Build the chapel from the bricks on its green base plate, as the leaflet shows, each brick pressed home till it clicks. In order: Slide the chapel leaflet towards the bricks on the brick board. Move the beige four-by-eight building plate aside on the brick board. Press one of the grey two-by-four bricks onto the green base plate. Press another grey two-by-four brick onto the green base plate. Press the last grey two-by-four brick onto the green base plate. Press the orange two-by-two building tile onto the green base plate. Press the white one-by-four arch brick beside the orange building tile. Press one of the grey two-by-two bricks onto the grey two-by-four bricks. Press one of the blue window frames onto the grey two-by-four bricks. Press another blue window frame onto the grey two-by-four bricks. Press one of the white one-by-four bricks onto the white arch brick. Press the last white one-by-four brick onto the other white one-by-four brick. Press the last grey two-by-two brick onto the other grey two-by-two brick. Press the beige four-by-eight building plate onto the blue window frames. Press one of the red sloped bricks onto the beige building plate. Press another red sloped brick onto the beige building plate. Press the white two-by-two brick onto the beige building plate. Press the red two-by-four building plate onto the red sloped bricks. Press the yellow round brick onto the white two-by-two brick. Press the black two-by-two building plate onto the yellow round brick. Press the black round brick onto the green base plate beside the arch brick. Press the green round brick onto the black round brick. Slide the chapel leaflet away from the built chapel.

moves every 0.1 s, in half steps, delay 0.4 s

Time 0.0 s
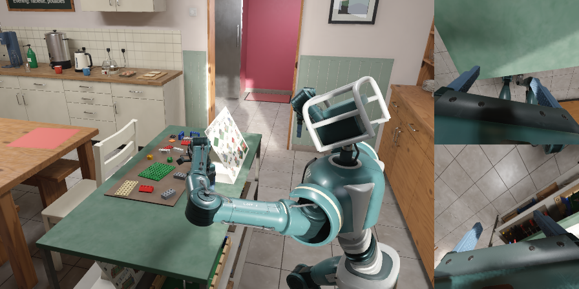C524 R615663648500600500440500420110e590598577 L486671506501600500561500579110e490627431

hold
R500496500 L500498500
R500488500e500488500 L500490500e500488500
R500478500e500476500 L500476500e500476500
R500466500e500464500 L500466500e500464500
R500458500e500460500 L500458500e500460500
R500448500e502456499 L500448500e501454502
R500450500e502456499 L500448500e501456502
R500456500e500458500 L500456500e500458500
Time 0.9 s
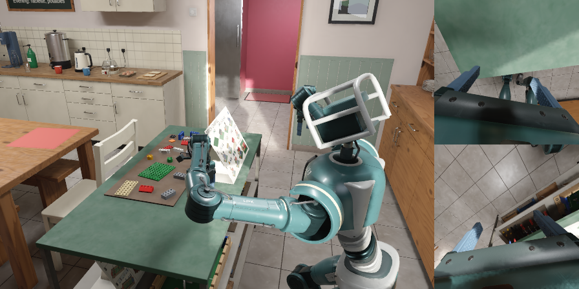C524 R615660648500600500440500420110e590596577 L486668506501600500561500579110e490624431

R500458500e500458500 L500460500e500458500
R500458500e500458500 L500458500e500458500
R500460500e500460500 L500460500e500460500
R500460500e500460500 L500458500e500460500
R500460500e500460500 L500460500e500460500
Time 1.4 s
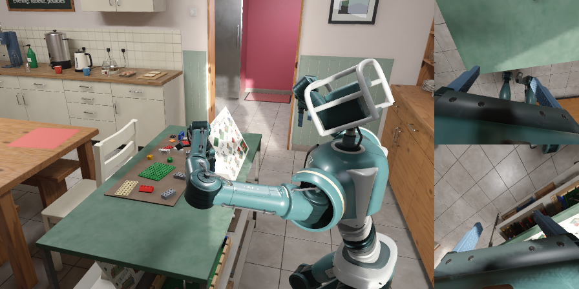C524 R615647648500600500440500420110e590584577 L486655506501600500561500579110e490613431

R500462500e500460500 L500462500e500460500
R500460500e500460500 L500460500e500460500
R500462500e500460500 L500460500e500460500
R500460500e500460500 L500460500e500460500
R500460500e500460500 L500460500e500460500
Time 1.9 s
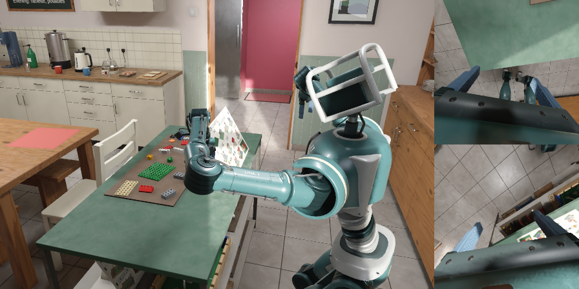C524 R615637648500600500440500420110e590574577 L486645506501600500561500579110e490602431

R500460500e500460500 L500462500e500460500
R500460500e500460500 L500460500e500460500
R500462500e500460500 L500460500e500460500
R500462500e500460500 L500460500e500460500
R500462500e498460501 L500462500e500460500
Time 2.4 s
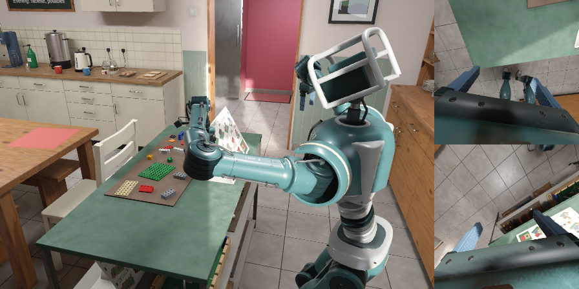C524 R615626648500600500440500420110e590563577 L486634506501600500561500579110e490592431

R500466500e498460501 L500468500e499460498
R500478500e499468502 L500478500e499470498
R500490500
L500498500
hold
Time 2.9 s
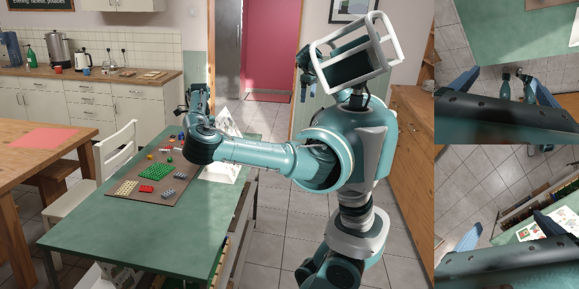C524 R615615648500600500440500420110e590552577 L486623506501600500561500579110e490581431

hold
hold
hold
B507502493
B521505480
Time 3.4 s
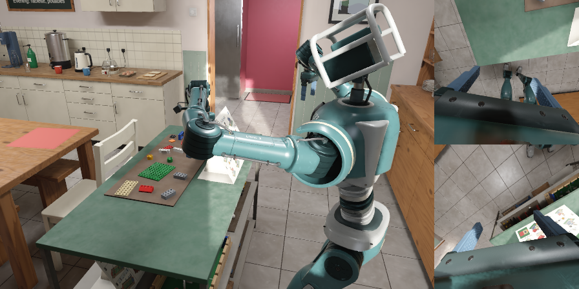C524 R615614648500600500440500420110e590548577 L486621506501600500561500579110e490577431

B536508467
B544510460
B543510461
B533508470
B516504486
hold
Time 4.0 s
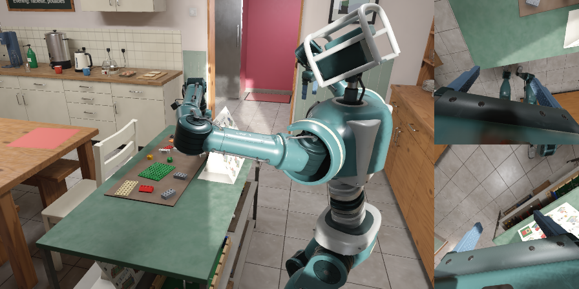C524 R617613650499600500436500423110e588548581 L481621515500600500565500576110e481577440

hold
hold
hold
hold
hold
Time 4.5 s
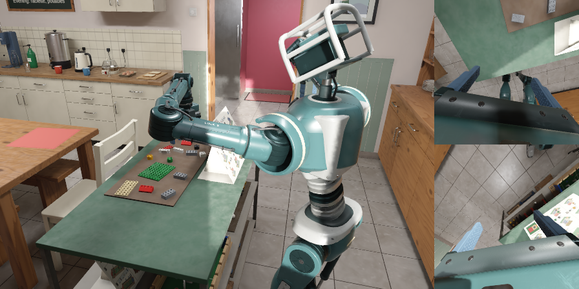C524 R617614656500600500429500429110e583548589 L471622533501600500571500570110e464577458

hold
L504502522507506496500
L506506546514514490500
L509510564517520487500
L510508574521524486500
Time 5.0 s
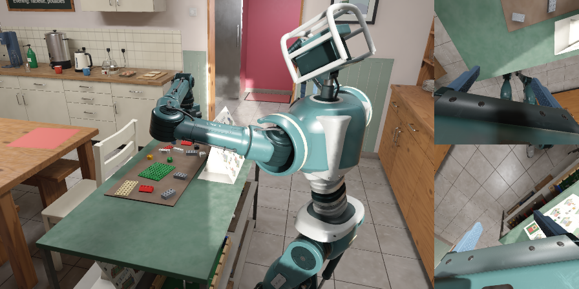C524 R618613655500600500430500429110e584548588 L471621532501600500571500570110e465577457

L510508576525524487500
L512508575525522487460
L513508577525522487460
L511508578528524488460
L511508578530524490460e503522534
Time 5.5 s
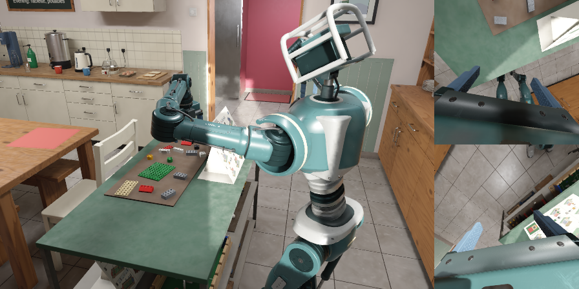C524 R618613655500600500430500429110e584548588 L473623544510599511579485559110e465580463

L510508576528522490460
L510508576529520492463
L510510576529520492500
L512512573531520494500
L512514573531518494500
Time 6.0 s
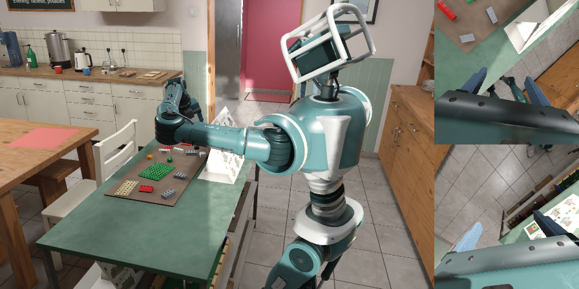C524 R618614655500600500430500429110e584548588 L476625562524593529586466538081e465587473

L510518574532518495500
L509522572532518495500
L509530564534516495500
L508536554532516497500
L506538538527512499500
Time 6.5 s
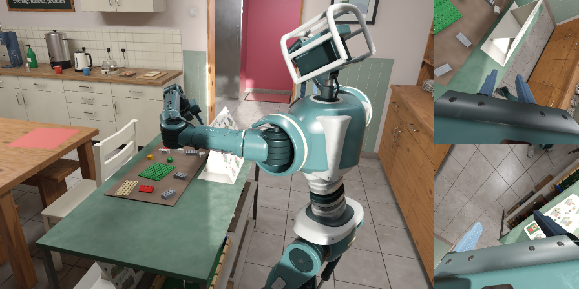C524 R618613655500600500430500429110e584548588 L479628584540579547587451508040e467595484

L504534522520508499500e510534508
L500522508512504499500e503516497
hold
hold
hold
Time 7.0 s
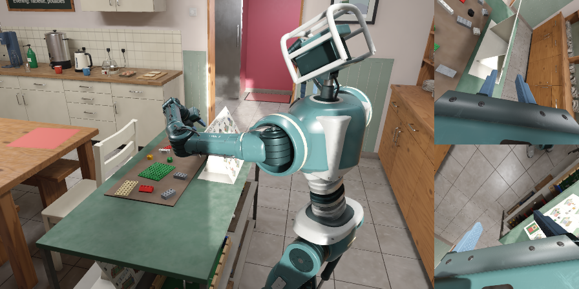C524 R618613655500600500430500429110e584548588 L482636599550562560584450481040e473608493

L508508512
L513516525
L520524534500502500500
L523526537
L526528534
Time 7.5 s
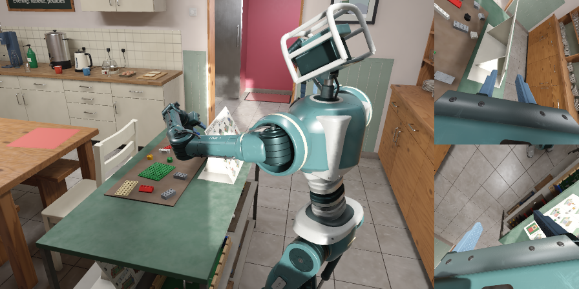C524 R618613655500600500430500429110e584548588 L482638601552558563584450477040e473610493

L525528532
L522526527
L516518521
L509508510
L503502503
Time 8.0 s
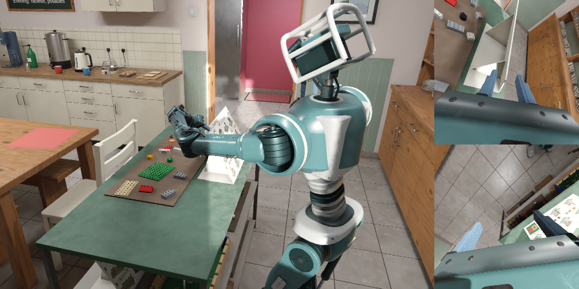C524 R618613655500600500430500429110e584548588 L487644609552558562583450476040e479612502

hold
L499500498500500500460
L500500500
hold
L500500500
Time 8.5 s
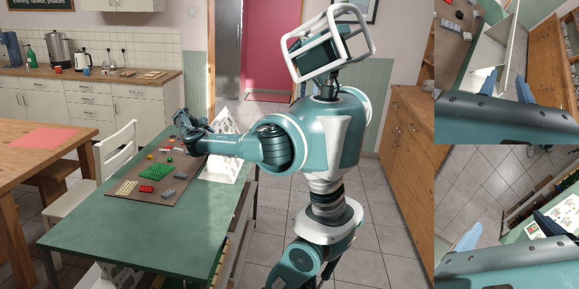C524 R618613655500600500430500429110e584548588 L491648613552558562583450476040e483613506

hold
hold
hold
hold
L497498488
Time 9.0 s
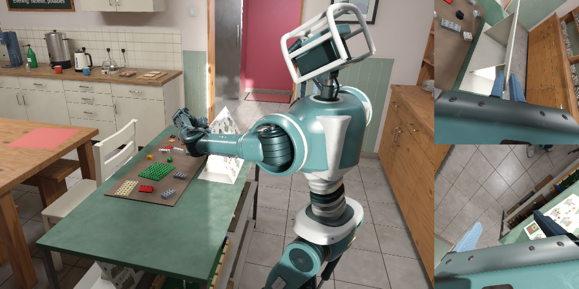C524 R618613655500600500430500429110e584548588 L491648613552558562583450476009e483613506

L493496473
L485496452
L483498436e456504431
L481498422
L478498413
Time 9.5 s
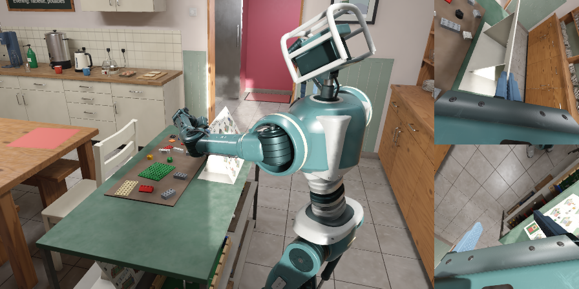C524 R618614656500600500430500429110e584548589 L491648612553558562583450477003e482613505

L477498409
L477498409
L478498411
L477500409e483496414
L477500409e487492414
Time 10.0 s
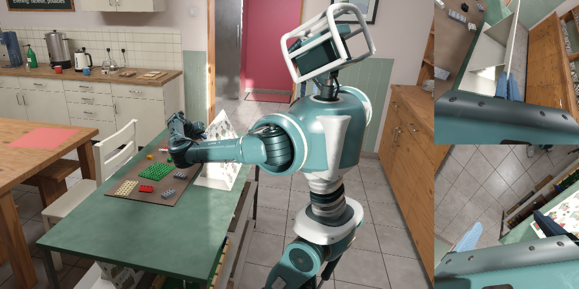C524 R618613655500600500430500429110e584548589 L487648598552558563584450477003e471615486

L477500409e493492413
L475498409
L476498411
L478498411
L478498411
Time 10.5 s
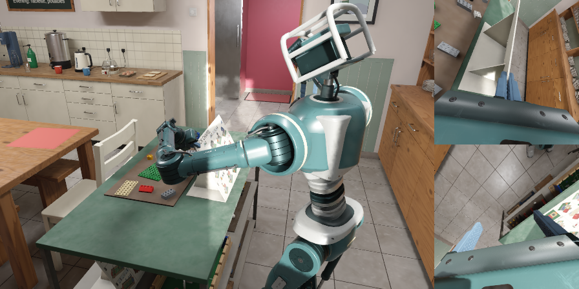C524 R618613655500600500430500429110e584548589 L480648571552558563584450477003e466616462

L477500409
L477500409
L477500409
L475498409
L475498409
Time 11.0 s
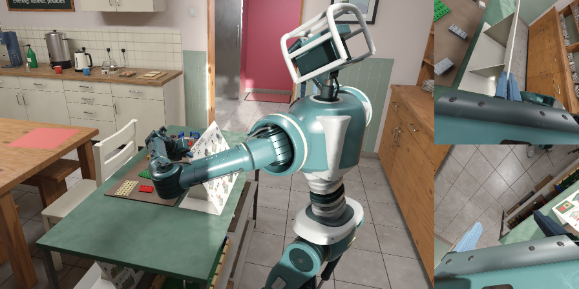C524 R618613655500600500430500429110e584548588 L473647547552558563584451476003e467613440

L478498411
L477500409
L478498411
L475498409
L475498409
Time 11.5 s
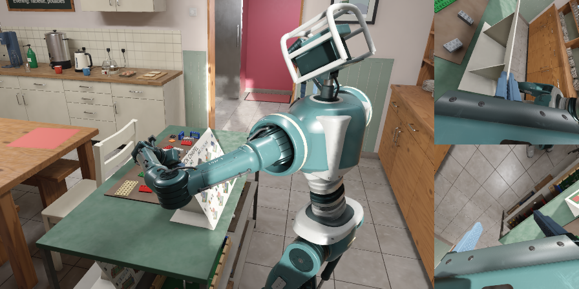C524 R618613655500600500430500429110e584548588 L467647526552558563584451476003e473608422

L477500409499500498500
L477500409
L478498413
L479498417
L482500428
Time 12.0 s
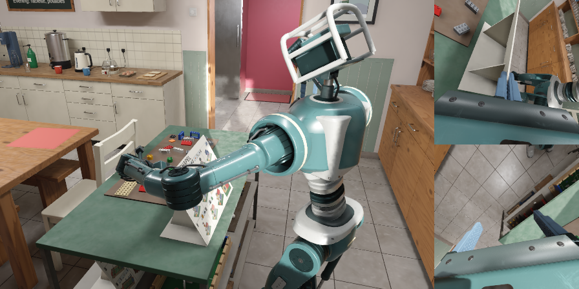C524 R618613655500600500430500429110e584548589 L461647502552558563584451476003e480599409

L484500442
L488502456
L493504473
L498504486
L499502496500500500527
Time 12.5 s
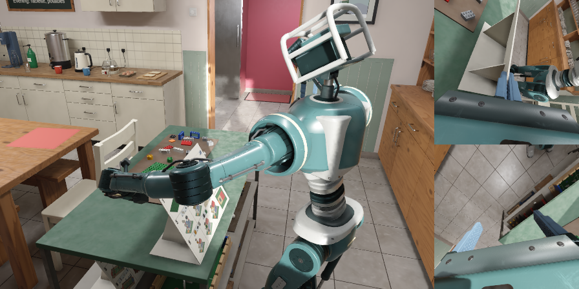C524 R618613655500600500430500429110e584548589 L455648477552558562583450476003e486592403

hold
hold
hold
hold
hold
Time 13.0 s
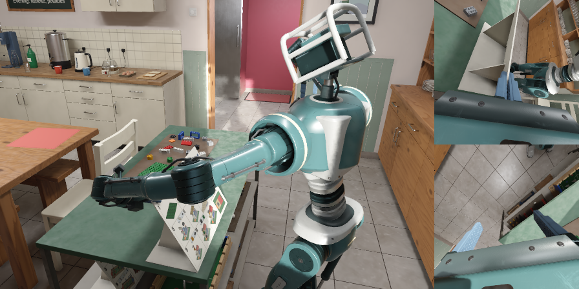C524 R618613655500600500430500429110e584548588 L453648470552558563583450477004e487590402

hold
hold
L490488486
L478474471
L466460458
L463456454
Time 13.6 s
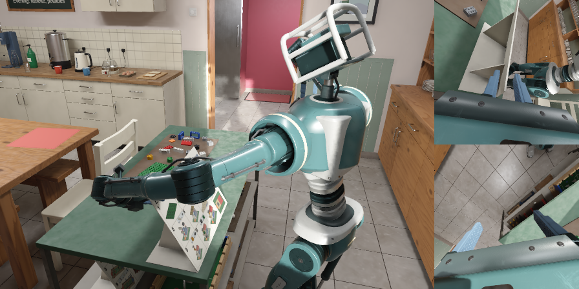C524 R618613655500600500430500429110e584548588 L453648470552558563583450476030e487590402

L464460458
L472468466
L484482479
hold
hold
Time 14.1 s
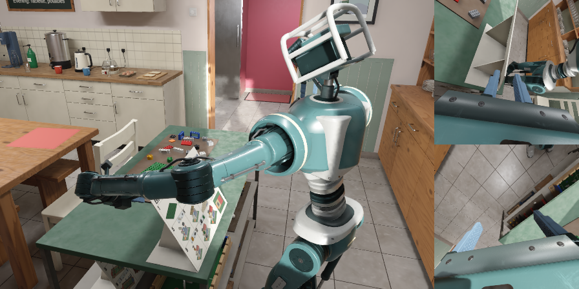C524 R618613655500600500430500429110e584548588 L446640461552558563584450477030e487590402

hold
L495488514495502505500
L491476529491502511500
L490462546484504519500
L491450556482504524500
L493440564478506527500
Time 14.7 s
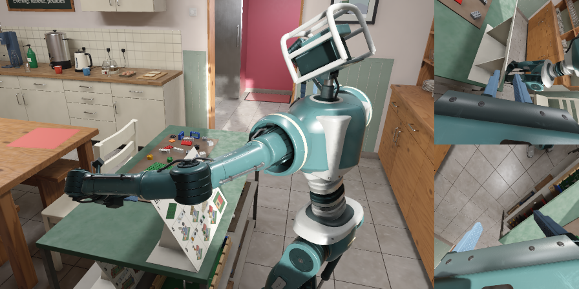C524 R618613655500600500430500429110e584548588 L443637458552558563583450476030e486592403

L498438563478506525500
L506436559478506525500
Re500500500 L513436555478506525500e468508542
L522432552478506525500
L527432546477508523500
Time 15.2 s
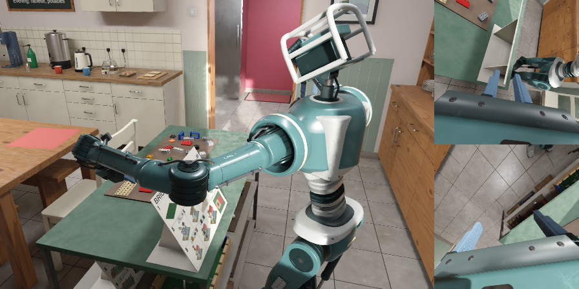C524 R618613655500600500430500429110e584548588 L440626470543574551590462479030e483594406

Re500500500 L528446536481506520500e474484542
Re500500500 L527454530484506517500e486462525
L527458524487506514500e494450516
L531456521487506514500e499440513
L534456520485506514500e503434512
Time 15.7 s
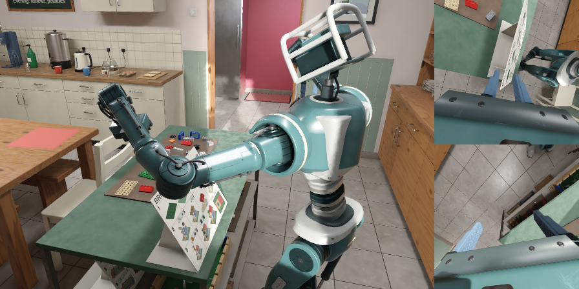C524 R618613655500600500430500429110e584548588 L445608484527591531596479480030e474596418

L538452519483506515500e506432513
L544448517482506517500e511422516
L547450514480506518500e517418516
L540458510483506515500e518430514
L529470507488504509500e515450510
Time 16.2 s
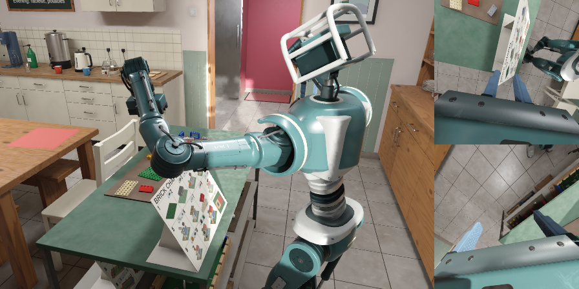C524 R618614655500600500430500429110e584549588 L452597490514598517597490477030e472583423

L515486502e510474506
hold
L500500500
hold
hold
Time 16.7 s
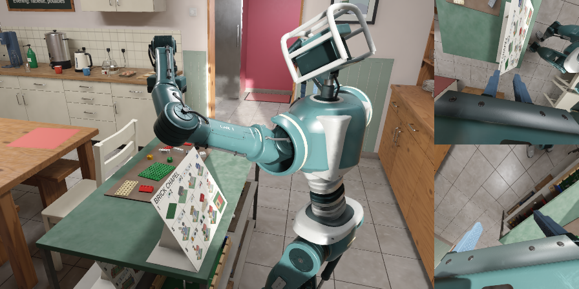C524 R618614655500600500430500429110e584548588 L463585494500600501596500473030e476565427

B500499503
B499498508
B499497515
B499495522
B499493529
B499492534
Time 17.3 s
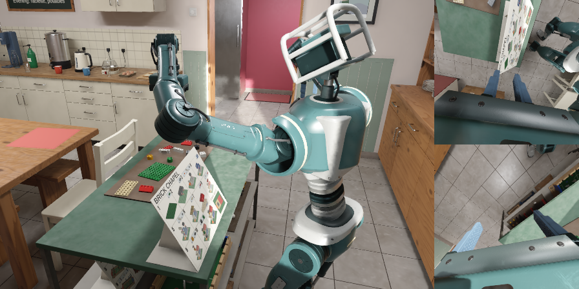C524 R617613656500600500430500429110e583548589 L464585493500600500596500473030e477564427

B499491540
B499489547
B499488553
B499487557
B498486561
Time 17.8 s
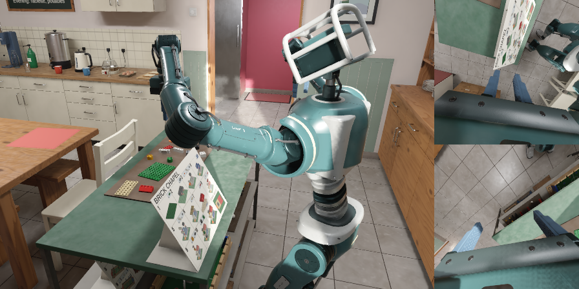C524 R605613659500600500436500423110e577548589 L466585484500600500598500481030e485564419

B498484567
B498483572
B499483575
B499482577
B498481581
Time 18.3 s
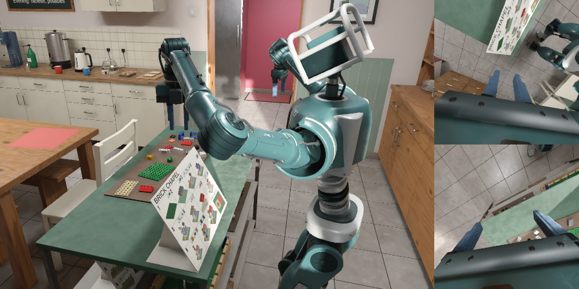C524 R580613663500600500450500413110e563548589 L473585467500600500600500499030e505564404

B498481583
B498480586
B499480587
B499480588
B499480587
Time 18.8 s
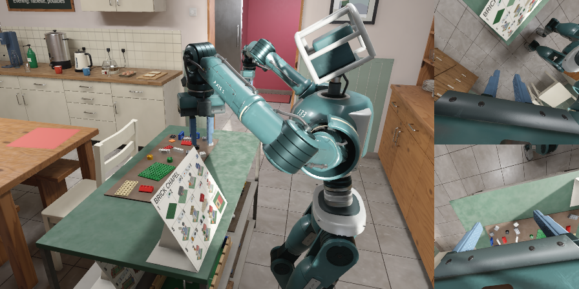C524 R540613660500600500476500403110e543548585 L490585442500600501597500526030e539564391

B498480587
B498480588
B498480586
B498480584
B498481582
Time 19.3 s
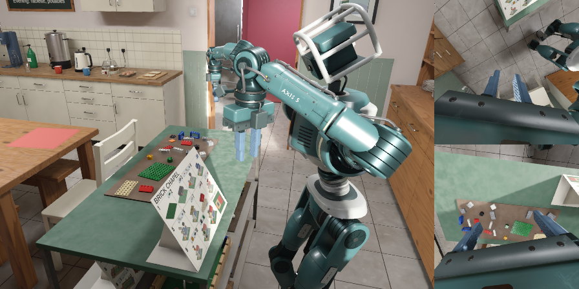C524 R493613641500600500510500401110e523548572 L520585419500600500582500557030e580564387

B499482579
B499483575
B499483572
B498484567
B498485564
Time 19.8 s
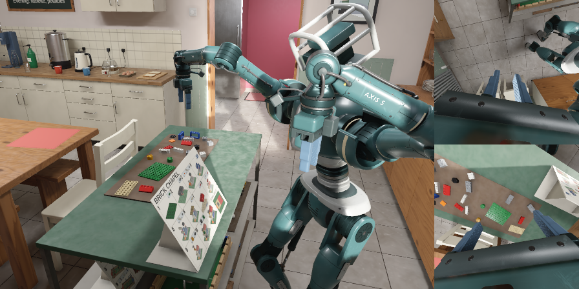C524 R458614611500600500541500409110e508548555 L553585409500600500560500580030e620564396

B498487559
B499488553
B499489548
B499490542
B499492537
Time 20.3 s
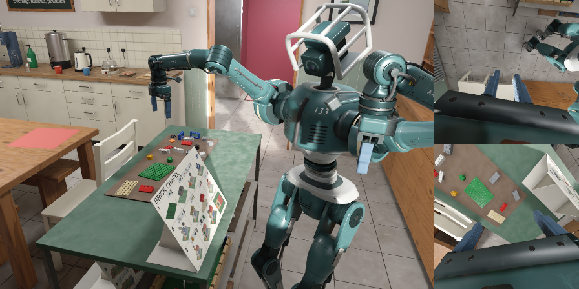C524 R438613579500600500563500422110e500548538 L581585408499600500538500593030e649564413

B499493530
B499495524
B499496517
B500498510
hold
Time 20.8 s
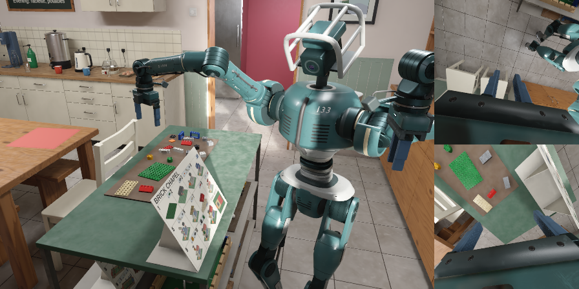C524 R429613556500600500575500434110e498548526 L600585411499600500521500598030e666564428

hold
hold
hold
hold
R500506500e500506500 L500506500e500506500
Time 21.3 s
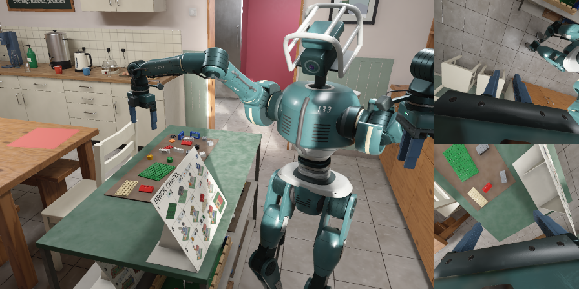C524 R427613548500600500579500438110e497548521 L606585413500600500516500599030e670564433

R500516500e500516500 L500516500e500516500
R500528500e500530500 L500528500e500530500
R500538500e500538500 L500538500e500538500
R500548500e499544498 L500548500e502546499
R500552500e498546499 L500552500e504548499
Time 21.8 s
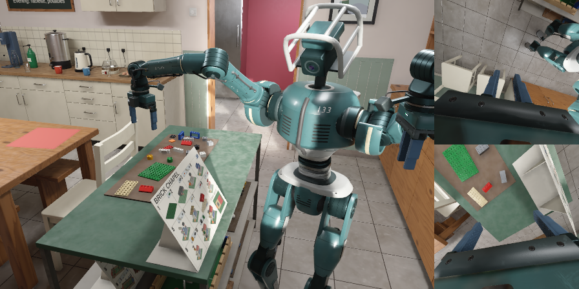C524 R427614548500600500579500438110e498549521 L606586413500600500516500599030e670565433

R500552500e499546498 L500552500e502546499
R500546500e500544500 L500546500e500544500
R500542500e500542500 L500542500e500542500
R500540500e500542500 L500540500e500542500
R500542500e500542500 L500542500e500542500
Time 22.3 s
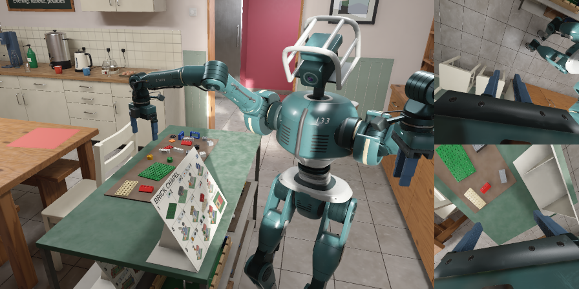C524 R427626548500600500579500438110e497559521 L606597413500600500516500599030e671575433

R500542500e500542500 L500542500e500542500
R500538500e500540500 L500538500e500540500
R500540500e500540500 L500540500e500542500
R500540500e500540500 L500540500e500540500
R500542500e500540500 L500542500e500540500
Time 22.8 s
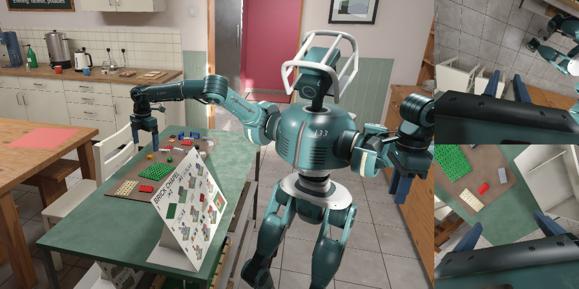C524 R427638548500600500579500438110e497570521 L606609413500600500516500599030e671586433

R500538500e500540500 L500538500e500540500
R500538500e500540500 L500538500e500540500
R500540500e500540500 L500540500e500540500
R500538500e500540500 L500540500e500538500
R500540500e500540500 L500540500e500540500
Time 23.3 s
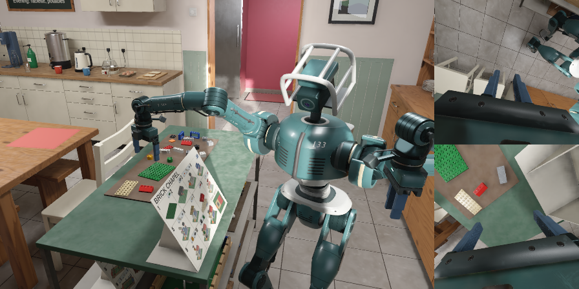C524 R427648548500600500579500438110e497581521 L606620413500600500516500599030e671597433

R500542500e500542500 L500540500e500542500
R500540500e501540502 L500538500e500540500
R500532500e502538501 L500532500e498536501
R500520500e503530503 L500522500e496528501
R500510500
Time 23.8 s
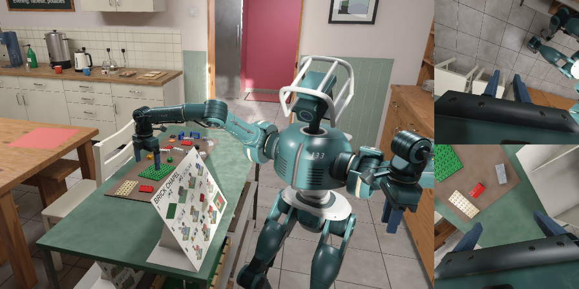C524 R427659548500600500579500438110e497592521 L606630413500600500516500599030e671608433

R500502500 L500502500
hold
hold
hold
hold
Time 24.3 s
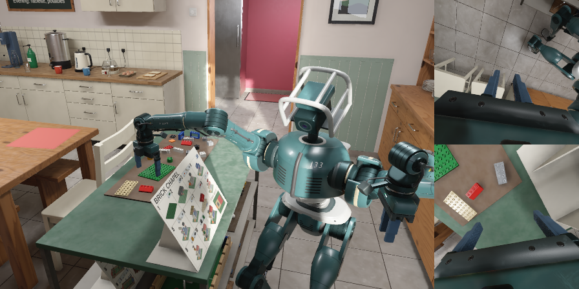C524 R427665548500600500579500438110e498600522 L606636413500600500516500599030e670616433

Re502482516
Re507462540
Re507452556
R501498502e506456559
Re504460561
Re501466566
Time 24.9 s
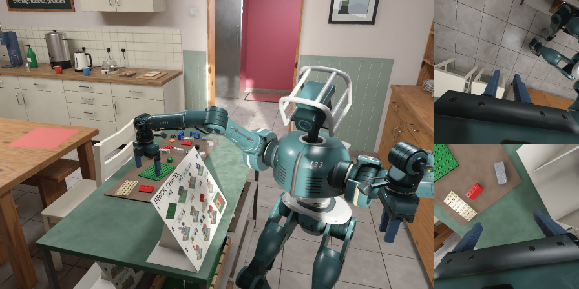C524 R427665548500600500579500438110e498598523 L605636413500600500516500599030e670616433

Re500472568
Re497478565
hold
Re498496517
hold
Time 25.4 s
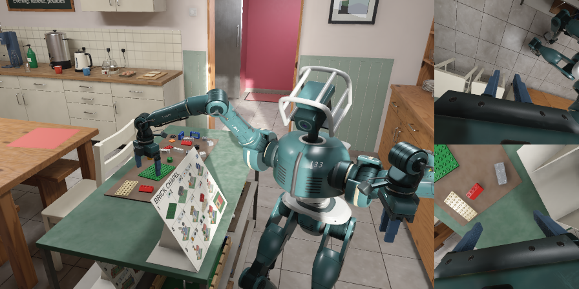C524 R427665548500600500579500438110e499587538 L606636413500600500516500599030e670616433

hold
R488504516498496501500e490506503
R472508533494492502468e477514508
R455512554490486503500e462526521
R444514567488480503500
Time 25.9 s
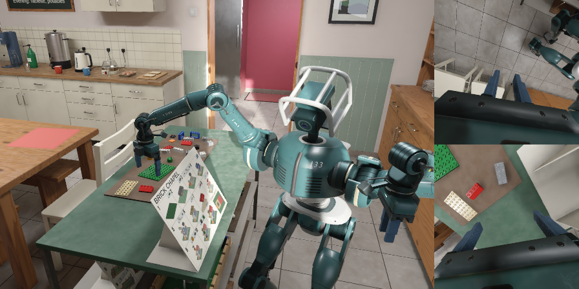C524 R427665548500600500579500438110e498585547 L606636413500600500516500599030e670616433

R436516578489478505500
R435518580487480506500
R435520580487480506500
R436522578488478508500
R436530576488478508500
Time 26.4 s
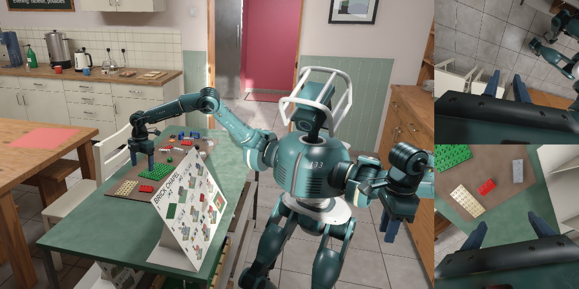C524 R417667560499600492585497448084e491589552 L606636413500600500516500599030e670616433

R440536570488480508500e449596557
R448546560489482507500e455606541
R460548544492484508500e463602533
R476544527493488506500e478580525
R487534512495492505500e489546513
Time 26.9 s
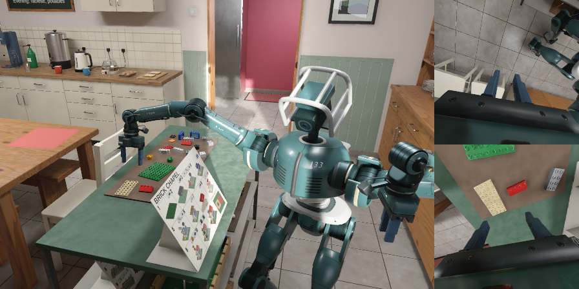C524 R400674580496598480594497466078e477606572 L606636413499600500516500599030e670616433

R495518504
hold
hold
hold
R499522502498498501500
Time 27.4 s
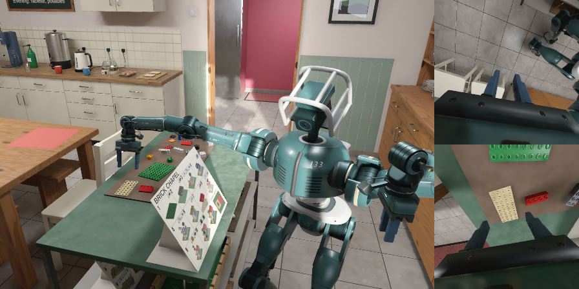C524 R393684589494596474597500477078e468628580 L606636413500600500516500599030e670616433

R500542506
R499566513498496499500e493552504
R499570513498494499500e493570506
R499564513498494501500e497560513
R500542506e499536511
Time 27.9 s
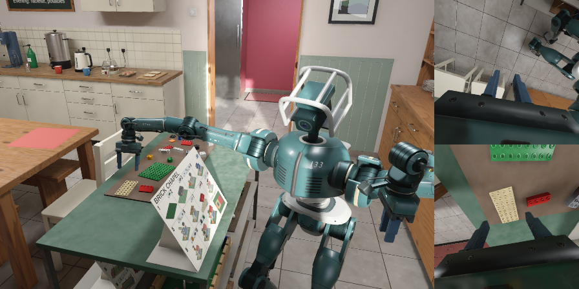C524 R393687590494596473598500478078e468629580 L606636413500600500516500599030e670616433

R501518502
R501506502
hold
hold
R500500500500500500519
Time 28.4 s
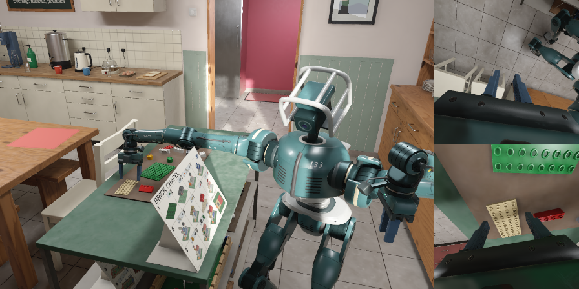C524 R393701592495596471598500481078e467642583 L606636413500600500516500599030e670616433

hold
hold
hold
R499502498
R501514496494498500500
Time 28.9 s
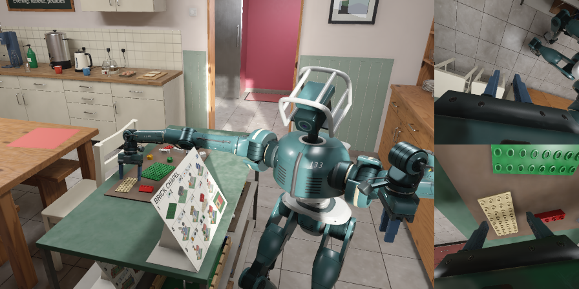C524 R393702592494596471598500481086e467643583 L606636413500600500516500599030e670616433

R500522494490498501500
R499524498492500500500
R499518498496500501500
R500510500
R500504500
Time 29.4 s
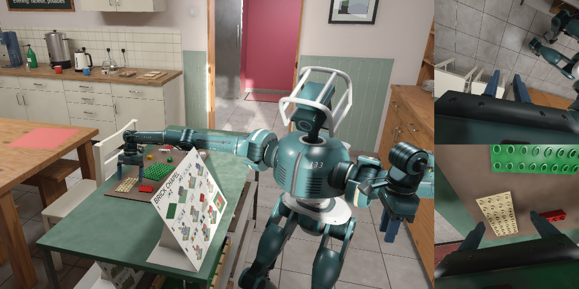C524 R393703592495595469598500482097e467645583 L606636413500600500516500599030e670616433

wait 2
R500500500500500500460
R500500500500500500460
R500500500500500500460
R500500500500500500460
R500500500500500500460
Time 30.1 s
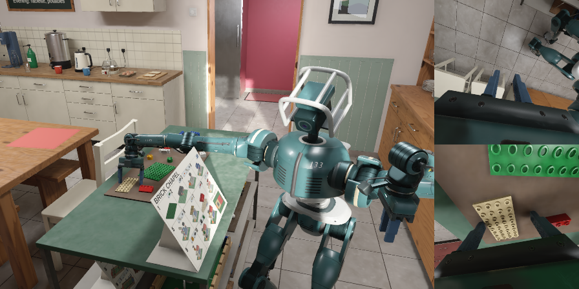C524 R393706591494594466598500482097e468649586 L606636413500600500516500599030e670616433

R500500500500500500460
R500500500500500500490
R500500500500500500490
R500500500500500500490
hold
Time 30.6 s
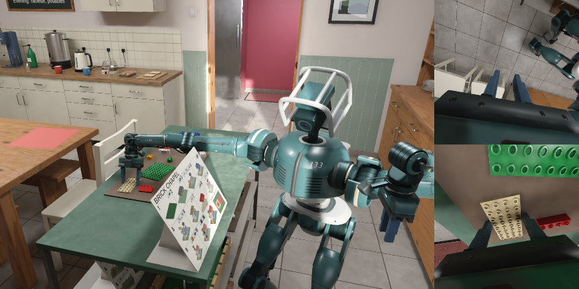C524 R393706591494594466598500482063e468649586 L606636413500600500516500599030e670616433

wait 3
R502480501500494500500
R507458504500486500500e501480504
R521450517500478500500e499456496
R535454530500474500500e496438485
R549462543500468500500e500432477
R559466550500466500500e505434486
R565476557500464500500e507446496
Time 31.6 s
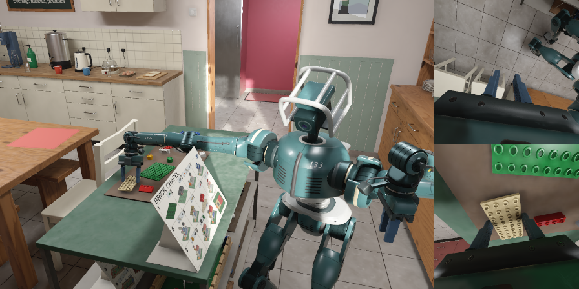C524 R394702592495594466599500487062e468648586 L605636413500600500516500599030e670616433

R566488559502464499500
R568494558502464499500
R567498556501464498500
R568500558499464498500
R566500559500464500500
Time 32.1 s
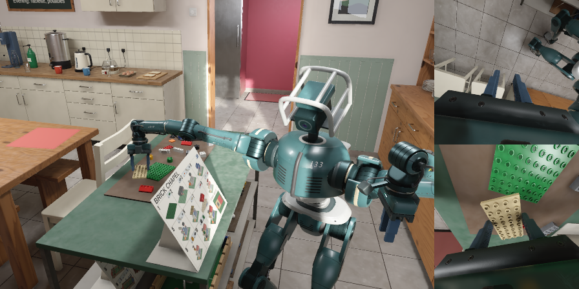C524 R407693603505594466599501515062e468631583 L606636413500600500516500599030e670616433

R566500561500464500500
R566500559502464499500
R566500559502464499500
R566500559500464500500
R566504561500464500500
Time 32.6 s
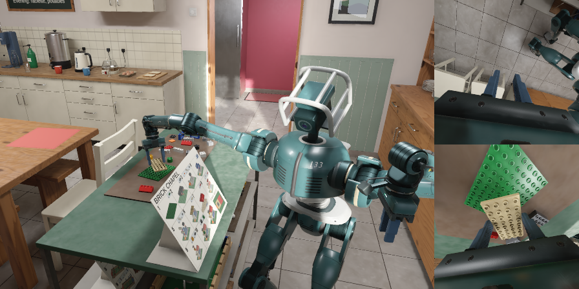C524 R425693618516594469589500546062e470625585 L605636413500600500516500599030e670616433

R566510559500464500500
R563516557502464499500
R561526556502464499500
R556538553502464499500
R548544547500466500500
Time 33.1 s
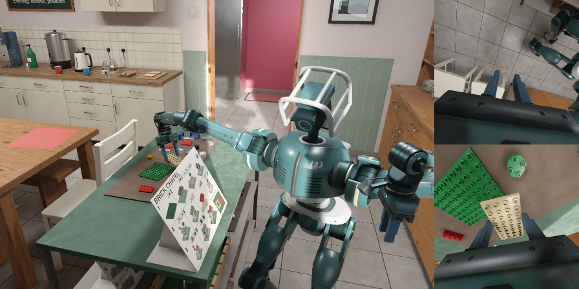C524 R441693632524594475572500570062e472622588 L606636413500600500516500599030e670616433

R531542531500474500500
R517536516500482500500
R506528507502490499500
R502520501
hold
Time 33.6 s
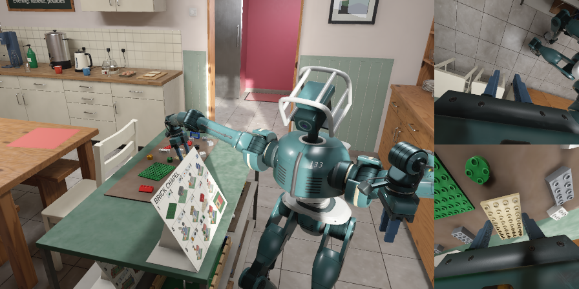C524 R456699647530594485545500589062e473624592 L606636413500600500516500599030e670616433

R498502499500500500512
R498500501
hold
hold
hold
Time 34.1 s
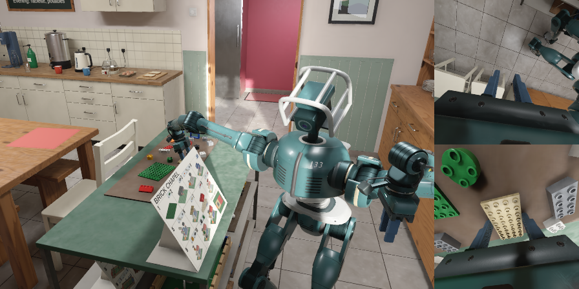C524 R460707650532594489535500594062e473626593 L606636413500600500516500599030e670616433

hold
R497480497
R494460491501500502500
R479446477502500506500e501462475
R467444461502500508500
R449454443503500510500
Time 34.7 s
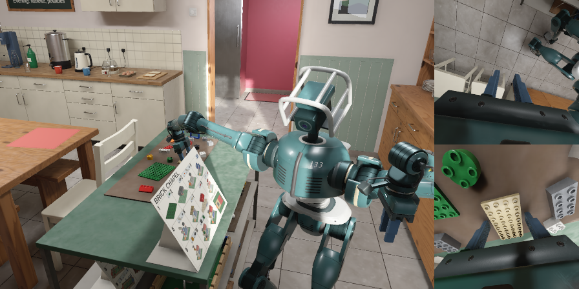C524 R460707650532594489535500594074e473627593 L606636413500600500516500599030e670616433

R440466431505500511500
R434472425506500513500
R434472425504500514500
R432474425504500514500
R434474425503500512500
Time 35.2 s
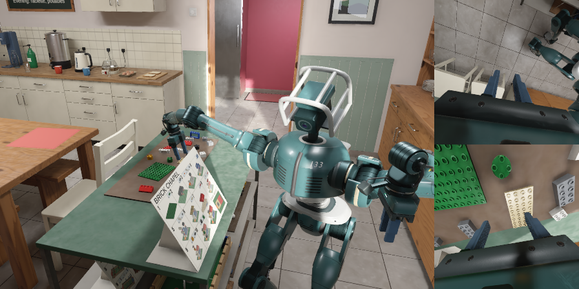C524 R451694641526596491535500594074e473618585 L606636413500600500516500599030e670616433

R434474425503500512500
R431472423504500514500
R434474425504500514500
R434474425504500514500
R437476430505500511500
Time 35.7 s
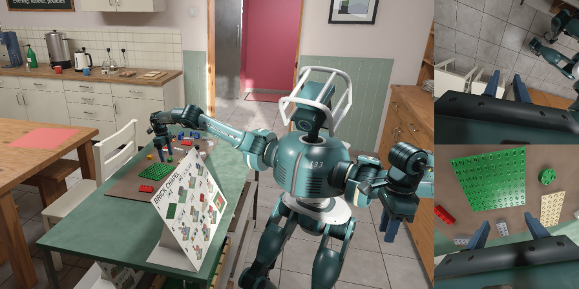C524 R435688623516599495535500594074e473612570 L606636413500600500516500599030e670616433

R444478439505500509500
R458484453502500508500
R472488466500500506500
R485494483
hold
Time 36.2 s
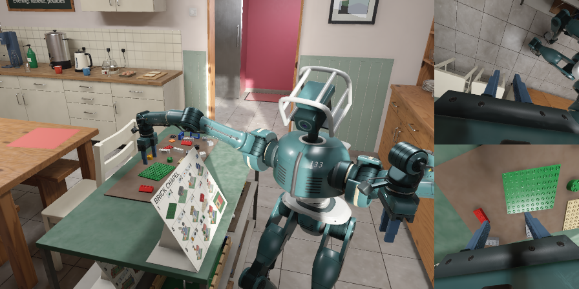C524 R418681603504600499535500594074e473611558 L606636413500600500516500599030e670616433

hold
hold
hold
R501490502e503484503 L500490500e500490500
R500474500e502466501 L500474500e500472500
R500458500e502454499 L500458500e500456500
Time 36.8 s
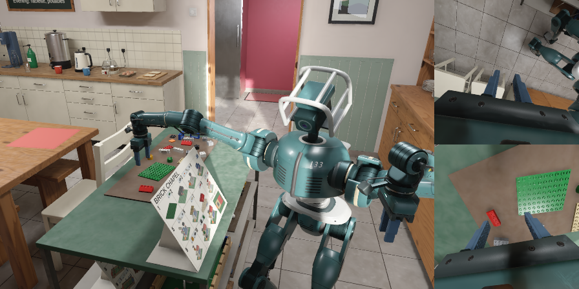C524 R411678596500600500535500594074e473612555 L606636413500600500516500599030e670616433

R500452500e501452498 L500452500e500452500
R500452500e502452499 L500452500e500454500
R500460500e502456499 L500458500e500458500
R500476500e499474498 L500476500e498476501
Re499492498 Le500492500
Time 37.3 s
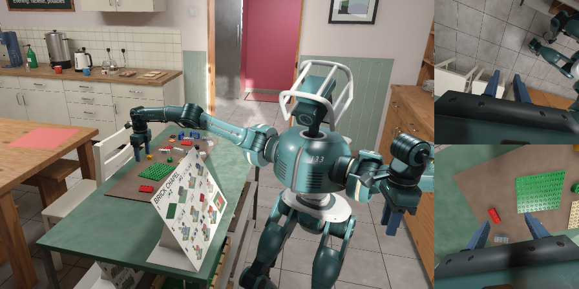C524 R411672596500600500535500594074e474606555 L606630413500600500516500599030e670610433

R500500500
hold
hold
B497499500
L500500500 B489495499
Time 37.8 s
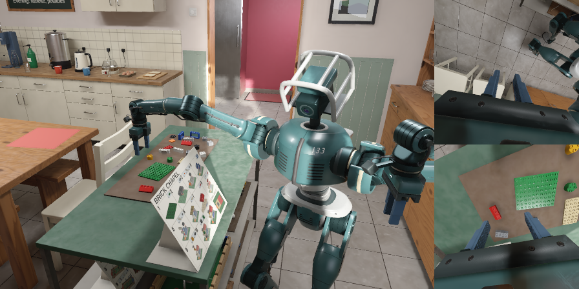C524 R411665596500600500535500594074e474597555 L606623413500600500516500599030e670602433

B478489497
B466483495
B456478494
B448474494
B444472494
B442472493
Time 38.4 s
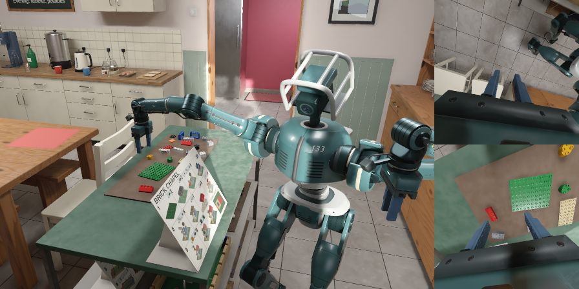C524 R413665603500600500535500594074e475598560 L606623419500600500517500599030e671602438

B441472493
B444473493
B450475494
B458479494
B468484496
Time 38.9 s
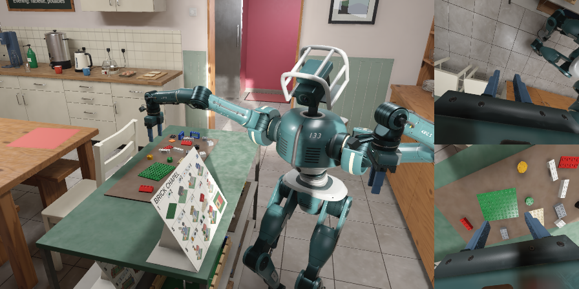C524 R421665638500600500537500593074e481598592 L610623450500600500519500598030e675602465

B479490497
hold
hold
hold
hold
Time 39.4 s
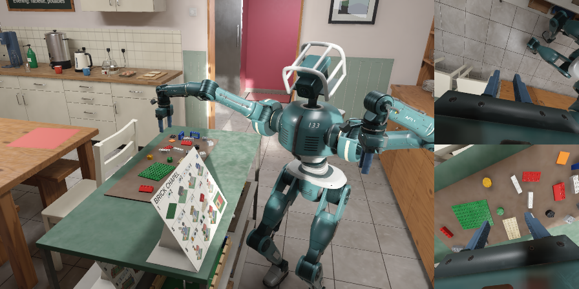C524 R429665667500600499539501592074e489598622 L614622475500600500521500598030e679602490

hold
hold
hold
R516510504500496500500
R536524509500490500471
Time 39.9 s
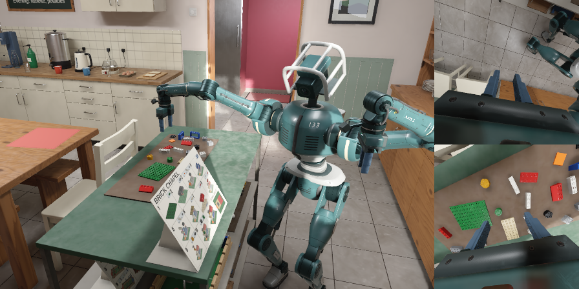C524 R429665668500600500539500592074e489598624 L614623475500600500521500598030e680602492

R556538514500484500500
R569550518500480500500
R578558520500478500500
R578562520500476500500
R576566519502476499500
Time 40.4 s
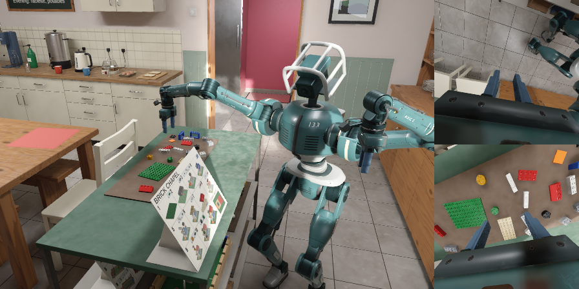C524 R434668669500600500535500594069e490596623 L614623475500600500521500598030e680602492

R571568518502476499500
R560570515500478500500
R547568512500480500500
R527556507500486500500
R514540505500490500500
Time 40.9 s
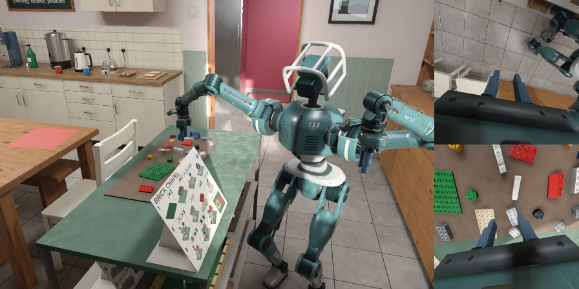C524 R454684674500600500515500599045e493591622 L614623475500600500521500598030e680602492

R504522501
hold
hold
hold
hold
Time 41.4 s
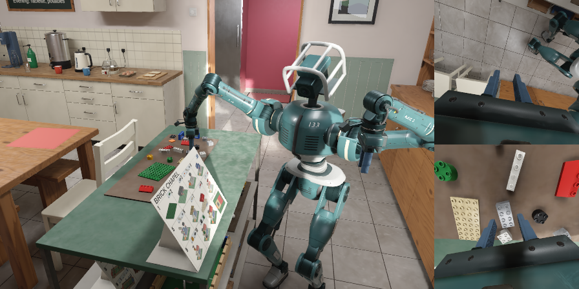C524 R462699676500600500501500600045e492592629 L614623475500600500521500598030e680602492

R499516498
R499532496501502498500
R499536498
R499530498500500500500
R502516499
R500506500
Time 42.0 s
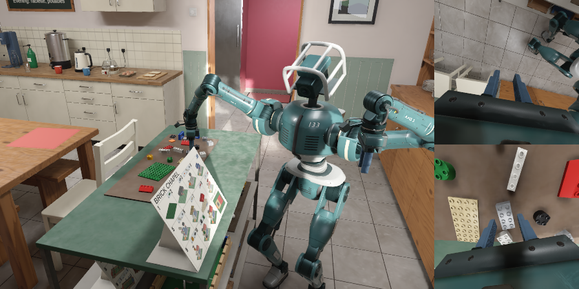C524 R462701676500600500501500600045e492593629 L614623475500600500521500598030e680602492

hold
R500500500500500500460
R502500499500500500460
R500500500500500500460
R500500500500500500467
hold
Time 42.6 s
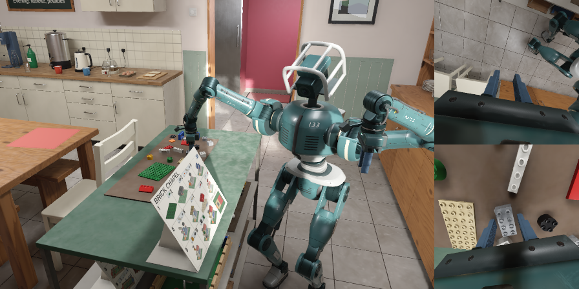C524 R462706676500600500501500600045e490596631 L614623475500600500521500598030e680602492

hold
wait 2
R500478500500496500500
R500456500500490500500
R500432500500480500500
R498422499500474500500
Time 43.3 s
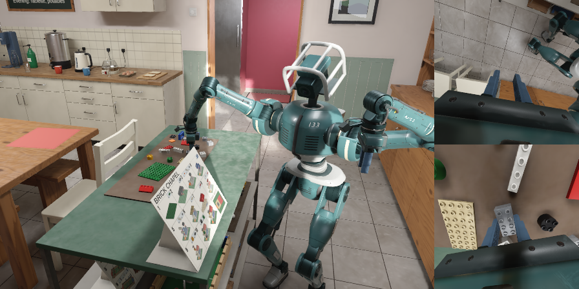C524 R462706676500600500501500600030e490596631 L614623475500600500521500598030e680602492

R489428489500474500500
R479444475500474500500
R458464453500470500500
R441478435500466500500
R432492425499466498500
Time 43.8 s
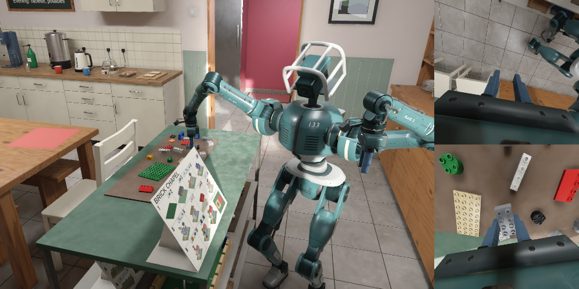C524 R462694676500600500488500599030e494589628 L614623475500600500521500598030e680602492

R429498422500464500500
R428500420500464500500
R431500421500464500500
R428500420500464500500
R428500420500464500500
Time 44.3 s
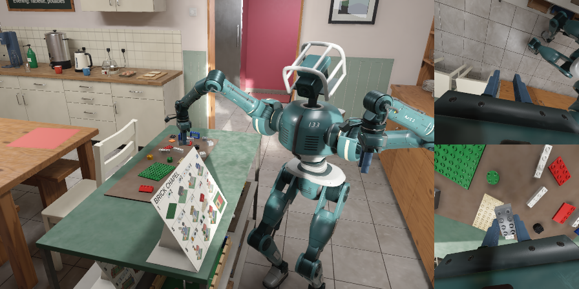C524 R450684663500600500461500592030e496587620 L614623475500600500521500598030e680602492

R429502422499464502500
R429506422499464502500
R438518432498468501500
R452532447498472501500e476564490
R471550469498474501500e482564486
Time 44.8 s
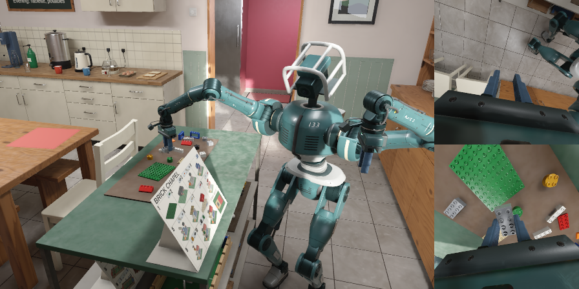C524 R432684642501600501433500575030e493595613 L614623475500600500521500598030e680602492

R488560487500476500500e488554487
R498556499500480500500e495542489
R500544500501486502500e495532489
R500522500501492502500e496518493
R500506500e499506496
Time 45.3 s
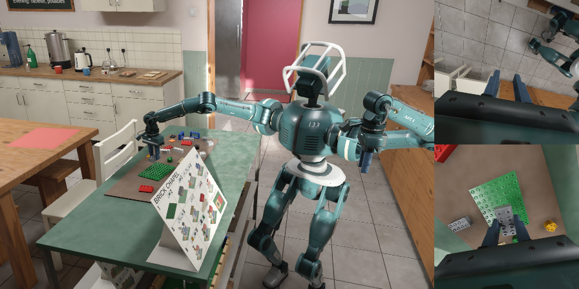C524 R418689627500600500416500554030e487611610 L614623475500600500521500598030e680602492

R500500500498500501500
hold
hold
R497508503
R495516504
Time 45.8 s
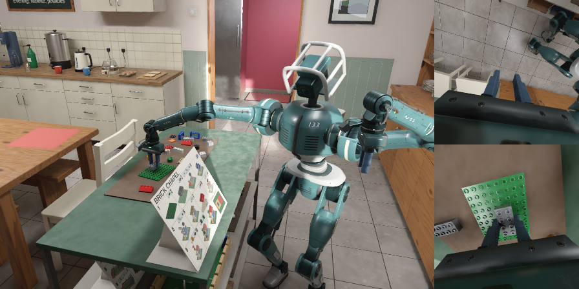C524 R417700626499600501409499542030e486618608 L614623475500600500521500598030e680602492

R497518503
R498514501
R501508502
R501508502
R501514502
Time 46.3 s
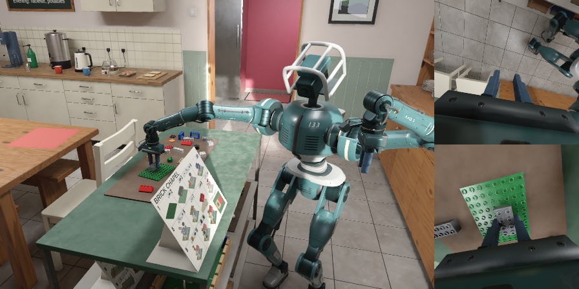C524 R417701626499600500410499543030e485619609 L614623475500600500521500598030e680602492

R500522500
R500528500e498524494
R500532500499502498500e498528494
Re498524494
R500524500
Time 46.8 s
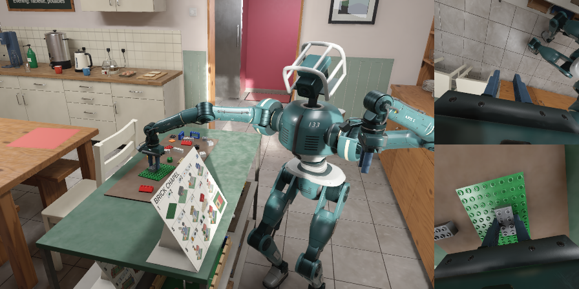C524 R416703627499600500410499543030e485621609 L614623475499600500521500598030e680602492

R500516500
R500506500
R500504500
hold
hold
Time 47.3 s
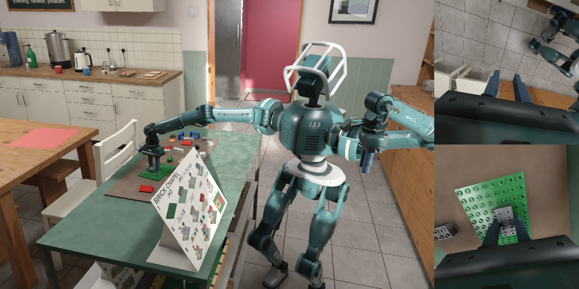C524 R416704627499600500410499543030e485624608 L615623475499600500521500598030e680602492

hold
R502504499499500498511
hold
hold
hold
hold
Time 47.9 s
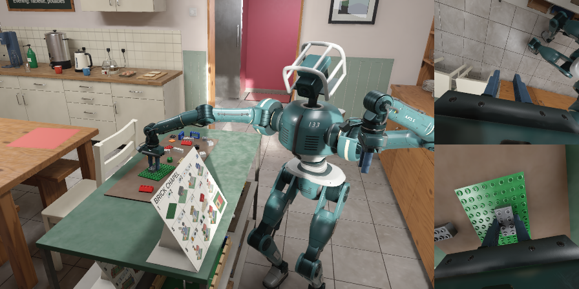C524 R416704626499600500410499543030e485623607 L614623475500600500521500598030e680602492

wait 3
Re500490508
Re499480519
R498498501e499478525
Re497480528
Re499482525
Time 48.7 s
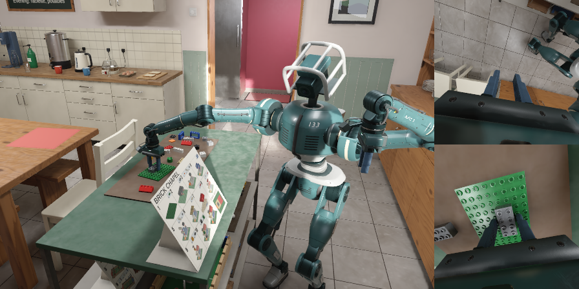C524 R416705626500600500410500543041e485623608 L614623475500600500521500598030e680602492

hold
hold
hold
R500480500
R500460500502502499500e511478487
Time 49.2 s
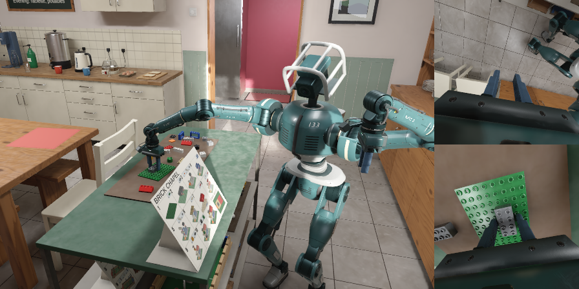C524 R416705626500600500410500543041e484619614 L614622475500600500521500598030e680602492

R502446499501512502500e510474476
R502446499500524500537e511478478
R501444498500534500500e510478483
R502448491500536500500e512476484
R511458478500536500500e515474477
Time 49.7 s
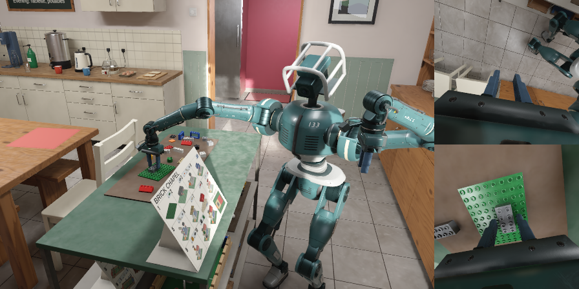C524 R416700627500600500410500544041e484616613 L614623475500600500521500598030e680602492

R517470464500536500500
R521482455502536499500
R522488451502536499500
R524494452499536498500
R524498450499536498500
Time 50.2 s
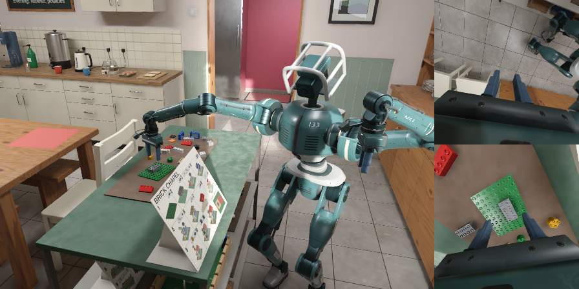C524 R417687624499600500426500567070e488609608 L614623475500600500521500598030e680602492

R524500452500536500500
R524500450500536500500
R524498450500536500500
R522498451500536500500
R522500452500536500500
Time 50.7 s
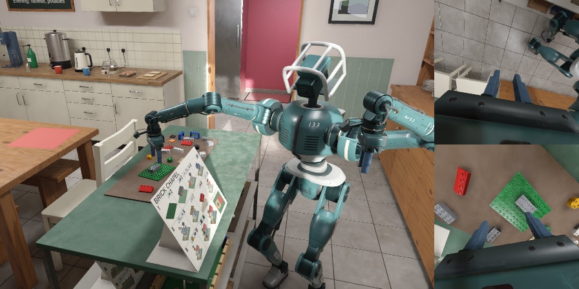C524 R423684612500600500452500588078e494606597 L614623475500600500521500598030e680602492

R524500450500536500500
R524500450500536500500
R524498450500536500500
R524498450499536498500
R524498450499536498500
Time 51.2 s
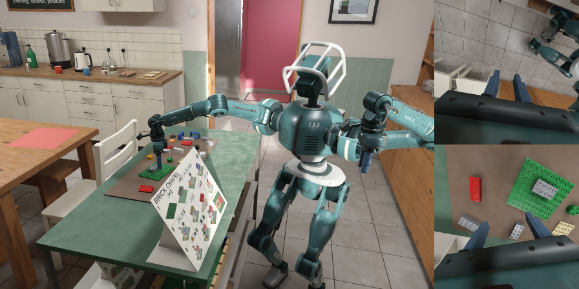C524 R429684599500600500483500599078e500605587 L614623475500600500521500598030e680602492

R522500452500536500500
R524500450500536500500
R524502450500536500500
R524504450500536500500e523502479
R522508452500536500500
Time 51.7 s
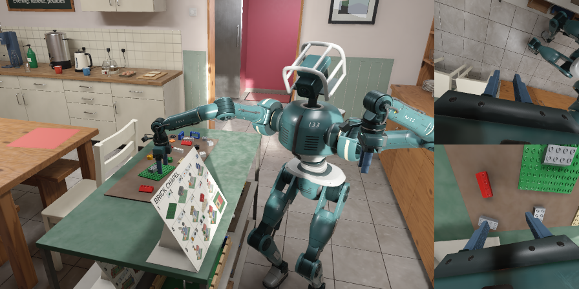C524 R435683586500600500516500599078e507606578 L614623475500600500521500598030e680602492

R521512455500536500500
R516522467500532500500
R511526478500524500500
R504518491500514500500
hold
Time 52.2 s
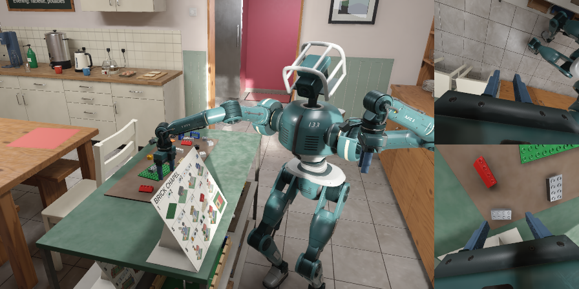C524 R441684572500600500548500588078e514608571 L614622475500600500521500598030e680602492

R500502500
hold
R500500500
Re493480512
Re487466522
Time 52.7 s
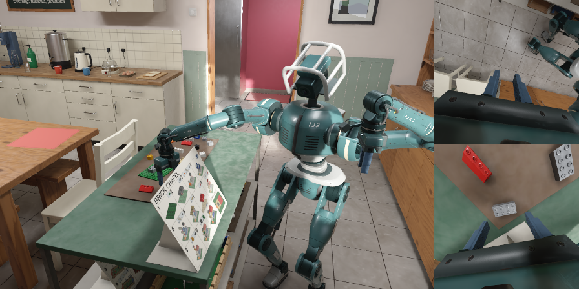C524 R444688567500600500563500577078e516611569 L614623475500600500521500598030e680602492

Re483460529
Re483466529
Re482468532
Re482470532
hold
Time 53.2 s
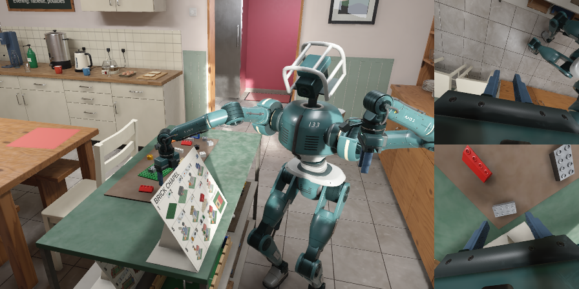C524 R444688567500600500563500577078e515608571 L614623475500600500521500598030e680602492

hold
hold
hold
hold
R498514501494502493500
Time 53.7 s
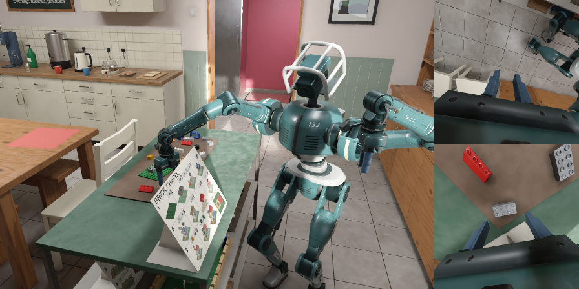C524 R444688567500600500563500577078e511600578 L614622475500600500521500598030e680602492

R498530499488502487500e472530510
R496544499485500481500e464546512
R497548497485500481500e462552512
R497548497488500487500e471550508
R498548499494500493500e483546498
R498538501497500497500e492538494
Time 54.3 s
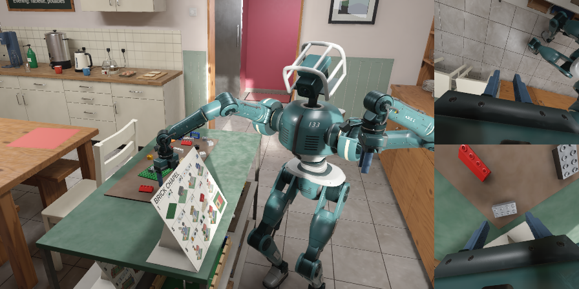C524 R443691567505600496564500577078e508603579 L614623475500600500521500598030e680602492

R500528500e498528492
R500514500
hold
hold
R500500500500500500460
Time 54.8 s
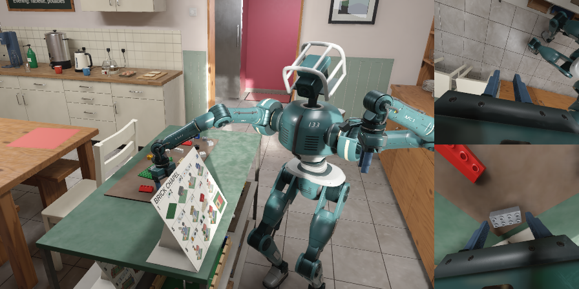C524 R443703567515598488564500577078e501615580 L614622475500600500521500598030e680602492

R500500500500500500460
R500500500500500500460
R500500500500500500460
R500500500500500500490
R500500500500500500490
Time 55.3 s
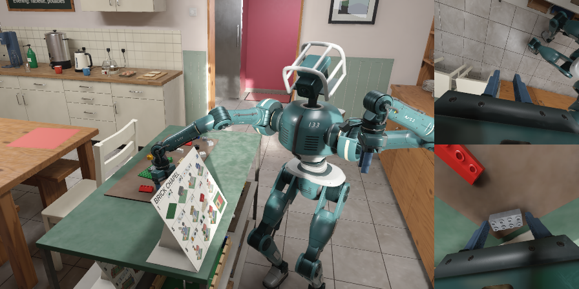C524 R443705567515598488564500577073e502617579 L614623475500600500521500598030e680602492

R500500500500500500490
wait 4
R500478500
R500454500500498500500e516482489
R499434502500494500500e522486482
R498430509500492500500e519486485
R490442532500492500500e506488498
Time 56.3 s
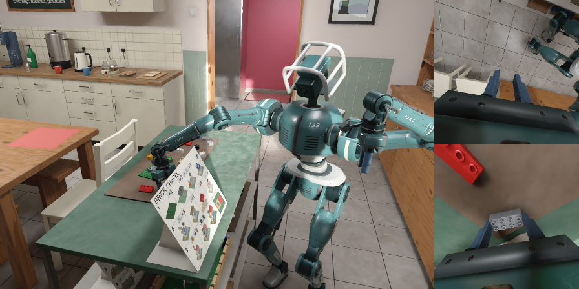C524 R443705567515598488564500577062e502617580 L614623475500600500521500598030e680602492

R481458559500492500500
R471476585500492500500
R465488599500492500500
R464498603500490500500
R462500606500490500500
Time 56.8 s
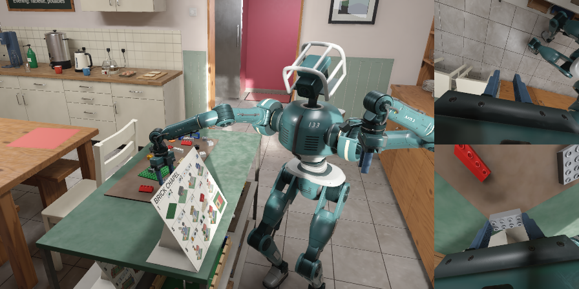C524 R441689571515598489559500581062e505613577 L614623475500600500521500598030e680602492

R464500603502490499500
R464500605502490499500
R465504601500490500500
R467512598500490500500
R474526578500492500500
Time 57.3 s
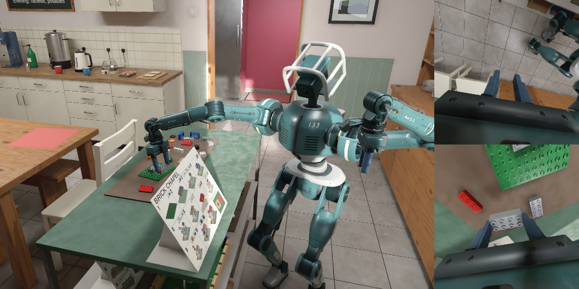C524 R432687597516598490552500585062e496612589 L614623475500600500521500598030e680602492

R481540551500494500500
R492546523501496502500
R498540507501496502500
R500524500
R500508500
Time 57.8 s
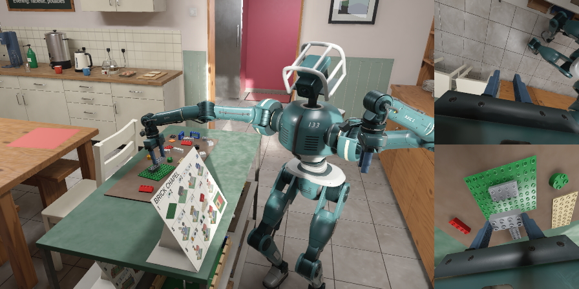C524 R424690621518598491545500589062e486618606 L614622475500600500521500598030e680602492

hold
hold
hold
R499512498
R499524496
R499528498
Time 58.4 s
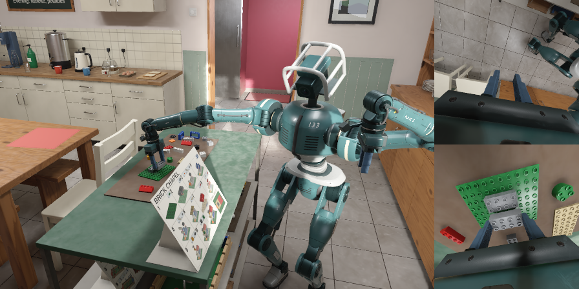C524 R424697623517598492543500590062e484624608 L614623475500600500521500598030e680602492

R499522498
R498512501
R496508501
R499514502
R500520500
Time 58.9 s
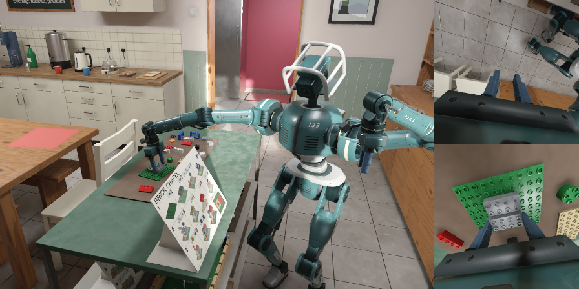C524 R424702623518598492543499590062e484626608 L614623475500600500521500598030e680602492

R502526499
R502530499
hold
hold
R500514500
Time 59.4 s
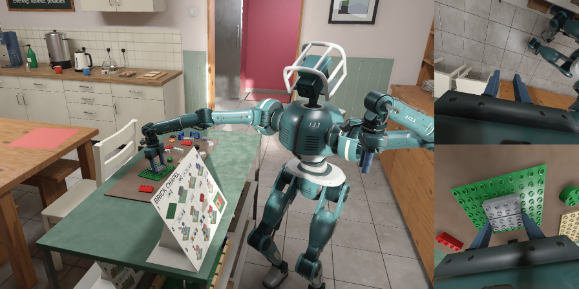C524 R423703623517598492543500590062e484628609 L615623475499600500521500598030e680602492

R502504499
R502502499
hold
hold
R500502500499500498511
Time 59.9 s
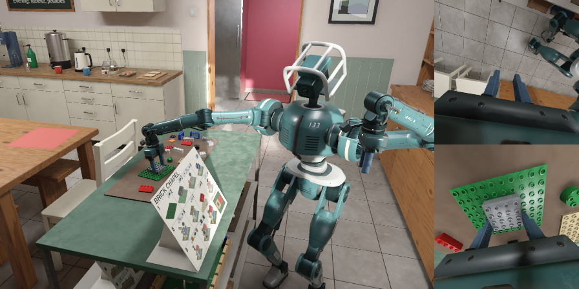C524 R423703623517598492543500590062e484628609 L614623475499600500521500598030e680602492

hold
hold
hold
hold
hold
R500480500
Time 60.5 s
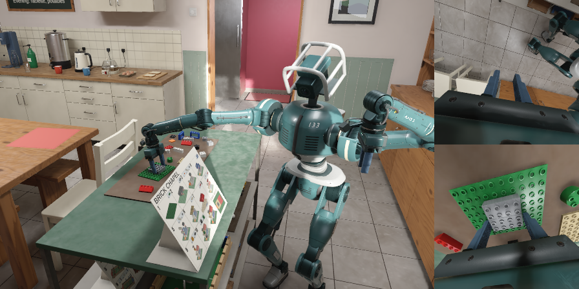C524 R423704623518598492543500590068e484628609 L614623475500600500521500598030e680602492

R500458500498498501500
R500448500497486505500e505456495
R501452502497474505505
R498454501498466507500
R500454500498462507500
R507458496496462507500
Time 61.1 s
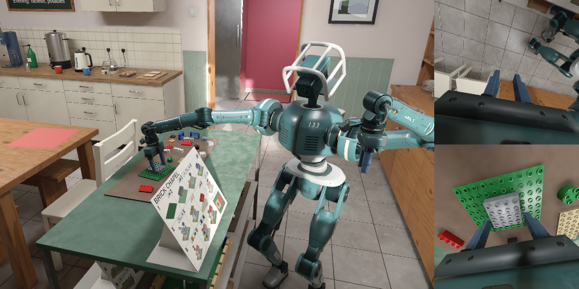C524 R423700623518598492542500591073e484626609 L614623475500600500521500598030e680602492

R516462491495462505500
R527472486497462505500
R535484484498464507500
R540490481498462507500
R542494480497462505500
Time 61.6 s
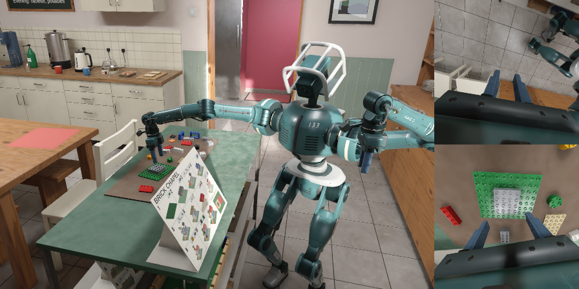C524 R424689623514599493518504598078e487615606 L614623475500600500521500598030e680602492

R540498481499462504500
R540500481499462504500
R540502481499464504500
R540502481499464504500
R540504481500462506500e533466483
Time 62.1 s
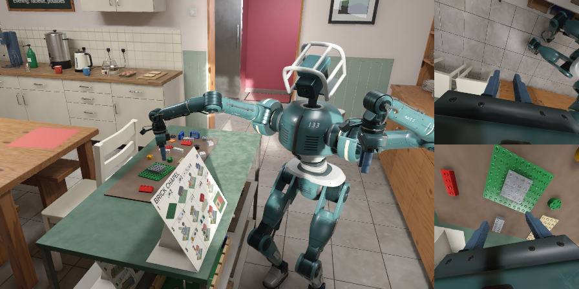C524 R433683618510599495479507598078e495604597 L614623475500600500521500598030e680602492

R540506481500462506500
R538512481499462504500
R536516482501462504500
R529526486501462504500
R522534490501462504500
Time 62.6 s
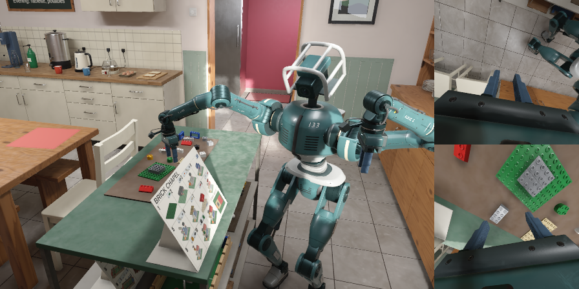C524 R442683613507600497450506587078e503595590 L614623475500600500521500598030e680602492

R511542495501462504500
R502544499501464504500
R499542502501466504500
R498536501501470502500
R500522500501482502500
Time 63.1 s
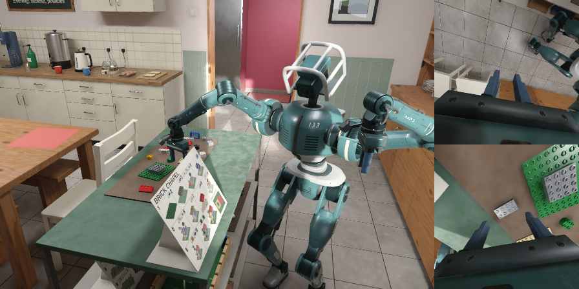C524 R452688609503600499423503564078e509591587 L614623475500600500521500598030e680602492

hold
hold
hold
R499516498
R499532496498502499500
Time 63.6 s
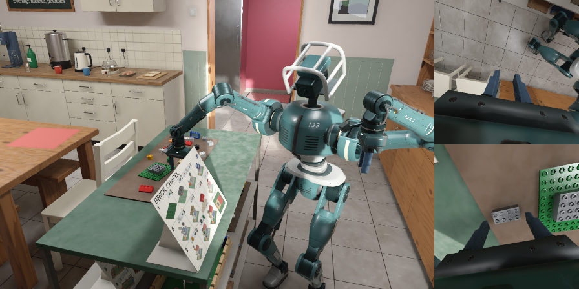C524 R452699609500600500407500537078e505593589 L614623475500600500521500598030e680602492

R499536498
R500528500e490520494
R502516499
hold
hold
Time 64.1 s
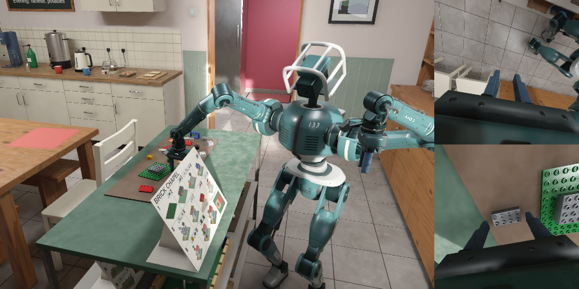C524 R452702608500600500407500538078e504595589 L614623475500600500521500598030e680602492

R500500500500500500460
R500500500500500500460
R500500500500500500460
R500500500500500500460
R500500500500500500490
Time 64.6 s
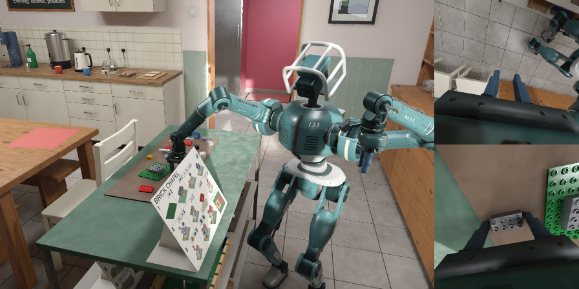C524 R452706608500600499407500538078e502598589 L614623475500600500521500598030e680602492

R500500500500500500490
R500500500500500500490
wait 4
R500480500
R500458500
R500434500
R499420502500502500500
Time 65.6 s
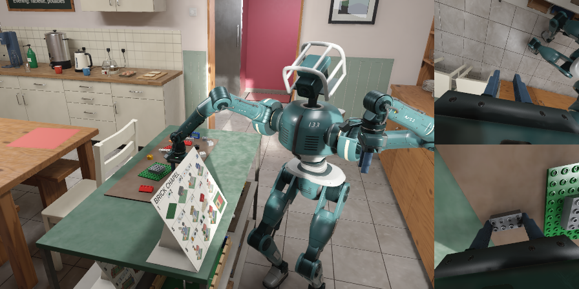C524 R452706608500600499407500538062e502598589 L614623475500600500521500598030e680602492

R495424505
R489438511502502499500
R469456531502502499500
R449470549500502500500
R437486565
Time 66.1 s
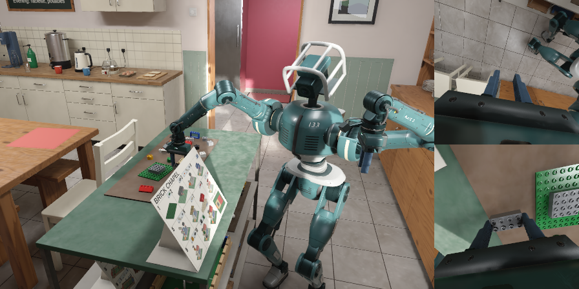C524 R452691608500600499408500539062e508591589 L614623475500600500521500598030e680602492

R432496568500502500500
R428504571500504500500
R428508569
R440520560
R454532546501502502500
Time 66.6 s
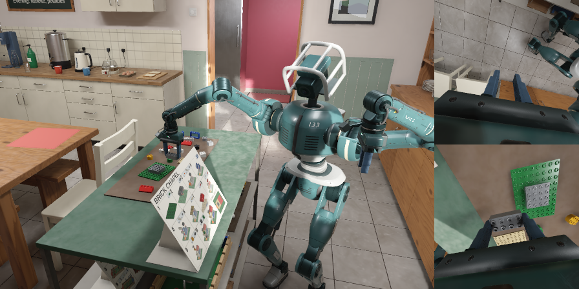C524 R441682620500600500408501540062e504590595 L614623475500600500521500598030e680602492

R474550526
R488558509
R496554501500502500500
R499538498
R502522499
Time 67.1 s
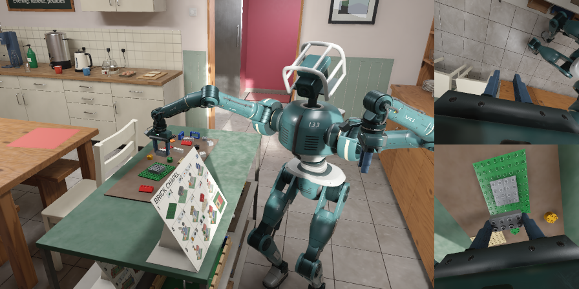C524 R426687635500600500409500542062e491601609 L614623475500600500521500598030e680602492

hold
hold
hold
R499514498
R501526498
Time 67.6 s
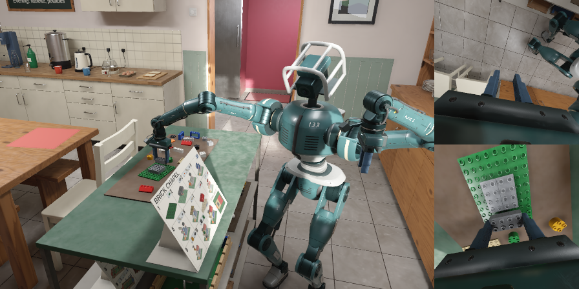C524 R425698636500600500410500543062e487609610 L614623475500600500521500598030e680602492

R499528498
R499520498498500501500
R499512498
R499508498
R499514498
R500520500
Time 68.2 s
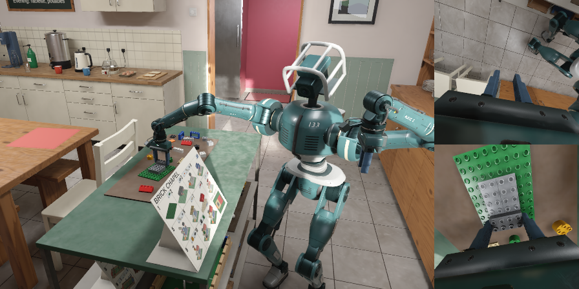C524 R425702635501600500410500543062e487611610 L614623475500600500521500598030e680602492

R500526500
R500530500
hold
hold
R500514500
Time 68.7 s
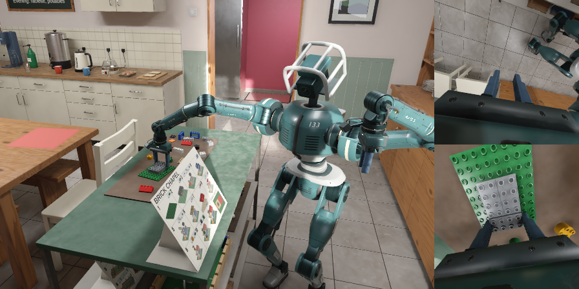C524 R425703635500600500410500543062e486612610 L614623475499600500521500598030e680602492

R500504500
R500502500
hold
hold
hold
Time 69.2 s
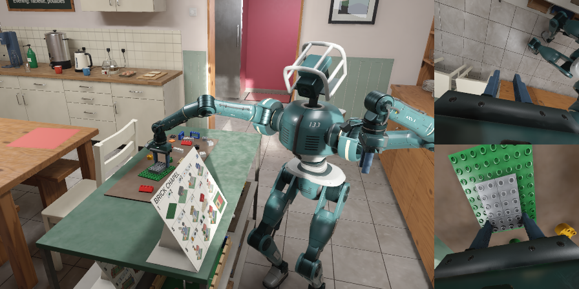C524 R425704635500600500410500543062e486613610 L614623475499600500521500598030e680602492

R500502500500500500511
hold
hold
hold
hold
hold
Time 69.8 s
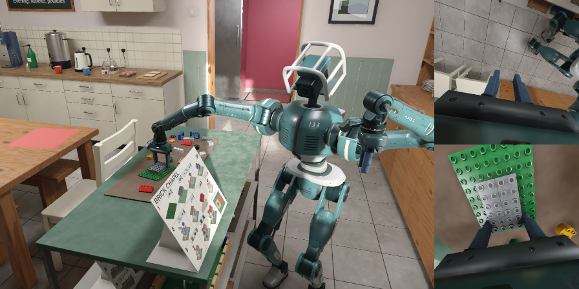C524 R425704635500600500410500543069e486612610 L614623475500600500521500598030e680602492

R500478500
R500456500500498500500
R500432500502488501500
R500424506503478503472
R498432523505474503500
R500452546505474503500
R502472574505472505500
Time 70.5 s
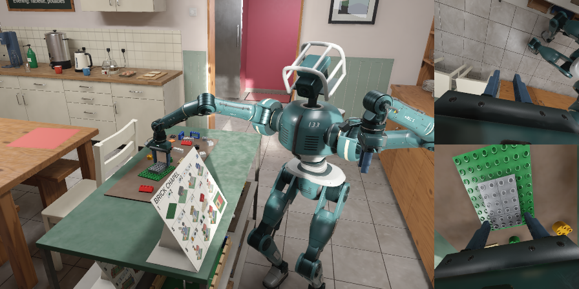C524 R425700635500600499410500543073e487610610 L614622475500600500521500598030e680602492

R504484596507468504500
R504494605507464504500
R502498605507464504500
R502502607509464504500
R502500607509464504500
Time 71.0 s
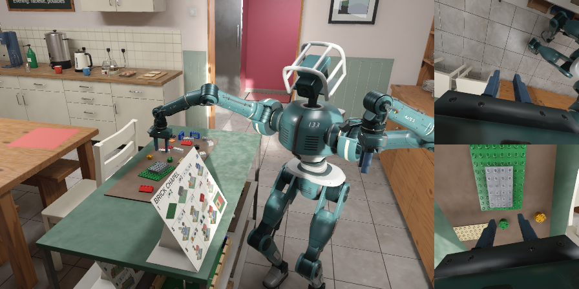C524 R425686642497600503403496524046e490600614 L614623475500600500521500598030e680602492

R502500605509464504500
R502500607511466503500
R500500606511466501500
R502500605511464501500
R502500605511464501500
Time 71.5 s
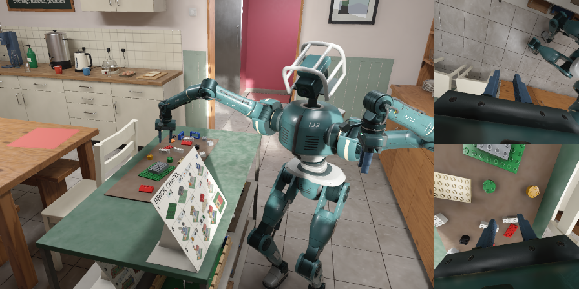C524 R426685672491599508401492488045e489598631 L614623475500600500521500598030e680602492

R504500605511466503500
R504502607513466501500
R503508603513466501500
R500524583511470501500
R500536560509476502500e518542559
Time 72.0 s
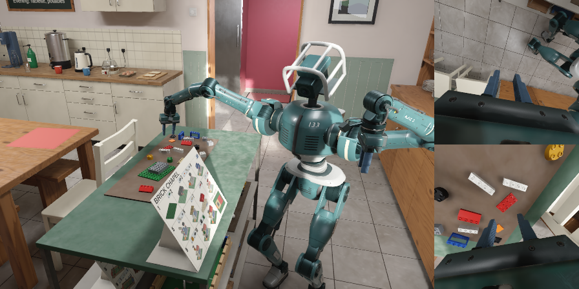C524 R427685700486598513410493456045e490602649 L614623475500600500521500598030e680602492

R501538533508482500500e519526547
R499536513506486500500e512516528
R498520501504492501500e506504513
Re501500504
R499500498
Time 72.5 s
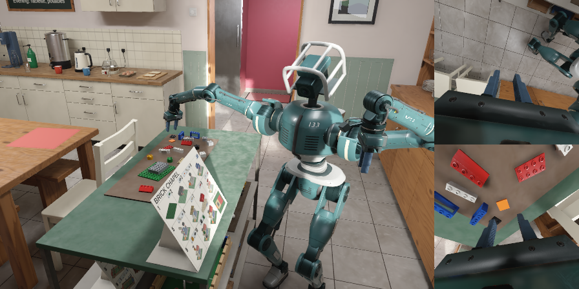C524 R427690723481597517426498433045e493613667 L614623475500600500521500598030e680602492

hold
R500504500
R500516500
R499534498
R499546498
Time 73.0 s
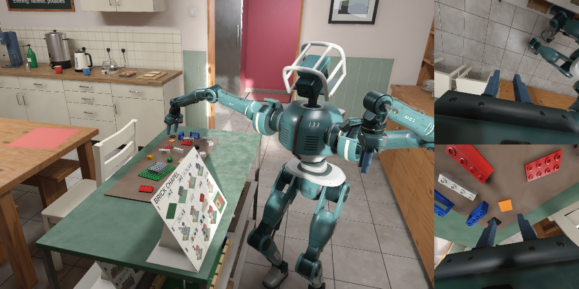C524 R427695724480596519431500428045e495615671 L614623475500600500521500598030e680602492

R499548498500498500500
R501542498
R500530500
R500516500
hold
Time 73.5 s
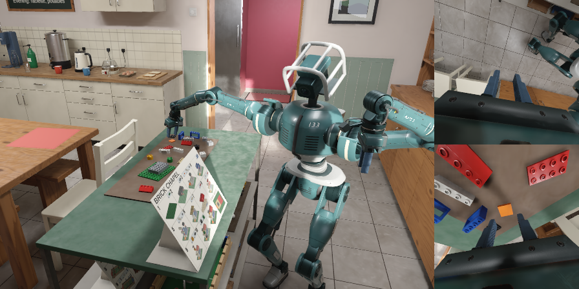C524 R427701724480596519431500428045e494619672 L614623475500600500521500598030e680602492

hold
hold
R500500500500500500460
R500500500500500500460
R500500500500500500460
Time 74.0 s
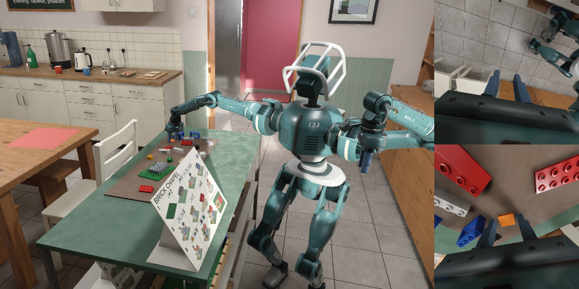C524 R428707724480596519432500427045e494623673 L614623475500600500521500598030e680602492

R500500500500500500467
hold
hold
hold
hold
R499478498
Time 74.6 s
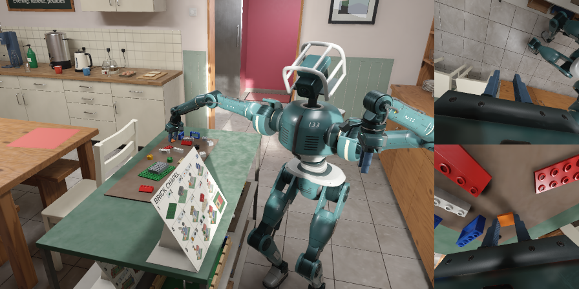C524 R428707724480596519432500427030e494623673 L614623475500600500521500598030e680602492

R500454500
R500432500
R501428498
R502438479e505440482
R504458455e505436472
R504474424e502430454
R506488401
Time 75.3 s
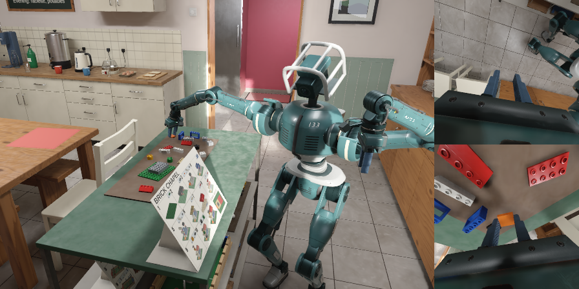C524 R428699724480596519432500427030e494617671 L614623475500600500521500598030e680602492

R507496390
R509498388
R509500390
R507502390
R507504390
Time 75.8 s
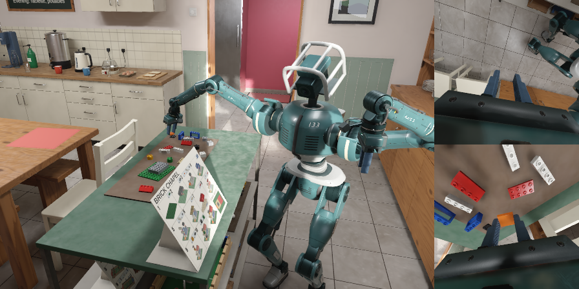C524 R429689706480596519431500427030e495600661 L614623475500600500521500598030e680602492

R508510398
R506522424
R503536449
R499554475
R500568492
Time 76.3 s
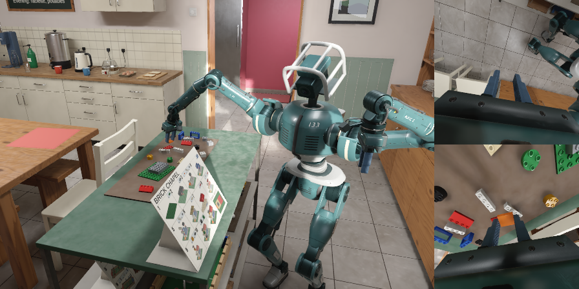C524 R431689677480596519431500427030e495589643 L614623475500600500521500598030e680602492

R500562500
R500548500
R500530500
R500520500
R500510500
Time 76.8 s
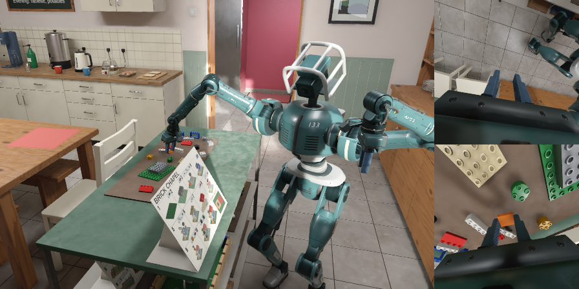C524 R431702668480596519431500427030e491594636 L614623475500600500521500598030e680602492

R500508500500500500512
hold
hold
hold
hold
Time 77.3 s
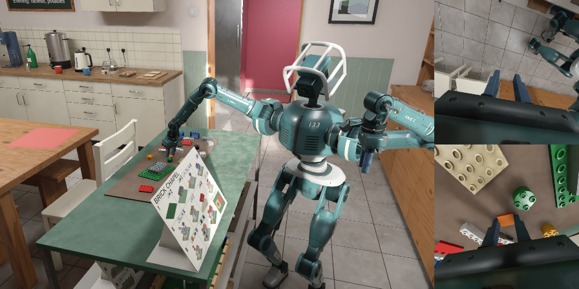C524 R431707668479596519431500427030e489599636 L614623475499600500521500598030e680602492

hold
R502486501497500497500
R502468501494500493500
R502456499489498489500
R502460499485500483503
R499482502485500481500
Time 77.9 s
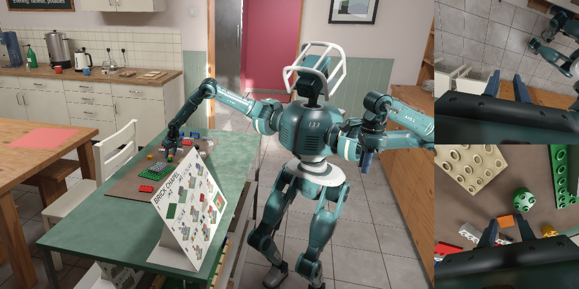C524 R431707668480596519431500427042e489599636 L614623475500600500521500598030e680602492

R493504506485500483500
R497522503486500485500
R499528498486500487500
R501518498492500492500
hold
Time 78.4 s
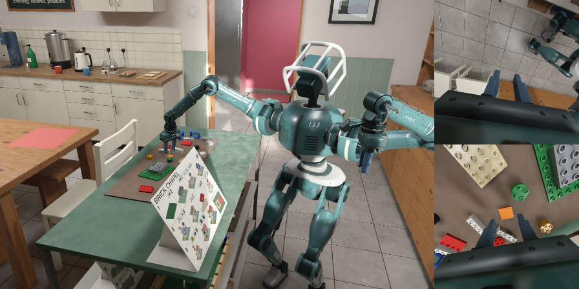C524 R431699668491599509432500427045e491596642 L614623475500600500521500598030e680602492

hold
R500500500
R500502500
R500510500
R500516500
R500518500500502500500
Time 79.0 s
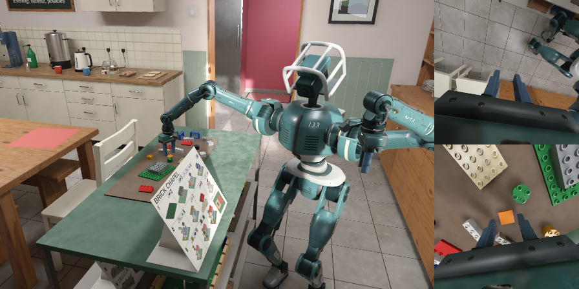C524 R431704668500600500432500427045e488604648 L614623475500600500521500598030e680602492

R500514500
R500508500
hold
hold
R500500500500500500460
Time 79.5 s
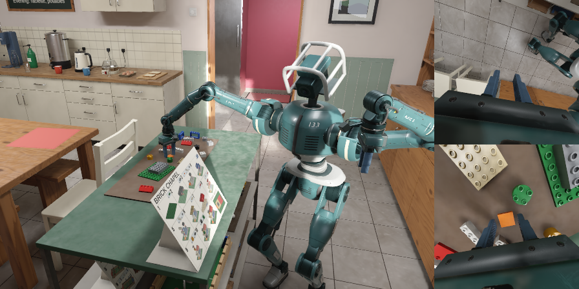C524 R431707668500600500431500427045e488606648 L614623475500600500521500598030e680602492

R500500500500500500460
R500500500500500500460
R500500500500500500467
hold
hold
hold
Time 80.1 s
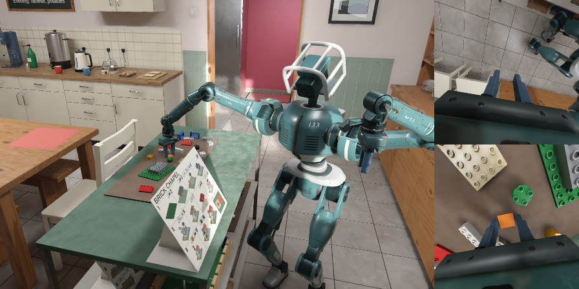C524 R431708668500600500431500428037e488606648 L614623475500600500521500598030e680602492

hold
R502478499500506500500
R502452499500514500500
R500426500500524500500
R499416498500530500500
R496422486500532500500
R493440473499530498500
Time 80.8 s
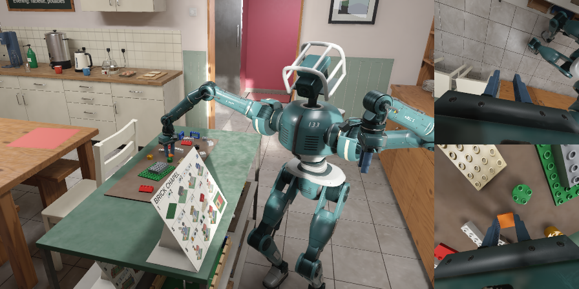C524 R431705668500600500429500430030e488605648 L614623475500600500521500598030e680602492

R483458446499532498500
R475476422500534500500
R470490407500536500500
R472498404500536500500
R472502404500538500500e490526424
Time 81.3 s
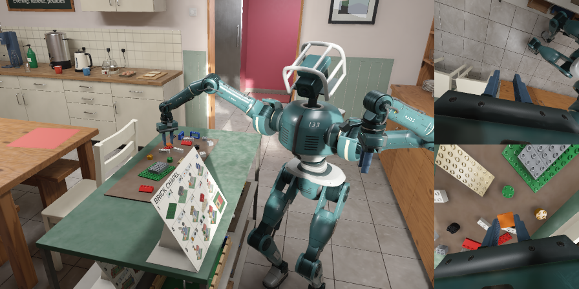C524 R430687665500600500414499449030e492594642 L614623475500600500521500598030e680602492

R470500405500538500500e488538412
R472500404500538500500e491548407
R472502404498538501500e494550425
R470506407498538501500e495554443
R471510410498536501500e496556455
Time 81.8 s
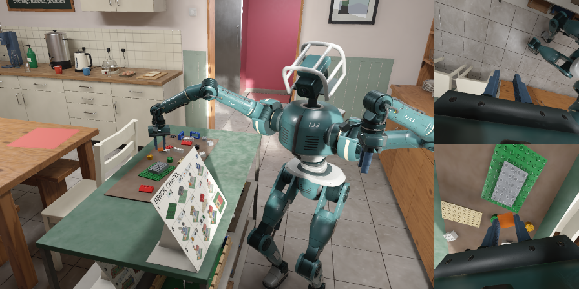C524 R423684643500600501402500479030e490597625 L614623475500600500521500598030e680602492

R477526423500532500500
R483542445500530500500
R490560472500530500500e493558489
R497572490498530501500
R500566500499524502500
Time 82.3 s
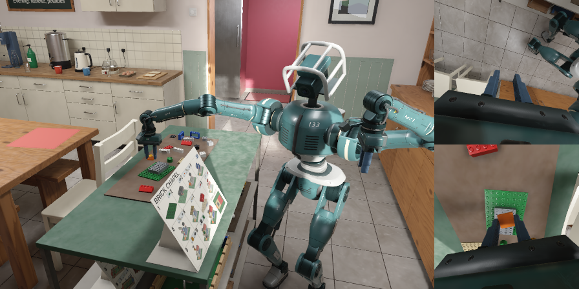C524 R415685615500600500401500517030e488611606 L614623475500600500521500598030e680602492

R501548502501518502500
R501524502500510500500
hold
hold
hold
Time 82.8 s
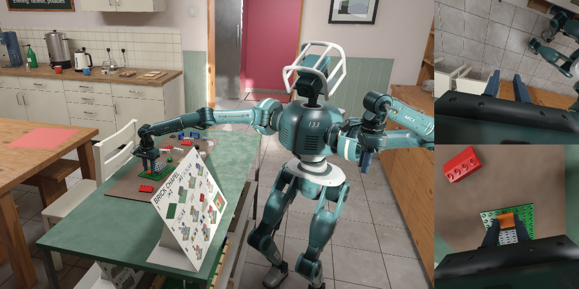C524 R413701610500600500409500541030e486625603 L614623475500600500521500598030e680602492

R498506499
R496512499
R498512501
R501508502
R500510500e503514495
R500516500
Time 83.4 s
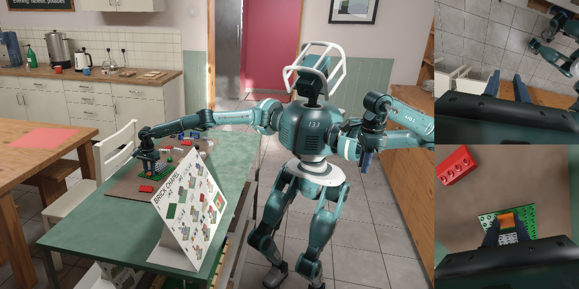C524 R413703610500600500410500543030e485627604 L614623475500600500521500598030e680602492

R500520500
R500520500
hold
R500518500
R500512500
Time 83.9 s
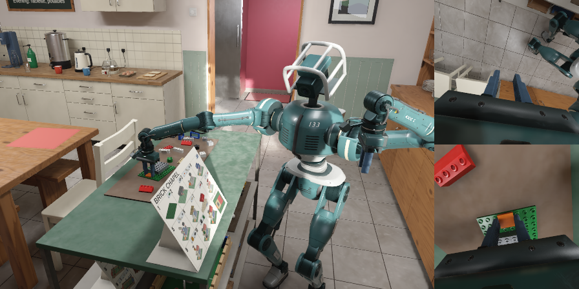C524 R413705610500600500410500543030e485630604 L614623475499600500521500598030e680602492

R500508500
R500506500
hold
hold
R500506500500500500510
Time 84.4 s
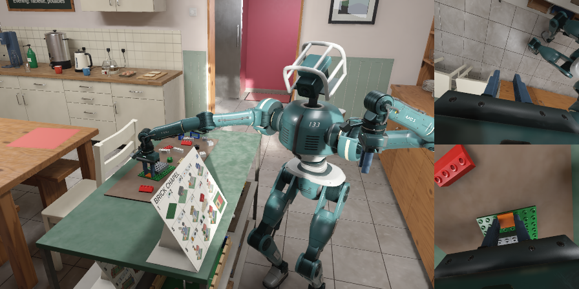C524 R413705610500600500410500543030e485631604 L614623475499600500521500598030e680602492

hold
hold
R500506500
R500498500
R500486500
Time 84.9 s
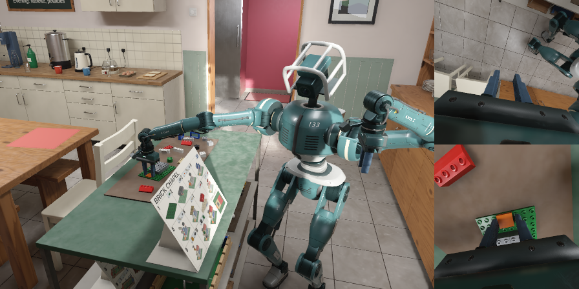C524 R413705610500600500410500543040e485630604 L614623475500600500521500598030e680602492

R500480500500498500471
R500486500
hold
hold
hold
hold
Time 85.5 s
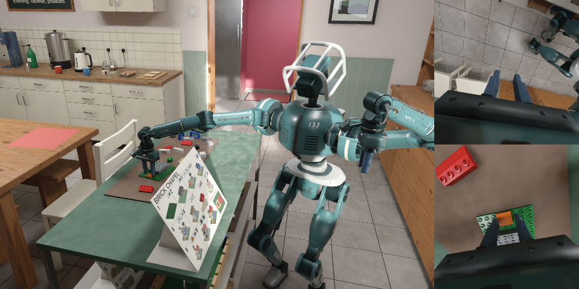C524 R413702610500600500409500542030e486629603 L614623475500600500521500598030e680602492

R500504500
R500510500
R500516500
R500518500
R500516500
R498518501
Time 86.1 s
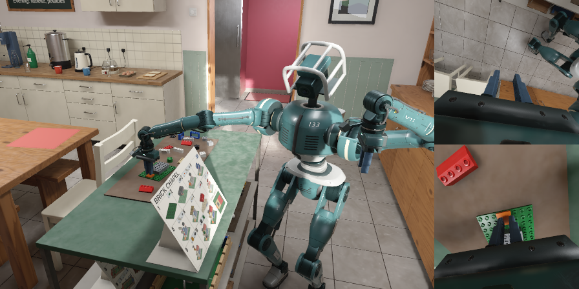C524 R413702610500600500409500542011e486629604 L614623475500600500521500598030e680602492

R498518501
hold
R500512500
R500498500
R500484500
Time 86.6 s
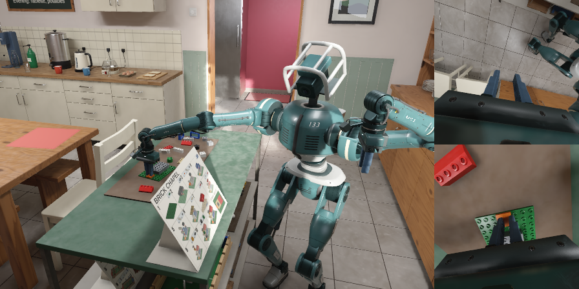C524 R413704610500600500409500542011e485630604 L614623475499600500521500598030e680602492

R498470501
R500472500
R500488500
hold
hold
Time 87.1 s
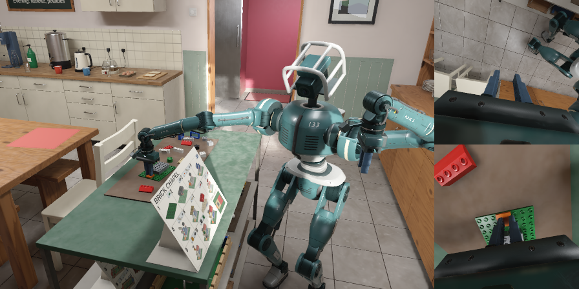C524 R413703610500600500409500542011e485629604 L614623475500600500521500598030e680602492

hold
R500480500
R500458500500496500540
R501440502501494502540
R501438510500494500540
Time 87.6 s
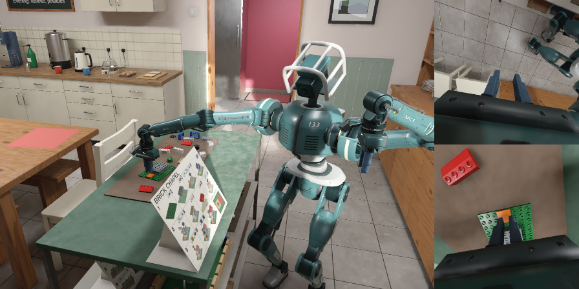C524 R413700610500600500409500542011e486627603 L614622475500600500521500598030e680602492

R504448536500492500540
R507464564502492499540
R511480586500490500537
R512492596500490500500
R512498605500490500500
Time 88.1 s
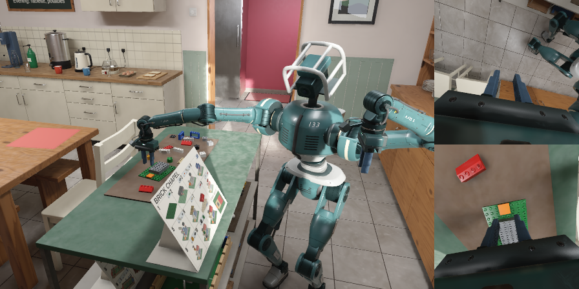C524 R413688612499600500408499539036e487620603 L614623475500600500521500598030e680602492

R512500605500490500500
R514500604499490498500
R511500603502490499500
R512500605502490499500
R511500603500490500500
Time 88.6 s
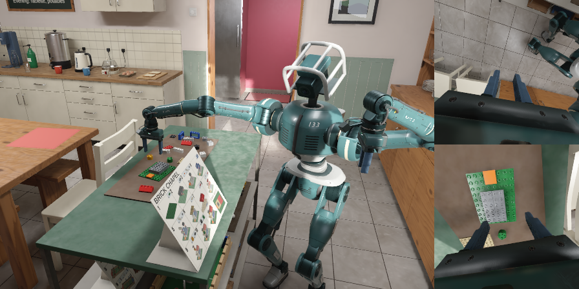C524 R415684633499600500405499531077e486613610 L614623475500600500521500598030e680602492

R512502605500490500500
R513506600500488500500
R512518588500490500500
R509530570500492500500
R503548543500492500500
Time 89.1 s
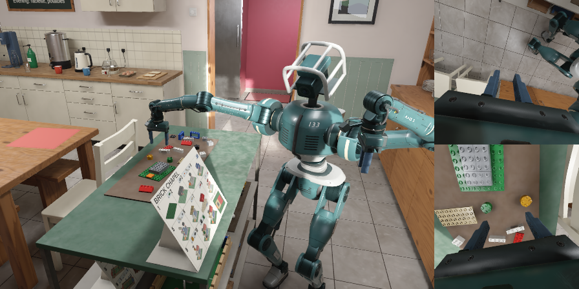C524 R419684663500600500402500521078e484612625 L614623475500600500521500598030e680602492

R501558518500494500500
R501556504500496500500
R500540500501496502500
R500520500
hold
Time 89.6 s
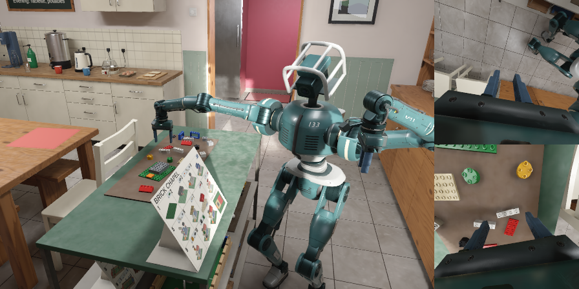C524 R421692681500600500401500513078e483618640 L614622475500600500521500598030e680602492

hold
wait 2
R499500498
hold
R499500498
hold
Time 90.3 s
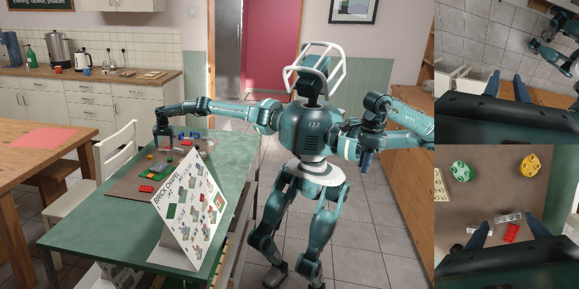C524 R422699681500600500401500511078e482623641 L614623475500600500521500598030e680602492

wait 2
R499516502
R497532503501498498500
R497536505
R498528501500500500500
R500514500
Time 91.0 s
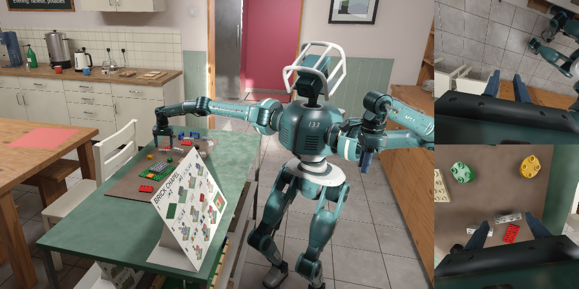C524 R422699681500600500401500511078e482623641 L614623475500600500521500598030e680602492

hold
hold
R500500500500500500460
R500500500500500500460
R500500500500500500460
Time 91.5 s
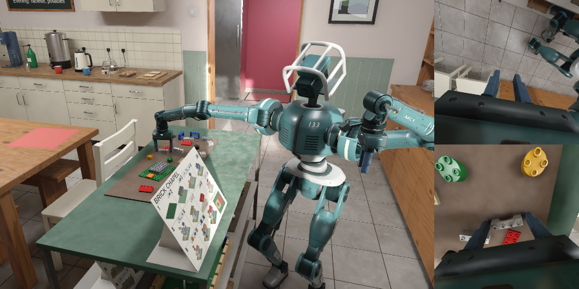C524 R421706682500600500401500510078e482629643 L614623475500600500521500598030e680602492

R500500500500500500460
R500500500500500500490
R500500500500500500490
R500500500500500500490
hold
hold
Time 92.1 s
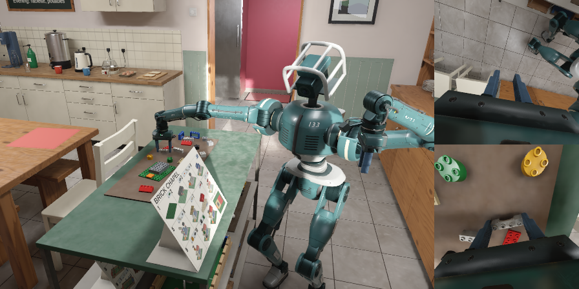C524 R421706682500600500401500510062e482629643 L614623475500600500521500598030e680602492

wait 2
R500478500
R500454500500502500500
R500428500500506500500
R501414498500510500500
R499422488500508500500
R499440473502508499500
R495460445502508499500
R494474417500510500500
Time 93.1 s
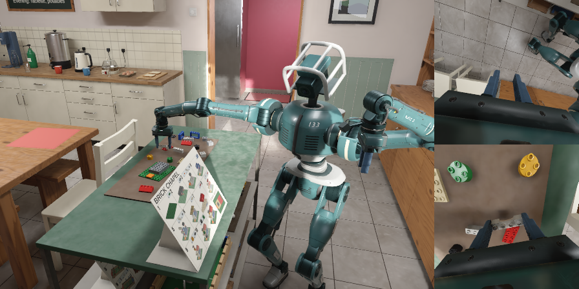C524 R421699682500600500401500511062e482623642 L614623475500600500521500598030e680602492

R491488397499510498500
R491498392499510498500
R491502392500510500500
R492502394500510500500
R493500392499510498500
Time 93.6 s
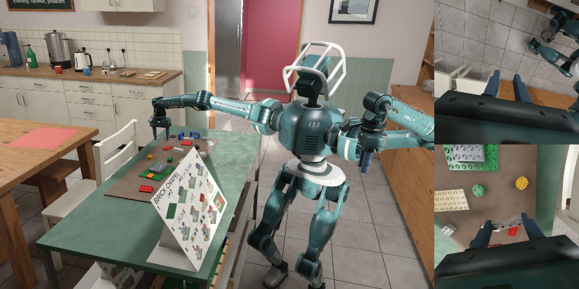C524 R420683671500600500402500520062e483613631 L614623475500600500521500598030e680602492

R491502392499512498500
R491502392498512501500
R492506394498510501500
R493516407500508500500
R494530425500508500500
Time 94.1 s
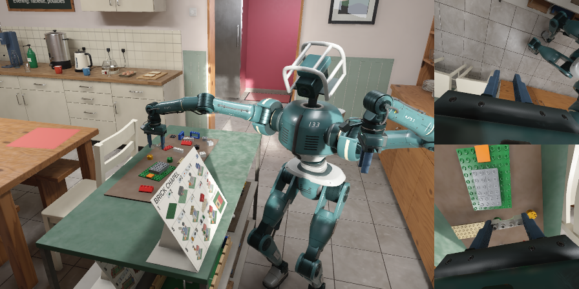C524 R418682642501600501404500529062e485612613 L614623475500600500521500598030e680602492

R496548454500508500500
R499560480498508501500
R499556496498506501500
R500544500500504500500
R500522500
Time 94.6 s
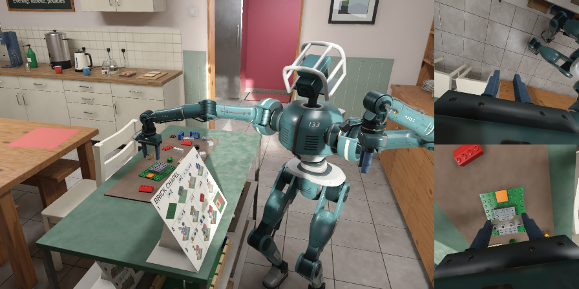C524 R416686617501600501408500538062e488616602 L614623475500600500521500598030e680602492

R500508500
hold
hold
hold
hold
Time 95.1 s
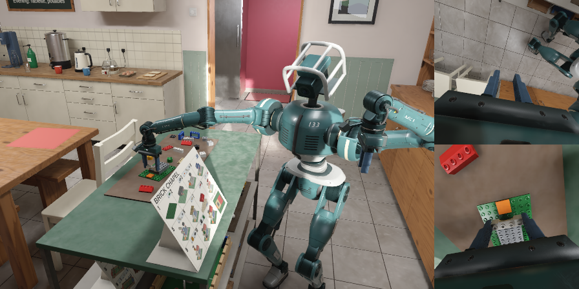C524 R415698614501600500410501543062e487623601 L614623475500600500521500598030e680602492

R501500502
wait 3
R501512498
R501524498
R501528498
R500522500
R502512499
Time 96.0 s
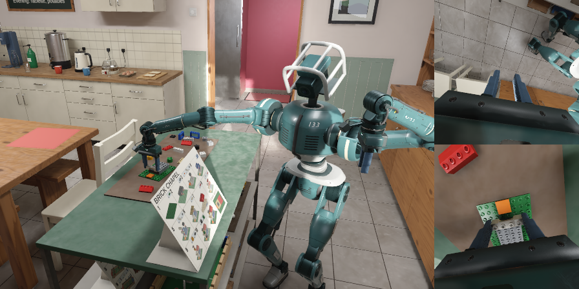C524 R415698615501600500409500542062e487623601 L614623475500600500521500598030e680602492

R504506499
R501510498
R499516498
R500518500
R500516500
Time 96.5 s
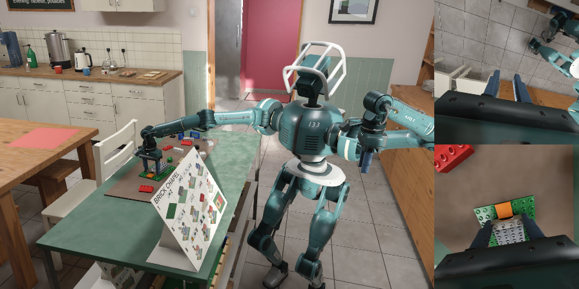C524 R416703614500600500409500542062e487626601 L614623475500600500521500598030e680602492

hold
hold
R500510500
R500504500
R500502500
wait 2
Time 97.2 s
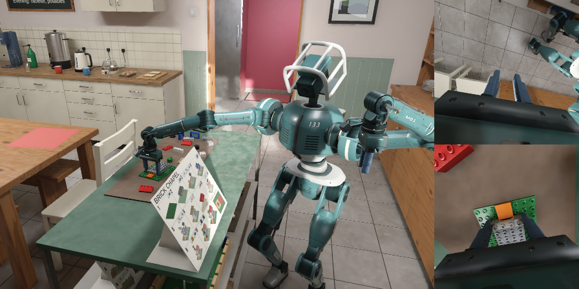C524 R416704614500600501409500542062e486627601 L614623475499600500521500598030e680602492

R499502498498500501511
hold
hold
hold
hold
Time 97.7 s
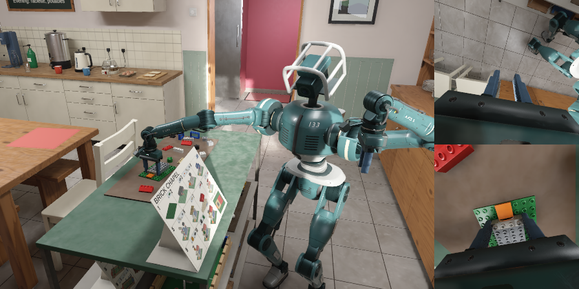C524 R416704614500600500409500542062e487627601 L614623475500600500521500598030e680602492

hold
R498478507
R498456515500502500500e500468508
R495444536500506500500e498460521
R494448562502510499473
R493462589502514499500
R494478601500514500500
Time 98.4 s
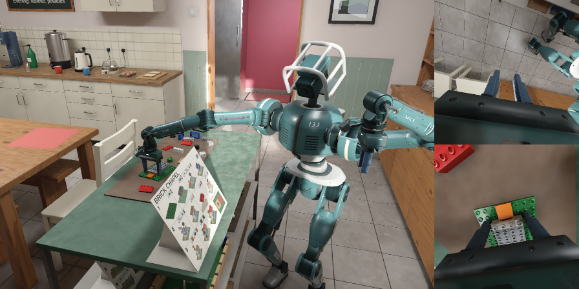C524 R416703614500600500409500542073e487626601 L614623475500600500521500598030e680602492

R498488608500514500500
R503490611500514500500
R510492611500516500500
R517496609500516500500
R525500607500516500500
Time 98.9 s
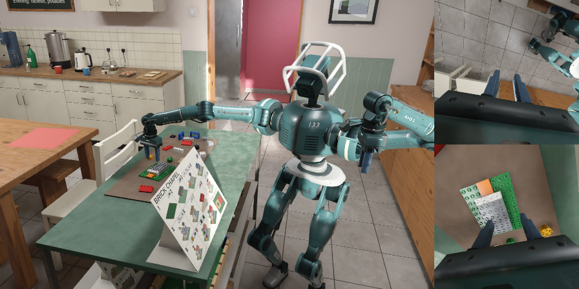C524 R414691632500600500414500551052e485619610 L614623475500600500521500598030e680602492

R533502605500516500500
R542502601500514500500
R552504598502514499500
R561502595502516499500
R567502587500516500500
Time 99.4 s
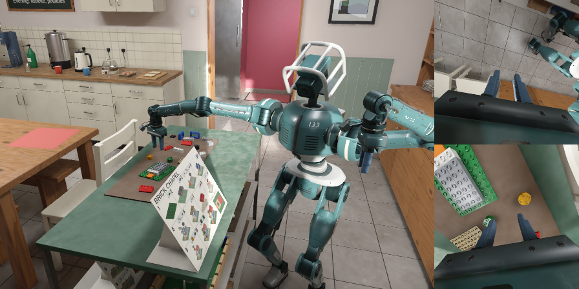C524 R418690661500600500422501562046e482618626 L614623475500600500521500598030e680602492

R578504580500516500500
R584504572500514500500
R590504563502514499500
R594504557502516499500
R597506550500516500500
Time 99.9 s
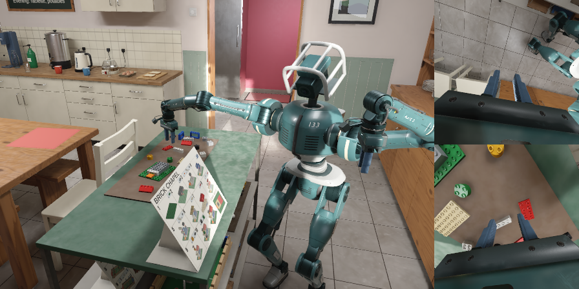C524 R432691686500600500431501573046e483613635 L614623475500600500521500598030e680602492

R601508545500516500500
R604510538500514500500
R605510534502514499500
R601514526502514499500
R591520521499514498500
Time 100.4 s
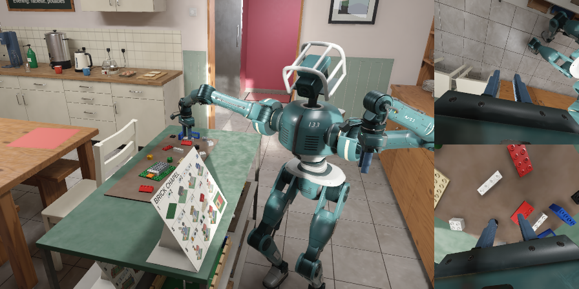C524 R457692703500600500442500582046e486607640 L614623475500600500521500598030e680602492

R565524511499510498500
R539524506500506500500
R517516502500504500500
hold
hold
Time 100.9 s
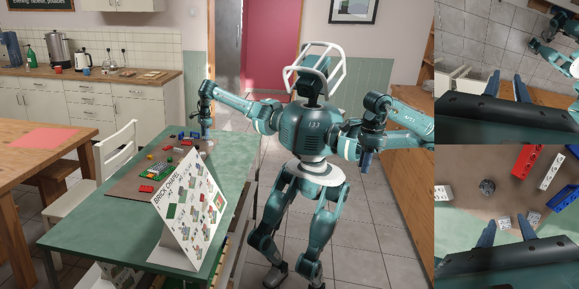C524 R481695710500600500452500588046e488603645 L614623475500600500521500598030e680602492

hold
hold
R500516500
R502532499
R502536499
R500528500
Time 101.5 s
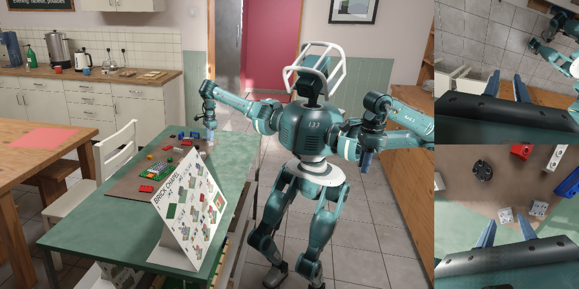C524 R488699711500600500456500590046e489603647 L614623475500600500521500598030e680602492

R500514500
hold
hold
R500500500500500500460
R500500500500500500460
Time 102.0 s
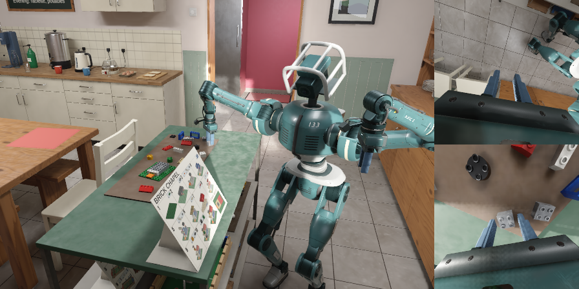C524 R489705711500600500456500590046e488606650 L614623475500600500521500598030e680602492

R500500500500500500460
hold
hold
hold
hold
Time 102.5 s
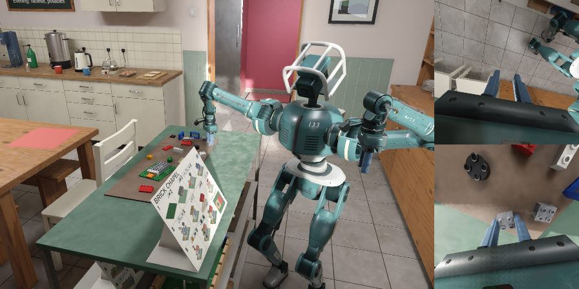C524 R489706711500600500456500590032e488606650 L614623475500600500521500598030e680602492

hold
R496480499500504500500
R485458498500508500500
R461446494500514500500
R435446489500518500500
R412456482500520500500
R401468477500522500500
R399478472500524500500
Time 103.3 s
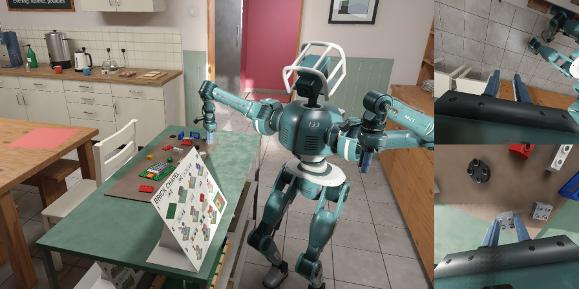C524 R487702711500600500459500591030e488604648 L614623475500600500521500598030e680602492

R401484465500524500500
R401488455500524500500
R405494447500524500500
R413500439500522500500
R418500429501522502500
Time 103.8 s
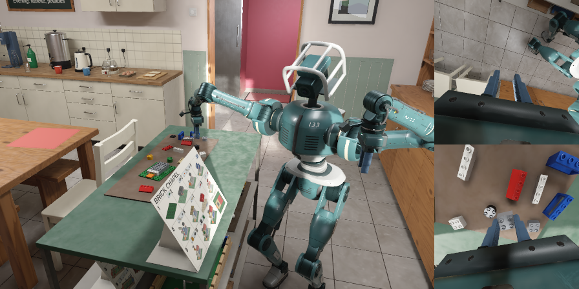C524 R465692706500600500476500597030e486606640 L614623475500600500521500598030e680602492

R428500418499524502500
R437500414498524501500
R448500407500524500500
R456500400500522500500
R467502395500522500500
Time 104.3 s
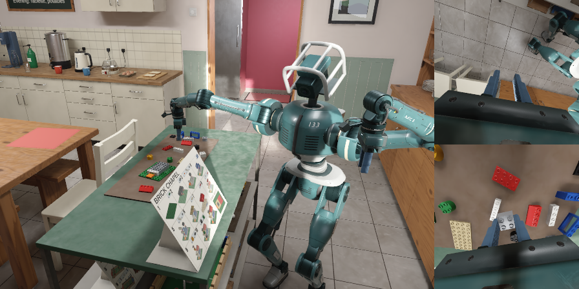C524 R441690691501600500497500600030e484612633 L614623475500600500521500598030e680602492

R475504395498522501500
R486506396500524500500
R492506394500524500500
R499512399500522500500
R502518410498518501500
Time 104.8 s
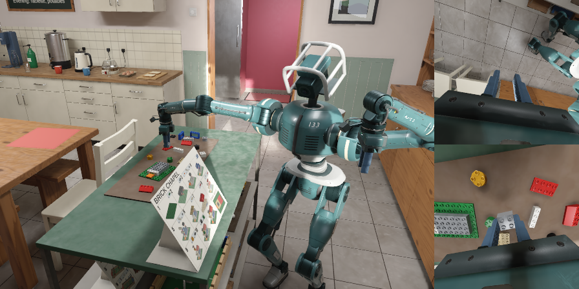C524 R427690666500600500518500598030e483615619 L614623475500600500521500598030e680602492

R504524439500514500500
R501526466500510500500
R500518485
hold
hold
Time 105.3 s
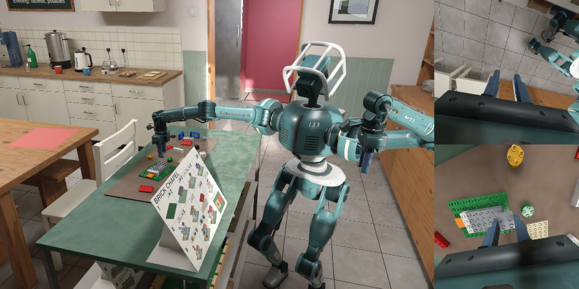C524 R425692642500600500536500593030e488617602 L614623475500600500521500598030e680602492

hold
R502508499500502500500
R501514498
R503512497
R503508497
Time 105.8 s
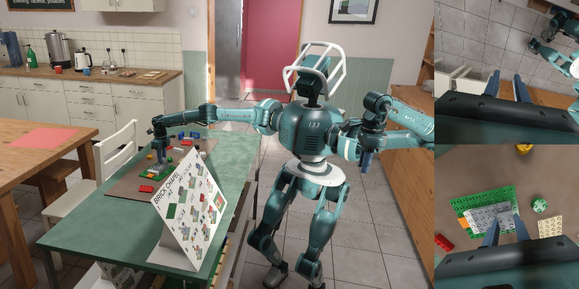C524 R426696635500600500542500591030e489619599 L614623475500600500521500598030e680602492

R502510499
R500516500
R498518501
R498518501
hold
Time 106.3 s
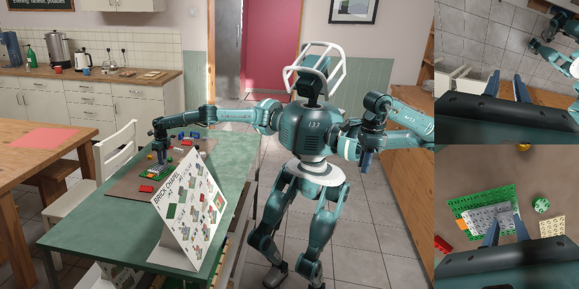C524 R426698635499600500543500590030e489620599 L614623475500600500521500598030e680602492

hold
R498508501
R498502501
hold
R500502500
hold
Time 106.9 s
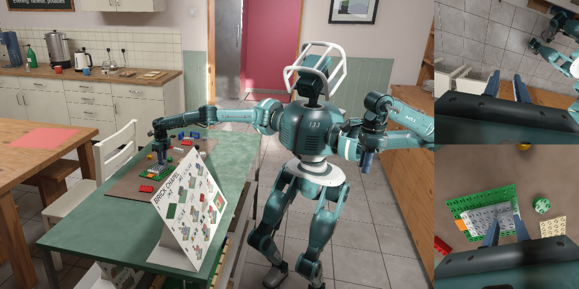C524 R426699635499600500543500590030e488621599 L614623475499600500521500598030e680602492

hold
R500502500500500500511
hold
R500500500
hold
hold
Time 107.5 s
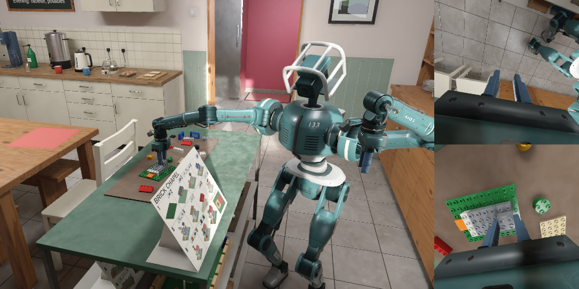C524 R426699635500600500543500590032e488620599 L614623475500600500521500598030e680602492

hold
R501476502
R500454508
R503442526501498502500
R507448550501496504537
R510466576502496506500
R512486596502496508500
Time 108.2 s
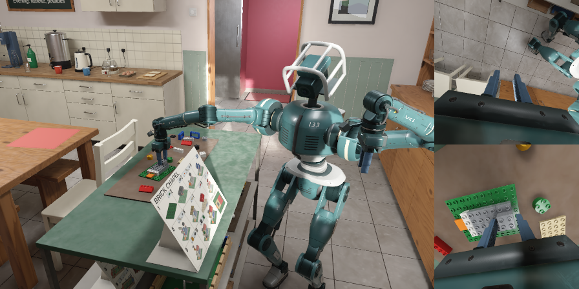C524 R426698635500600500543500590041e489620599 L614623475500600500521500598030e680602492

R513498608502496508500
R515500614502496508500
R516502612502494508500
R516502614505494509500
R514502612505496509500
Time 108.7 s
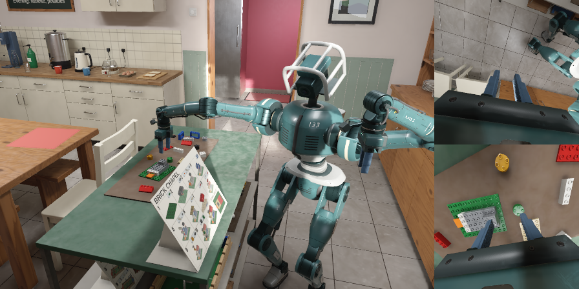C524 R428687650495600501540501592062e488612604 L614623475500600500521500598030e680602492

R515502614505496509500
R514502612504494507500
R516502612504494507500
R516502614503496510500
R515500614503496510500
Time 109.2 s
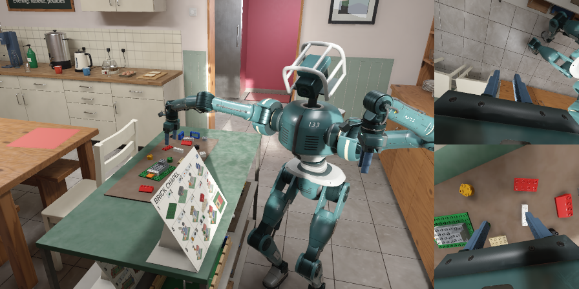C524 R432688680488599503536501593078e484611622 L614623475500600500521500598030e680602492

R514502612505496509500
R515504610505496509500
R514508606504496507500
R514514596504496507500
R508522566504496507500
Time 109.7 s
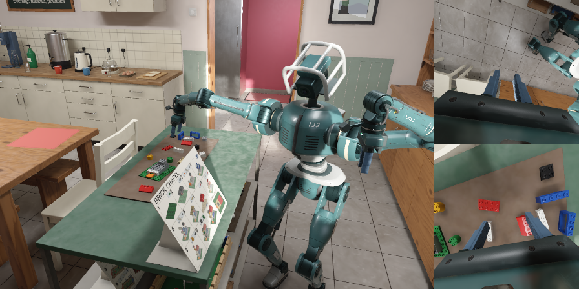C524 R437688710481598505531501595078e485613644 L614623475500600500521500598030e680602492

R504524536
R500516515
hold
hold
hold
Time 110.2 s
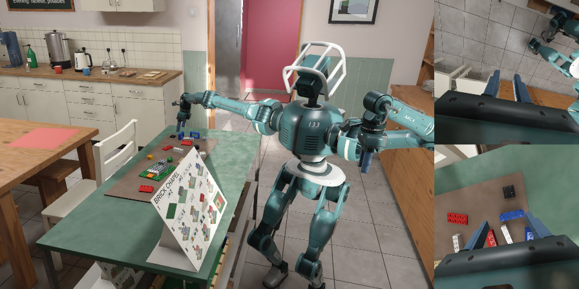C524 R440691734475597507528500596078e491622666 L614623475500600500521500598030e680602492

hold
R500516500
R501532502
R501544502
R498546501501500502500
R500540500
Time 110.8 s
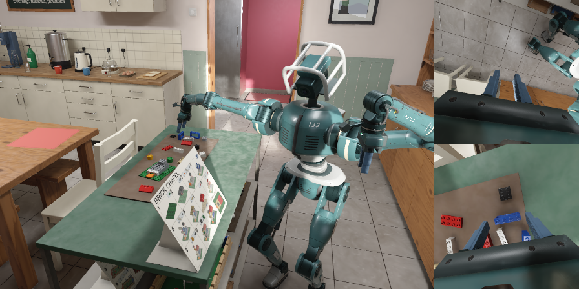C524 R441694736474596507527500596078e491624668 L614623475500600500521500598030e680602492

R499528498
R500514500
hold
hold
R500500500500500500460
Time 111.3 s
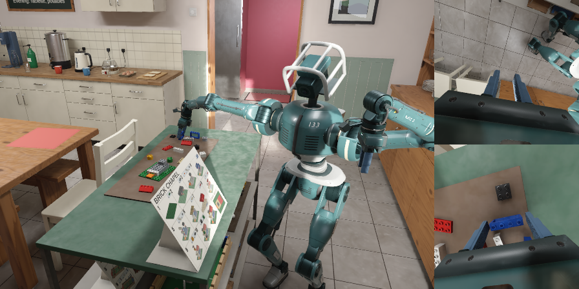C524 R440704737473596508527500596078e493627671 L614623475500600500521500598030e680602492

R500500500500500500460
R500500500500500500460
R500500500500500500460
R500500500500500500490
R500500500500500500490
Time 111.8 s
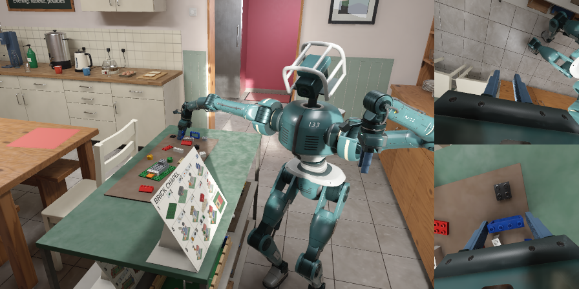C524 R440706737473596508527500596074e493628672 L614623475500600500521500598030e680602492

R500500500500500500490
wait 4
R500478500
R500454500
R499430498500502500500
R500424492
R494434471500504500500
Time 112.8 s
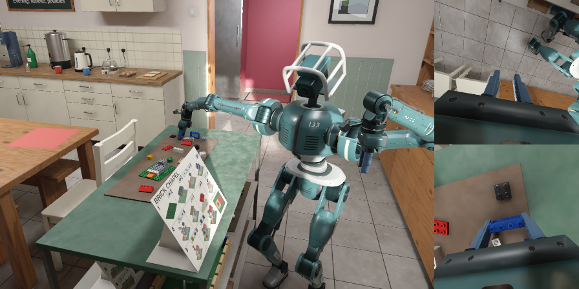C524 R441705737473596508527500596063e493628672 L614623475500600500521500598030e680602492

R487452444
R479470417499504498500
R477484401
R475490393499504498500
R474492391
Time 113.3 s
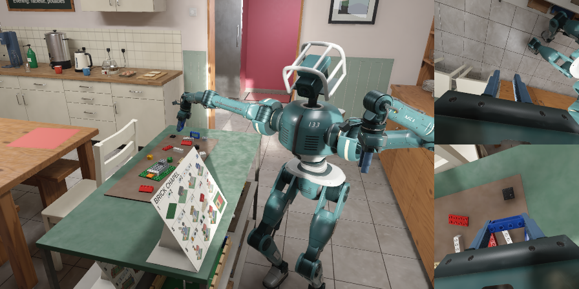C524 R440689733473596508529500596063e490621665 L614623475500600500521500598030e680602492

R474494391500504500500
R476494390
R475494393499504498500
R475492395499504498500
R475494393500504500500
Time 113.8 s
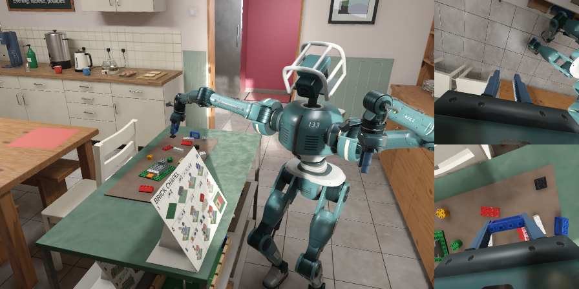C524 R434685709474596509532500595063e485611641 L614623475500600500521500598030e680602492

R475492395500504500500
R475492393
R475492393498504499500
R475494393
R475494393500504500500
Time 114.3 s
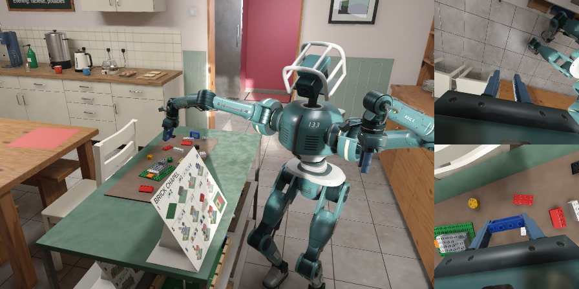C524 R426683678474596511536499593063e486608617 L614623475500600500521500598030e680602492

R474494391
R475494395500504500500
R475504401
R478516411500504500500
R486536442
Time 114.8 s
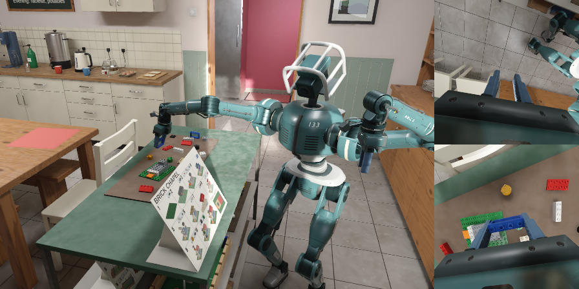C524 R419680649474596511539500592063e491610599 L614623475500600500521500598030e680602492

R494552471500502500500
R497552490
R499544496498502501500
R500524500
hold
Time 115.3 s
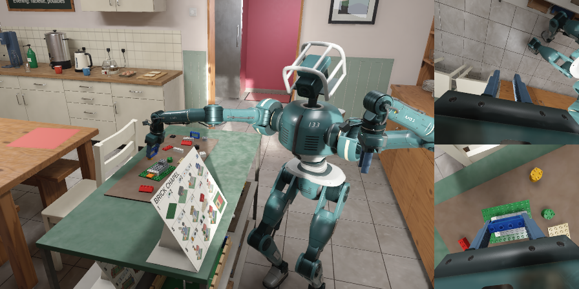C524 R414685628475596513542499591063e495616589 L614623475500600500521500598030e680602492

hold
hold
hold
R500510500
R500522500
R500526500
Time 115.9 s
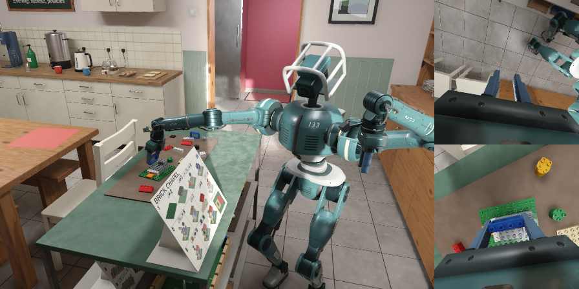C524 R414693627475596512543500590063e494621588 L614623475500600500521500598030e680602492

R502520499
R503512497
R503506497
R499508498
R498514501
R498518501
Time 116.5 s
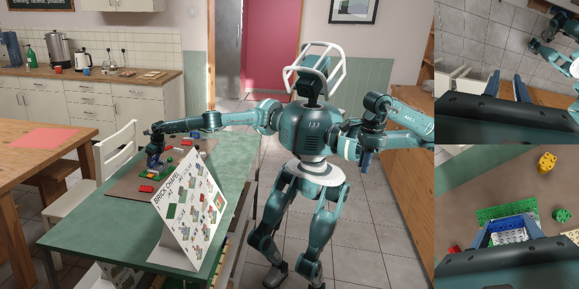C524 R414697627475596512543500590063e493623588 L614623475500600500521500598030e680602492

R498520501
hold
hold
R498512501
R499506502
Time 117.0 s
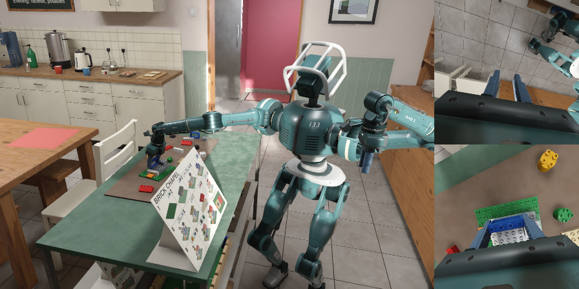C524 R414698627475596513543499590063e493624588 L614623475499600500521500598030e680602492

hold
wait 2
R500500500
R500496500500502500500
R498496501
R496500501
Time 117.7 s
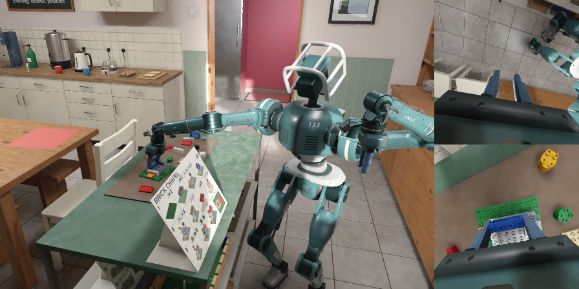C524 R414698627475596512543500590063e493624588 L614623475500600500521500598030e680602492

R499508502
R502514499
R502516499
R502518499500500500500
R502520499
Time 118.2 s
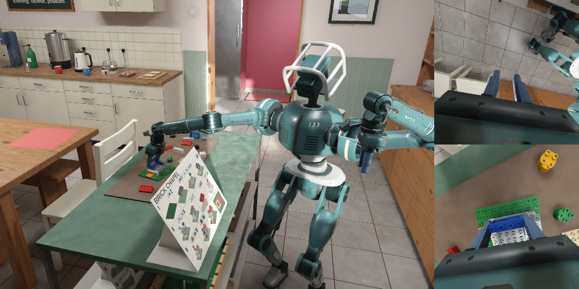C524 R414698627475596512544500590063e493624588 L614623475500600500521500598030e680602492

R502518499
R502512499
R502506499
hold
R502504499
hold
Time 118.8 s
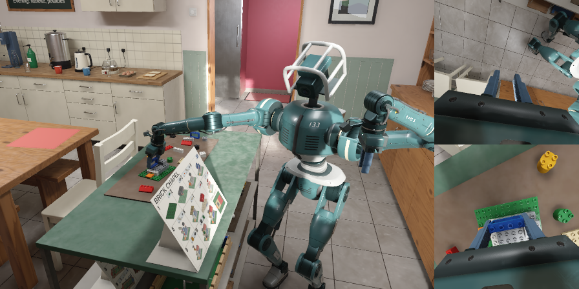C524 R414698627474596513543499590063e493625588 L614623475499600500521500598030e680602492

hold
R502504499500500500510
hold
hold
hold
R500480500
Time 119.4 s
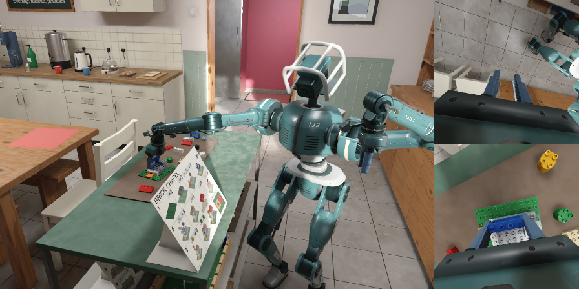C524 R414698627475596513543499590063e494625588 L614623475500600500521500598030e680602492

R498440501
R501430504500500500460
R507460511500500500460
R510492514500500500460
R511502516500500500460
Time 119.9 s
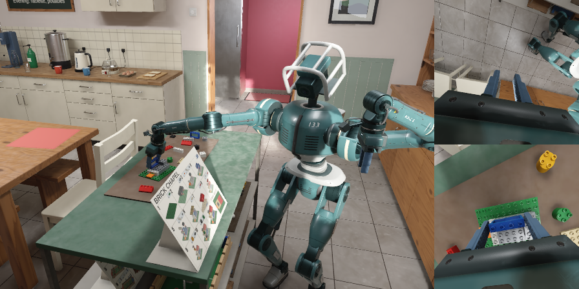C524 R414697627475596513543499590073e494624588 L614623475500600500521500598030e680602492

R509502512500500500463
hold
hold
hold
R500500500500500500485
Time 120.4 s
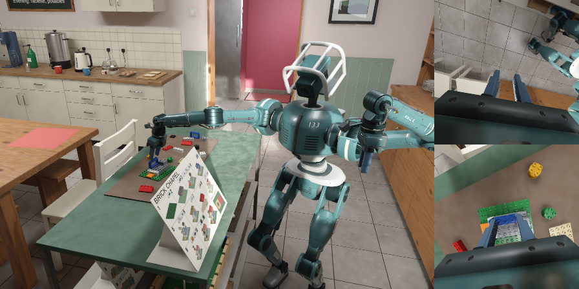C524 R416688630475596513543499590037e495618587 L614623475500600500521500598030e680602492

hold
hold
hold
R500504500
R500510500
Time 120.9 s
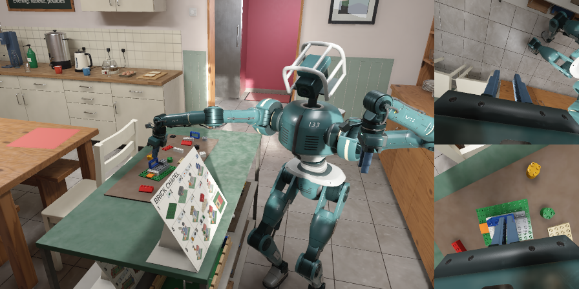C524 R417688630475596513543499590000e495618587 L614623475500600500521500598030e680602492

R500516500
R500516500
R500520500
R498522501
R500520500499500498500
hold
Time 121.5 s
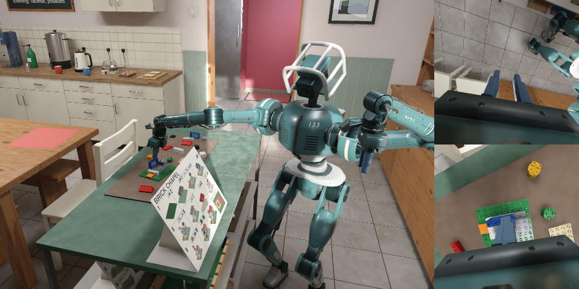C524 R417689630474596513543499590000e495619587 L614623475500600500521500598030e680602492

R498514501
R498500501
R496490493
R488486478
R485488467
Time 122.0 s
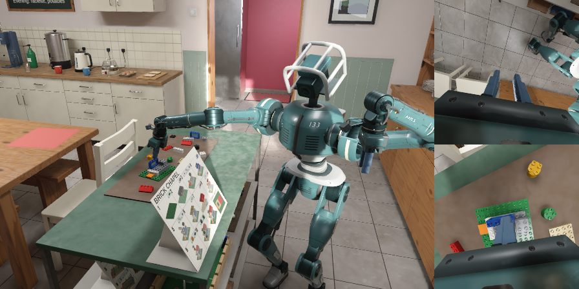C524 R417690630474596513543499590000e495619587 L614623475499600500521500598030e680602492

R484498465
R487506475
R494512487
R499514498
R500516500
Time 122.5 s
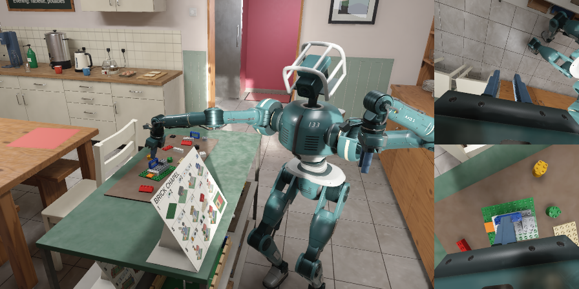C524 R414688626475596513543499590000e495619587 L614623475500600500521500598030e680602492

R500516500
R500520500
hold
R500522500
R500514500
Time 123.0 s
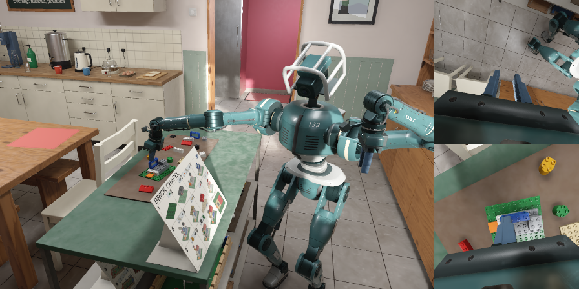C524 R413690623475596513543499590000e495622587 L614622475499600500521500598030e680602492

R500500500
R500486500
R500472500
R500472500
R500486500
hold
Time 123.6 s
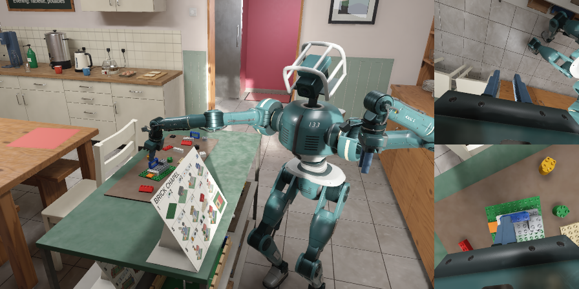C524 R413690623475596513543499590000e495621587 L614623475500600500521500598030e680602492

hold
hold
R500480500
R501460504499500498530
R508452514497500497500
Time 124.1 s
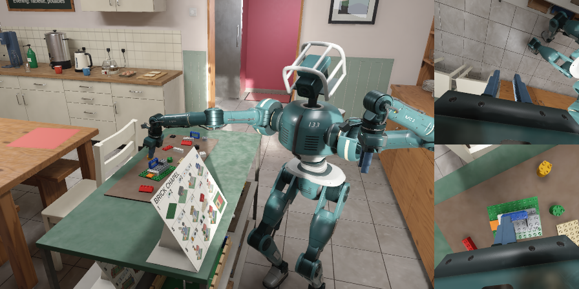C524 R413686623475596513543499590000e495619587 L614622475500600500521500598030e680602492

R513458534497500497500
R525474562498500494500
R535492584498500494500
R540504595496500495500e487472537
R541510597496500495500e485474544
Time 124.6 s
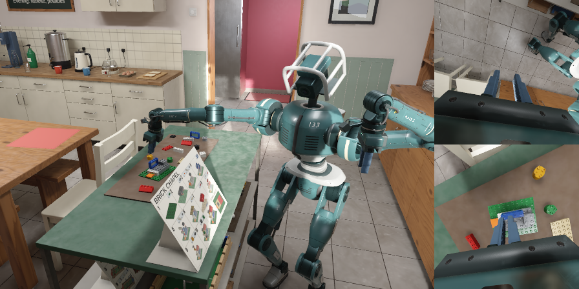C524 R414678625476596512543500590012e496616587 L614623475500600500521500598030e680602492

R541512599498500494500
R541512599498500494500
R541512597496500495500
R541512597496500495500
R541510597498500494500
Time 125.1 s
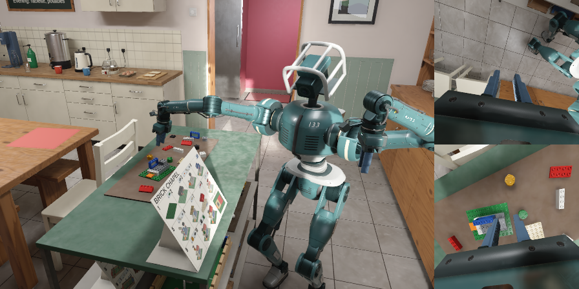C524 R424677648481598509543500590030e493608595 L614623475500600500521500598030e680602492

R541510597498500492500
R541512597
R541512599496500495500
R541512597496500495500
R541510597498500494500
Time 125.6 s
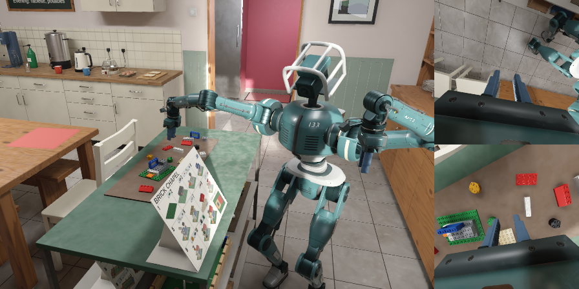C524 R435680673486599507543500590030e488606610 L614623475500600500521500598030e680602492

R541510597498500494500
R541512599498500494500
R541512597498500494500
R541512599498502494500
R541512597496502495500
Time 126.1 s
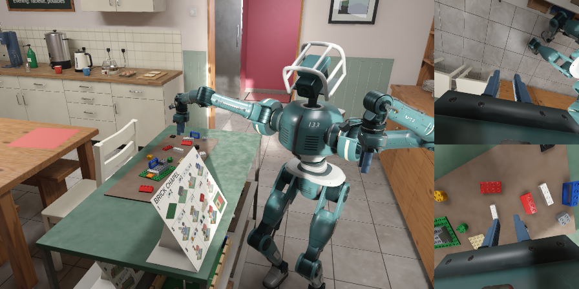C524 R446683699492600504543500590030e485607630 L614623475500600500521500598030e680602492

R540514595496500495500
R536520588
R531528576499500496500
R520532551
R511532526499500498500
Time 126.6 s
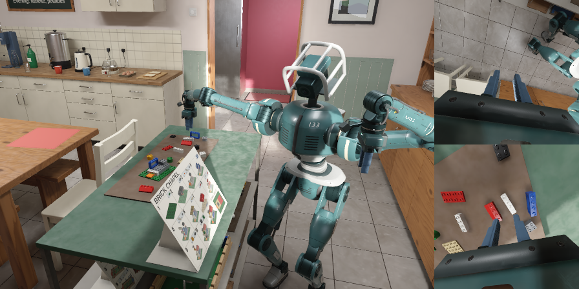C524 R457687725497600501543500590030e487614653 L614623475500600500521500598030e680602492

R502518508
hold
R500500500
hold
R500502500
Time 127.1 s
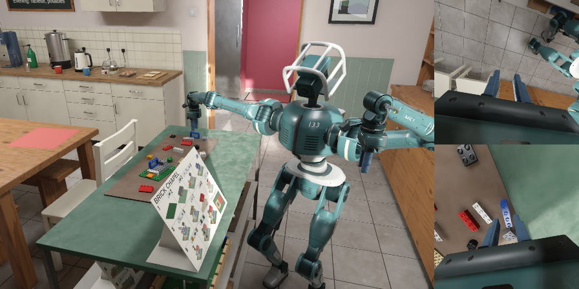C524 R463694739500600500543500590030e493623671 L614623475500600500521500598030e680602492

R499516498
R499532498
R499544498
R500548500
R500540500
R500528500
R500514500
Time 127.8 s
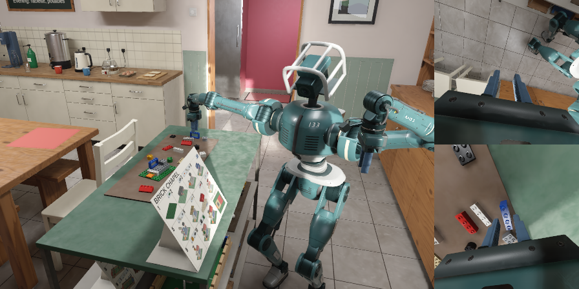C524 R463696738500600500543500590030e493625671 L614623475500600500521500598030e680602492

hold
hold
R500500500500500500470
hold
hold
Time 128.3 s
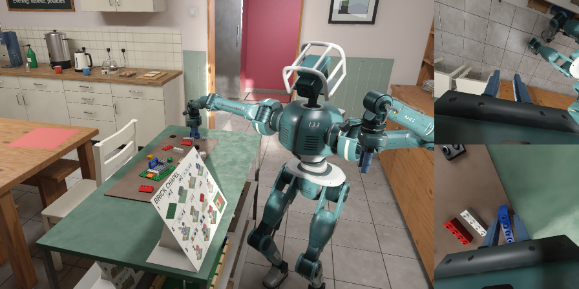C524 R463706738500600500543500590030e494628674 L614623475500600500521500598030e680602492

hold
hold
hold
hold
hold
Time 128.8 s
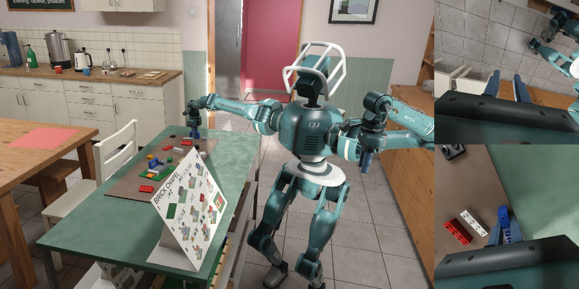C524 R463706738500600500543500590014e494628674 L614623475500600500521500598030e680602492

R499478498500496500500
R498458492500490500500
R493446473500482500500
R485448454500476500500
R477458432500470500500
R472470412499466498500
R471478400499464498500
R471482400499466498500
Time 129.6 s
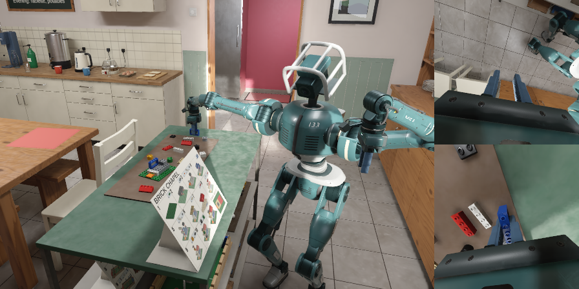C524 R463701737500600500539500592014e492624669 L614623475500600500521500598030e680602492

R468484397500464500500
R468486399500464500500
R470488398499464498500
R468488397499464498500
R468490397499464498500
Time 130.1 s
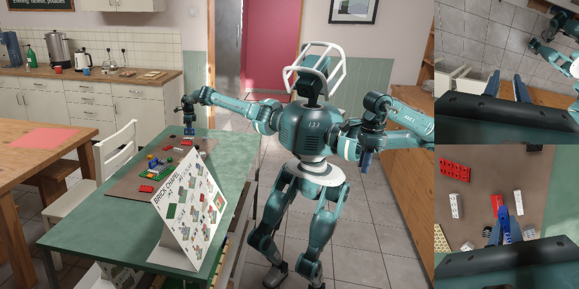C524 R455691714500600500507500600014e486611649 L614623475500600500521500598030e680602492

R468490399498466501500
R468488399498464501500
R468488397500464500500
R468490399500464500500
R468490397500464500500
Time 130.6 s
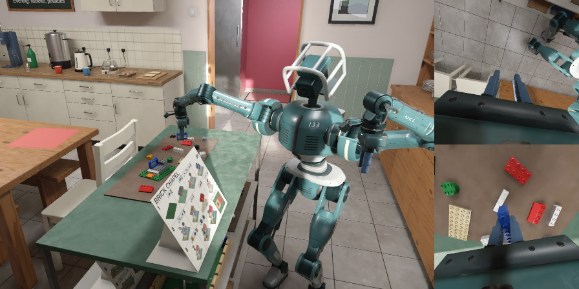C524 R447688687501600501474499597014e486604629 L614623475500600500521500598030e680602492

R468488397499464498500
R468488397499464498500
R469490403498466501500
R470494405498468501500
R475502418500472500500
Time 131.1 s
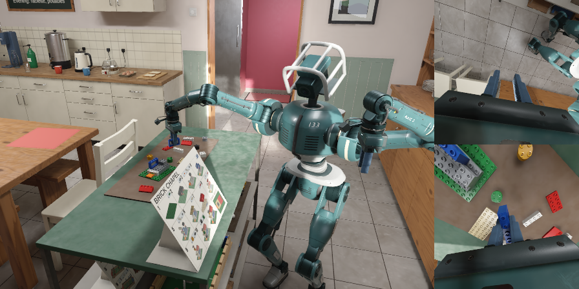C524 R439685663500600501447499585014e490600613 L614623475500600500521500598030e680602492

R479512431500474500500
R481528439498474501500
R481544439498474501500
R485544452500478500500
R490534470500484500500
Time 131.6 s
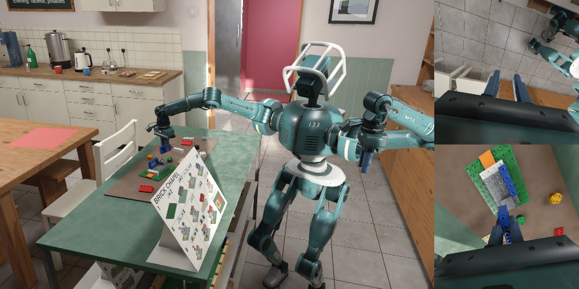C524 R430683635500600501422500563014e493602602 L614623475500600500521500598030e680602492

R494518487
hold
hold
hold
R501512502
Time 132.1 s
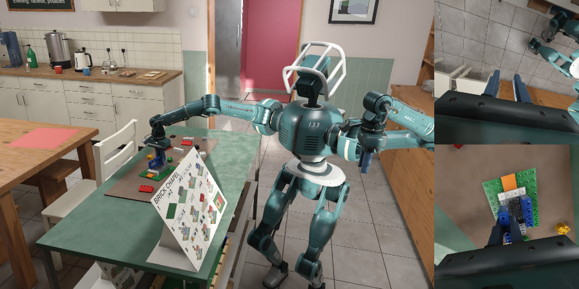C524 R426691622501600501412500547014e492608598 L614623475500600500521500598030e680602492

R501524502
R500528500
R500522500
R502512501
R501506502
R500508500
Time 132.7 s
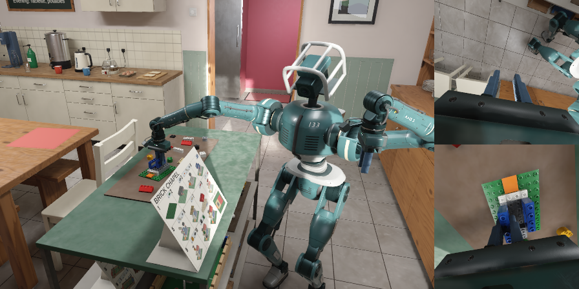C524 R426695621500600500411500545014e491610598 L614623475500600500521500598030e680602492

R500514500
R500518500
R500522500
hold
hold
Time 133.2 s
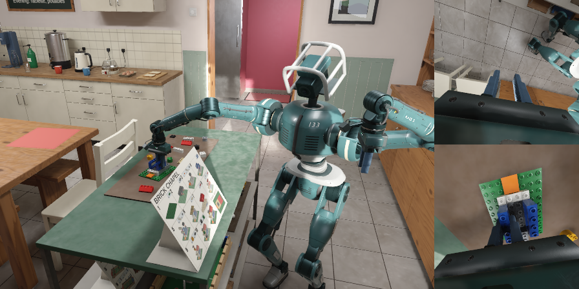C524 R426699622500600500411500545014e491612598 L614623475500600500521500598030e680602492

R500516500
R500510500
R500508500
hold
hold
R499502498
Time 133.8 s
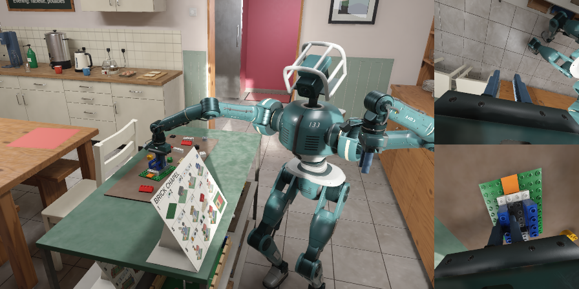C524 R426699622500600500411500545014e490612598 L614623475499600500521500598030e680602492

R501498498
hold
R502502499
R502510499
R500516500
R500516500
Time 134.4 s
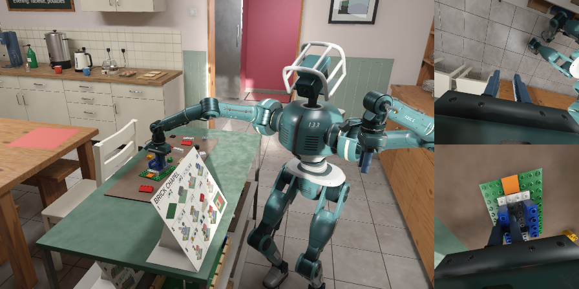C524 R426698621500600500411500545014e491612598 L614623475500600500521500598030e680602492

R500518500
hold
R500512500500500500500
R500508500
R500502500
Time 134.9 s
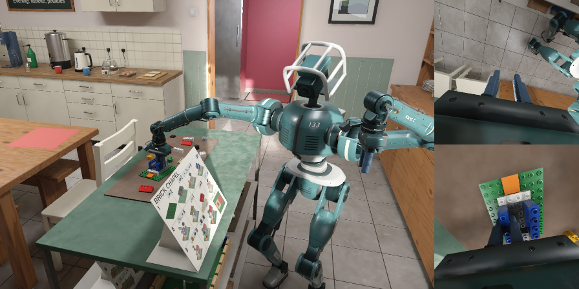C524 R426700621500600500411500545014e491613598 L614623475499600500521500598030e680602492

R500500500
hold
hold
R500500500500500500511
hold
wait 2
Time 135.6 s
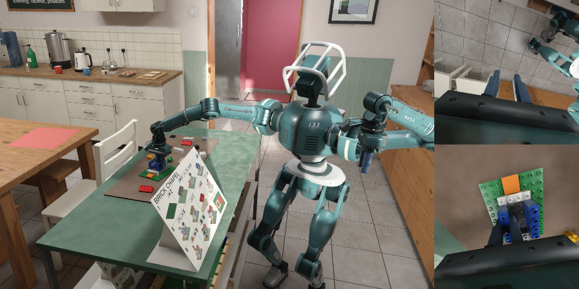C524 R426700621499600500411499545014e491612598 L614623475500600500521500598030e680602492

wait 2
R501478502
R501454502
R500426500500506500500
R500414500500512500505
R502420506500516500500
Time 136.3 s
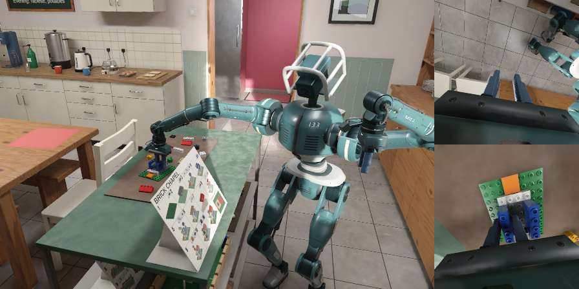C524 R426700621499600500411499545025e491612598 L614623475500600500521500598030e680602492

R505438519500518500500
R511464549499520498500
R519482578499524498500
R526500595500528500500
R525510601500530500500
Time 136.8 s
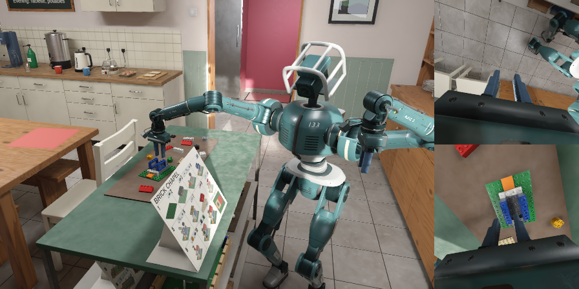C524 R426684621499600500413499550029e494603597 L614623475500600500521500598030e680602492

R526516605502530499500
R526516605502530499500
R528514602500530500500
R528514602500530500500
R526514603500528500500
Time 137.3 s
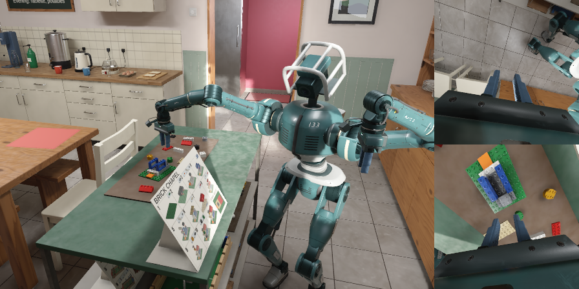C524 R432678641500600500428500570030e493599605 L614623475500600500521500598030e680602492

R526514603500530500500
R526514603500530500500
R526514603502530499500
R528516604502530499500
R527516600500530500500
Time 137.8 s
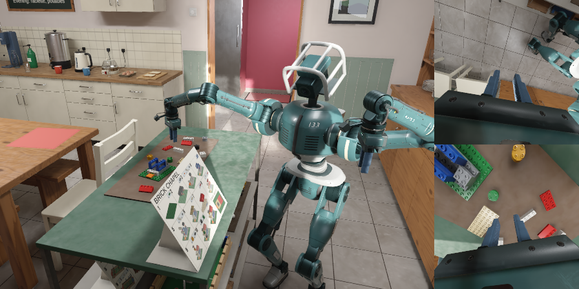C524 R439682669500600500449500586030e489600618 L614623475500600500521500598030e680602492

R526514603501530502500
R526514605501530502500
R526518605500530500500
R525524601500528500500
R521534583502526499500
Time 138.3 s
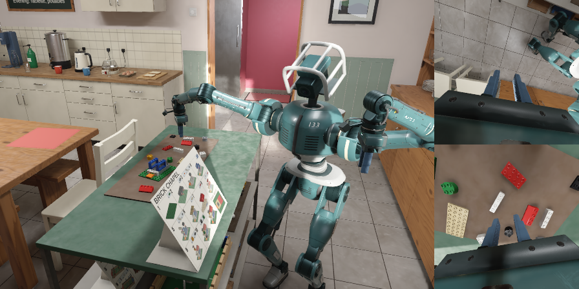C524 R446686696501600500475500597030e486605637 L614623475500600500521500598030e680602492

R517544562502524499500
R509544535501518502500
R504538514501512502500
R501520502
R498508499
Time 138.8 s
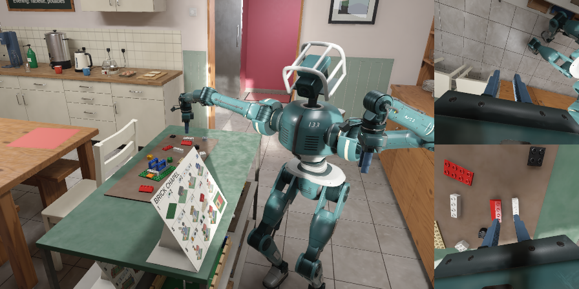C524 R453692721501600499501501600030e488616658 L614622475500600500521500598030e680602492

hold
hold
R500516500
R498530501
R499534502
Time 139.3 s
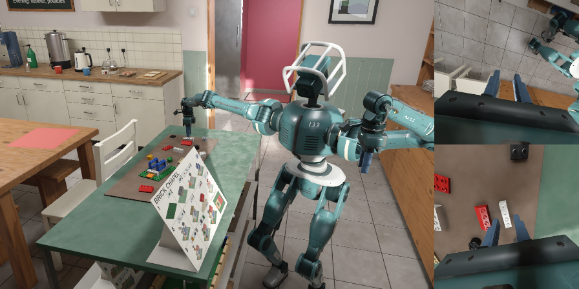C524 R454699726500600500511500599030e489621663 L614623475500600500521500598030e680602492

R500526500
R500514500
R500506500
hold
R500500500500500500470
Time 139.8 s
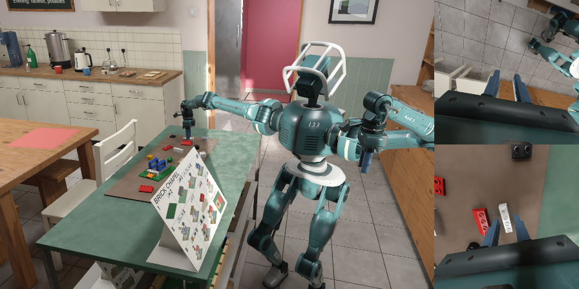C524 R454703726500600500511500599030e490623665 L614623475500600500521500598030e680602492

hold
hold
hold
hold
hold
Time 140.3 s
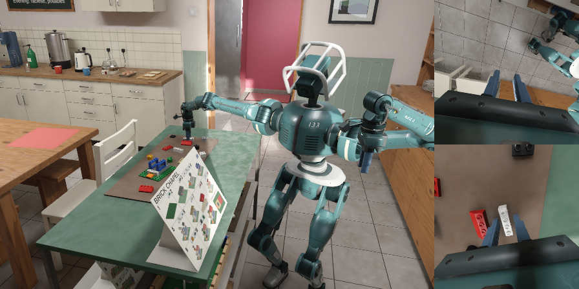C524 R454706726500600500511500599030e490624665 L614623475500600500521500598030e680602492

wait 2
R500478500500502500500
R500456500
R499436496500504500500
R497430490500506500500
R491436465500506500500
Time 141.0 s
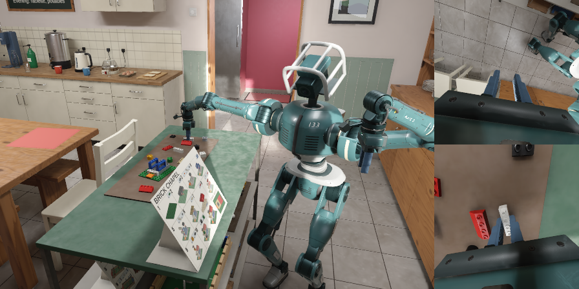C524 R454706726500600500511500599014e490624665 L614623475500600500521500598030e680602492

R481450439500506500500
R473466416499506498500
R467478403499508498500
R466482399499508498500
R465484395500508500500
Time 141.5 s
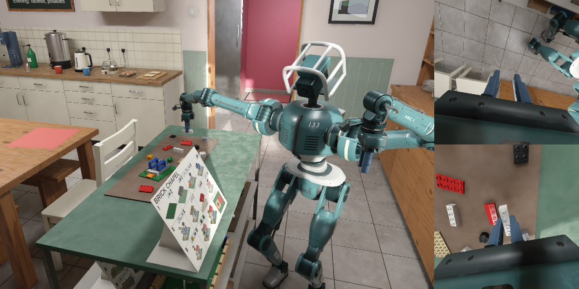C524 R452690721499600500515500599014e488616659 L614622475500600500521500598030e680602492

R466484399500508500500
R466484397499506498500
R466484397498506499500
R466484397498508501500
R466484399500508500500
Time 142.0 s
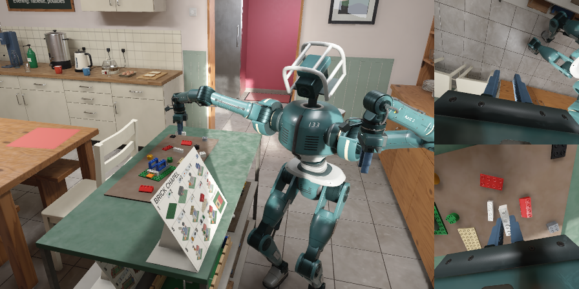C524 R444684696500600501522499597014e485609637 L614623475500600500521500598030e680602492

R466484397500508500500
R466484397500508500500
R466484397500508500500
R466484399499506498500
R466486399498506501500
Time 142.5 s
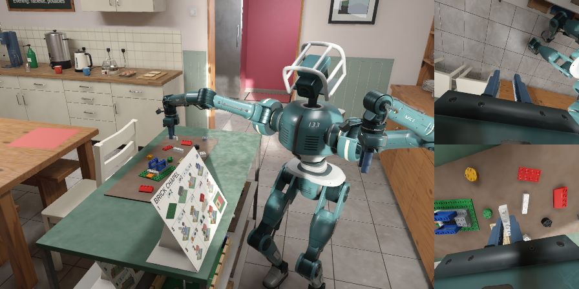C524 R434679669500600500529500596014e486606618 L614623475500600500521500598030e680602492

R466484399498508501500
R466484397500508500500
R466488397500508500500
R467494403500508500500
R472508419498506501500
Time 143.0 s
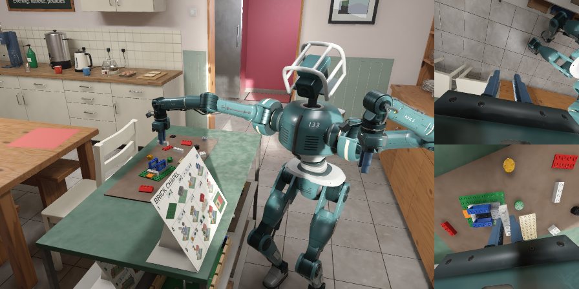C524 R425675642500600500535500594014e489608605 L614623475500600500521500598030e680602492

R479526439498504501500
R489550466498506501500
R495564489500506500500
R498560501500504500500
R500544500
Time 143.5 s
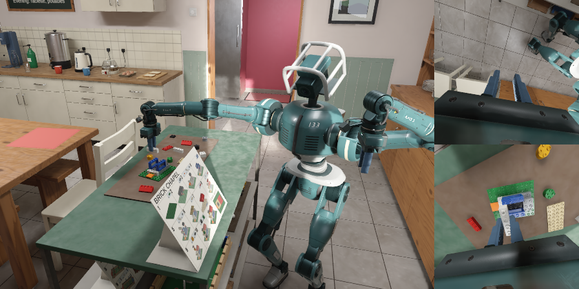C524 R417674619500600501541499591014e490613599 L614623475500600500521500598030e680602492

R501524502
hold
R500500500
R500498500500502500500
hold
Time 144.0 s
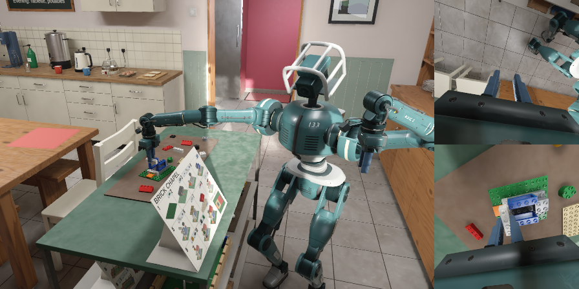C524 R416688615501600500545500590014e489621598 L614623475500600500521500598030e680602492

hold
R499514498
R501528498
R501538498
R502540499
R501532502e495510505
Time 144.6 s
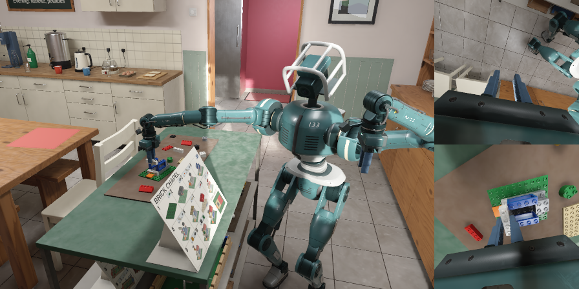C524 R416688615500600500545500589014e489621598 L614623475500600500521500598030e680602492

R501522502
R501512502
R501510502
R501510502
R500516500
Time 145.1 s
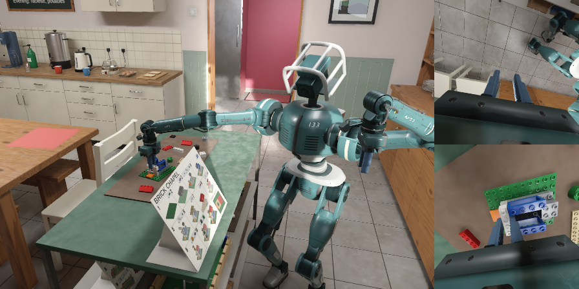C524 R416697615501600500545500589014e488626598 L614623475500600500521500598030e680602492

R500518500
R500520500
hold
hold
R500510500
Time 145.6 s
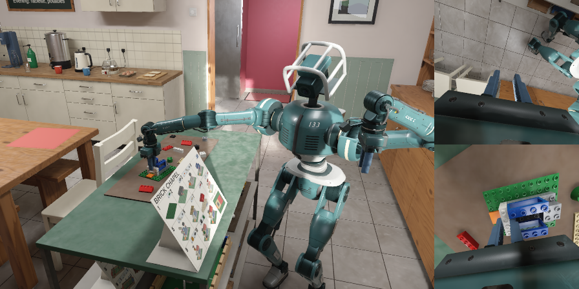C524 R416698615500600500545500589014e488626599 L614623475499600500521500598030e680602492

R500504500
R500502500
hold
hold
R500502500500500500511
hold
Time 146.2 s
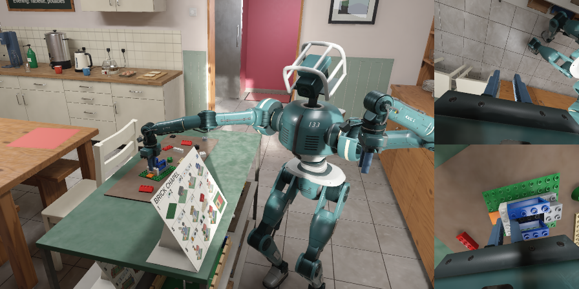C524 R416699615500600500545500589014e488627598 L614623475500600500521500598030e680602492

hold
hold
hold
hold
R500480500
R500456500
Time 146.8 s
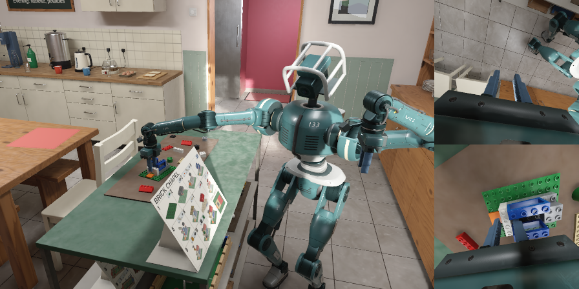C524 R416699615500600500545500589025e488627598 L614623475500600500521500598030e680602492

R499428498
R501414502500500500505
R502416508
R506432515
R515452539
R525468568500502500500
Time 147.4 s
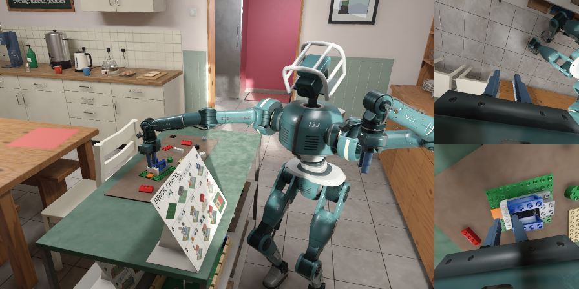C524 R416691615500600500545500589025e489622598 L614623475500600500521500598030e680602492

R531484589
R533494597
R535500598
R536502600501502498500
R536500600
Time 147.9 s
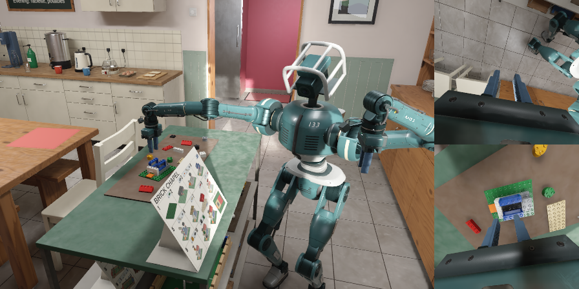C524 R419675623500600500546500589030e490611599 L614623475500600500521500598030e680602492

R536500600500502500500
R536500600
R533502599
R533502599e493488558
R535504598502502499500
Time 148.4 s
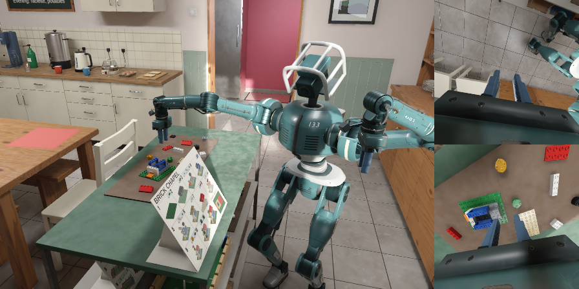C524 R428674649501600500547500589030e489607606 L614623475500600500521500598030e680602492

R533514591
R526528574
R517546547500502500500
R506562521
R502576506
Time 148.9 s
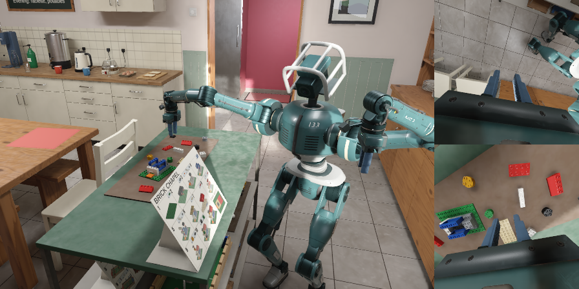C524 R438675675500600500547500588030e487604620 L614623475500600500521500598030e680602492

R501582502
R500568500
R499546498
R499522498
R500506500
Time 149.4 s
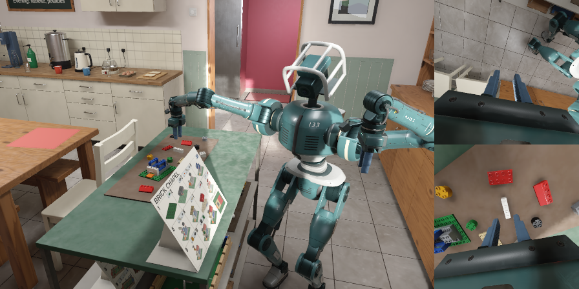C524 R442686686500600500548500587030e484609628 L614623475500600500521500598030e680602492

hold
hold
R499516498
R499532498500502500500
R499536498
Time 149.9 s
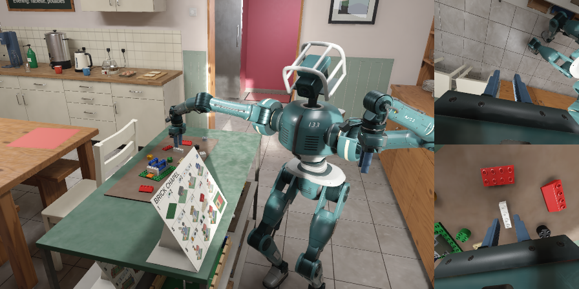C524 R442699686500600500549500587030e483615630 L614623475500600500521500598030e680602492

R500530500
R500516500
hold
hold
R500498500500500500470
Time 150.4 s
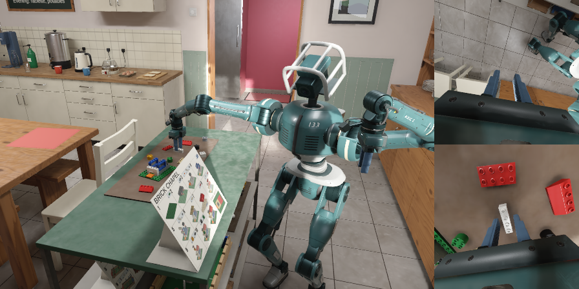C524 R442704686501600500549500587030e482617630 L614623475500600500521500598030e680602492

hold
R500500500
hold
hold
hold
hold
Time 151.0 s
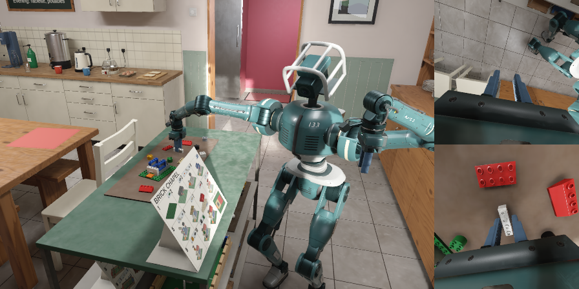C524 R442706686500600500549500587019e482618631 L614623475500600500521500598030e680602492

hold
R500480500
R499458498
R495440489
R491434475500498500500
R482438449
R474446426
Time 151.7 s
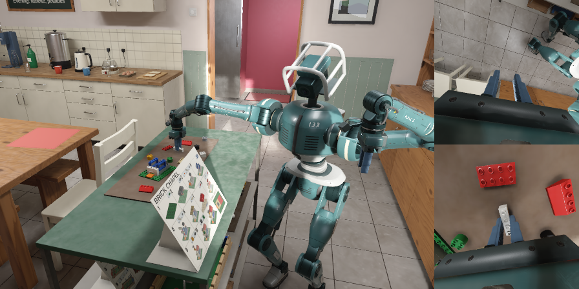C524 R442703686500600500549500587014e482618630 L614623475500600500521500598030e680602492

R469456411
R466460406
R465464404500498500500
R468466405
R468464405
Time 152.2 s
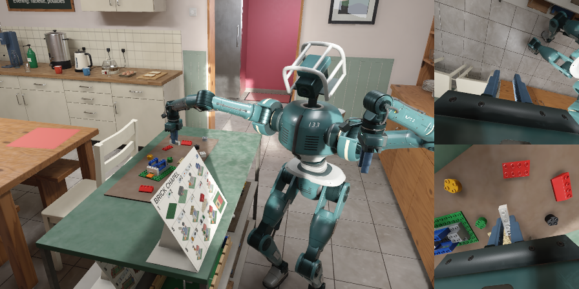C524 R437688674500600500549500587014e485610621 L614623475500600500521500598030e680602492

R466464406499498498500
R466464406
R466464406
R466464408
R466468406498498501500
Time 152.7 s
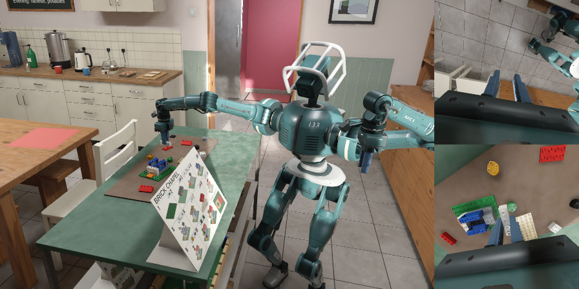C524 R428678649500600501548500588014e489607607 L614623475500600500521500598030e680602492

R471480415
R474496428
R483522453
R491548475
R496570493500498500500
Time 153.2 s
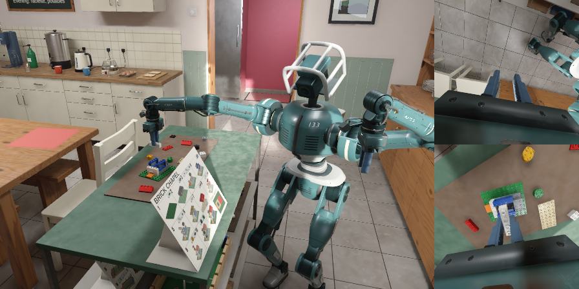C524 R419669624501600500546500589014e491608601 L614623475500600500521500598030e680602492

R498580499
R500570500
R501548502
R501522502
R500508500
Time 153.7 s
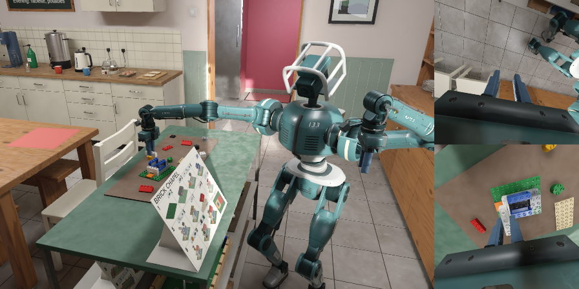C524 R416679615501600500546499589014e489615599 L614623475500600500521500598030e680602492

hold
hold
R502512499
R501524498500498500500
R501526498
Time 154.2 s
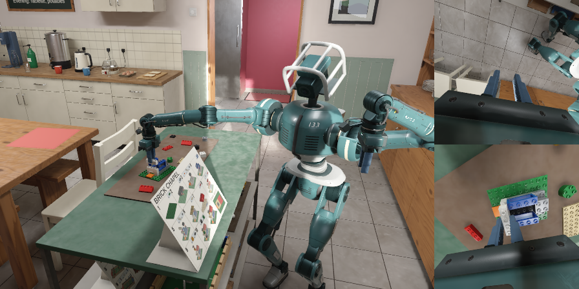C524 R416688615501600500546499589014e488621598 L614623475500600500521500598030e680602492

R500520500
R501514502
R501508504
R501510502
R500516500
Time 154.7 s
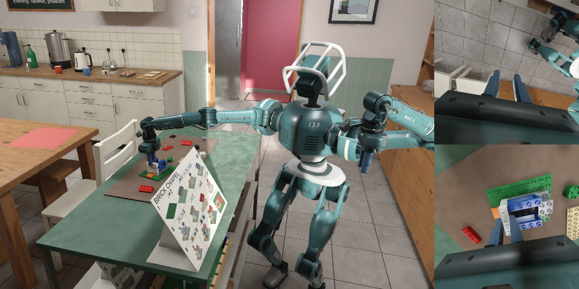C524 R416692615501600500545499589014e488623598 L614623475500600500521500598030e680602492

R500518500
R500520500
R500516500
hold
R500510500
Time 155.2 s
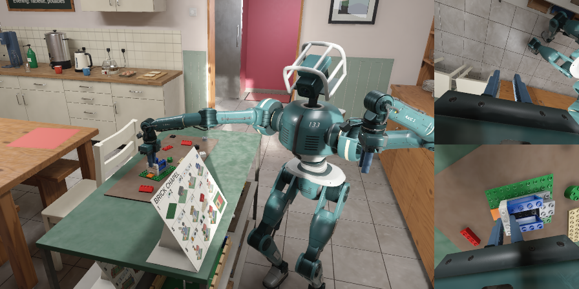C524 R416694615500600500545500589014e488624598 L614623475499600500521500598030e680602492

R500504500
R500502500
hold
hold
R500502500500500500511
hold
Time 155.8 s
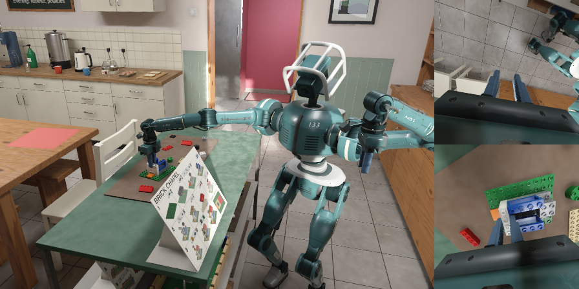C524 R416694615500600500545500589014e488624598 L614623475500600500521500598030e680602492

hold
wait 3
R501478502
R504458507e506466500
R515444523500498500500
R524448543500494500521
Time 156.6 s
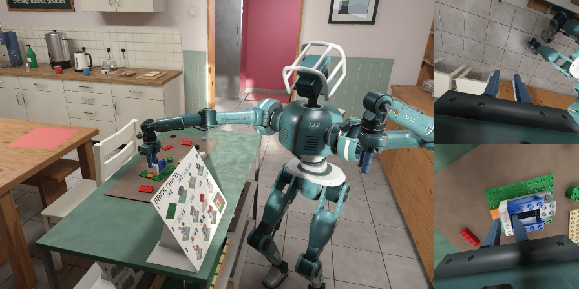C524 R416694615500600500545500589025e488624598 L614623475500600500521500598030e680602492

R534462565500490500500
R545478581500488500500
R549492590500488500500
R551498594500488500500
R553504595501490498500
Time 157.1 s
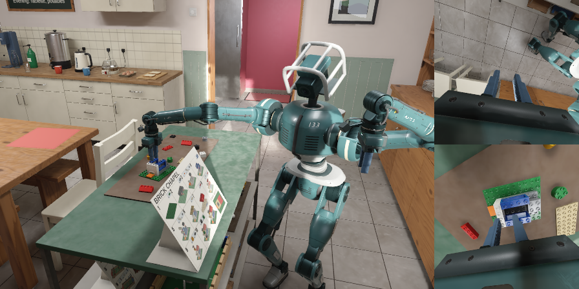C524 R419685620500600500543500590029e490616597 L614623475500600500521500598030e680602492

R552508593501490498500
R550512592500488500500
R550514592500488500500
R552514593500488500500
R552514593502488499500
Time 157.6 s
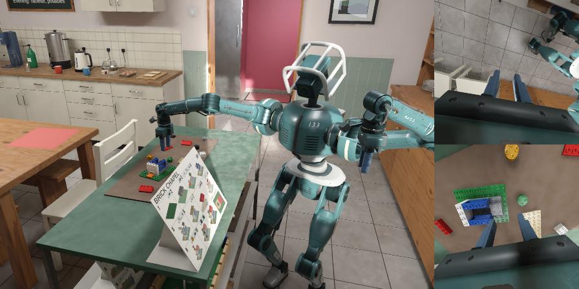C524 R432682643500600500534500594046e491607601 L614623475500600500521500598030e680602492

R550514592502488499500
R550514592500490500500
R551514594500490500500
R552514593500488500500
R550512592500488500500
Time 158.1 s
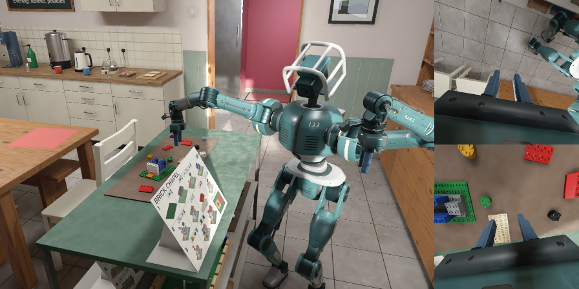C524 R445685665500600500524500597046e489603612 L614623475500600500521500598030e680602492

R551512594501488502500
R550514592502488501500
R552514593502490499500
R551514594500490500500
R551514594500488500500
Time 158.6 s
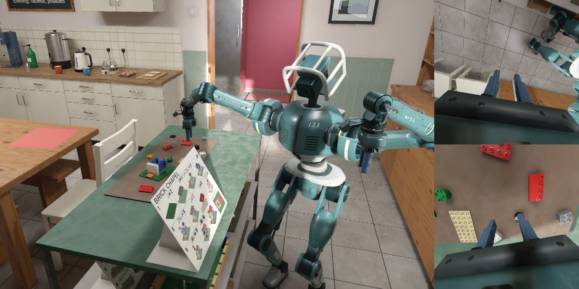C524 R460689692501600500513500599046e487602629 L614623475500600500521500598030e680602492

R548518586500488500500
R543522575500490500500
R529526554502494501500
R517526531502496501500
R505516511
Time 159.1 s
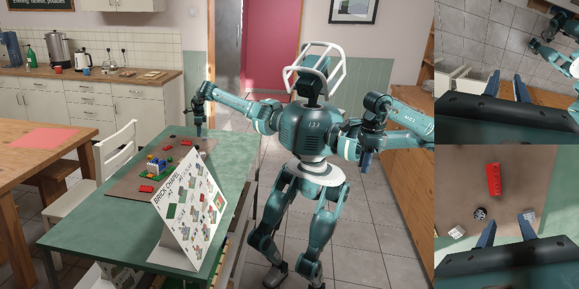C524 R472693714500600500504500600046e488606650 L614623475500600500521500598030e680602492

hold
hold
hold
hold
R499516498
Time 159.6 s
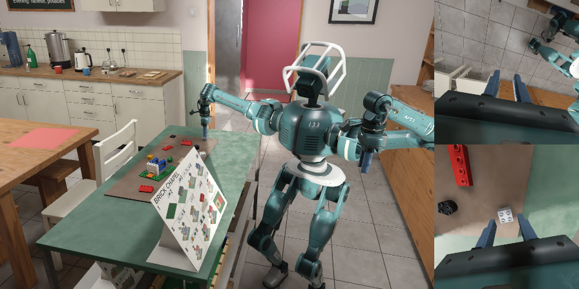C524 R480699728500600500496500600046e490611661 L614623475500600500521500598030e680602492

R501532496
R501538498
R502530499
R500516500
R500506500
hold
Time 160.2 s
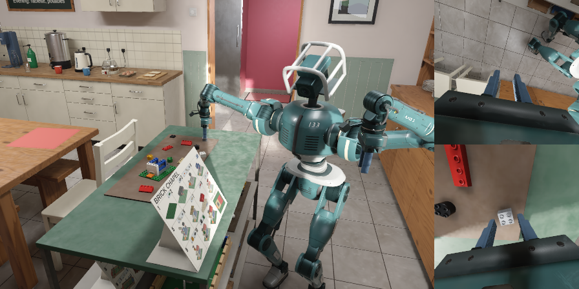C524 R480702728500600500497500600046e490612661 L614623475500600500521500598030e680602492

R500500500500500500460
R500500500500500500460
R500500500500500500460
R500500500500500500463
hold
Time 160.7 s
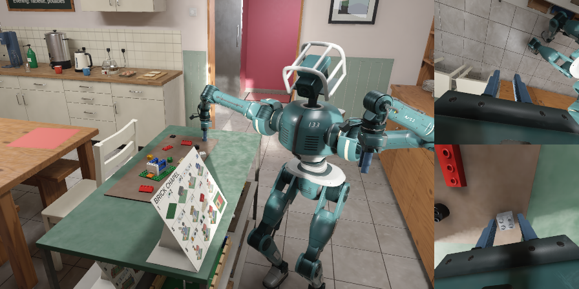C524 R480706728500600500497500600046e490614663 L614623475500600500521500598030e680602492

hold
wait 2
R498478494500502500500
R492456488500506500500
R478442465500508500500
R467444441499512498500
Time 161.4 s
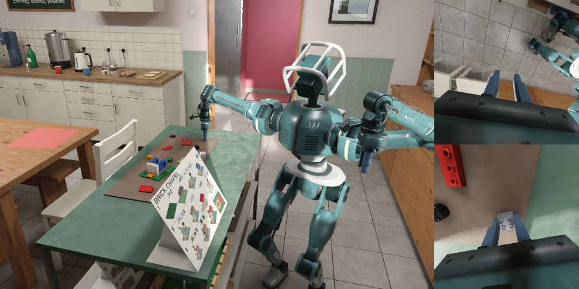C524 R480706728500600500497500600030e490614663 L614623475500600500521500598030e680602492

R455454419499512498500
R449466410499514498500
R446476407498514501500
R449484410498514501500
R448490408500514500500
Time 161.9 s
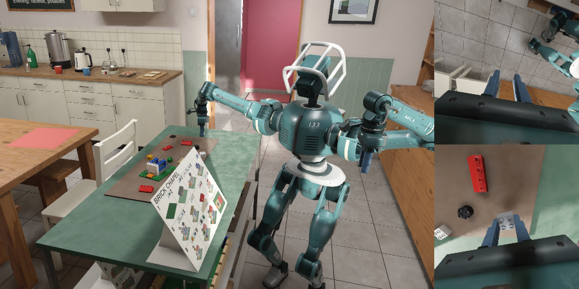C524 R475695719500600501504499600030e489607654 L614623475500600500521500598030e680602492

R445492403500514500500
R442494402500514500500
R442494402498514501500
R445496403498514501500
R444494399500514500500
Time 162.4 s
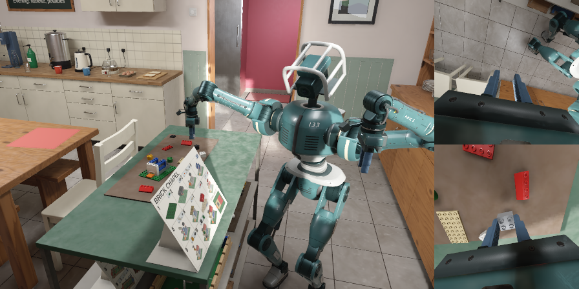C524 R461689694500600501517499599030e487601633 L614623475500600500521500598030e680602492

R444494399499514498500
R444494399499514498500
R445496405500514500500
R443496404501514502500
R446496409498512501500
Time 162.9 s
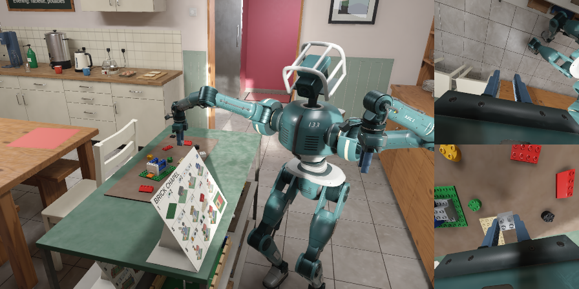C524 R446688668500600501529499596030e488603615 L614623475500600500521500598030e680602492

R449498412498512501500
R464506435500510500500
R478512458500506500500
R488508480
hold
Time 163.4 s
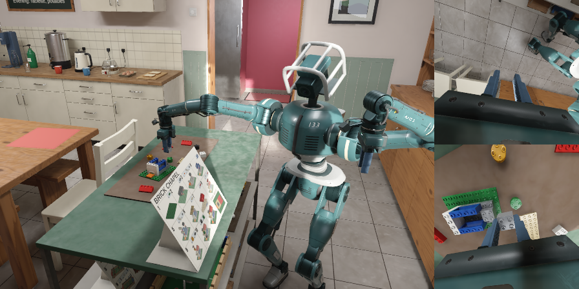C524 R431687643501600500541499591030e490609602 L614623475500600500521500598030e680602492

hold
R501500502
R501502502
R499514498500502500500
R501526496
R501526496
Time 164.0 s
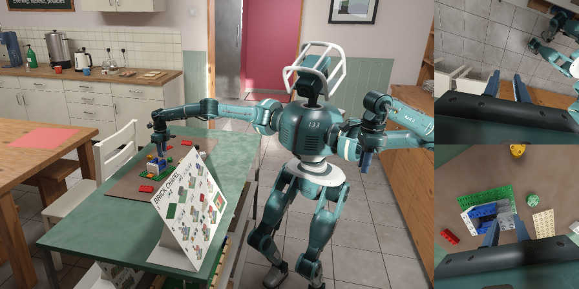C524 R426688636501600500544499590030e490613600 L614623475500600500521500598030e680602492

R501522498
R499514498
R498508499
R499510498
R500518500
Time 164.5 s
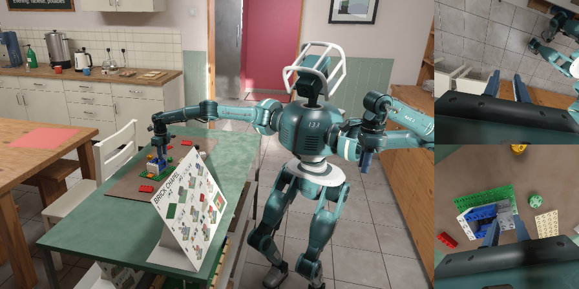C524 R427692635501600500545499589030e489615599 L614623475500600500521500598030e680602492

R501518502
R501520502500500500500
hold
hold
R500510500
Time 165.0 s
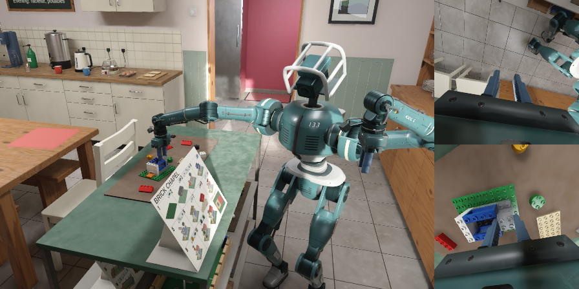C524 R426694635500600500545500589030e489616599 L614623475499600500521500598030e680602492

R501504502
R501502502
hold
hold
R500502500500500500511
hold
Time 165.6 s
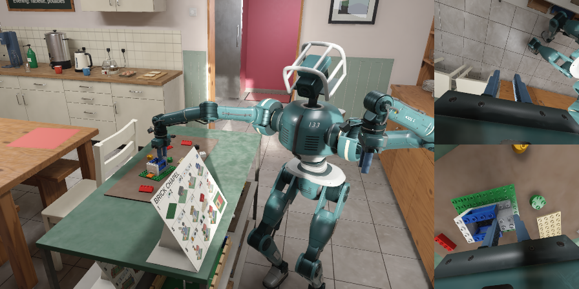C524 R426695635500600501545500590030e489616599 L614623475500600500521500598030e680602492

hold
hold
hold
hold
R500478500
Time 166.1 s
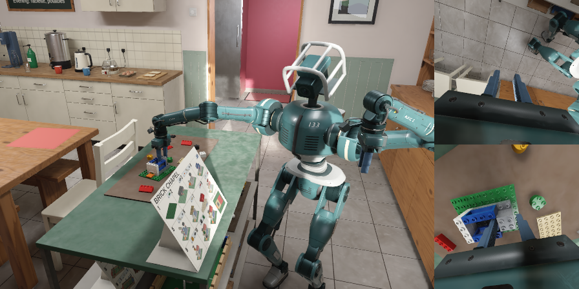C524 R426695635500600500545500590041e489616599 L614623475500600500521500598030e680602492

R500450500
R500420500500498500500
R500404500500496500537
R500406500
R504420501499498498500e513456509
R517450508499498498500
R531482516500496500500
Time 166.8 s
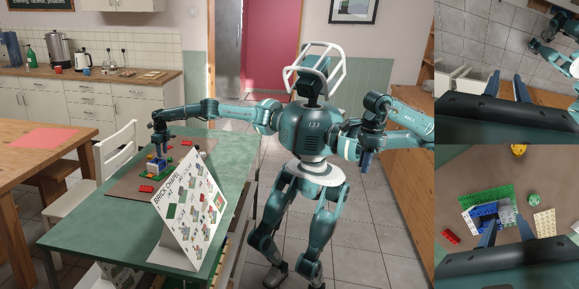C524 R426685635500600500544500590041e491612599 L614623475500600500521500598030e680602492

R552520523500496500500
R568546529500496500500
R577564533500496500500
R578570537500494500500
R578570535
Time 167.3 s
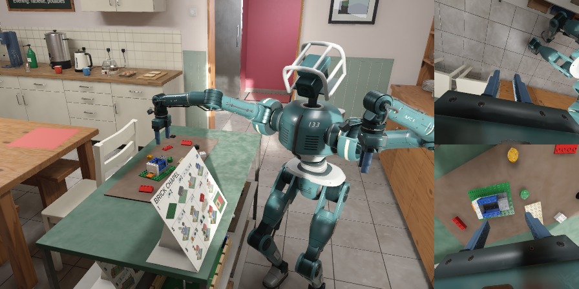C524 R429669636500600500542500591076e494601599 L614622475500600500521500598030e680602492

R576572535501496498500
R569574531501496498500
R554570525500496500500
R538560517500496500500
R519544507
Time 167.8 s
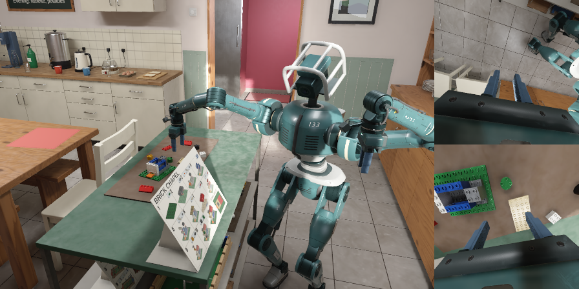C524 R447682644499600500538501593078e498599595 L614623475500600500521500598030e680602492

R507524502
hold
R500500500
hold
R499502498
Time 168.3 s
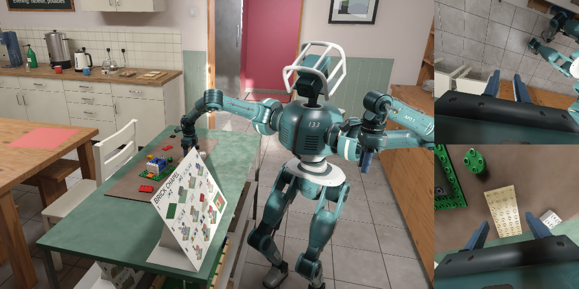C524 R462701650500600500535500594078e494602598 L614623475500600500521500598030e680602492

R499512496
R497524497
R498526499
R499520498
R499512498
hold
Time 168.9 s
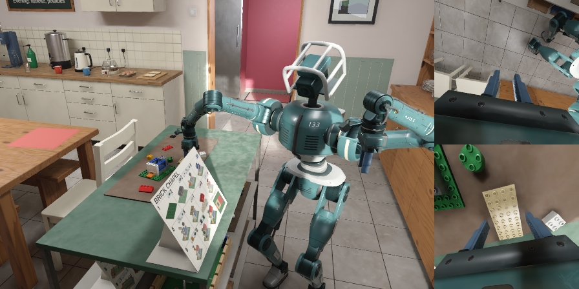C524 R462704650500600500535500594078e494603598 L614623475500600500521500598030e680602492

hold
R501500502500500500460
R500500500500500500460
R500500500500500500460
R500500500500500500460
R500500500500500500490
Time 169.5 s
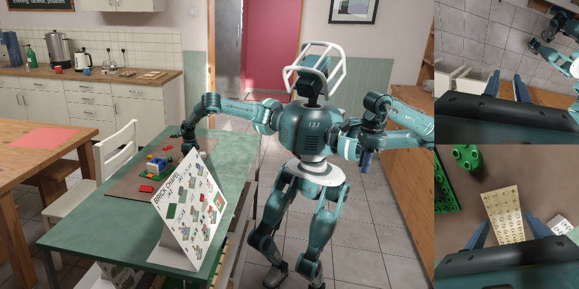C524 R461707650500600500535500594078e493606598 L614623475500600500521500598030e680602492

R500500500500500500490
R500500500500500500490
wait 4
R500478500500492500500
R500456500500484500500
R500436500500474500500
R500428500500466500500
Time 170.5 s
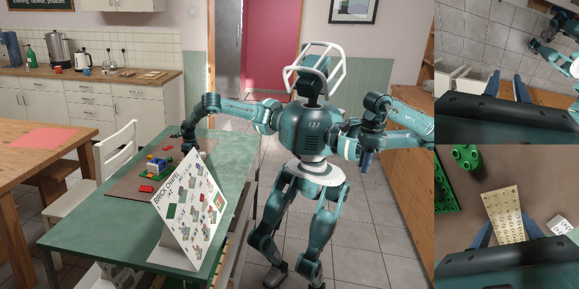C524 R461707650500600500535500594062e493606598 L614623475500600500521500598030e680602492

R500424500500462500500e529448500
R500424500500464500500
R499426498500466500500
R495432495500466500500
R475446486499466498500
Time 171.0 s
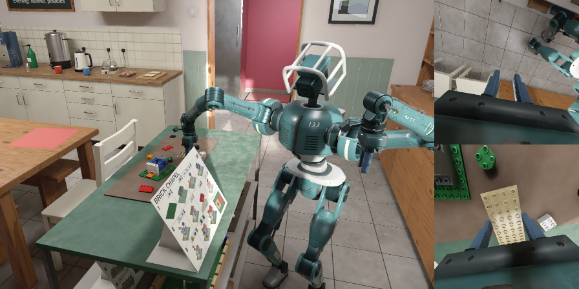C524 R461696650500600500518500598062e497599597 L614623475500600500521500598030e680602492

R458462474499464498500
R445480465500464500500
R438490461500464500500
R435496460500464500500
R437502459500464500500
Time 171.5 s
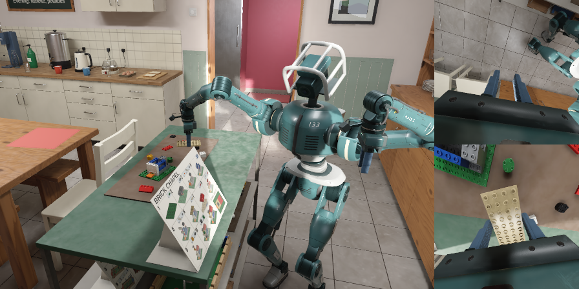C524 R459677648500600500486500599062e504588597 L614623475500600500521500598030e680602492

R437502459501464502500
R437500459501464502500
R435502460500462500500
R435506460498462501500
R438514461498464501500
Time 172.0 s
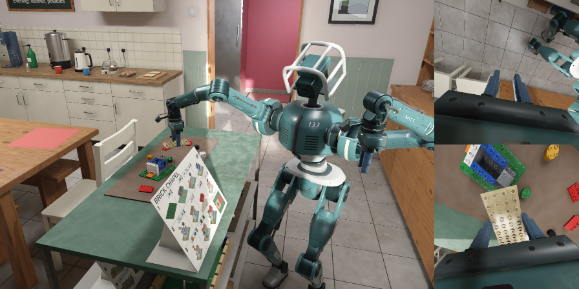C524 R445674640501600500457500590062e501592598 L614623475500600500521500598030e680602492

R444524463498464501500
R460540476500466500500
R478554487501468502500
R493552496501474502500
R499542498500480500500
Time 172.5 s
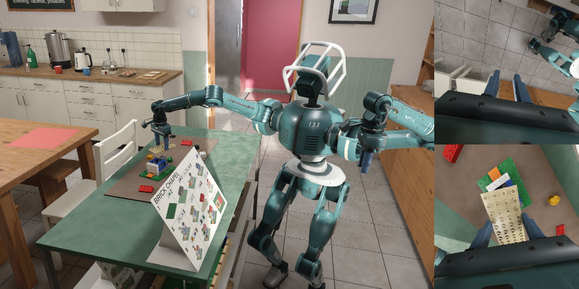C524 R427676628500600500427500568062e494600601 L614623475500600500521500598030e680602492

R500522500500488500500
R500508500
hold
hold
R499508498
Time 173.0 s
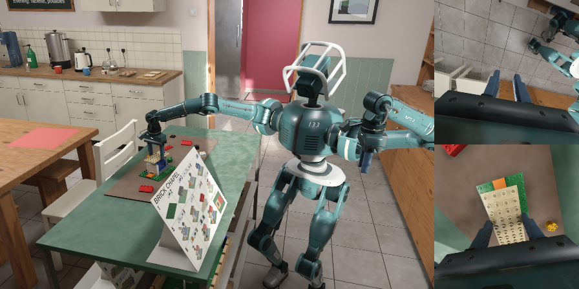C524 R421687624500600501412500547062e490608603 L614623475500600500521500598030e680602492

R498514499
R498512501
R501506502
R502508501
R500514500
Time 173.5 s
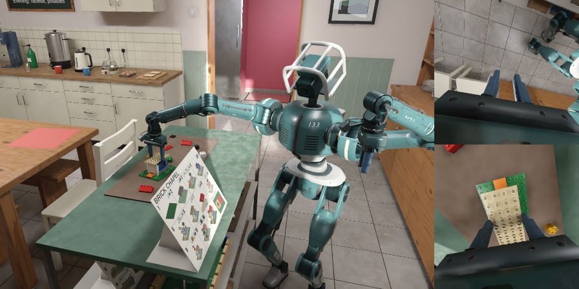C524 R421689624500600501411499545062e489609603 L614623475500600500521500598030e680602492

R499514498500500500500
hold
R500508500
R500504500
hold
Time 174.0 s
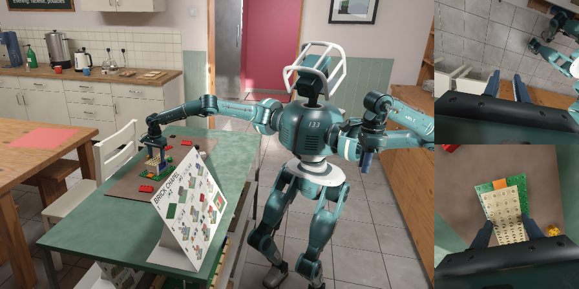C524 R421690624500600501411499545062e489610603 L614623475499600500521500598030e680602492

hold
R499502498500500500510
hold
hold
R500500500
R500492500
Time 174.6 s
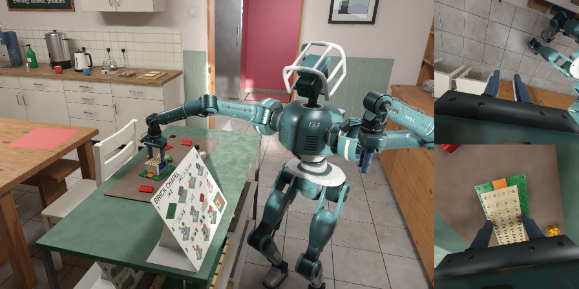C524 R421690624499600501411499545062e489610603 L614623475500600500521500598030e680602492

R500478500
R505474509500500500465
R513486524
R516498537
R517500539
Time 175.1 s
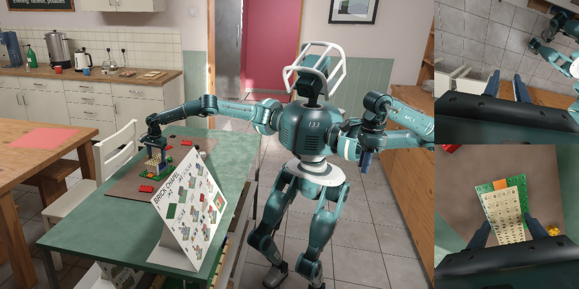C524 R421690624499600501411499545072e489610603 L614623475500600500521500598030e680602492

R515504531
R508510514
R501518504
R499526498
R500532500
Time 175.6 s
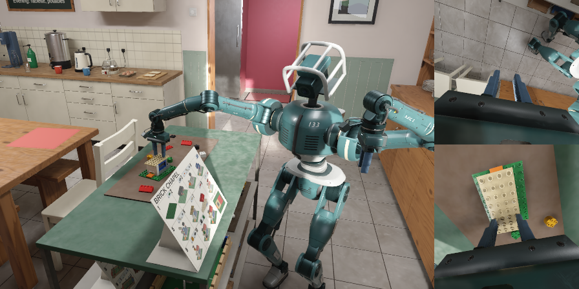C524 R424687631499600501411499545037e490605604 L614623475500600500521500598030e680602492

R500540500
R500540500
hold
R500528500
R498504501
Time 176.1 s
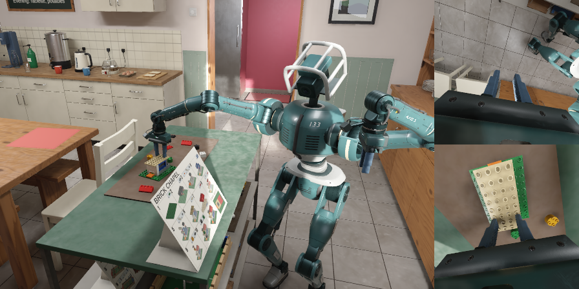C524 R425689632499600501411498545037e490606605 L615623475499600500521500598030e680602492

R491492484
R478486458
R470488436
R466498430
R475506447
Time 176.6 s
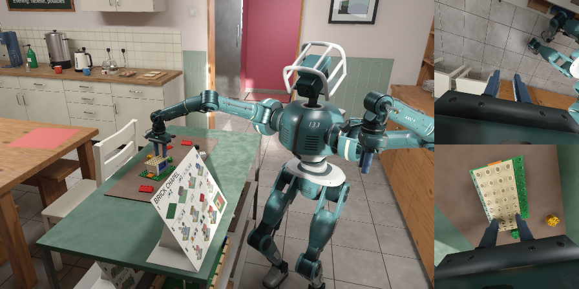C524 R425689632500600500411499545037e490606605 L614623475500600500521500598030e680602492

R488510472
R496518493
R498526501
R501534502
R501540502
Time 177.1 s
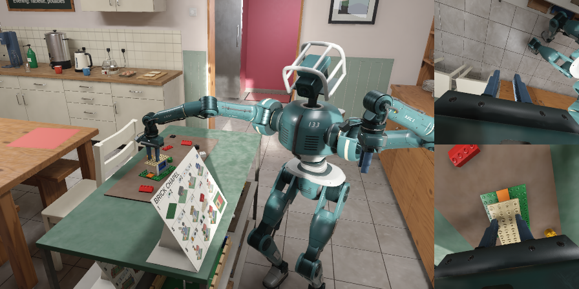C524 R418688618500600501411499545037e489611602 L614622475500600500521500598030e680602492

R501540502
hold
R501528502
R501504502
R501486502
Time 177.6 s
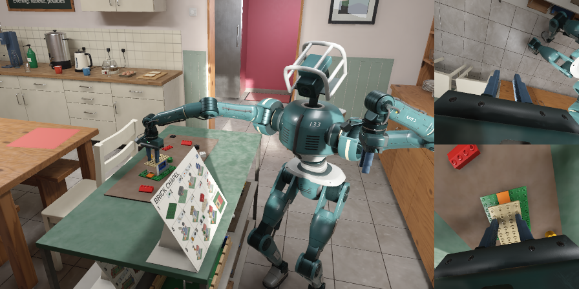C524 R418689618499600501411498545037e489613602 L615623475499600500521500598030e680602492

R499472502
R501470502
hold
R500498500
hold
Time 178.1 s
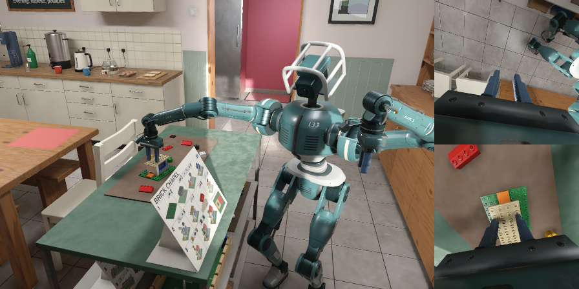C524 R417687618500600501411499545037e489612602 L614623475500600500521500598030e680602492

hold
R500478500498498501500
R499458496494496500540
R499448480492494500500
R498454461492492502500
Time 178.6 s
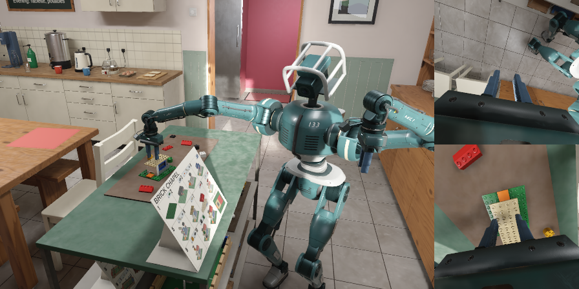C524 R418684618500600501411499545037e489610602 L614622475500600500521500598030e680602492

R495468429490488503500
R494482402488486503500
R494494388488486503500
R494502386488488503500
R493514398488488503500
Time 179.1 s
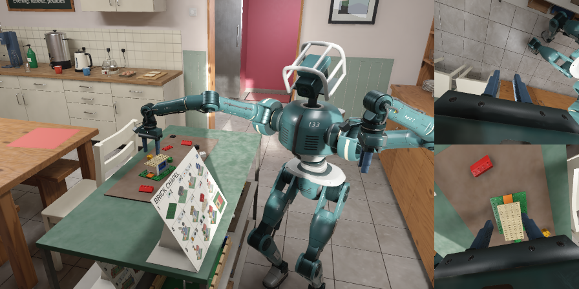C524 R417675614499600496409501541061e491606603 L614622475500600500521500598030e680602492

R493528413488488503500e497542482
R495550445488490503500e497546480
R498568471488490503500e498538486
R500582492489490505500e497536488
R499586496489490505500e496542493
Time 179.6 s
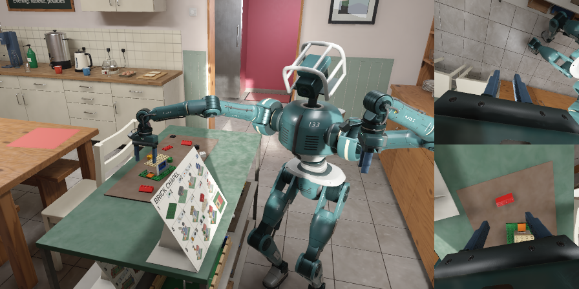C524 R415673586497599486404501530077e492610597 L614623475500600500521500598030e680602492

R499574498493492504500
R500550500494494502500
R500524500496498501500
R500508500
R500500500
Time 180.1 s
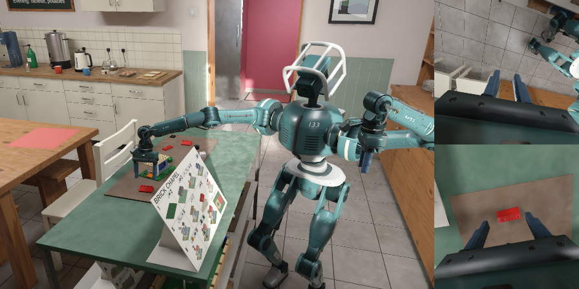C524 R415693578495597475402500520077e491621593 L614622475500600500521500598030e680602492

hold
R500502500
R498516501
R496532501
R498536501
R500528500
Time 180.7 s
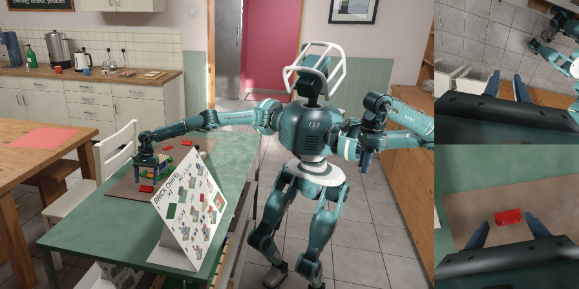C524 R415698578495596473402500518077e490624594 L614623475500600500521500598030e680602492

R500514500
hold
hold
R500500500500500500460
R500500500500500500460
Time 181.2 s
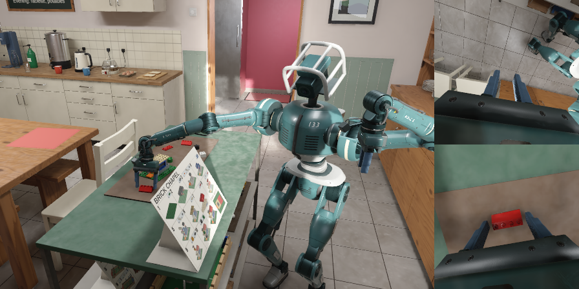C524 R414704578495596473402500518077e489629595 L614623475500600500521500598030e680602492

R500500500500500500460
R500500500500500500460
R500500500500500500490
R500500500500500500490
R500500500500500500490
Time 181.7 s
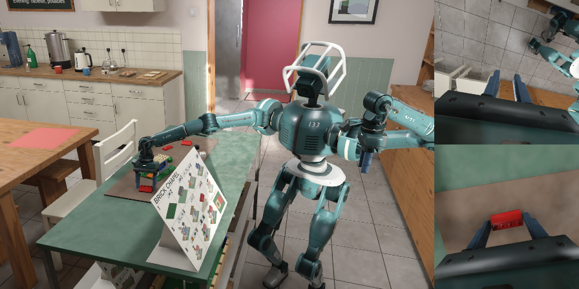C524 R414705578495596473402500518070e489629595 L614623475500600500521500598030e680602492

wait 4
R500478500500508500500
R498456501500518500500
R498440501500528500500
R498438501500534500500
R496434501500538500500
R498432501502538499500
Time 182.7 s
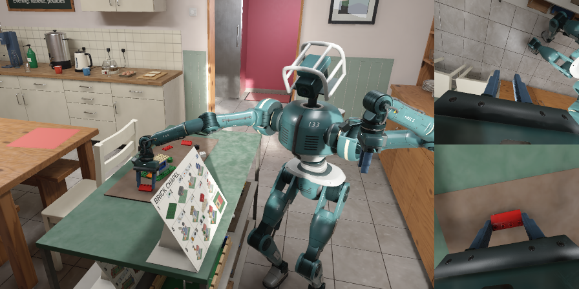C524 R414702579494596473402500522062e489628595 L614623475500600500521500598030e680602492

R498432501502538499500
R499434502500538500500
R500438515500538500500
R502448529502538499500
R504462546502538499500
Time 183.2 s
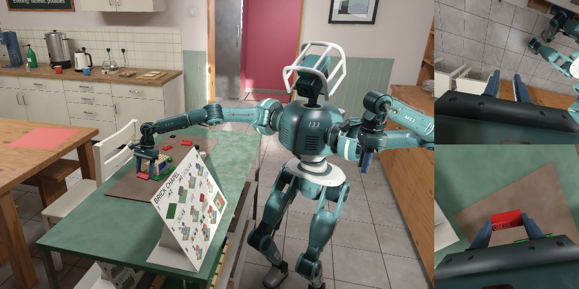C524 R414685579486596477414500552062e494616589 L614623475500600500521500598030e680602492

R506478559500538500500
R506490567500538500500
R508496568500538500500
R508498568502538499500
R508498566502538499500
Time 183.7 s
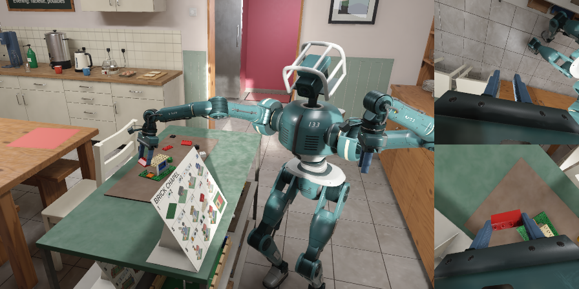C524 R414672586479596483437500578062e500607586 L614623475500600500521500598030e680602492

R508500568500538500500
R509500570500538500500
R509500570500538500500
R509500570502540499500
R510502568502538499500
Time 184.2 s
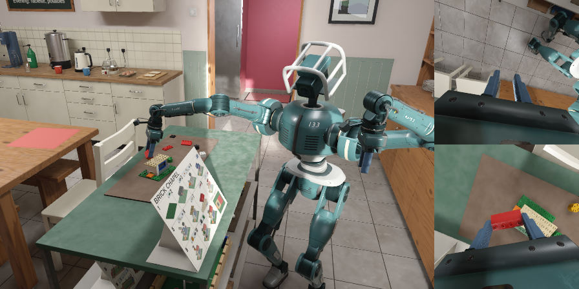C524 R416671604474596492468500595062e501604586 L614623475500600500521500598030e680602492

R510506568500538500500
R510514566500538500500
R509522562500538500500
R505540542500538500500
R504554524502536499500
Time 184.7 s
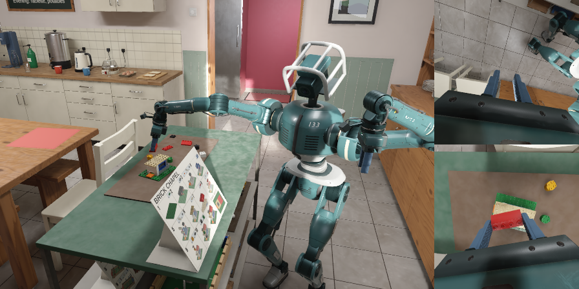C524 R419671622473596501503500600062e500604587 L614623475500600500521500598030e680602492

R502554508502530499500
R501544502500524500500
R500524500500514500500
R500508500500506500500
hold
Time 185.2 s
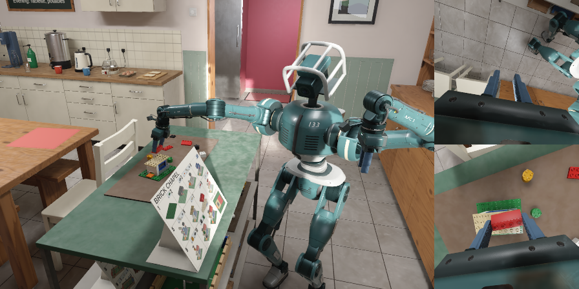C524 R421679634475596509534500594062e497610588 L614623475500600500521500598030e680602492

hold
R499506498
R501510496500498500500
R503510495
R503508497
R502512499
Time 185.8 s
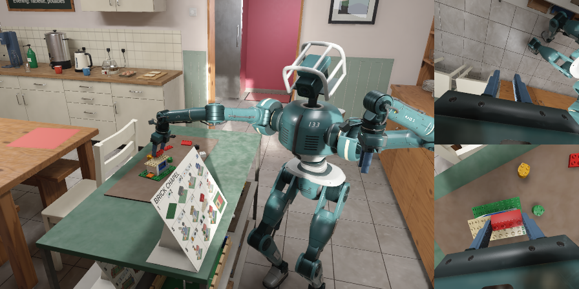C524 R421684634476596513545499589062e496614587 L614623475500600500521500598030e680602492

R500520500
R500526500
R500530500
R500530500
R500524500
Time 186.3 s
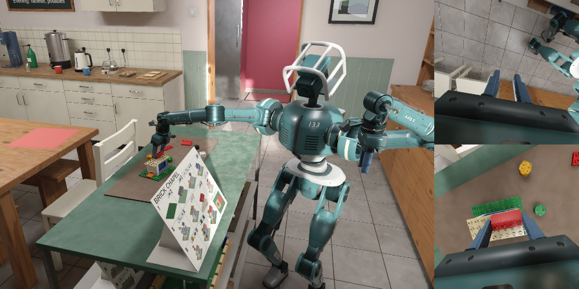C524 R421686633475596513544500590062e496615587 L614623475500600500521500598030e680602492

R500512500
R500502500
R500500500
hold
hold
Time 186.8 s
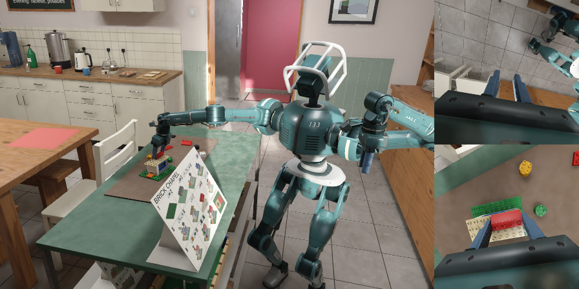C524 R421687633475596513544500590062e496616586 L615623475499600500521500598030e680602492

R500500500499500498511
hold
hold
hold
R500498500
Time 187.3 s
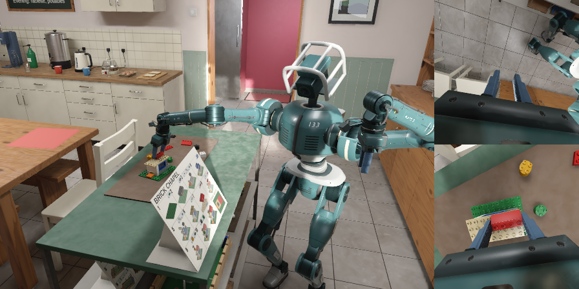C524 R421687633476596513544499590062e496616587 L614623475500600500521500598030e680602492

R500484500
R501470502500500500460
R500474508500500500460
R500492516500500500460
R499500521500500500460
R499500519498500501464
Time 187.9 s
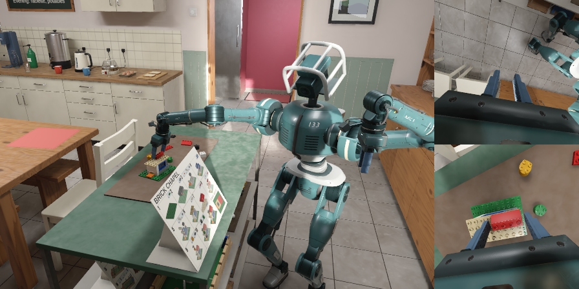C524 R421686633476596512544499590073e496615587 L614623475500600500521500598030e680602492

R501500512
R501502504500500500500
hold
R500500500500500500486
R500500500500500500500
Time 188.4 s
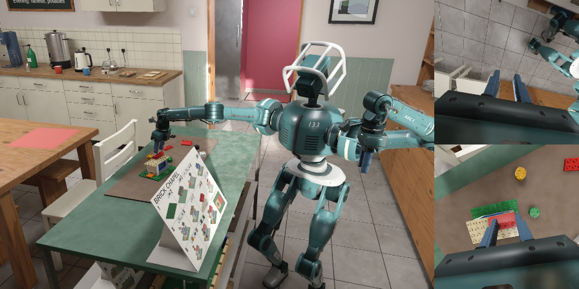C524 R421683636476596512544499590036e495613589 L614623475500600500521500598030e680602492

R500500500
hold
hold
R500506500
R500514500
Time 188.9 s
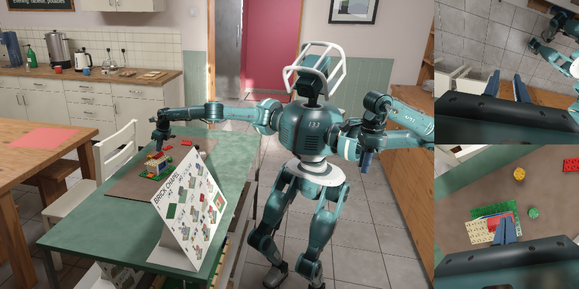C524 R421683638476596512544500590000e495613589 L614623475500600500521500598030e680602492

R500520500
R500520500
R500524500
R500528500
R500530500
R500526500
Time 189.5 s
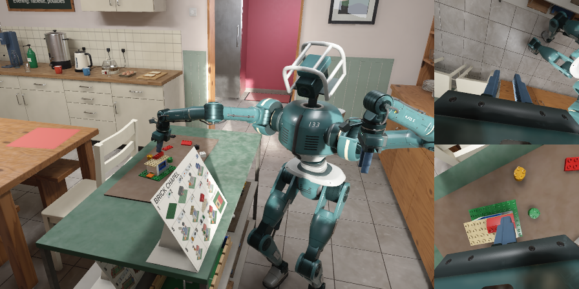C524 R421684637476596512544500590000e495614589 L614623475500600500521500598030e680602492

R500512500
R498496499
R492490486
R486488473
R485494467
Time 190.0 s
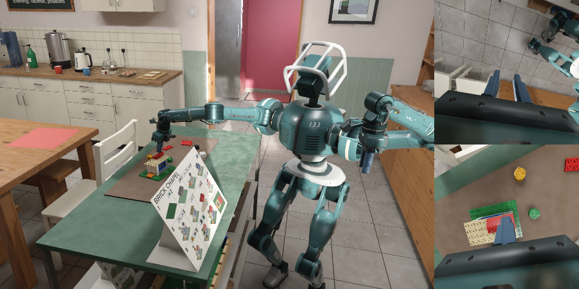C524 R421685637475596512544500590000e495614589 L615623475499600500521500598030e680602492

R485502469
R490510480
R495514491
R500516500
R501518502
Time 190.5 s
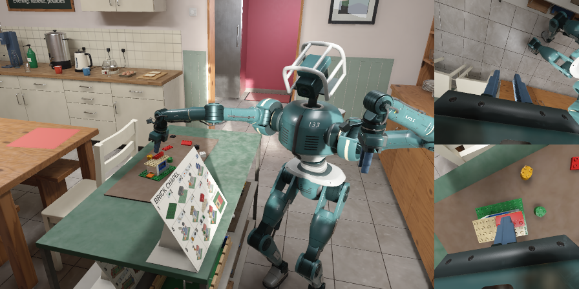C524 R419683633476596512544500590000e495615588 L614623475500600500521500598030e680602492

R501524502
R501530502
hold
R501528502
R501512502
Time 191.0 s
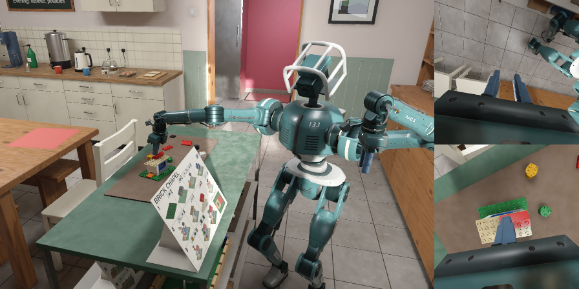C524 R417684630475596512544500590000e495616588 L614623475499600500521500598030e680602492

R501496502
R501482502
R500470500
R501478498
hold
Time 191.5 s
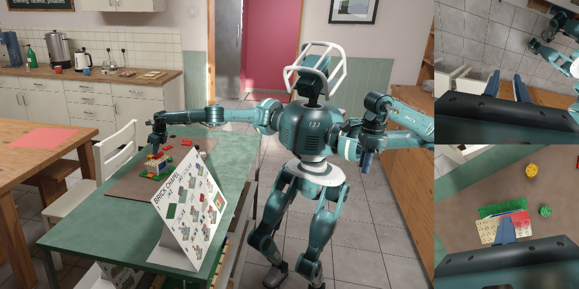C524 R417684630476596512544500590000e495616588 L614623475500600500521500598030e680602492

hold
hold
R501478502498506501500
R501456502496514499540
R500436500493522498540
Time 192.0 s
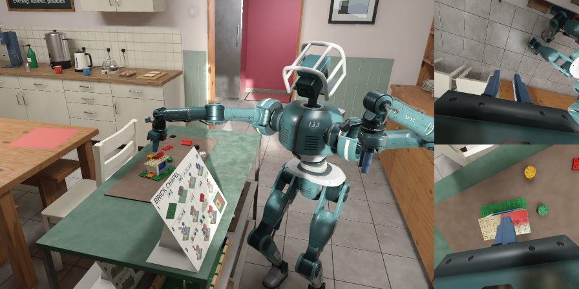C524 R418680630476596512544500590000e496614588 L614622475500600500521500598030e680602492

R504434505493524498540
R511450524493524498540
R519474547491524498540
R528502571491528498540
R534520586491532496540
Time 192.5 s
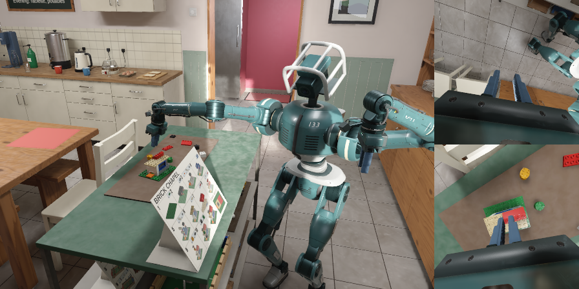C524 R418671630478597511554502584014e496611589 L614623475500600500521500598030e680602492

R537530591491534496533
R537532591491536496500
R537534591493536496500
R537534591493536496500
R537534591493536496500
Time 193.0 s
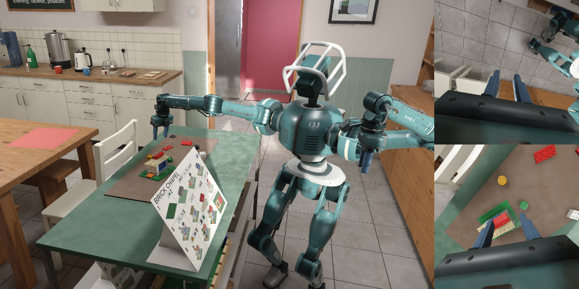C524 R424668647483598508574507567059e494607595 L614623475500600500521500598030e680602492

R537534591493536496500e478508564
R538534593493536496500
R537534589495534495500
R537532591495536495500
R537534591495536495500
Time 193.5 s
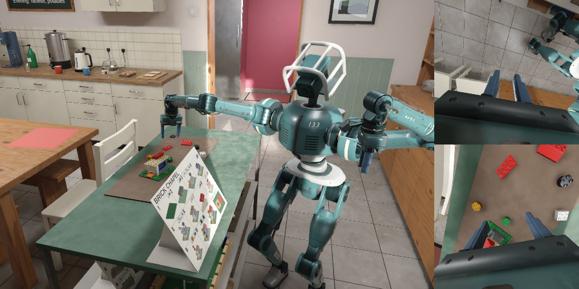C524 R434677671489599505592508539078e488609608 L614623475500600500521500598030e680602492

R537534591495536495500
R536536588496536493500
R534542580496534493500
R529548567496530495500
R519546547499524496500
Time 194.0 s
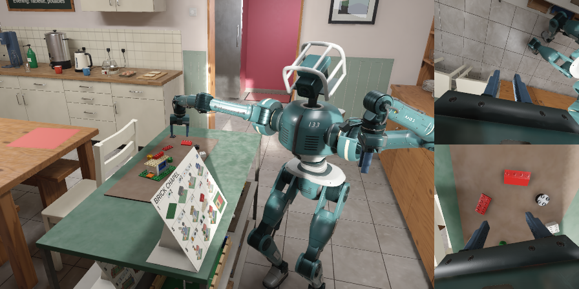C524 R445686695495600502600505507078e483614627 L614623475500600500521500598030e680602492

R508536521499516498500
R502520508500508500500
R501508502
hold
hold
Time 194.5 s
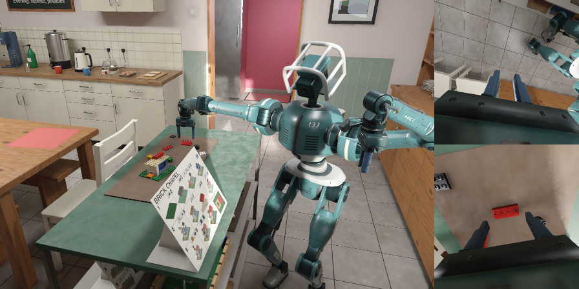C524 R452697712500600500598500480078e483622645 L614622475500600500521500598030e680602492

hold
hold
R499516498
R498530499
R498534501
R500526500
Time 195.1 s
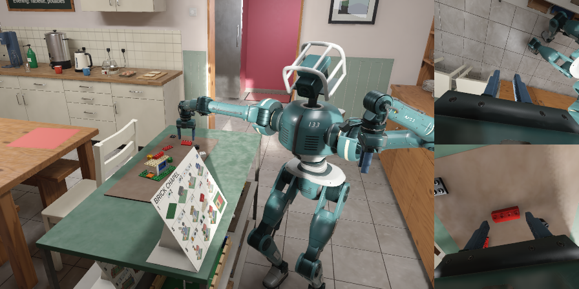C524 R452699712500600500598500478078e483624646 L614623475500600500521500598030e680602492

R500514500
hold
hold
R500500500500500500460
R500500500500500500460
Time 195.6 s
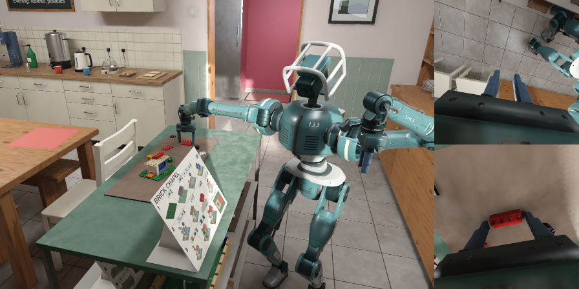C524 R452705712500600500598500478078e483626648 L614623475500600500521500598030e680602492

R500500500500500500460
R500500500500500500460
R500500500500500500490
R500500500500500500490
R500500500500500500490
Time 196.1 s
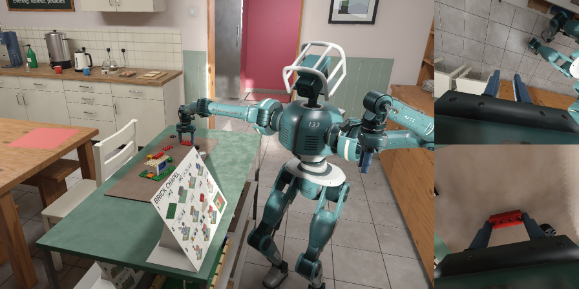C524 R452706712500600500598500478063e483626648 L614623475500600500521500598030e680602492

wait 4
R499478496500496500500
R496454486500488500500
R489438461500478500500
R482438434500470500500
R475442416500464500500
R474448405499462498500
R474452404499462498500
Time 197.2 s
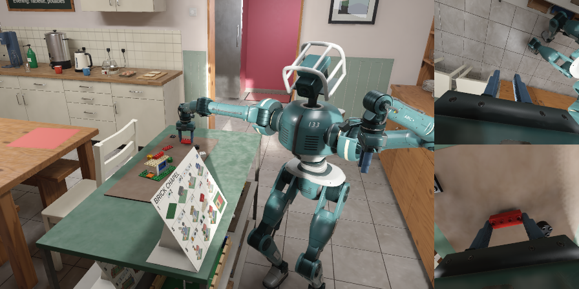C524 R451701711500600500598500482062e483624646 L614622475500600500521500598030e680602492

R473454402500464500500
R473452400500464500500
R473452402500464500500
R473454402499464498500
R473454402499464498500
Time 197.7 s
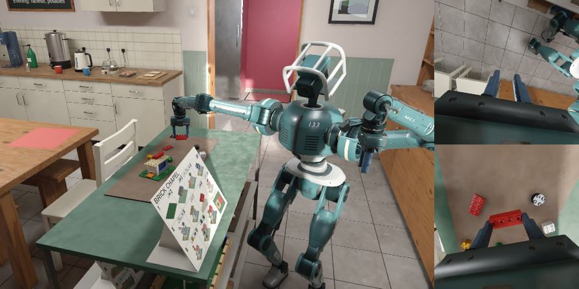C524 R445687690500600500599500513062e483614626 L614623475500600500521500598030e680602492

R473452402500462500500
R473452402498462501500
R473454402498464501500
R473456402500464500500
R475466409499468498500
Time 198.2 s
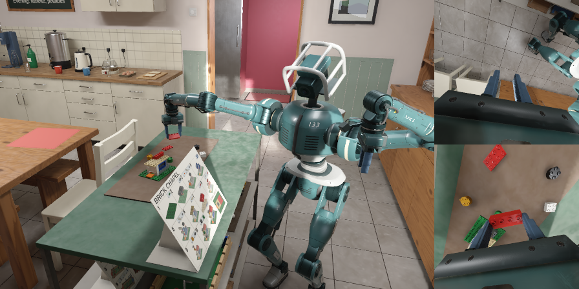C524 R438674663500600500589499545062e488607608 L614623475500600500521500598030e680602492

R478484421499470498500
R485514446498476501500
R492544469498478501500
R495570491500476500500
R498584499500472500500
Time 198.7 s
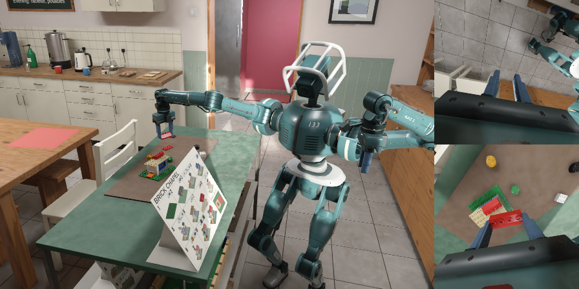C524 R431662638501600500570499572062e494603597 L614623475500600500521500598030e680602492

R500574500500476500500
R500550500500484500500
R501524502500492500500e499504502
R501508502
hold
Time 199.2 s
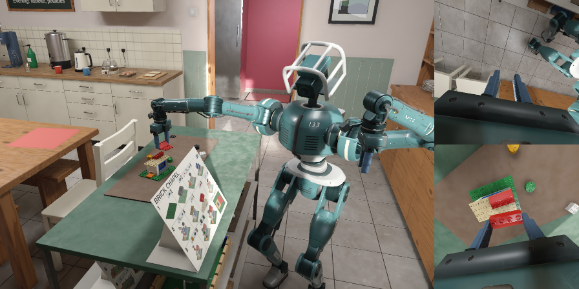C524 R428675630501600500551499586062e494609594 L614623475500600500521500598030e680602492

hold
R499512496
R498526494
R497528497
R498520501
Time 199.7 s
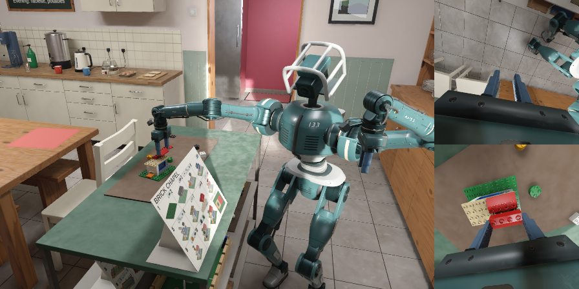C524 R428682630501600500544500590062e493611594 L614623475500600500521500598030e680602492

R498512501
R498508501
R498512501
R500520500
R500524500
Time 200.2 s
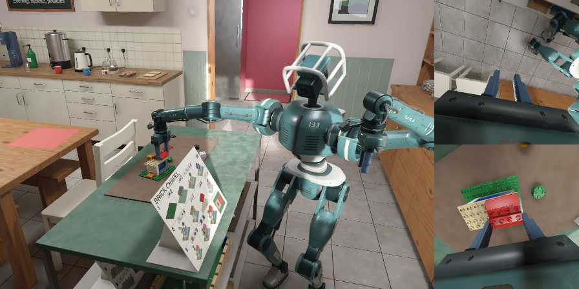C524 R428687630501600500545499590062e492614594 L614623475500600500521500598030e680602492

R500528500
R500530500
R500522500
R500512500
R500502500
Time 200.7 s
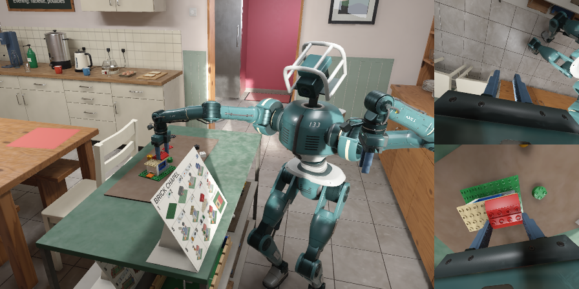C524 R428688630500600500544500590062e492615594 L615623475499600500521500598030e680602492

R500500500
hold
hold
hold
R502500499500500500511
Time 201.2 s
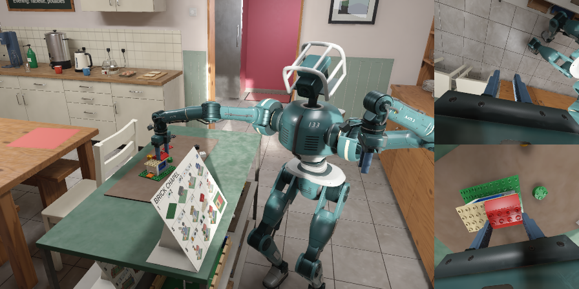C524 R428688629500600500545500590062e492615594 L614623475500600500521500598030e680602492

hold
R500500500
hold
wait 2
R500478500
R500452500500498500500
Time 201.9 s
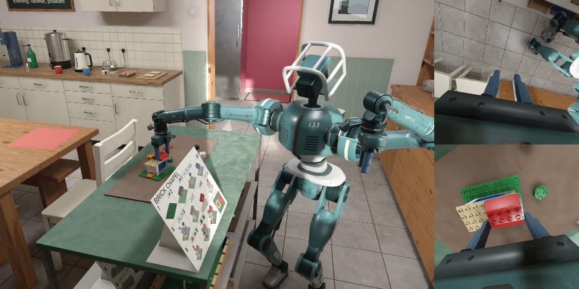C524 R428688629500600500545500590073e492615594 L614623475500600500521500598030e680602492

R500422500500490500500
R500404500500482500473
R500404500500480500500
R503420503500482500500
R516448514500484500500
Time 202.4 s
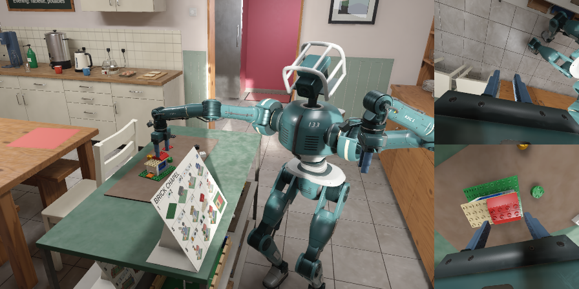C524 R428682629500600500544500590073e493612594 L614623475500600500521500598030e680602492

R532476526500484500500
R551510544499482498500
R565534557499480498500
R573548561500478500500e514478498
R575550562500476500500
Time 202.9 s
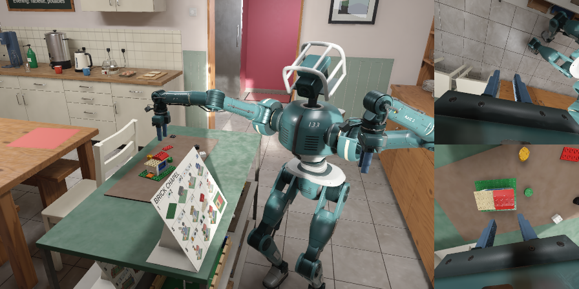C524 R430662631500600500528500596046e496602596 L614623475500600500521500598030e680602492

R575550561502476499500
R573552563502476499500
R575552562500476500500
R575550562500476500500
R573552563502476499500
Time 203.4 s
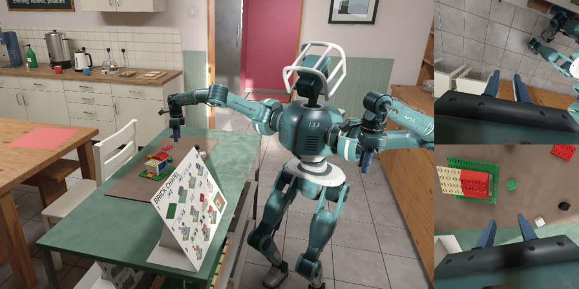C524 R446671645500600499511501599046e500596595 L614623475500600500521500598030e680602492

R571552562500476500500
R567556556500476500500
R556556547500478500500
R535550530502484499500
R519540516502490499500
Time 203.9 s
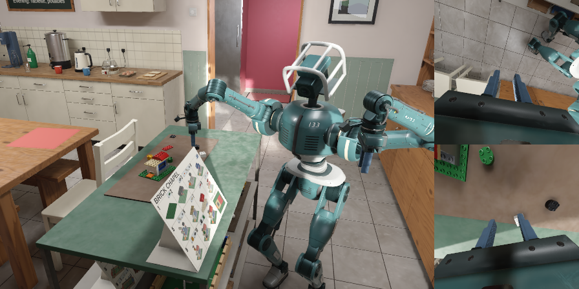C524 R466684661500600500489500599046e498592603 L614623475500600500521500598030e680602492

R508522506500494500500
hold
hold
hold
hold
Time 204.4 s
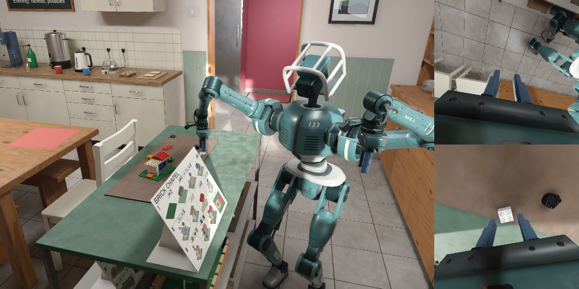C524 R478699671500600500472500596046e493592616 L614623475500600500521500598030e680602492

R498516499
R497532497
R499536498
R500528500
R500516500
hold
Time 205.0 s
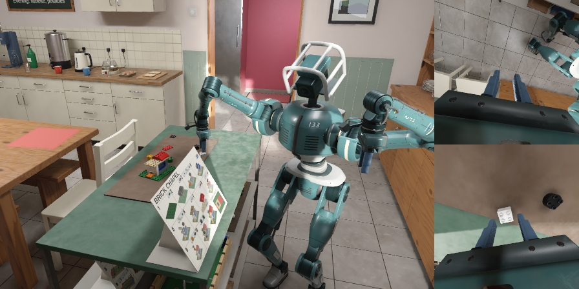C524 R478700671500600500472500596046e493593618 L614623475500600500521500598030e680602492

hold
R500498500500500500460
R500498500500500500460
R500500500500500500460
R500500500500500500464
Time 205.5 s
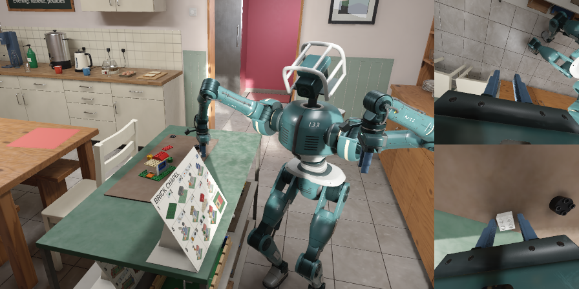C524 R478706671500600500472500596046e491596620 L614623475500600500521500598030e680602492

hold
hold
hold
hold
R497480497500496500500
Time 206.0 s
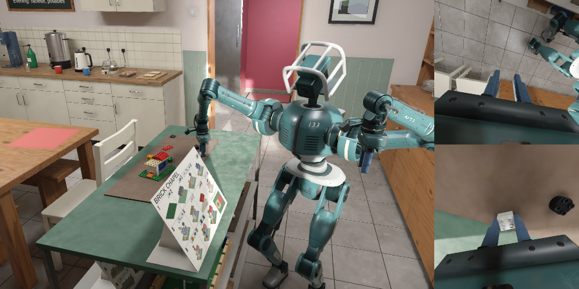C524 R478706671500600500472500596030e491596620 L614623475500600500521500598030e680602492

R491456490500492500500
R475438476500484500500
R456434460502478499500
R440440446502476499500
R429446438500474500500
R428450435499474498500
R426450435499474498500
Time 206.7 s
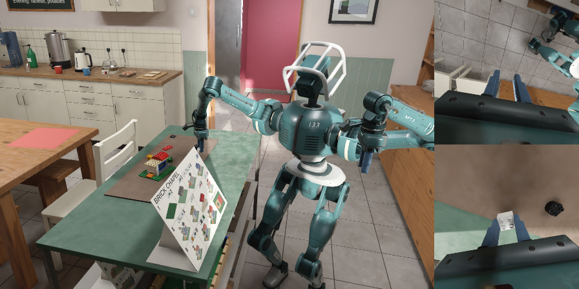C524 R476698669500600500466500594030e494592615 L614623475500600500521500598030e680602492

R428452435500474500500
R426452435498472501500
R426454435498472501500
R426460433500474500500
R423474430500474500500
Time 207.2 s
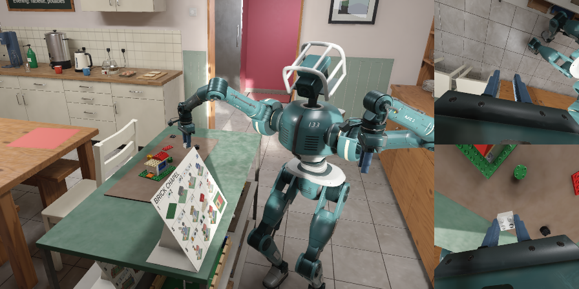C524 R458683653501600501445500584030e499591602 L614623475500600500521500598030e680602492

R420492428500474500500
R421512430499474502500
R423526432499474502500
R430540440498476501500
R441550450498478501500
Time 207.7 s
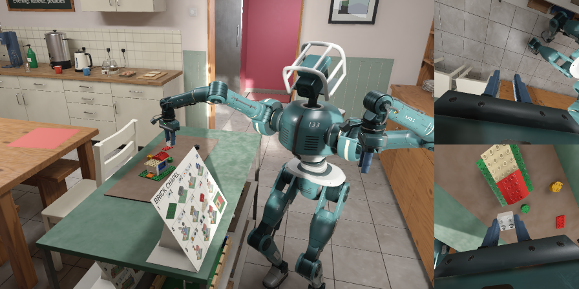C524 R436672634501600501425500566030e499594598 L614623475500600500521500598030e680602492

R462550469499482502500
R481540484499488502500
R495522495
hold
hold
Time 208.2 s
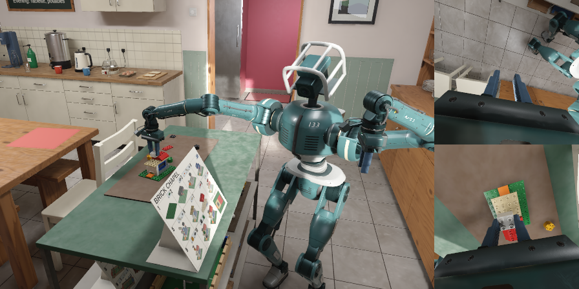C524 R419680619501600501413500549030e491608601 L614623475500600500521500598030e680602492

R500500500
hold
R498508499
R499514498
R500514500
R501508502
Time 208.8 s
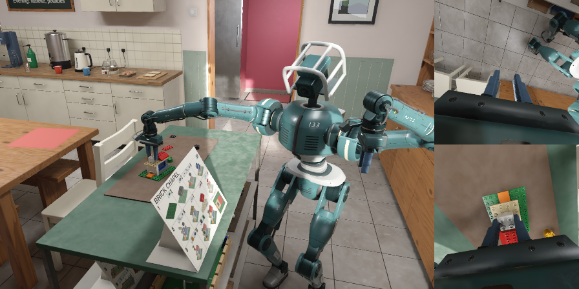C524 R417685617500600500410500544030e489612601 L614623475500600500521500598030e680602492

R501510502
R500516500
R500520500
R500522500
hold
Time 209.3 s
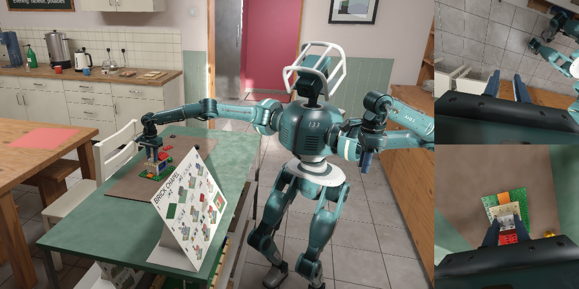C524 R417687617500600500410499544030e489614601 L614623475500600500521500598030e680602492

R500516500
R500510500
R500504500
hold
R500502500
hold
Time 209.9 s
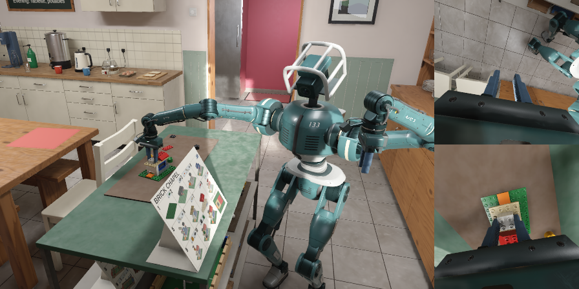C524 R417688617499600500410499544030e489614601 L614623475499600500521500598030e680602492

hold
R500502500500500500511
hold
R500502500
hold
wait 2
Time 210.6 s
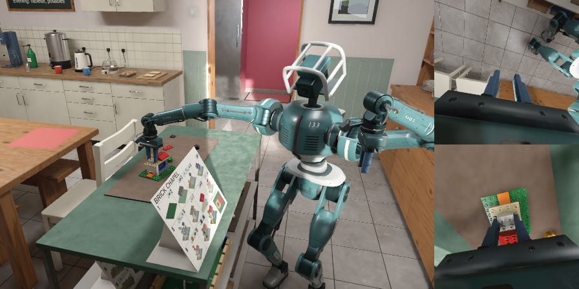C524 R417688617500600500410500544030e489614601 L614623475500600500521500598030e680602492

R500478500
R500454500500502500500
R500432500500514500500
R499424504500526500537
R501434520500530500500
R503450543500530500500
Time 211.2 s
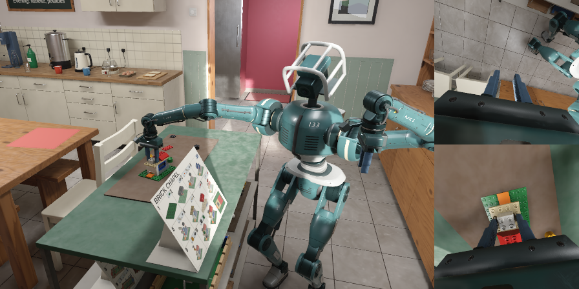C524 R417687617500600500410500544041e489614601 L614623475500600500521500598030e680602492

R506468567500534500500
R508484581500536500500
R507494587500536500500
R508498589500536500500
R508500591500538500500
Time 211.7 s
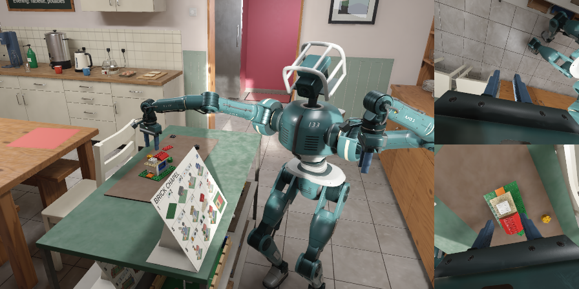C524 R417670621499600500421499562061e490606603 L614623475500600500521500598030e680602492

R508500591500538500500
R508500589502536499500
R508500589502536499500
R508500589500538500500
R506500592500538500500
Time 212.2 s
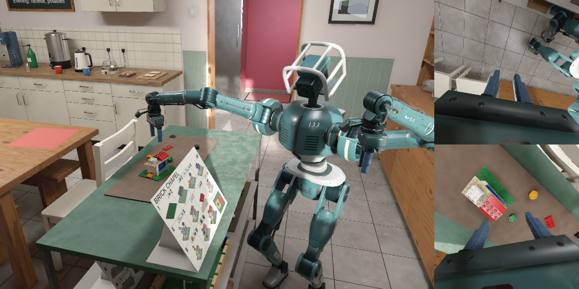C524 R419668644499600500446500584078e488604613 L614623475500600500521500598030e680602492

R508500589500536500500
R508502589500536500500
R508502591500538500500
R508504591500538500500
R506514581500536500500
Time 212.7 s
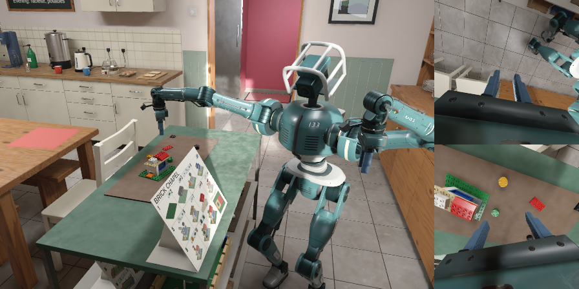C524 R421668665500600500475500597078e485606627 L614623475500600500521500598030e680602492

R505528571500534500500
R504550546500532500500
R502568522501532502500
R499578504501532502500
R500586500500534500500
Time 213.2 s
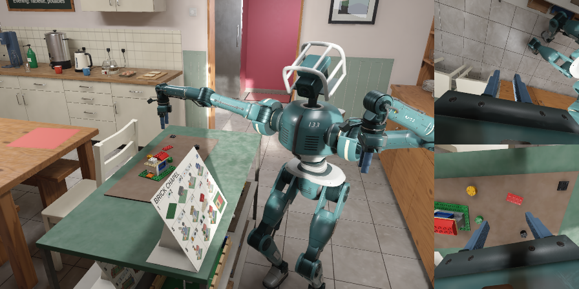C524 R424669691501600500512500599078e485613647 L614623475500600500521500598030e680602492

R500588500500536500500
R500584500500534500500
R499566498500528500500
R500546500500520500500
R500524500
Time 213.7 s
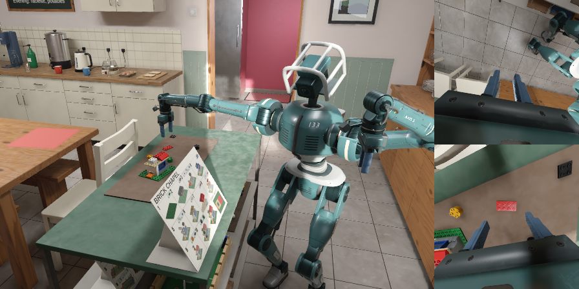C524 R425684697500600500538500593078e484624652 L614623475500600500521500598030e680602492

hold
R500500500500500500500
hold
R500500500
R500502500
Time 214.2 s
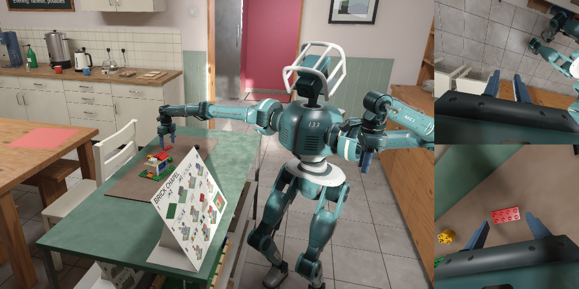C524 R425702697500600500560500580078e484633654 L614623475500600500521500598030e680602492

R499512498
R501524498
R501526498
R499520498
R500510500
hold
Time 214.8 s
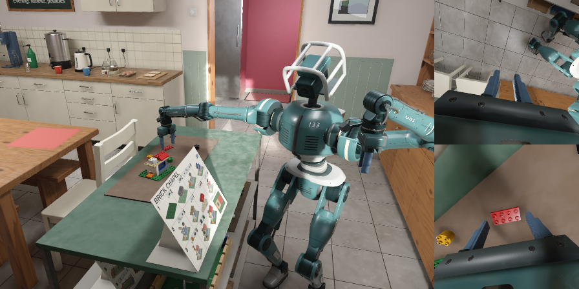C524 R424704697500600500560500580078e484634654 L614623475500600500521500598030e680602492

R500500500
hold
R500500500500500500460
R500500500500500500460
R500500500500500500460
R500500500500500500460
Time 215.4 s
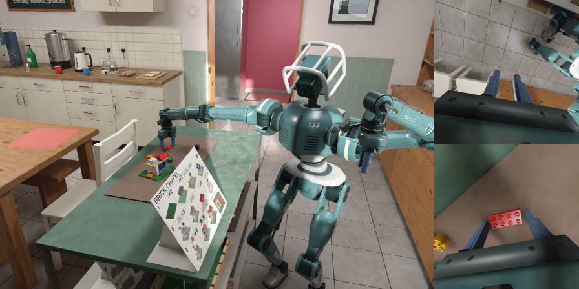C524 R425707697500600500560500580078e485636654 L614623475500600500521500598030e680602492

R500500500500500500490
R500500500500500500490
R500500500500500500490
hold
hold
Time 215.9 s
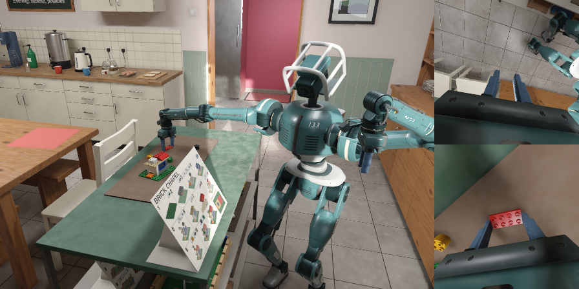C524 R425707697500600500560500580063e485636654 L614623475500600500521500598030e680602492

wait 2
R500480500
R498454501500498500500
R498426499500496500500
R501412498500496500500
R502414491500496500500
R501424481500496500500
R501440452502496499500e494442446
R500448423502494499500
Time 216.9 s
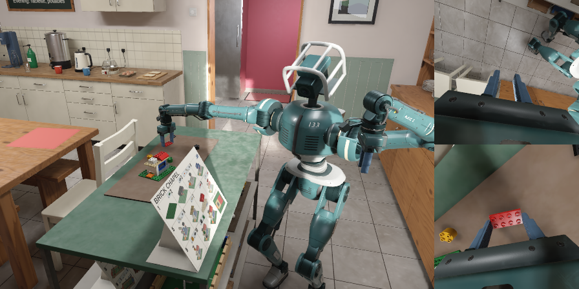C524 R424699697500600500559500581063e484631653 L614623475500600500521500598030e680602492

R501456406
R502462402499494498500
R502468402499494498500
R500468402499494498500
R499468399
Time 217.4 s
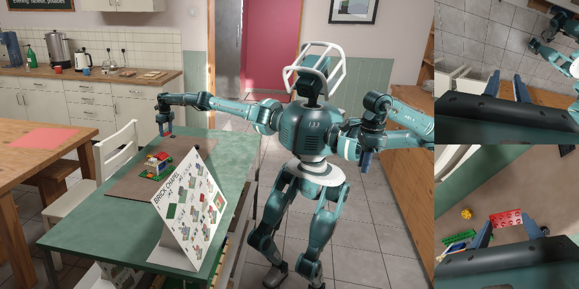C524 R424680687500600500556500583063e483615640 L614622475500600500521500598030e680602492

R501468398500496500500
R502468400500494500500
R502468402499494498500
R501478406499494498500
R502492417
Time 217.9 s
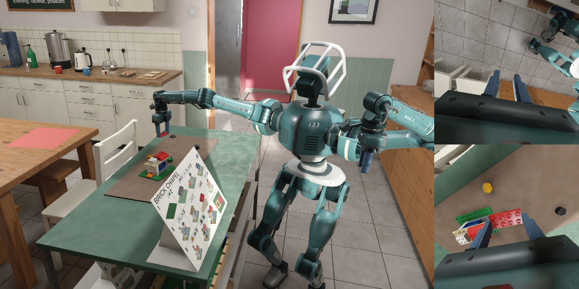C524 R425671661500600500552500586063e486606618 L614623475500600500521500598030e680602492

R500516440498496501500
R499538467
R498562486499496498500
R499574496500496500500
R500564500500496500500
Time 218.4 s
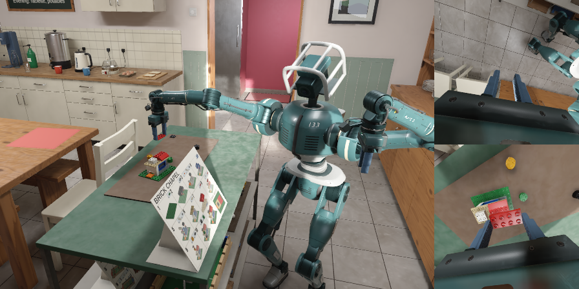C524 R425664638500600501548499588063e492603602 L614623475500600500521500598030e680602492

R502544501
R500522500
hold
hold
hold
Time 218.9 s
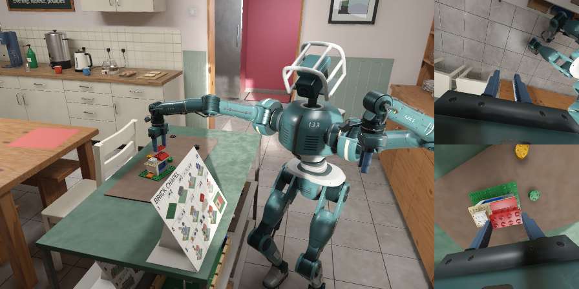C524 R425678631501600500545500589063e491609599 L614623475500600500521500598030e680602492

R501506498
R501514496
R503512497
R503508497
R502512499
R500520500
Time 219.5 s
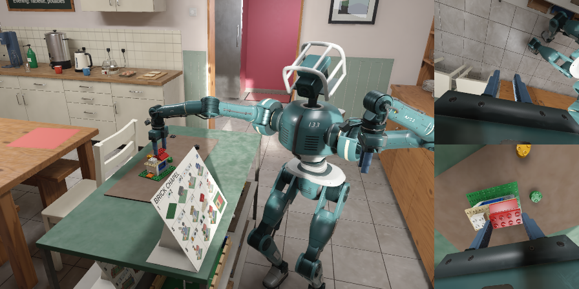C524 R425682631501600500545500590063e491611599 L614623475500600500521500598030e680602492

R498524501
R498528501
hold
hold
R498512501
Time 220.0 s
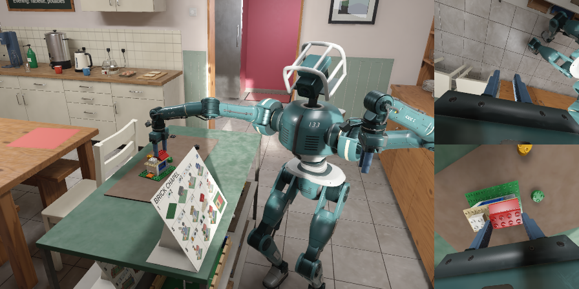C524 R425684631500600500545500590063e491612598 L614623475499600500521500598030e680602492

R498502501
R500500500
hold
hold
hold
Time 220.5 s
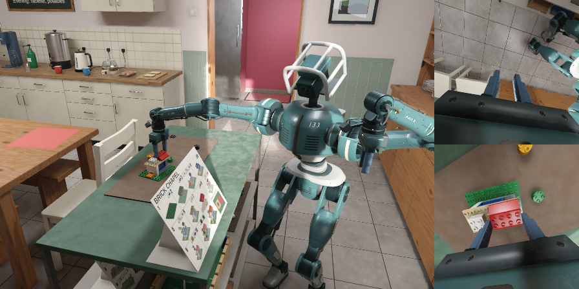C524 R425685631500600500544499590063e491612598 L614623475499600500521500598030e680602492

R500500500500500500510
hold
hold
hold
hold
hold
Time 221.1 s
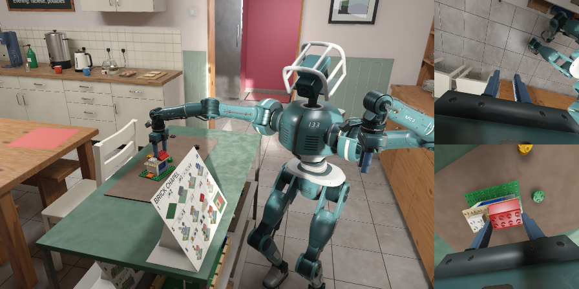C524 R425685631500600500545499590065e491612598 L614622475500600500521500598030e680602492

R498476501500498500500
R498452501499494502473
R498430501497484505500e514454506
R495426505498476507500e514450513
R482436526498472509500
R468458550498472509500
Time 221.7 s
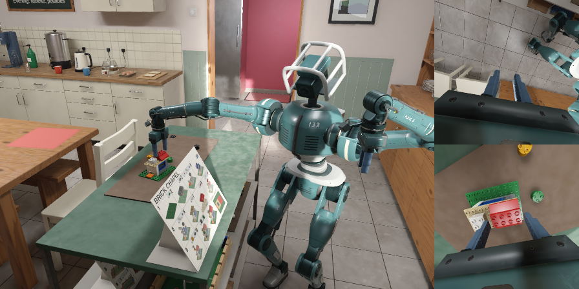C524 R425682631500600500544500590073e491611598 L614623475500600500521500598030e680602492

R454480575496468509500
R445498586497466511500
R438508593499464513500
R439514589499464513500
R449528578499466513500
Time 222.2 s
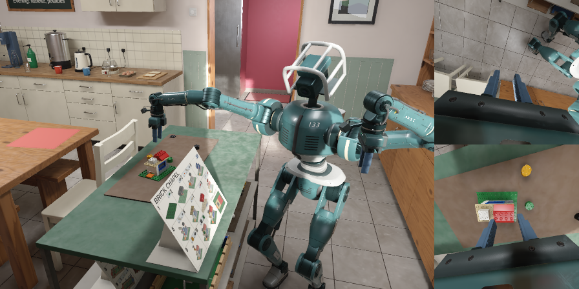C524 R420667638494600497522504597046e492602604 L614623475500600500521500598030e680602492

R461544561501470512500
R476566534501470512500
R489584511501470512500
R496596499502468514500
R497594497502470514500
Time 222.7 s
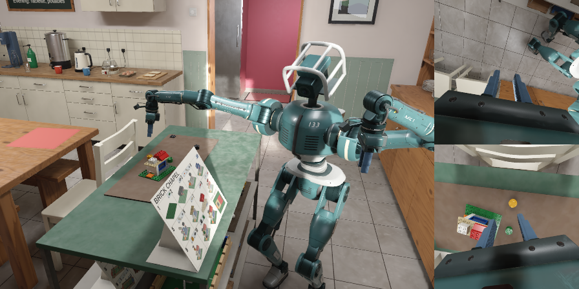C524 R406671660485599493490506599046e484611631 L614622475500600500521500598030e680602492

R498576499503476510500
R498552501502484508500
R500524500501490504500
hold
R500500500
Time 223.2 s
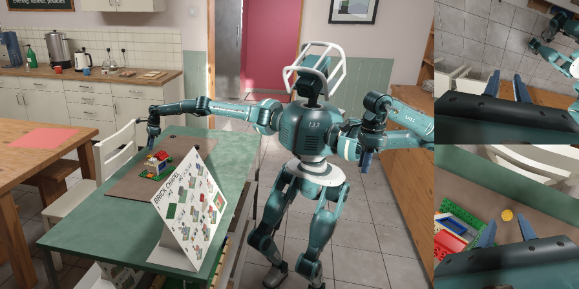C524 R404691663477597490465502594046e482621635 L614623475500600500521500598030e680602492

hold
hold
R499516498498502501500
R501532496
R501536498
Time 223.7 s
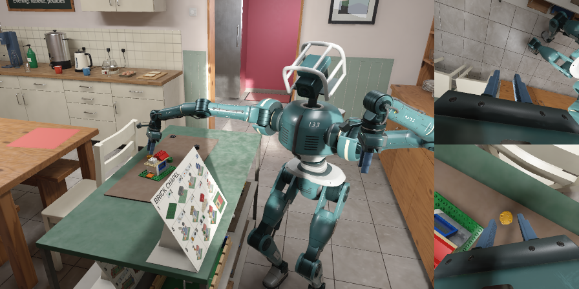C524 R404698663475596489457500590046e481624635 L614623475500600500521500598030e680602492

R500528500
hold
R500506500
R500500500
R500500500500500500460
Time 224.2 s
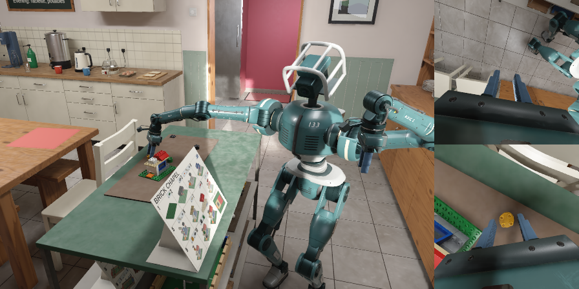C524 R404703662475596488458500591046e481627635 L614623475500600500521500598030e680602492

R500500500500500500460
R500500500500500500460
R500500500500500500465
hold
hold
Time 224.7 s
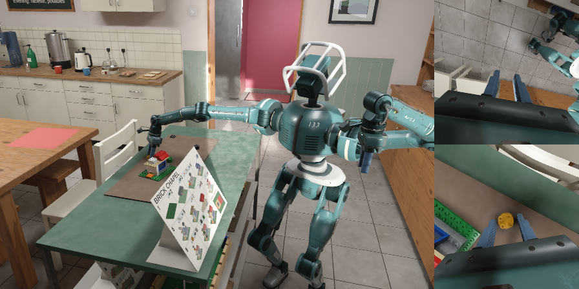C524 R404705662475596488458500591039e481629636 L614623475500600500521500598030e680602492

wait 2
R500476500500498500500
R499450498500492500500
R501420498500484500500
R502404499500480500500
R500398500500478500500
R503404495502478499500
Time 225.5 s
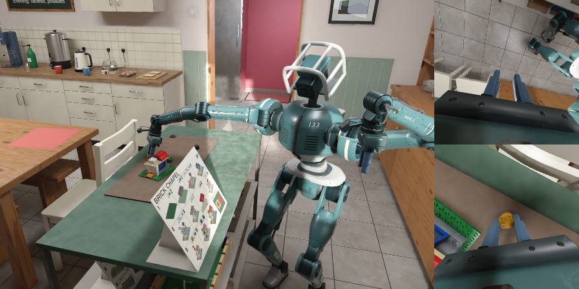C524 R404704662475596488458500591030e481628636 L614623475500600500521500598030e680602492

R508420475502480499500
R515436448500480500500
R523452423500478500500e518438443
R530462405500478500500e522438430
R532470396499476498500e528448428
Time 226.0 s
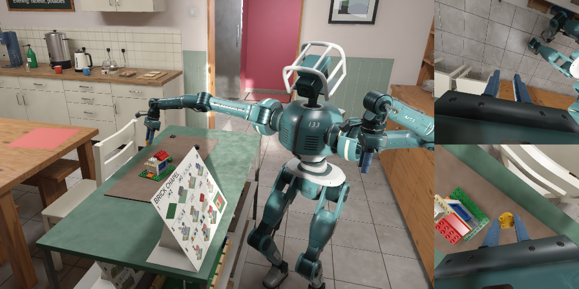C524 R404680662477596484443500582029e483615637 L614623475500600500521500598030e680602492

R532476396501476498500e529458432
R531480394499476498500
R529486401500478500500
R524504421500480500500
R517524441500482500500
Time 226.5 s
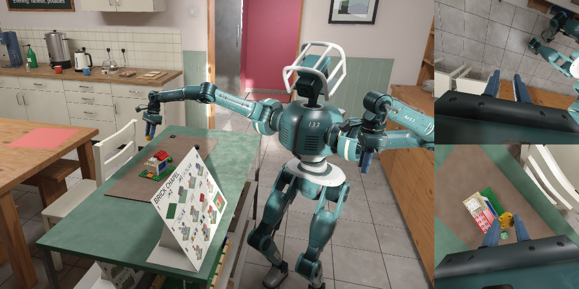C524 R409668644480596480429500571029e488600622 L614623475500600500521500598030e680602492

R509552471499484498500
R503570489499484498500
R500566500500486500500
R500548500500490500500
R502524501
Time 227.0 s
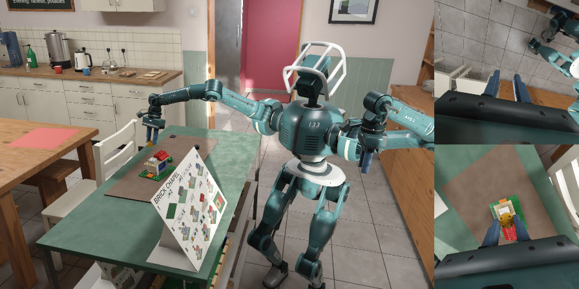C524 R417666619485596477416499554029e494594608 L614623475500600500521500598030e680602492

hold
hold
R499498498
hold
hold
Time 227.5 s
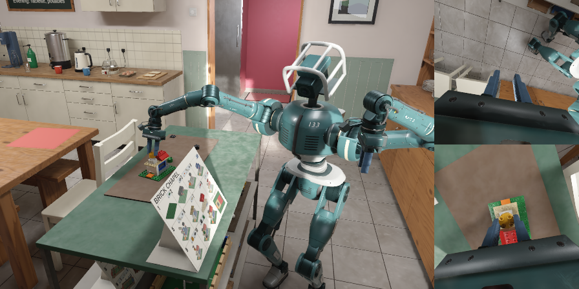C524 R417680617488596476411500545030e491601608 L614623475500600500521500598030e680602492

R499506498
R499512496500498500500
R500512500
R501508502
R501510502
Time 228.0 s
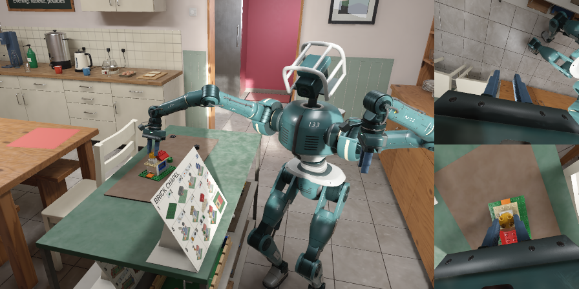C524 R417680617488596476411500545029e491600608 L614623475500600500521500598030e680602492

R500516500
R500518500500500500500
R500520500
hold
hold
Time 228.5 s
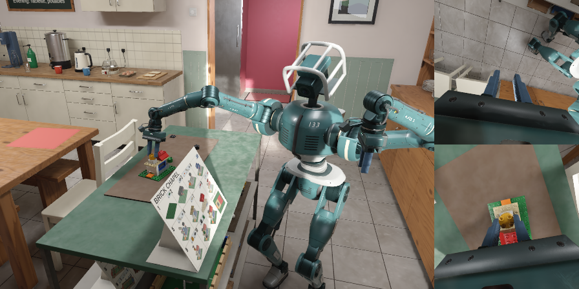C524 R417682617488596476410500544029e491602608 L614623475500600500521500598030e680602492

R500508500
R500502500
hold
hold
hold
R500502500500500500511
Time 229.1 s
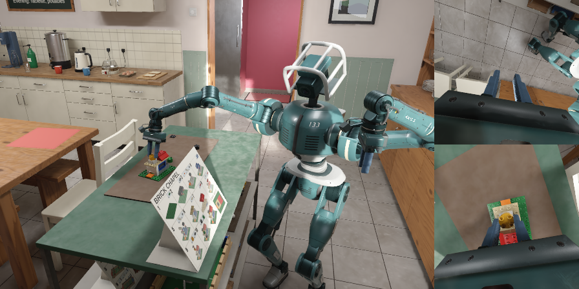C524 R417683617487596475410499544029e490602608 L614623475499600500521500598030e680602492

hold
hold
hold
hold
hold
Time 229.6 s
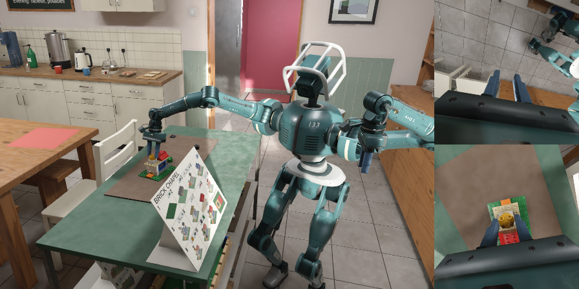C524 R417683617487596475410500544038e491602608 L614623475500600500521500598030e680602492

R500476500
R500450500500502500500
R498422501502512501500
R499408502505524503505
R498414507505524505500
R501436518503520503500
R503468549503522503500
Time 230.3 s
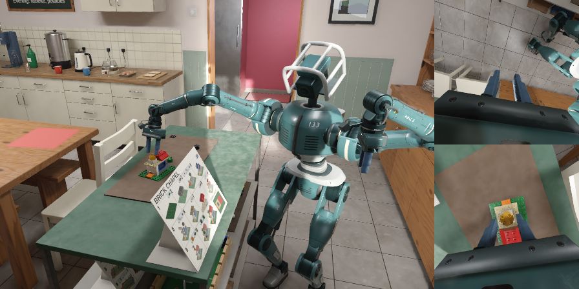C524 R417678617487596476411500545040e492599608 L614623475500600500521500598030e680602492

R505494578501524504500
R506516598502528506500
R507528608502530508500
R507534610502530508500
R507534608502530508500
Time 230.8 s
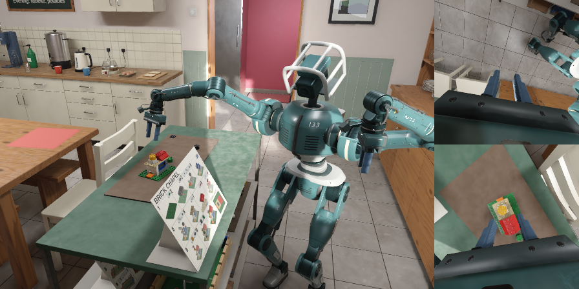C524 R417660624479596483423495563045e497591606 L614623475500600500521500598030e680602492

R507534610502532508500
R507532610501532510500
R509532609499530511500
R509532609499530511500
R508534612499532511500
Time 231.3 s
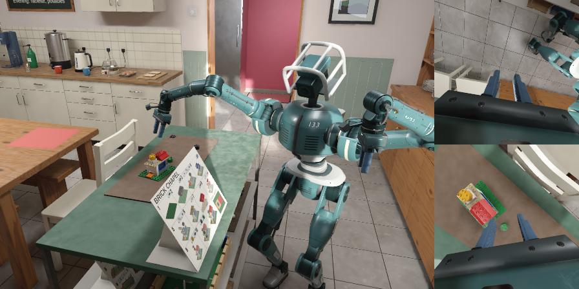C524 R419667652470595491443490582045e495591614 L614623475500600500521500598030e680602492

R507532608497530513500
R507532608497530513500
R507532608497528513500
R507532610497528513500
R509530608495528514500
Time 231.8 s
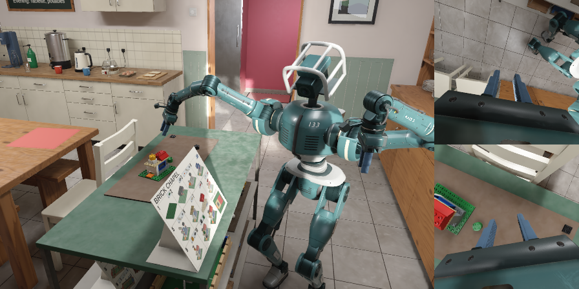C524 R422676681460591500470487594045e491594629 L614623475500600500521500598030e680602492

R509530608494528514500
R509532609494530516500
R507532610494528516500
R507532608494528516500
R506540598492526517500
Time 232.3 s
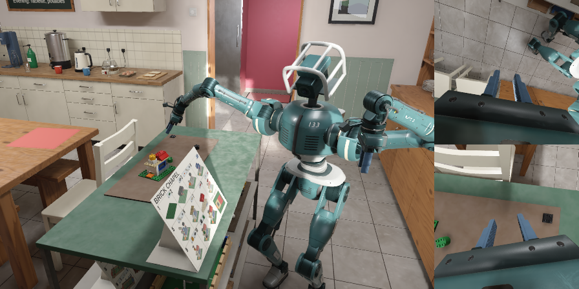C524 R424684707451587507494488599045e490601648 L614623475500600500521500598030e680602492

R506546583494522516500
R503544557495518512500
R500536529496512509500
R498520509
R500508500501502502500
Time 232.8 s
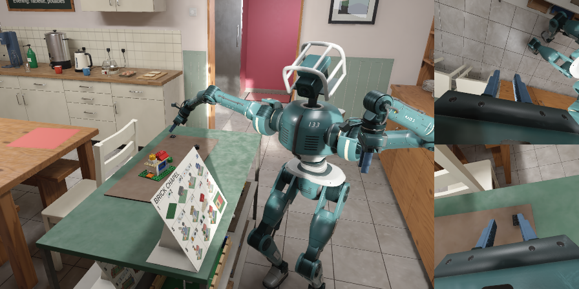C524 R426694737442580516522497598045e492616668 L614623475500600500521500598030e680602492

hold
hold
R499512498
R501526498
R502530499
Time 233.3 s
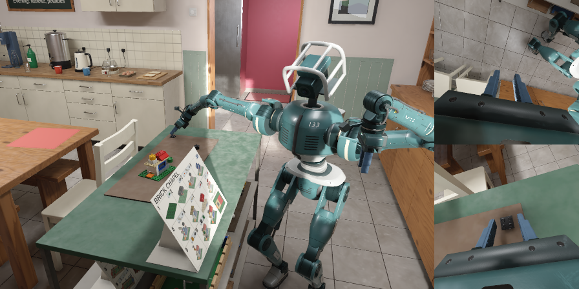C524 R427701743439577519529500596045e495624675 L614623475500600500521500598030e680602492

R500522500
R500510500
hold
hold
R500500500501500502460
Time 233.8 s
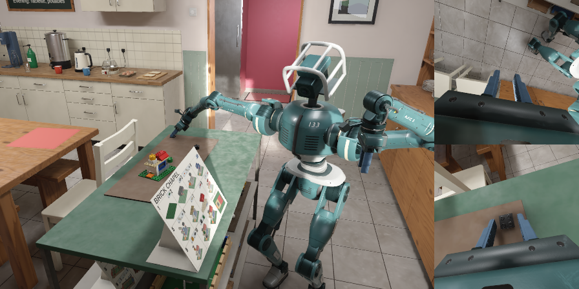C524 R427705742439577519529500596045e496626676 L614623475500600500521500598030e680602492

R500500500501500502460
R500500500500500500460
R500500500500500500465
R500500500
hold
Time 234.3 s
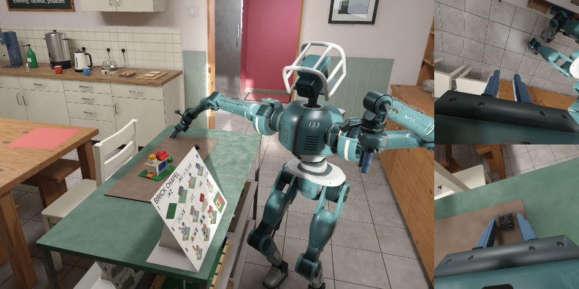C524 R427706742438576519529500596039e496627676 L614623475500600500521500598030e680602492

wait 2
R500478500
R499456498
R500446492
R504450482
R504462455
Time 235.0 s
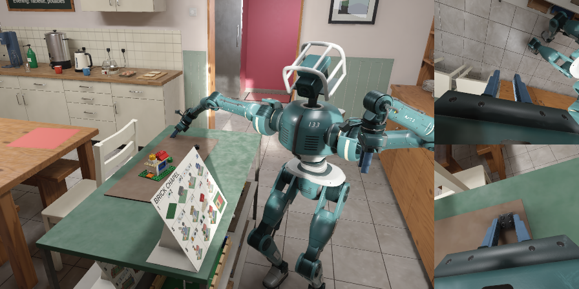C524 R427706742438576519529500596030e496627676 L614623475500600500521500598030e680602492

R507474426
R511488404
R512496393
R512502391e507434450
R512504393e508444454
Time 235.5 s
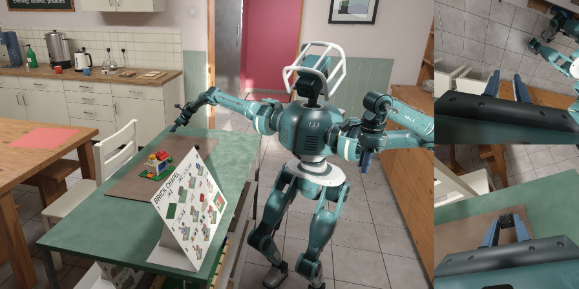C524 R427695738438576519529500596030e493616669 L614622475500600500521500598030e680602492

R511510397e504460455
R509520411
R505536441
R502548470
R501550489
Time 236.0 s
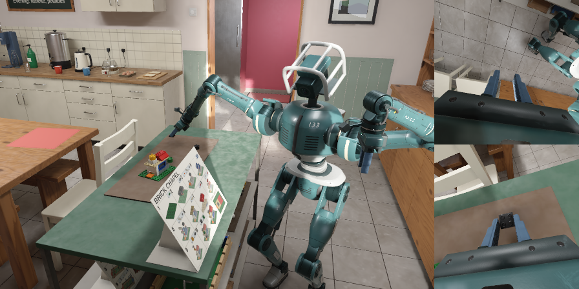C524 R430693711438576519530500596030e493598655 L614623475500600500521500598030e680602492

R501540498
R500530500e492522510
R500520500
R500510500
R500506500499500498512
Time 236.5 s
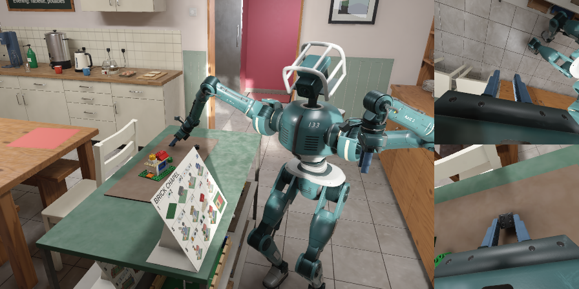C524 R431701697438576519530500596030e490600648 L614623475500600500521500598030e680602492

R500506500499500498500
hold
hold
hold
hold
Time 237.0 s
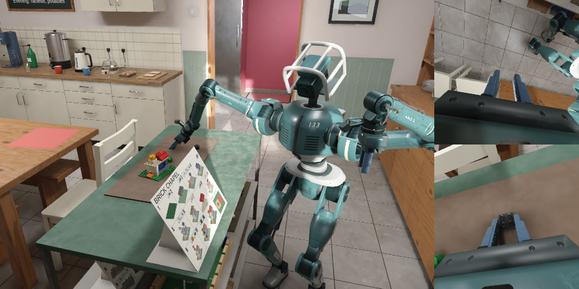C524 R431706697438576519529500596031e489603649 L614623475500600500521500598030e680602492

R501484502499500498500
R502468499499500496500
R503468497497500488500
R504478499495500481500e524468527
R502482501492500479503e512482507
R502480501494500477500e484506457
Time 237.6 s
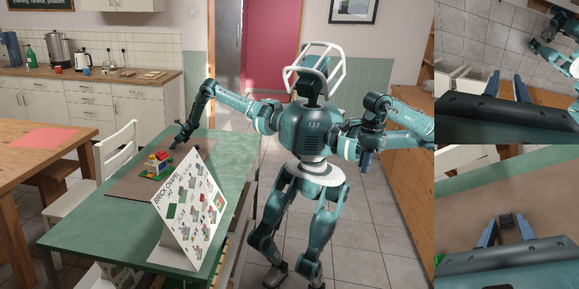C524 R431706697439577519529500596042e489602649 L614623475500600500521500598030e680602492

R503480497492500469500e464530423
R499486498490500463500e461552434
R492496502488500462500
R490508503487500460500
R494520502488502462500
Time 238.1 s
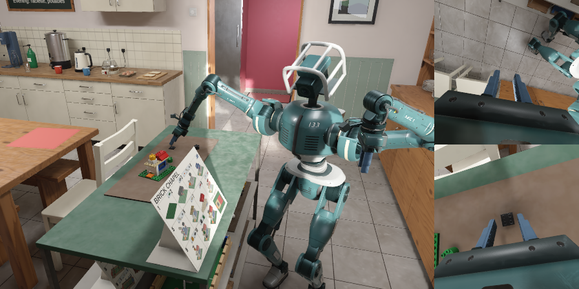C524 R432698697453587514529500596045e492597648 L614622475500600500521500598030e680602492

R502528499490502463500
R505532496489500466500
R506524498491500475500
hold
R501500498499500498500
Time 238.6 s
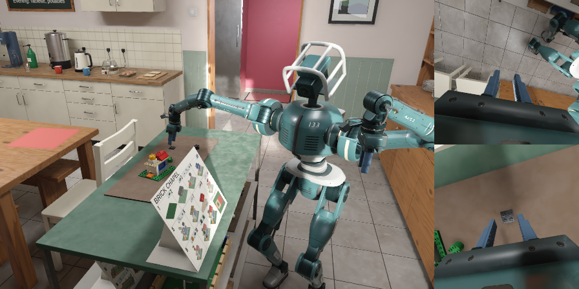C524 R430699698486599504529500596045e484613641 L614623475500600500521500598030e680602492

R499498498
hold
hold
R498508501
R497518503501498502500
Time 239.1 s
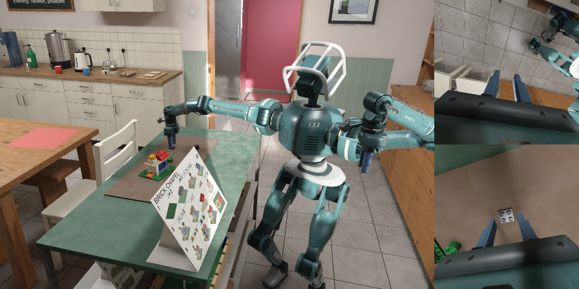C524 R432703697501600500529500596045e483624648 L614623475500600500521500598030e680602492

R497524503
R498522501
R500514500
hold
hold
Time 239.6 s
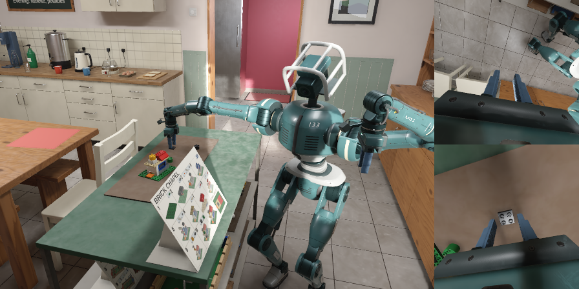C524 R431705698500600500529500596045e483625649 L614623475500600500521500598030e680602492

R500500500498500501460
R500500500498500501460
R500500500500500500460
R500500500500500500465
R500500500
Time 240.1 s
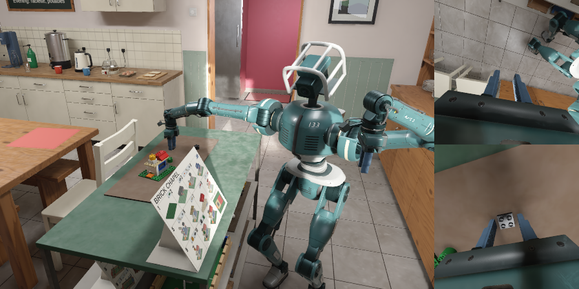C524 R431708698500600500528500596045e483627649 L614623475500600500521500598030e680602492

hold
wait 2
R500478500500494500500
R500452500500488500500
R500422500500480500500
R498404501502470499500
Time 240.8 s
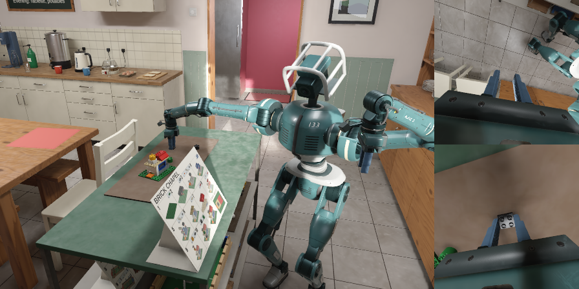C524 R431708698499600500528500596030e483627650 L614623475500600500521500598030e680602492

R500392500502466499500
R500392500500466500500
R501404498499470498500
R499424490499472498500
R493444460502472499500
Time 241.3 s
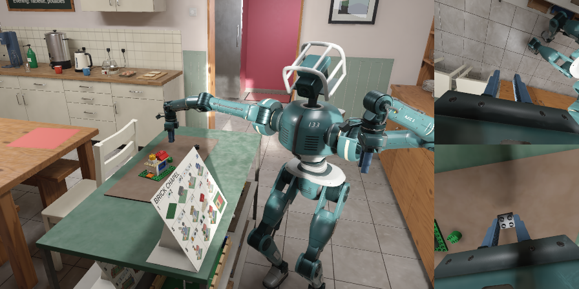C524 R431696698499600500517501598030e484618648 L614623475500600500521500598030e680602492

R487460431502472499500
R483476407500468500500
R482490397499466498500
R483498393499464498500
R483498391500464500500
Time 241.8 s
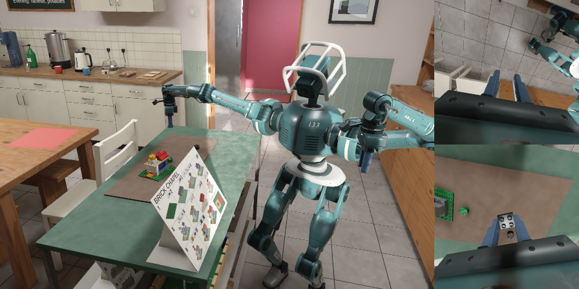C524 R430671695500600500487500599030e487607645 L614622476500600500521500598030e680602492

R483498393500466500500
R481496393500466500500
R481498393498464501500
R483498393498464499500
R483496393499466498500
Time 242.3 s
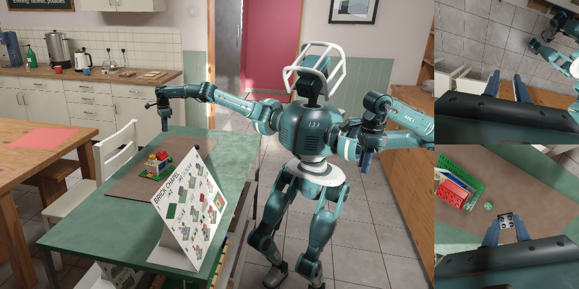C524 R426667668500600500457500590030e488601626 L614623475500600500521500598030e680602492

R481498393500466500500
R482504395498466501500
R484514403498468501500
R487530429500472500500e499518482
R492544456500476500500
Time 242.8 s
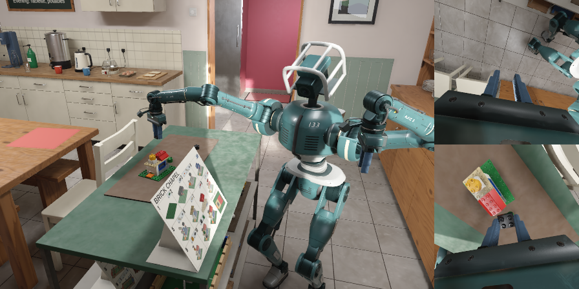C524 R421666640500600500430500572030e490601611 L614623475500600500521500598030e680602492

R497544480498482501500
R500540494498486501500
R500524500
hold
hold
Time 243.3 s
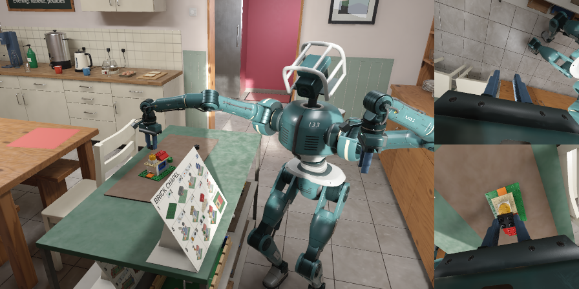C524 R417672618500600500414500550030e490605605 L614623475500600500521500598030e680602492

hold
R499506498
R499512496500498500500
R499512498
R500508500
R502510499
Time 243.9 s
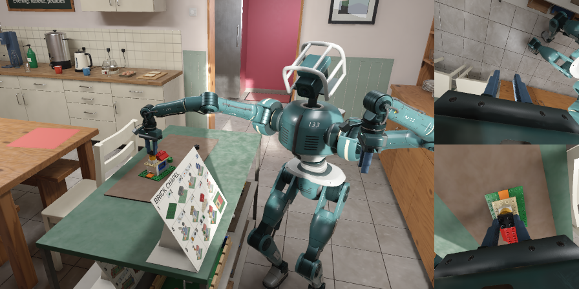C524 R417677617500600499411500545030e490607604 L614623475500600500521500598030e680602492

R502516499
R500520500
R500522500
hold
hold
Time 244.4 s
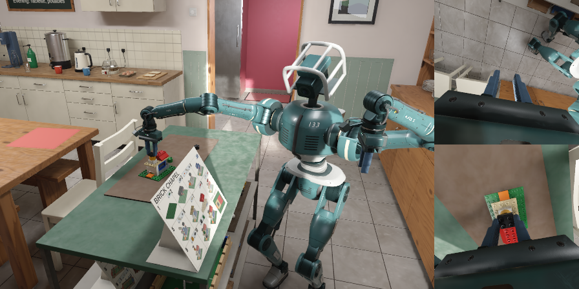C524 R417679617500600499410500544030e489608604 L614623475500600500521500598030e680602492

R500516500
R500510500
R502508499
hold
hold
R500502500
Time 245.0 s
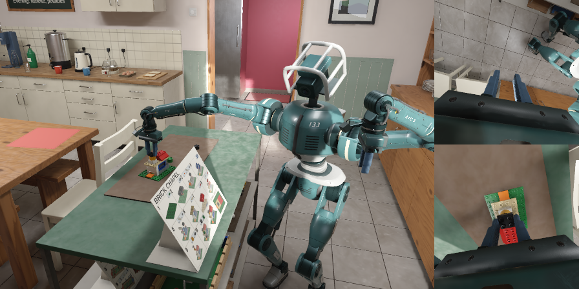C524 R417679617500600500410500544030e489609604 L614623475499600500521500598030e680602492

R500500500500502500500
R501500498
R503502497
R501508498
R498514501
R498518501
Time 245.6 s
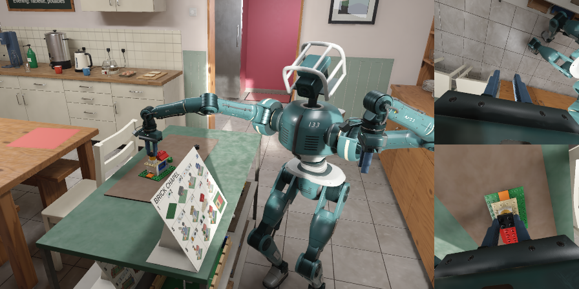C524 R417679617500600500410500545030e489608604 L614623475500600500521500598030e680602492

R498520501
hold
hold
R498508501
R498502501
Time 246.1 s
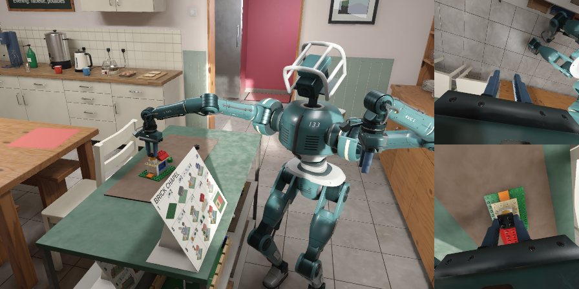C524 R417680617499600500410500544030e490609603 L614623475499600500521500598030e680602492

R498500501
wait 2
R501500502500500500510
hold
R500500500
hold
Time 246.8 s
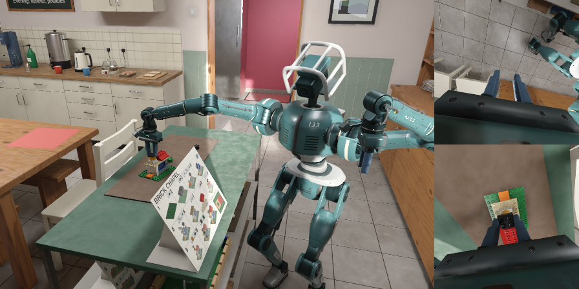C524 R417680617499600500411500545030e490609603 L614623475500600500521500598030e680602492

hold
hold
R500480500
R500454500501498502500
R500424500502492501500
R501410502506486500505
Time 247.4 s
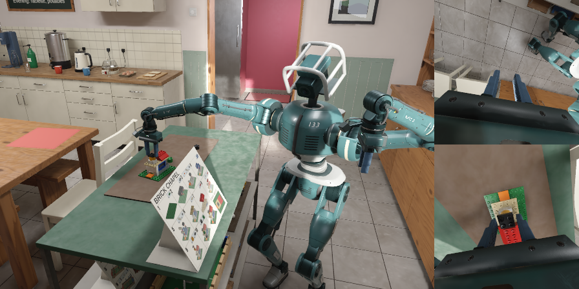C524 R417680617499600500411500545040e490609603 L614623475500600500521500598030e680602492

R502418508506486500500
R508438512504488501500
R522468535504488501500
R536496556506488500500
R547518574508486500500
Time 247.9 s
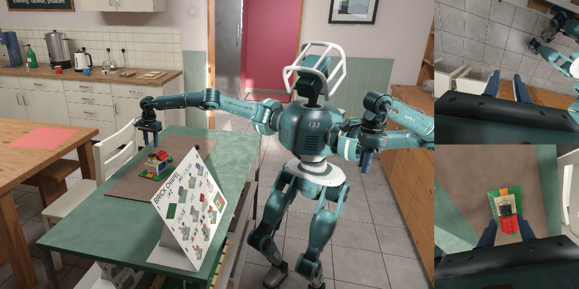C524 R417664617498600502408498538045e492603604 L614623475500600500521500598030e680602492

R554532583508484500500
R555538587508482500500
R555540589508482498500e513472517
R557540588508482498500
R557540586508484500500
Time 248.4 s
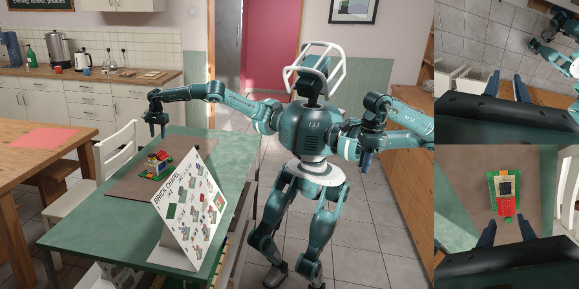C524 R424660628497600506404496529045e497594603 L614623475500600500521500598030e680602492

R554538585508484500500
R554538585508484498500
R554540585510484497500
R555540587510482497500
R554538585508482498500
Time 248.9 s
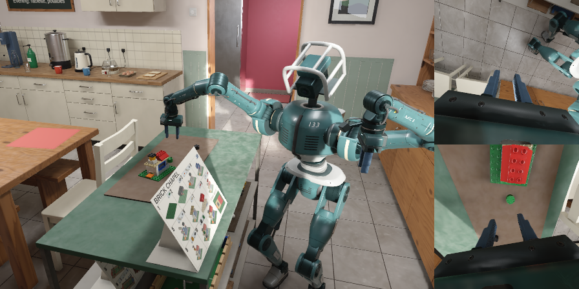C524 R439671651496599513401495513045e500587607 L614623475500600500521500598030e680602492

R555540587508484498500
R555540587510484497500
R554542585510484497500
R548546576508484498500
R541550566508486498500
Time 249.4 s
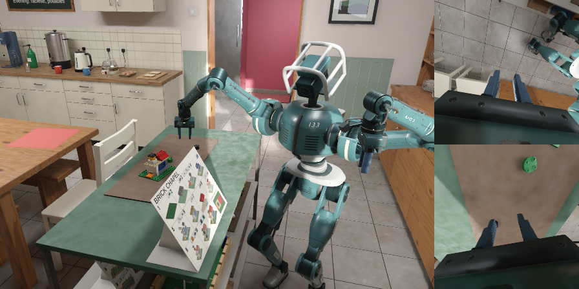C524 R455682676495598520400496495045e499583619 L614623475500600500521500598030e680602492

R526546543506490498500
R512536522504492499500
R504520507
hold
hold
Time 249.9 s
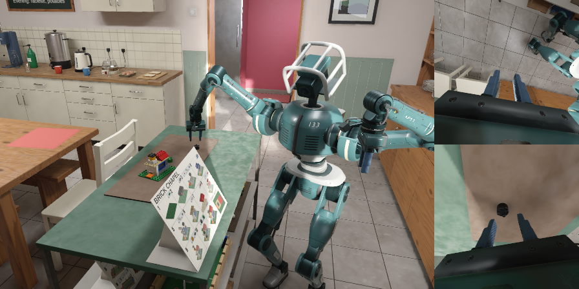C524 R467695695494596526402499481045e498584637 L614622475500600500521500598030e680602492

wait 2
R501518498
R502534493
R501538496502500499500
R499530498
R500518500
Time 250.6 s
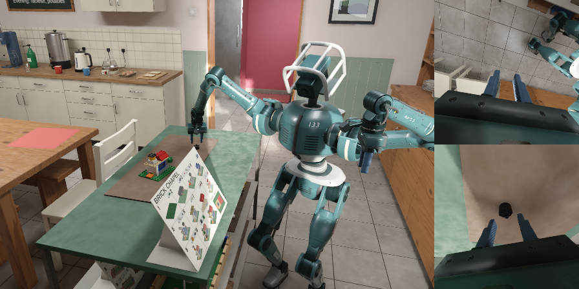C524 R468698697494596527402500478045e497586641 L614623475500600500521500598030e680602492

hold
hold
R500500500500500500460
R500500500500500500460
R500500500500500500460
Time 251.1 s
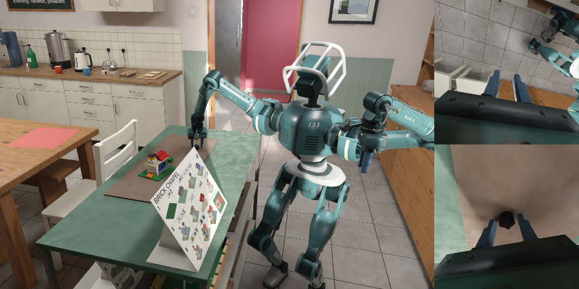C524 R469706696494596528402500478045e494591643 L614623475500600500521500598030e680602492

hold
hold
hold
R500500500500500500460
hold
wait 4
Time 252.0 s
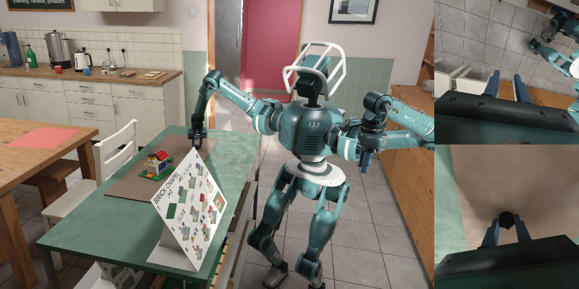C524 R469706696494596528402500478031e494591643 L614623475500600500521500598030e680602492

R502480493
R505460482
R515454455500498500500
R524460429500498500500
R527474408500498500500
R524488396500498500500
R518496391499498498500
R510498392499496498500
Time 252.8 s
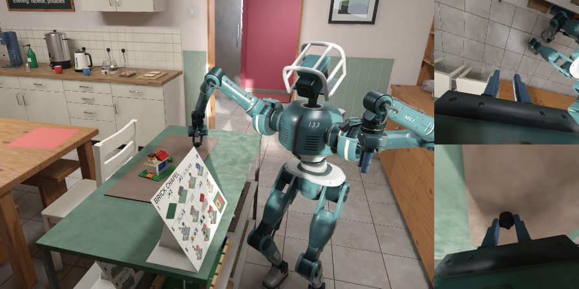C524 R470699692494596527403500478031e497585639 L614623475500600500521500598030e680602492

R502498392
R493500392498498501500
R483500393498498501500
R471500394500498500500
R458502399500496500500
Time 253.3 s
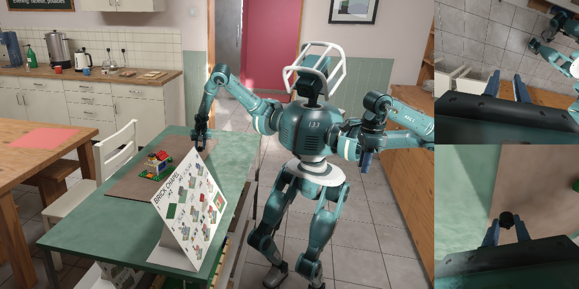C524 R475695665493596528403500475031e504579617 L614623475500600500521500598030e680602492

R449502404e521540424
R438502409498498499500
R429500414498496499500
R422502426500496500500
R415502432
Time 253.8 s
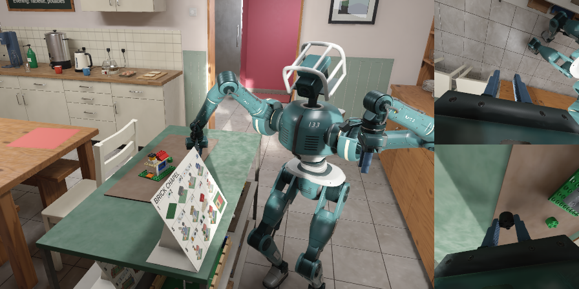C524 R469695637492596528404500473031e511583593 L614623475500600500521500598030e680602492

R410502437500498500500
R408504444498496501500
R408508452
R415514463499498502500e461568509
R439522475501498502500e471566502
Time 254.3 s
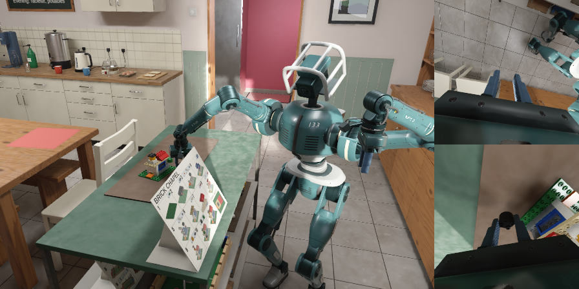C524 R450695616492596528404501471031e511596581 L614623475500600500521500598030e680602492

R465526485e482550501
R486516494
hold
hold
hold
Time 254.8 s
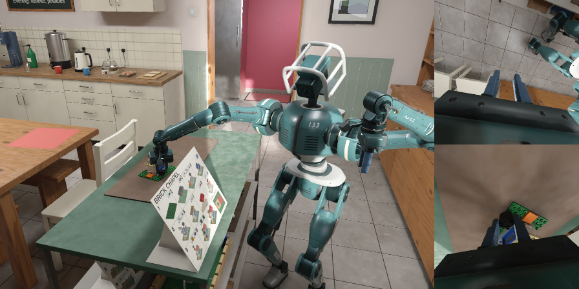C524 R428698604492596527405501469031e501613582 L614622475500600500521500598030e680602492

R492504500500498500500
R484506500
R486508502
R490508503
R494506502
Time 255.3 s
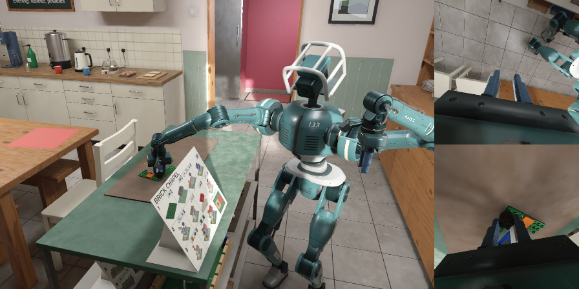C524 R427700604491596527405500469031e500616582 L614623475500600500521500598030e680602492

R496506501
R500510500
R502514499
R502518499
R502522499
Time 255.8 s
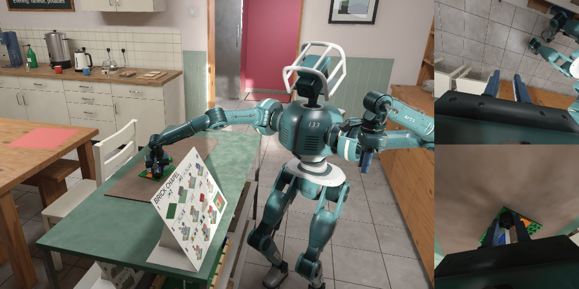C524 R424702604491596527405500468031e498619584 L614623475500600500521500598030e680602492

hold
R500516500
R500506500
R500500500
hold
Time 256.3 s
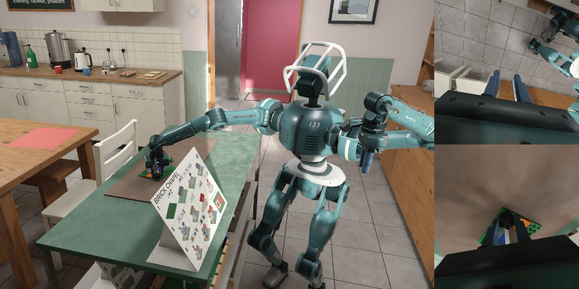C524 R423702604490595528405500468031e497620584 L614623475499600500521500598030e680602492

hold
hold
R500500500500500500510
hold
hold
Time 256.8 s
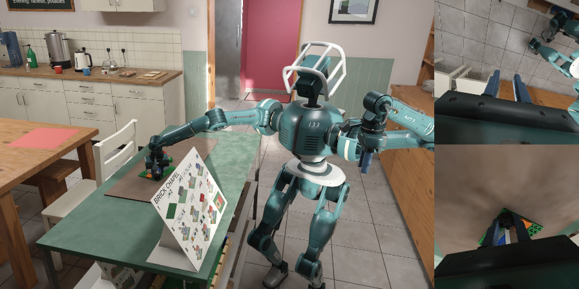C524 R424703604491596528405500468031e497620584 L614623475500600500521500598030e680602492

hold
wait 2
R500476500
R500450500498502501500
R501422498494510502500
R499404498492518502505
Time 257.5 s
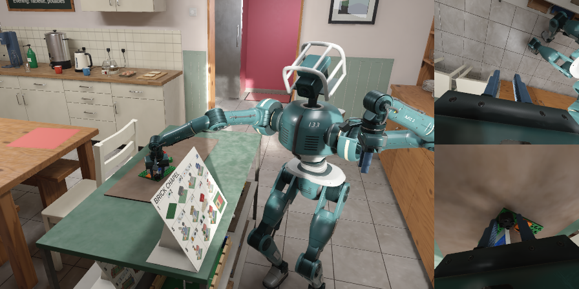C524 R424703604491596528405500468041e497620584 L614623475500600500521500598030e680602492

R500392500493522504500
R500394500493524504500
R502402499492522502500
R501414504492520502500
R503432526492520502500
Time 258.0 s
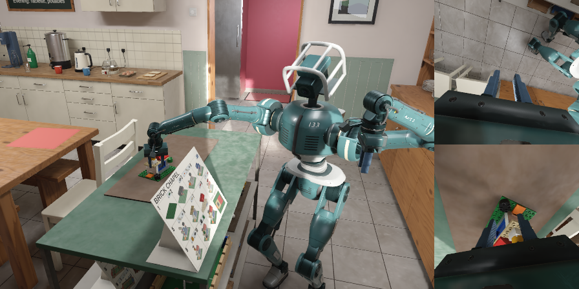C524 R424686604492597524403497477046e500611584 L614623475500600500521500598030e680602492

R508454554494520502500
R512476584494522500500
R517492599492522500500
R517500607492524502500
R517502607492524502500
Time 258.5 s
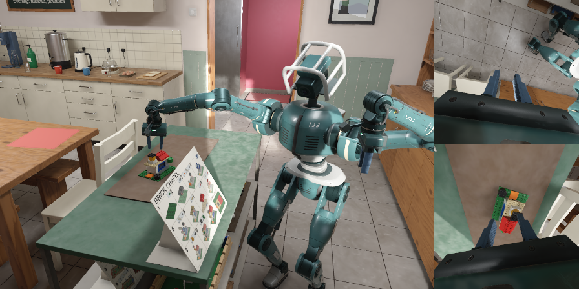C524 R424664605493598519400494494046e502599588 L614623475500600500521500598030e680602492

R517502607492526500500
R517504607492526500500
R515514602492524500500
R513526586494522500500
R509544556496520499500
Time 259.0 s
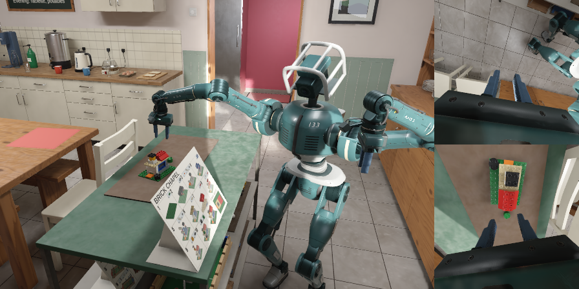C524 R428662631495599514401493516046e501591598 L614623475500600500521500598030e680602492

R505564526496518499500
R502586506494520500500
R500602500494524500500
R499604498494524500500e473546516
R501598498494522500500
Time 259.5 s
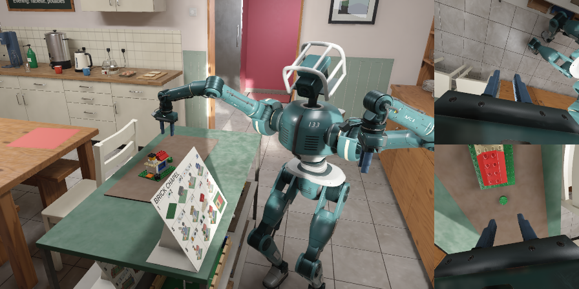C524 R432669655498600507408496538046e495591612 L614622475500600500521500598030e680602492

R501572498496516499500
R500548500498510499500
R499524498498506501500
hold
hold
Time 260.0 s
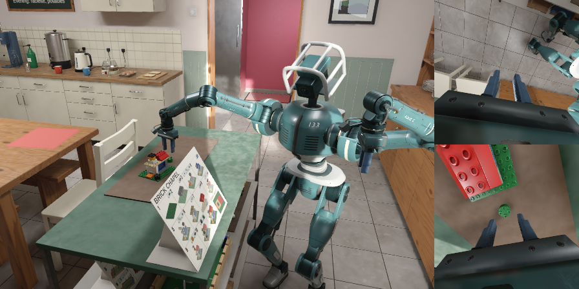C524 R433694655500600502417499556046e488603615 L614623475500600500521500598030e680602492

hold
hold
R499516498500498500500
R501532496
R501536496
R501528498
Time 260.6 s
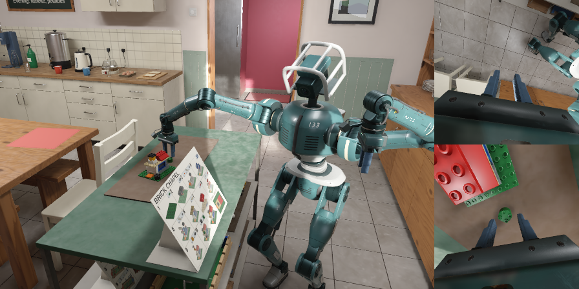C524 R433699654500600501420500559046e487606616 L614623475500600500521500598030e680602492

R502516499
R501506502
hold
R500500500498500501460
R500500500498500501460
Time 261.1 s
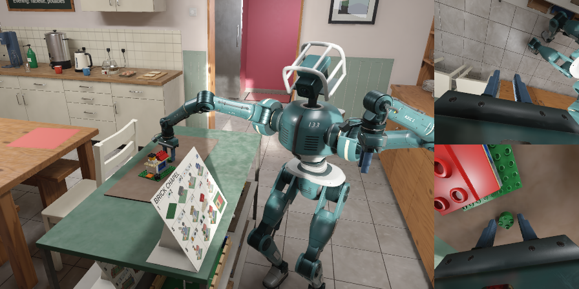C524 R433705654500600501419500559046e485610617 L614623475500600500521500598030e680602492

R500500500500500500460
hold
hold
hold
R500480500500508500500
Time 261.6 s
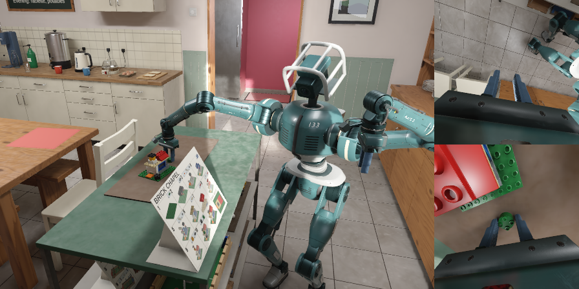C524 R433706654500600500419500559036e485610617 L614623475500600500521500598030e680602492

R500456500500516500500
R500438500500526500500
R500432500500534500500
R500430500500538500500
R500428500500538500500
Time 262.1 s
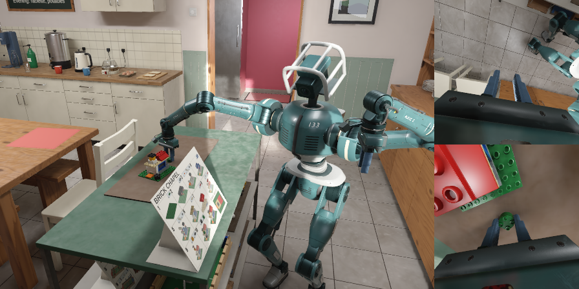C524 R433704654500600500420500560031e485609617 L614623475500600500521500598030e680602492

R500428500499538498500
R499428498499538498500
R499430496500536500500
R499432488500536500500
R498444469500538500500
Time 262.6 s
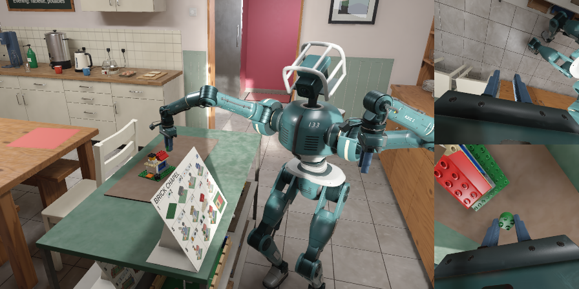C524 R433689654499600500439499579031e489602613 L614623475500600500521500598030e680602492

R495458450502538499500
R491472438502536499500
R490480434500536500500
R492486432498538501500
R491488430499538498500
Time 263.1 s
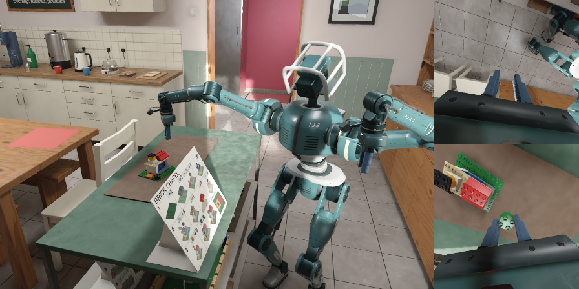C524 R432669651500600500472500596031e493596609 L614623475500600500521500598030e680602492

R491486430499538498500
R491486430500538500500
R492488432500536500500
R491488430500536500500
R491490428500538500500
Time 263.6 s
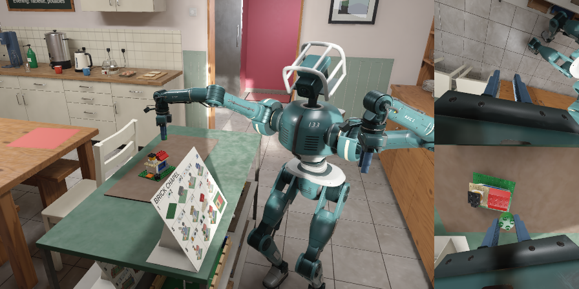C524 R430663633500600500506500600031e496598598 L614623475500600500521500598030e680602492

R492494432500538500500
R491506436500538500500
R491520444498536501500
R494542464498534501500
R498558486500534500500
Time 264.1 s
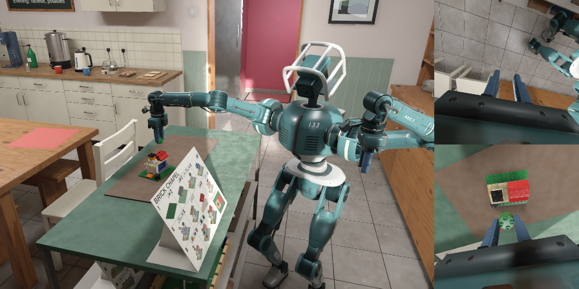C524 R428660615500600501539499592031e499602590 L614623475500600500521500598030e680602492

R499570498500538500500
R500572500500538500500
R500572500500536500500
R500572500500536500500e495532495
R500572500500538500500
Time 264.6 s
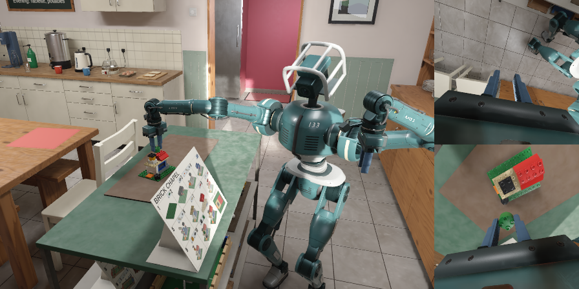C524 R426667603500600500567499574031e499608586 L614623475500600500521500598030e680602492

R500570500500536500500
R502558499500530500500
R500544500500524500500
R500522500
R500508500500504500500
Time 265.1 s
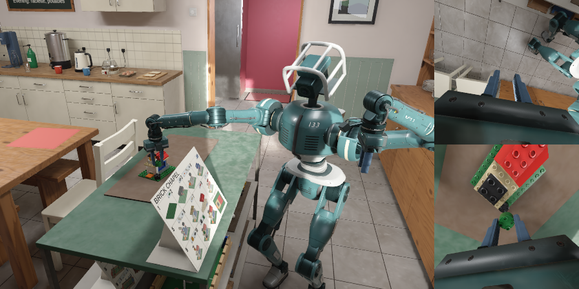C524 R426686603501600500588499547031e498618584 L614622475500600500521500598030e680602492

hold
hold
R494504502
R488508503
R488510503
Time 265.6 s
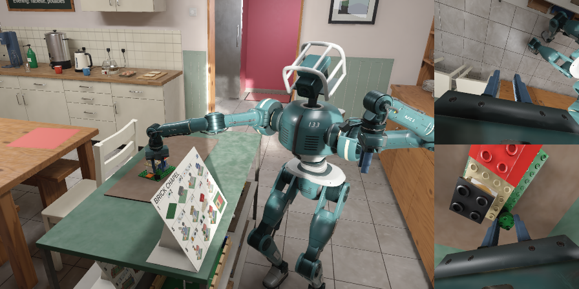C524 R426696603501600500595499531031e497624584 L614623475500600500521500598030e680602492

R492508502
R494506502
R496504501
R498510501
R500516500
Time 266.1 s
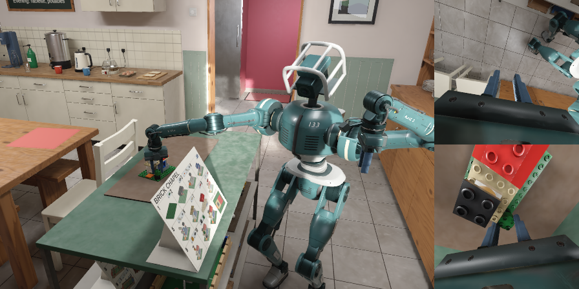C524 R424697604501600500595499531031e495625586 L614623475500600500521500598030e680602492

R502518499
R502520499
R502516499
hold
R500510500
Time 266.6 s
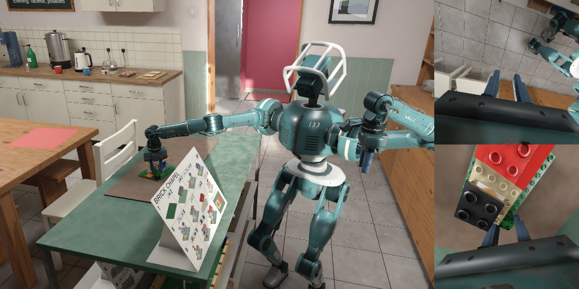C524 R424698604501600500595499531031e494626586 L614623475499600500521500598030e680602492

R500504500
R500502500
hold
hold
R502502499500500500510
hold
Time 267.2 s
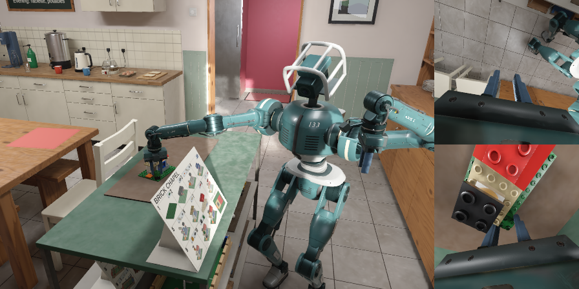C524 R424699604500600500595500531031e495626586 L614623475500600500521500598030e680602492

hold
hold
hold
hold
Re497490505
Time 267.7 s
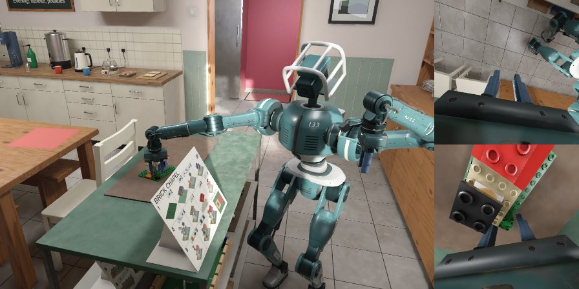C524 R424699604500600500595500531041e495626586 L614623475500600500521500598030e680602492

Re493476512
Re491464519
Re492460523
Re492466523
R500496500e492470523
R498478501e498468517
R500454500
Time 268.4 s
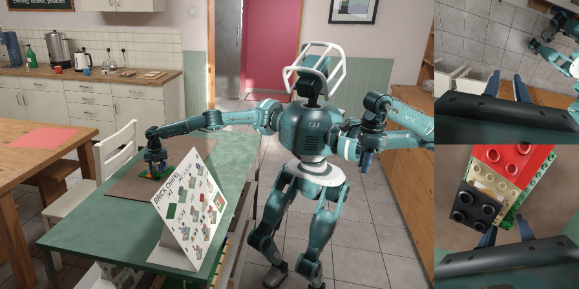C524 R424699604501600500595499531041e494622588 L614622475500600500521500598030e680602492

R508434498500496500500
R518422491500492500500
R536416482500488500500
R553416475500488500500
R564418470502488499500
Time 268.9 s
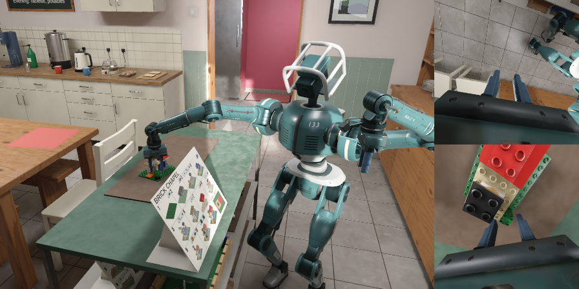C524 R424693604501600500595499531041e493613593 L614622475500600500521500598030e680602492

R568420469502488499500
R570424468499488498500e573438478
R570424468499488498500e576440483
R572424466499486498500
R572426466502486499500
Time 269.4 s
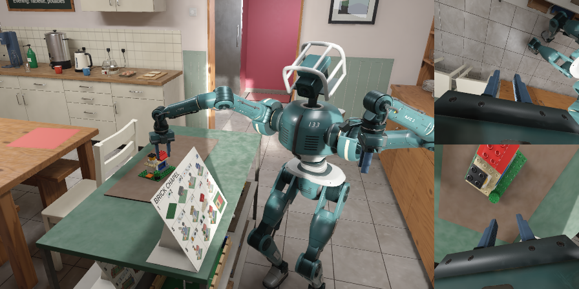C524 R436671598500600500591500541041e505597586 L614623475500600500521500598030e680602492

R572426466502488499500
R570426466500488500500
R566430469499488498500
R559436472499490498500e563476504
R546450477499492498500e547474514
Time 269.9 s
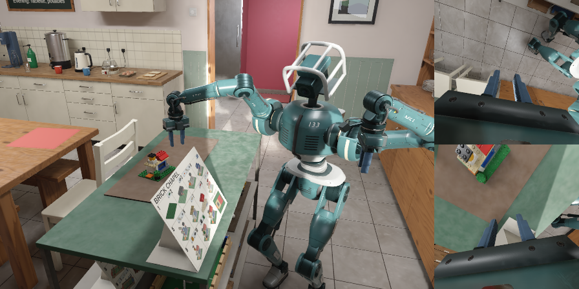C524 R455651589500600500586500551041e526582580 L614623475500600500521500598030e680602492

R531466485e531476521
R517484493e514484515
R505496496500498500500
hold
hold
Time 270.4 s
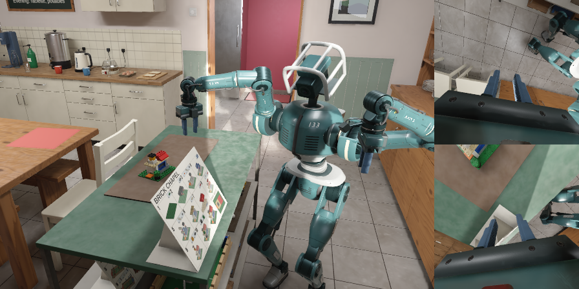C524 R469636582500600500581500558041e544575580 L614623475500600500521500598030e680602492

R500500500
R500490500e498492501 L500490500e500492500
R500476500e498476501 L500476500e500476500
R498458501e498462501 L500460500e500460500
R500448500e498456501 L500448500e498452501
R500450500e500456500 L500448500e496454501
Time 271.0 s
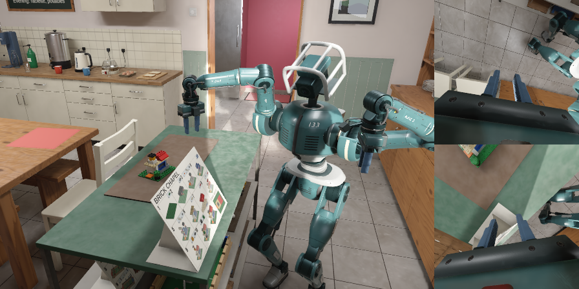C524 R471634581500600500580500560041e546573582 L614623475500600500521500598030e680602492

R500456500e500458500 L500454500e498456501
R500458500e498458501 L500460500e500458500
R500460500e498458501 L500460500e500458500
R500468500e498460499 L500466500e502464499
R500482500e497470497 L500482500e504474499
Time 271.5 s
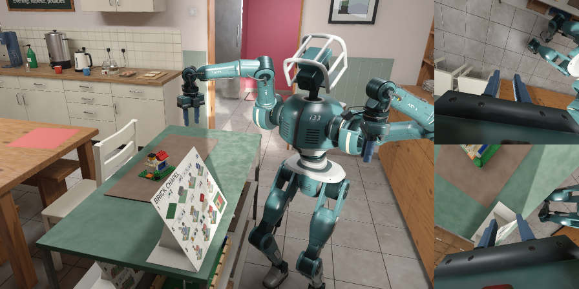C524 R471623581500600500580500560041e546564582 L614612475500600500521500598030e679592492

hold
hold
hold
hold
hold
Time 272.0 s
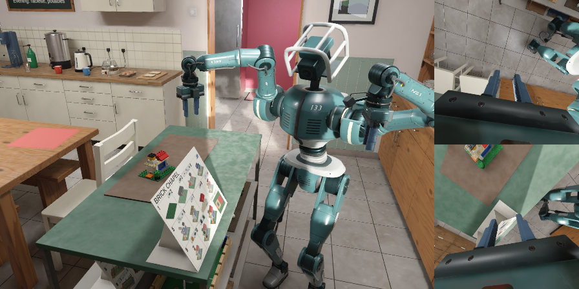C524 R471614581500600500580500560041e546553582 L614603475500600500521500598030e680583492

Re499492511
Re498484521
Re495480528
hold
hold
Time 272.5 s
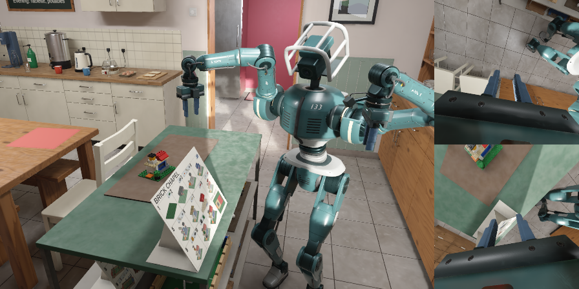C524 R471614581500600500580500560041e546553582 L614603475500600500521500598030e680582492

R500500500
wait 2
B501501499
B501503496
L500500500 B501505492
B502507487
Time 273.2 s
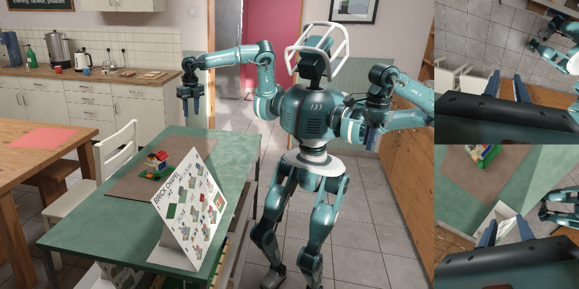C524 R471614581500600500580500560041e546550586 L614603475500600500521500598030e680583492

B503510482
B504513477
B505516473
B506519468
B506521464
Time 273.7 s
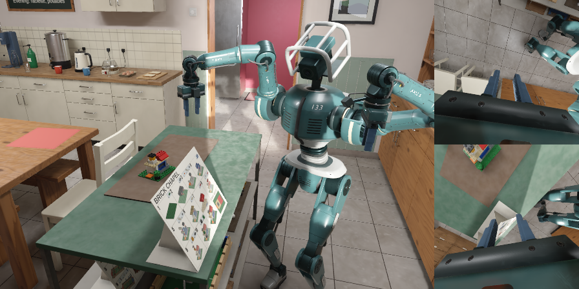C524 R472614583500600500582500557041e547550586 L612603473500600500524500597030e678582489

B507523461
B508525457
B509527453
B509528450
B510530447
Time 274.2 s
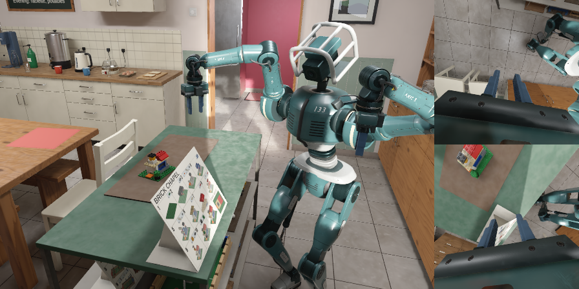C524 R475614590500600500588500548041e550550584 L602603465500600500535500594030e671582475

B510533443
B511534441
B512535439
B512537436
B513538433
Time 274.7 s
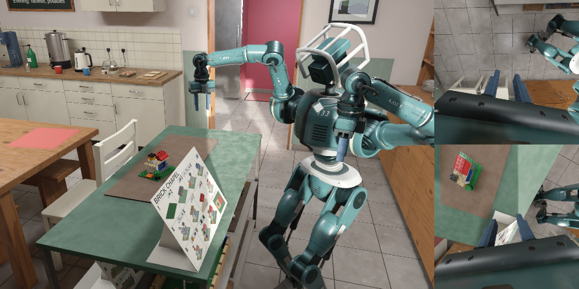C524 R483614601500600499595500531041e555550582 L585603455500600500551500586030e655582453

B513538433
B513539433
B513540431
B514540430
B514540429
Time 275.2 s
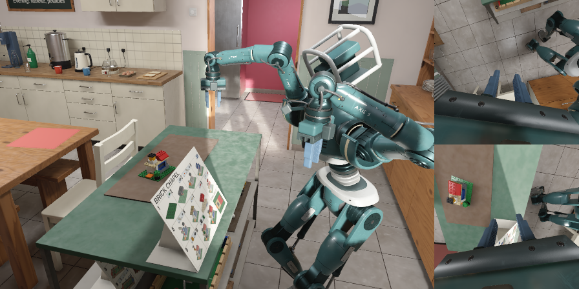C524 R494614611500600500599500510041e561550577 L564603447500600500568500573030e629582429

B514540429
B514540430
B513540430
B513540431
B513539432
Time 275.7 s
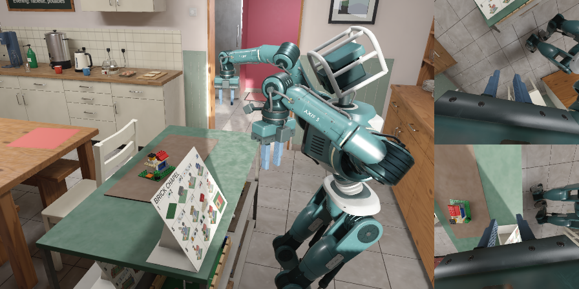C524 R512614621500600500598500482041e566550570 L533603444500600500586500552030e594582410

B513538433
B512537435
B512536437
B512535440
B511534442
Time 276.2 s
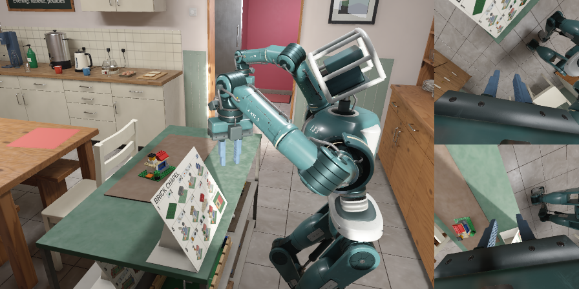C524 R530614625500600500591500458041e570550563 L506603449500600500596500528030e556582400

B510532445
B510530447
B509528451
B508526455
B507523459
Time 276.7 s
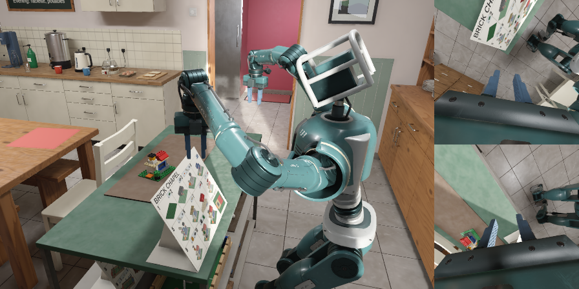C524 R546614625500600500579500439041e571550555 L483603459500600500600500507030e521582400

B507521463
B506519467
B505517471
B504515475
B503512480
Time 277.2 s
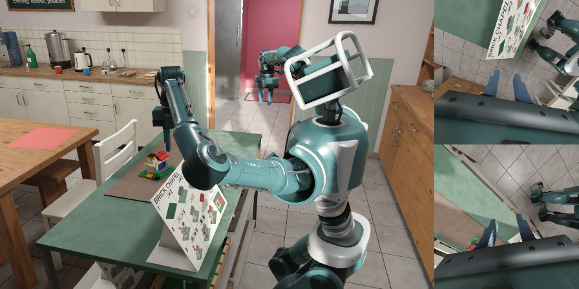C524 R558614623500600500568500426041e571550549 L468603469500600500599500489030e494582405

B502509484
B502506489
B501503494
hold
hold
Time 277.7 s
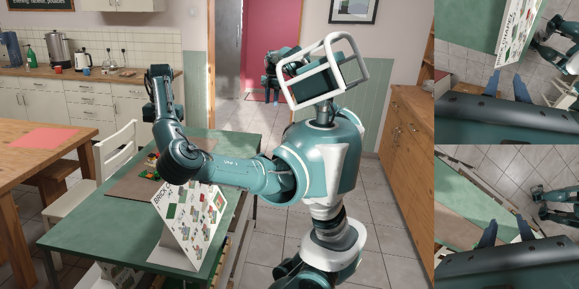C524 R564614621500600500561500420041e570550546 L460603476500600500598500480030e479582410

hold
hold
L482510501509496495500
L465522501520494488500
L452532499529492484500
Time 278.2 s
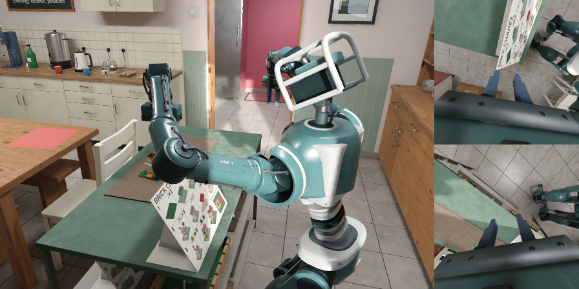C524 R566614620500600500559500420041e570550545 L459603477500600500598500479030e476582412

L447536496532492481500
L450538491532490481500
L455540487532490481510
L458542482532490481500
L465544476532492479500
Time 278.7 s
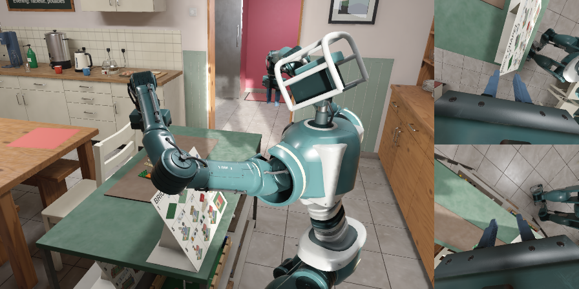C524 R565614620500600500559500420041e570550545 L452608478509598516598494483030e475588409

L475544469530492479500
L484544463530492479500
L493542458529492478500
L500542454531492477500
L509542456531492477500
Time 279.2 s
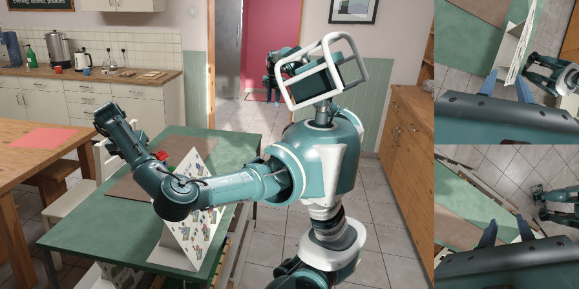C524 R565614620500600500559500420041e570550545 L441619473524586544597480487040e477600401

L515542455529494476500
L519538455529496476500
L522536459529496476500e536538474
L522534465523496479500
L517526472519496485500
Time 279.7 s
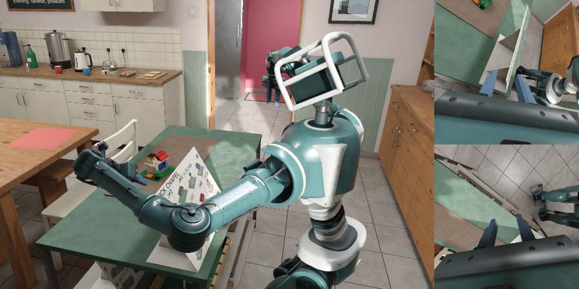C524 R565614620500600500559500420041e570550545 L440630462536564568592463486040e484612391

L510514485510498491500
hold
hold
hold
L502508514500502500500
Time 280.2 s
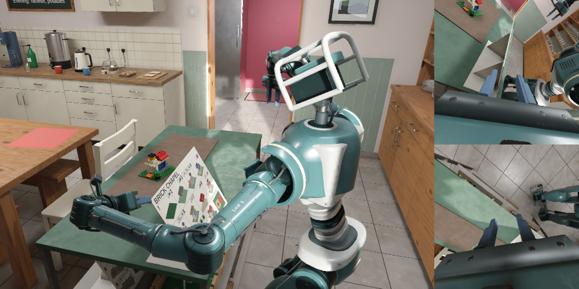C524 R565614620500600500559500420041e570550545 L445638452542541581585451480040e493621384

L505514528500504500500
L508518537500506500500
L507520542500506500500
L512522542
L515520541
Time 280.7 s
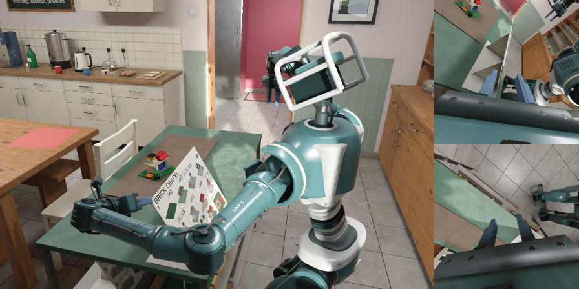C524 R566614620500600500559500420041e570550545 L446639454544541580584451479040e493621384

L519520540
L521518538
L519516530
L514512521
L507506511
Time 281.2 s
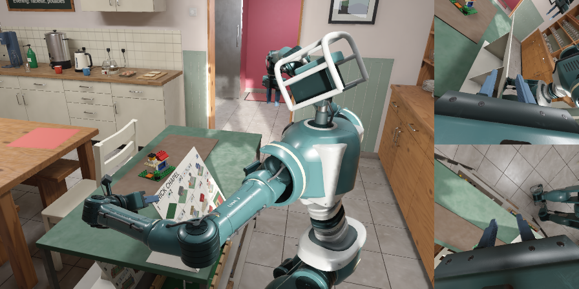C524 R565614620500600500559500420041e570550545 L449644465546541579583450476040e490619386

hold
hold
L500500500500500500460
hold
hold
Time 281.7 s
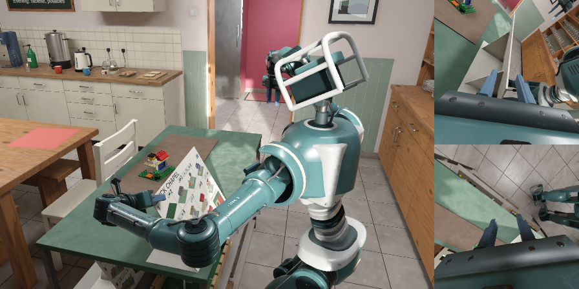C524 R565614620500600500559500420041e570550545 L452647471546541579584450477040e490618386

hold
hold
hold
hold
hold
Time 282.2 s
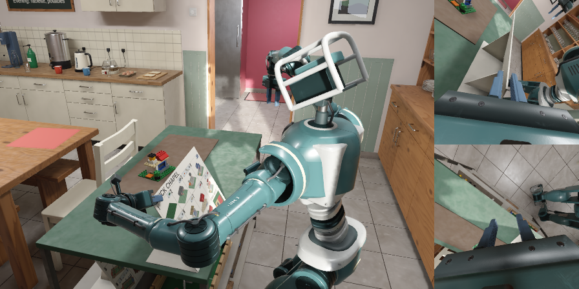C524 R565614620500600500559500420041e570550545 L452647471546541579584450477012e490618386

L503498512
L505496526
L511494547
L517494562
L521496577
L521498585
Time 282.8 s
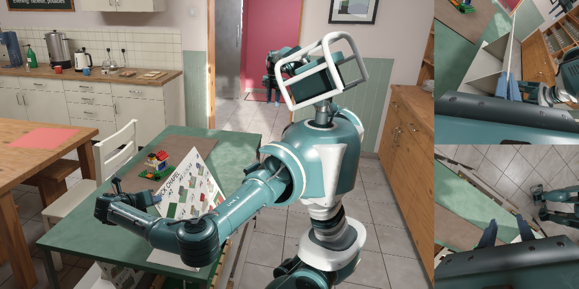C524 R565614620500600500559500420041e570550545 L453647472546541579583450477003e490618386

L522498589
L524496589e461480540
Re502502499 L524496589e463486545
L525498591500500500500e459494548
L523498591e461496554
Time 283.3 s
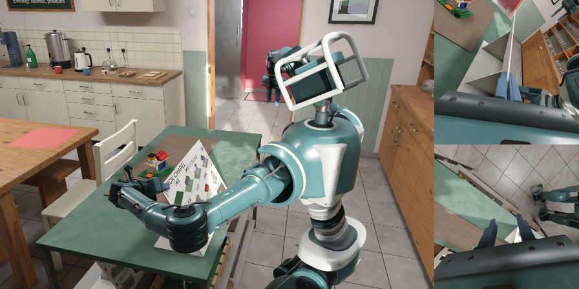C524 R565614620500600500559500420041e570550545 L458647491546541579584450477003e484614392

L523498591e462500558
L522498589e464510559
L522498589e465518563
Re500498500 L522500589e470526566
Re498496501 L522498589501500502500e473530569
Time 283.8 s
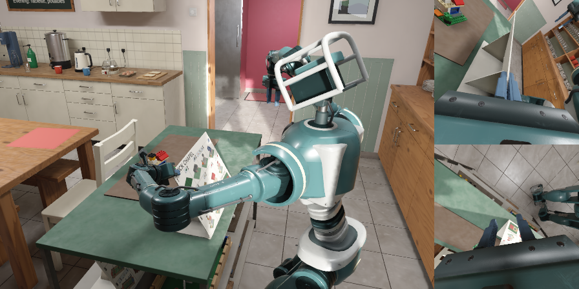C524 R565614620500600500559500420041e570550545 L464647515546541579584450477003e474610404

L525500591e476524573
L522500589e480524578
L522500589e484520579
L523500591e487508582
L523500591
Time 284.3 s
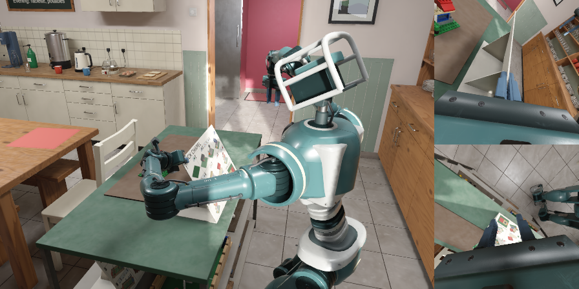C524 R565614620500600500559500420041e570550545 L470647537546541579583450477003e465615421

L525498591
L524498589
L522500589
L523500591e512496590
L523500591e518494588
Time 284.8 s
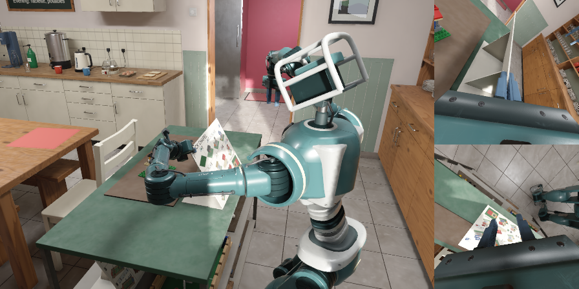C524 R565614620500600500559500420041e570551545 L477647563547541579583450476003e461619443

L522498589e524494587
L524500589
L524500587
L521500583
L518500572
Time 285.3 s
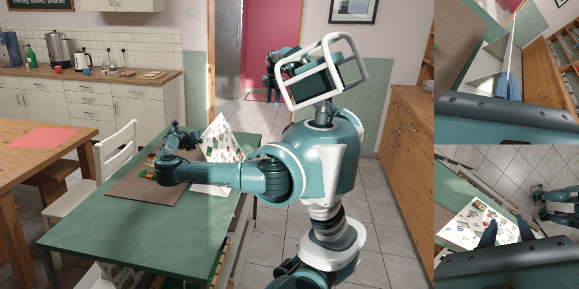C524 R565614620500600500559500420041e570550545 L483647587547541578583450476003e463619466

L514502560
L509502541
L507504527
L504502514
L501502504501500502527
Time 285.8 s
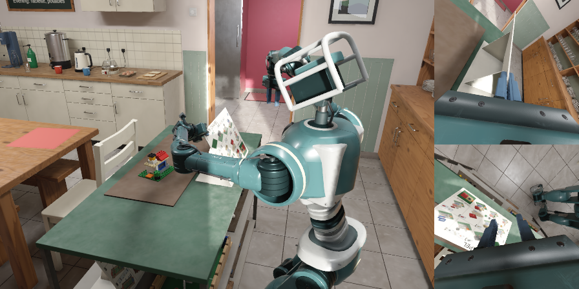C524 R566614620500600500559500420041e570550545 L489647608547541578583450476003e474620489

hold
hold
hold
hold
hold
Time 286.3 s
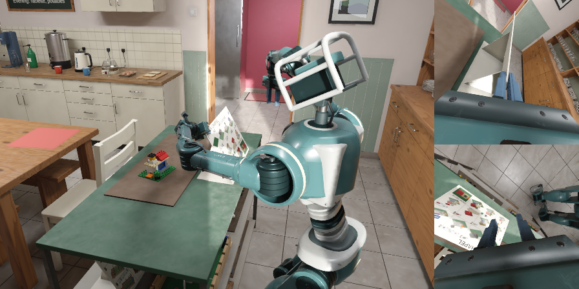C524 R565614620500600500559500420041e570550545 L491647613547540579583450476010e479621496

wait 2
L489492484500500500540
L478482466500500500540
L467472449500500500540
L467468441500500500539
L468472444
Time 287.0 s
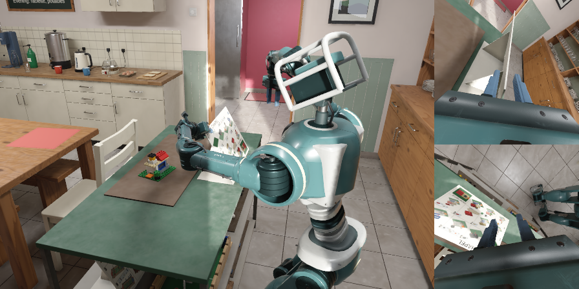C524 R566614620500600500559500420041e570550545 L491647613547540579584450476030e479621495

L475478455
L485486475
L495494491
hold
hold
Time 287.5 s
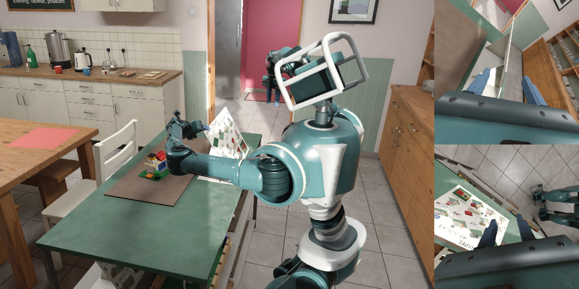C524 R565614620500600500559500420041e570550545 L483641601546541579584451477068e470618482

hold
hold
hold
hold
hold
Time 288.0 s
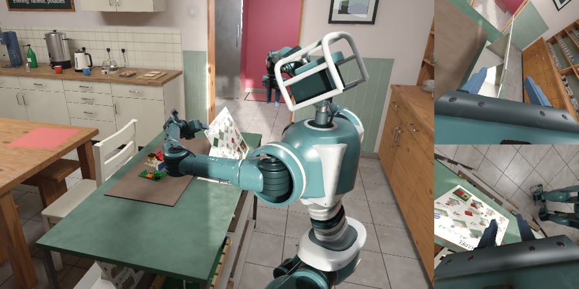C524 R566614620500600500559500420041e570550545 L481639597546541579584451476080e468618479

hold
hold
hold
hold
hold
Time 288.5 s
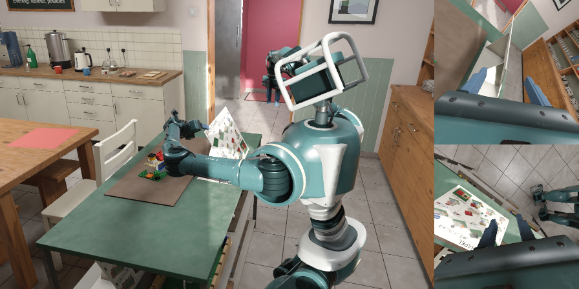C524 R565614620500600500559500420041e570550545 L481639597546541579584451476080e468618479

done
